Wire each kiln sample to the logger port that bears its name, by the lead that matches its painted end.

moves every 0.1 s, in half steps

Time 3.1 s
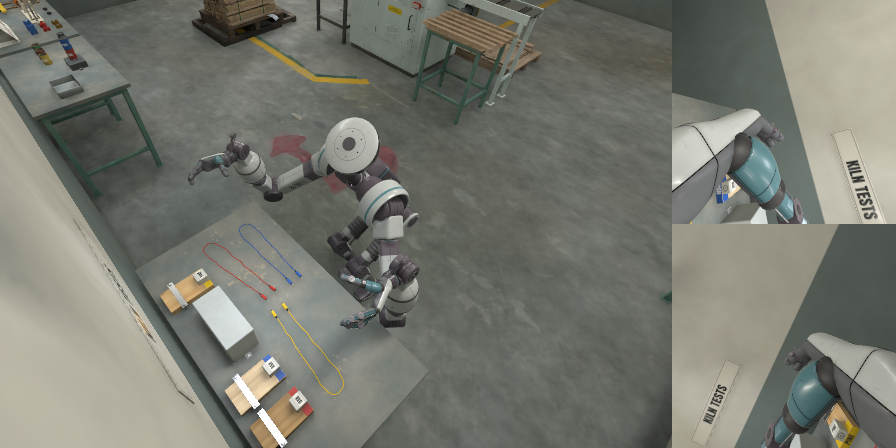C552 R370772524519484403402504481119t521486652i530630654m506630655e415887616 L513766380402483492496474597119t521513652i530370654m506370654e571883421

hold
R500498500 L500498500
R501490502e501490504 L501490502e503490500
R501480502e501478507 L501482502e504482502
R501472502e502470509 L501472502e505474503
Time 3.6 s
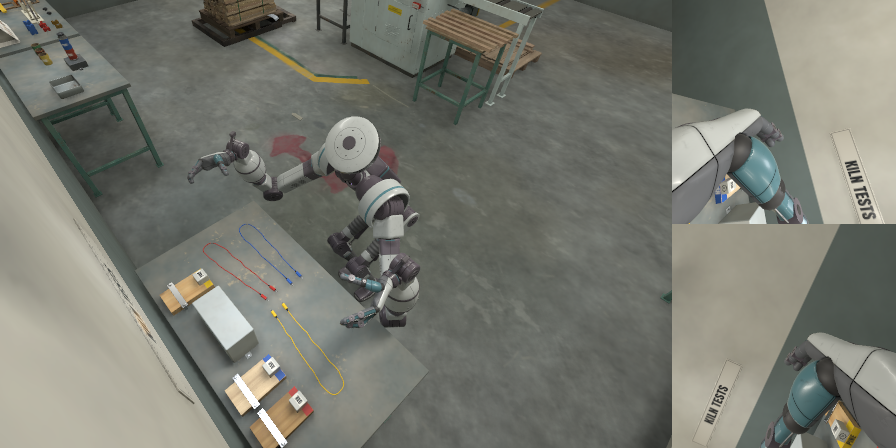C552 R370770524519484403402503480119t521486652i530630654m506630655e415884616 L513764380402483492496474597119t521513652i530370654m506370654e572881421

R501466502e504464507 L501466502e505468503
R500458500e502456506 L501458502e505460503
R500452500e501452504 L502452499e503454500
R502446499e497448503 L502446499e505448496
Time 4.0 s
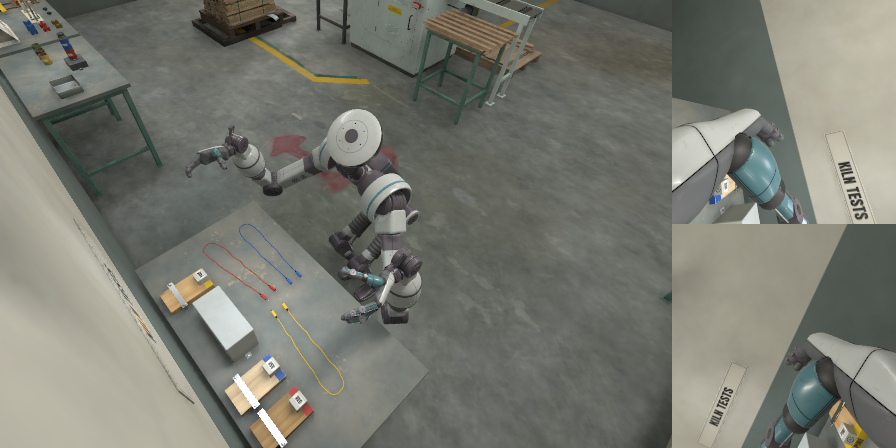C552 R371762524519484403402504480119t521486652i530630654m506630655e415875617 L513756381402483492496474597119t521513652i530370654m506370654e573872422

R502446499e497448503 L500446500e505448496
R501452502498500501500e501452504 L500452500e503454500
R500454503e503456503 L500456500498500501500e500458503
R498458501e501458502 L500460500e498462504
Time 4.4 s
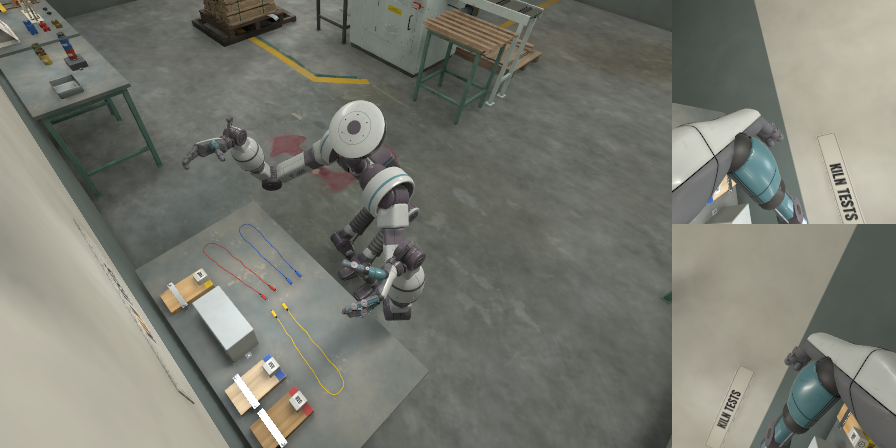C552 R371749524519483403402503480119t521486652i530630654m506630655e415864618 L513744381402483492496475597119t521513652i530370654m506370654e573861421

R500458500e501456502 L500460500e498460501
R500460500e503458503 L500460500e498460501
R500458500e501456502 L501456502e499456498
R500460500e501458502 L501458502e497458500
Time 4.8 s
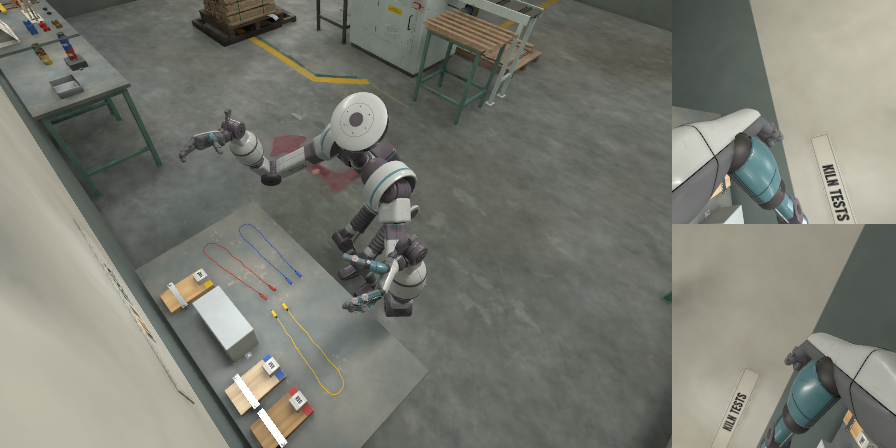C552 R371740524519483403402503480119t521486652i530630654m506630655e415855618 L513735381402483492496475597119t521513652i530370654m506370654e573852421

R502460499e503458500 L500458500e498458501
R502460499e504458502 L500460500e498460504
R501458502e504456502 L501460502e497460505
R501456502e504454502 L501458502e495458504
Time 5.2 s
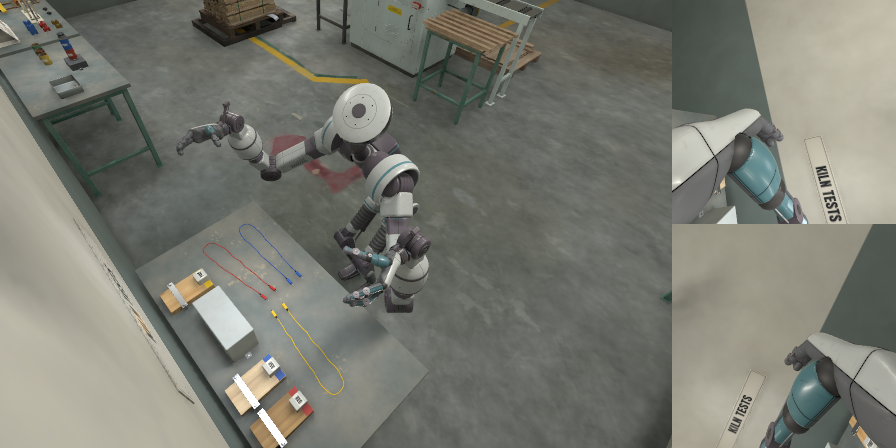C552 R371732524519483403402503480119t521486652i530630654m506630655e416846619 L513727381402483492496475597119t521513652i530370654m506370654e573843422

R500456500e505454503 L501456502e497458505
R500454500e507452502 L503454500e497456505
R501454502e507452502 L502454499e495456507
R501454502500500503500e508452504 L500454500e494456508
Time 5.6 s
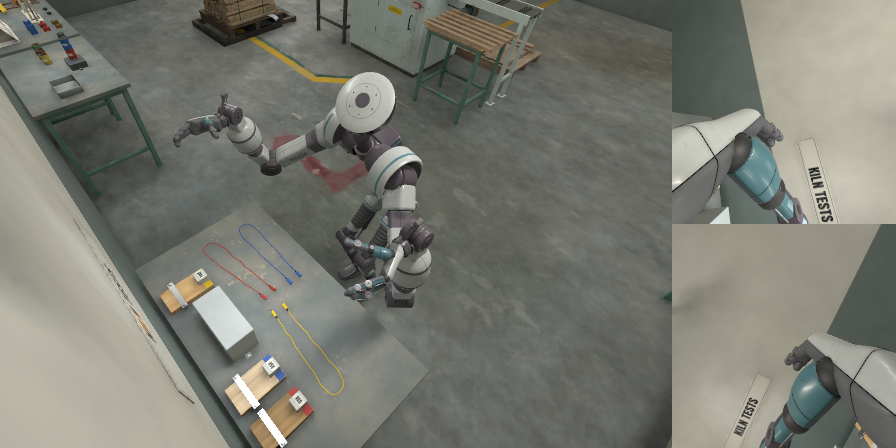C552 R371721524519483403402503480119t521486652i530630654m506630655e417835619 L514716381402482492496475597119t521513652i530370654m506370654e572833423

R501454502e511452504 L500456500501500502500e493458511
R501452502e511450504 L501454502e493456511
R501454502e513450502 L501456502500500500500e495456512
R500458500e514452504 L503456500e493456514
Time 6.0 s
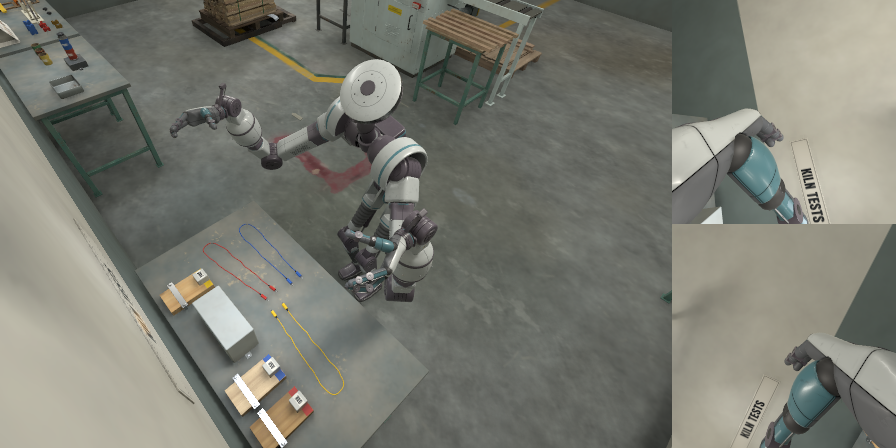C552 R372711525519483403402502480119t521486652i530630654m506630655e420825620 L514706381402482492497475597119t521513652i530370654m506370654e570824425

R500458500e514450504 L503458500e492456515
R500460500e518452506 L500460500e491458518
R500460500e520452504 L498460501e493458519
R500464500e522452505 L497464500e491460521
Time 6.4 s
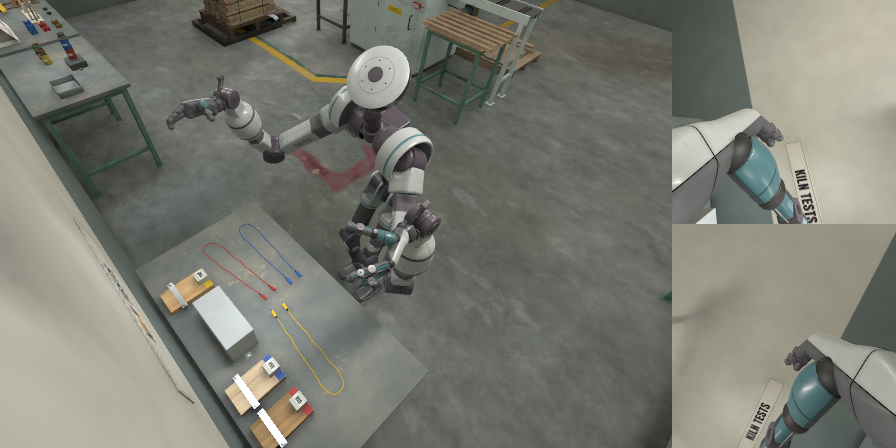C552 R372702525519483403402501480119t521486652i530630654m506630655e423814620 L514697381402482492497475597119t521513652i530370654m506370654e568814429

R499472498502500499500e525456508 L497470497e491464526
R495484497e531464508 L497480497e492472531
R495494497502502499500e522476505 L495492497500500497500e492482525
R493506495503502497500e513492502 L492502496502500496500e495492512
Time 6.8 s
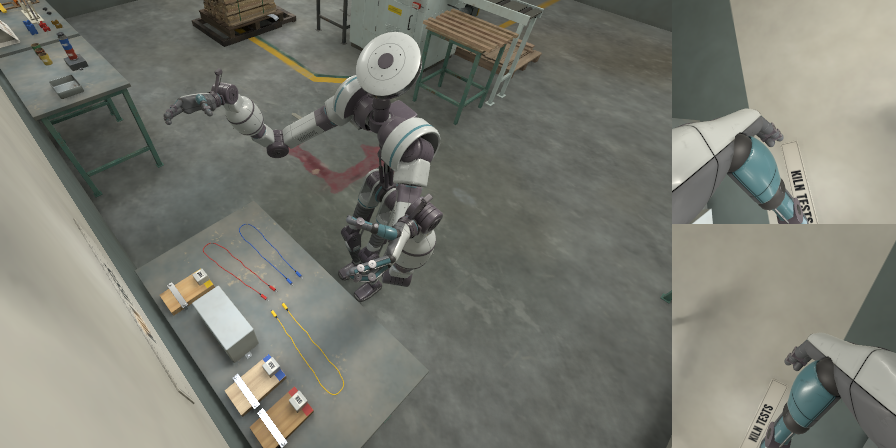C552 R371697524519483403402502480119t521486652i530630654m506630655e429806622 L514692381402482492497475597119t521513652i530370654m506370654e566808435

R493512495e503502500 L493508495
Re497500500 L499498498
hold
hold
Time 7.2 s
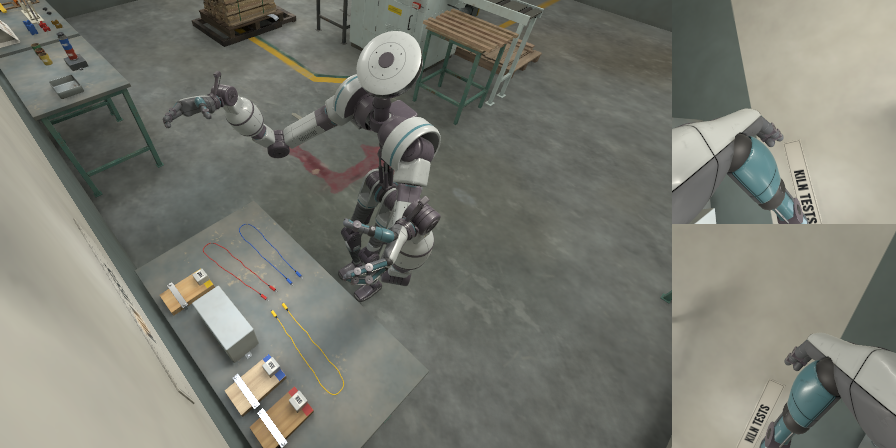C552 R370700523519484403402504481119t521486652i530630654m506630655e430807622 L512694380402484492496474597119t521514652i530370654m506370654e566809435

hold
Lm500501500
Li497500500m500518500
Li494500500m500549485
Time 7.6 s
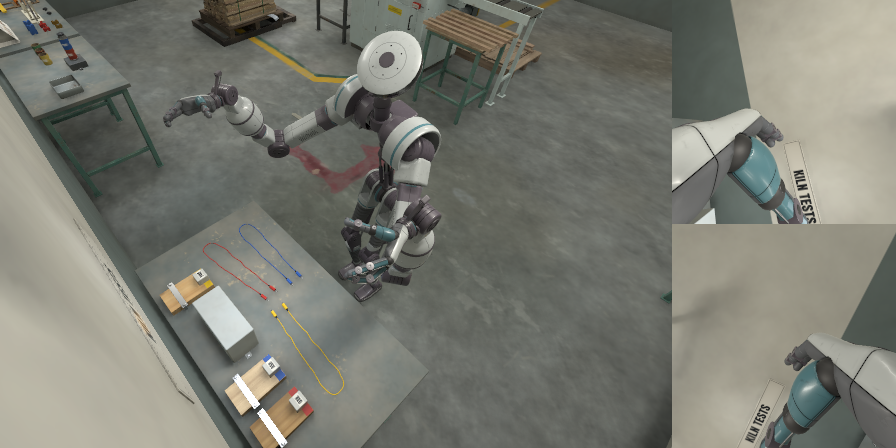C552 R370699524519484403402503481119t521486652i530630654m506630655e430807622 L512693380402484492496474597119t521514652i529370654m506374655e566808435

Li493500499m502567457
Li495500499m503553443
Lm503525456
hold
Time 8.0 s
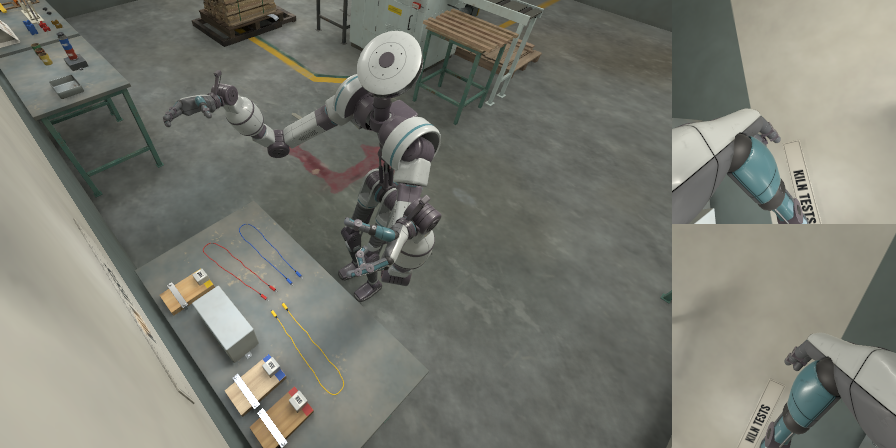C552 R370699524519484403402503481119t521486652i530630654m506630655e430807622 L512693380402484492496474597086t521514652i522371653m508443605e566808435

Lm500502493
hold
Lm500500499
hold
L498506501t500497501i499510502
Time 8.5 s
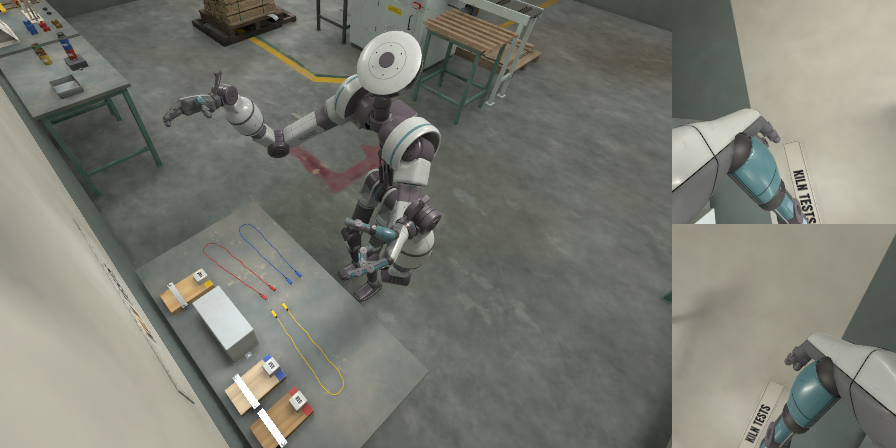C552 R370699524519484403402503481119t521486652i530630654m506630655e430806622 L512693380402484492496475597085t521514652i522371653m509446593e566808435

L491528505499506493500t500494501i499513502
L479554510498512488500t500491501i500515501
L473576512496518485500t500490500i500512500
L468590514496520483500t500490500i500511500
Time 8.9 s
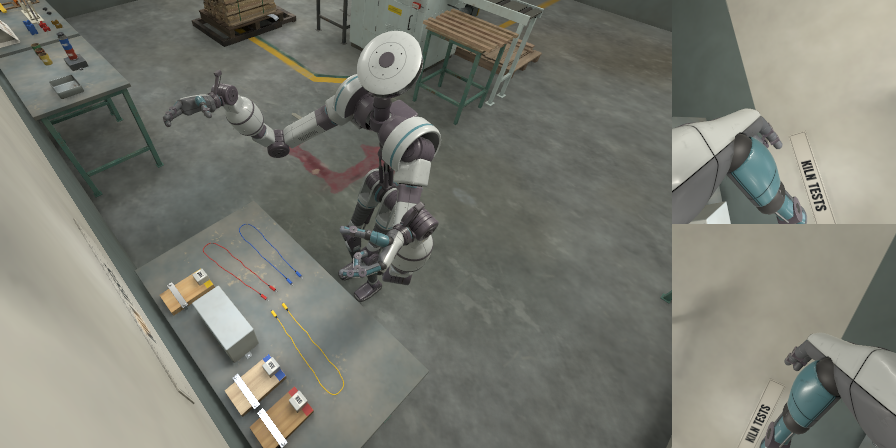C552 R370699524519484403402503481119t521486652i530630654m506630655e429806622 L509704383400491500502476597067t522504653i522388654m509445593e569814439

L466594516494520481500t500490500i500510496
L467594517492522481500t500489500i501511490
L467596517492522481500t500490500i502510486
L466598516493520482500t500490495i503509485
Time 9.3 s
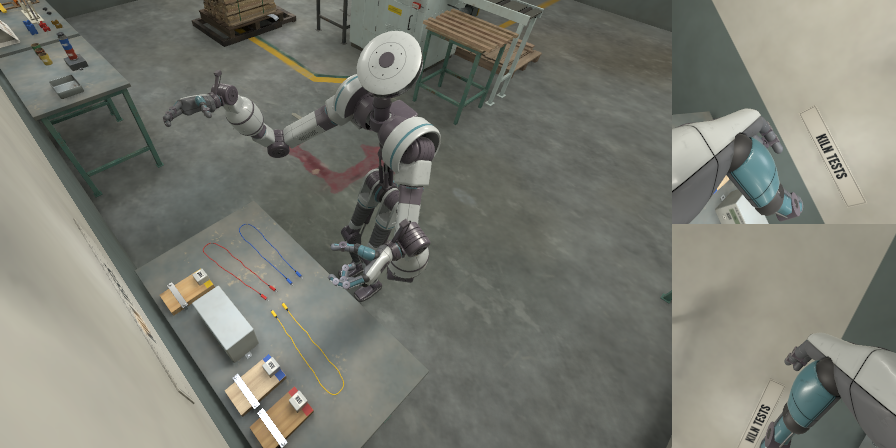C552 R370699524519484403402503481119t521486652i530630654m506630655e429806622 L501726387401505516514480597047t522492653i523403645m509445593e575824448

L465596514493520482500t501489487i502509490
L466596516492520481500t502489484i502508496
L465596517490520482500t501491485i500503499
L465598517490522482500t501491491i500503500e522522529
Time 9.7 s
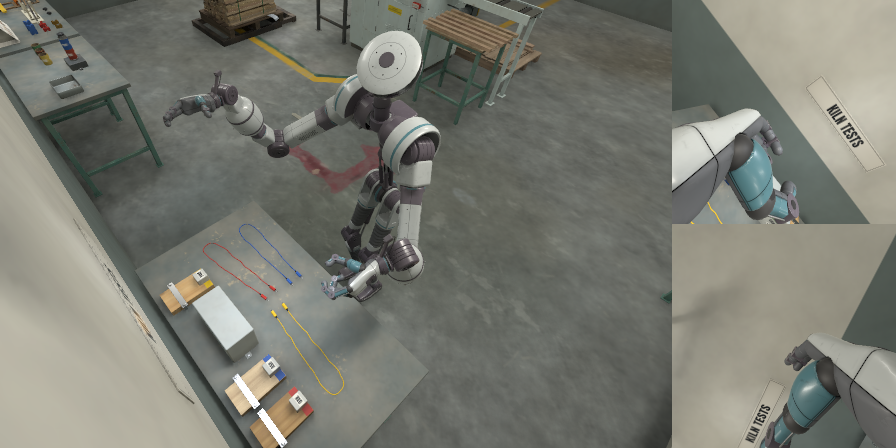C552 R370699524519484403402503481119t521486652i530630654m506630655e429806622 L494747391406519529526484595028t524477637i525413635m509445593e582831455

L465596517490520482500t500495498e521520524
L465596514487520482500t500496502i501508498m500500498e522516520
L463598515487520482500t500503499i500501500m499500500
L466594516489518483500t501500498m500500501
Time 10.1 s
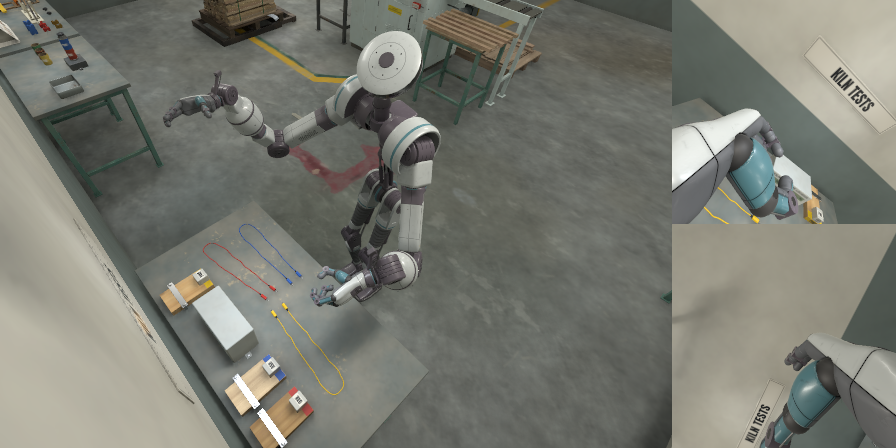C552 R370699524519484403402503481119t521486652i530630654m506630655e429806622 L488767395414532540538487592020t524472635i526417634m509445592e586835460

L466596516489518483500t500497498m500500501
L465598517487518485500t501492498i501506498m500500498
L465596517486518486500t500499500i500499500m500500499
L463596515484518485500t500499500m500500501e506508513
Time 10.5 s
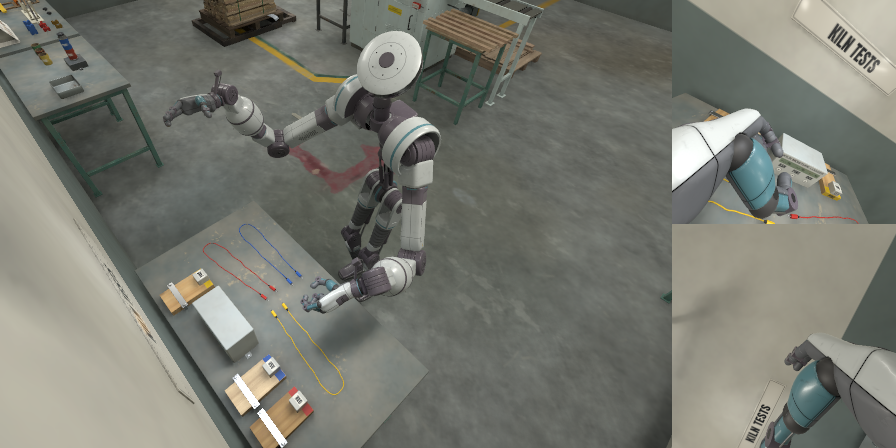C552 R370699524519484403402503481119t521486652i530630654m506630655e429806622 L480789399425546547549490587016t524468633i526418634m508445592e590837464

L463596515484518485500m500500501
L463598518486518486500
L463598518486518486500
L465596517484518487500
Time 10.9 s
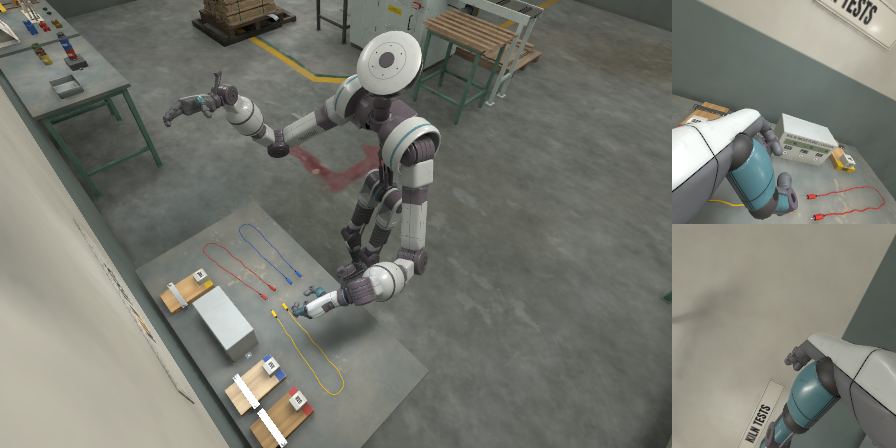C552 R370699524519484403402503481119t521486652i530630654m506630655e429806622 L472813403439560552561494579018t524469633i525414635m508445593e591838465

L463596515482516489500
L465598517482516489500
L465594517482516489500e489506509
L468584514484514490500
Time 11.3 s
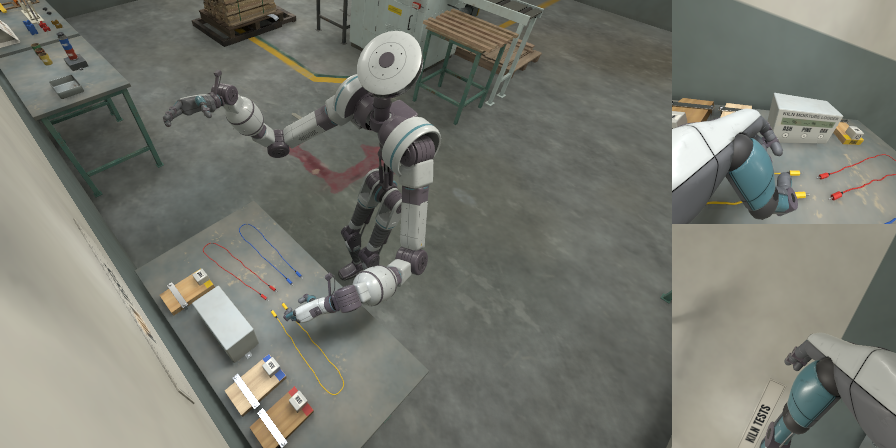C552 R370699524519484403402503481119t521486652i530630654m506630655e429806622 L465835407452572550571498571018t524469633i525414635m508445593e590839467

L473564512486510493500
L484542509490506495500
L493520504
hold
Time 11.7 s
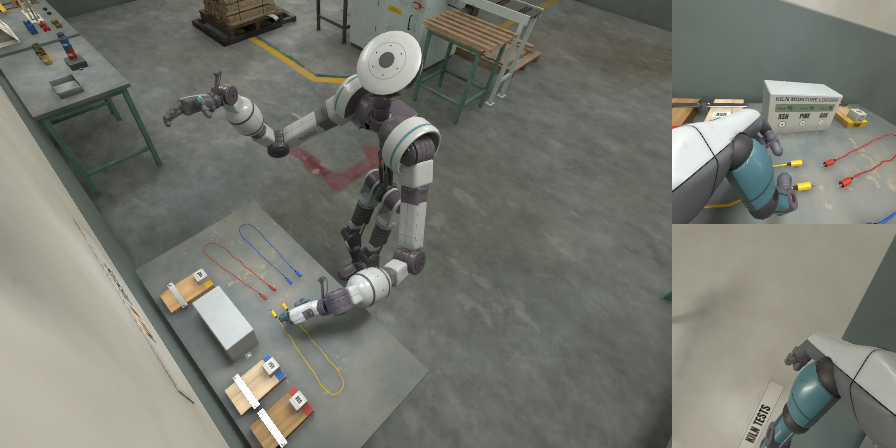C552 R370699524519484403402503481119t521486652i530630654m506630655e429806622 L461845409457577548575500567018t524469633i525414635m508445593e589839467

L503500500500500500500
hold
L497508505t500498500i500503500
L484532519500498500500t500495500i501505500
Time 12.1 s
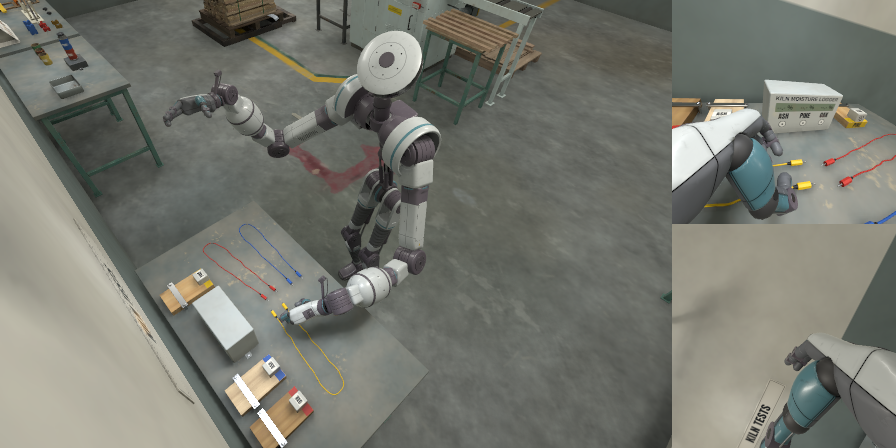C552 R370699524519484403402503481119t521486652i530630654m506630655e429806622 L461846409457577548575500567018t524468633i525415635m508445593e589839468

L476556533500496500500
L472570542500494500500i501505500
L472572542500494500500i500505500
L477566532500496500500t500499500i500505500
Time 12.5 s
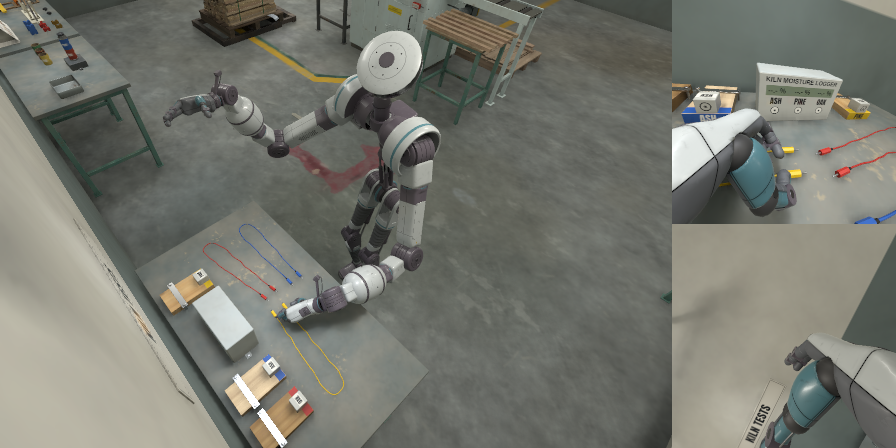C552 R370699524519484403402503481119t521486652i530630654m506630655e429806622 L456860417456577547572500569010t524464633i526421635m508446593e587844476

L484548519t500498500i500505500
L494528508t500497500i501505500
L500514503t500497500i501505500
Lt499497500i500502500
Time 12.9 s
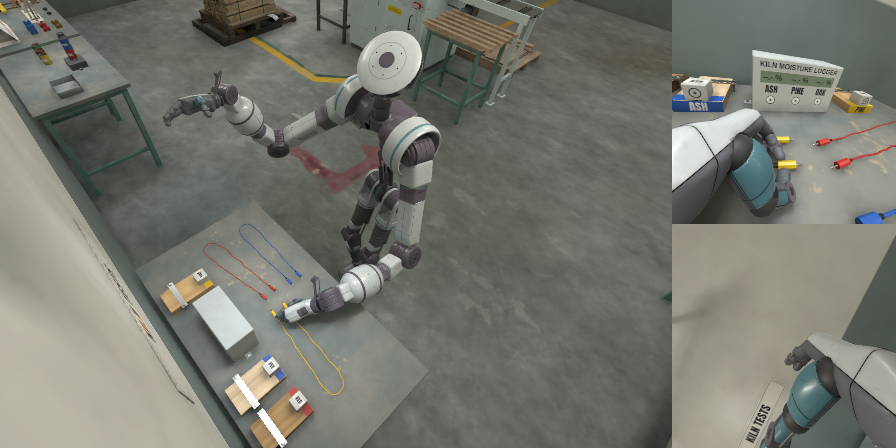C552 R370699524519484403402503481119t521486652i530630654m506630655e429806622 L454866420455577546572500570004t525461633i527427635m508446593e587846480

Lt499496500i500499500
hold
Lt499496500
Lt499499499i500503499
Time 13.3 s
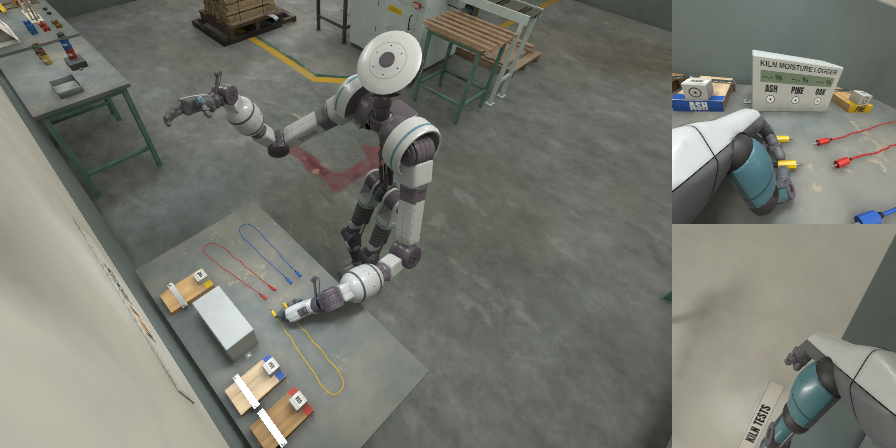C552 R370699524519484403402503481119t521486652i530630654m506630655e430806622 L454866420456577546572500570002t526458633i527426635m508446593e587846480

Lt499496498i501507497m500500496
Lt500492497i502510496
Lm500500496
Li501508497m500500496
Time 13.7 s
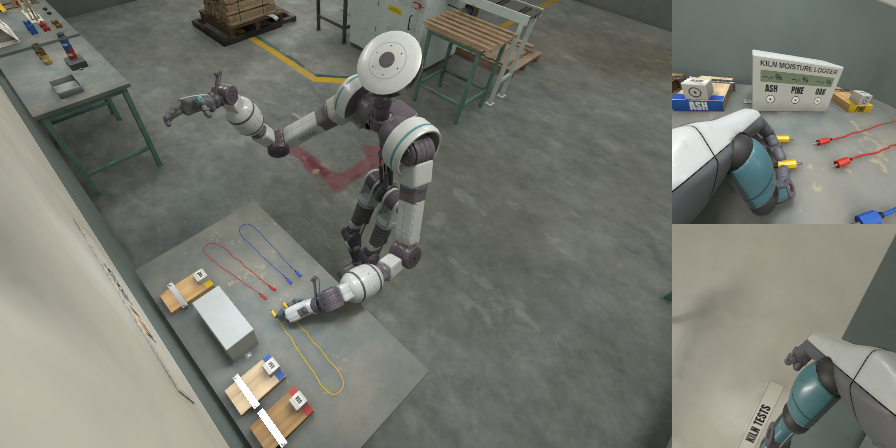C552 R370699524519484403402503481119t521486652i530630654m506630655e429806622 L454866420456577546572500570000t526458633i528430634m508445589e587846480

Lt500491496i501508496m500500496
Lt499491496i501509496m500500496
L499498498m500500496
L500480500
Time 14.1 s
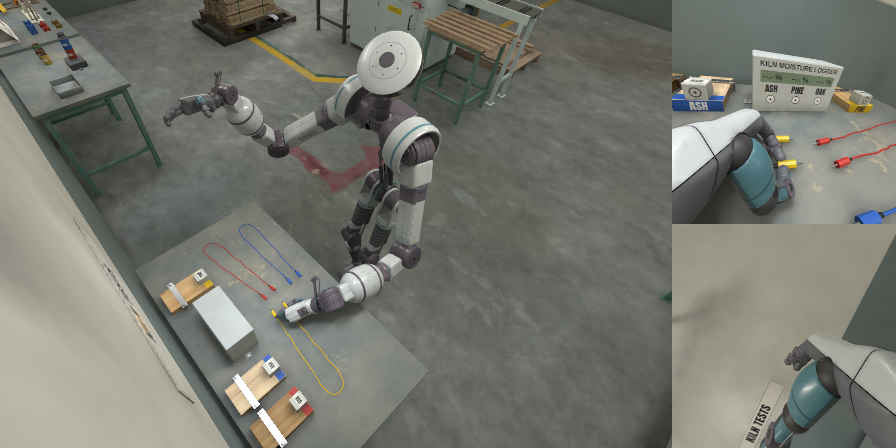C552 R370699524519484403402503481119t521486652i530630654m506630655e429806622 L454866420456577546572500570000t526458633i527430635m508445584e587846480

L500462500i502508497m500500496e496500498
L502452499t500494498i501505498
L500454500t500496499i500504499m500499497
L499456498t500496498
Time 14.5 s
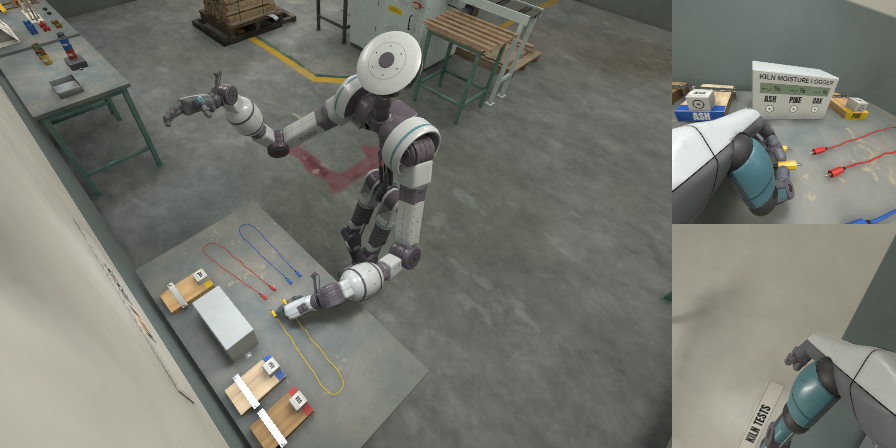C552 R370699524519484403402503481119t521486652i530630654m506630655e429806622 L454857420456577546572500570000t525458633i527430635m508445580e586845478

L500468500
L500486500i501504498
hold
hold
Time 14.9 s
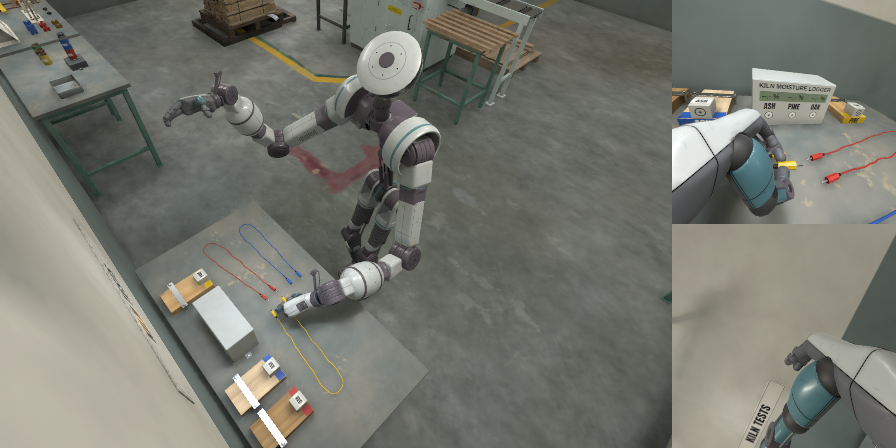C552 R370699524519484403402503481119t521486652i530630654m506630655e429806622 L454853420456577546572500570001t524458633i527430636m508444579e585845477

hold
B500498498
B499492493
B499485487
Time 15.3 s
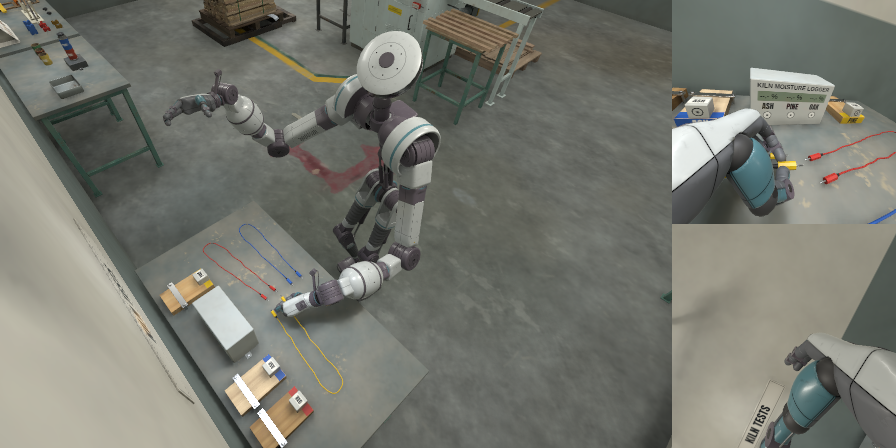C552 R370699525518485403402503482119t521486652i530630654m506630655e429806624 L452853421456577547572500569001t524458633i527430635m508444579e584844478

R495502510499500498500 B498479481
R494502511 B498474476
L498498504 B497470473
B496468470
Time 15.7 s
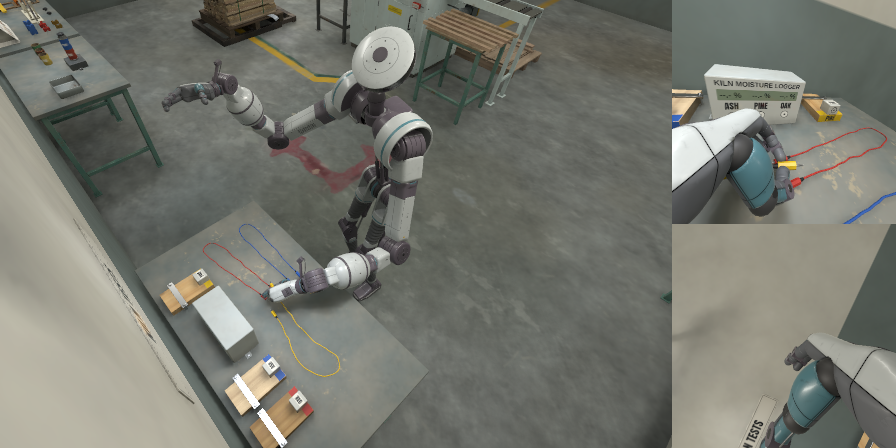C552 R361699549511484402401504488119t521486652i530630654m506630655e428807642 L437853439459577549577500564001t524458633i527430635m508444579e572844486

B496466469
B497466468
B497466469
B497468471
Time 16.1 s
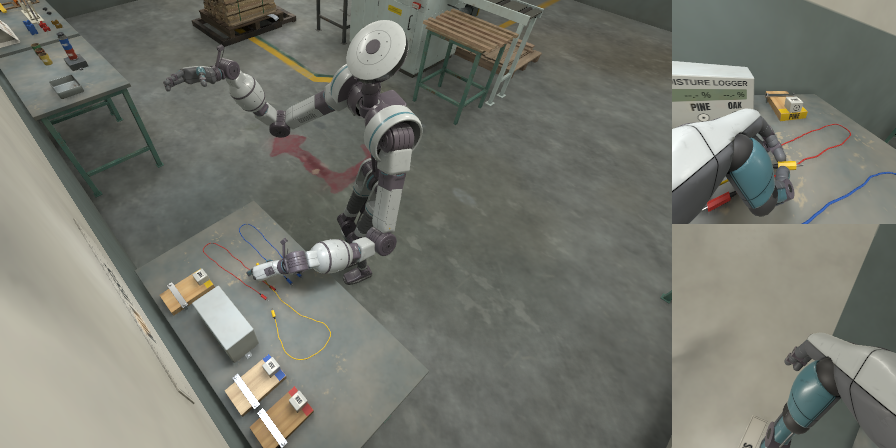C552 R353699581502484401400504498119t521486652i530630654m506630655e429806667 L418853464464577553583500556001t524458633i527430635m508444579e558844498

B497472474
B497477478
Lt501495498 B498482483
B499487489
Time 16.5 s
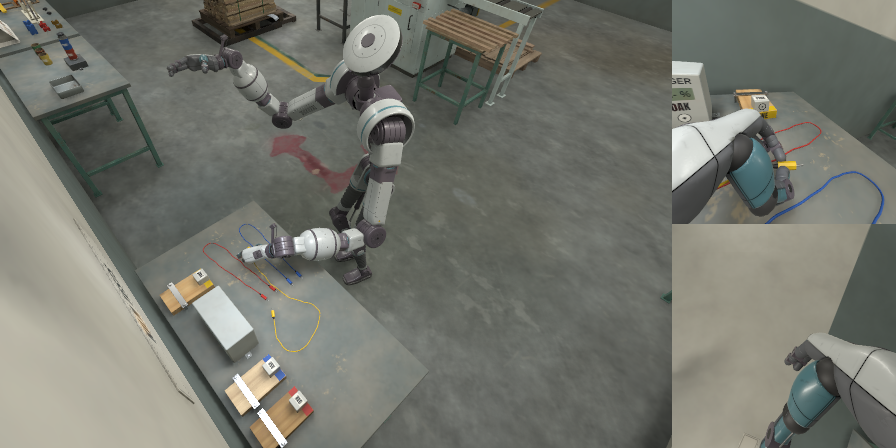C552 R350699605495484401400504504119t521486652i530630654m506630655e430806686 L406853484468577555586500551001t524458633i527430635m508444579e548844508

B500494494
hold
hold
hold
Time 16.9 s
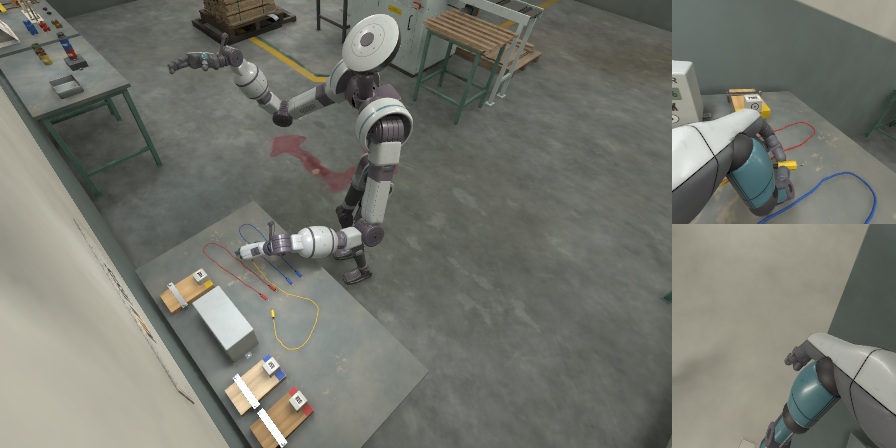C552 R349699608494484401400504505119t521486652i530630654m506630655e431807688 L404853487469577555587500550001t525458633i527430635m508444579e546844509

hold
hold
hold
hold
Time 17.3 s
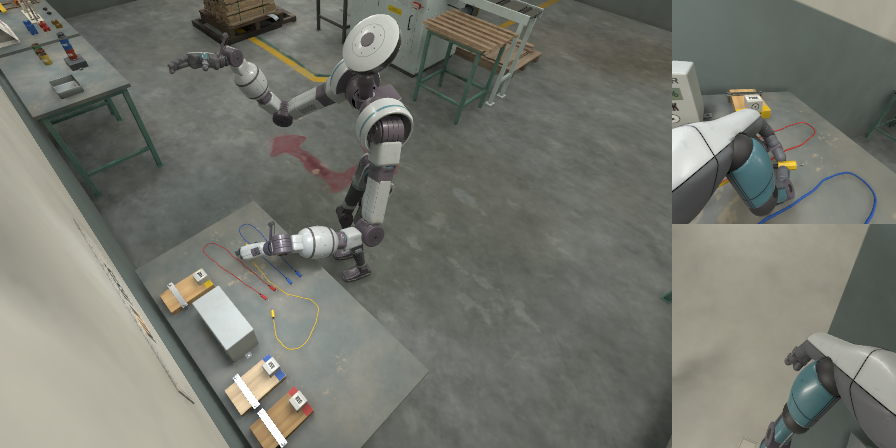C552 R349699608494484402400504506119t521486652i530630654m506630655e431807688 L404853487468577556587500550001t525458633i527430635m508444579e546844509

hold
hold
hold
L498498499500490500500
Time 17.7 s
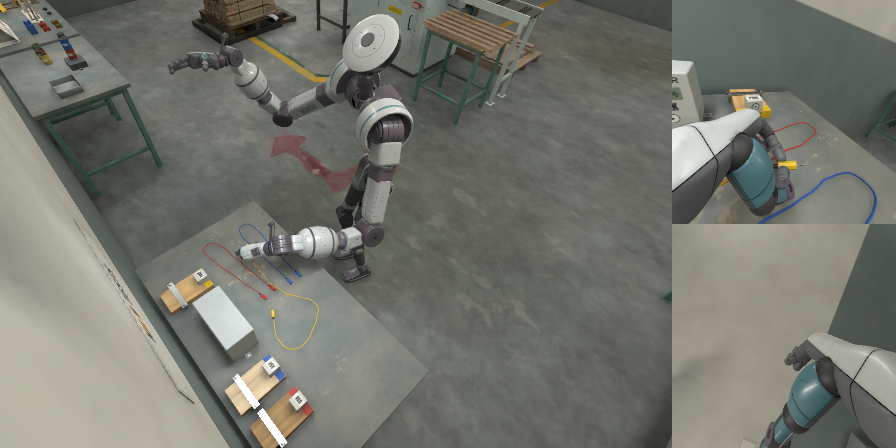C552 R349699608494484401400504505119t521486652i530630654m506630655e431807688 L404853486468577556587500550001t525458633i527430635m508444579e546844509

L497498498500480497500
L494498498500472497500t502495498
L492496497501466496500
L494498498501464496500t502494497i501505497
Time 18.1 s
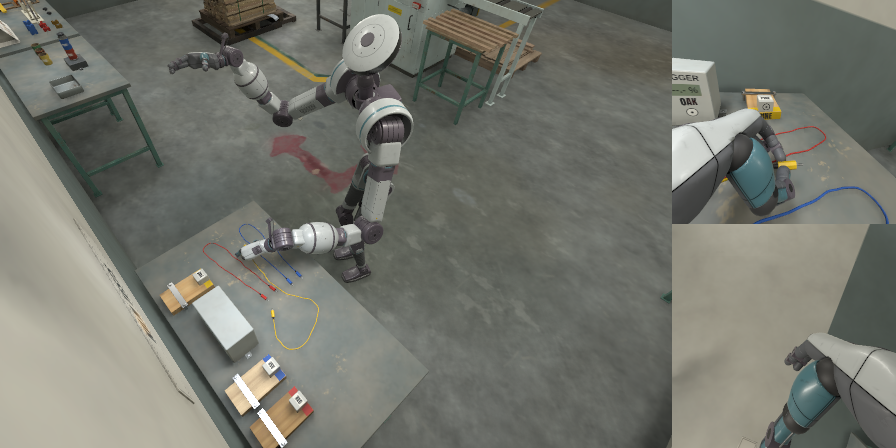C552 R349699608494484401400504505119t521486652i530630654m506630655e431807688 L403853486461577550578498563001t525458633i527430635m508444579e545848516

L492498497501462496500t501493497i501506497
L492498497501462496500t501492496i501507496e482516553
L492496497501462496500t501491496e490508532
L492498497501462496500t501490496i501508496e492504519
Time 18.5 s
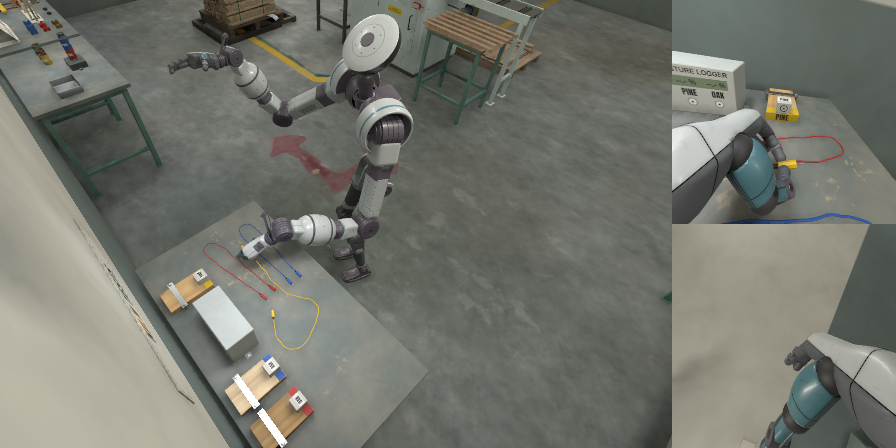C552 R349699608494484402400504506119t521486652i530630654m506630655e431806688 L401852484450578537554495584000t526458633i527430635m508444579e542851526

L492498497501462496500e493502507
L491498499502462497500i502509496e492498494
L490496497502460497500e484498501
L490496497502462497500e477496501
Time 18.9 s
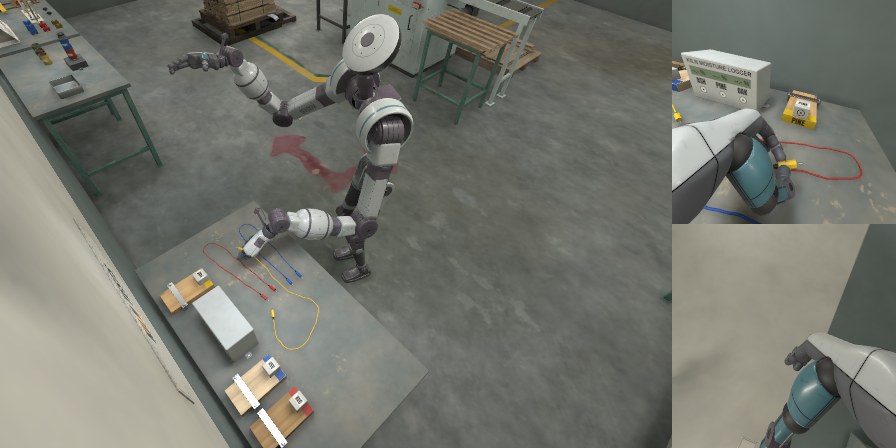C552 R349699608494484401400504506119t521486652i530630654m506630655e431806688 L399851483443579523528492596000t526457633i528430635m508444579e540851527

L491498499502462497500e472496505
L491498499502462497500e471494496
L491496499502462497500e464494499
L491496496502462497500e463490491
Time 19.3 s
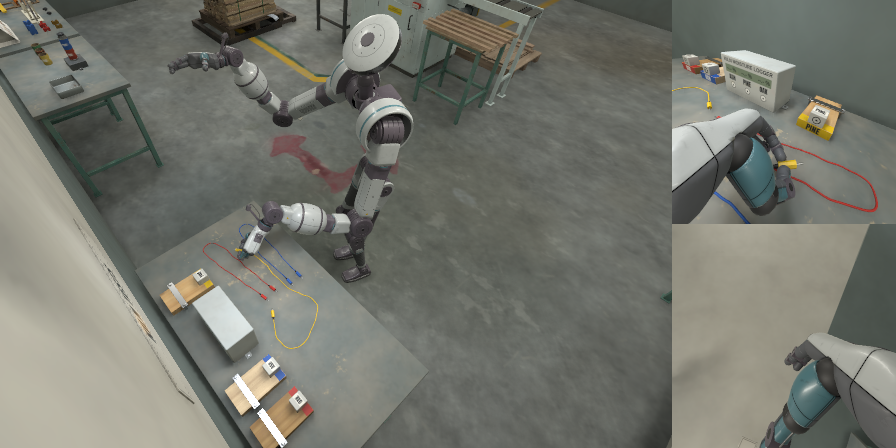C552 R349699608494484401400504506119t521486652i530630654m506630655e431807688 L397850481440580508500490599000t526457633i528430635m508444579e534850527

L490498497505464496500e459488493
L488496496504464498500e456484486
L490500497504462498500e453484491
L491498496504462498500e452480485
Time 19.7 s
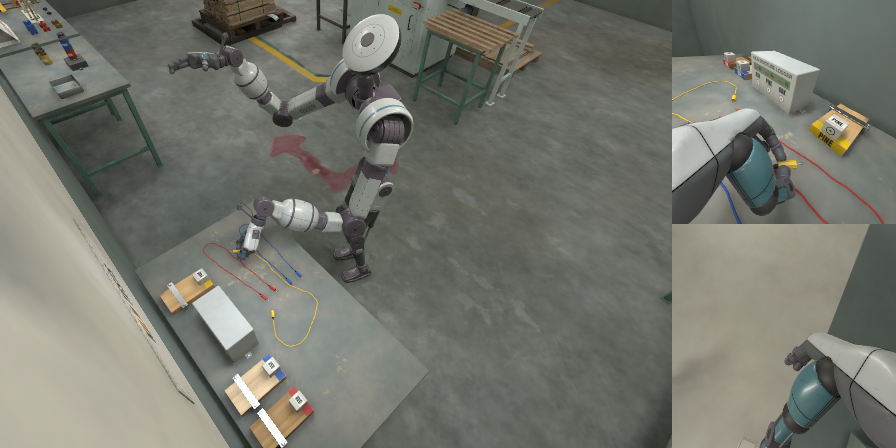C552 R349699608494484401400504506119t521486652i530630654m506630655e431807688 L395850480441580493472487595000t526457633i528430635m508444579e525847525

L490496497504462498500e447480495
L490496497504462498500e442484513
L488500496507464497500
L479500488506464499500
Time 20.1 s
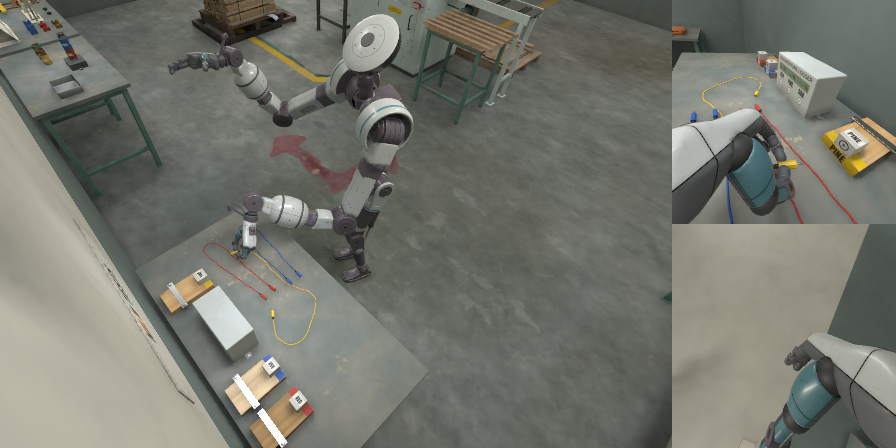C552 R349699608494484401400504506119t521486652i530630654m506630655e431807688 L393849479444581481449485585000t526457633i528430635m508444579e514843527

L468502480504466501500
L454514465503472500500
L442522451501482498500t501491496i500507496
L445522453501492498500t501490496i501508496e446462483
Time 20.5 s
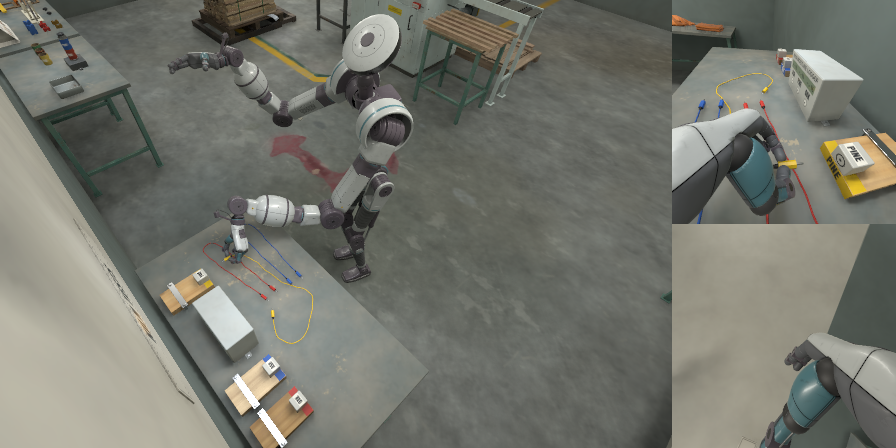C552 R349699608494484402400504506119t521486652i530630654m506630655e431807688 L384852471450582470431483570000t526457633i528430635m508444579e498836530

L459516464t501490495
L482508480i502509496
L496502495
Lt501491496i501507496
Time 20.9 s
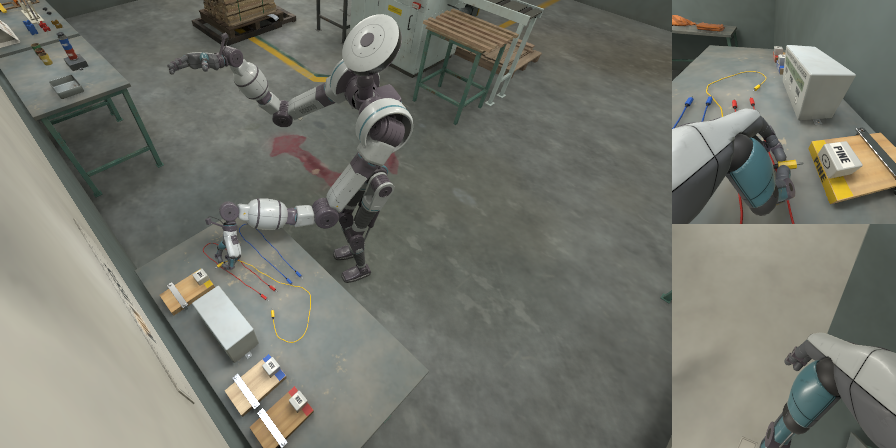C552 R349699608494484401400504506119t521486652i530630654m506630655e431807688 L379854466451582470430483569000t526457633i528430635m508444579e493833528

L500498500t501494498i500505498
Lt501495498i500504498
hold
hold
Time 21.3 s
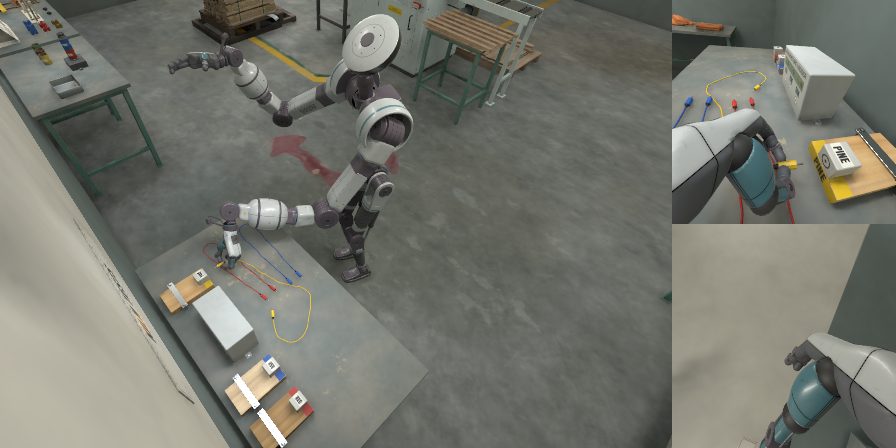C552 R349699608494484401400504506119t521486652i530630654m506630655e431807688 L378854466451582470430483569000t526458634i527430636m508444579e493833528

L498500499
hold
hold
hold
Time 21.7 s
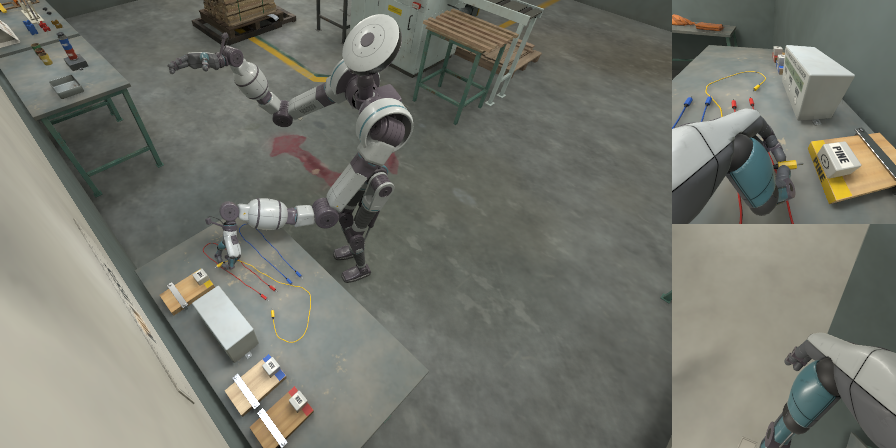C552 R349699608494484401400504506119t521486652i530630654m506630655e431807688 L378854466451582470430483569000t526458634i527430636m508444579e493832527

L487502491504496498500
L474502481507494493500
L467500477509494491500
L471502479507494493500t501493497i501506497
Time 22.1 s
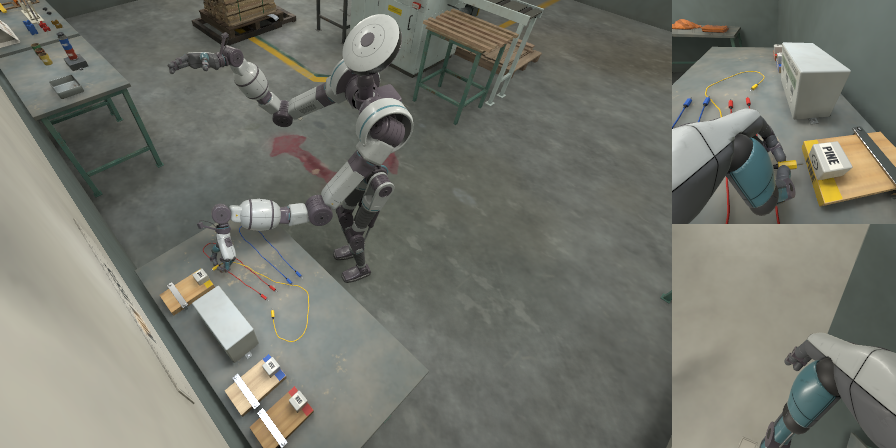C552 R349699608494484401400504506119t521486652i530630654m506630655e431806688 L373855462456585473426483565000t526458634i527430636m508444579e486827526

L478502482
L485498487t501492496i501507496
L489498487i501506497
L490496490t501495498i501504498
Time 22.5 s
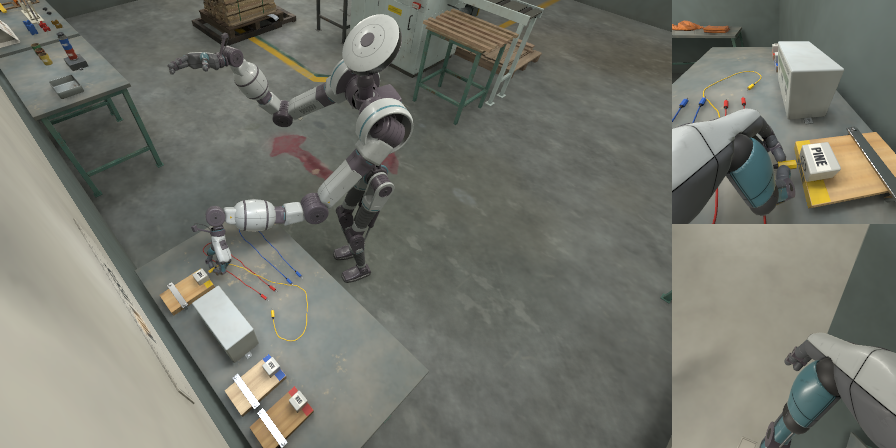C552 R349699608494484401400504506119t521486652i530630654m506630655e431807688 L370855459456586473426483565000t526457633i527430635m508444579e481822525

L495500494
Lt501495498
Li501505498
Lt501494497i501506497
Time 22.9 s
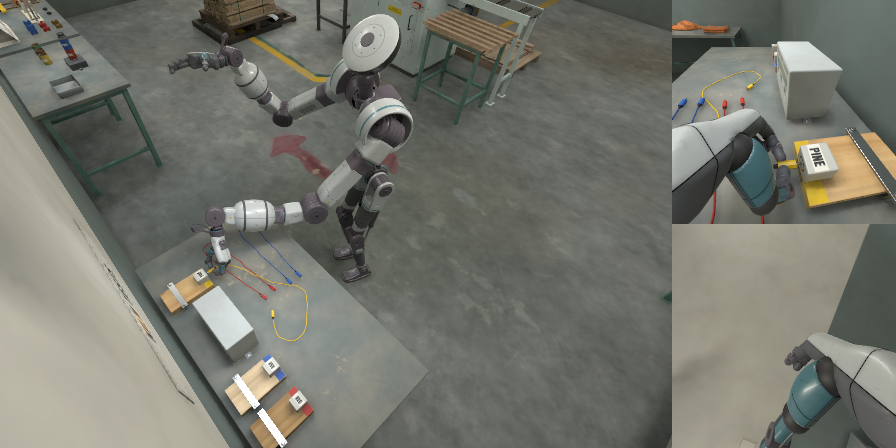C552 R349699608494484401400504505119t521486652i530630654m506630655e431807688 L370855459456586473426483565000t526457633i527430635m508444579e480821525

Lt501493497i501507497
Lt501490495i501509495
L497500498t502484492i503515492m500500501
L495500497t503478488i504520488
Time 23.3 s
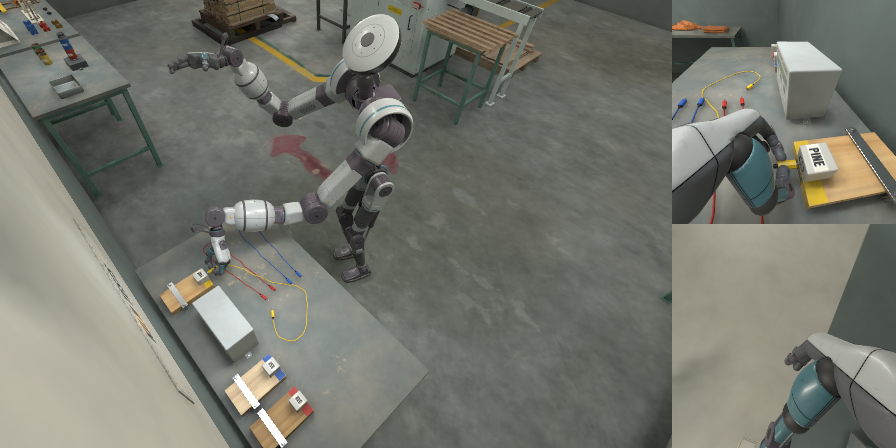C552 R349699608494484401400504506119t521486652i530630654m506630655e431807688 L369855458456586473426483565000t525457633i530430636m508444579e480821525

L495500494i503520487
L495500494t504477488i501522486
L495500494m500500499
L493502493
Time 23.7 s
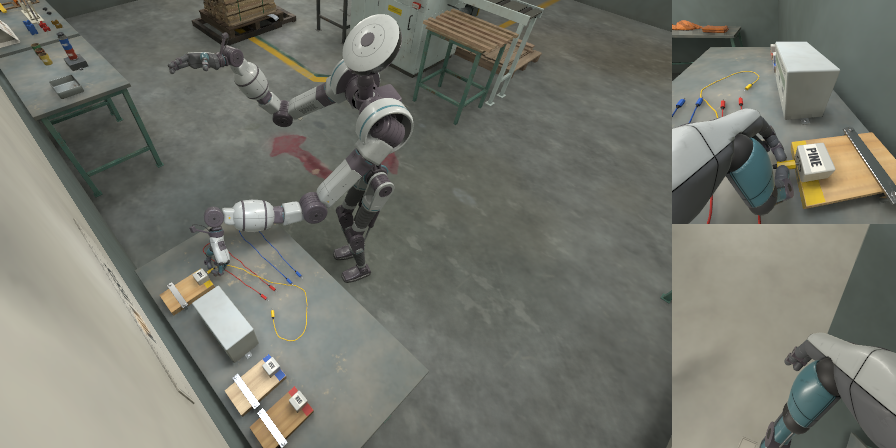C552 R349699608494484402400504506119t521486652i530630654m506630655e431807688 L368855458456586473426483565000t524457634i528430636m508444579e479820525

L493502493
L493500490
L489500487
L488502486
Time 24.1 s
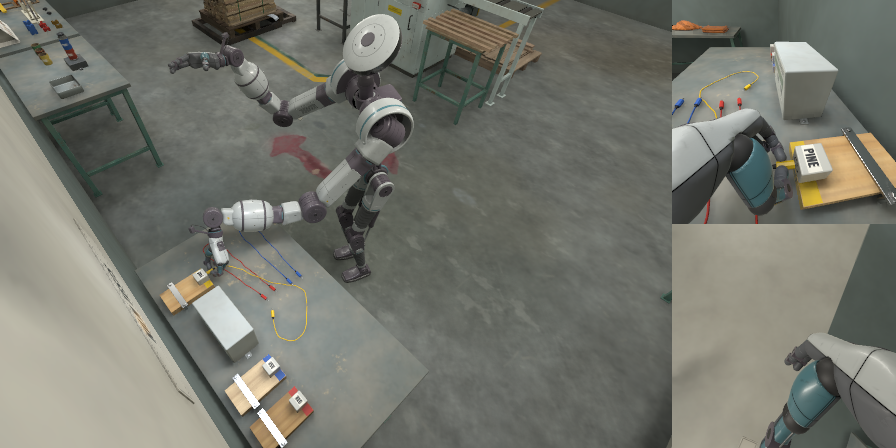C552 R350699608494484402400504506119t521486652i530630654m506630655e431807688 L368855457456586473426483565000t523456633i528430636m508444579e478819524

L486502485
L486502485
L488502486t505478488
L484502484
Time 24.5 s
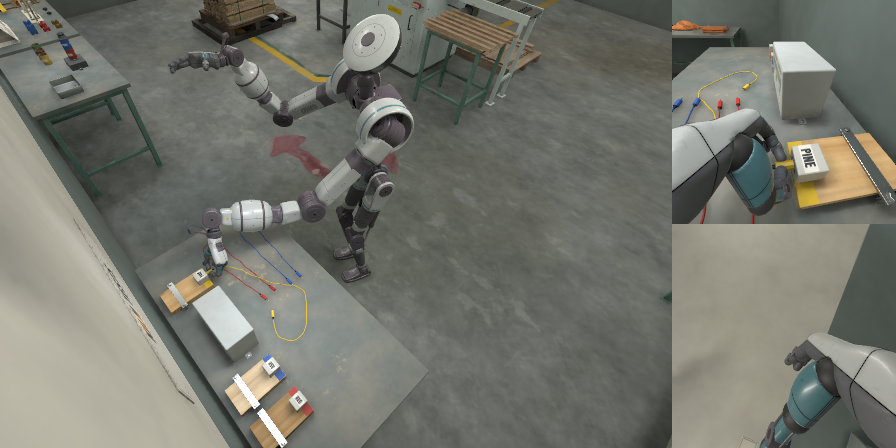C552 R350698609494484402400503505119t521486652i530630654m506630655e431807688 L367855456456586473426483565000t521456633i528430636m508444579e477818524

L484502484
hold
hold
hold
R498524506506500499500 L493502490t506484492i503517490
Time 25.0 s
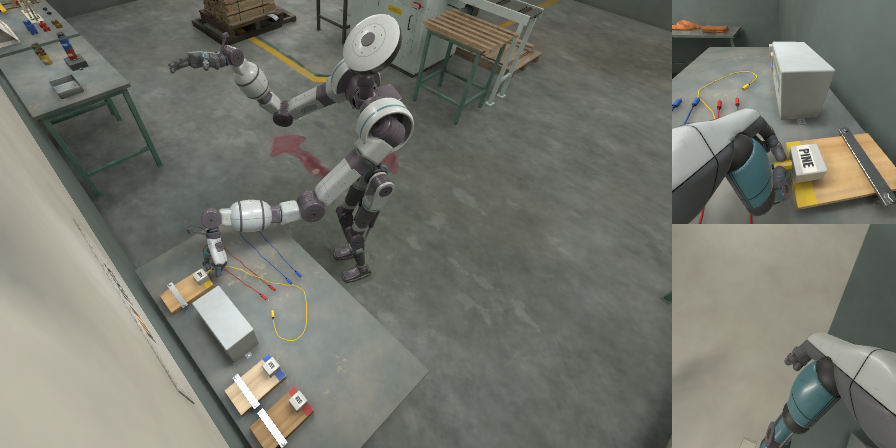C552 R350698609494484402400503505119t521486652i530630654m506630655e431806688 L366855456456586473426483564000t520456632i528430636m508444579e476817524

R503550520513500499500 L496502492t502494498i501506497
R507572535517500500500 L497502493t500501500i501500500
R510582544520500499500 L498502496i500499500
R511588547523502499500 Lt501501500
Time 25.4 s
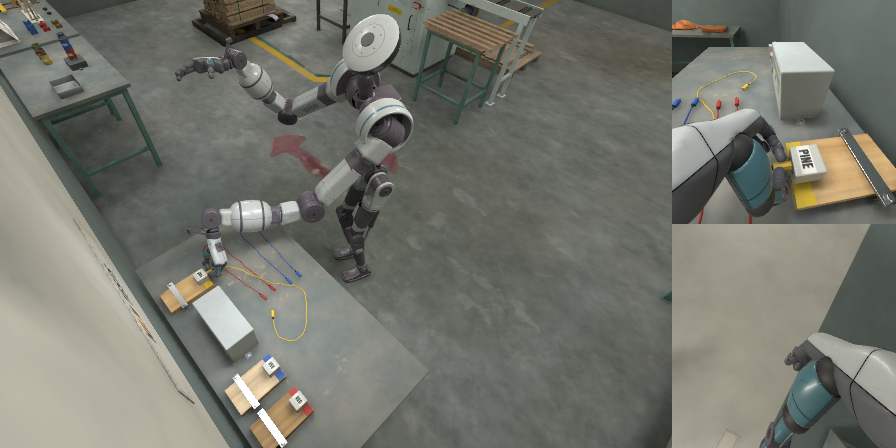C552 R351710614494493400400503506119t521486652i530630654m506630655e438811699 L366854455456585473426482565000t519457633i528430636m508444579e477818524

R514588546526500499500 L500500500t501501500i500498500
R515588548526500499500 L507484505t501503500i500496500
R515588548523500499500 L515466513t502507501i499490499m500501504
R515588548523500499500 L529450525t503510500i498490499m500500507e522520501
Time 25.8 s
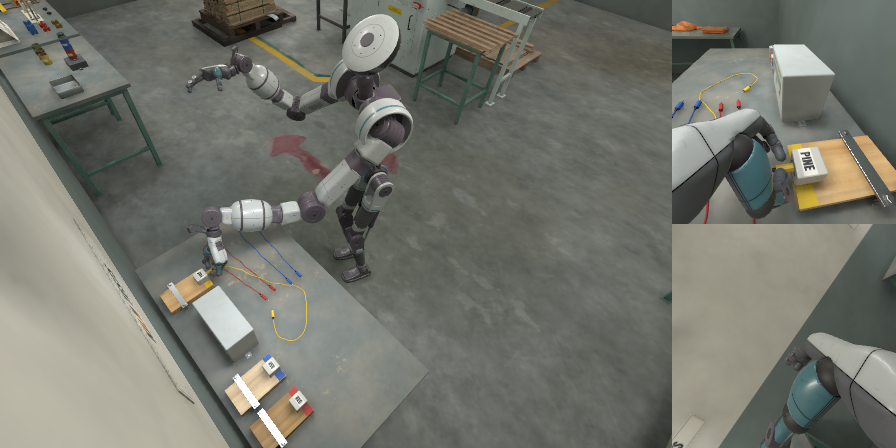C552 R354733626493513401400503508119t521486652i530630654m506630655e450814714 L368851457456586473426483565006t520461633i527424636m508445579e478819524

R517588549523500499500 L542446537t503511500i498490499m500500507e530528502
R517588549523500499500 L555444539500506500500t502506500m500500508
R515588548524500497500 L563448532498512499500t501502500m500500507
R514588546526500499500 L563466505497520498500t501499500m500501506
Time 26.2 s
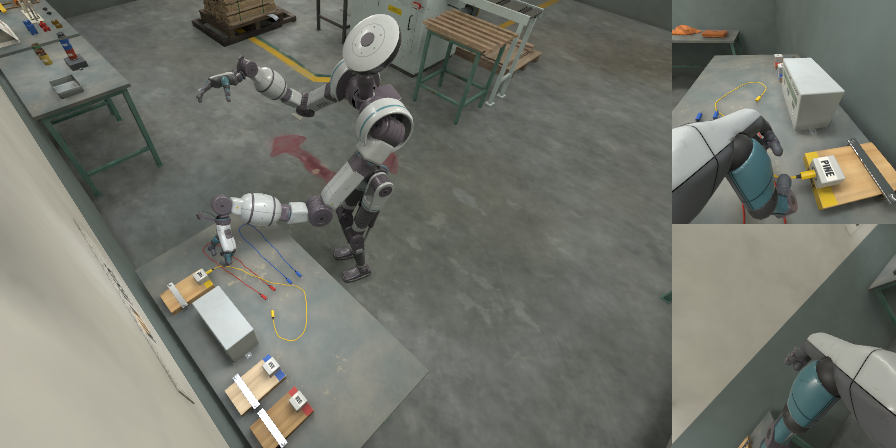C552 R358753637492529405400502509119t521486652i530630654m506630655e463816727 L379839464455585474429483568020t523470633i525415635m508445590e487827524

R514588546526500499500 L556488476497530498500
R513588544524502497500 L549504459496536499500
R515586545523502499500e552504534 L544508452496538502500e584528447
R515588545523500499500e551502532 L542508451496538502500e585520445
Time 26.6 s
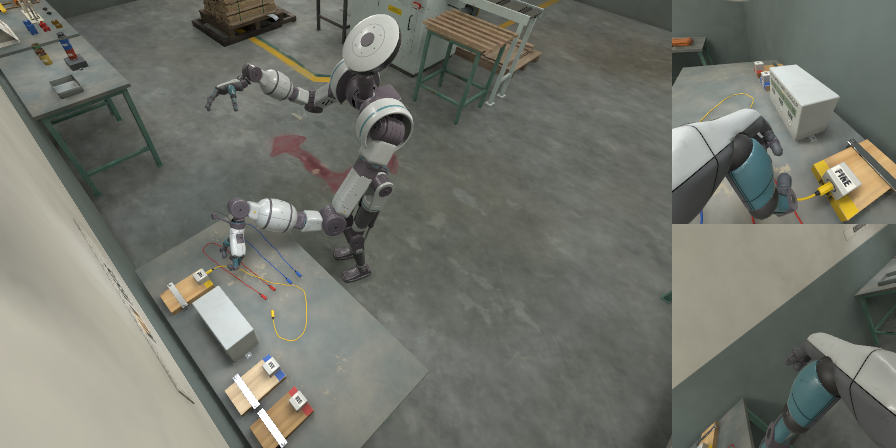C552 R361773647492545411401501510119t521486652i530630654m506630655e475817736 L389838458450585484448485584018t524469633i525414635m508446593e504834516

R515590548524500497500e550498533 L542510451496536502500e584516447
R514588549524502497500 L539508452496536502500e585510450
R512590548524502497500 L539512452496536502500e586506451
R515588545524500497500 L539508452497538505500
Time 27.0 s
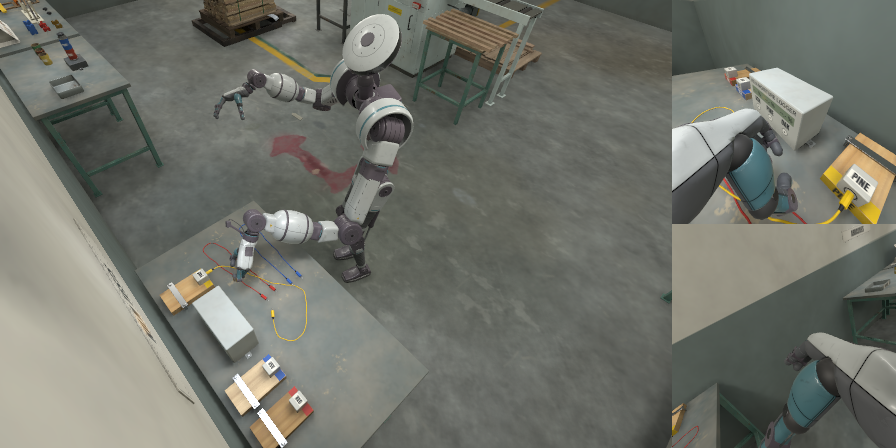C552 R364793658492560420401501511119t521486652i530630654m506630655e486817742 L397840448446584495472488595018t524469633i525414635m508446593e522836504

R515588545524500497500 L540510450497538505500
R515586545524502497500 L540510450497536505500
R513580544523502499500 L540510450497536505500
R510566534518502498500 L539512452498536503500
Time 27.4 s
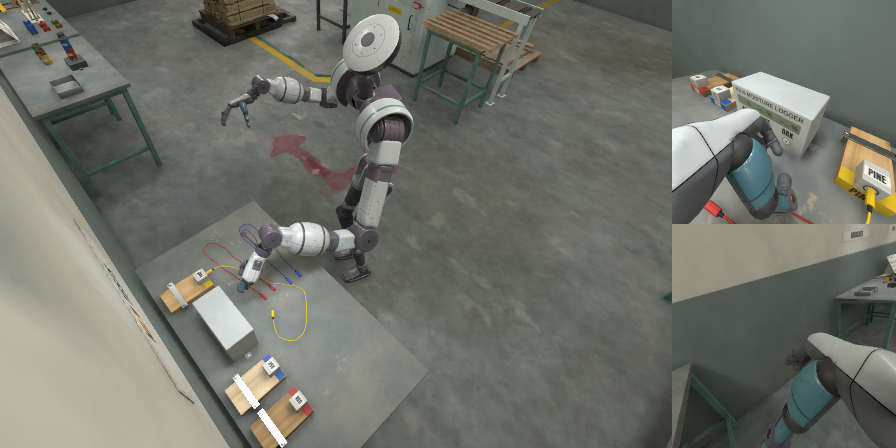C552 R368812668492573432401500512119t521486652i530630654m506630655e496816747 L406842438445583509500490599018t524469633i525414635m508446593e540835494

R507548525514500498500 L540512450499536504500
R504524512 L539510449498538506500e575468446
L539512449498538506500e571462445
L539512449499536504500
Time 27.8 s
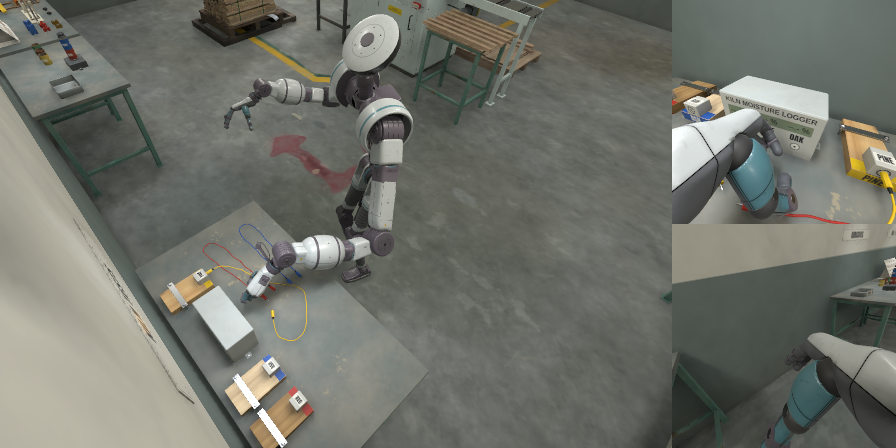C552 R369819672493577436401500512119t521486652i530630654m506630655e498816748 L413844430446582521525492597018t524469633i525414635m508446593e555828483

L539510449501536506500
L539510449501536506500
L539512452500536507500
L538510451500536507500
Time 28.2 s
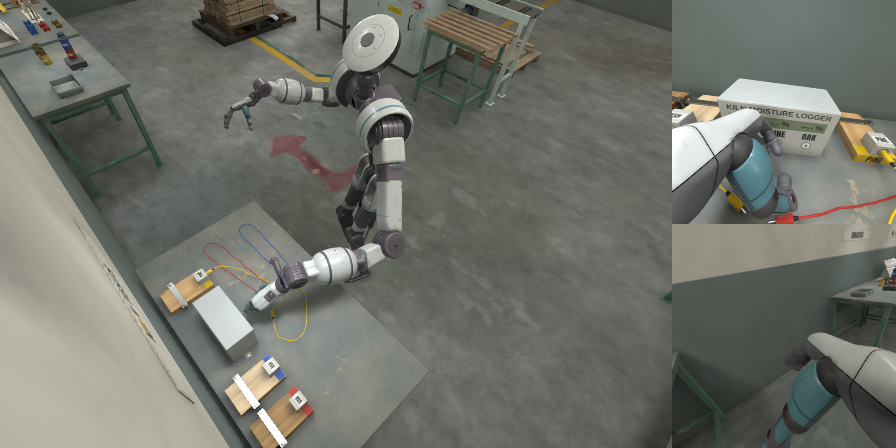C552 R369819672493577436401500512119t521486652i530630654m506630655e498816748 L421846420451580535550494586018t524469633i525414635m508446593e564819474

L539512449501536506500
L537510448502536504500
L539512449500536503500
L538510451499536504500
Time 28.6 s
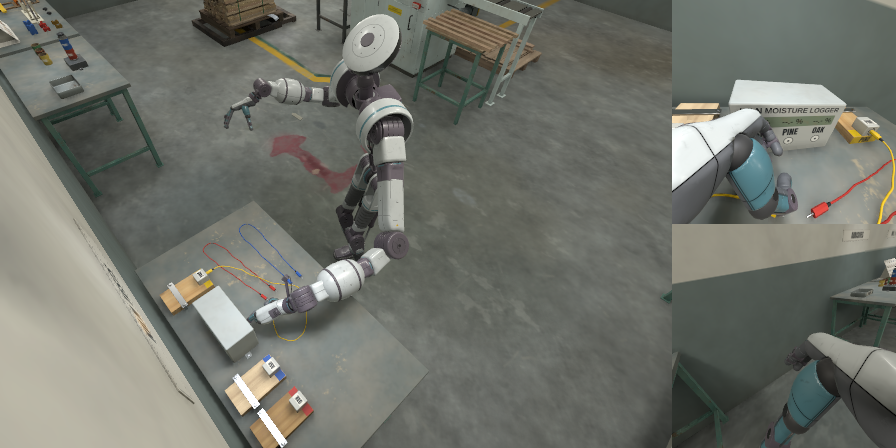C552 R369818672493577436401500512119t521486652i530630654m506630655e498816748 L431849409461578548574496567018t524469633i525414635m508446593e564811467

L536512452501536506500
L535512454502536504500
L533510457500534503500
L524508466500528503500
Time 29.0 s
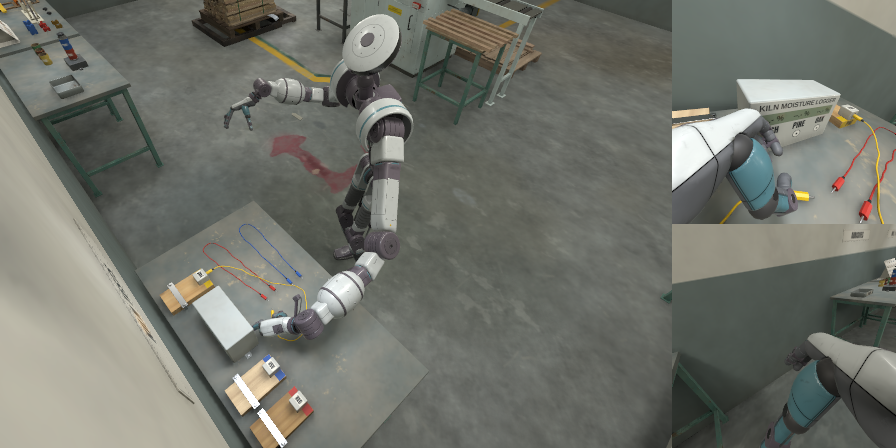C552 R369818672493577436401500512119t521486652i530630654m506630655e498815748 L439851399472576558589499545018t524469633i525415635m508446593e552806463

L517504476502520501500
L509502487500510500500
hold
R500500500 L501502498500500497500
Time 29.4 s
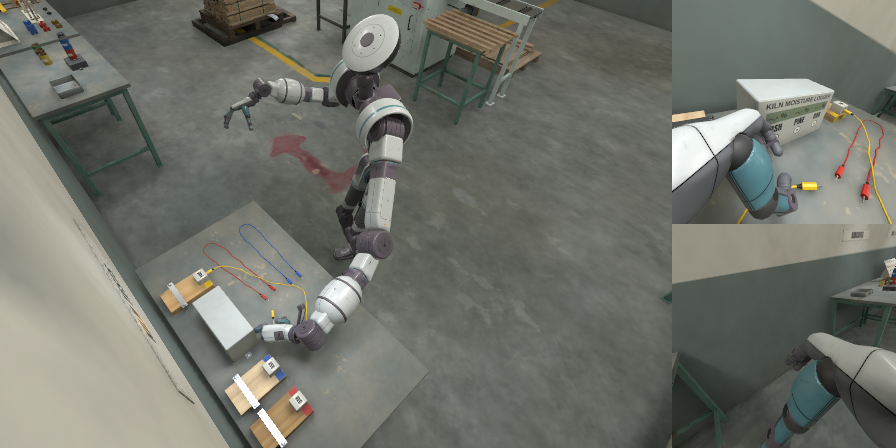C552 R369818672493577436401500512119t521486652i530630654m506630655e498815748 L442852396476575561593500536018t524469633i526415635m508446593e545802461

hold
L499502502t500499500i500501500
L499514519498502499500t500496500i500505500
L498530538500506497500
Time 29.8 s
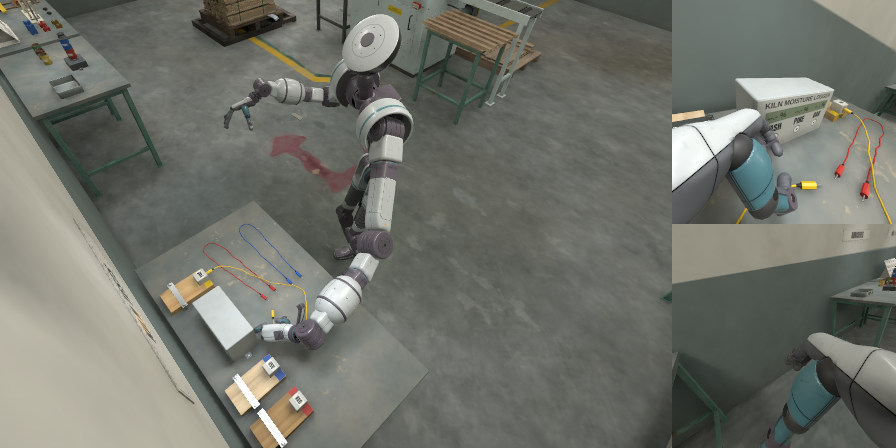C552 R369818672493577436401500512119t521486652i530630654m506630655e498815748 L442852398477576561593500536016t524468633i526416635m508446593e546803461

L499544553501508498500t500496500i501505500
L498546555500506500500i501505500
L499548543500504500500t500498500i501505500
L499540526t500498500i500505500
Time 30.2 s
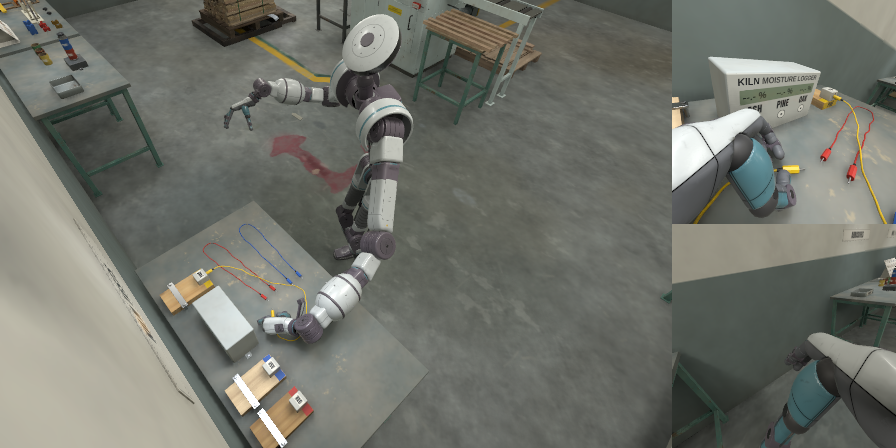C552 R369819672493577436401500512119t521486652i530630654m506630655e498816748 L442861408480576562595499532009t524464633i527422635m508446593e550809466

L499526512t500497500i500505500
L499516504t500497500i500505500
Lt500496500i501505500
L500502500t500496500i501505500
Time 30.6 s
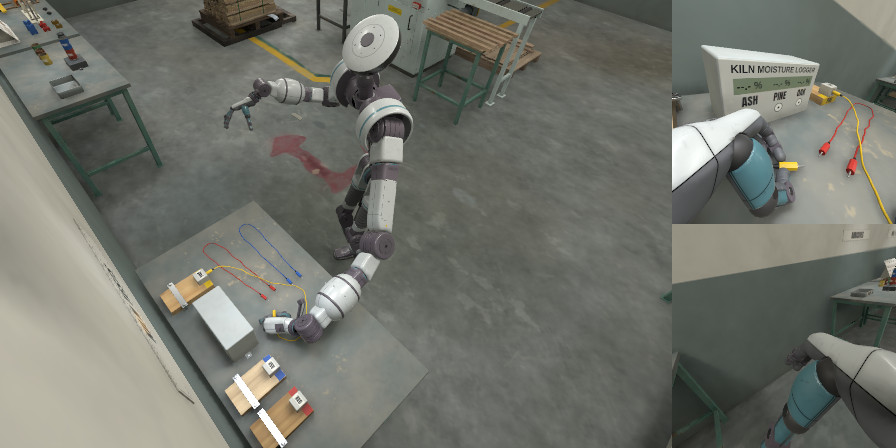C552 R369818672493577436401500512119t521486652i530630654m506630655e498815748 L442866410480576562595499531003t524461633i527429635m508446593e549811467

Lt500496500i500499500
Lt500498499i500502499
Lt500494498i501506497m500500497
Lt501492496i502510495m500501496
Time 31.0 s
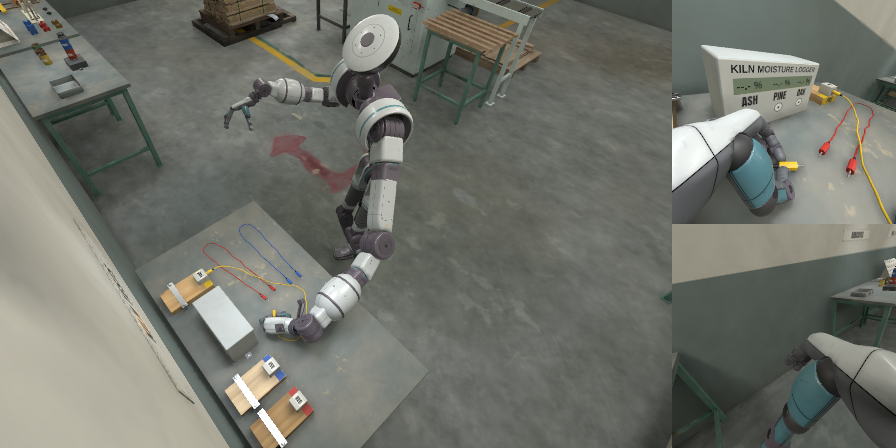C552 R369819672493577436401500512119t521486652i530630654m506630655e498816748 L442866410480576562595499531000t525459633i527430635m508446592e549811467

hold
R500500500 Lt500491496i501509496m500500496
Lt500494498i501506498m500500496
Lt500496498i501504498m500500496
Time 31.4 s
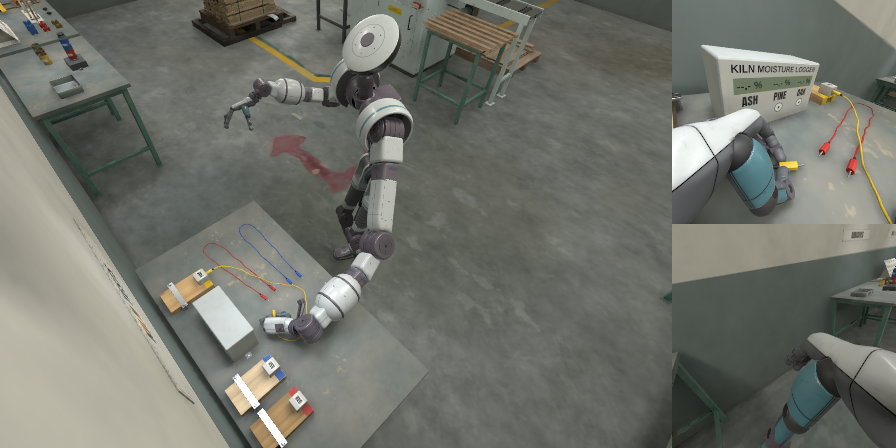C552 R369819672493577436401500512119t521486652i530630654m506630655e498816748 L442866410480576562595499531000t525459633i527431635m509446587e549811467

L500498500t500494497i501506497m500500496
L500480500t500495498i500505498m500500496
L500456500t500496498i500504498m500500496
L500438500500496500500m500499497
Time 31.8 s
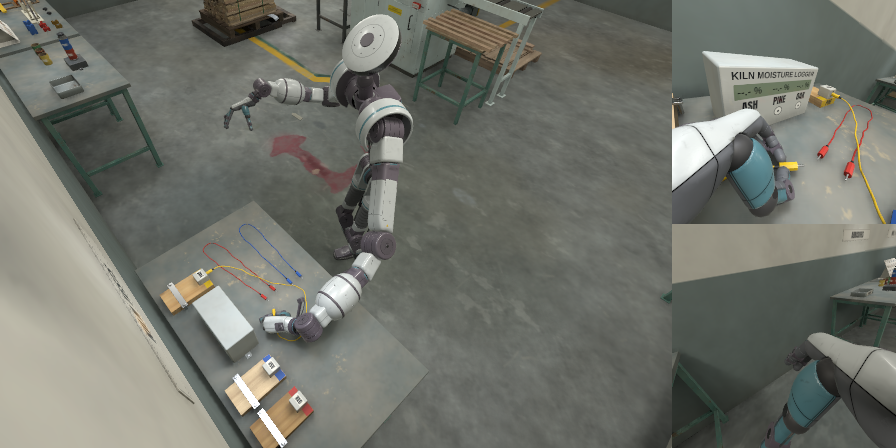C552 R369819672493577436401500512119t521486652i530630654m506630655e498816748 L442863410480576562595499531000t525459633i527431635m509446582e551810466

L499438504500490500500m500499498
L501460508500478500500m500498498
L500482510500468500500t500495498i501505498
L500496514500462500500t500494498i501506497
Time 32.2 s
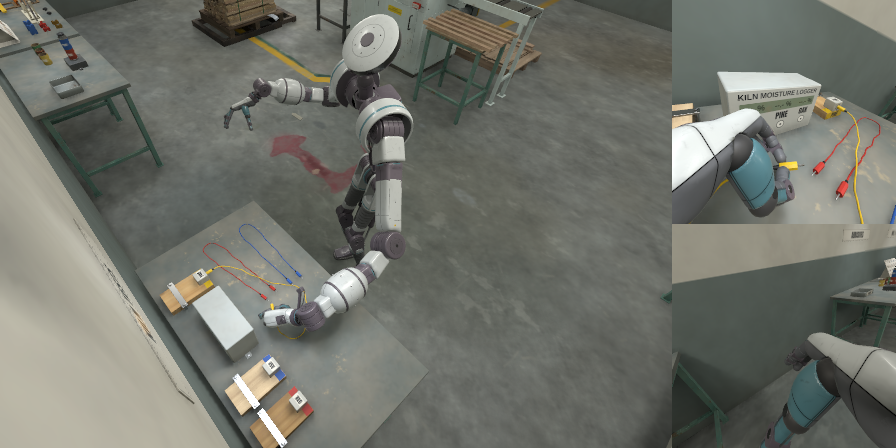C552 R369819672493577436401500512119t521486652i530630654m506630655e498816748 L441853411474577559591498542001t524459633i527431635m509445579e562812467

L500498514499462502500
L500500514500462503500t501492497i501507496e563514522
L498500516500462500500t501491496i502508495e557512521
L498498513500462500500t501490496i502509495e547514524
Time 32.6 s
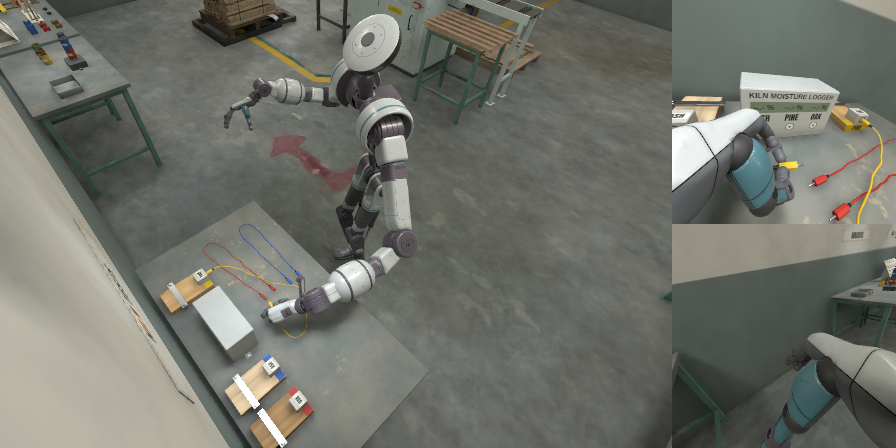C552 R369818672493577436401500512119t521486652i530630654m506630655e498815748 L440852414457577547572499569000t524458633i527431635m509444579e576815472

L498504516500462500500e536522528
L497496515499462502500
L498502516500462500500t501491496
L498502513500462500500
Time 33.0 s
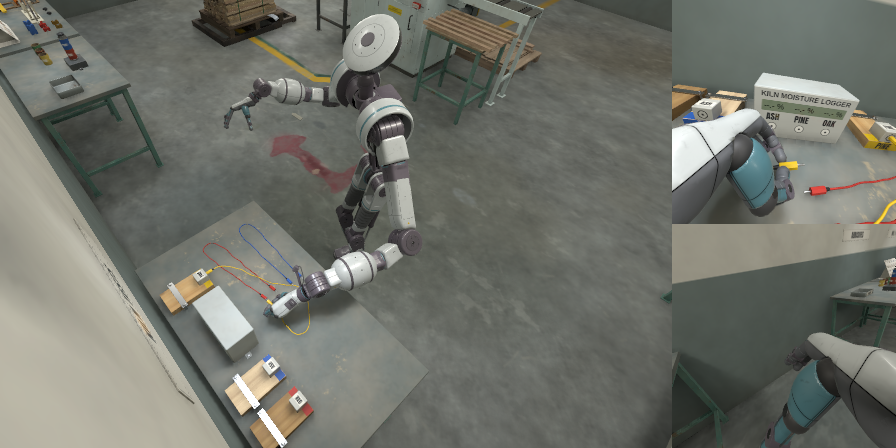C552 R369819672493577436401500512119t521486652i530630654m506630655e498815748 L440852416445577533550499587000t525458633i528431636m509444579e582821479

L495500514498462499500
L497502515500462497500
L497500515500462497500
L497502515498460499500
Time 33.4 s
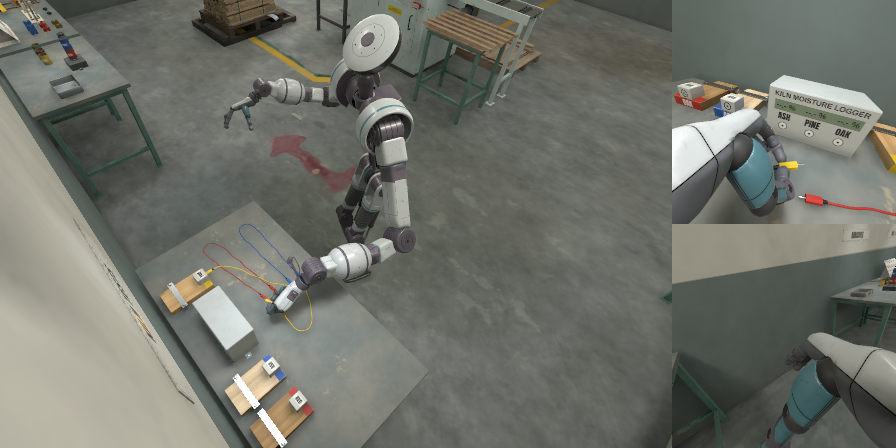C552 R369819672493577436401500512119t521486652i530630654m506630655e498815748 L439852418439578516524499597000t525458633i528431636m509444579e577832491

L495502514498460499500
L495502514501462498500
L494500515501462498500
L494502515500460497500
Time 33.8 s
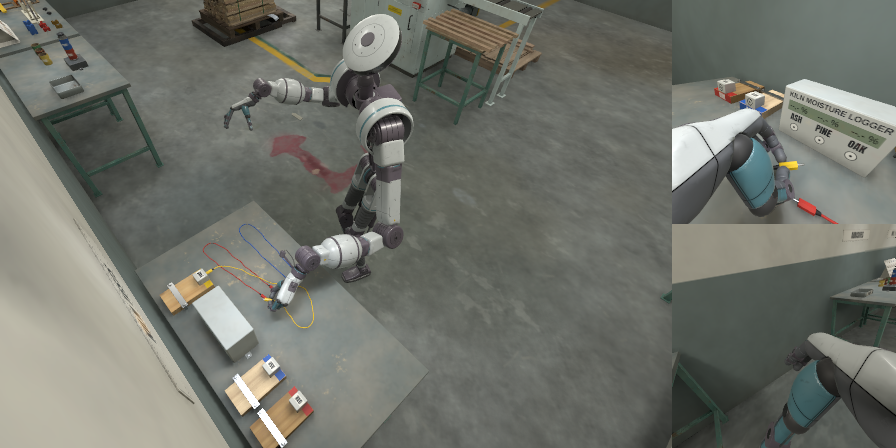C552 R369818672493577436401500512119t521486652i530630654m506630655e498815748 L438852420437577498495499600000t525458633i528431636m509444579e566843506

L494504515501460496500
L494504515501462496500e435524550
L493502517500462497500e436518545
L493502517501462498500e432514545
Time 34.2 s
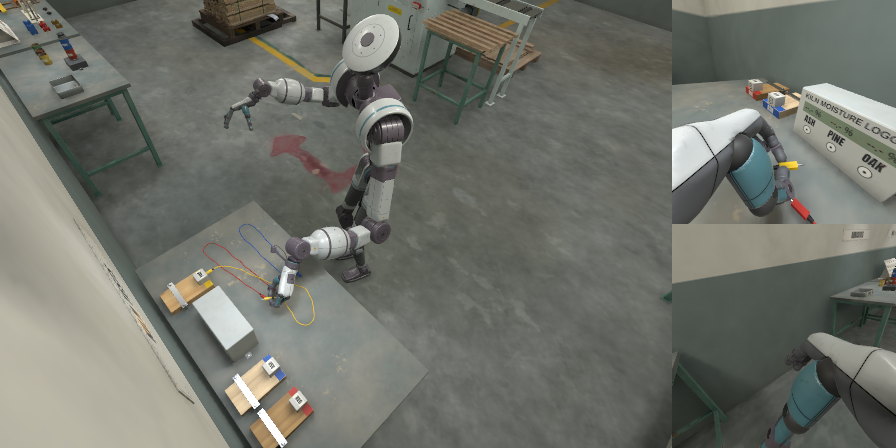C552 R369819672493577436401501512119t521486652i530630654m506630655e498815748 L438852423441578480467500594000t525458633i528431636m509444579e553849518

L491500516501462498500e427508541
L492504514501462496500e427504537
L490506515502460497500e438496515
L484508508502462497500e445488491
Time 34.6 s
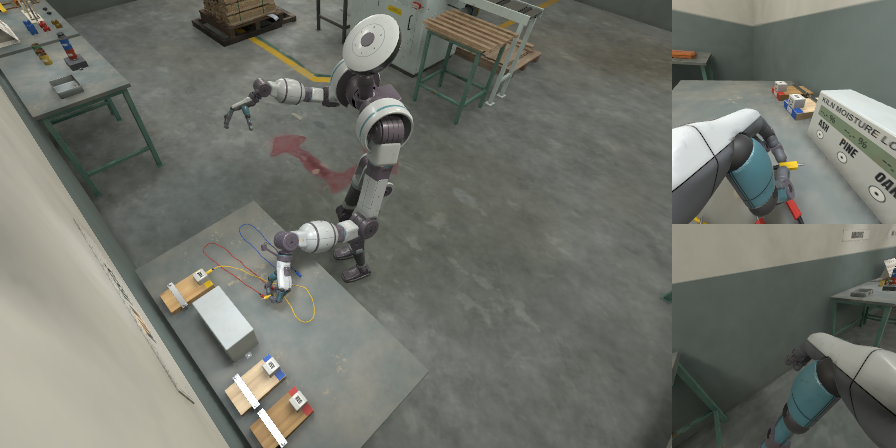C552 R369819672493577436401500512119t521486652i530630654m506630655e498815748 L437852425449578464442500581000t525458633i528431636m509444579e540850525

L475510497502464497500e433484487
L456520476502472497500t501492496i501508495e417478485
L439524459501480498500i501509495e412470479
L442522457501490498500t502491496e431470476
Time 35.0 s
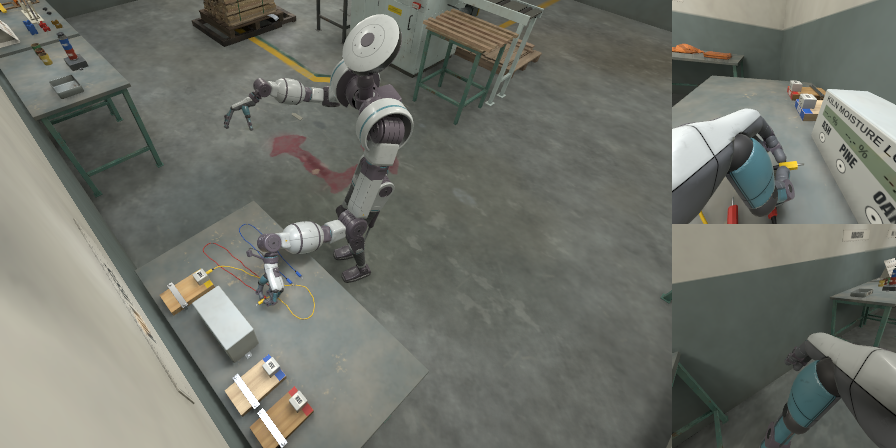C552 R369818672493577436401500512119t521486652i530630654m506630655e498816748 L429855420459579454426500567000t525458633i527431636m509444579e524845521

L458518465t501491496
L481510482
L496500495500500500500
L500498500t501492497
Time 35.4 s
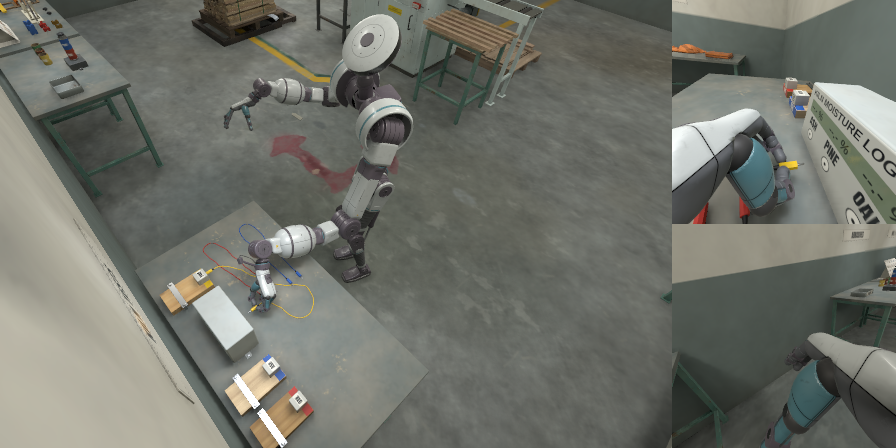C552 R369819672493577436401500512119t521486652i530630654m506630655e498815748 L424857415460580454425500566000t525458633i527431636m509444579e518842519

Lt500496498i501505497
hold
L498500499
L488498489501504498500
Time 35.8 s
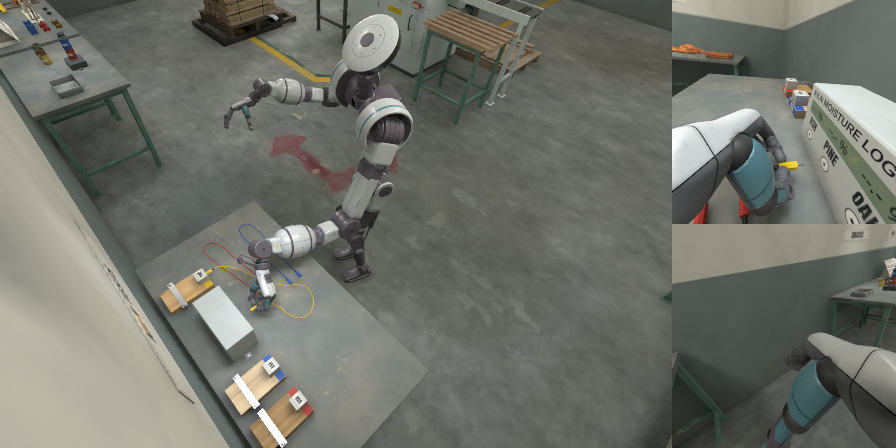C552 R369819672493577436401500512119t521486652i530630654m506630655e498816748 L423857415460580454425500566001t525459633i527431635m509444579e518842519

L477496481504506498500
L473496479505506496500
L478500482
L483498486501502498500
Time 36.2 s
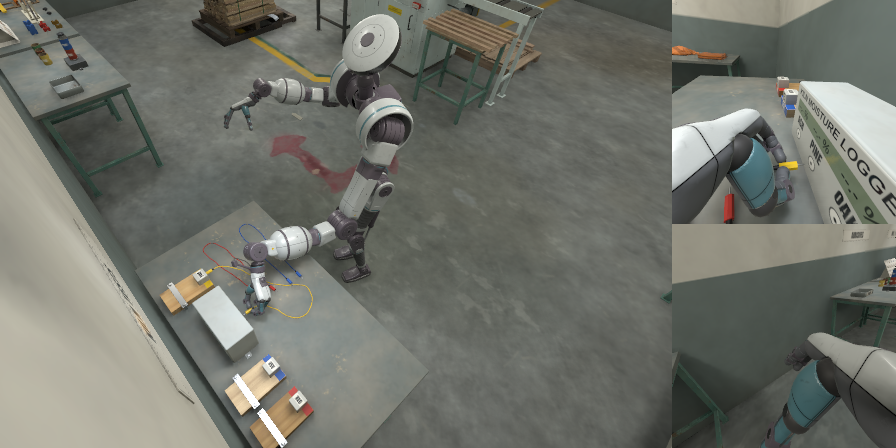C552 R369819672493577436401500512119t521486652i530630654m506630655e498815748 L418857411460582458427500568001t525459633i527431635m509444579e513839515

L488498489
L490498490
L490500490
hold
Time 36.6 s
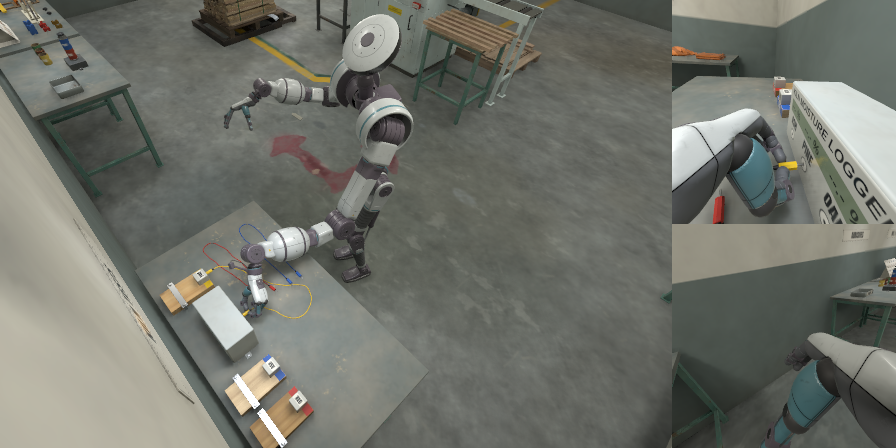C552 R369819672493577436401500512119t521486652i530630654m506630655e498816748 L416857409461582458427500569001t524459633i527431635m509444579e511837513

Lt501496499
hold
Lt501495498i501506497
L498500499t501494497i501507496
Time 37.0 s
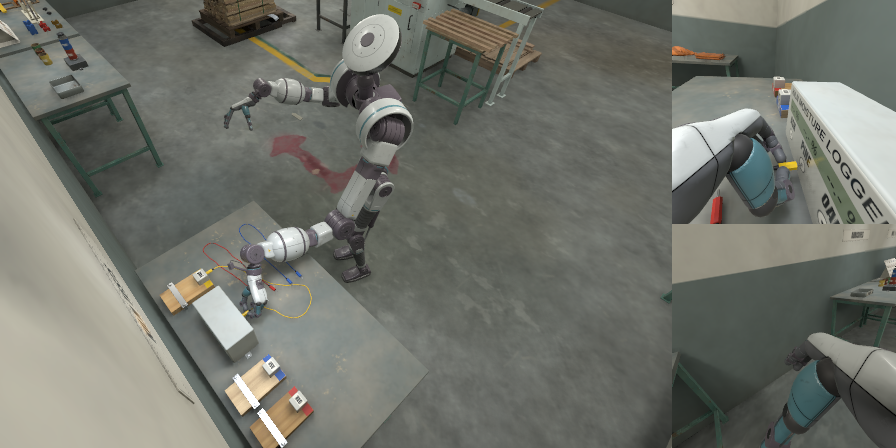C552 R369818672493577436401500512119t521486652i530630654m506630655e498816748 L416857409460582458427500569001t525459633i527431635m509444579e511837513

Lt501493497
L497500498t502490496i502510494
L495500497t502487494i503513492
L495500497t502485493i503515491
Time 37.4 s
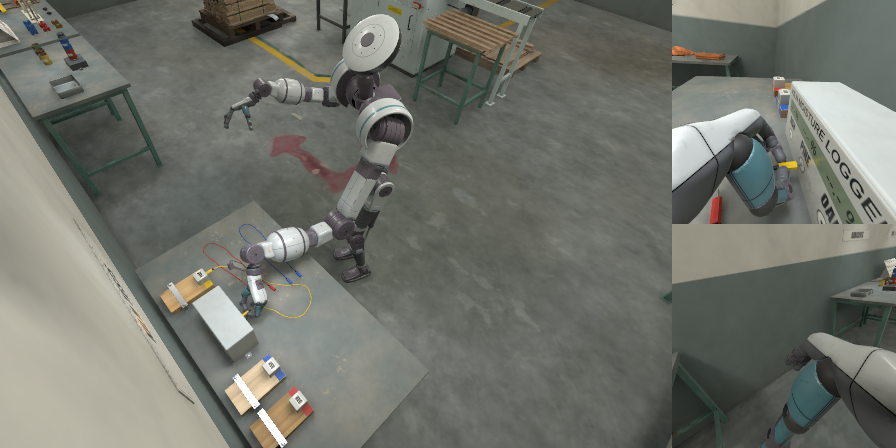C552 R369818672493577436401500512119t521486652i530630654m506630655e498816748 L415857409460582458427500569000t525458633i528431635m509444579e510836513

L495500494t503483492i503517489
L492500494t504481491i502520487
L492500494t505479489i503521485
L491502491t505479490
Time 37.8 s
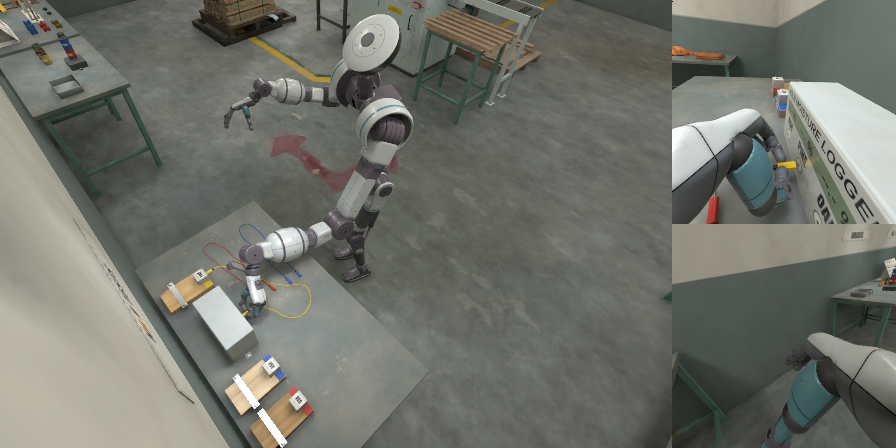C552 R369818672493577436401500512119t521486652i530630654m506630655e498815748 L414856408460582458428500569000t523458633i527431636m509444579e509836513

L491502491
L490502490
L488502486
L486502485
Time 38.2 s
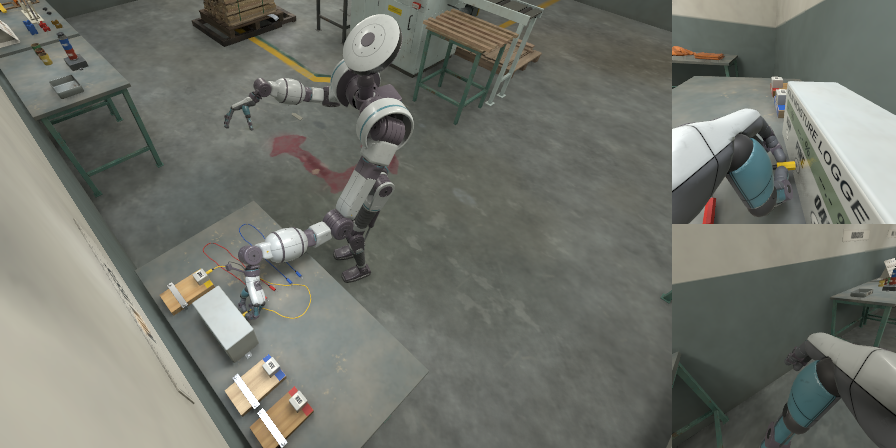C552 R369818672493577436401500512119t521486652i530630654m506630655e498816748 L414857407460582458427500569000t523458633i527431636m509444579e508835512

L485500487
L485500487
L485500487
Lt505479489i505521486
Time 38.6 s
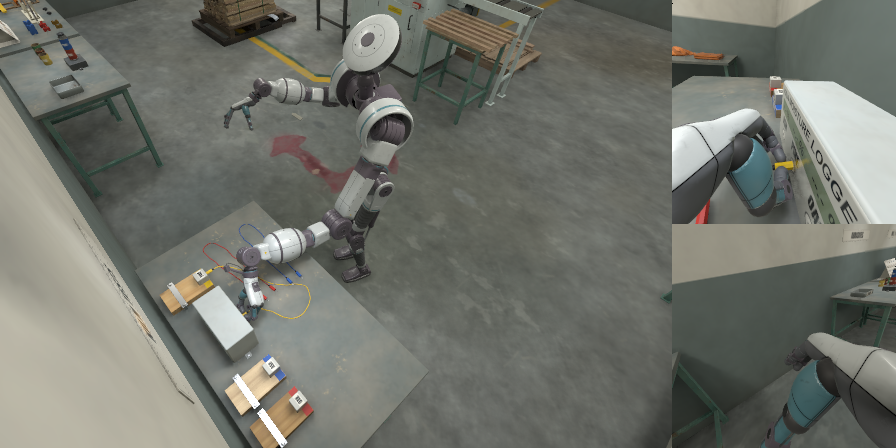C552 R369818672493577436401500512119t521486652i530630654m506630655e498816748 L412857406461582458427500569000t522457633i527431636m509444579e507834511

L489498487
hold
hold
L493500493t505484493i504516490
L496500495t502495498i501506497
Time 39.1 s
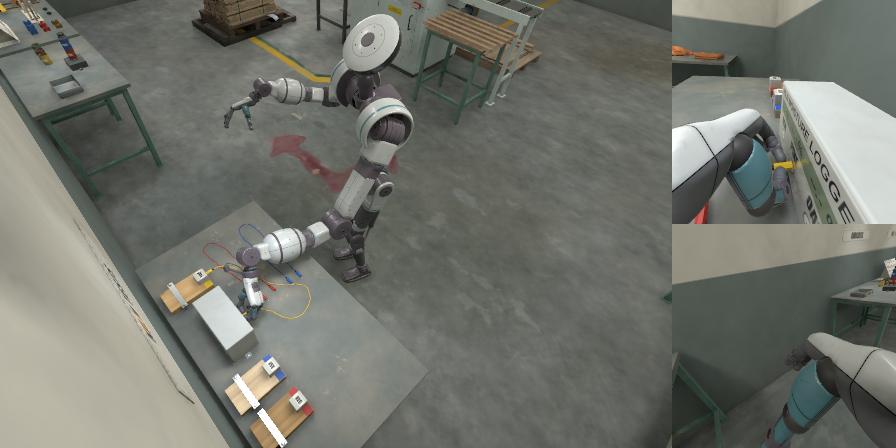C552 R369818672493577436401500512119t521486652i530630654m506630655e498815748 L412857406461582458427500569000t521457632i527431636m509444579e507834511

L498500496t500501500i500499500
L500500497
Lt501501500
L502500501t501501500i500499500
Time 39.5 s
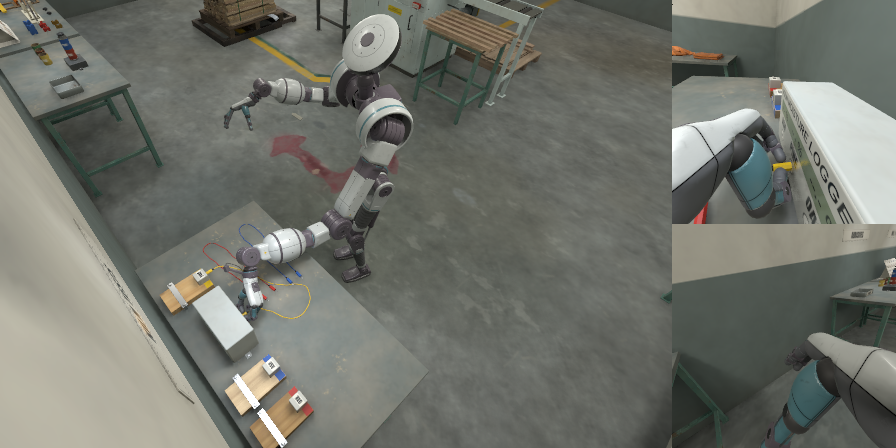C552 R369819672493577436401500512119t521486652i530630654m506630655e498815748 L412857405460582458427500569002t520459632i527430636m509444579e507834511

L507484505t500503500i499497500e509502494
L512468511t501507500i499491499m500501504
L524452522t502510502i499488499m500500507
L537450534t503510502i499488499m500500507
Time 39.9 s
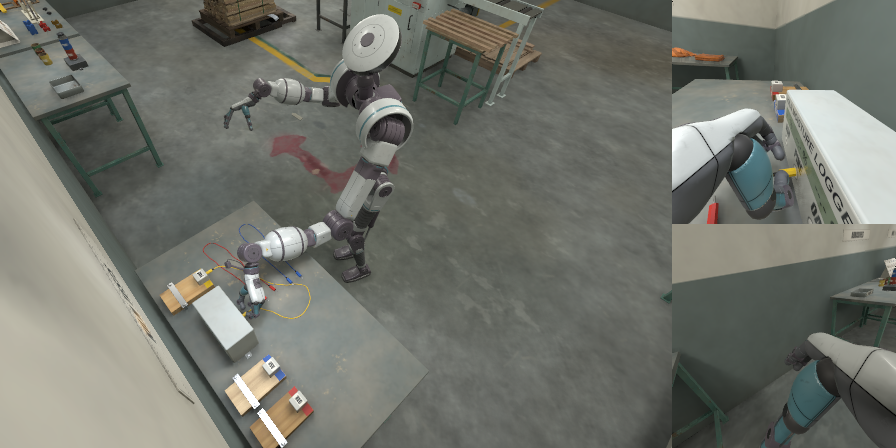C552 R369819672493577436401500512119t521486652i530630654m506630655e498816748 L415851408460582458427500569012t522466633i526421635m509445582e509835512

L546448542t502505500i499493500m500500508
L548448544m500501506
L541458536t501499499m500501506
L529470525
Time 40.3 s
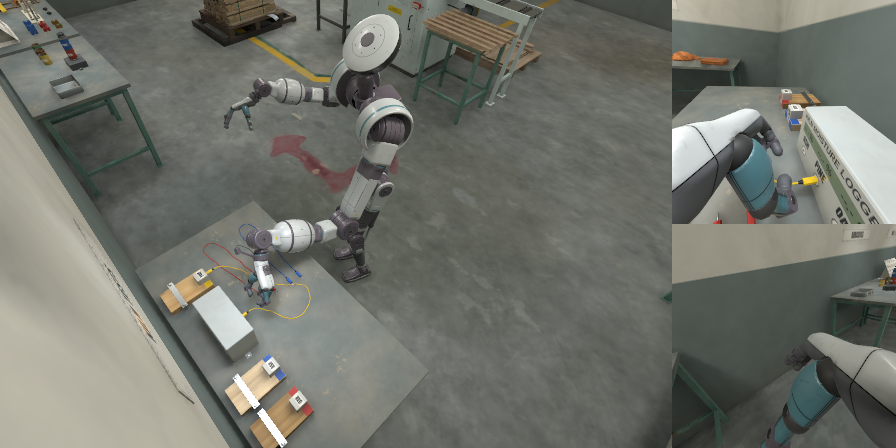C552 R369819672493577436401500512119t521486652i530630654m506630655e498816748 L424840417460581458428500569020t524470633i525415635m509446591e516840516

L514486512e513504499
L505496503
hold
hold
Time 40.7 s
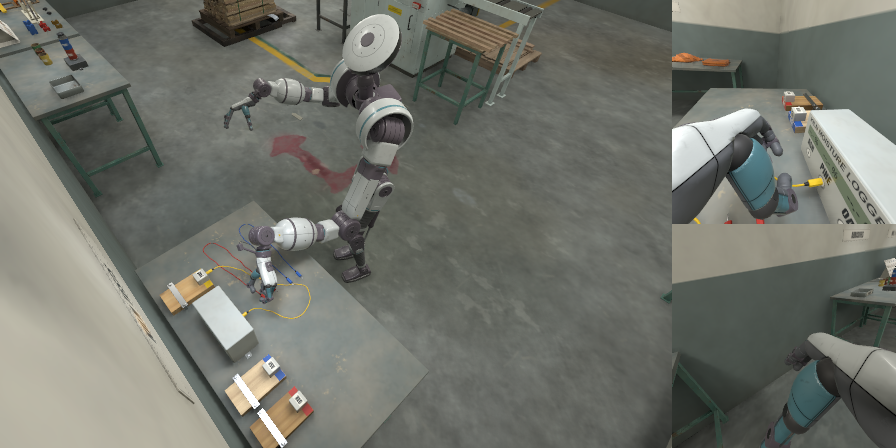C552 R369819672493577436401500512119t521486652i530630654m506630655e498815748 L426838418460582458427500569019t524469633i525415635m509446593e518840516

hold
hold
hold
L500498500
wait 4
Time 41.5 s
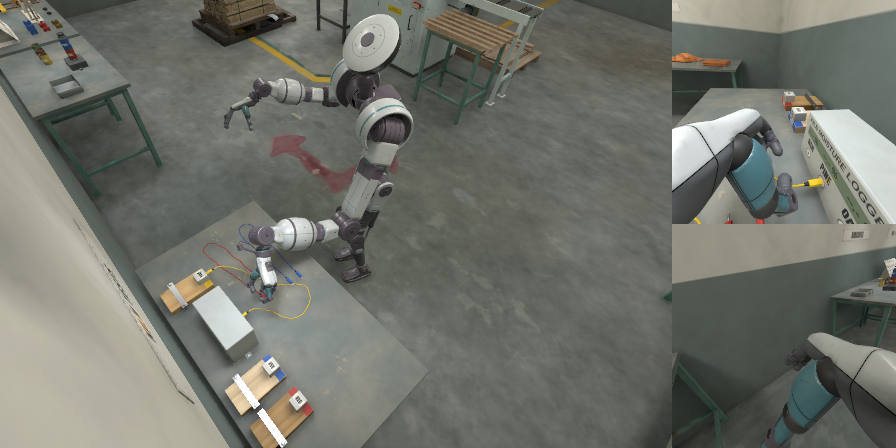C552 R369819672493577436401500512119t521486652i530630654m506630655e498815748 L426838418460582458427500569019t524469633i525415635m509446593e517840516

B500502502
B500505505
B500508508
B500511510
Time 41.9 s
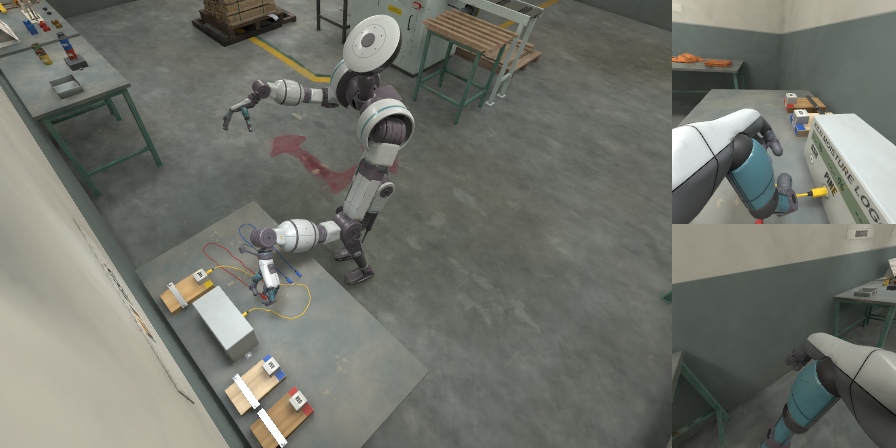C552 R368819667494577436401500510119t521486652i530630654m506630655e497815746 L430838414461582457426500568019t524469633i525415635m509446593e519840513

L501502498 B500514512
B500516514
B500518517
B500521519
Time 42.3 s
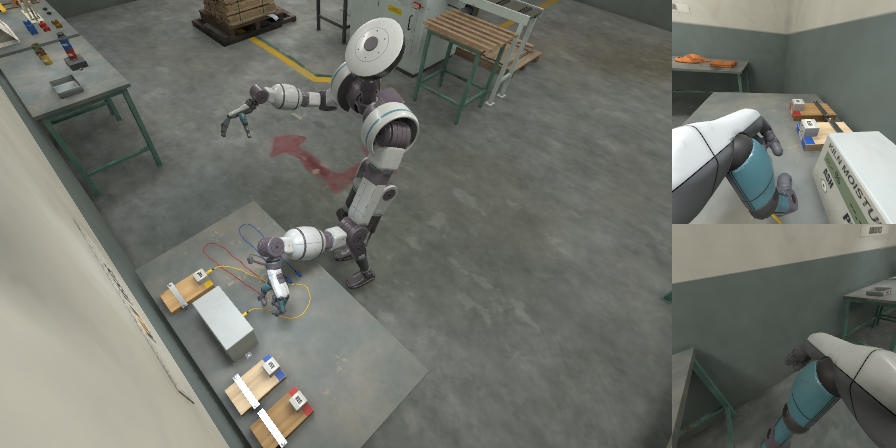C552 R368819652497577436400500506119t521486652i530630654m506630655e494815737 L442838403463582456423500564019t524469633i525415635m509446593e526840506

B500523521
B499525523
B499527526
B499529527
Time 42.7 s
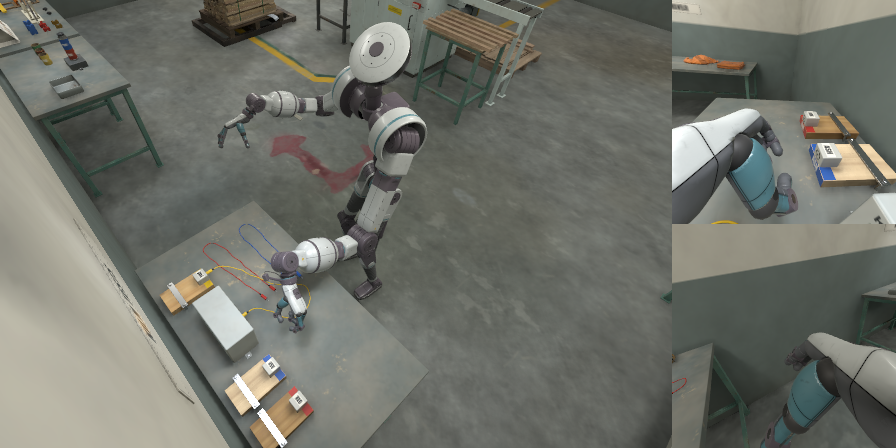C552 R370819628501577436400501498119t521486652i530630654m506630655e489815723 L461838385466582453419500558019t524469633i525415635m509446593e537840495

B500531529
B500533530
B499535532
B499536533
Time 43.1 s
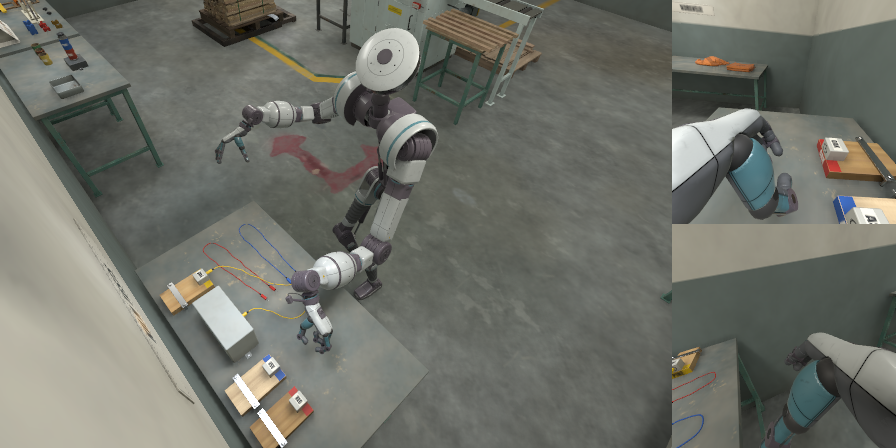C552 R374819598508577436401501489119t521486652i530630654m506630655e484815705 L487838365471582450414500551019t524469633i525415635m509446593e552840482

B499537534
B499537535
B499538536
B499539536
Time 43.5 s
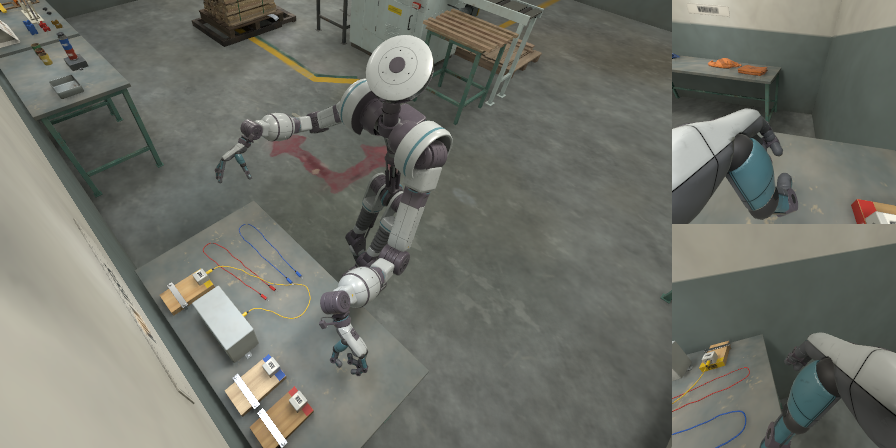C552 R382819565514577437402501479119t521486652i530630654m506630655e480815683 L520838345476582447409500541019t524469633i525415635m509446593e572840468

B499540536
B499540537
B499540538
B499540537
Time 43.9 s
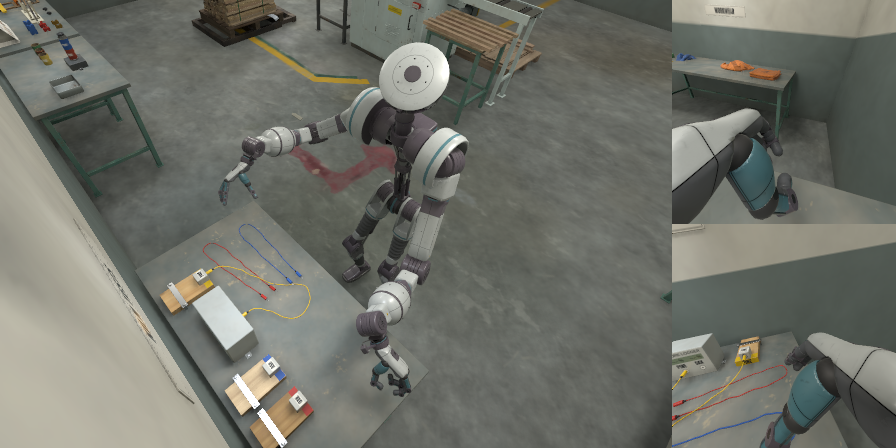C552 R395819531521577439405501468119t521486652i530630654m506630655e478815659 L557838328482582445405500531019t524469633i525415635m509446593e594840456

B499540537
B499540536
B499539536
B499538535
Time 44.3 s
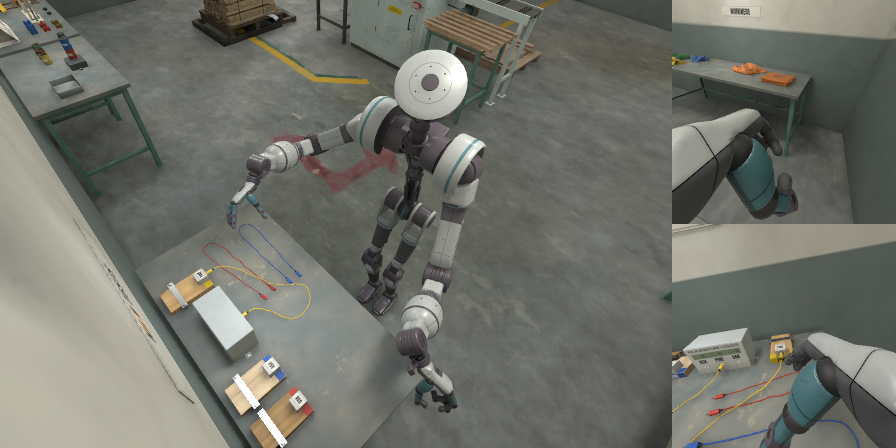C552 R411819499528577442409501458119t521486652i530630654m506630655e480815635 L594838315488582444402500520019t524469633i525415635m509446593e617840446

B499537535
B499536533
B499534532
B499533530
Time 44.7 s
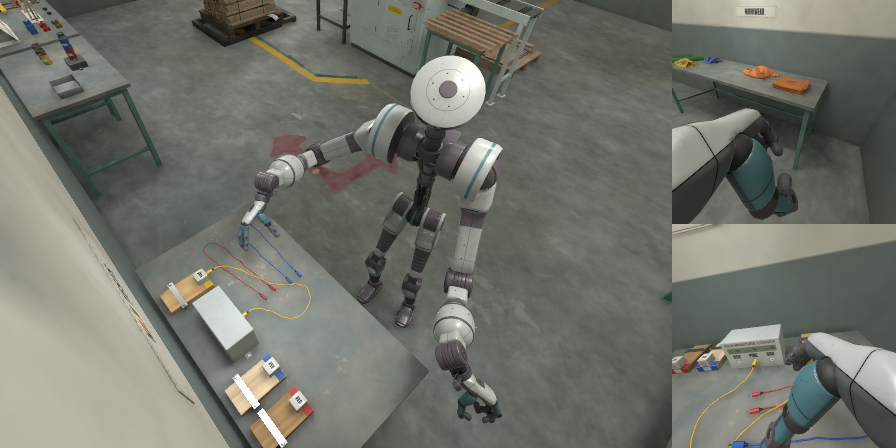C552 R426819475533577445414501450119t521486652i530630654m506630655e483815614 L624838308493582443401500511019t524469633i525415635m509446593e639840440

B499531529
B500530527
B500528526
B500526524
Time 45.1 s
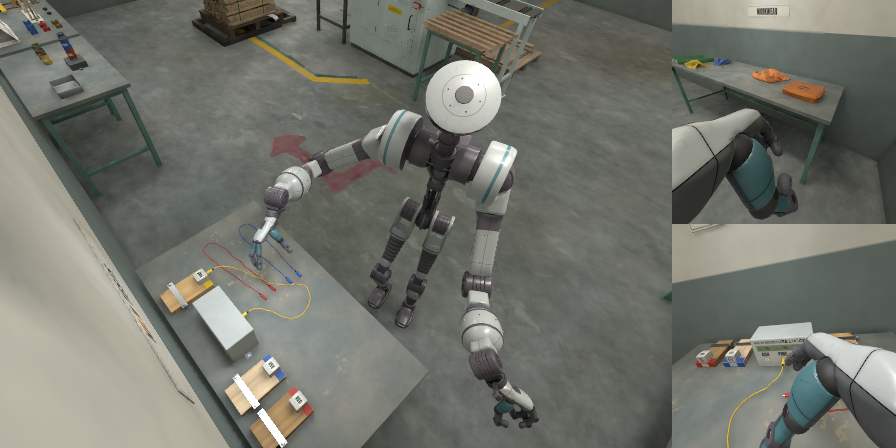C552 R442818454537577448418500443119t521486652i530630654m506630655e488815597 L654838303498582442400500503019t524469633i525415635m509446593e657840436

B499523522
B499521519
B500519517
B500516515
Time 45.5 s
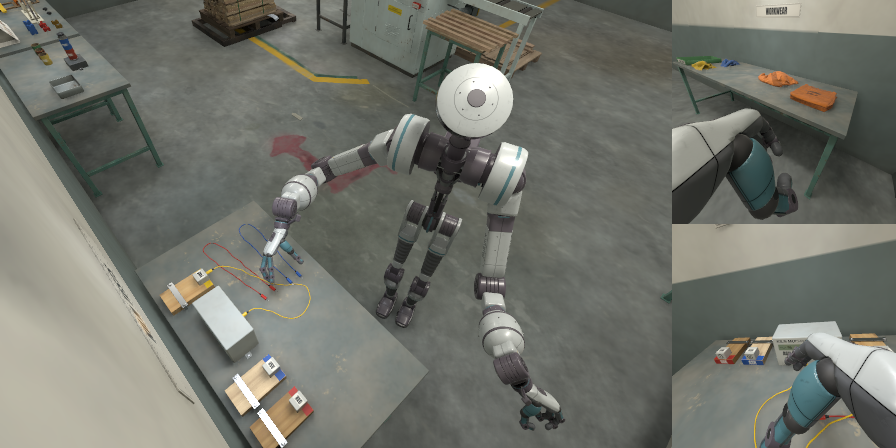C552 R457818438540577450422500437119t521486652i530630654m506630655e492815585 L678838302502582442400500497019t524469633i525415635m509446593e671840435

B500513513
B500511511
B500509508
B500506505
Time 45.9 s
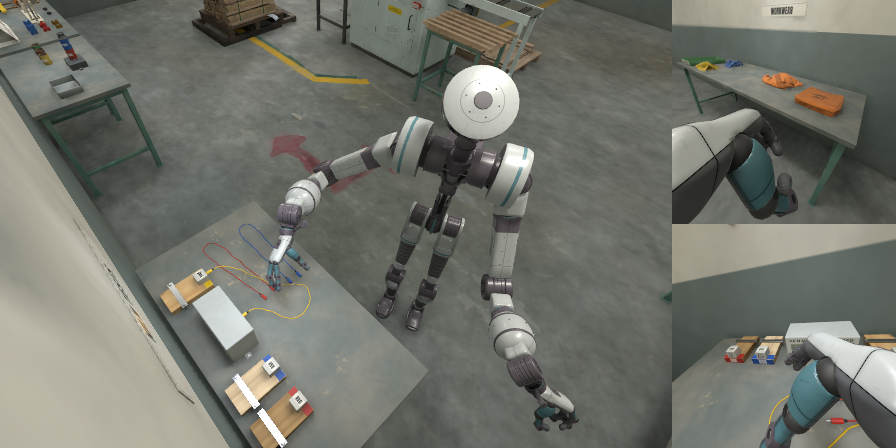C552 R463818431542577451424500435119t521486652i530630654m506630655e495815578 L688838301504582443400500494019t524469633i525415635m509446593e678840434

hold
hold
hold
hold
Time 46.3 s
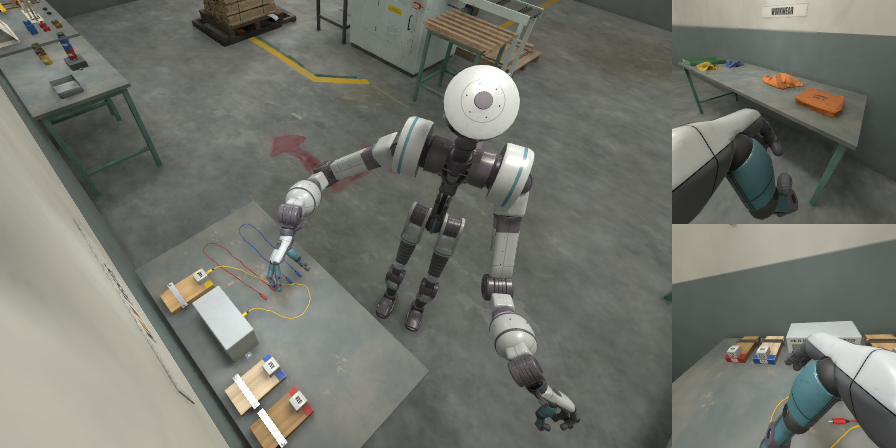C552 R463819431542577451424500435119t521486652i530630654m506630655e495815577 L688838301504582442400500493019t524469633i525415635m509446593e679840434

hold
hold
E498500
E484502
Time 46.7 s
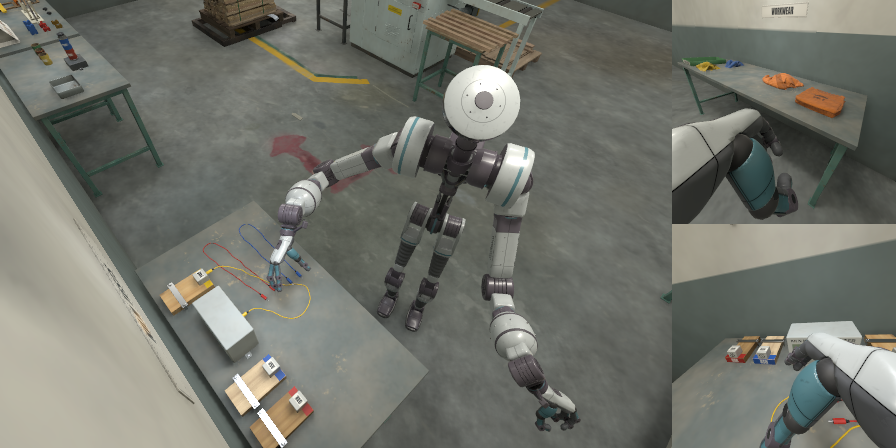C552 R463818430542577451424500435119t521486652i530630654m506630655e495815577 L689838301504582443400500493019t524469633i525415635m509446593e679840434

E456504
E422507
E391510
E370512
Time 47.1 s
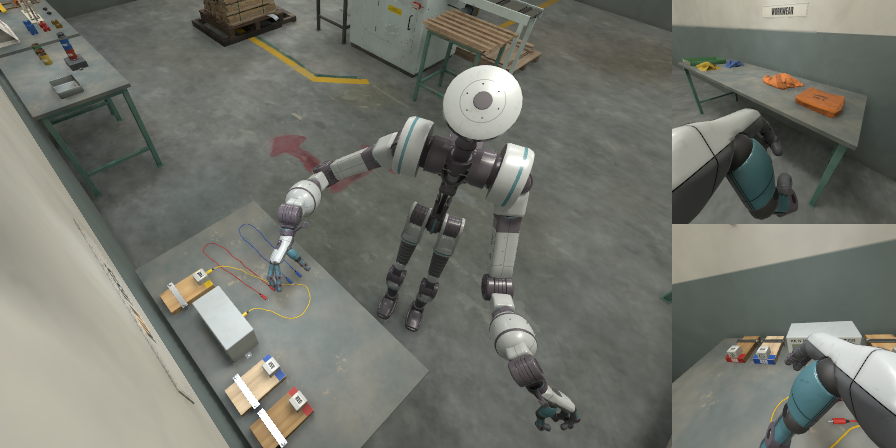C552 R463819431542577451424500435119t521486652i530630654m506630655e495815578 L689838301504582442400500493019t524469633i525415635m509446593e679840434

E361513
E365513
E383511
E412508
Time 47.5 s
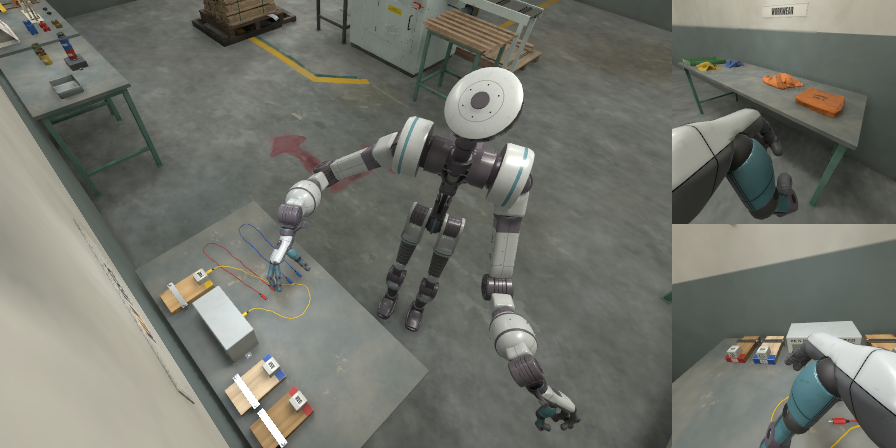C552 R463819431542577451424500435119t521486652i530630654m506630655e495815577 L689838301504582442400500493019t524469633i525415635m509446593e679840434

E448505
hold
hold
hold
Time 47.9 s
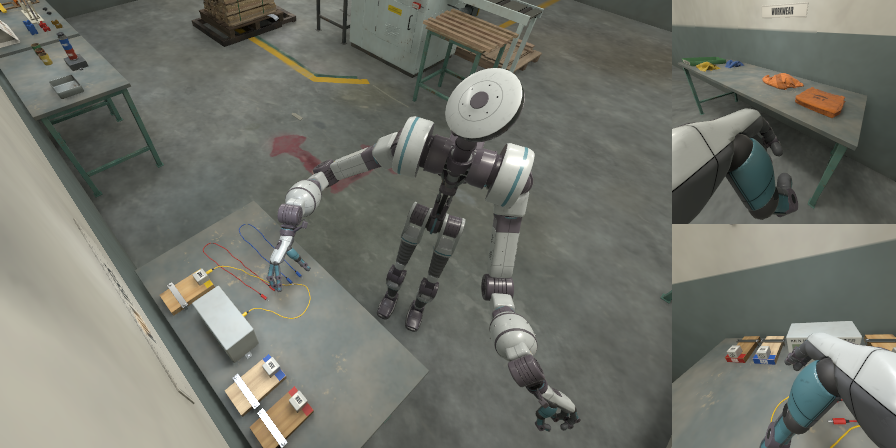C552 R463819431542577451424500435119t521486652i530630654m506630655e495815577 L689838301504582442400500493019t524469633i525415635m509446593e679840434

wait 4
Ri498500500m500490500
Ri496500500m500463493
Ri493500499m501435468
Ri494500499m502439450
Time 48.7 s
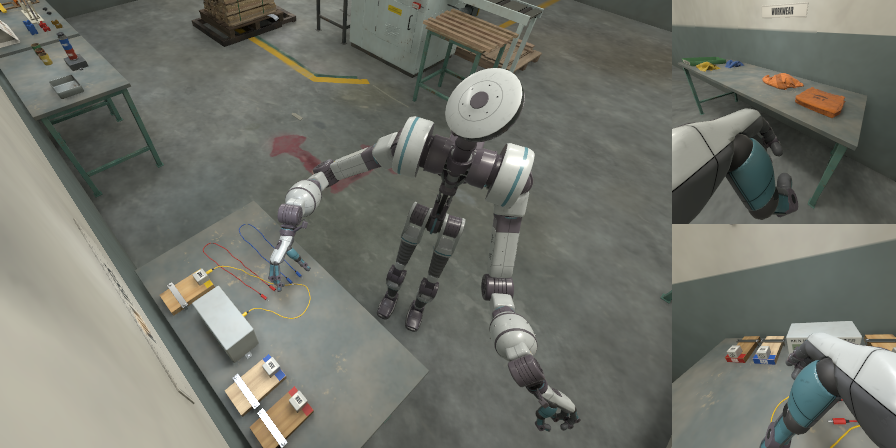C552 R463819431542577451424500435103t521486652i526629653m505590645e495815578 L689838301504582442400500493019t524469633i525415635m509446593e679840434

Rm504464449
hold
Rm500498488
Rm500500496
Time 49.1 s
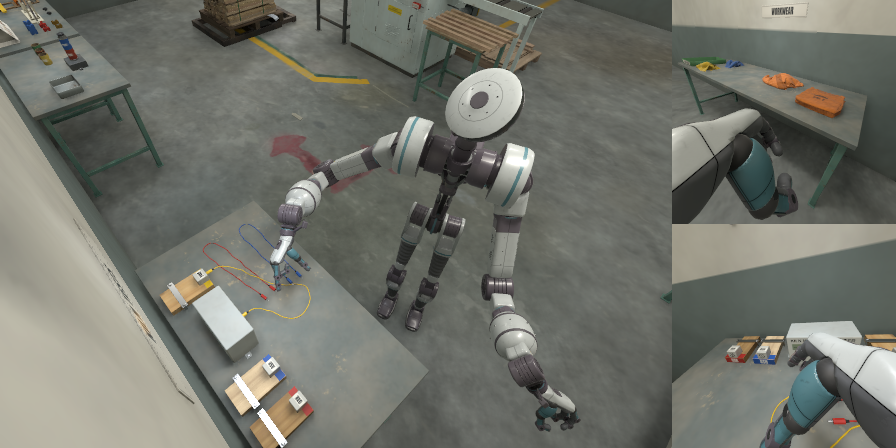C552 R463819431542577451424500435085t521486652i522629653m508555594e495815578 L689838301504582442400500493019t524469633i525415635m509446593e679840434

hold
hold
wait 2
R494504504t500503501i499490502 L497496507500508500500
R489510506t500506501i499486502 L492492514500518500500
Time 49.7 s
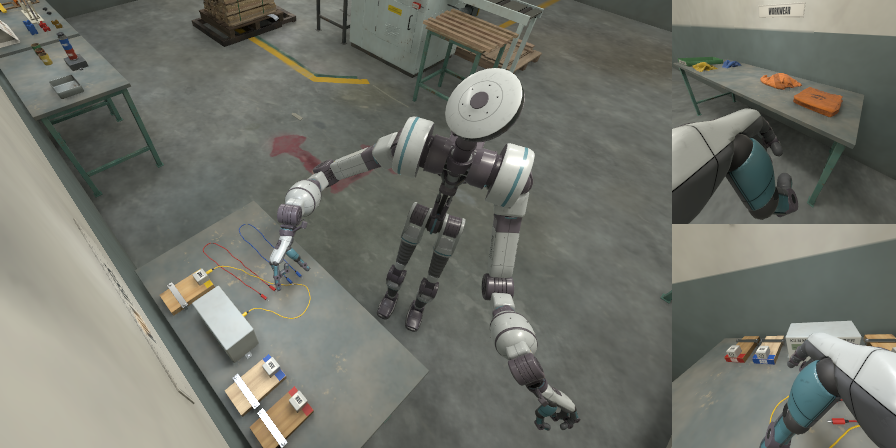C552 R462819431542577452424500435081t522487652i522624654m509555593e495815578 L688838302502582443400500497019t524469633i525415635m509446593e680841435

R483516510500498500500t500509501i500485501 L490490522498528499500
R480518511t500510500i500488500 L487486525497534501500
R475522513500498500500t500510500i500489500 L485486528497536501500
R472524514500496500500t500511500i500490496 L485482528497536501500e552512540
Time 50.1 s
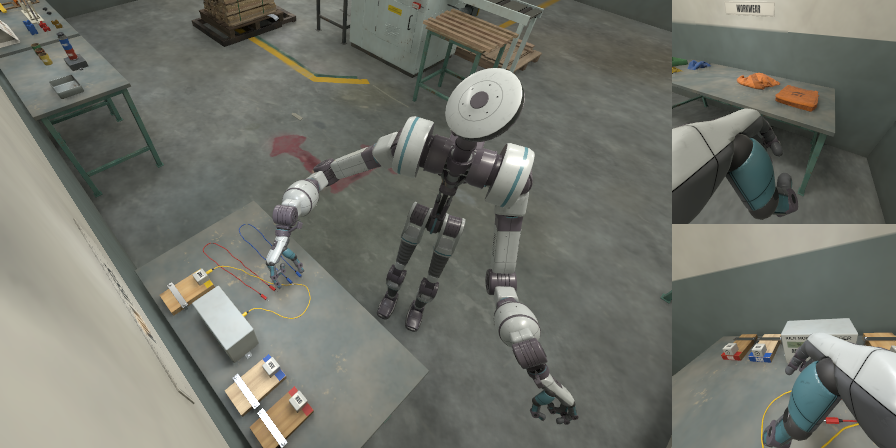C552 R459823433543577452425500434062t522499653i521609654m509555593e495815579 L685835307489581442402500518019t524469633i525415635m509446593e687844443

R467528516500496500500t500511500i501489490 L485484528497536501500
R467528516t500510499i502490485 L484486526497538501500
R469528517500498500500t500510494i503491485 L486486527497538501500
R469530517500496500500t501511487i502491491 L485484528499538502500
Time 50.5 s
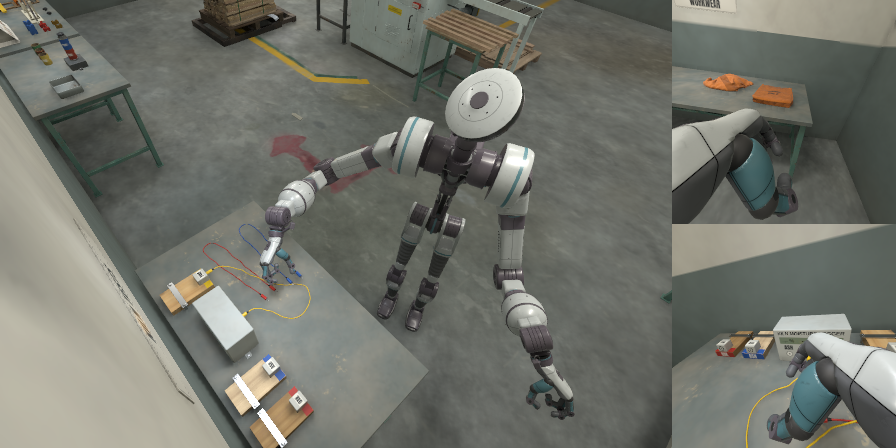C552 R452829437544576453427501432041t522512652i524594639m509555593e496815581 L681832313474580446410501545019t524469633i525415635m509446593e698846451

R467530516t502511482i501495496 L485484528499536502500
R467530516502496501500t502509486 L484486526499536502500e559492526
R467528516t501509492i501496499 L486486527499538502500
R467528516499498502500t499501501i500499500 L487484525498538504500
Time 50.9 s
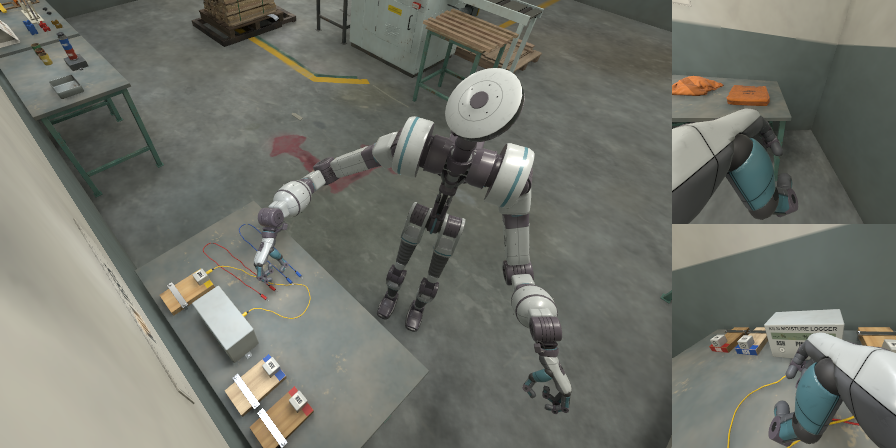C552 R444836441545577455429501430024t524527634i525587635m509555593e495814581 L676828320458580456428501570019t524469633i525415635m509446593e710844457

R468530519499496502500t500503502i501494499m500500498 L486486527498538504500
R468530519500496500500t500497499i500499500m500499500 L484486526499536502500
R467526516t501501497 L484484526499536502500
R467528516500498500500t500501498m500500501 L484486526498538504500
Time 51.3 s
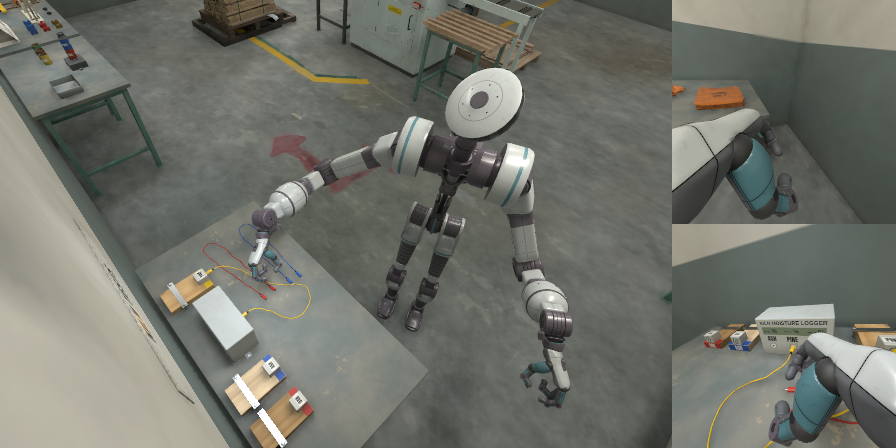C552 R438841444546577455430500428023t524526634i525585635m509554593e495814580 L673825326448579467447501585019t524469633i525415635m509446593e721841460

R467528516500496500500t500503499 L485486524500538504500
R469528515i500498500 L487484525501538503500
R472526514502498501500t501509498i502490497m500500497 L487484525499536502500e555468500
R474524515502498501500t500501500i500500501m500500499 L484486526498536504500
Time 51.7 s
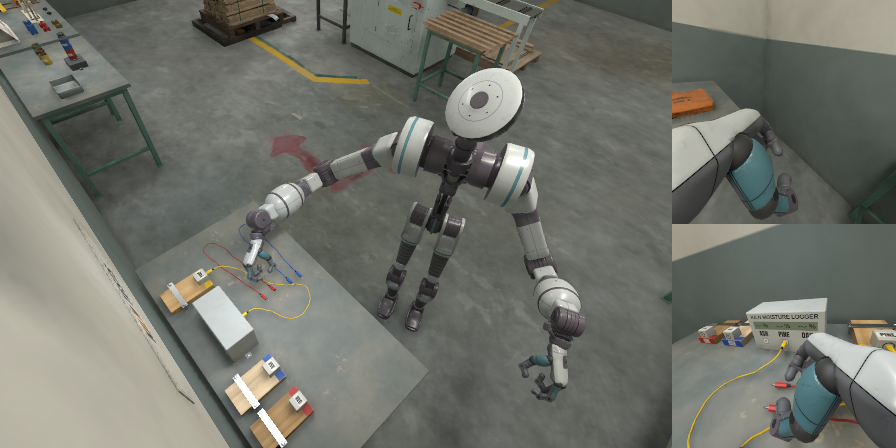C552 R430848448548577457432500426015t525532632i526580633m509554592e495815578 L668821333440578484475501597019t524469633i525415635m509446593e733835461

R477518512499498502500t500501501m500500501 L485486524500536504500
R481516509500498500500m500500502 L486486522501534503500
R484514506m500500501 L490490518501528503500
R489510504i500501500 L493494512501520503500
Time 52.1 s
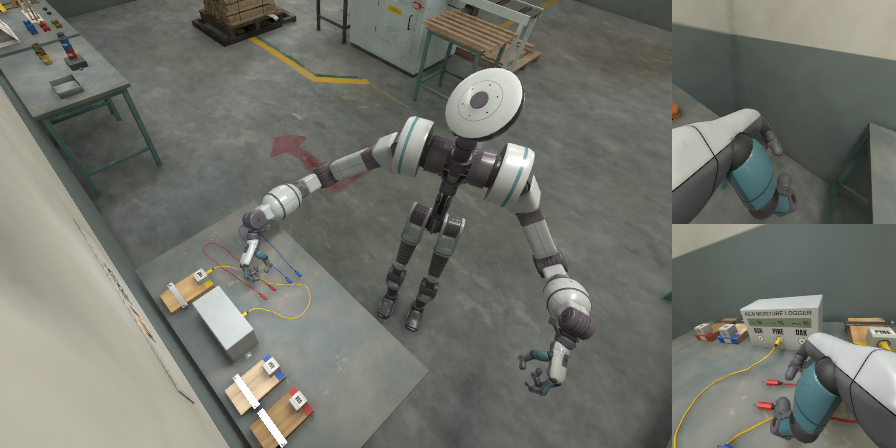C552 R427851450548577457433500426018t524531634i525585636m509554593e494815576 L665819338436577497496501600019t524469633i525415635m509446593e740830460

hold
R499500502
hold
L500500500
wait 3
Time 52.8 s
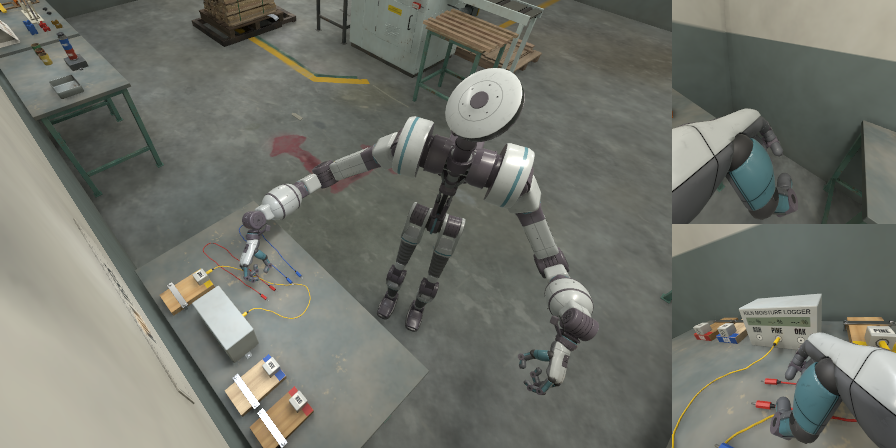C552 R426852450548577457433500426018t524531634i525585636m509554593e494815576 L665818339436577500500500600019t524469633i525415635m509446593e741829460

L500502500
hold
hold
hold
R513516490t500504500i500496500
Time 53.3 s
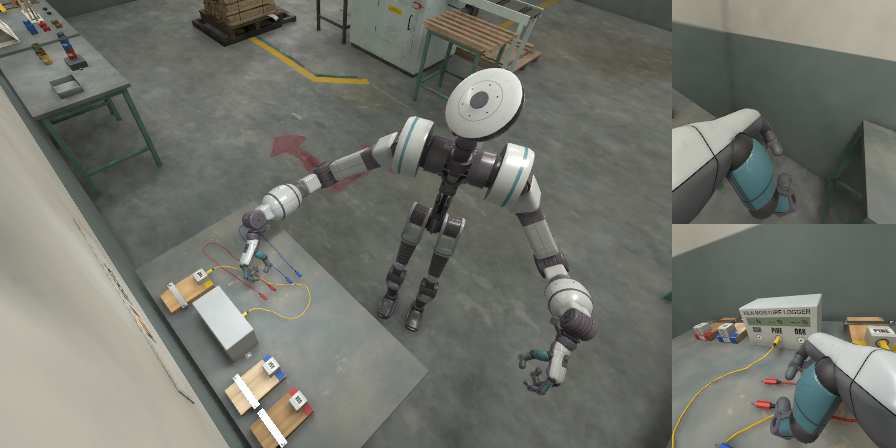C552 R426852450548577457433500426018t524531634i525585636m509554593e494815576 L665818339436576500499500600019t524469633i525415635m509446593e741829460

R529534480499502502500t500505500i501494500
R540548474499504502500
R541552472500504500500i501494500
R533550480t500501500i501494500
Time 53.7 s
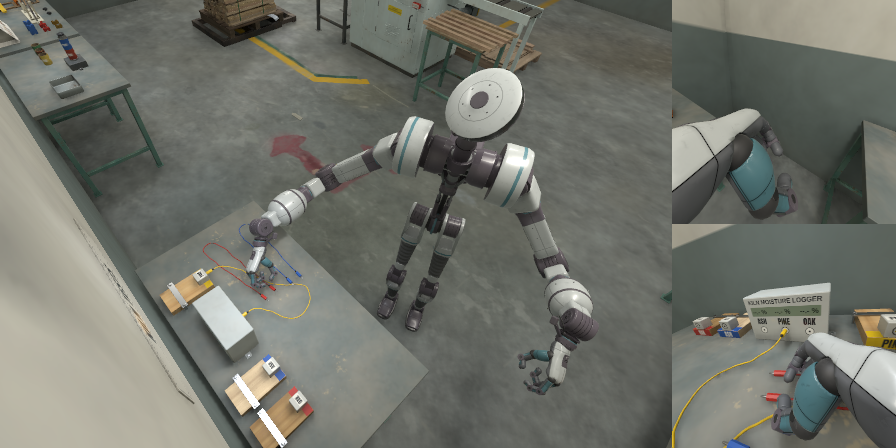C552 R432859446547577456432500427011t524536634i526580636m509554593e498820575 L665819339436577500499500600019t524469633i525415635m509446593e741829460

R519540487500502500500t500501500i500494500
R507526494t500502500i500494500
R503516499t500503500i501494500
Rt499503500i501494499
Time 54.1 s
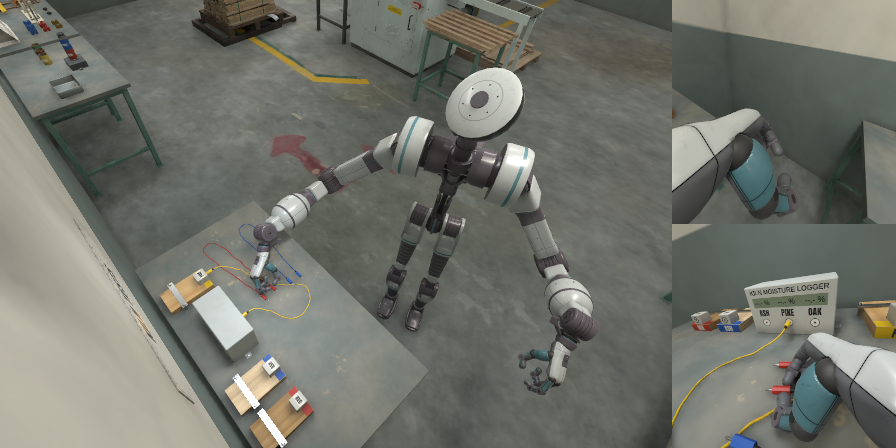C552 R436866443546577456431500428005t526538633i527571636m509554593e501823574 L665818339436576499500500600019t524469633i525415635m509446593e741829460

Rt498500500i500499499
Rt498504499i500496498m500500498
Rt499508498i501493496m500499496
Rt499510497i502491495
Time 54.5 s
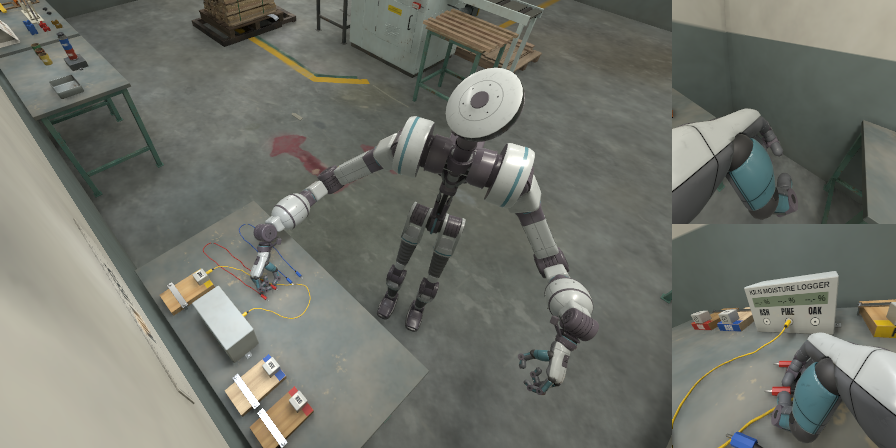C552 R436866444546577456431500427002t526539632i527569635m509554592e500822574 L665819339436576500499500600019t524469633i525415635m509446593e741829460

Rt499510497i502492496m500500496
Rm500500496
Rm500500496
Rt499510497i501491496m500500496
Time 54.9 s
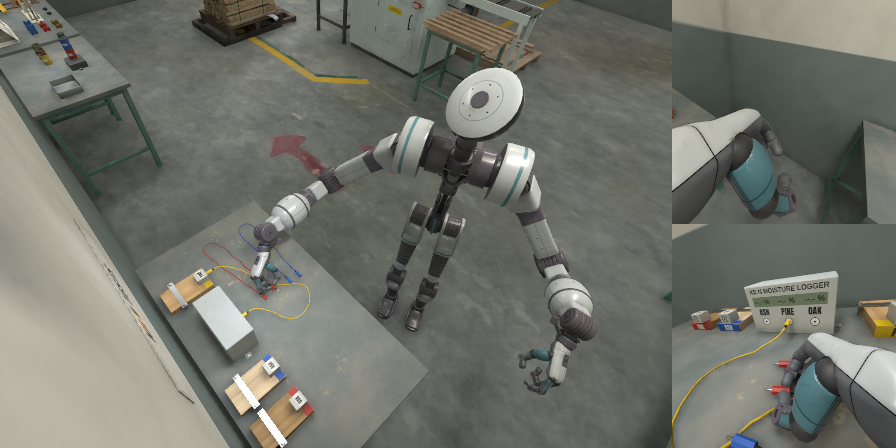C552 R436866444546577456431500427001t526540632i529568635m509554586e500822574 L665819339436576499499500600019t524469633i525415635m509446593e741829460

Rm500500496
R502506496
R502488496t499511496m500500496
R502466496
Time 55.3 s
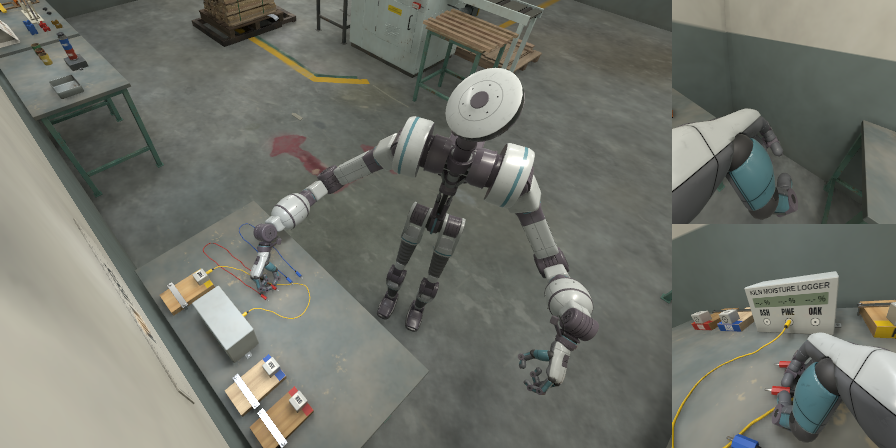C552 R436865443547577456431501427000t526540633i528568635m509554582e500822574 L665819339436577500499500600019t524469633i525415635m509446593e741829460

R504446491500504500500t499510497m500501497
R513440486500508500500t499506498i500494497m500502498
R530456467501518498500t500506498
R545476448503530499500t500507497
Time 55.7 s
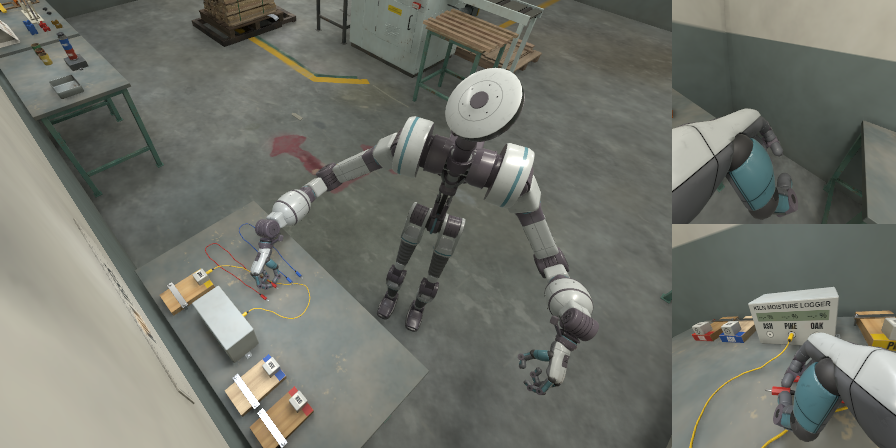C552 R439854439544577453426501433001t524540633i527568636m509556578e499820576 L665818339436576499499500600019t524469633i525415635m509446593e741829460

R552490436503536499500t501508497i502492496
R554494432503536499500t501509496
R556498433503538497500t501510496i502491495
R556498433503538497500t501511495i502490494
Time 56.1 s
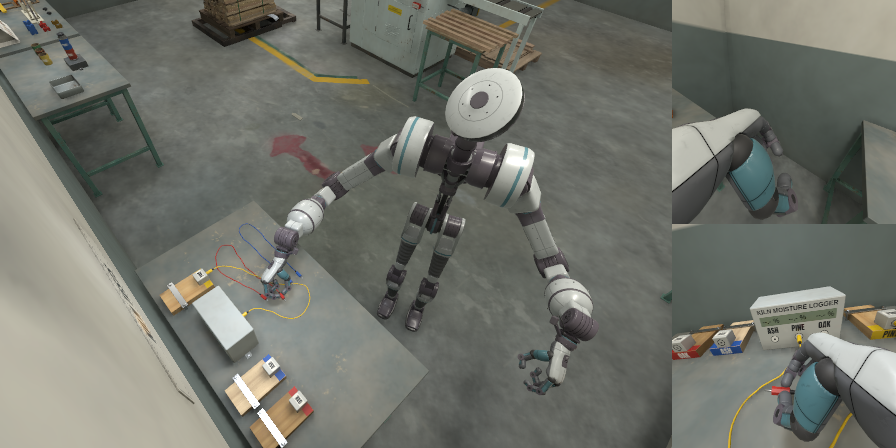C552 R448853427533578446413503452001t525541633i528568636m509556578e508831568 L665818339436577499499500600019t524469633i525415635m509446593e741829460

R556498433503538497500 L500500500
R554498432503538497500
R555498430503536497500
R555498430503536497500
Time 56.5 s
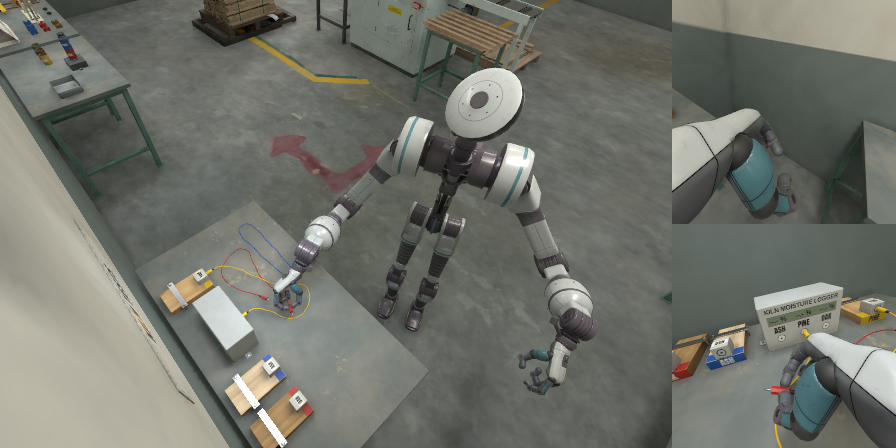C552 R459852412519578440403507478001t525541633i530568636m509556578e524844548 L665818339436577499499500600019t524469633i525415635m509446593e741829459

R557500431503538497500
R557500431503538497500
R557500431503538497500e564514395
R557500429504536495500e529498410
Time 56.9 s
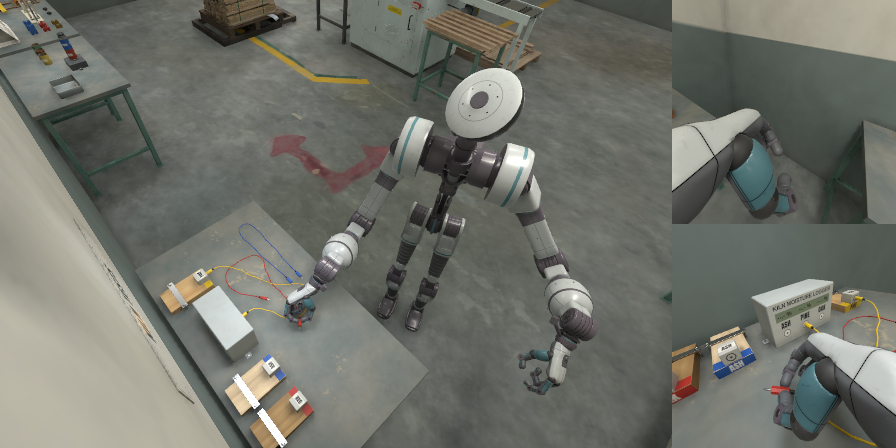C552 R472851396502579438401510509000t525541633i530568636m509556578e540850525 L665818339436577499499500600019t524469633i525415635m509446593e741829459

R556500428502536495500e500488419
R555500430502538495500e490482419
R554500432502538496500e487476416
R555496430502536496500e487470409
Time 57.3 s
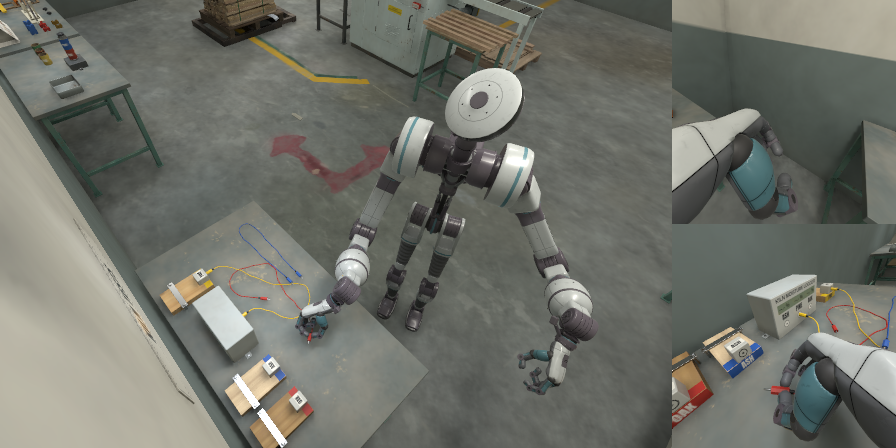C552 R483851381487579440408513537000t525541633i530568636m509556578e539847508 L665818339436577499499500600019t524469633i525415635m509446593e741829459

R555498430502536495500e490464404
R555498430501536494500e512464398
R552496431500536496500e540464393
R553498429501536494500e559462391
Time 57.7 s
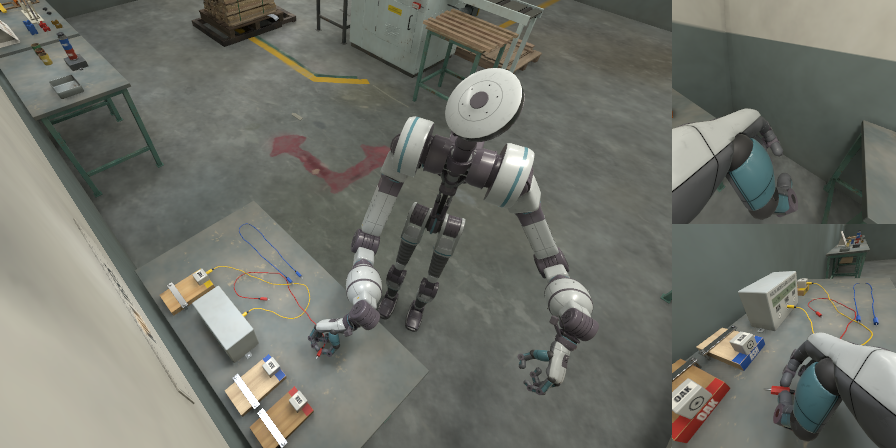C552 R494850366474580446422515560000t525541633i530568636m509556578e542839487 L665818339436577499499500600019t524469633i525415635m509446593e741829459

R543502423500536496500e557450385
R528506416500532496500e531436389
R497514418500524496500e498428405
R469520425501514498500e476426422
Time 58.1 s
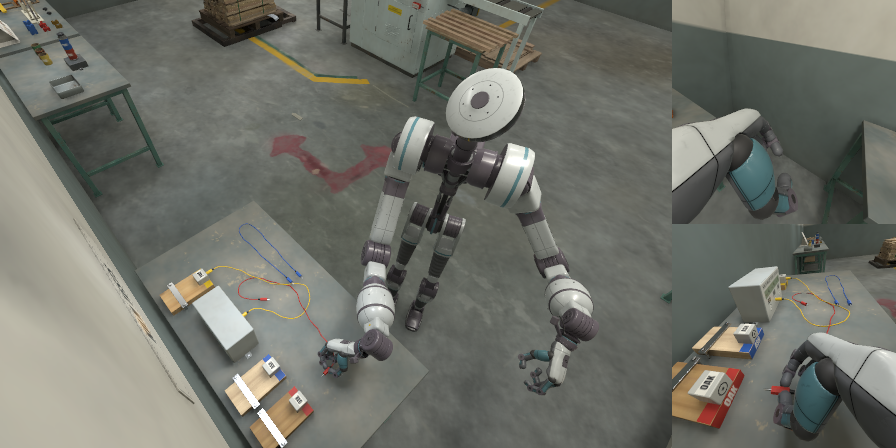C552 R500851351465580452437518576000t524541633i530568636m509556578e549826463 L665818339436577499499500600019t524469633i525415635m509446593e741829459

R459520445501506498500e464440447
R465512465e472460468 L499500502500502500500
R479508484e487484490
R493502495498498499500t502510496i500489494e496496500 L502498501
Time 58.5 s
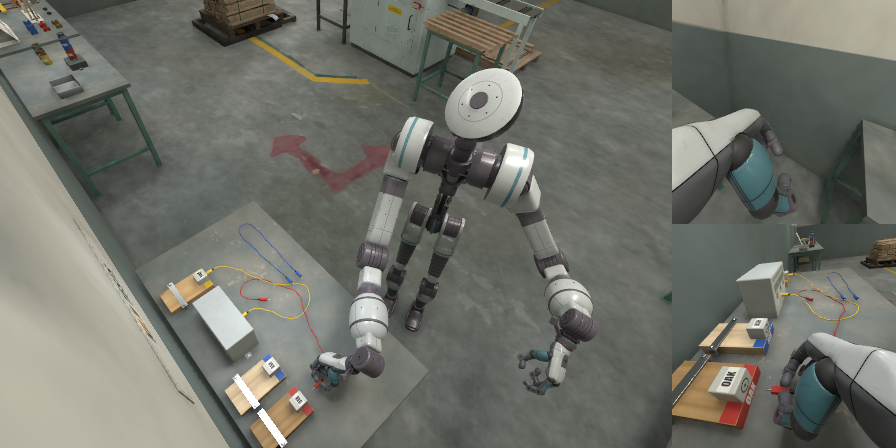C552 R492855340463581455441517579000t524541633i530568636m509556578e544816455 L665819339436577500500500600019t524469633i525415635m509446593e741829459

Rt502509496i500491494
Rt502506498i499493496
Rt502505498i500495497
Rt501505498
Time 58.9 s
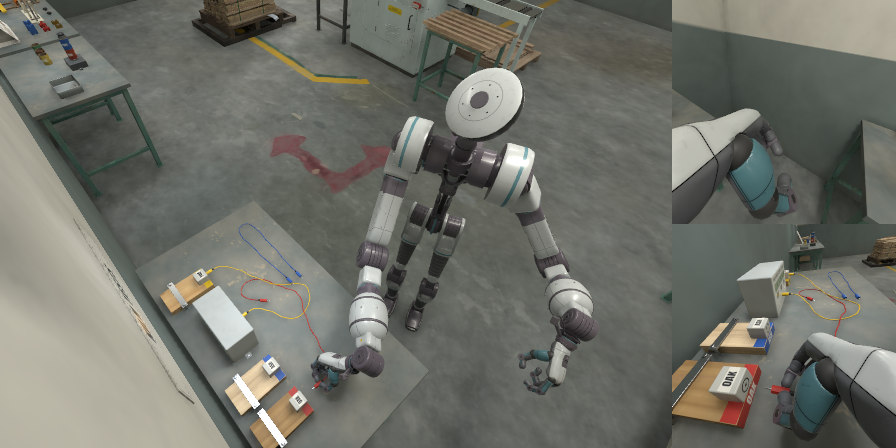C552 R492855340463581454441518578001t525541634i527568636m509556578e544817455 L665818339436577500500500600019t524469633i525415635m509446593e741829459

hold
R497500501 L500500500
hold
hold
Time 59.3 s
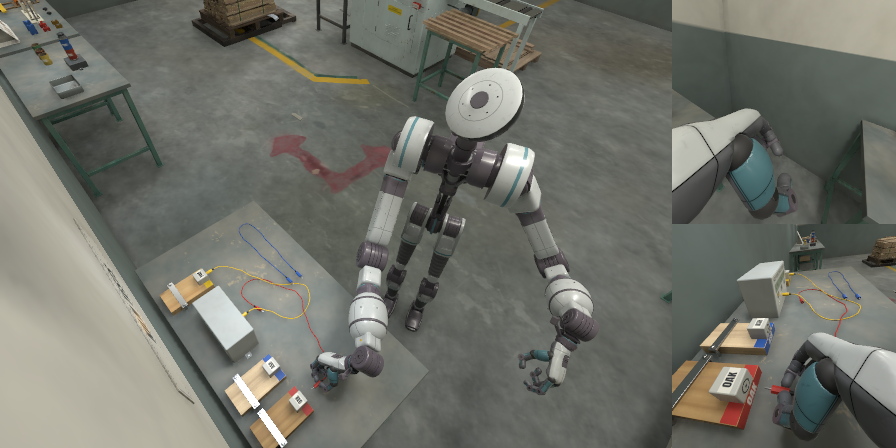C552 R492855340463581454441518578001t525541634i528568636m509556578e544817455 L665818339436577500500500600019t524469633i525415635m509446593e741829459

hold
hold
hold
hold
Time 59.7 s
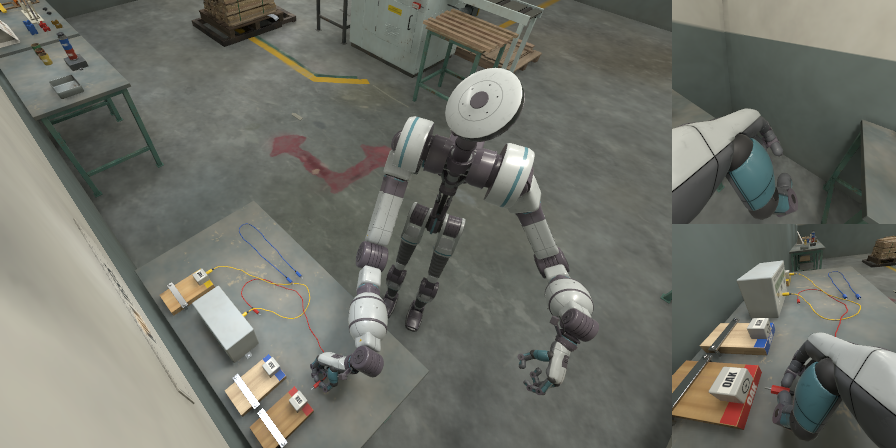C552 R492855340463581454441518578001t525541634i528568636m509556578e544817455 L665818339436577500500500600019t524469633i525415635m509446593e741829459

R492500494503496497500
R481498487506492492500
R475496482507492490500i501494497
R475498482508492492500
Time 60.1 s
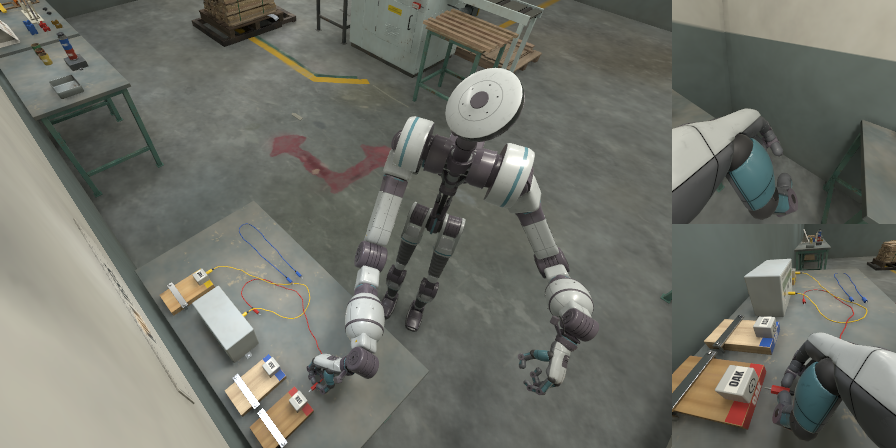C552 R489855338469584455438518576001t525541634i528568636m509556578e542813453 L665818339436577500500500600019t524469633i525415635m509446593e741829459

R480498485t500505498i501495497
R484498486501498498500t500506497i501494496
R488498488t500505498i501495497
R490498489
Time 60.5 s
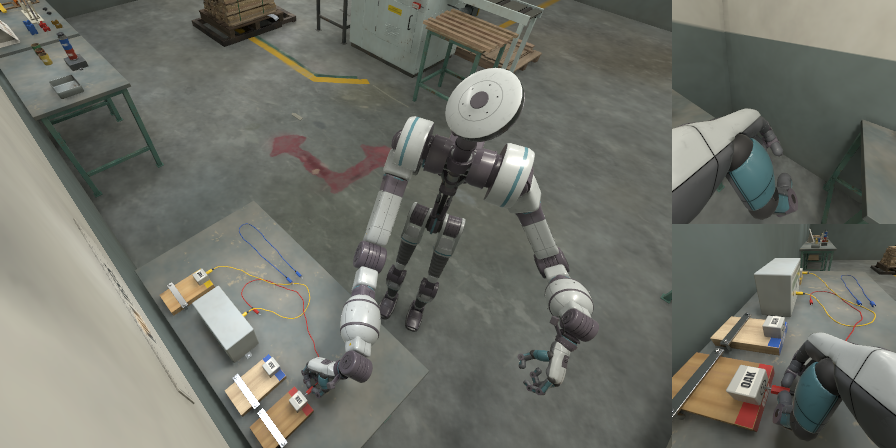C552 R485855335472585456437518575001t525541634i528568636m509556578e540808449 L665819339436577500500500600019t524469633i525415635m509446593e741829459

R492500492
hold
R498500499i501494497
Rt501506498i501493496
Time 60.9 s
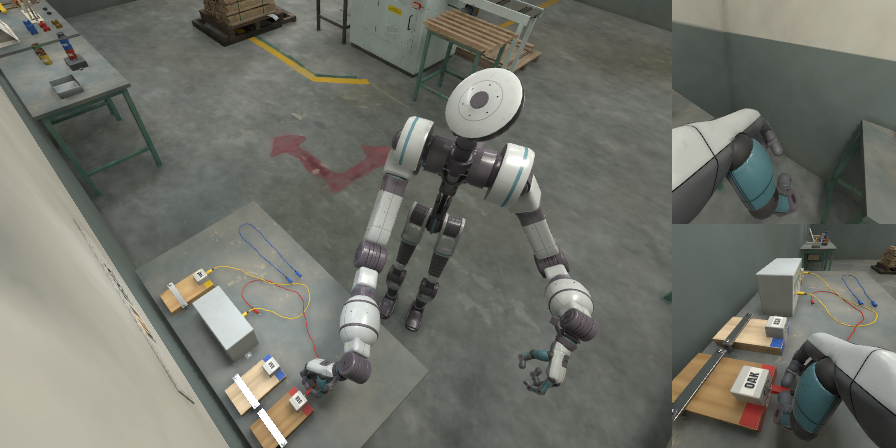C552 R484855334472585456437518575001t525541634i528568636m509556578e540807448 L665818339436577500500500600019t524469633i525415635m509446593e741829459

Rt501508497i501491495m500500501
R496500498t502511495i502489493
R497500497
R495500496t502512495i502488493
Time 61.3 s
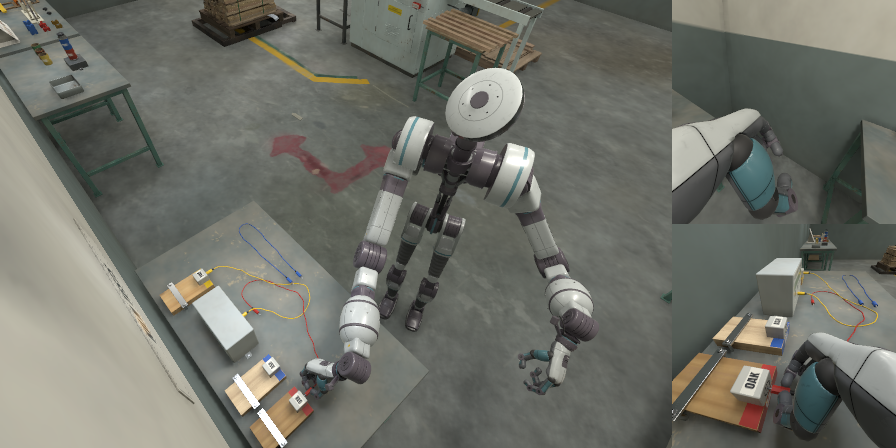C552 R484855334472585456437518575001t525541633i529568636m509556579e540807448 L665818339436577500500500600019t524469633i525415635m509446593e741829459

R495500496t502514493i502486491
R493500495t502516492i503484489
R493500495t503519491i504482488m500500499
R492500494t503521490i504480487
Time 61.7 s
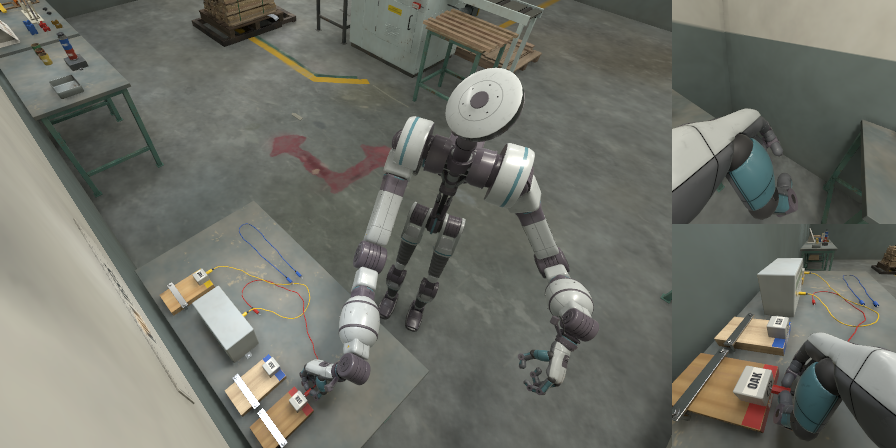C552 R483855333472585456437518575000t525541633i527568636m509556579e540806447 L665818339436577500500500600019t524469633i525415635m509446593e741829459

R489500491t503523488i505478485
R485500489
R485500489i505478484
R485502489
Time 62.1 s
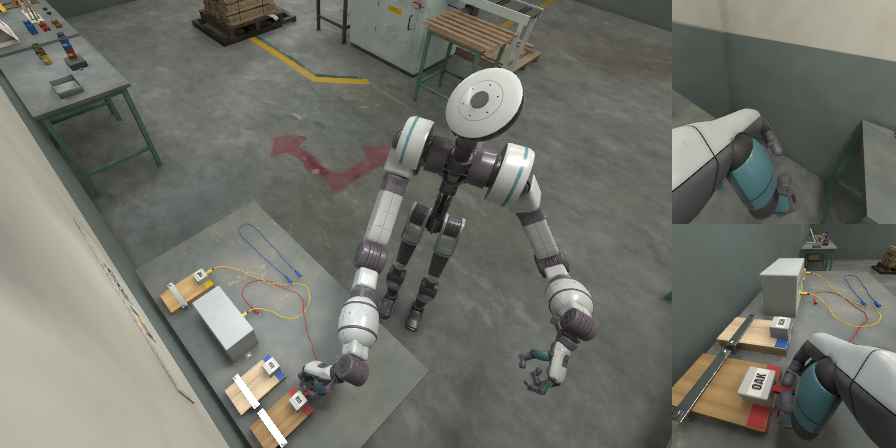C552 R482854332472585456437518575000t523542633i527568637m509556578e540803446 L665818339436576500500500600019t524469633i525415635m509446593e741829459

R483502488
R480502485
R479502484
hold
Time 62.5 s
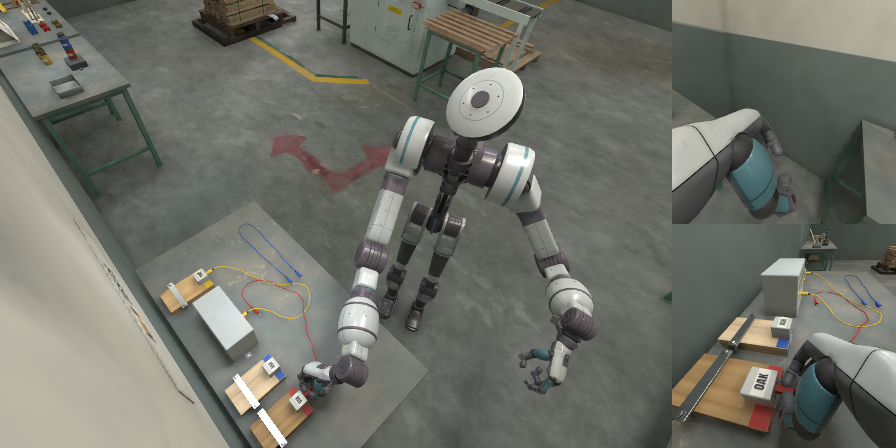C552 R481854331472585456437518575000t520542632i527569637m509556578e540801444 L666818339435576500500500600019t524469633i525415635m509446593e741829459

hold
hold
R486502492t504511495i503488493
R489502495t501500500i500499500
R493502497t500499500i500501500
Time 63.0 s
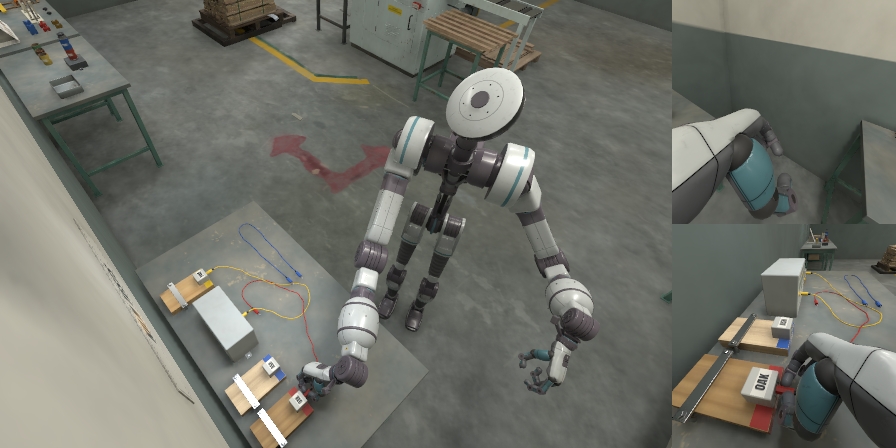C552 R481854331472585456437518575000t520542632i528569637m509556578e540802444 L665818339436576500500500600019t524469633i525415635m509446593e741829459

R496504500
Rt500499500i499502500
R502500505t500499500i499502500
R506486507t500495501i499505500m500500501
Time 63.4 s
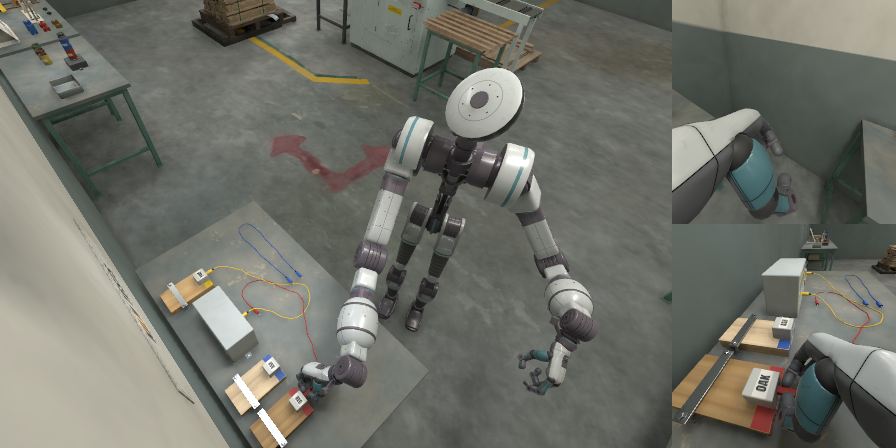C552 R481854331472585456437518575003t520540632i527571637m509556578e540802445 L665819339436577500500500600019t524469633i525415635m509446593e741829459

R512470512t502491501i499511499m500499506
R524454524t503489501i498512499m500499507
R535448535t503491502i499511499m500500507
R545448542t502496500m500500507e499540532
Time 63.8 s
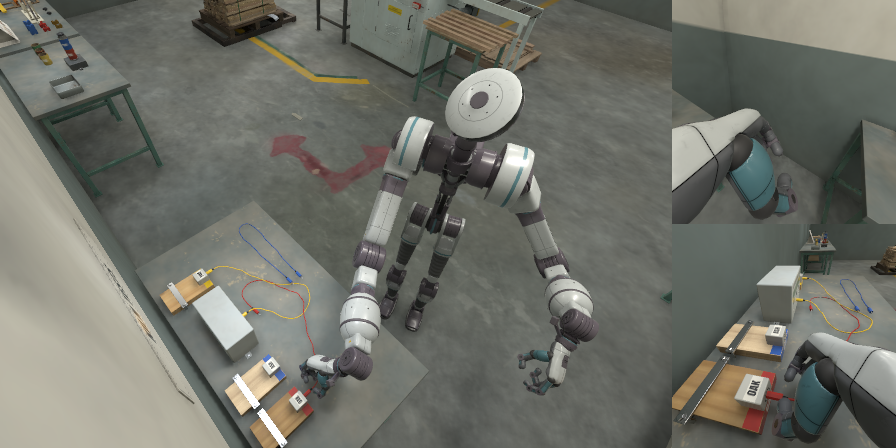C552 R486846336472585456437518575019t522529634i525583636m509555585e540809450 L665819339436577500500500600019t524469633i525415635m509446593e741829459

R550448541t502500499i500502499m500500507e500536530
R541458536t501502499
R528472525t501502500m500500503
R514484513
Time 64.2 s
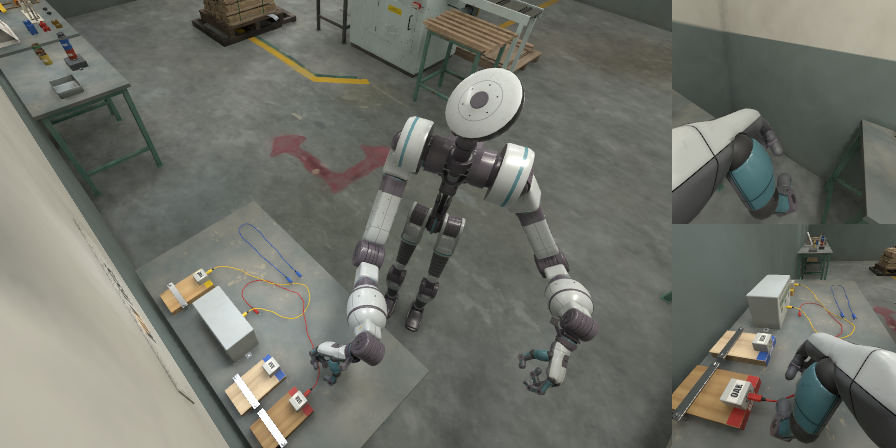C552 R494837343472585456437518575020t524530633i525585635m509555592e540815455 L665819339436577500500500600019t524469633i525415635m509446593e741829459

R505496504t500501500
hold
hold
hold
hold
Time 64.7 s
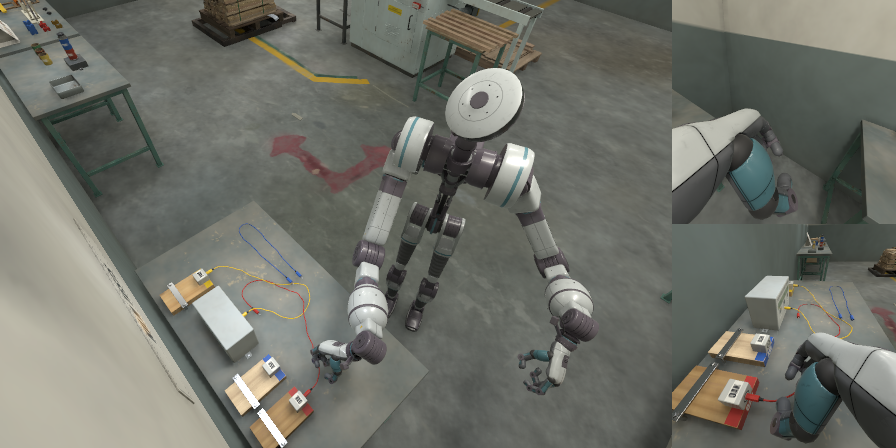C552 R495836344472585456437518575019t524531633i525585635m509555593e540816456 L665818339436577500500500600019t524469633i525415635m509446593e741829459

hold
R503498499
hold
hold
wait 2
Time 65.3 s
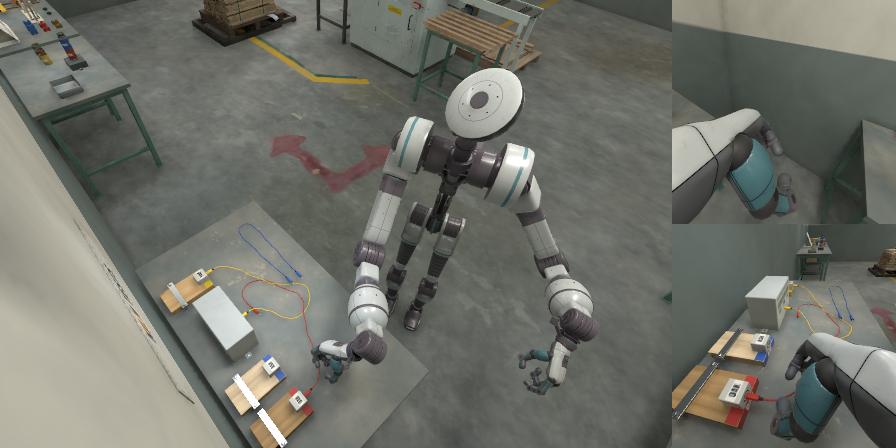C552 R495836344472585456437518575019t524531633i525585635m509555593e540815455 L665818339436577500500500600019t524469633i525415635m509446593e741829459

B500498498
B500495494
R497500501 B500491489
B500488485
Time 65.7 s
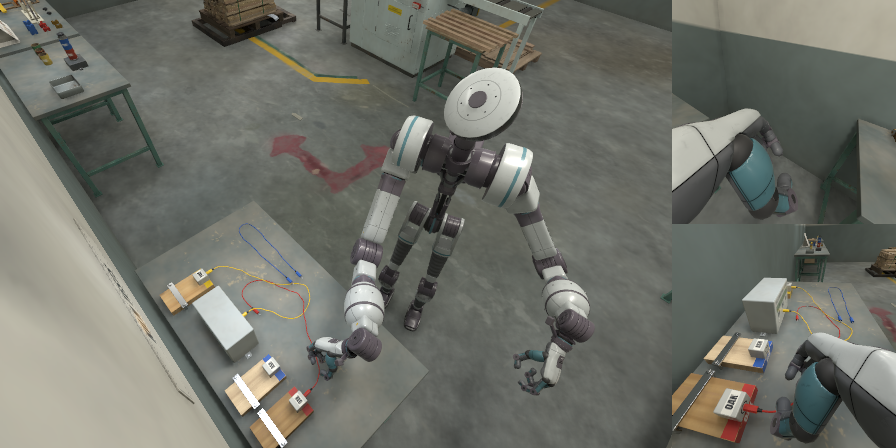C552 R489835348470585457438517577019t524531633i525585635m509555593e537815458 L659819339435576502503500600019t524469633i525415635m509446593e738829458

B500484481
B500481476
B500478472
B500475469
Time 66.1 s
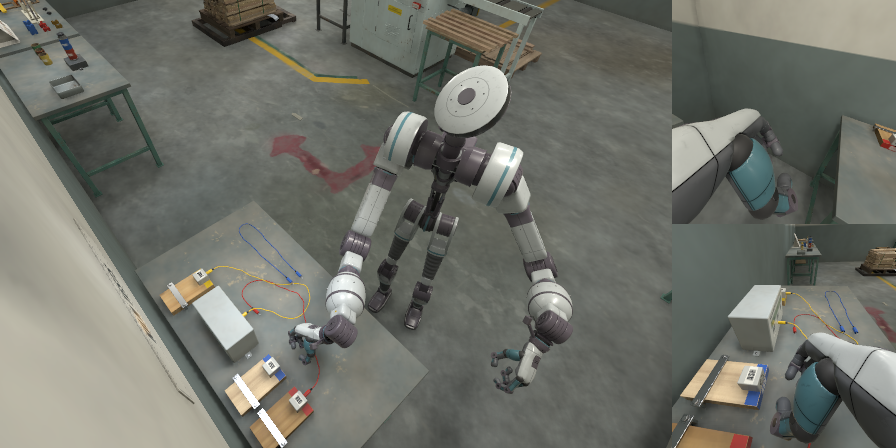C552 R469836363467585459444518581019t524531633i525585635m509555593e526815467 L637819340436576506510500599019t524469633i525415635m509446593e727829454

B500472466
B499470463
B499468460
B499466458
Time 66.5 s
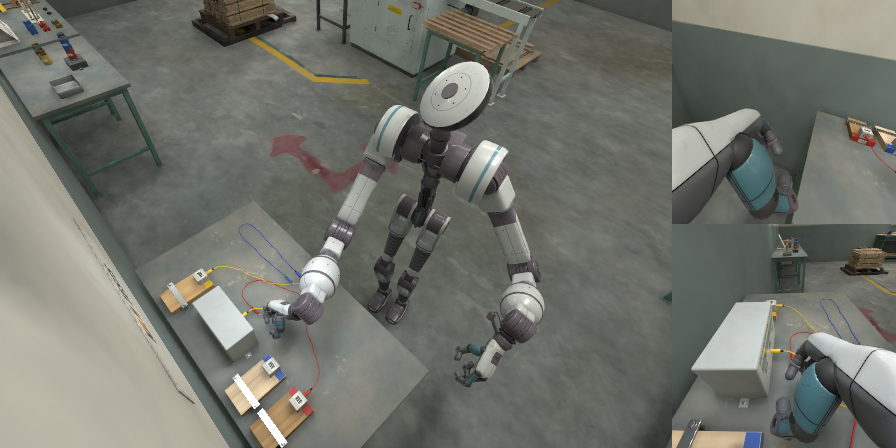C552 R440836388463585463454518587019t524531633i525585635m509555593e510816484 L605819346437577514521500598019t524469633i525415635m509446593e708829449

B499464456
B499463454
B499462453
B499462452
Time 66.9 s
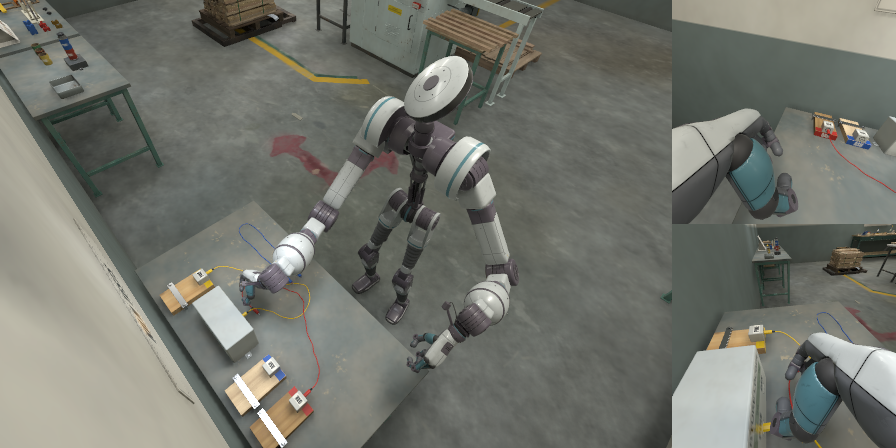C552 R409836422458585469466518593019t524531633i525585635m509555593e492816508 L567819359440577522535500594019t524469633i525415635m509446593e683829446

B499461451
B499461451
B499461452
B499462453
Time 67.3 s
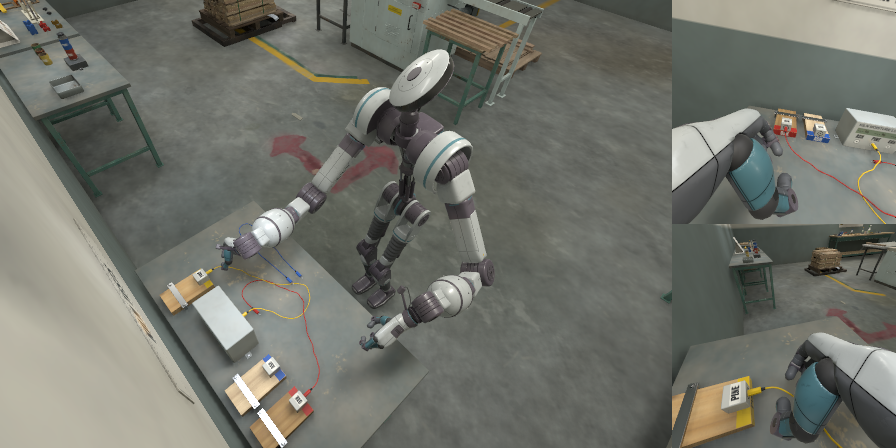C552 R382836463454585475480518596019t524531633i525585635m509555593e477816536 L529819377444577531548500588019t524469633i525415635m509446593e657829446

B499463454
B500464455
B500466457
B499468460
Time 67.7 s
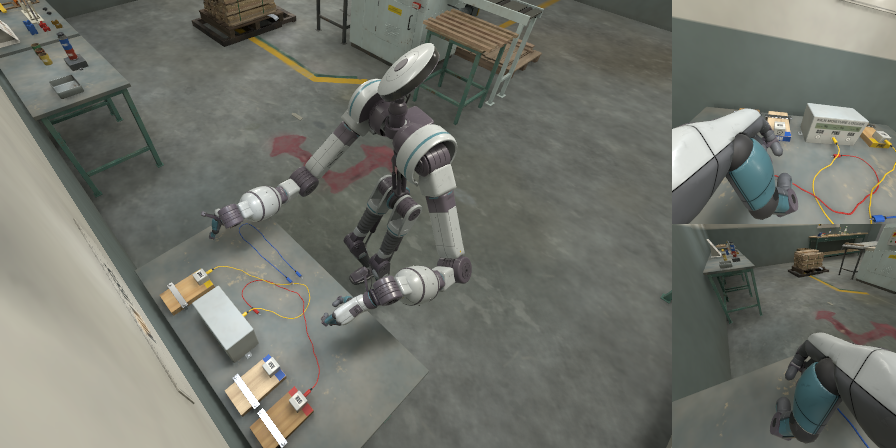C552 R363836503451585481493518598019t524531633i525585635m509555593e467816563 L497818398448577538559500580019t524469633i525415635m509446593e633829449

B499470463
B500472466
B500475469
B500478472
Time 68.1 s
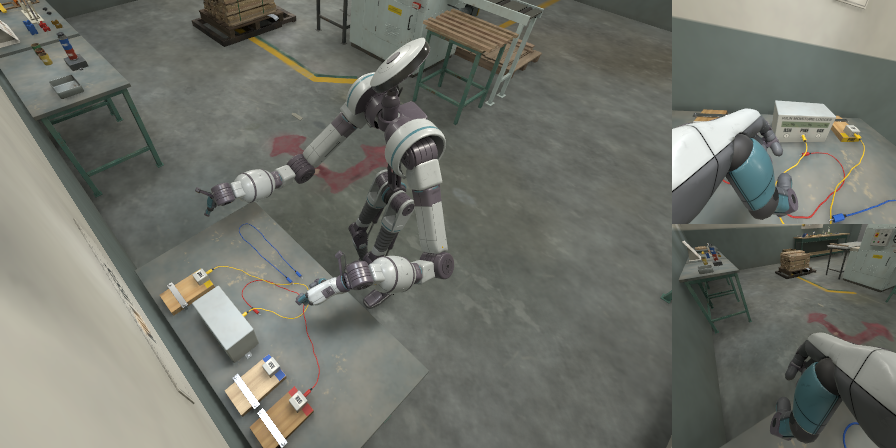C552 R354836531450585486502518598019t524531633i525585635m509555593e461816585 L477818415452577543566500575019t524469633i525415635m509446593e615829455

B500481476
B500484480
B500487485
B500491489
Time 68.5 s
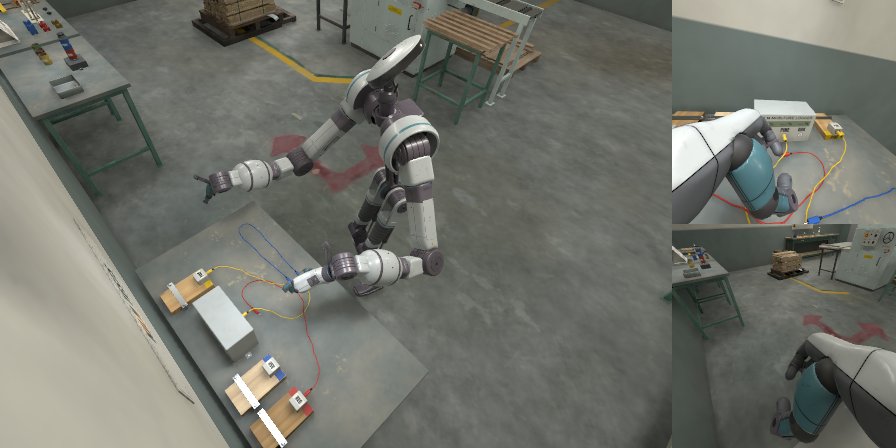C552 R349836552449585489508518598019t524531633i525585635m509555593e459816598 L465818428455577545571500571019t524469633i525415635m509446593e604829459

B500495493
hold
hold
hold
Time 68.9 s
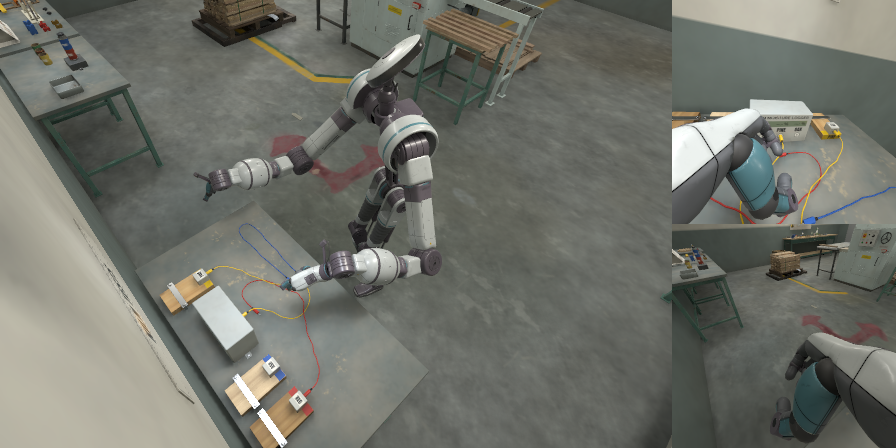C552 R348836555449585490510518598019t524531633i525585635m509555593e459816601 L463819430455577546572500570019t524469633i525415635m509446593e602829459

hold
hold
hold
E508500
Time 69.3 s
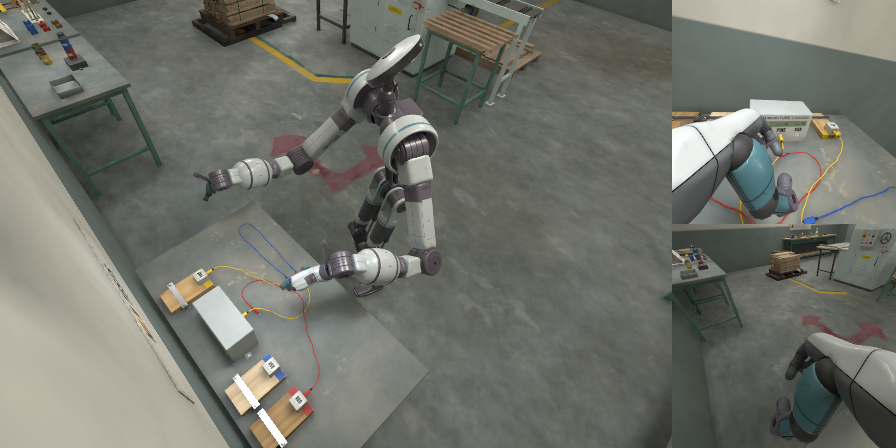C552 R348836555449585490510518598019t524531633i525585635m509555593e459815601 L462818430455577546572500570019t524469633i525415635m509446593e602829459

E528500
E557500
E590500
R500500500 E618500
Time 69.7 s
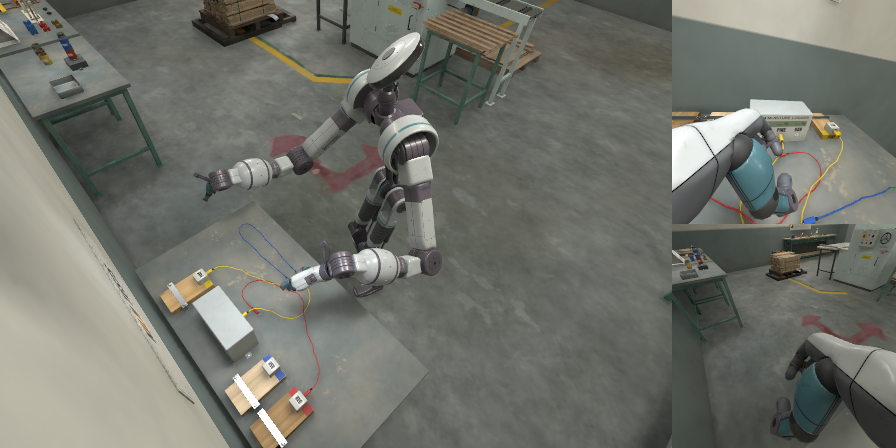C552 R348836555449585490510518598019t524531633i525585635m509555593e459815601 L463818430455577546572500570019t524469633i525415635m509446593e602829459

E640500
E654500
E658500
E652500
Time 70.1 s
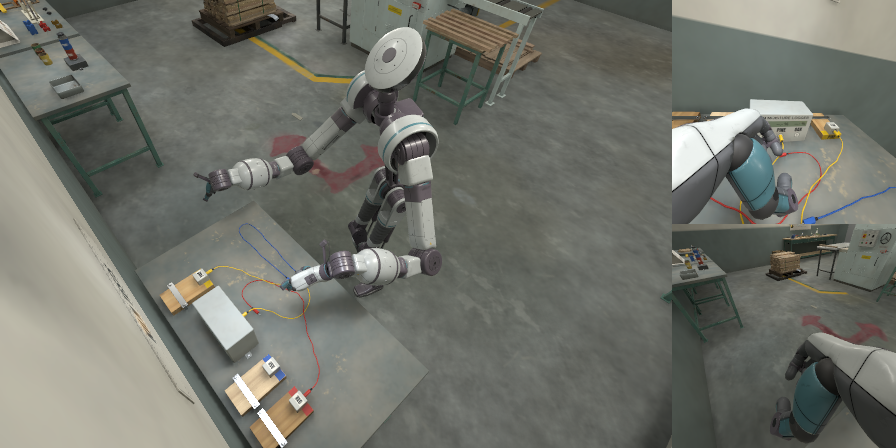C552 R348836555449585490510518598019t524531633i525585635m509555593e459815601 L463818430455577546572500570019t524469633i525415635m509446593e602829459

E636500
E611500
E580500
E547500
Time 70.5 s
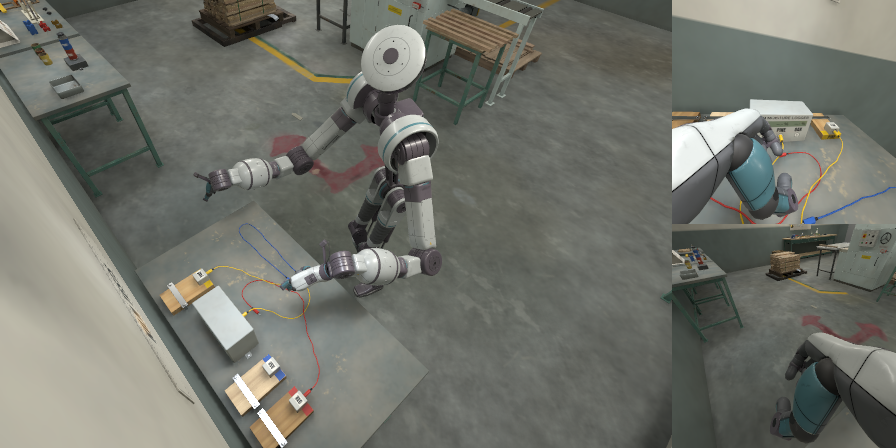C552 R348836555449585490510518598019t524531633i525585635m509555593e459815601 L463818430455577546572500570019t524469633i525415635m509446593e602829459

hold
hold
hold
hold
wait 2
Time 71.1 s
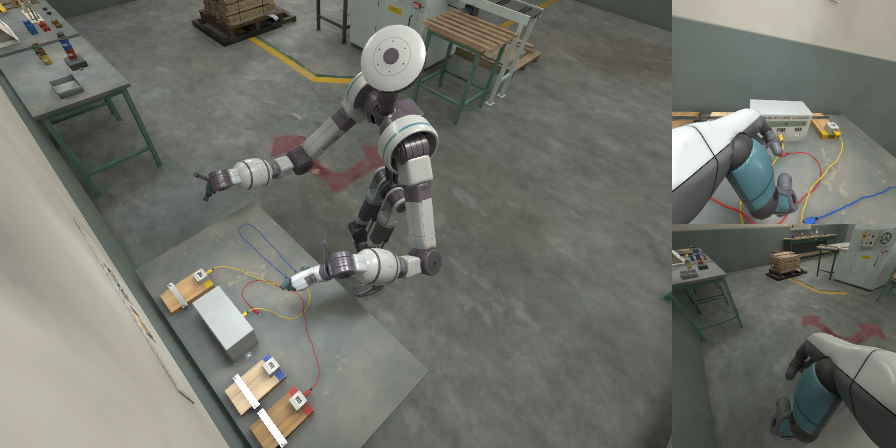C552 R348836555449585490510518598019t524531633i525585635m509555593e459815601 L463818430455577546572500570019t524469633i525415635m509446593e602829459

R508496518501490502500 L495506496
R516492539502480503500 L488512491
R525492559504472502500 L482516489
R529488569504466502500 L479518487
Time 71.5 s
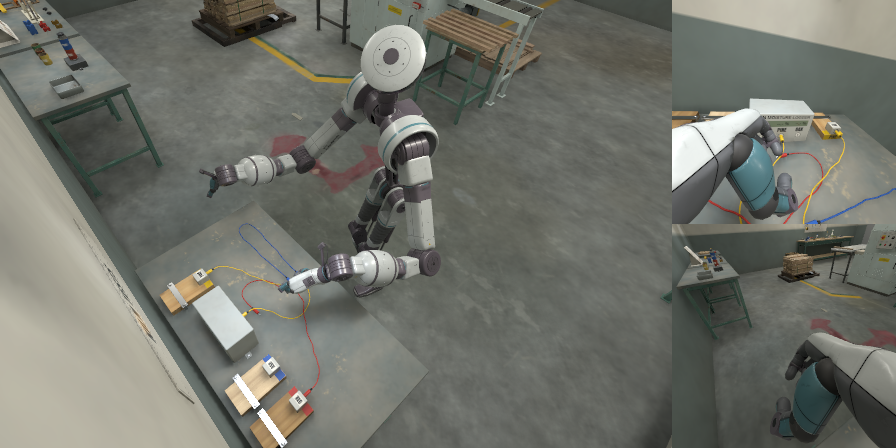C552 R351834562449585485497516599019t524531633i525585635m509555593e462822611 L460821428455577546572500569019t524469633i525415635m509446593e600829459

R532488574503464505500 L476524482
R532486574503462505500e531536621 L473528477
R532486574503462505500e530528624 L470530476
R532486574503462505500e534520622 L467530475501500502500
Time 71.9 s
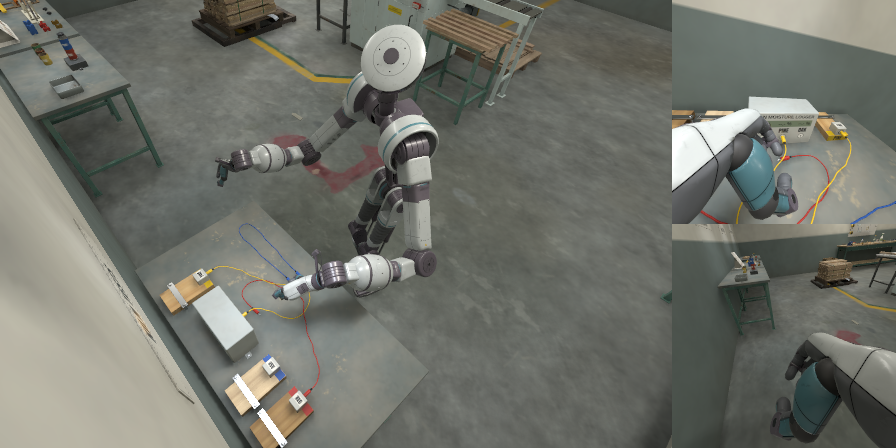C552 R357831575452584474472513595019t524531633i525585635m509555593e469830637 L455826424455576546572500569019t524469633i525415635m509446593e595829458

R532490574502462503500e540516620 L468534477
R529484573501462506500e541506622 L470530476
R532484574501462506500e544498624 L470530476
R532486574500462504500e548492622 L468532477
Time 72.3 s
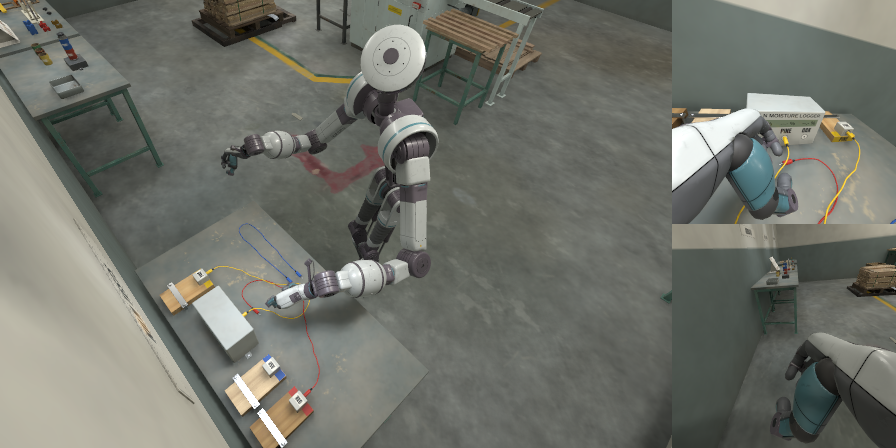C552 R365828593458582462443509582019t524531633i525585635m509555593e478832663 L448833418455576547572500569019t524469633i525415635m509446593e589830458

R529486573499462505500e551484623 L469530474
R529488573499462505500e555476623 L470532476500500500500
R530488575499462505500e557466622 L470532476
R530484575497462506500e559456621 L467530475
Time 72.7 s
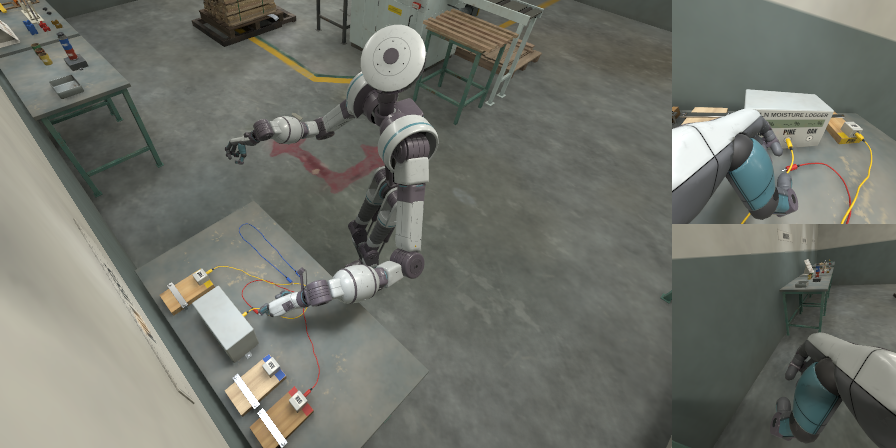C552 R372825608467581451422506562019t524531633i525585635m509555593e489827689 L441840413455576548573500569019t524469633i525415635m509446593e582830457

R530488575497462506500e559448618 L468534477
R529486573496462505500 L468530477
R527486574496462505500 L471526478
R527484574496464505500 L474526478
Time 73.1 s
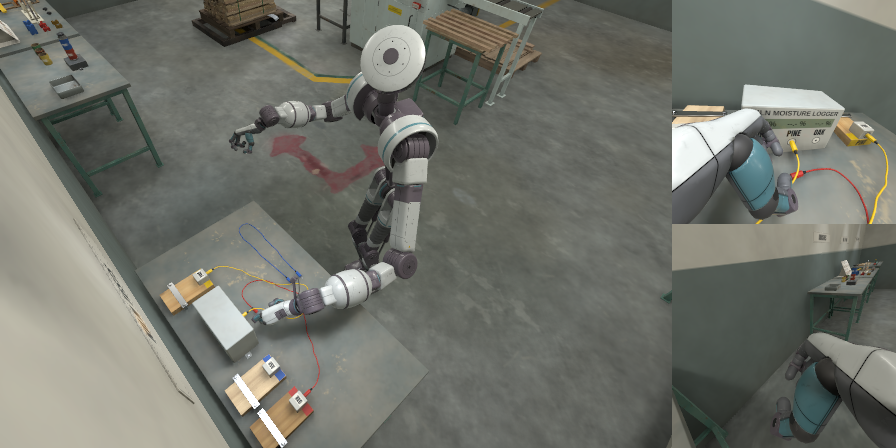C552 R380822623479579442407503538019t524531633i525585635m509555593e502814714 L434847408455575548573500569019t524469633i525415635m509446593e574829456

R529486573496464505500 L478524483500500500500
R526488568496466505500 L482520485
R519490556497472502500 L486512487
R510494541497480502500 L487514489500500500500
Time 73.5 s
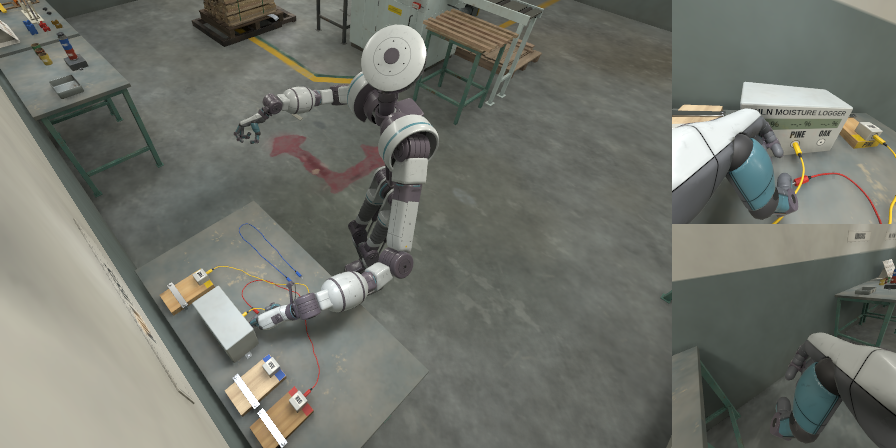C552 R387819637491577437401500514019t524531633i525585635m509555593e511798730 L431850405454575547572501569017t524469633i526419635m509446593e570829456

R501498518498490501500 L487514489i499495501
Li499493501
Li499491501
Li499490501
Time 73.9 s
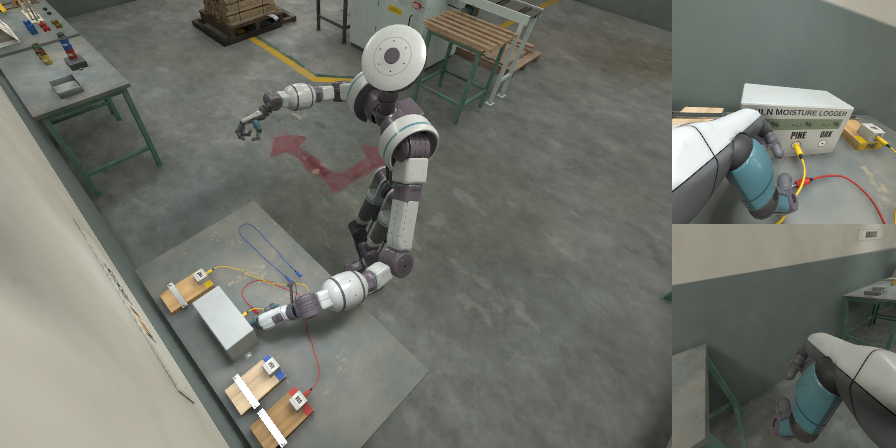C552 R388818639494577436400499509019t524531633i525585635m509555593e513796732 L430851405452575545572504570016t524469633i526420635m509446593e571830458

Li499489501
Li498489500
R493502495 Li498488500
R491504492 Li498488500
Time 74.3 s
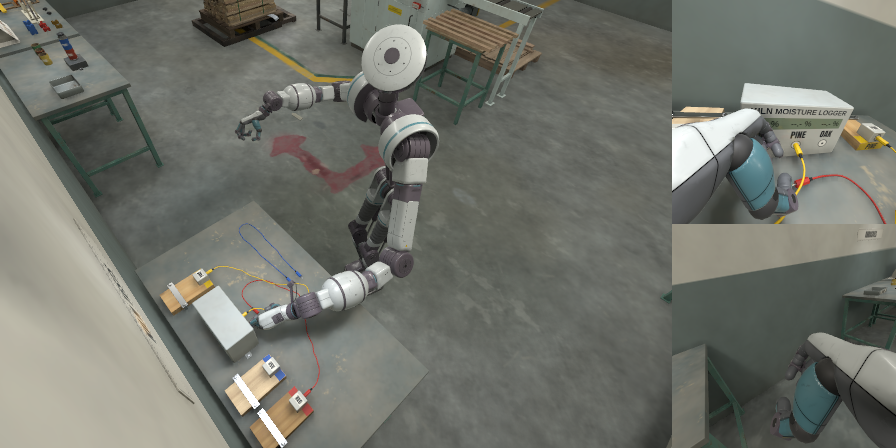C552 R387818640494577436400500510019t524531633i525585635m509555593e513796732 L430851405452575544571505570017t524469633i526418634m509446593e571830458

Li498487501
hold
Li498487501
R494504494
hold
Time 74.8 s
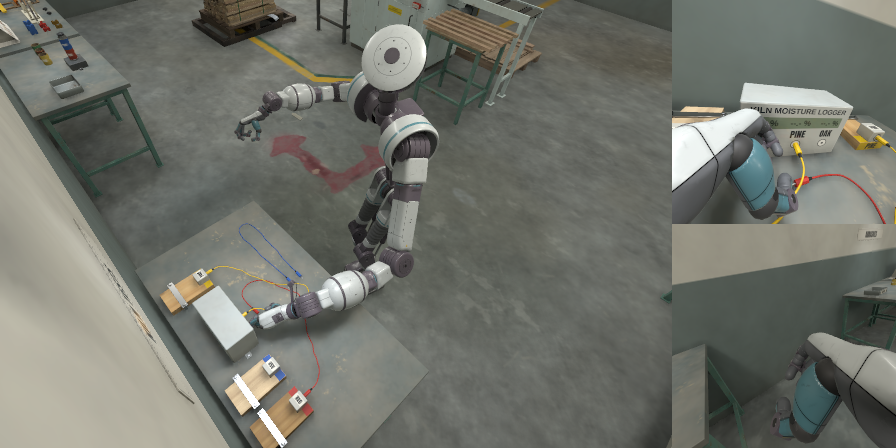C552 R387818639494577436400500510019t524531633i525585635m509555593e512796732 L430851406451575544571505570018t524469633i525416635m509446593e571831458

Li498488500 B500502502
Li498487500 B500505507
B500509515
B499513523
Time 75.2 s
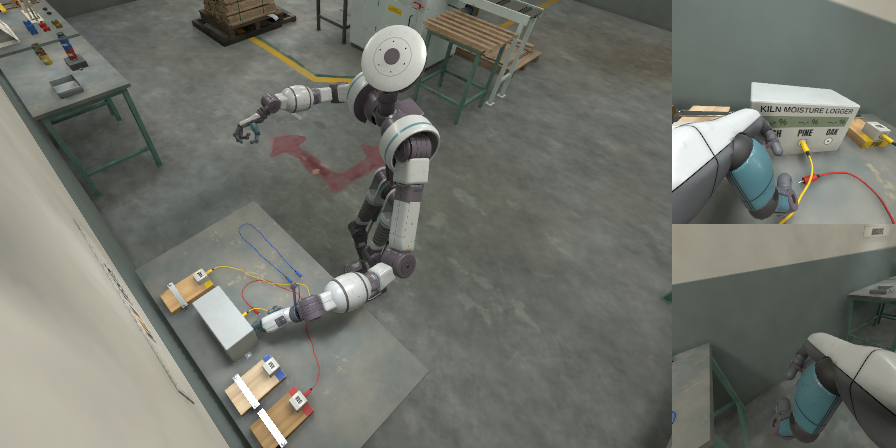C552 R386819632496576436400500507019t524531633i525585635m509555593e510796729 L435852401452576544570504571019t524469633i526414635m509446593e574830456

B499518530
B499522537
Li501505500 B498525542
Li501510500 B497528547
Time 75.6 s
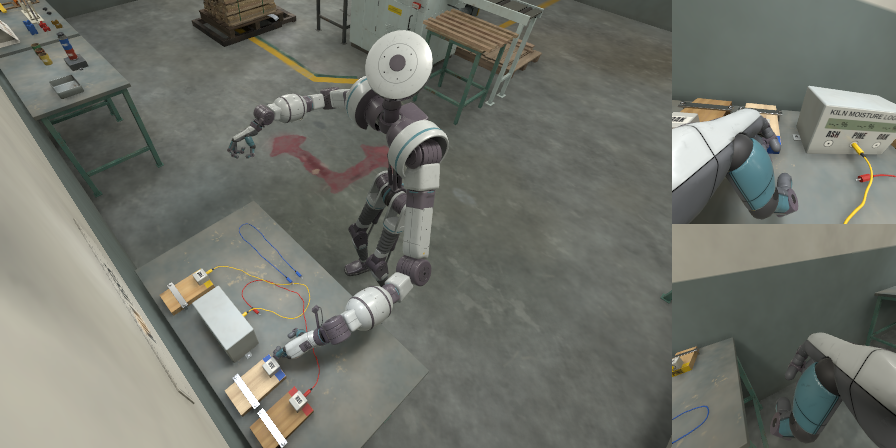C552 R385819601503577436400500495019t524531633i525585635m509555593e498796714 L461852375448575541562500578023t524470633i524407635m509446593e589829448

Li501510500 B497531552
B497533556
B497535559
B497537561
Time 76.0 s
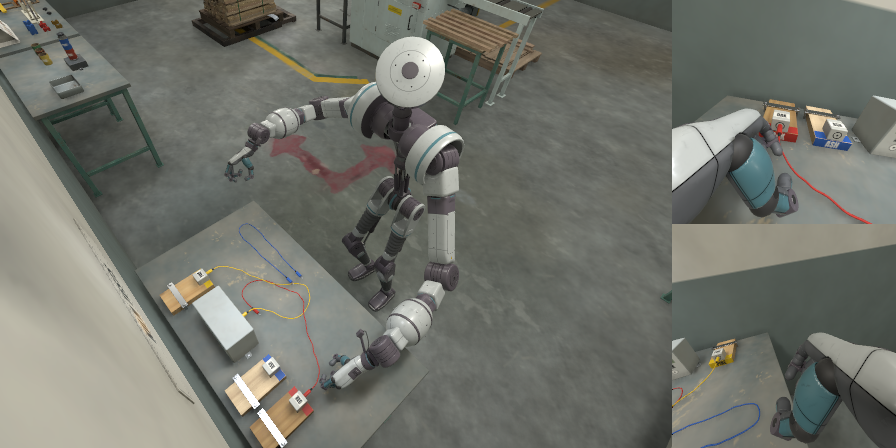C552 R391819557514577437402500478019t524531633i525585635m509555593e484796689 L505852348442575531548500588019t524470633i525414635m509446593e617828441

B497538563
B496538564
B496537563
B497536562
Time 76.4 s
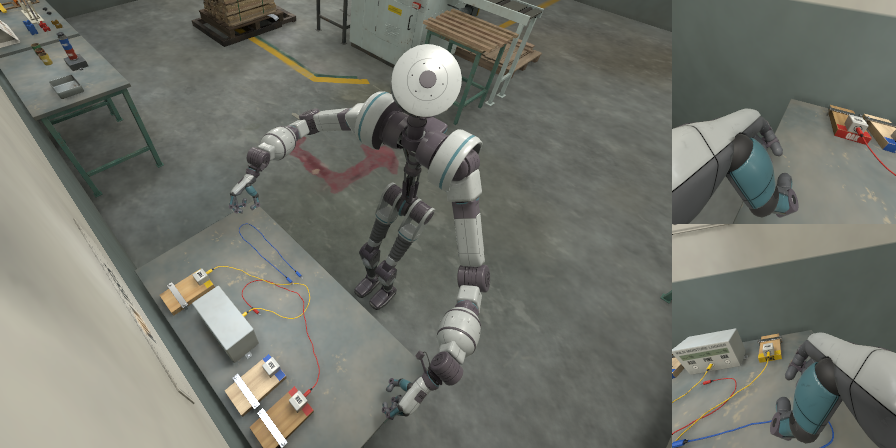C552 R405819515524577441407500462019t524531633i525585635m509555593e473796657 L552852328438575521532500595019t524470633i525414635m509446593e651828439

B497535560
B497534557
B498532553
B498529548
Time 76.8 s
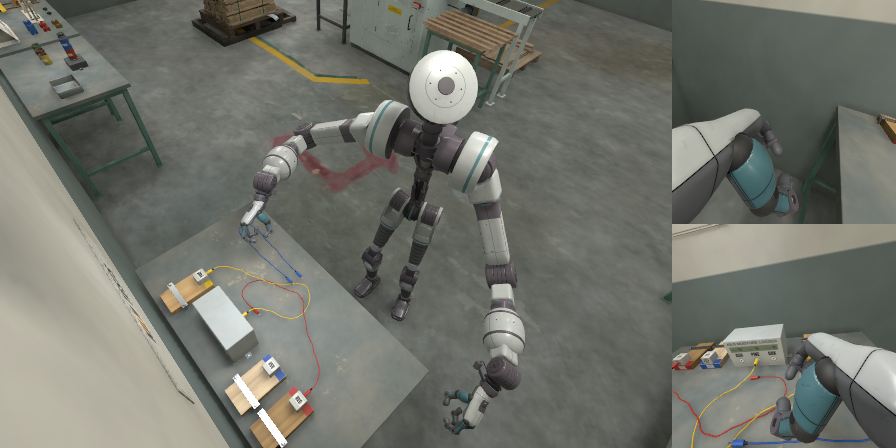C552 R428819471535577447416500445019t524531633i525585635m509555593e468796627 L608852316435575509514500599019t524470633i525414635m509446593e681829443

B498525543
B498522537
B499518531
B500514524
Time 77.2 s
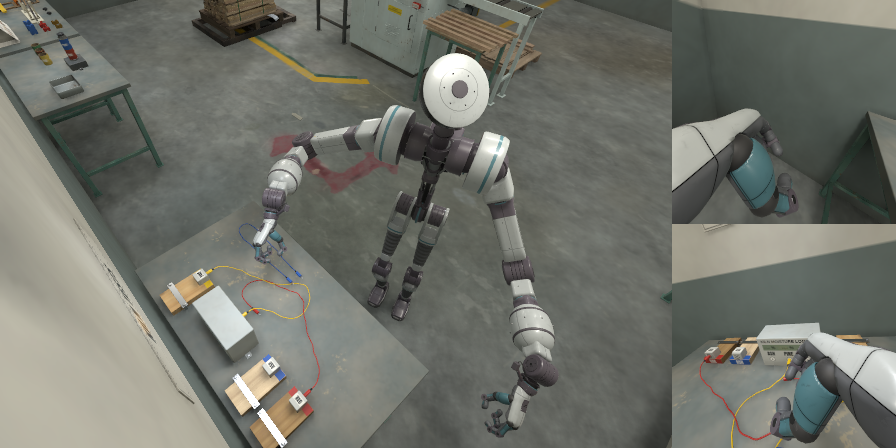C552 R445819450540577451423500437019t524531633i525585635m509555593e468796606 L640852314434575502503500600019t524470633i525414635m509446593e701829449

B500510516
B500506509
hold
hold
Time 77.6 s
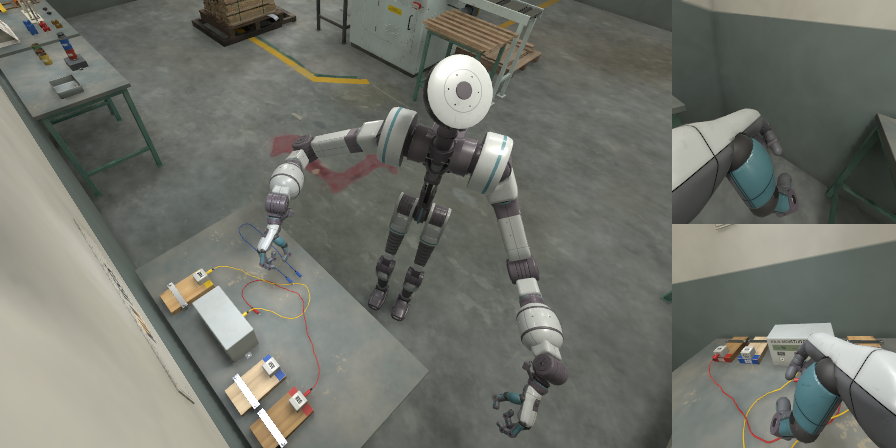C552 R449819445542577451424500435019t524531633i525585635m509555593e468796600 L647852314434575501501500600019t524470633i525414635m509446593e706829450

hold
hold
hold
hold
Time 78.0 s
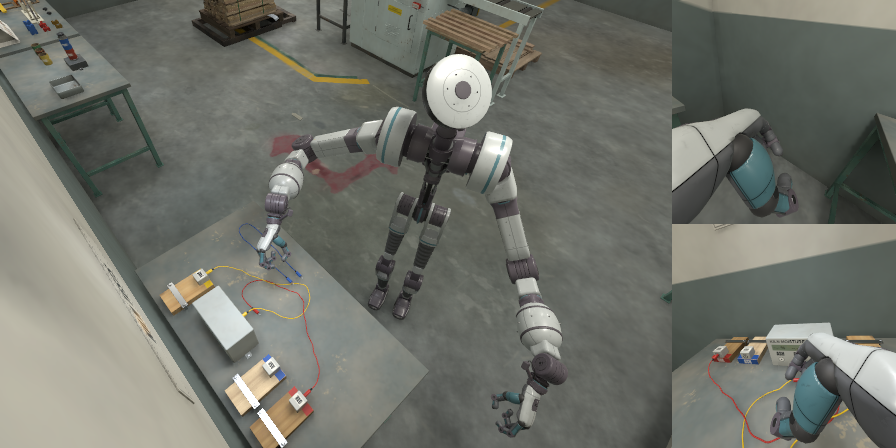C552 R448819445542577451424500435019t524531633i525585635m509555593e468796601 L647852314434575501501500600019t524470633i525414635m509446593e706829450

hold
hold
E499500
E487500
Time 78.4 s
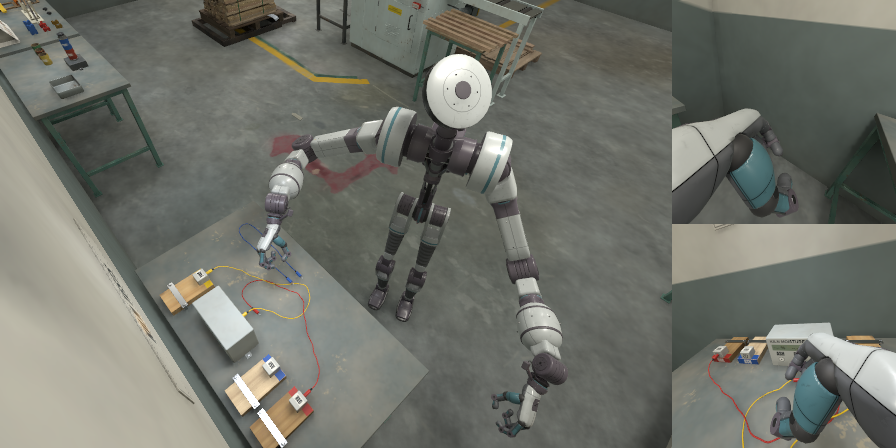C552 R448819445542577451424500435019t524531633i525585635m509555593e468796601 L647852314434575500501500600019t524470633i525414635m509446593e706829450

E464500
E433500
E402500
E375500
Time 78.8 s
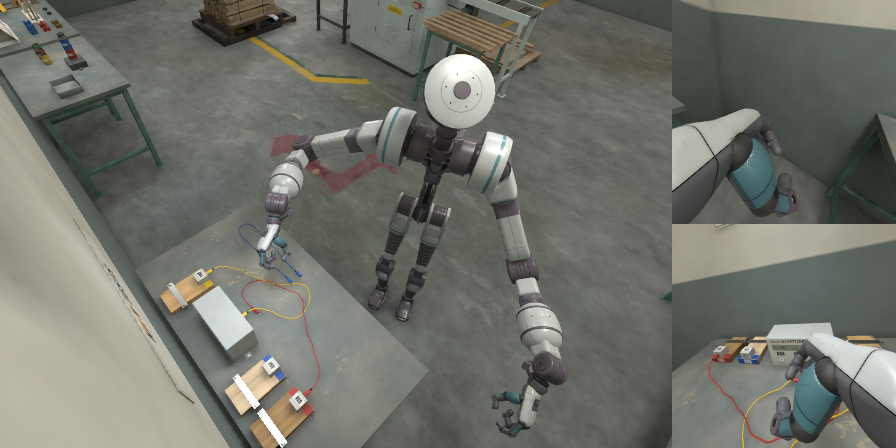C552 R448819445542577451424500435019t524531633i525585635m509555593e468796601 L647852314434575500501500600019t524470633i525414635m509446593e706829450

E355500
E343500
E341500
E348500
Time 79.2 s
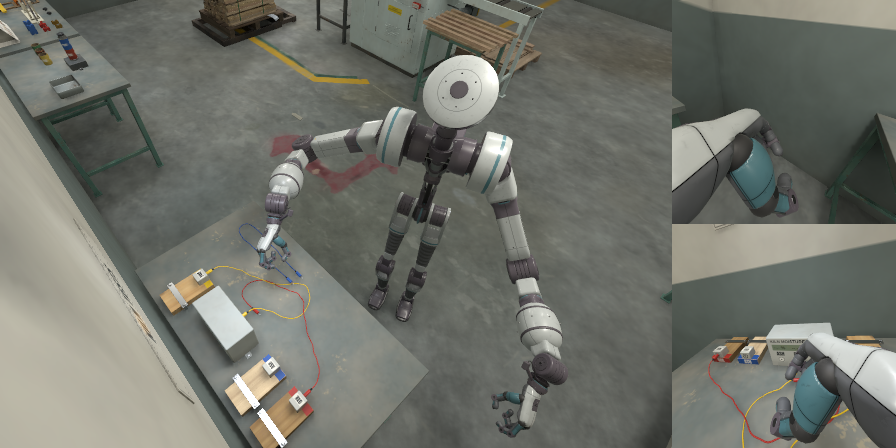C552 R448819445542577451424500435019t524531633i525585635m509555593e468796601 L647852314434575500501500600019t524470633i525414635m509446593e706829450

E365500
E389500
E420500
E454500
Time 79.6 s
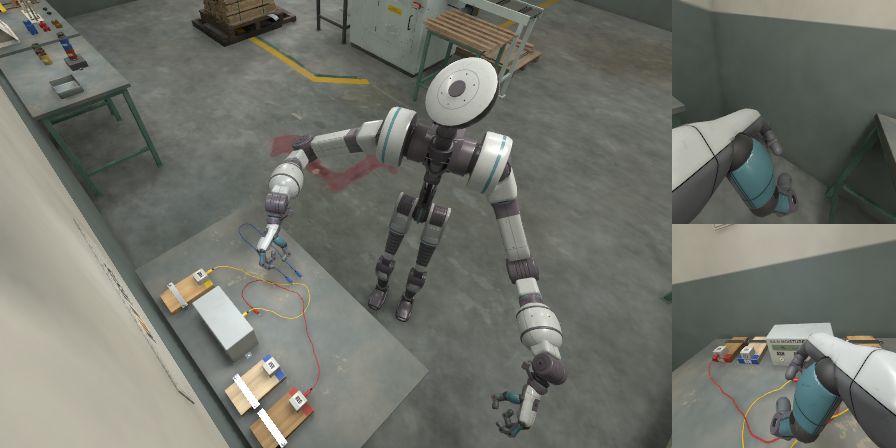C552 R448819445542577451424500435019t524531633i525585635m509555593e468796601 L647852314434575500501500600019t524470633i525414635m509446593e706829450

hold
hold
hold
hold
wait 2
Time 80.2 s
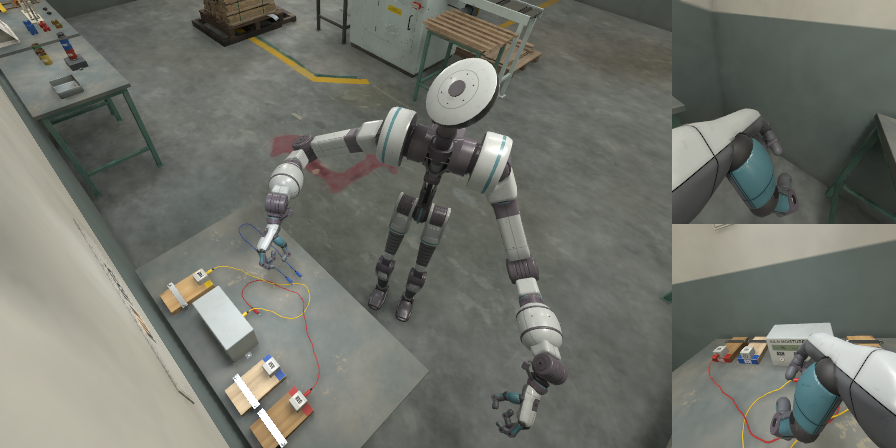C552 R448819445542577451424500435019t524531633i525585635m509555593e468796601 L647852314434575500501500600019t524470633i525414635m509446593e706829450

R484514492 L502486518
R464530482 L506468539
R448546473 L509452559
R438556467498500499500 L508444572501498498500
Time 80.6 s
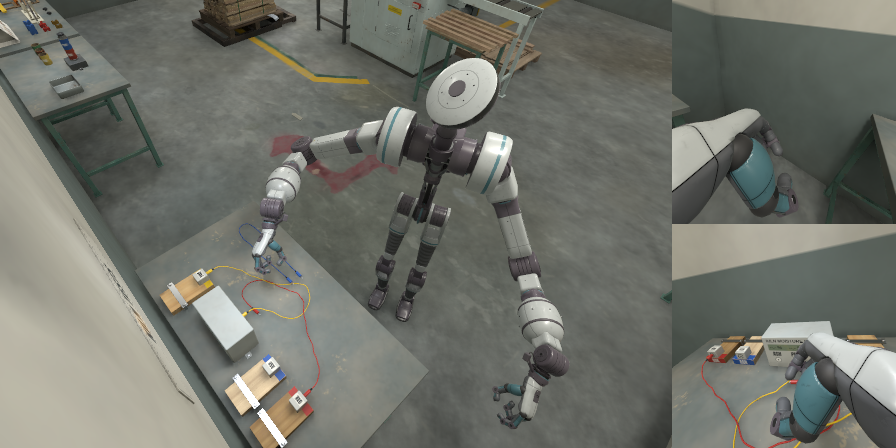C552 R442825441542577451424500435019t524531633i525585635m509555593e467797596 L648846321434575500500500600019t524470633i525414635m509446593e711829456

R430562464 L510440577
R429562463 L510438579
R429560461 L510436577
R431562462498502499500 L510438577500500500500
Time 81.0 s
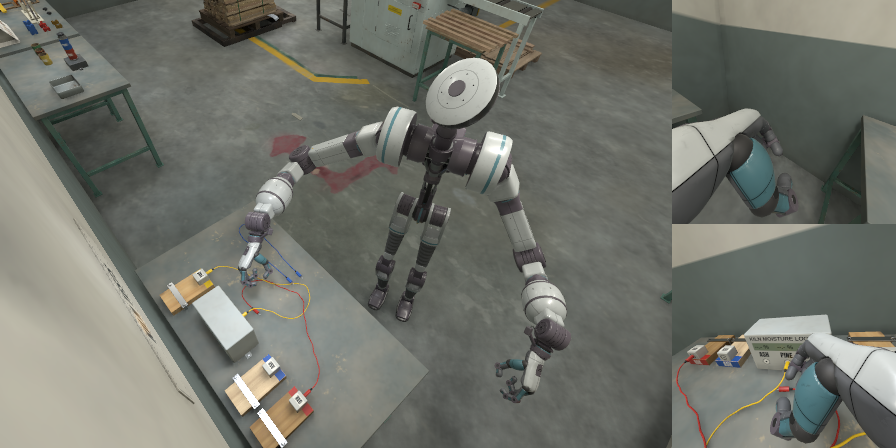C552 R429836435543576451425500434019t524531633i525585635m509555593e466802584 L650834336435576499499501600019t524470633i525414635m509446593e721829467

R433560463 L510440577
R438558467 L508444572503500499500
R450544474 L508454557
R464532482 L506470539
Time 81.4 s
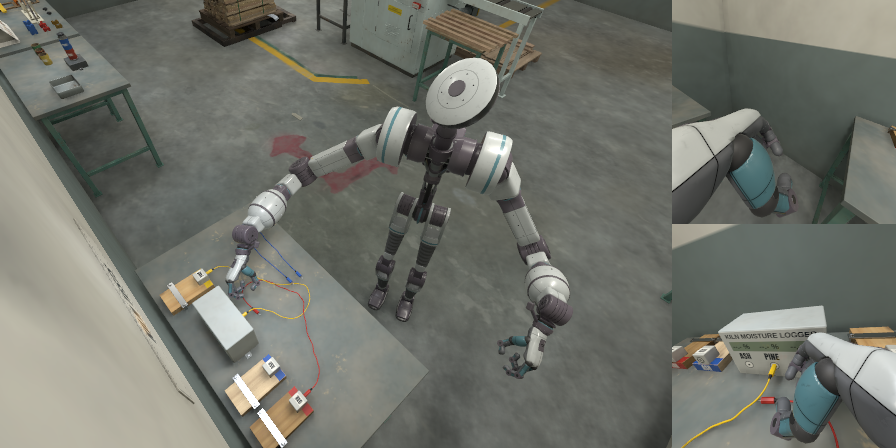C552 R414849426544575450425500434019t524531633i525585635m509555593e466808570 L652820353436577498498501600019t524470633i525414635m509446593e728828476

R483516489 L503484519
hold
R493504497i499504501
R493504497501498498500i499505501 L496502499
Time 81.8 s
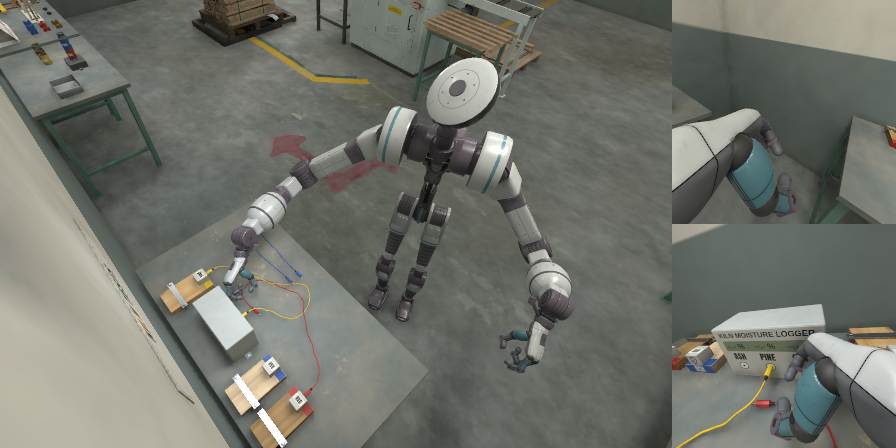C552 R412851425542575449424499435017t524531633i526582635m509555593e467809569 L653818355436577499498500600019t524470633i525414635m509446593e729828477

Ri499506501
R494502498i499507501
hold
Ri499507500
Ri499507500 L498500495
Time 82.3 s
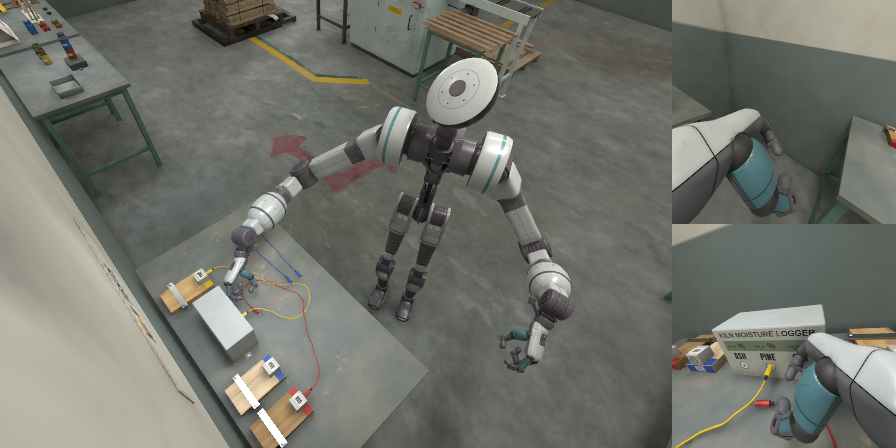C552 R412851425542575449424498435018t524531633i526583635m509555593e467809569 L653818356436577499498500600019t524470633i525414635m509446593e729828477

Ri499507500 L496500494
Ri499507500
Ri499507500
Ri499508501
hold
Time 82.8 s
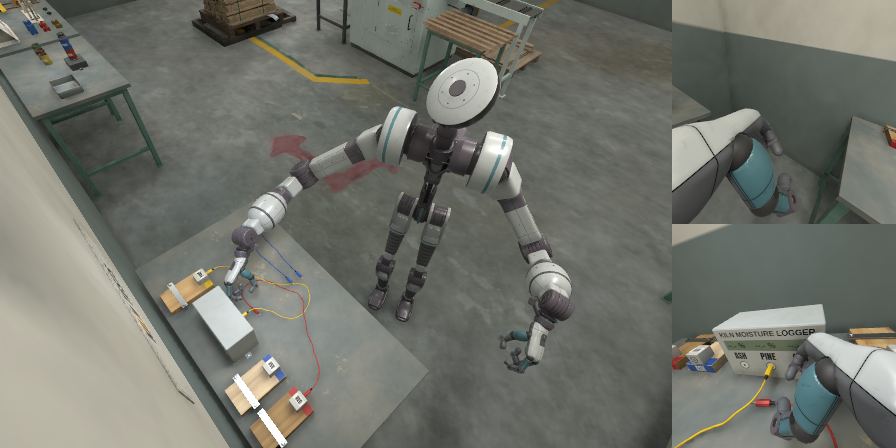C552 R413852426542575449424498435018t524531633i526584635m509555593e467809569 L653818355436577499498500600019t524470633i525414635m509446593e729828477

R496508488504498495500t500503500i500499501
R508524475504494495500t500505500i500495500
R522544461505490493500i501495500 L497504497
R532556452506488491500t500503500i501495500
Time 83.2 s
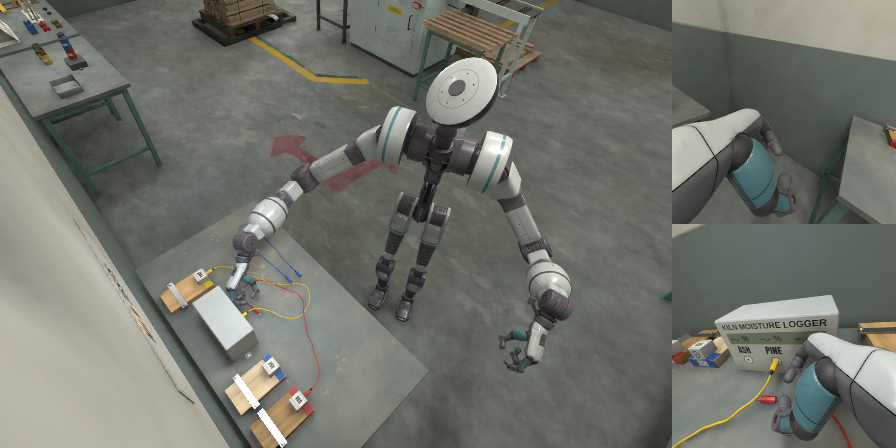C552 R416858421545575451426500432010t524535633i526577635m509555593e468812564 L653818355436577499498500600019t524470633i525414635m509446593e729828477

R530550458505490493500t500502500i501495500
R523544470t500502500i501496501
R513536484t500502500i500496501
R504522495t500503500i500495500
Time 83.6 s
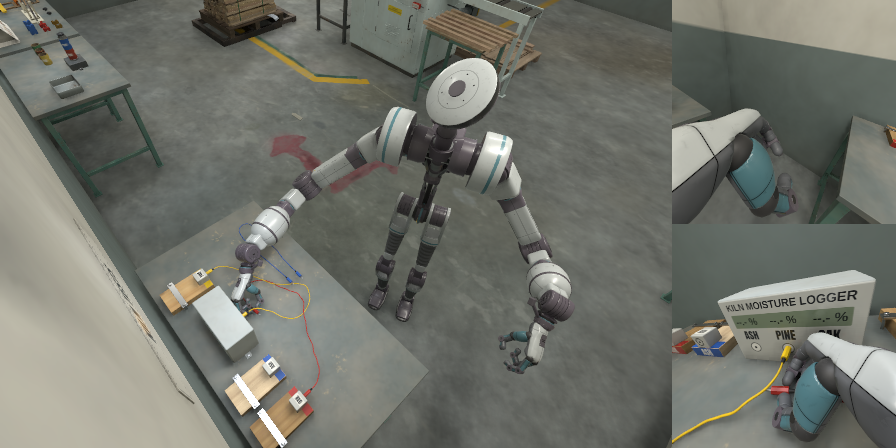C552 R420866416548575454429502430005t524538633i527572636m509555593e471816557 L653818355436577499498500600019t524470633i525414635m509446593e729828477

R501508498t500505500i500495500
R502506501t499505500i500497500
Rt499502499i500497499
Rt500506497i502493496m500500497
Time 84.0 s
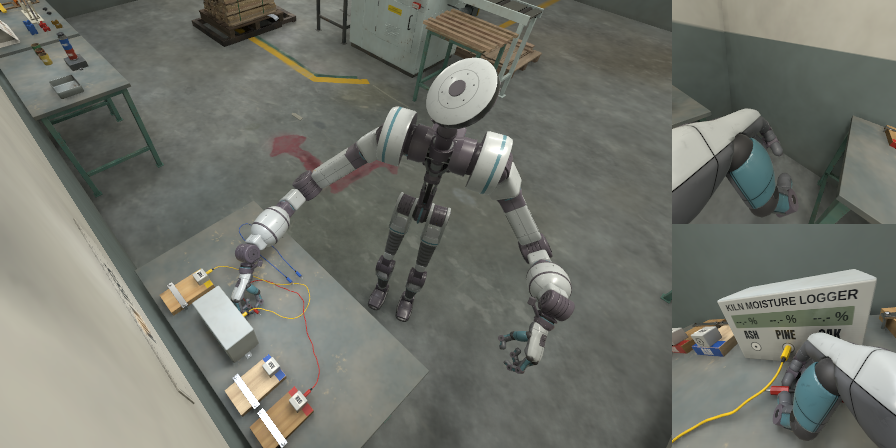C552 R420866415548575454429502430001t525540633i527569636m509555593e471816556 L653819355436577499498500600019t524470633i525414635m509446593e729828477

Rt500510495i502489494m500499496
Rt500511496
Rm500500496
Rm500500496
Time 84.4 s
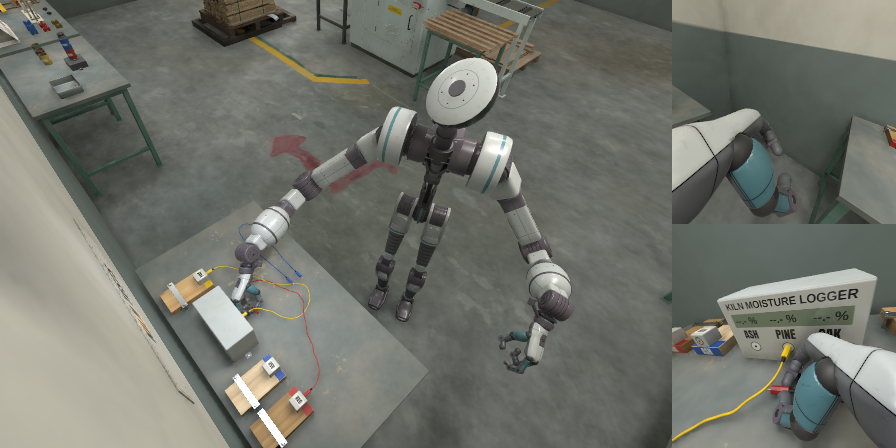C552 R420866415548575454429503430000t525541633i527568635m509554587e471816556 L653818355436577499498500600019t524470633i525414635m509446593e729828477

Rm500500496
Rm500500496
hold
R502494501m500500496
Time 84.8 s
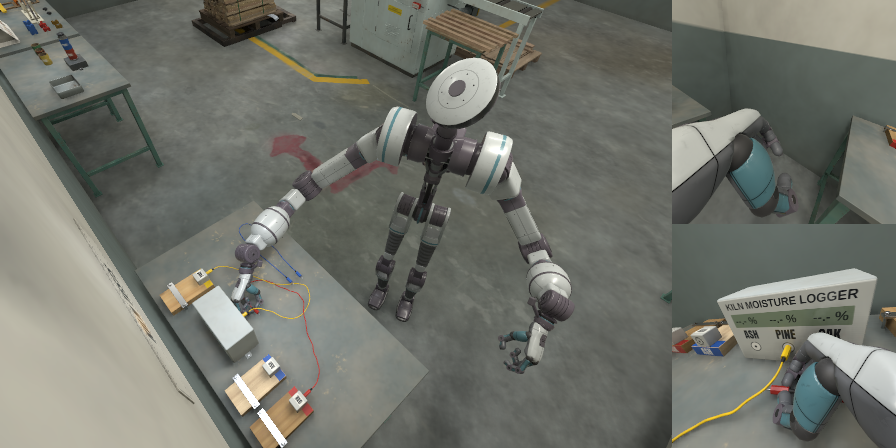C552 R420866416548575454429503430000t525541633i527568635m509554583e471816556 L653818355436577499498500600019t524470633i525414635m509446593e729828477

R502472501
R501448503500502500500t501509496i502492496m500501497
R500434506499506502500t501506497i501494497m500501498
R502444512499516502500t501505498i501495498m500501498
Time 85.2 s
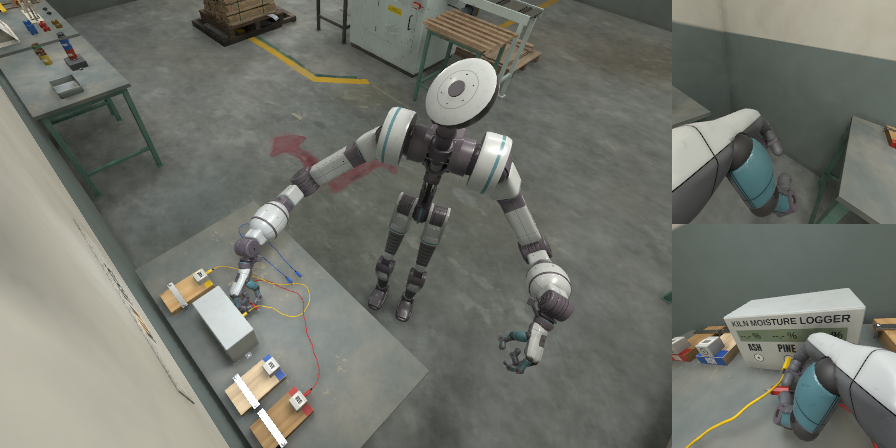C552 R420856416546575452426502433001t524541634i528568636m509555579e469813560 L652818355436577499498500600019t524470633i525414635m509446593e729828477

R505466515500526500500t500507497i501493497m500501499
R506492522502534501500t500506497i501494497
R506498522502538501500t500507497i501493496
R506498522500538500500t501508497i502492496
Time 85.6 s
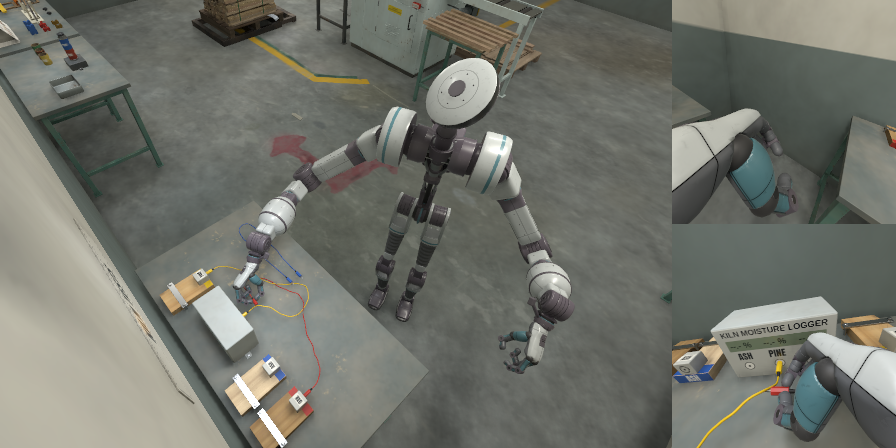C552 R421853420532576443411503454001t524540634i527568636m509556579e471814569 L653818355436577499498500600019t524470633i525414635m509446593e729828477

R506500522502538501500t501509496i502491495
R505500521501538503500t501510496i502490495
R505500521501538503500t501511495
R506502522504538501500
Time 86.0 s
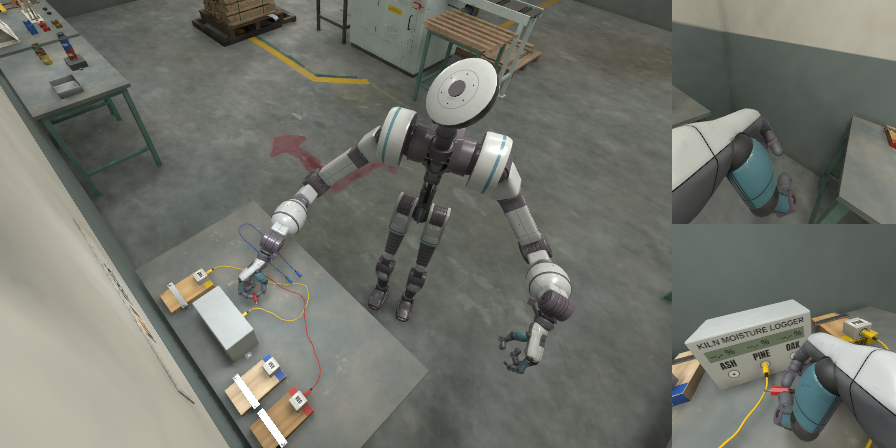C552 R421852425514577437402502480001t524540634i528568636m509556579e482825571 L653818355436577499498500600019t524470633i525414635m509446593e729828477

R506502522504540501500
R505502521502540501500
R505502519503538499500
R505502519504538500500
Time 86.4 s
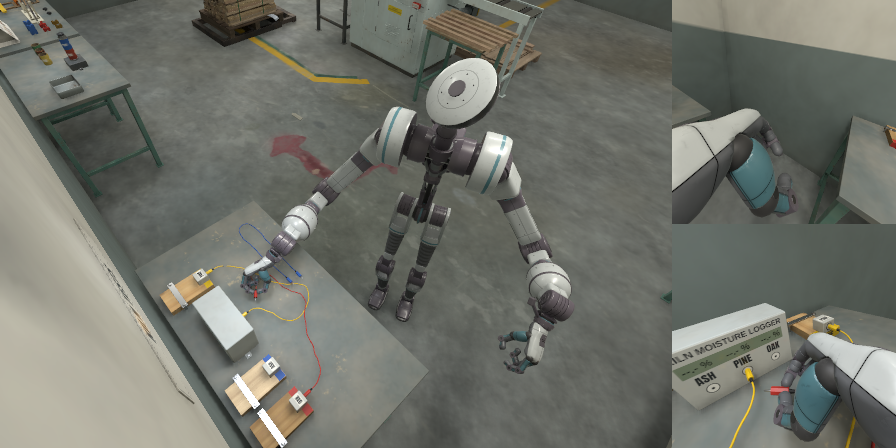C552 R421852429498577436400502505001t524540634i528568636m509556579e494836566 L653818355436577499498500600019t524470633i525414635m509446593e729828477

R505502519504540501500
R507504520504540500500e541528460
R508502518504538500500
R506500517504538500500
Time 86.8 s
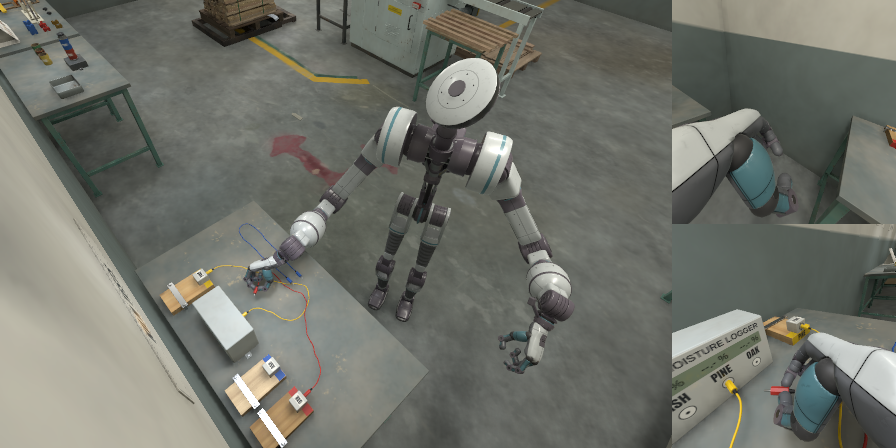C552 R421852434480578441406501533001t524540634i528568636m509556579e504842558 L653818355436577499498500600019t524470633i525414635m509446593e729828477

R506504517504538500500
R506502517504540500500
R506502517505540498500e525510448
R503504514503538497500e519506447
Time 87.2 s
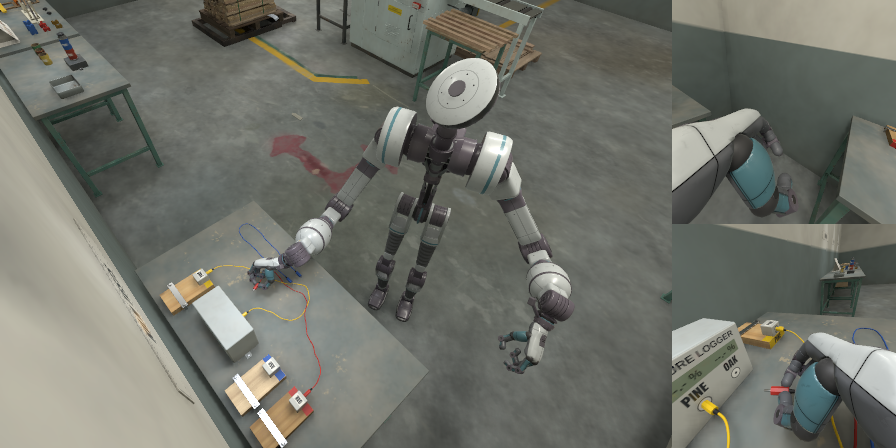C552 R422852439465579450419501559001t524540634i528568636m509556579e511845548 L653818355436577499498500600019t524470633i525414635m509446593e729828477

R494506509503538497500e515502439
R480516492505534498500
R456522463504526500500
R446526451503516499500t501510496i501492496
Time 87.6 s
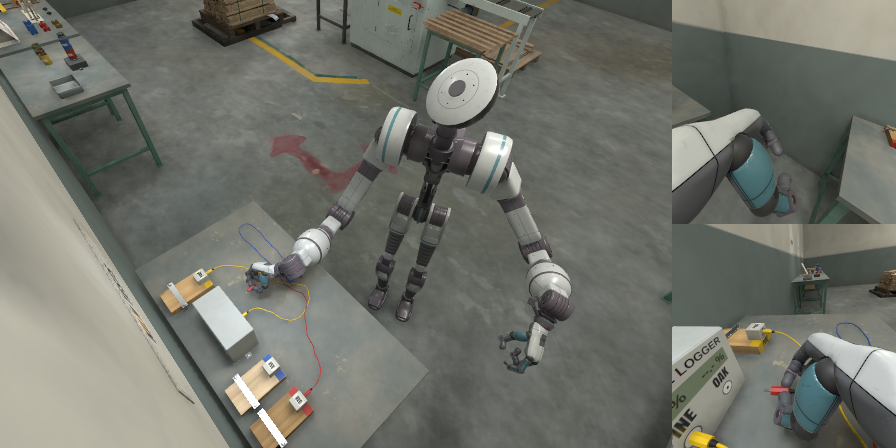C552 R415855436454580462437500577001t524540634i528568636m509556579e512844534 L653818355436577499498500600019t524470633i525414635m509446593e729828477

R455522456t502511495i502491495
R470514473i502490495
R489506489
hold
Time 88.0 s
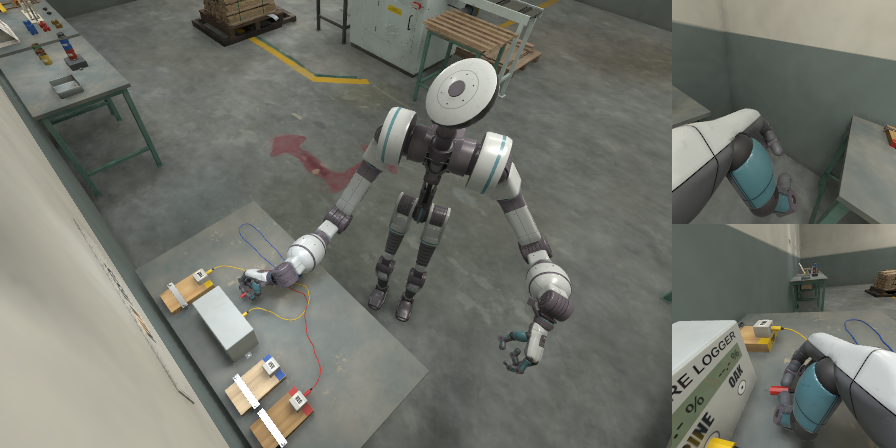C552 R409858431454581463438500578001t525541634i528568636m509556579e509841525 L653818355436577499498500600019t524470633i525414635m509446593e729828477

Rt501510496i501492496
Rt501507497i500494497
Rt501506498i500495498
hold
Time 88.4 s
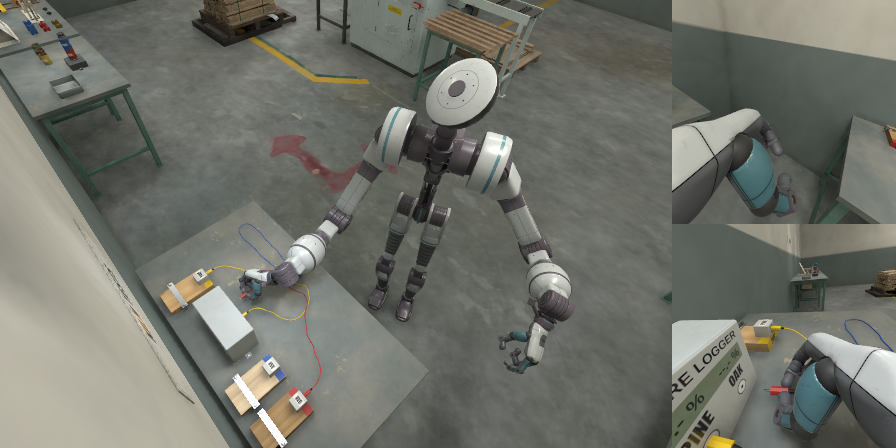C552 R409858431454581463438500578001t525540634i528568636m509556579e509841525 L653818355436577499498500600019t524470633i525414635m509446593e729828477

R499500504
R500500506i501495497
hold
R500500500
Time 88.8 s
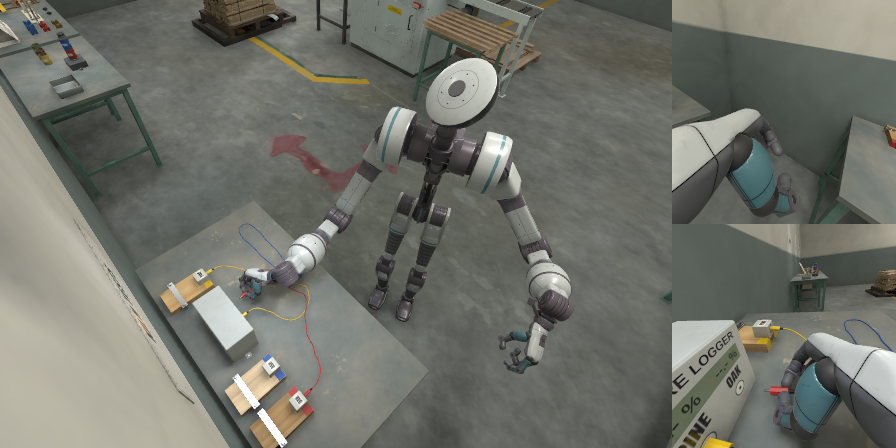C552 R409858432454581463438500578001t525540634i528568636m509556579e509841526 L653818355436577499498500600019t524470633i525414635m509446593e729828477

hold
hold
R493498486500506500500e489488479
R482494474501512498500
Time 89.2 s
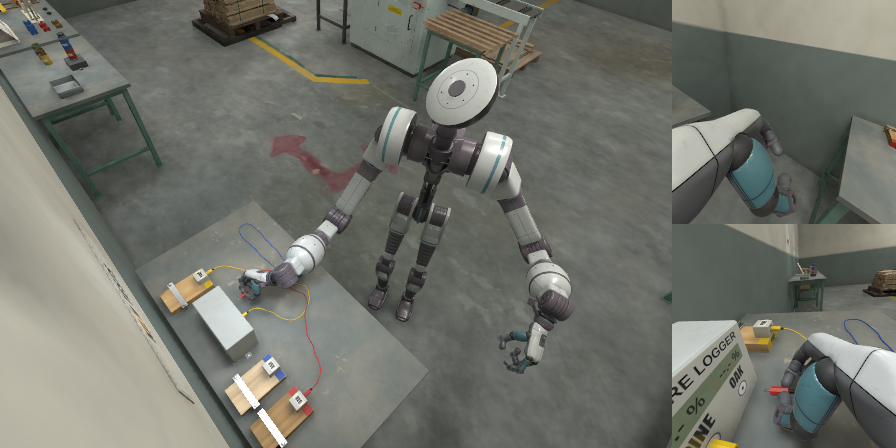C552 R408857430453580464440500580001t525540634i528568636m509556579e509840524 L653818355436577499498500600019t524470633i525414635m509446593e729828477

R478494470501512498500t501507497i501494497
R479500472501510498500
R482498480t501506497i501495497
R486494486500502500500t501507497i501494497
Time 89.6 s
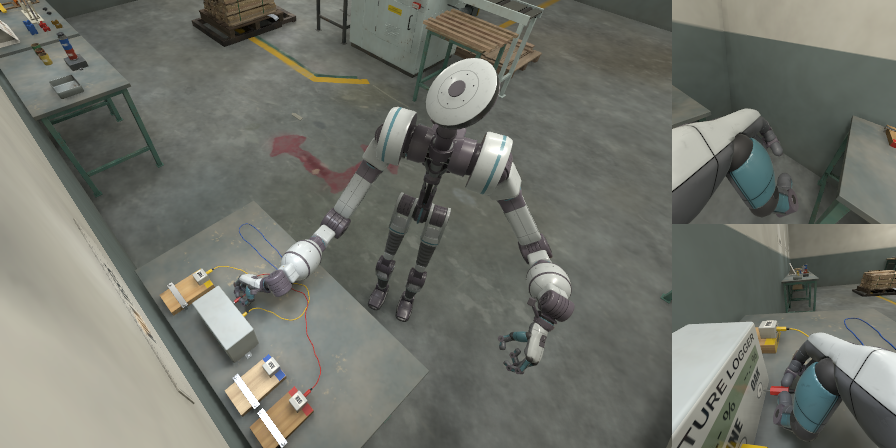C552 R404857425452581467445500583001t525540634i528568636m509556579e506835515 L653819355436577499498500600019t524470633i525414635m509446593e729828477

R489500489t500506497i500495497
R489500489
hold
hold
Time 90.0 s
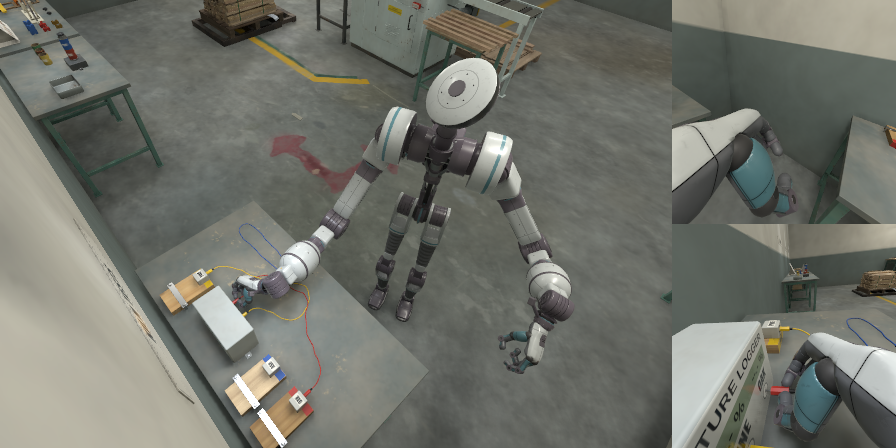C552 R402857423452581468445500583001t524540634i527568636m509556579e505834512 L653818355436577499498500600019t524470633i525414635m509446593e729828477

Ri501494497
R498500499t501506498
Rt501507497
R499500497t502511496i502490495m500499501
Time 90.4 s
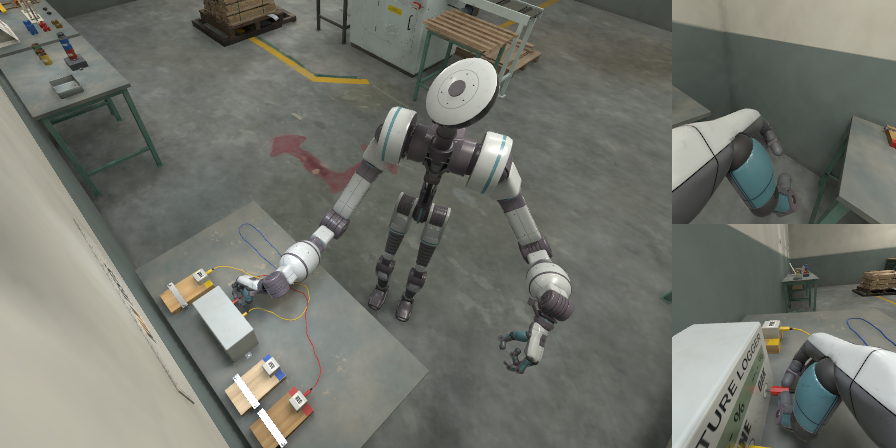C552 R402857423451581467445500583001t524540634i527568636m509556579e505834512 L653818355436577499498500600019t524470633i525414635m509446593e729828477

R497500497t503515493i503486492
R495500496t502513494i502488493
R493500495t503515493i503486492m500501500
R493500495t503518492i503485491m500501499
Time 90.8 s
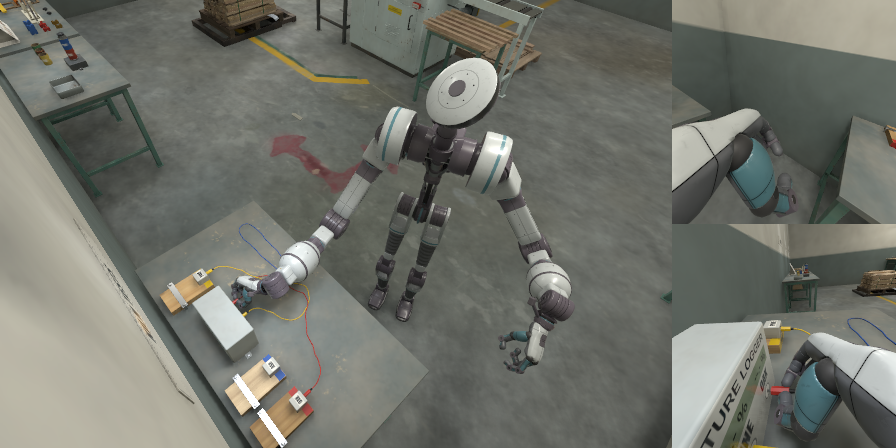C552 R401857423452581467445500583000t524541634i527568636m509556579e505833512 L653818355436577499498500600019t524470633i525414635m509446593e729828477

R491500494t503520490i504483489
R492500493t503522489i504481488
R488500491t504523487i504479486
R487500490
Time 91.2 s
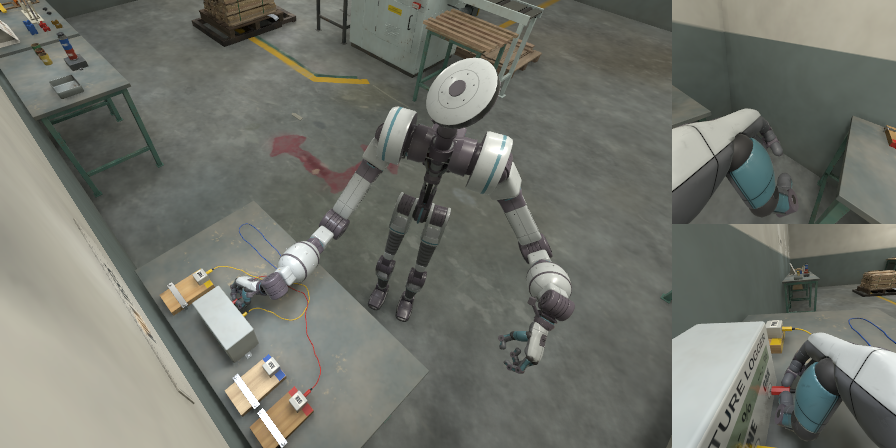C552 R401857422452581468445500583000t522541633i527568636m509556578e504833511 L653818355436577499498500600019t524470633i525414635m509446593e729828477

R485500488
R484502487i505478485
R485500488
R485500488
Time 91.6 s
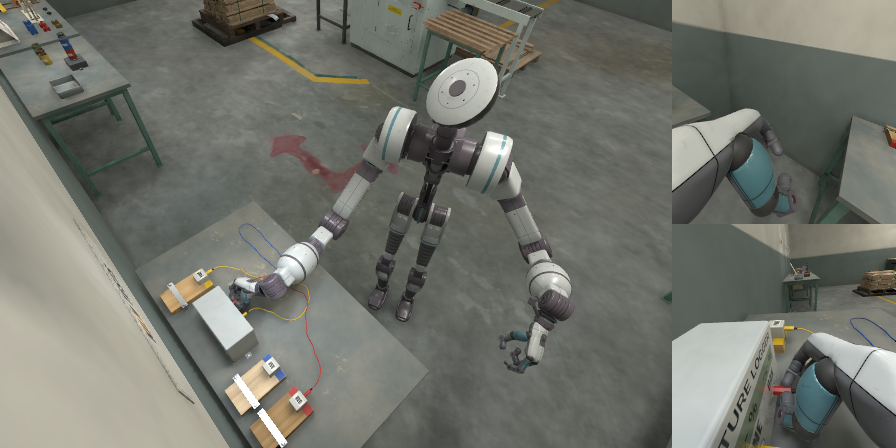C552 R400857421452581468445500583000t521542633i527568636m509556578e504832509 L653818355436577499498500600019t524470633i525414635m509446593e729828477

R482498486
hold
hold
R485500490
hold
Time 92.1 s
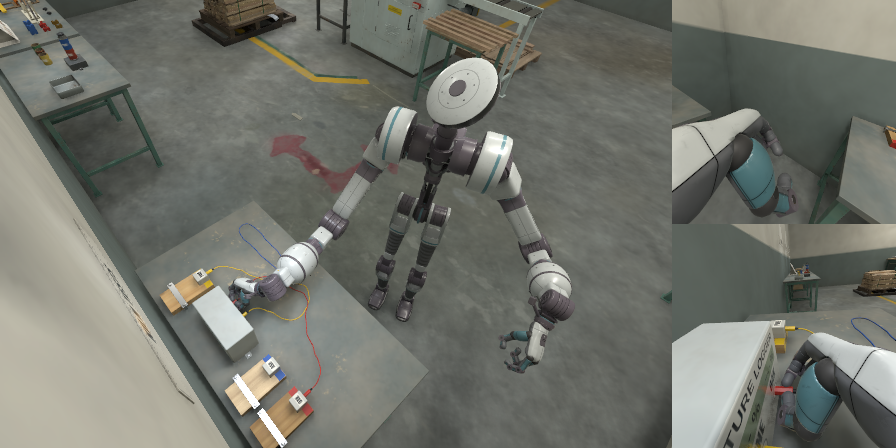C552 R399857420451581467445500583000t520542632i527568637m509556578e504831509 L653818355436577499498500600019t524470633i525414635m509446593e729828477

Rt506517492i504482489
R488500493t502506498i501494497
R491500494t500499500i500501500
R494500498
R499502502t501499500i500501500
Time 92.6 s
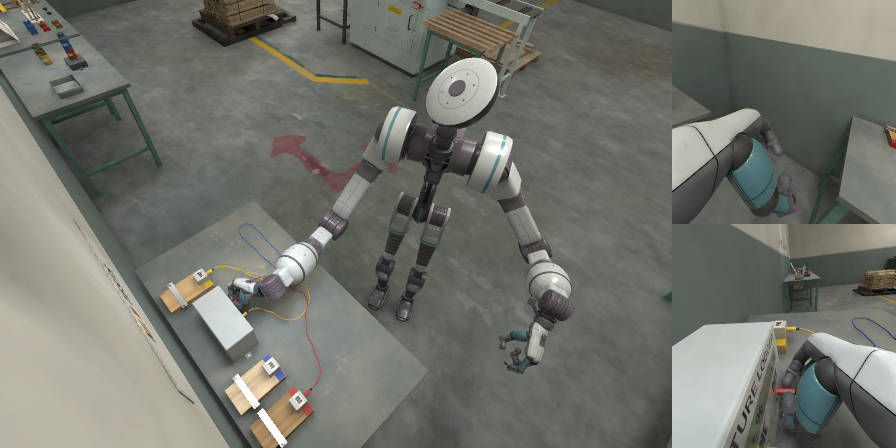C552 R398856420451581467445501583001t519541632i527569637m509556578e503831508 L653818355436577499498500600019t524470633i525414635m509446593e729828477

Rt501499500i500501500
R503498503t500497500i499503500
R506484507t501492501i499509499m500499504
R515466512t503488502i499512499m500498508
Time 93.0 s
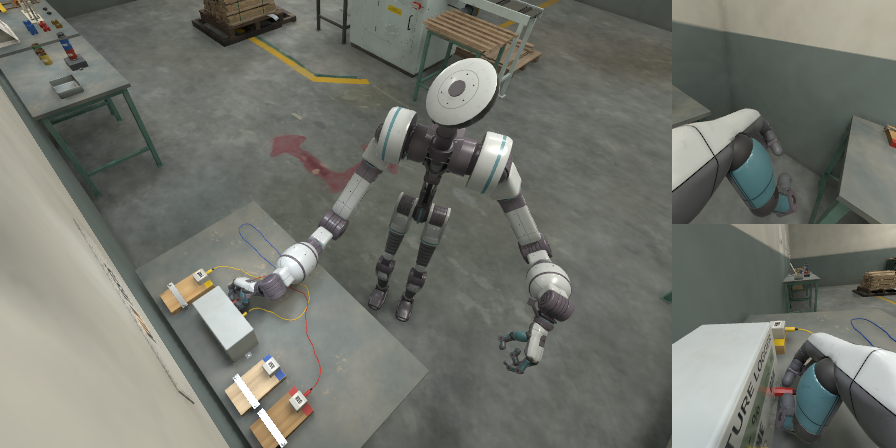C552 R399855421452581468445500583006t520538633i527573637m509556579e504832509 L653819355436577499498500600019t524470633i525414635m509446593e729828477

R527450524t504489502i499512499m500498509e501512524
R541446538t503494500i499508499m500499509e505518536
R552444548500498500500t501499499m500500506e511526547
R557448552500492500500t501502499m500501504
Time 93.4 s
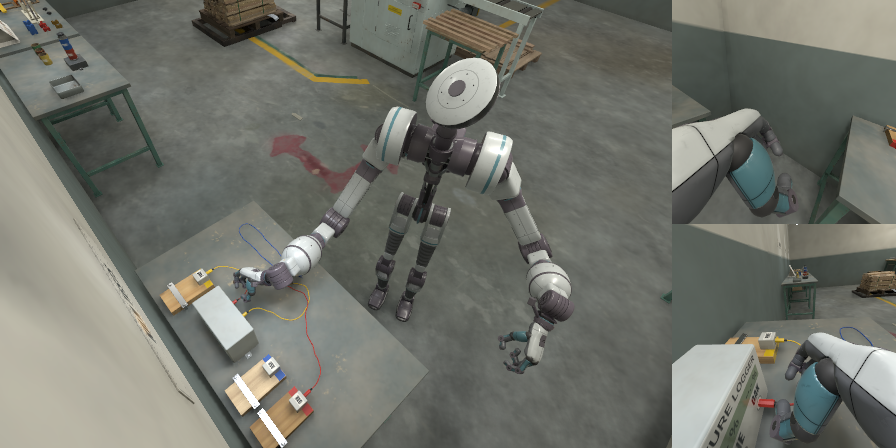C552 R408844428452581467444501583021t524528634i525585635m509554591e505836517 L653818355436577499498500600019t524470633i525414635m509446593e729828477

R552466553502480501500t501503500
R546484548502470501500
R538500539500464500500m500500501
R532508532500462500500t500501500e502518598
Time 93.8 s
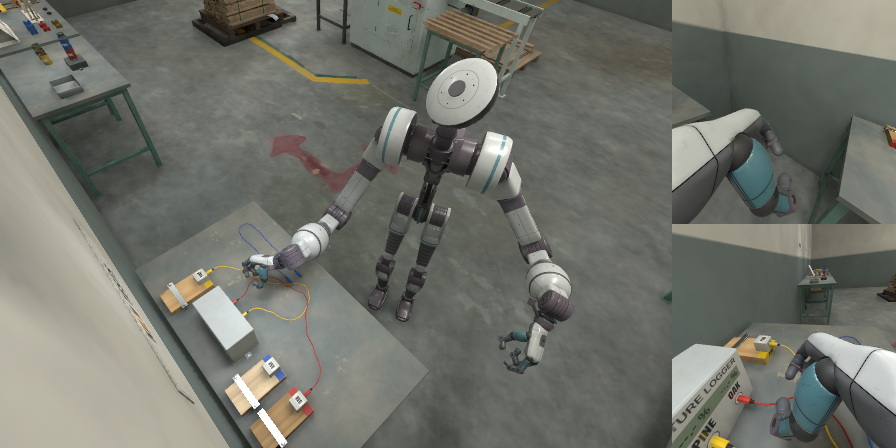C552 R418840438459581458429500570019t524531634i525586635m509555592e508843534 L653819355436577499498500600019t524470633i525414635m509446593e729828477

R529510531500462500500e500512599
R529512531498464499500e500508597
R529512531498464499500
R529510531499462502500
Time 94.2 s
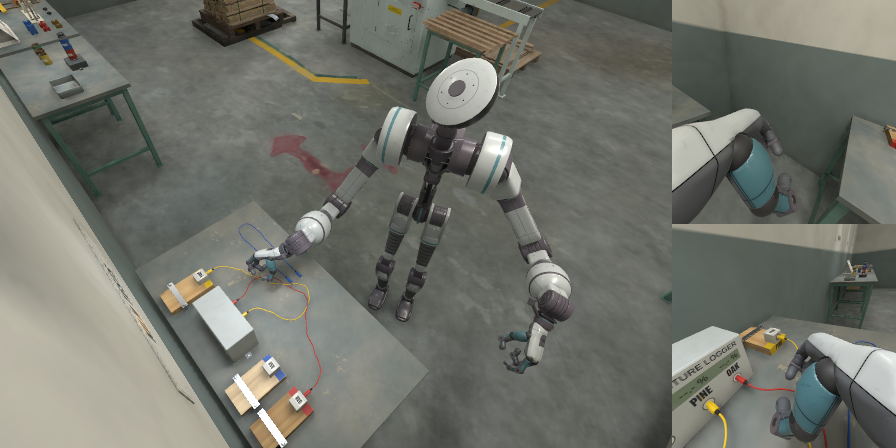C552 R425842444471581448413500549018t524531634i525586635m509554593e508844555 L653819355436577499498500600019t524470633i525414635m509446593e729828477

R529510529497462501500
R529512531498462499500
R529510531498462499500e490478597
R528510528498462499500e483472597
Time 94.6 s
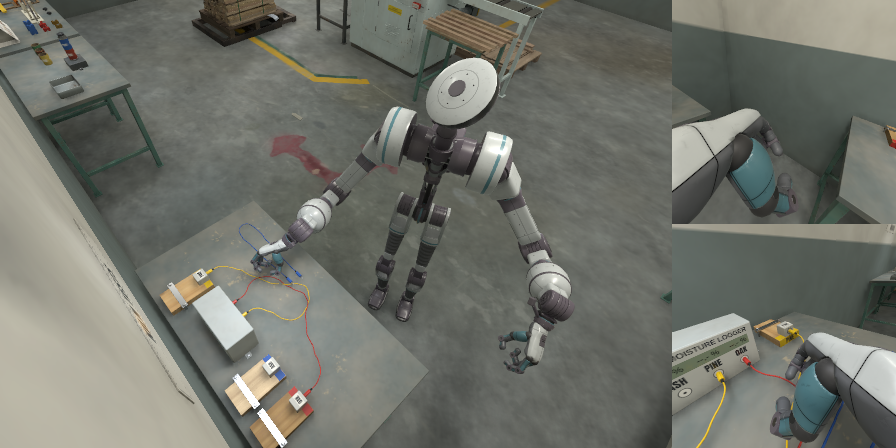C552 R432844450487580442403500522018t524531634i525586635m509554593e508842576 L653818355436577499498500600019t524470633i525414635m509446593e729828477

R528512528498462499500e485468593
R529512531498462499500e484462590
R527508530498464499500e480454589
R528512528498464499500
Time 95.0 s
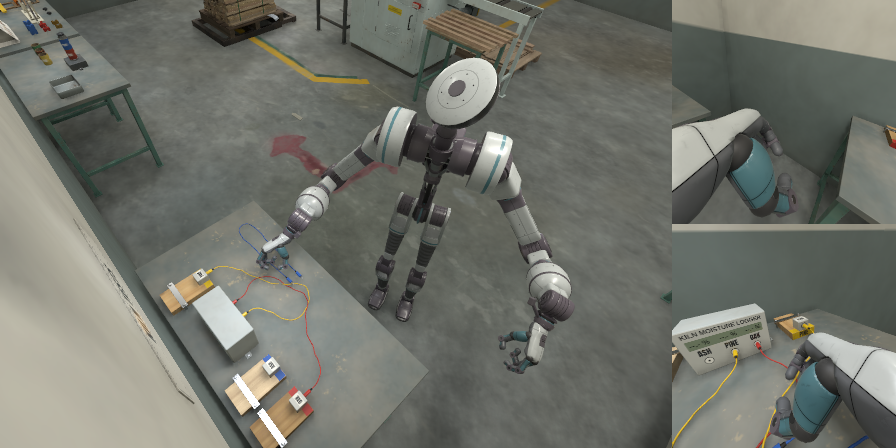C552 R439847456503580440400500495018t524531634i525586635m509554593e504834595 L653818355436577499498500600019t524470633i525414635m509446593e729828477

R528512528498462499500
R527514530498462499500
R527512530498462499500
R528512528499462497500
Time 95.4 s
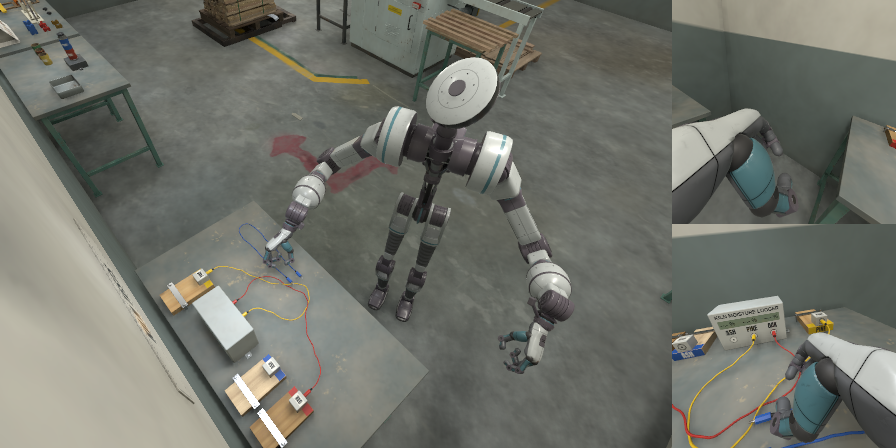C552 R447849462519580443405500468018t524531634i525586635m509554593e498821611 L653818355436577499498500600019t524470633i525414635m509446593e728828477

R526510527499464497500
R523510524499466497500
R518510520498472499500
R511506515498480499500
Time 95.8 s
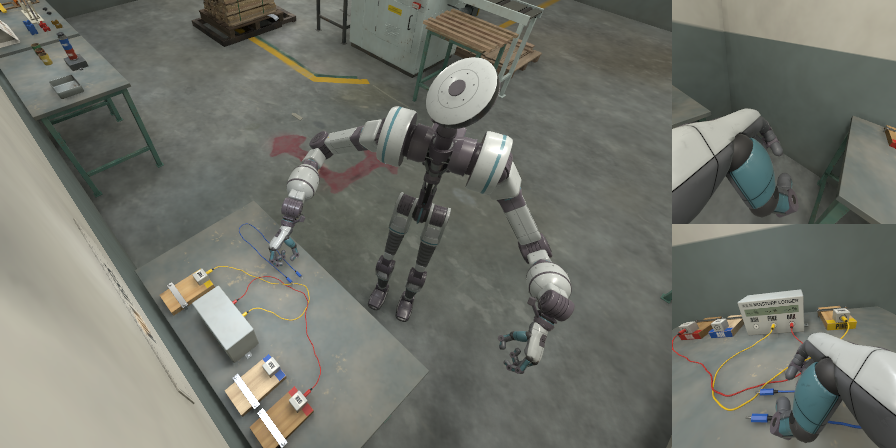C552 R453851468533579448416500446018t524531634i525586635m509554593e489805621 L653818355436577499498500600019t524470633i525414635m509446593e729828477

R505504509e476462512
Re488482504
hold
hold
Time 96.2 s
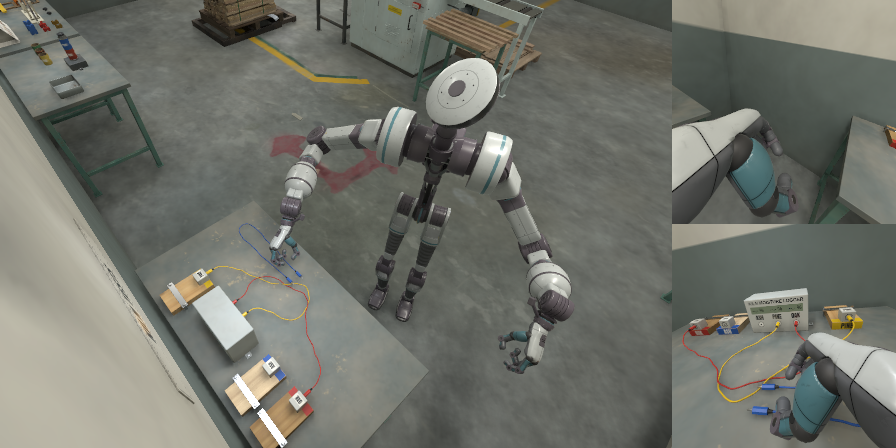C552 R453851469536579449418500442018t524531634i525586635m509554593e486800623 L653818355436577499498500600019t524470633i525414635m509446593e729828477

hold
hold
hold
hold
hold
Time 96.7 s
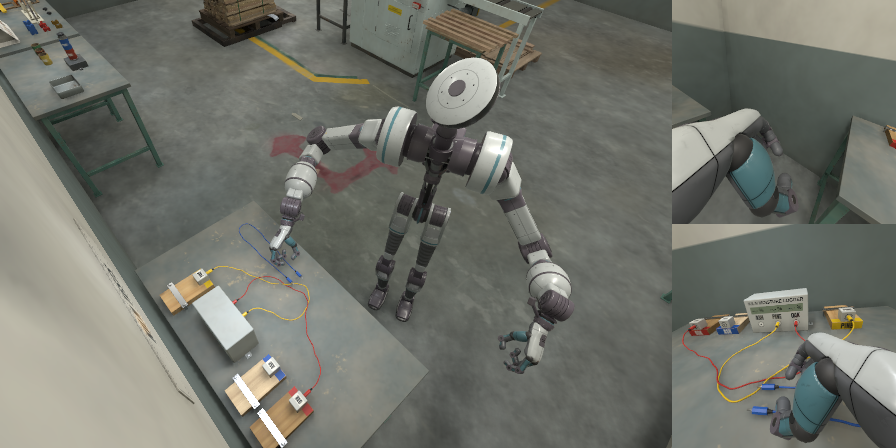C552 R453851469536579450418500442018t524531634i525586635m509554593e486800623 L653818355436577499498500600019t524470633i525414635m509446593e729828477

R516516491500498500500t500503500i501497500
R533532483500496500500t500504500i501495500
R542546476500496500500
R543550472500496500500t500503499i500495500
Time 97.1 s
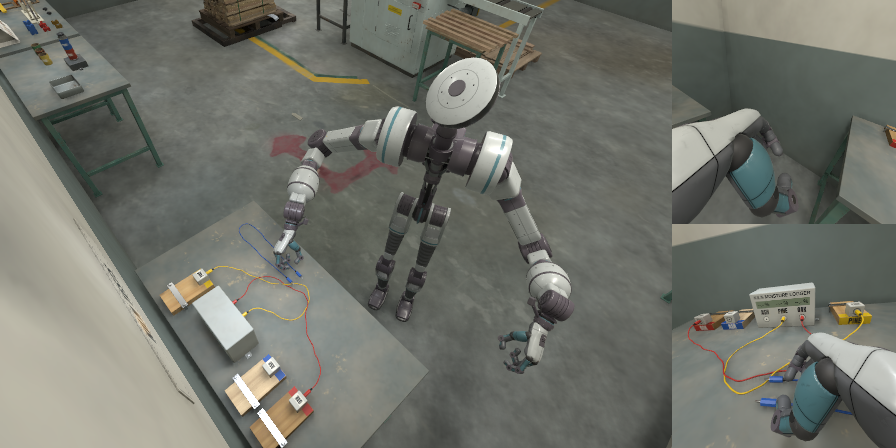C552 R459857466537579450420500441013t525534634i526582635m509554593e488805620 L653818355436577499498500600019t524470633i525414635m509446593e729828477

R533548476i500495501
R519540484t499501500i500495500
R509528493t500502500i501495500
R503514499t500503501i501495500
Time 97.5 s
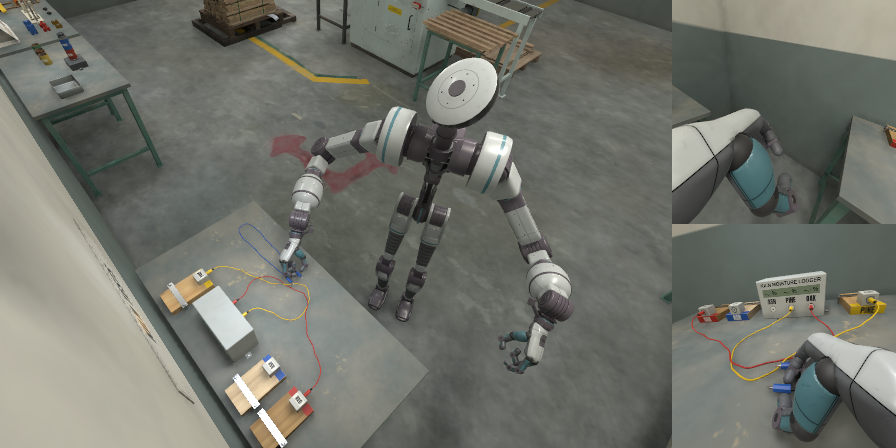C552 R464866462537579451420500440008t524537633i526576635m509554593e491812616 L653818355436577499498500600019t524470633i525414635m509446593e729828477

Rt500503500i501495500
Rt499503500i500495500
R498506499t498504500i500495500
Ri499500500
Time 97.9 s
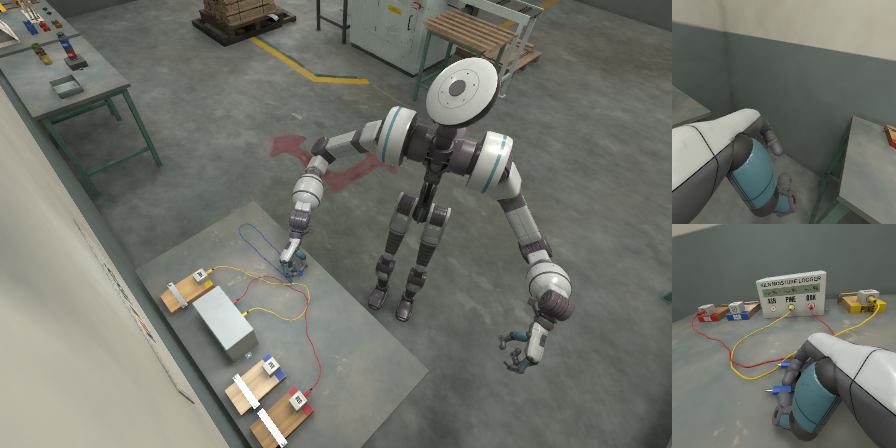C552 R464866462537579451420500440002t525539633i527570636m509554593e491812616 L653818355436577499498500600019t524470633i525414635m509446593e729828477

Rt499502500i501497499
Rt499506498i501493497m500500497
Rt500509496i502490495m500499496
Rt500510496i502490495
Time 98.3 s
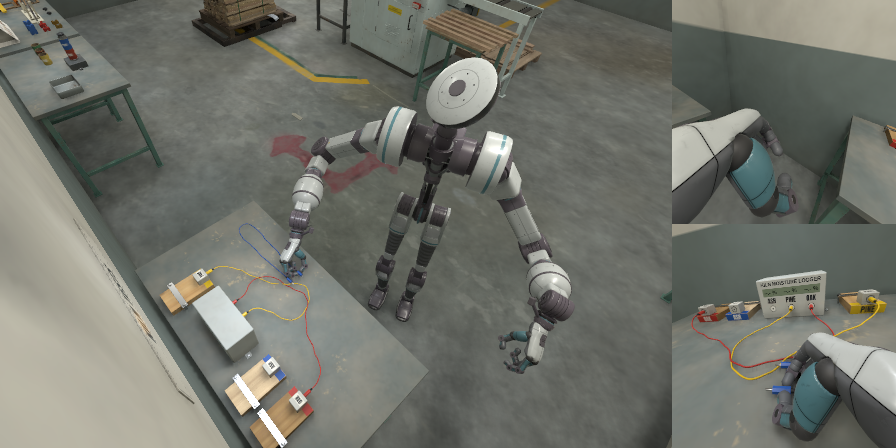C552 R464866462537579451420500440001t526540633i527569635m509554591e491812616 L653819355436577499498500600019t524470633i525414635m509446593e729828477

Rm500500496
Rt499510496m500500496
R498502499m500500496
R500484500m500500496
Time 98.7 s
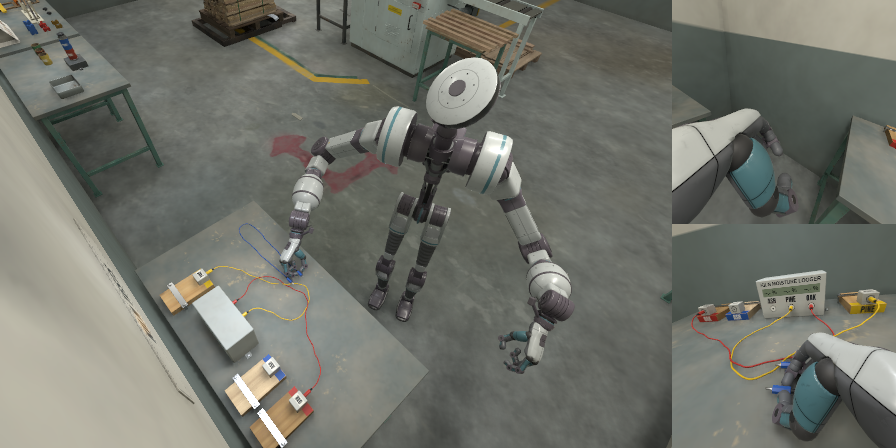C552 R464866462537579451420500440000t526541633i528568635m509554586e491812616 L653818355436577499498500600019t524470633i525414635m509446593e729828477

R498462499
R500442494500504500500t500509496i501492496m500500496
R504438484500510500500t500506498i500495498m500500496
R509456467502520501500t500505498i500496498m500501497
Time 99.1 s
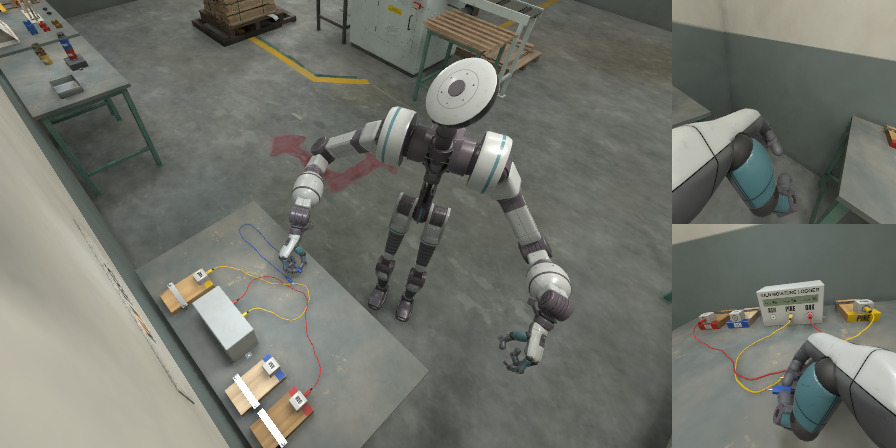C552 R464856460536579450418500443000t525541633i527568635m509554581e492813616 L653818355436577499498500600019t524470633i525414635m509446593e729828477

R512478449502530501500t500506498i501495498
R512492436502536501500t500507497i501494497m500502499
R514496432502536501500t501508496i502493496
R513498434502538501500t501509496i502492496
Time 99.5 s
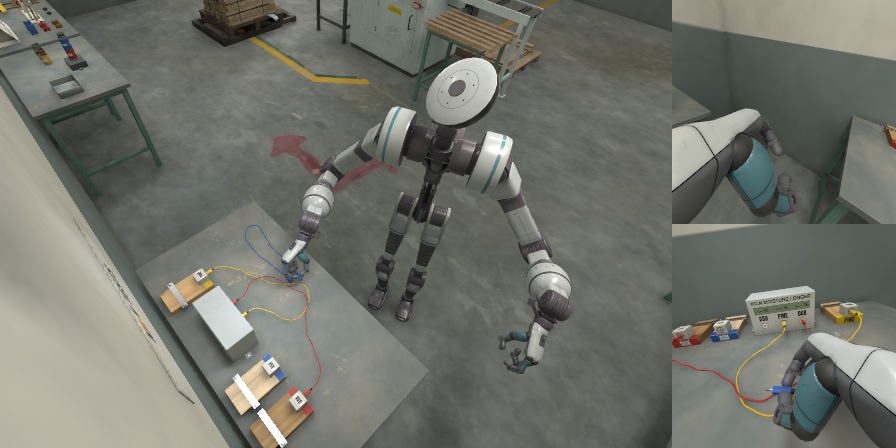C552 R466853448523579444407501464001t525541634i527569635m509556579e505833599 L653818355436577499498500600019t524470633i525414635m509446593e729828477

R515498435501538503500t501510495i501491495e567576389
R516498433501538503500i501491495
R516498433502538501500
R516500433502538501500
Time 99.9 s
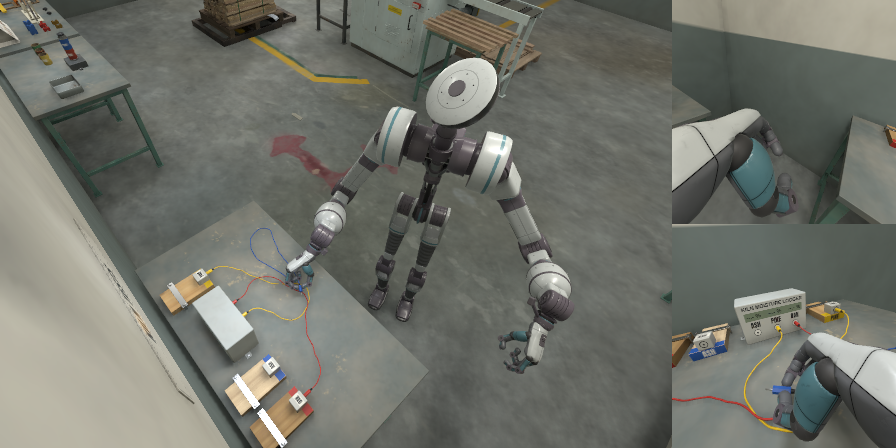C552 R468852434506580440400501491001t525541633i527568635m509556579e520847575 L653818355436577499498500600019t524470633i525414635m509446593e729828477

R514500432504538501500e559534377
R516500433504538501500e553522377
R516498431502538501500e530508387
R516500431502538501500e495494397
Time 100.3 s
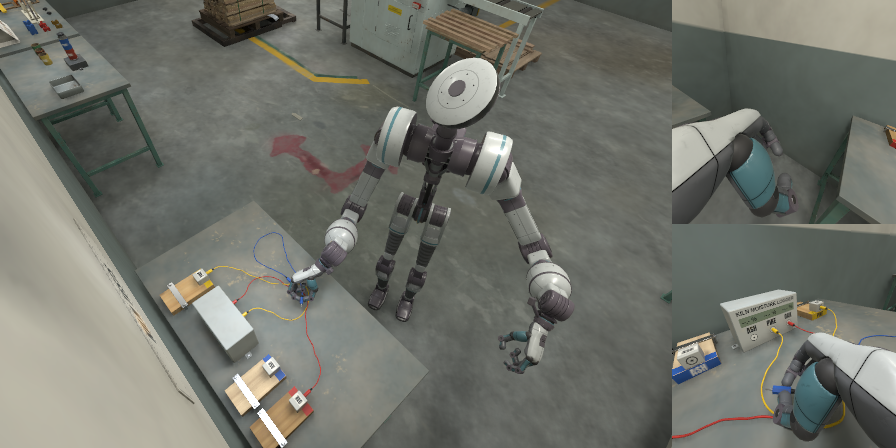C552 R471851420489581442402501519001t525541633i527568635m509556579e530852550 L653818355436577499498500600019t524470633i525414635m509446593e729828477

R514498432502538501500e475484400
R514500432503538499500e484480395
R514498432503536499500e489474392
R514498432503536499500e505474388
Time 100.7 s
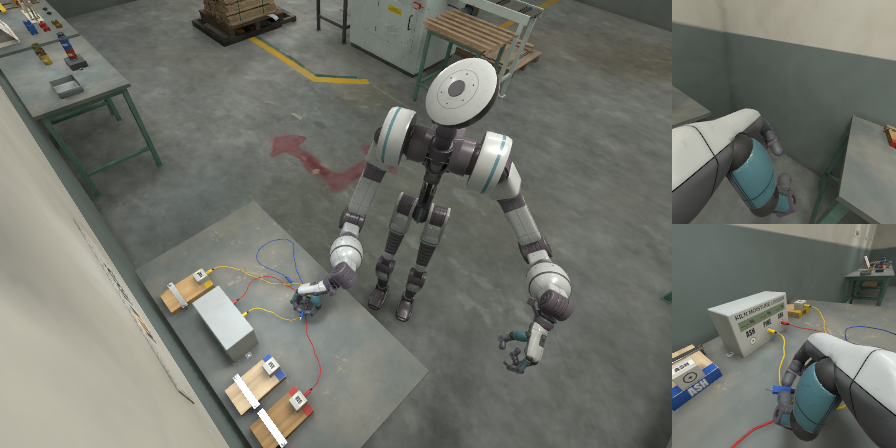C552 R473851405474581448411501546001t525541633i527568635m509556579e527848528 L653818355436577499498500600019t524470633i525414635m509446593e729828477

R513498434503536499500e526472385
R516498433503536499500e537468384
R513496430503538499500e535458383
R502506425503536499500
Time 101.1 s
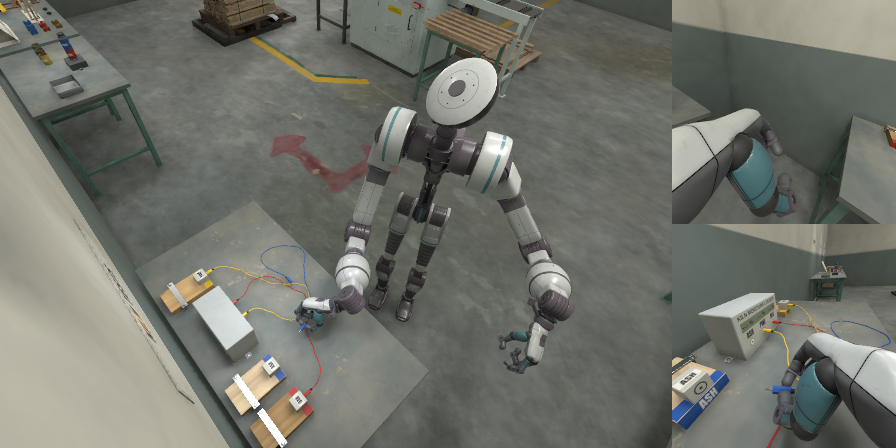C552 R475850393462582456425500566001t525541633i527568635m509556579e533841503 L653818355436577499498500600019t524470633i525414635m509446593e729828477

R487508419501532498500
R469512421500522500500
R456518431500514500500
R455522450
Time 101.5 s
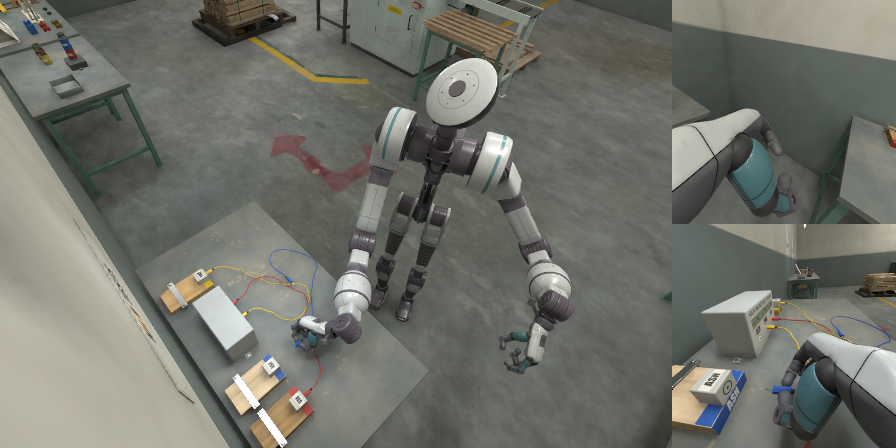C552 R469854375454582467441499581001t525541633i527568635m509556579e535827480 L653819355436577499498500600019t524470633i525414635m509446593e729828477

R465514465
R479508483
hold
Rt501509496i501493497
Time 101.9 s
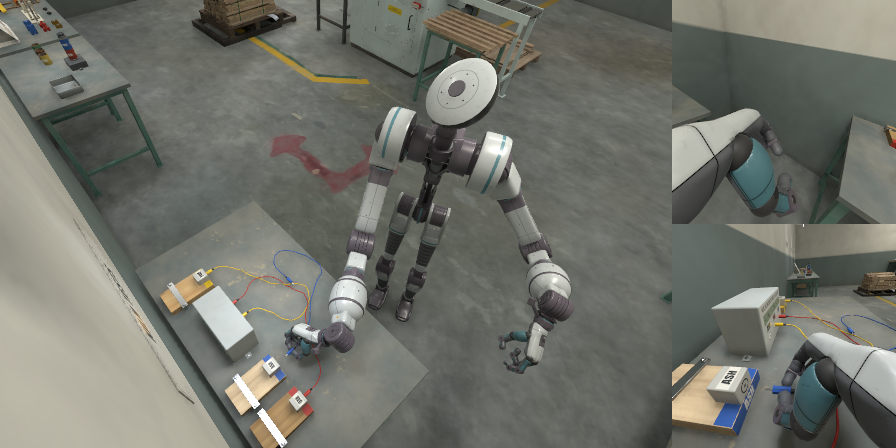C552 R464856370454582467441500581001t525541633i527568635m509556579e533822475 L653818355436577499498500600019t524470633i525414635m509446593e729828477

R499502502t501506497i501496498
Rt501505498i501497499
hold
R500502500
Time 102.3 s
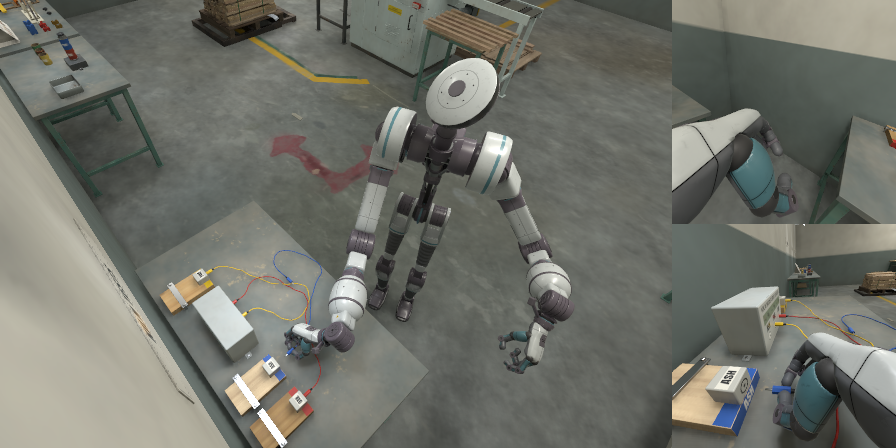C552 R464856370454582466441500581001t525541633i528569636m509556579e533823476 L653818355436577499498500600019t524470633i525414635m509446593e729828477

Ri500496498
hold
hold
R490496487500502500500e477480487
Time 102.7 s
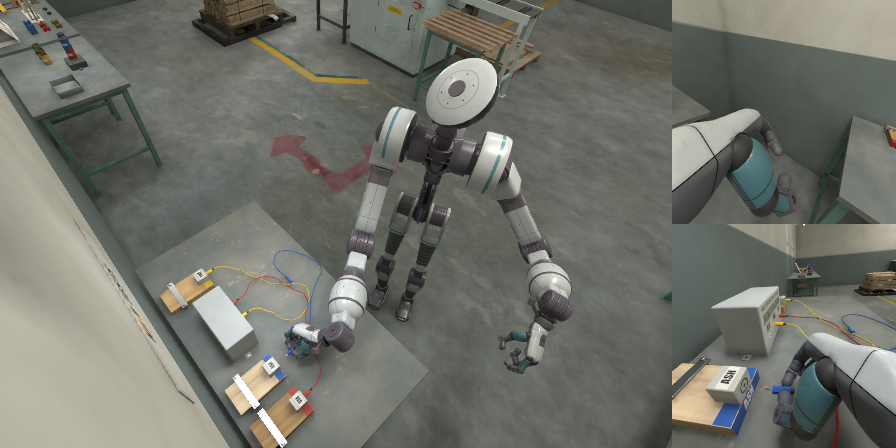C552 R464856370454582466441500581001t525541633i527569636m509556579e533823476 L653818355436577499498500600019t524470633i525414635m509446593e729828477

R479492477501504498500e463462475
R473490476501504498500i501495498e471458469
R478496480t501507497i501494497e486468475
R482496484500502500500t501506498i501495498e493478480
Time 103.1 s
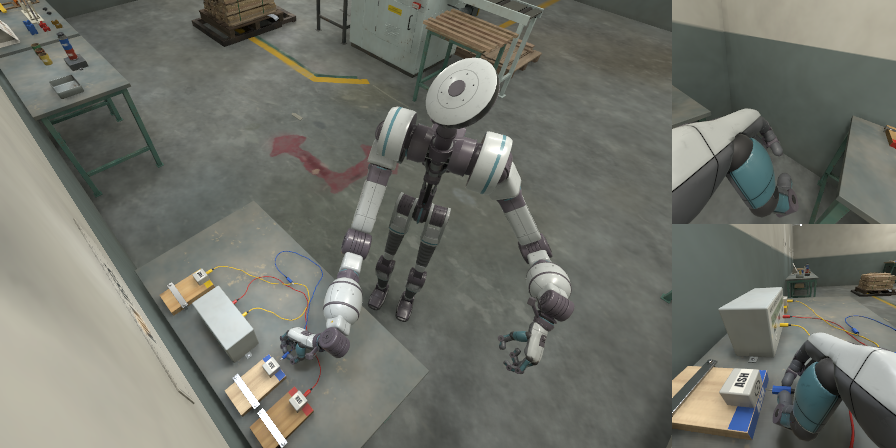C552 R459855366454583468443500582001t525541633i527569636m509556579e528815470 L652818355436577499498500600019t524470633i525414635m509446593e729828477

R488496487t501505498i501496498e495482485
R491500490
R489496489
hold
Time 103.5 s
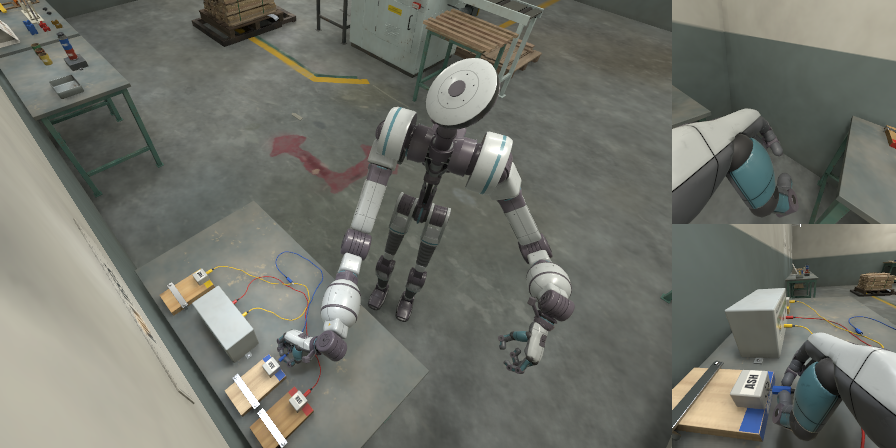C552 R457854363453583468444500583001t526541634i528569636m509556579e527811467 L653818355436577499498500600019t524470633i525414635m509446593e729828477

R498502499
Rt501506497i501495497
Rt500505498i500496498
hold
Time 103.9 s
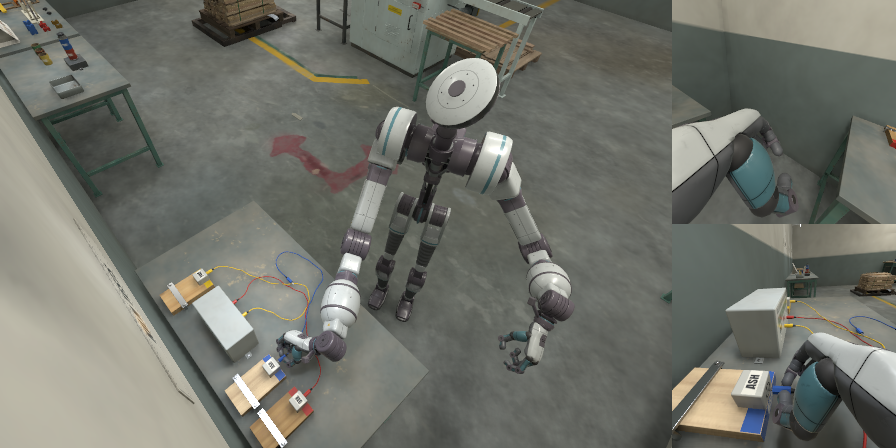C552 R457854363453583468444500583001t526541633i528569635m509556579e527811467 L653818355436577499498500600019t524470633i525414635m509446593e729828477

Rt501506498i501495498
R498500499t501509496i502491496m500499501
R497500497t501511495i502490495
R495500496t502512494i502489494
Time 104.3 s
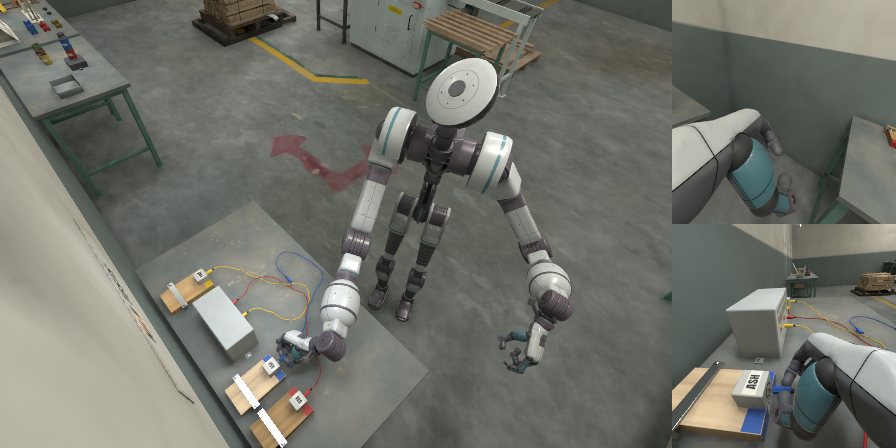C552 R457854363453583468444500583000t525541633i528568635m509555579e527811467 L653818355436577499498500600019t524470633i525414635m509446593e729828477

R493502495t502514493i502487493m500500499
R493502495t503516492i503485492m500501499
R494500493t503518490i504484490
R490500492t503521489i504482488
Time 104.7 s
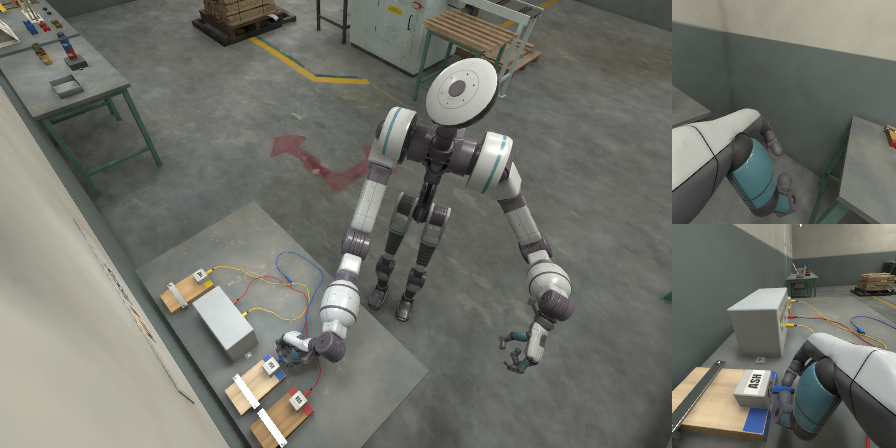C552 R456855362453583468444500583000t525541633i527568635m509556579e526810466 L653818355436577499498500600019t524470633i525414635m509446593e729828477

R488500491t503522488i504480487
R487500490
R485500488
R485500488
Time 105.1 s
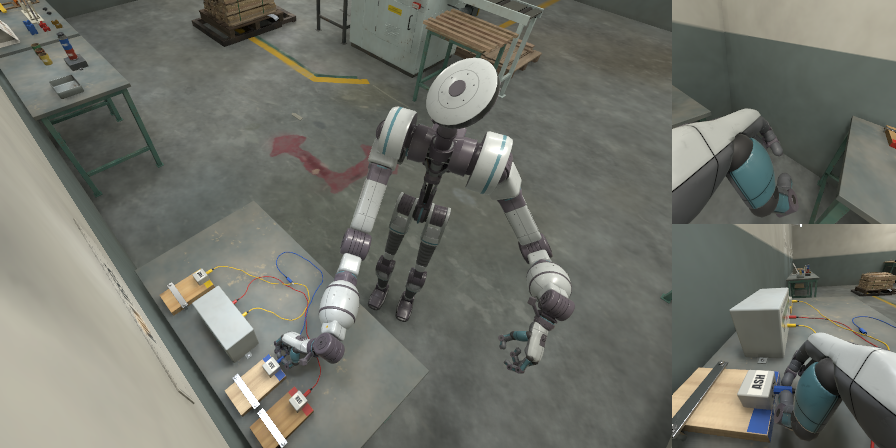C552 R455854361453582468443500583000t524542633i528569636m509556579e526808464 L653818355436577499498500600019t524470633i525414635m509446593e729828477

R487500489
R485500488
R484500487
R484500487t505521489i504479485
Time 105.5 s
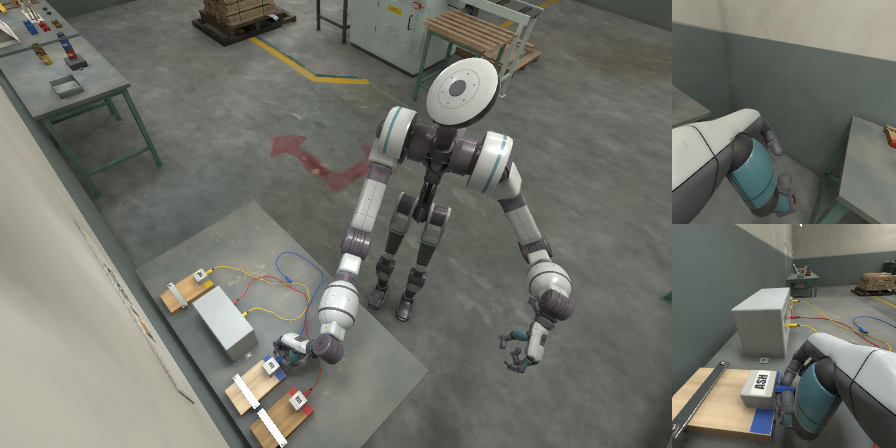C552 R454854361453583468444500583000t522543632i528569636m509556579e526806463 L653818355436577499498500600019t524470633i525414635m509446593e729828477

hold
hold
hold
R490500494t505515493i504483489
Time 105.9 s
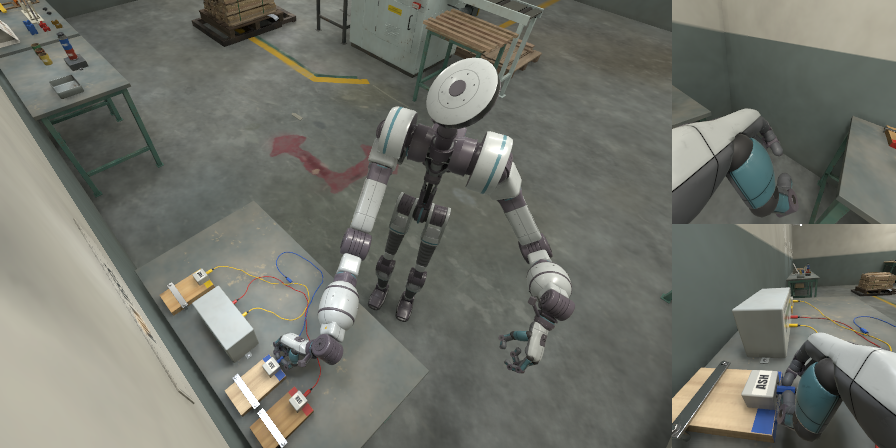C552 R454854360453582468444500583000t520543632i527570636m509556579e526806463 L653818355436577499498500600019t524470633i525414635m509446593e729828477

R491500494t502505498i501494497
R494502498t500499500i500501500
R496502499
R498502499i500501500
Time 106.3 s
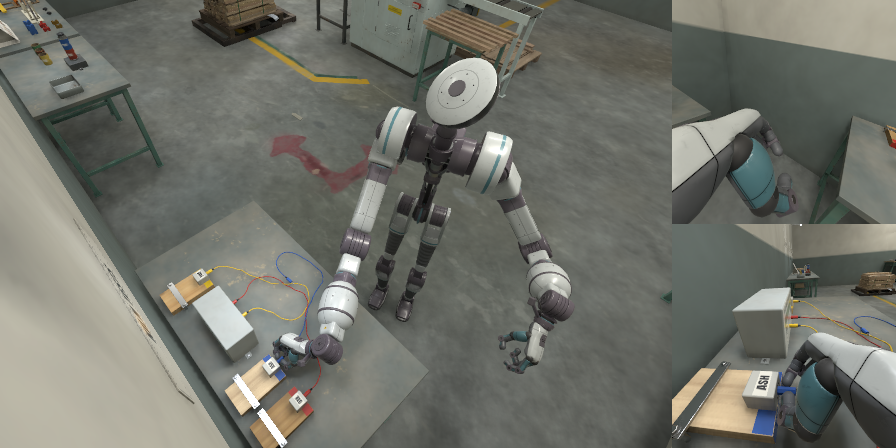C552 R453854360453582468444500583001t520542632i527571636m509556579e526806464 L653818355436577499498500600019t524470633i525414635m509446593e729828477

R500498500t501499500i500501500
R506482507t500497500i499503500
R514464514t502492500i499509499m500499504
R528450526t503489503i499512499m500498508
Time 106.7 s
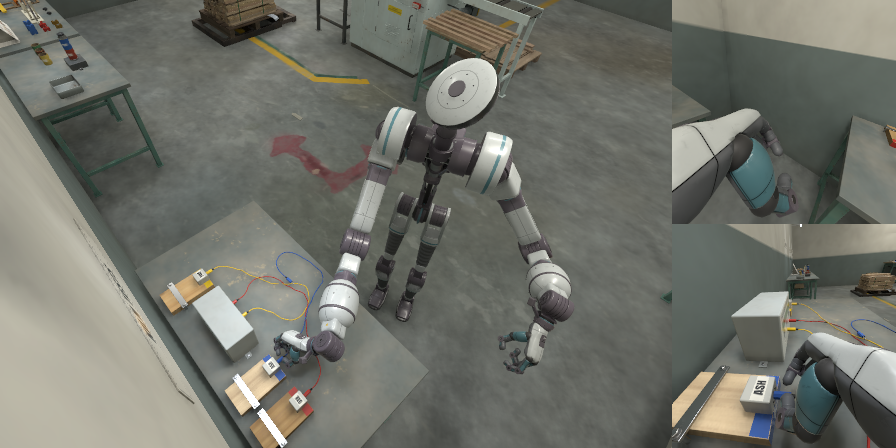C552 R456849362453583468444500583009t521537632i526576636m509555581e526809465 L653819355436577499498500600019t524470633i525414635m509446593e729828477

R540444540t503489503i499512499m500498509
R547444555500496500500t502494501i499507500m500499509
R543450566500490500500t501499499m500500506
R523472578500478500500t501502499m500501504e481574591
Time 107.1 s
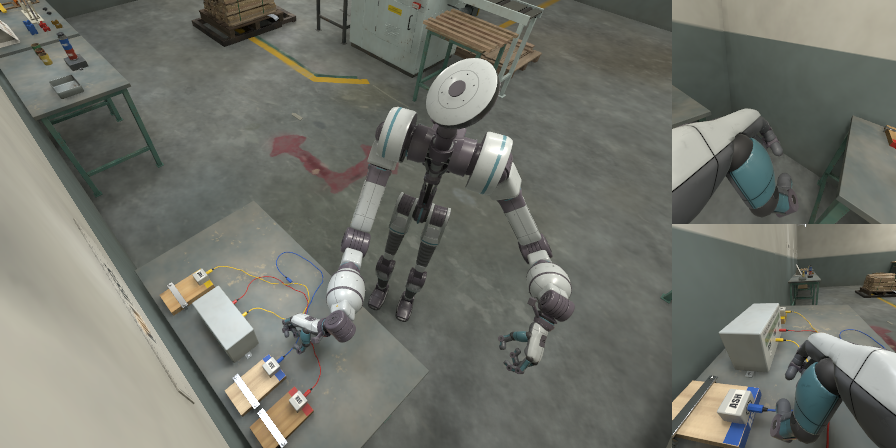C552 R465838374456583465439501579020t523529633i525586635m509554591e527822477 L653819355436577499498500600019t524470633i525414635m509446593e729828477

R500490582499468502500e462572612
R486506580499464502500
R479510575499462502500
R478514573499462502500
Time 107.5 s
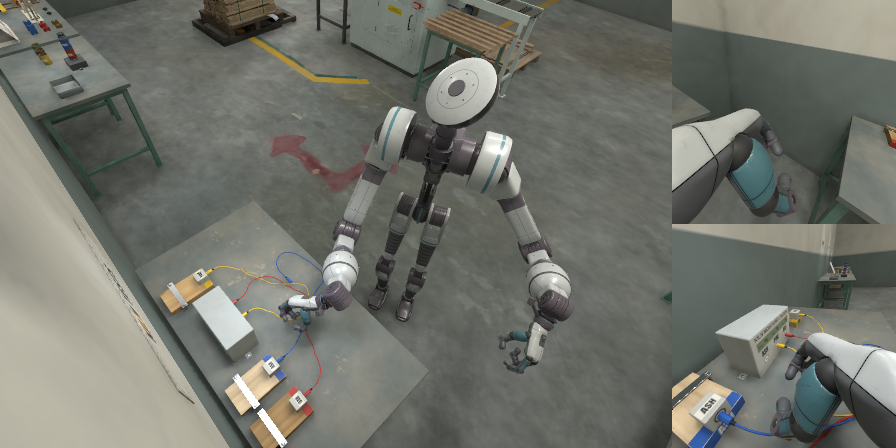C552 R462839391466582454420500559019t524531633i525586635m509555592e519836502 L653818355436577499498500600019t524470633i525414635m509446593e729828477

R478514571499462502500m500500501
R478512571497462501500e453526624
R477512570497462501500e450516627
R476514572498462499500e452506627
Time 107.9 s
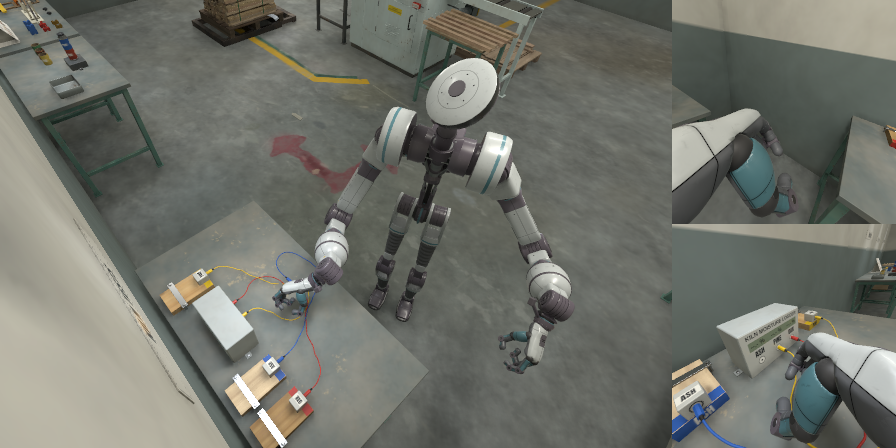C552 R458842406480581445406500534019t524531633i525586635m509555593e510842528 L653818355436577499498500600019t524470633i525414635m509446593e729828477

R477514570498462499500e453498630
R477514570497462501500e454488632
R477514570498462499500e454478632
R477512570496462499500e452466632
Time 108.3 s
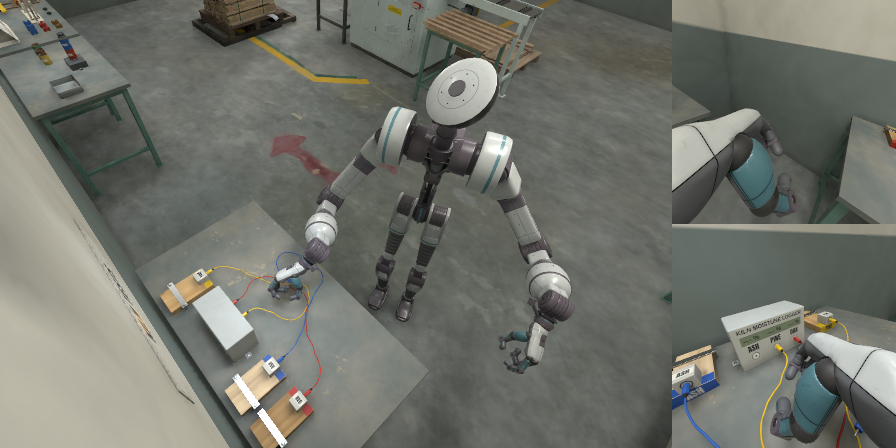C552 R454844421496580441400500507019t524531633i525586635m509555593e500840556 L653818355436577499498500600019t524470633i525414635m509446593e729828477

R476514572498462499500e450456631
R476516572498462499500e450444627
R475512570496462499500e450432622
R475512570496462499500e447418617
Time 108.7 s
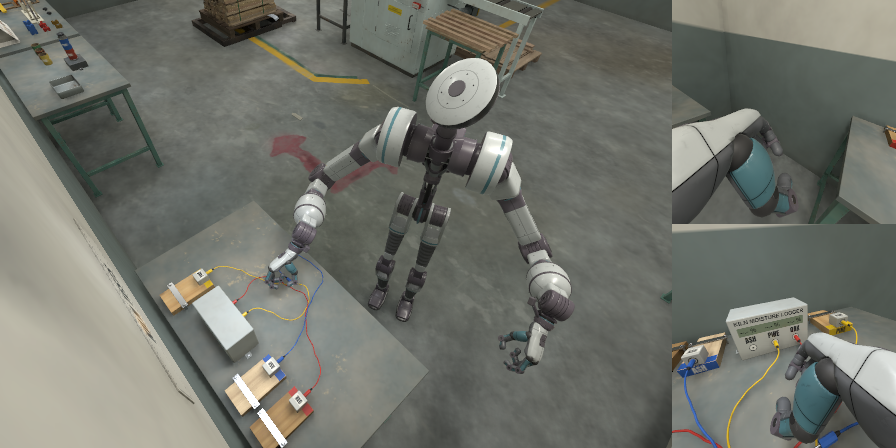C552 R451847434511580440402500482019t524531633i525586635m509555593e489828583 L653818355436577499498500600019t524470633i525414635m509446593e729828477

R475516570498462499500
R475514570499462497500
R475514570499462497500
R473514569497464497500
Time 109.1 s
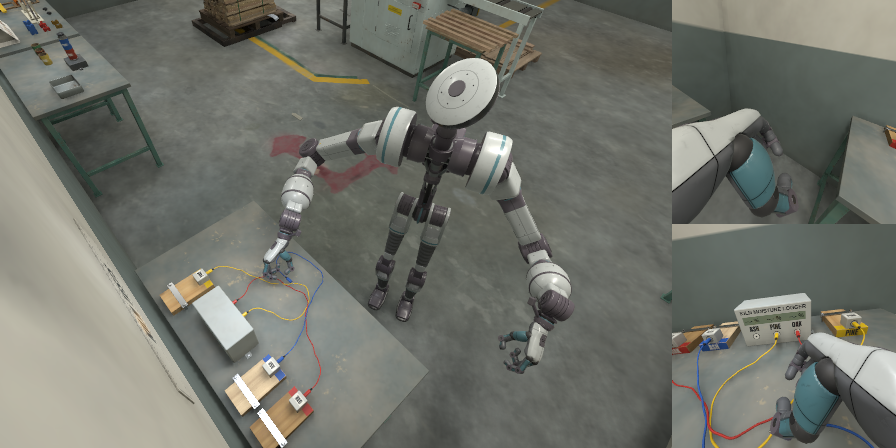C552 R447850451530579446412500452019t524531633i525586635m509555593e477806604 L653818355436577499498500600019t524470633i525414635m509446593e729828477

R474514565497466497500e438362553
R479510552499472497500e453390531
R484506535500480500500
R489504517500490500500
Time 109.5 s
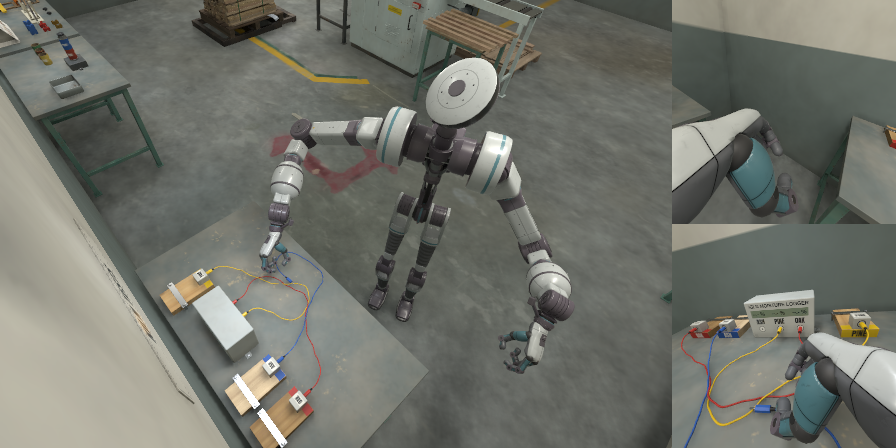C552 R444852461540578452423500436019t524531633i525586635m509555593e467782612 L653818355436577499498500600019t524470633i525414635m509446593e729828477

hold
hold
hold
R499500502
hold
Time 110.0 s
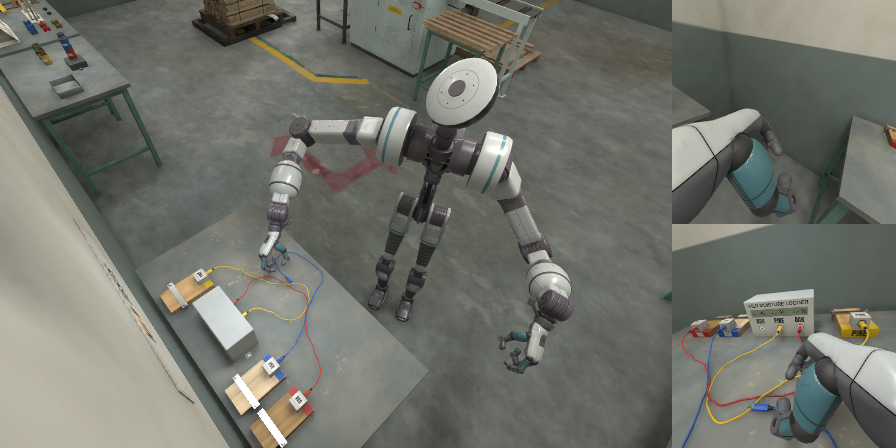C552 R443852461540578452423500436019t524531633i525586635m509555593e465779612 L653818355436577499498500600019t524470633i525414635m509446593e729828477

R507508494500498500500t500503500i500496500
R521522485500496500500t500505500i501495500
R533538476500494500500i501495500
R541548471500492500500i501495500
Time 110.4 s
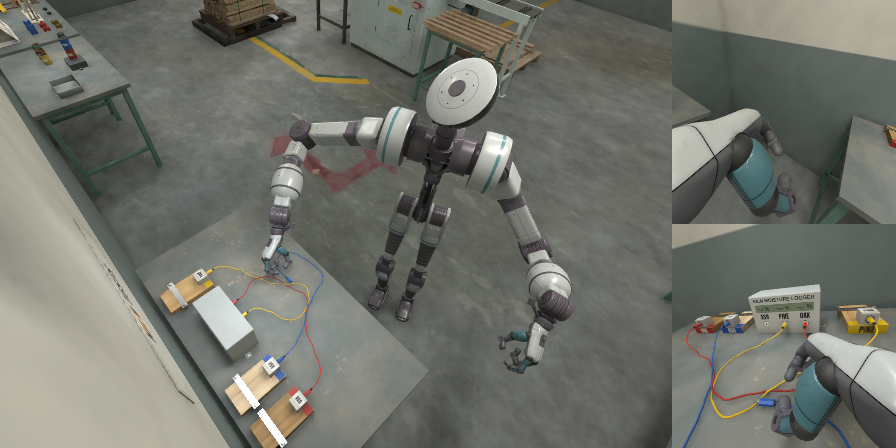C552 R447855459541578453424500435014t524534633i526582635m509555593e466783610 L653818355436577499498500600019t524470633i525414635m509446593e729828477

R536546473500494500500i500495500
R524544482500496500500t500501500i500495500
R514534491t500502500i500495500
R506520496t500503500i501495500
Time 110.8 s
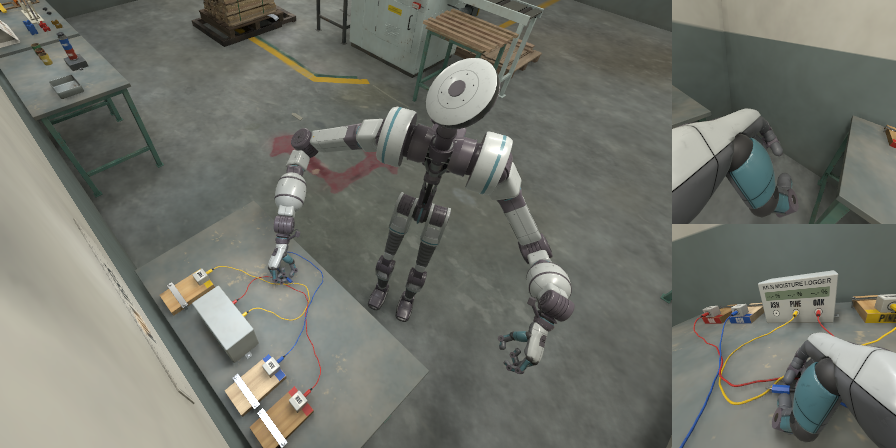C552 R453865454543578455427501431008t524536633i526576636m509555593e468792606 L653818355436577499498500600019t524470633i525414635m509446593e729828477

R500508500t500504500i501495500
Ri501495500
Rt499504500i500495500
Rt499500500i500500499
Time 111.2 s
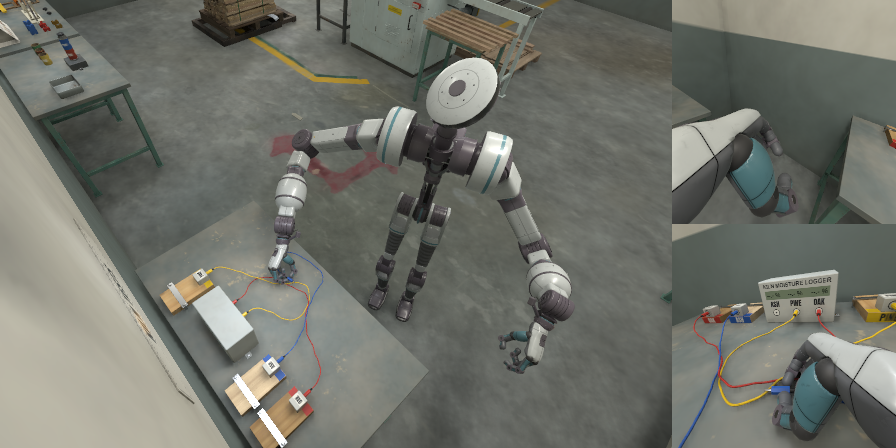C552 R454866454543578454427500431002t525540633i527570636m509555593e468792605 L653818355436577499498500600019t524470633i525414635m509446593e729828477

Rt499503499i500496498m500500499
Rt500507497i502492496m500499496
Rt500510496i502489495
Rm500500496
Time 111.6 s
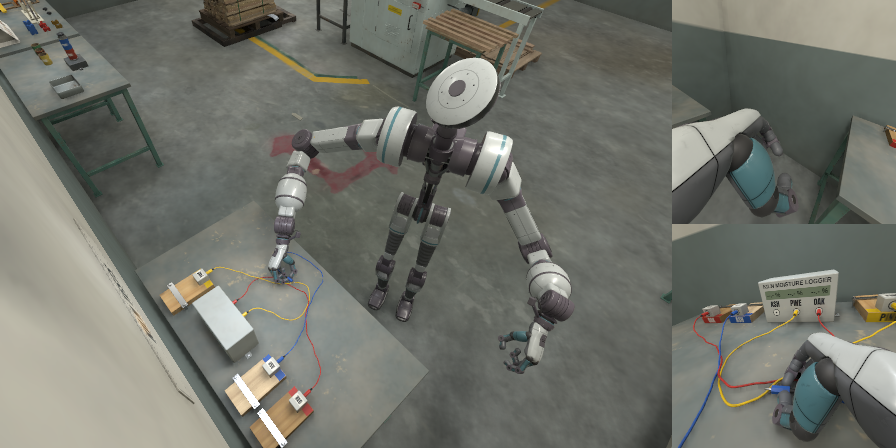C552 R454866454543578455427500431000t526540633i528568635m509554590e468793605 L653819355436577499498500600019t524470633i525414635m509446593e729828477

Rt500510496m500500496
Rm500500496
Rm500500496
R500494500t500511496m500500496
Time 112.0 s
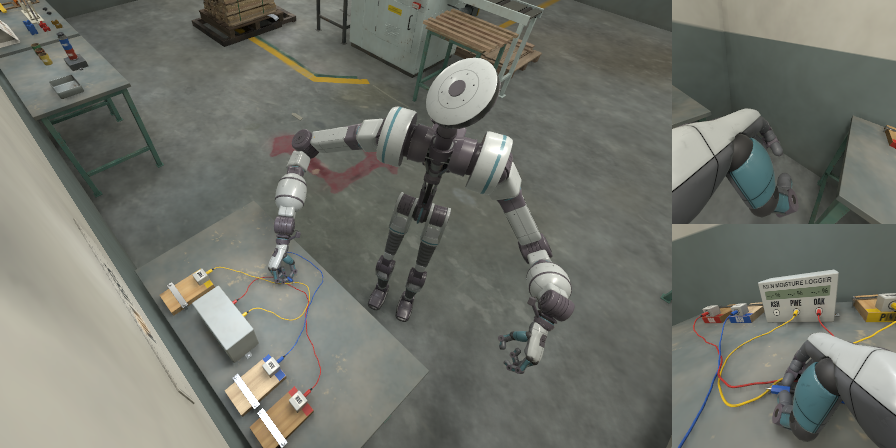C552 R454866454543578455427500431000t526541633i528568635m509554585e468793605 L653818355436577499498500600019t524470633i525414635m509446593e729828477

R500472500
R501450498500504500500t500509497i502492497m500500496
R500436496500508500500t500506498i501494498
R500448489500516500500i501495498m500501497
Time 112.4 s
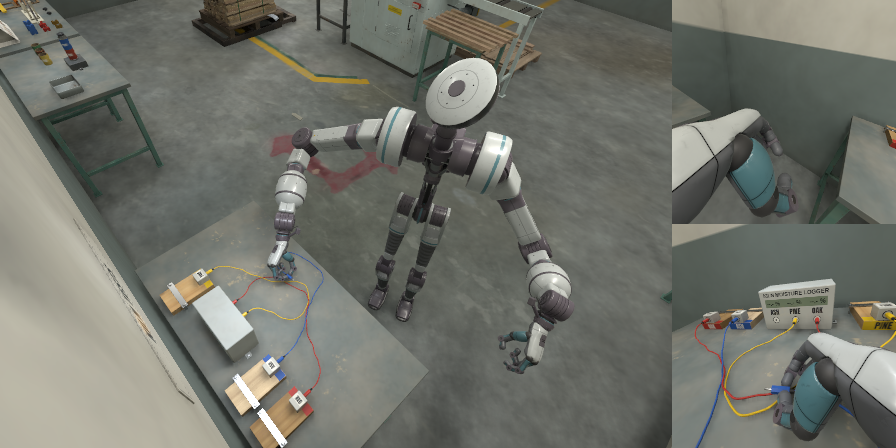C552 R453857454542578453425500434000t525541634i528568636m509554581e469791607 L653818355436577499498500600019t524470633i525414635m509446593e729828477

R498470478502526501500t500507497i501494497
R498490471502534501500t500508496i501493496m500501499
R497496469501538503500t500509496i501492496m500501499
R497500469501540503500t500510496i501491495
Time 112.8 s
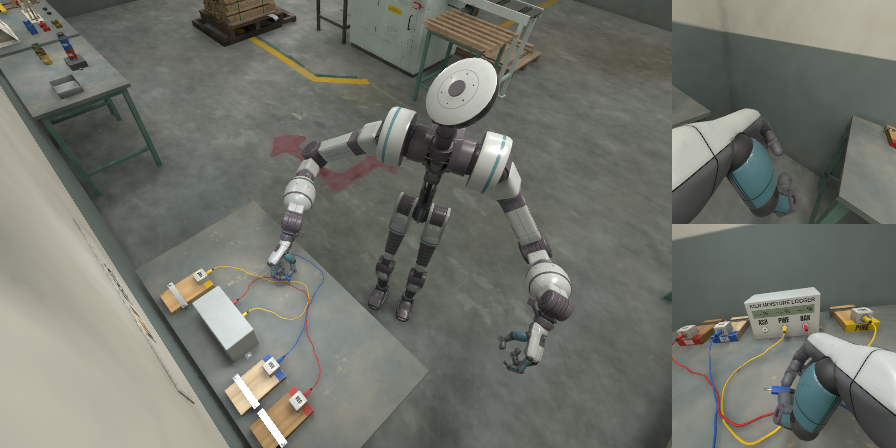C552 R453853449532578447414501449001t525541634i528568636m509555579e482812604 L653818355436577499498500600019t524470633i525414635m509446593e729828477

R500498468502540501500t501511495i502490495
R500500468502540501500e565586433
R500500468502540501500e559576427
R498502467502540501500
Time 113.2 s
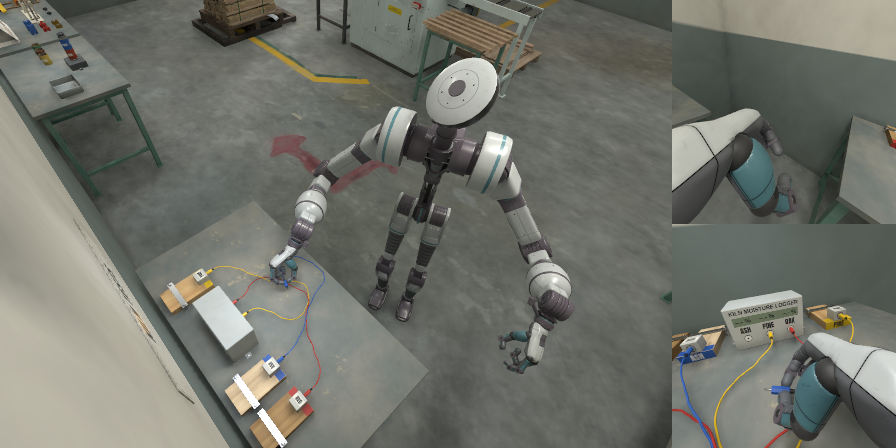C552 R451853441513579440402501480001t525541634i528568636m509556578e496831590 L653818355436577499498500600019t524470633i525414635m509446593e729828477

R501502466504538501500
R501500466504538501500
R501500466504540501500
R501502466504540501500e544536405
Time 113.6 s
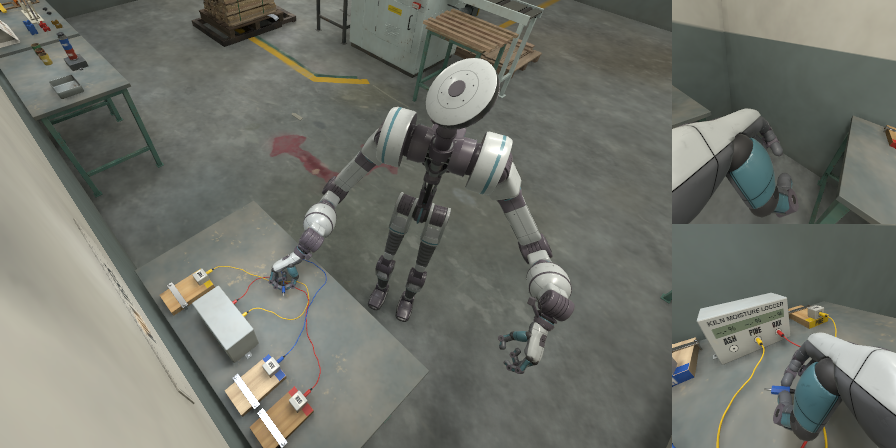C552 R450853435498580440400501504001t525541634i528568636m509556578e508843572 L653818355436577499498500600019t524470633i525414635m509446593e729828477

R499500465502538501500e537528405
R499502465502538501500e536522404
R501504466504540500500e536516403
R499498463504540500500e533510399
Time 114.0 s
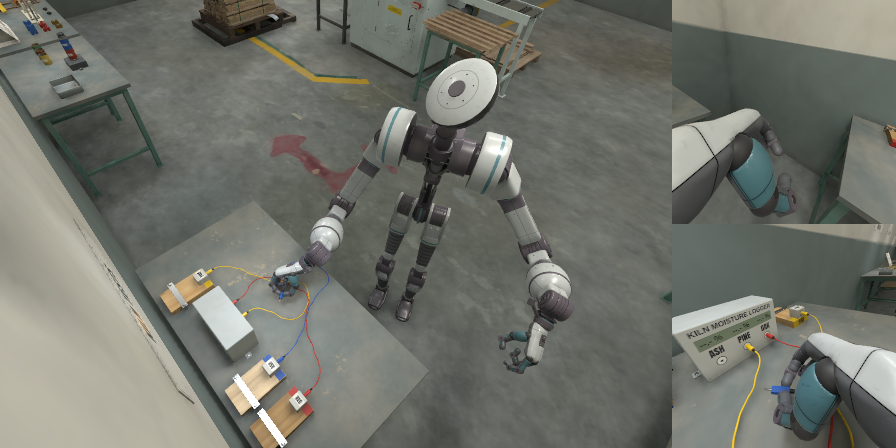C552 R449853429481581444406501533001t525541634i528568636m509556578e516848552 L653819355436577499498500600019t524470633i525414635m509446593e729828477

R499500463503538499500e531504400
R501506466503538499500e527500403
R499498465504538500500
R492502460504538500500
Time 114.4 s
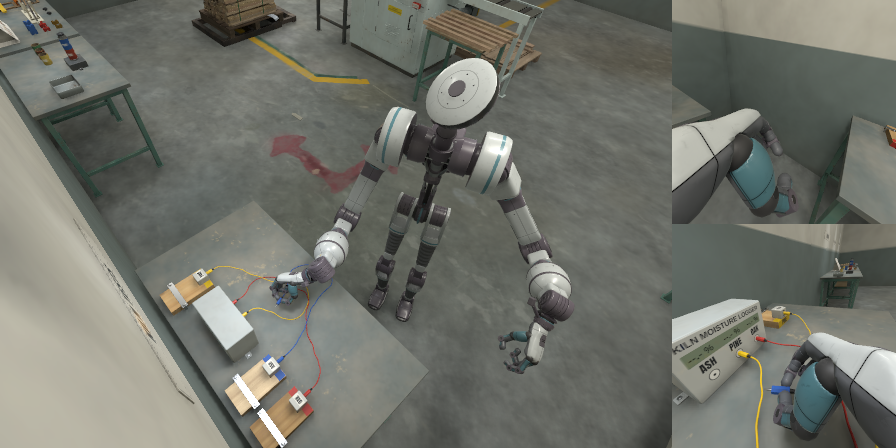C552 R448853421466582454421501561001t525541634i528568636m509556578e522848531 L653818355436577499498500600019t524470633i525414635m509446593e729828477

R485506451503538499500
R472514441503532499500
R453518434502522501500e485458408
R446522440502512501500e477460428
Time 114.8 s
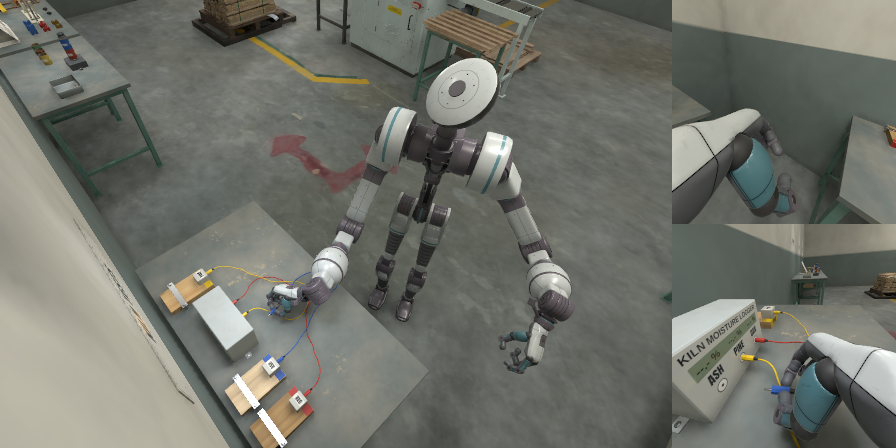C552 R443855411457583464436500577001t525541634i528568636m509556578e523841510 L653818355436577499498500600019t524470633i525414635m509446593e729828477

R453518456500504500500e479468451
R472514474e487482473
R487504489
Rt501509496i501492496
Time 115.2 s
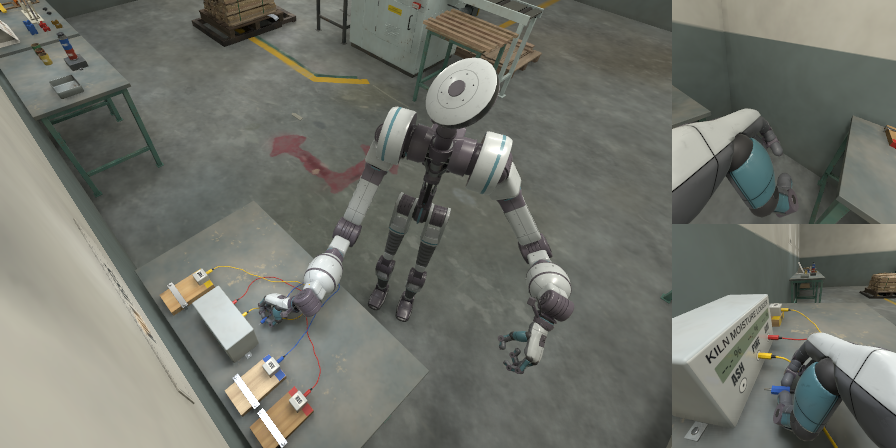C552 R434858403456583466439500579001t525541634i528568636m509556578e520836502 L652818355436577499498500600019t524470633i525414635m509446593e729828477

Rt501506497i500495497
Rt501505498i500496498
hold
R498500499500502500500
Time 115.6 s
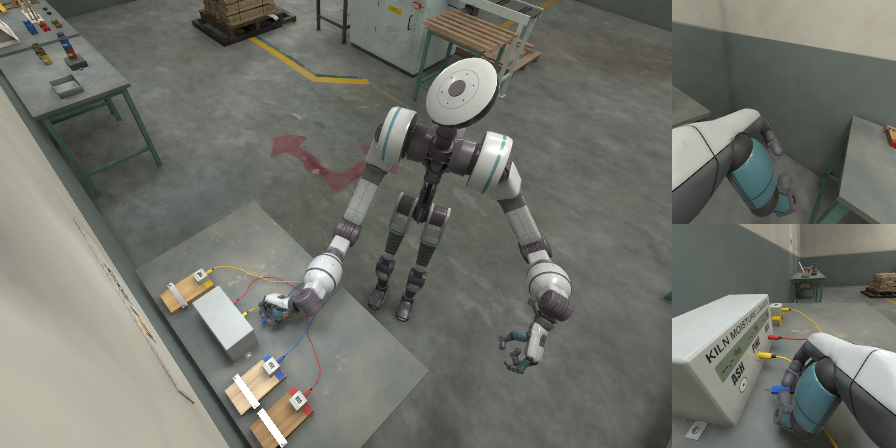C552 R434858403456583466439500579001t525541634i527568636m509556578e520837503 L653818355436577499498500600019t524470633i525414635m509446593e729828477

R489496489501506498500
R481492477501508496500
R478492474501508496500t500506497i501495497
R480496479503506497500i501495498
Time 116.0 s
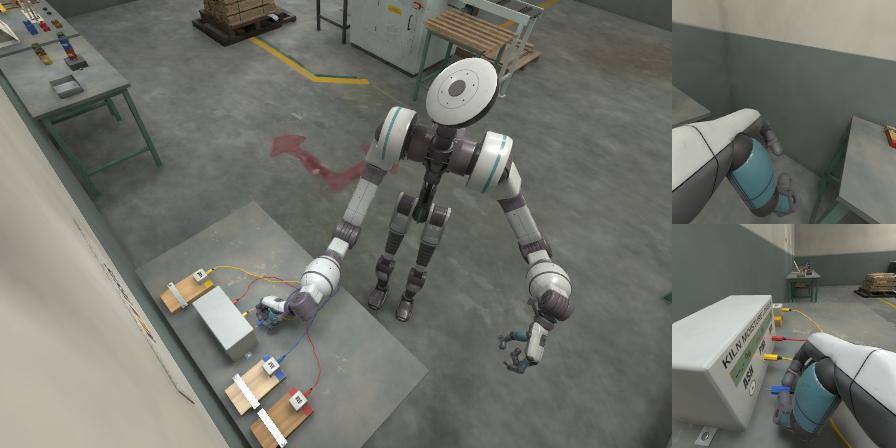C552 R431857399456584468443501582001t525541634i527568636m509556578e518832496 L653818355436577499498500600019t524470633i525414635m509446593e729828477

R482498484
R487498489
R488500491
R490500492
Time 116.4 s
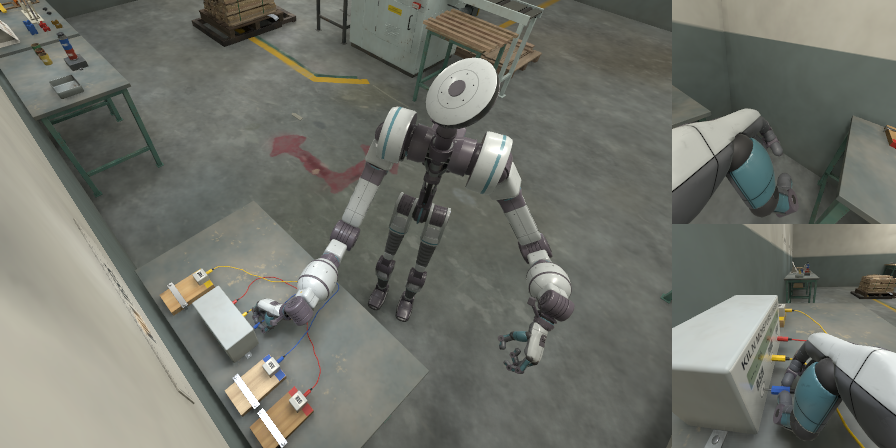C552 R428857397456585470444500583001t525541634i527569636m509556578e516829492 L653818355436577499498500600019t524470633i525414635m509446593e729828477

R494500493
hold
R498500499i501494497
Rt501507497i501493496
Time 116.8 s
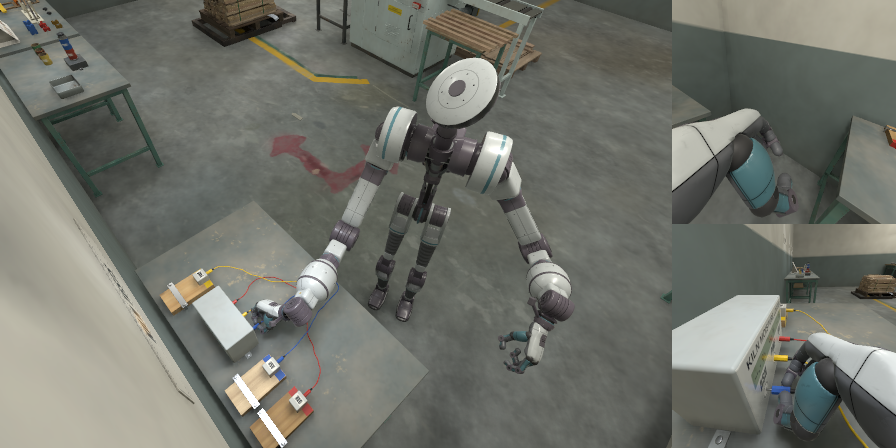C552 R427857396456585470444500583001t524541633i527569636m509556578e516828491 L653818355436577499498500600019t524470633i525414635m509446593e729828477

Rt501508497
Rt502511495i502490494m500500501
Rt502517492i503484491m500500502
R496500499t504523488i505479487
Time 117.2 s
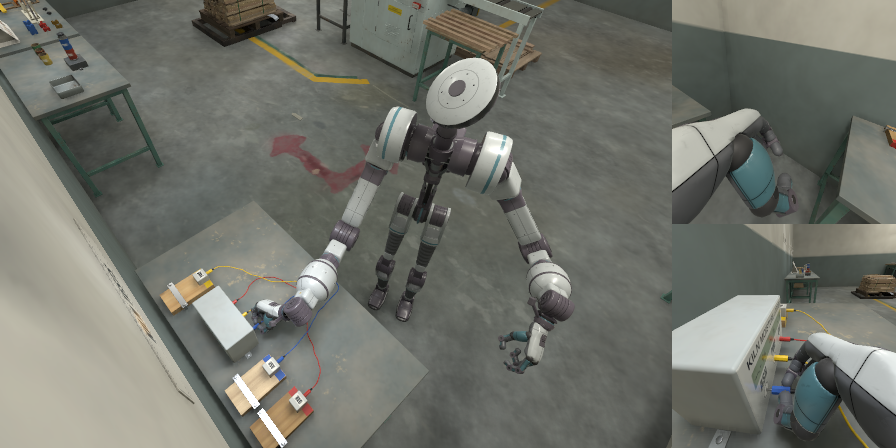C552 R427857396456585470443500582001t524541633i528568635m509556579e516828491 L653818355436577499498500600019t524470633i525414635m509446593e729828477

R495500496m500499500
R493500495t504524487i504479486m500500499
R491502494
R490500494
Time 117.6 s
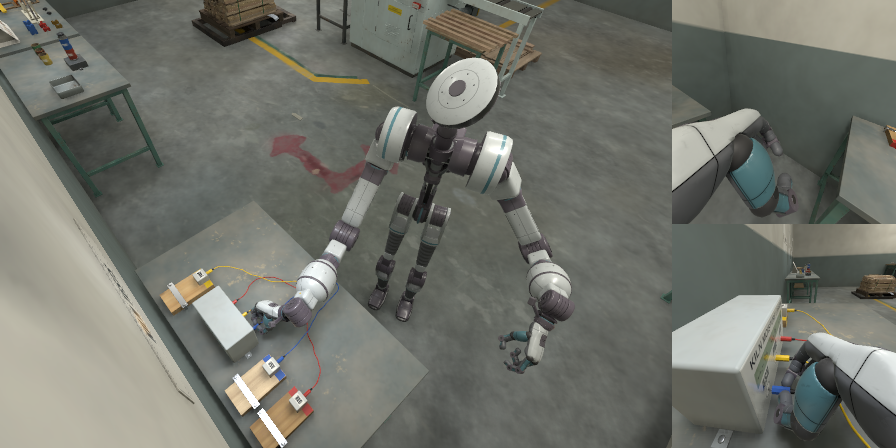C552 R427857395456585470443500582000t524541634i527568636m509556579e516827490 L653818355436577499498500600019t524470633i525414635m509446593e729828477

R490500494
R488502493
R486502492
R485502490
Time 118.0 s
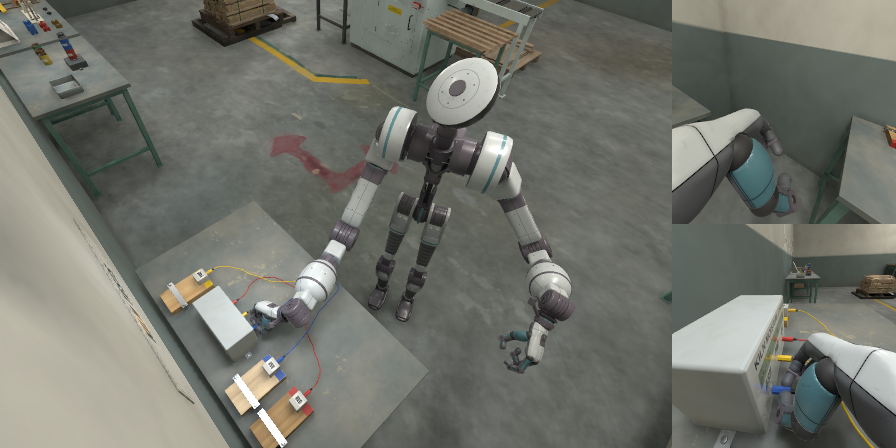C552 R426857394456584470443500582000t524541633i527568636m509556579e515826489 L653818355436577499498500600019t524470633i525414635m509446593e729828477

R483502489
R485500490
R483500489
R480500486
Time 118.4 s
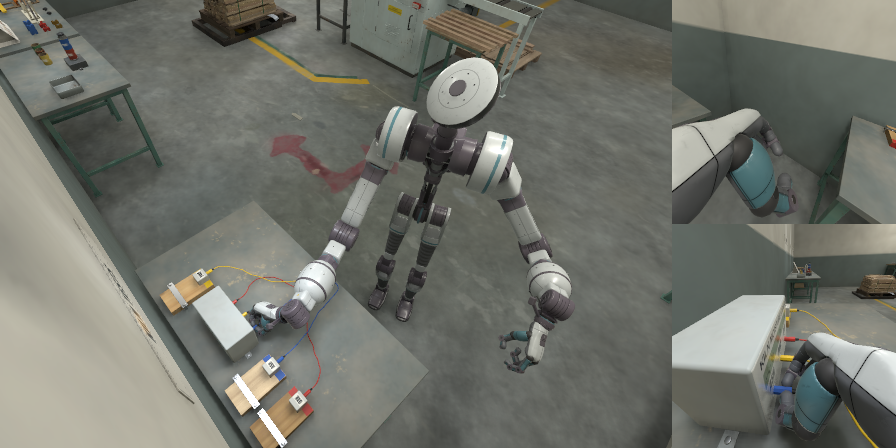C552 R425857393456585470443500582000t522542633i527568636m509556579e515825488 L653818355436577499498500600019t524470633i525414635m509446593e729828477

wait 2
Rt507522489i505478485
hold
Rt506517492i504483489
R488502493t502506498i501494497
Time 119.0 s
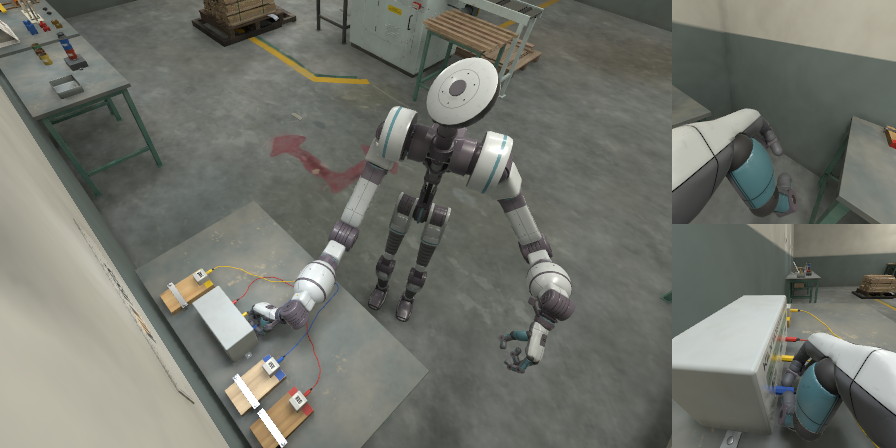C552 R424857393456584470443500582000t519543632i527569637m509556579e515825488 L653818355436577499498500600019t524470633i525414635m509446593e729828477

R491502496t501500500i500500499
R494502500t501499500i500501500
R497504501t501499500i500501500
R501504503t501499500i500501500
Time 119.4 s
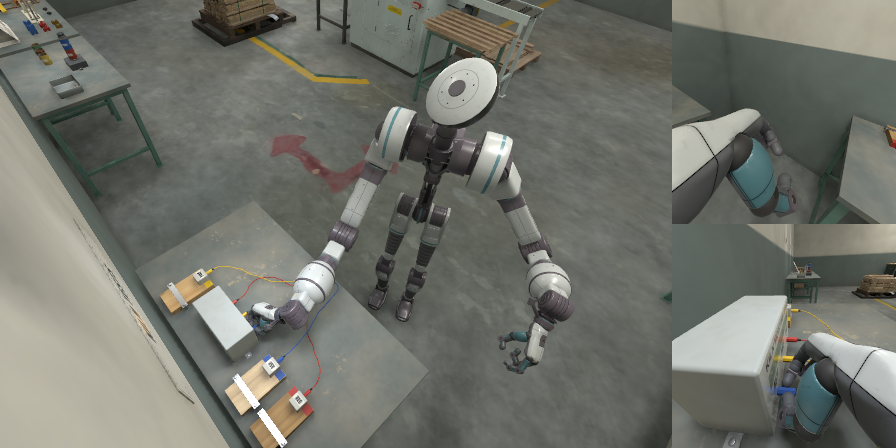C552 R424857392456584470443500582001t519541632i527569636m509556579e514824488 L653819355436577499498500600019t524470633i525414635m509446593e728828477

R503500503t501497500i500504500
R506486507t502492501i499509499m500499504
R510470513t503488502i498513499m500500507
R522456521t503489502i498512499m500500507e500516522
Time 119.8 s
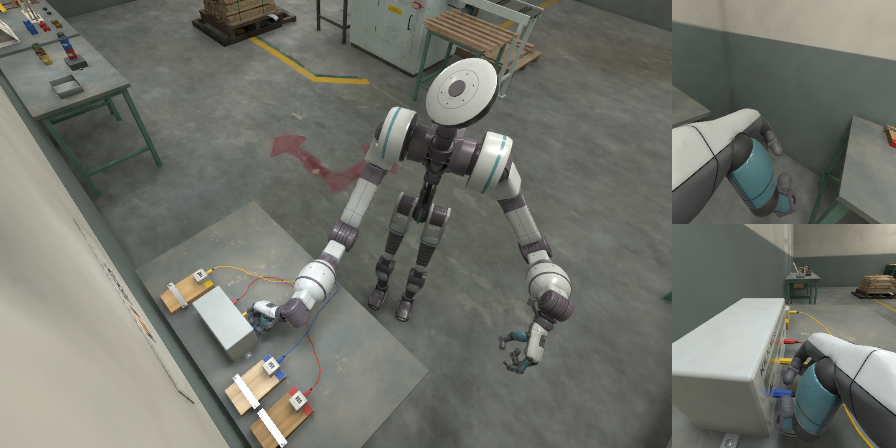C552 R425854394456585470444500583013t521533633i526578636m509555583e515826489 L653819355436577499498500600019t524470633i525414635m509446593e729828477

R533450530t502494500m500500507
R544448541t502499499m500499506
R551446546t501502499m500499505
R554448549t501503500m500500503
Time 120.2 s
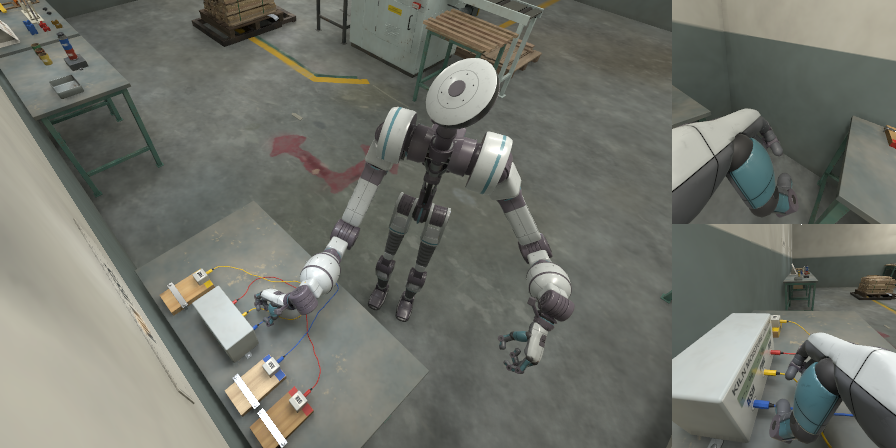C552 R434843402456584469443500582021t524529633i525585635m509554591e517832496 L653818355436577499498500600019t524470633i525414635m509446593e729828477

R556448550
R559450553e512524535
R560452556t500501500e508522533
R556452554e528522522
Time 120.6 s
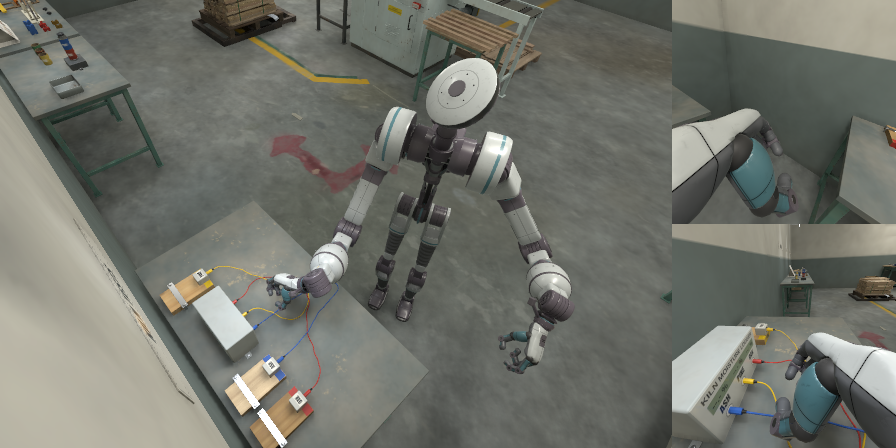C552 R446831414456584469443500582019t524531634i525586635m509555592e520837504 L653818355436577499498500600019t524470633i525414635m509446593e729828477

R554456549m500500501e559524504
R545466537e564518495
R533478526e550512494
R516488513e526506495
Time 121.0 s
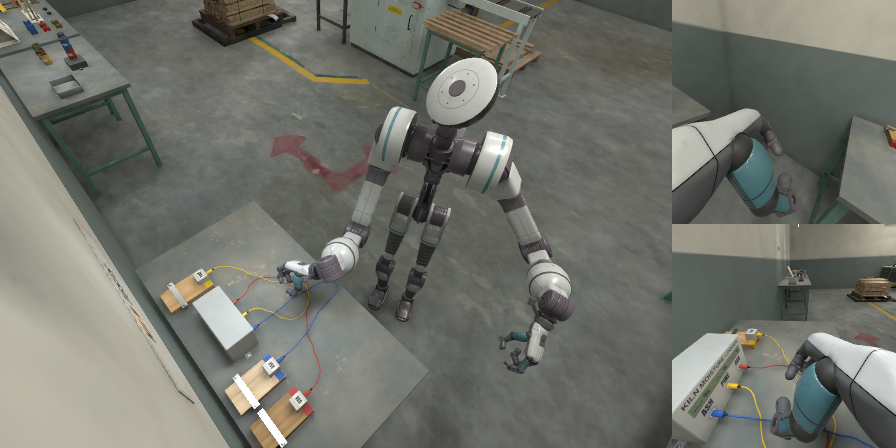C552 R456823422456584469443501582019t524531633i525586635m509555593e532841504 L653818355436577499498500600019t524470633i525414635m509446593e729828477

hold
hold
hold
R500500500
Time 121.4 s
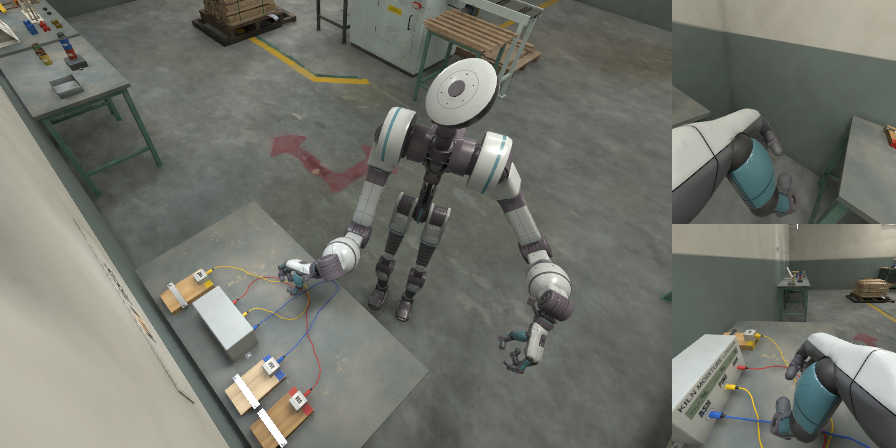C552 R456823423456585470443500582019t524531633i525586635m509555593e533842504 L652818355436577499498500600019t524470633i525414635m509446593e729828477

hold
R500498500
R501496498
hold
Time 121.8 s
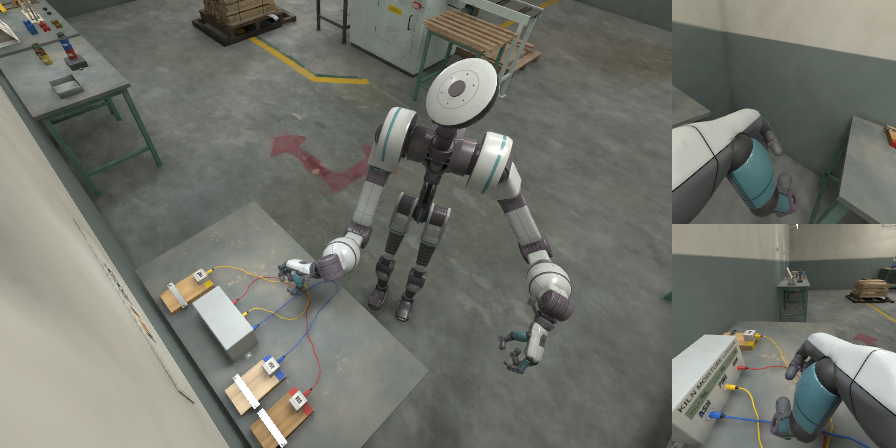C552 R457823423456585470444500583019t524531633i525586635m509555593e533842503 L653818355436577499498500600019t524470633i525414635m509446593e729828477

hold
hold
hold
hold
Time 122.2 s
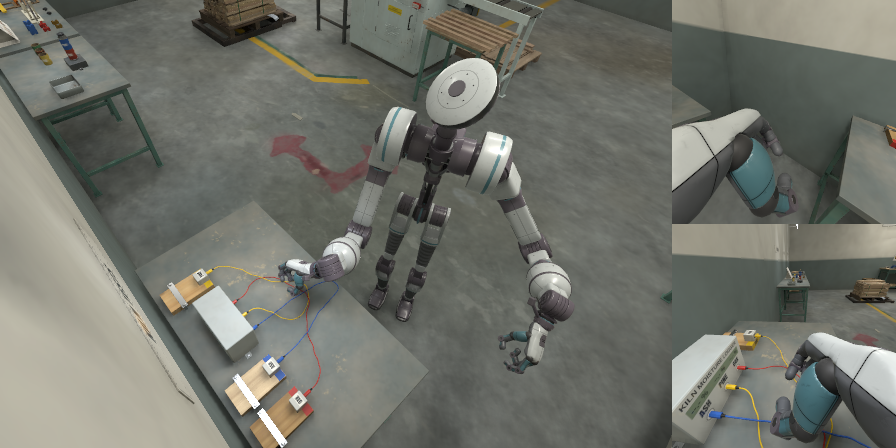C552 R457823423456585470444500583019t524531633i525586635m509555593e533841503 L653818355436577499498500600019t524470633i525414635m509446593e729828477

hold
hold
hold
hold
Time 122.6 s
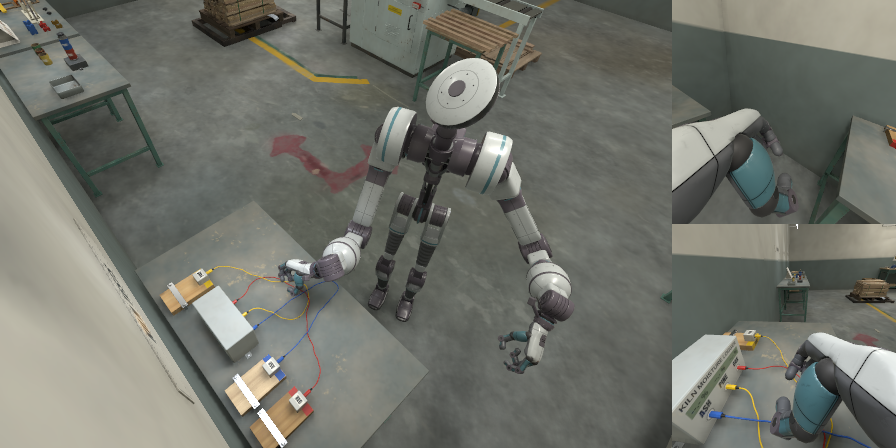C552 R457823423456585470444500583019t524531633i525586635m509555593e533841503 L653818355436577499498500600019t524470633i525414635m509446593e729828477

done
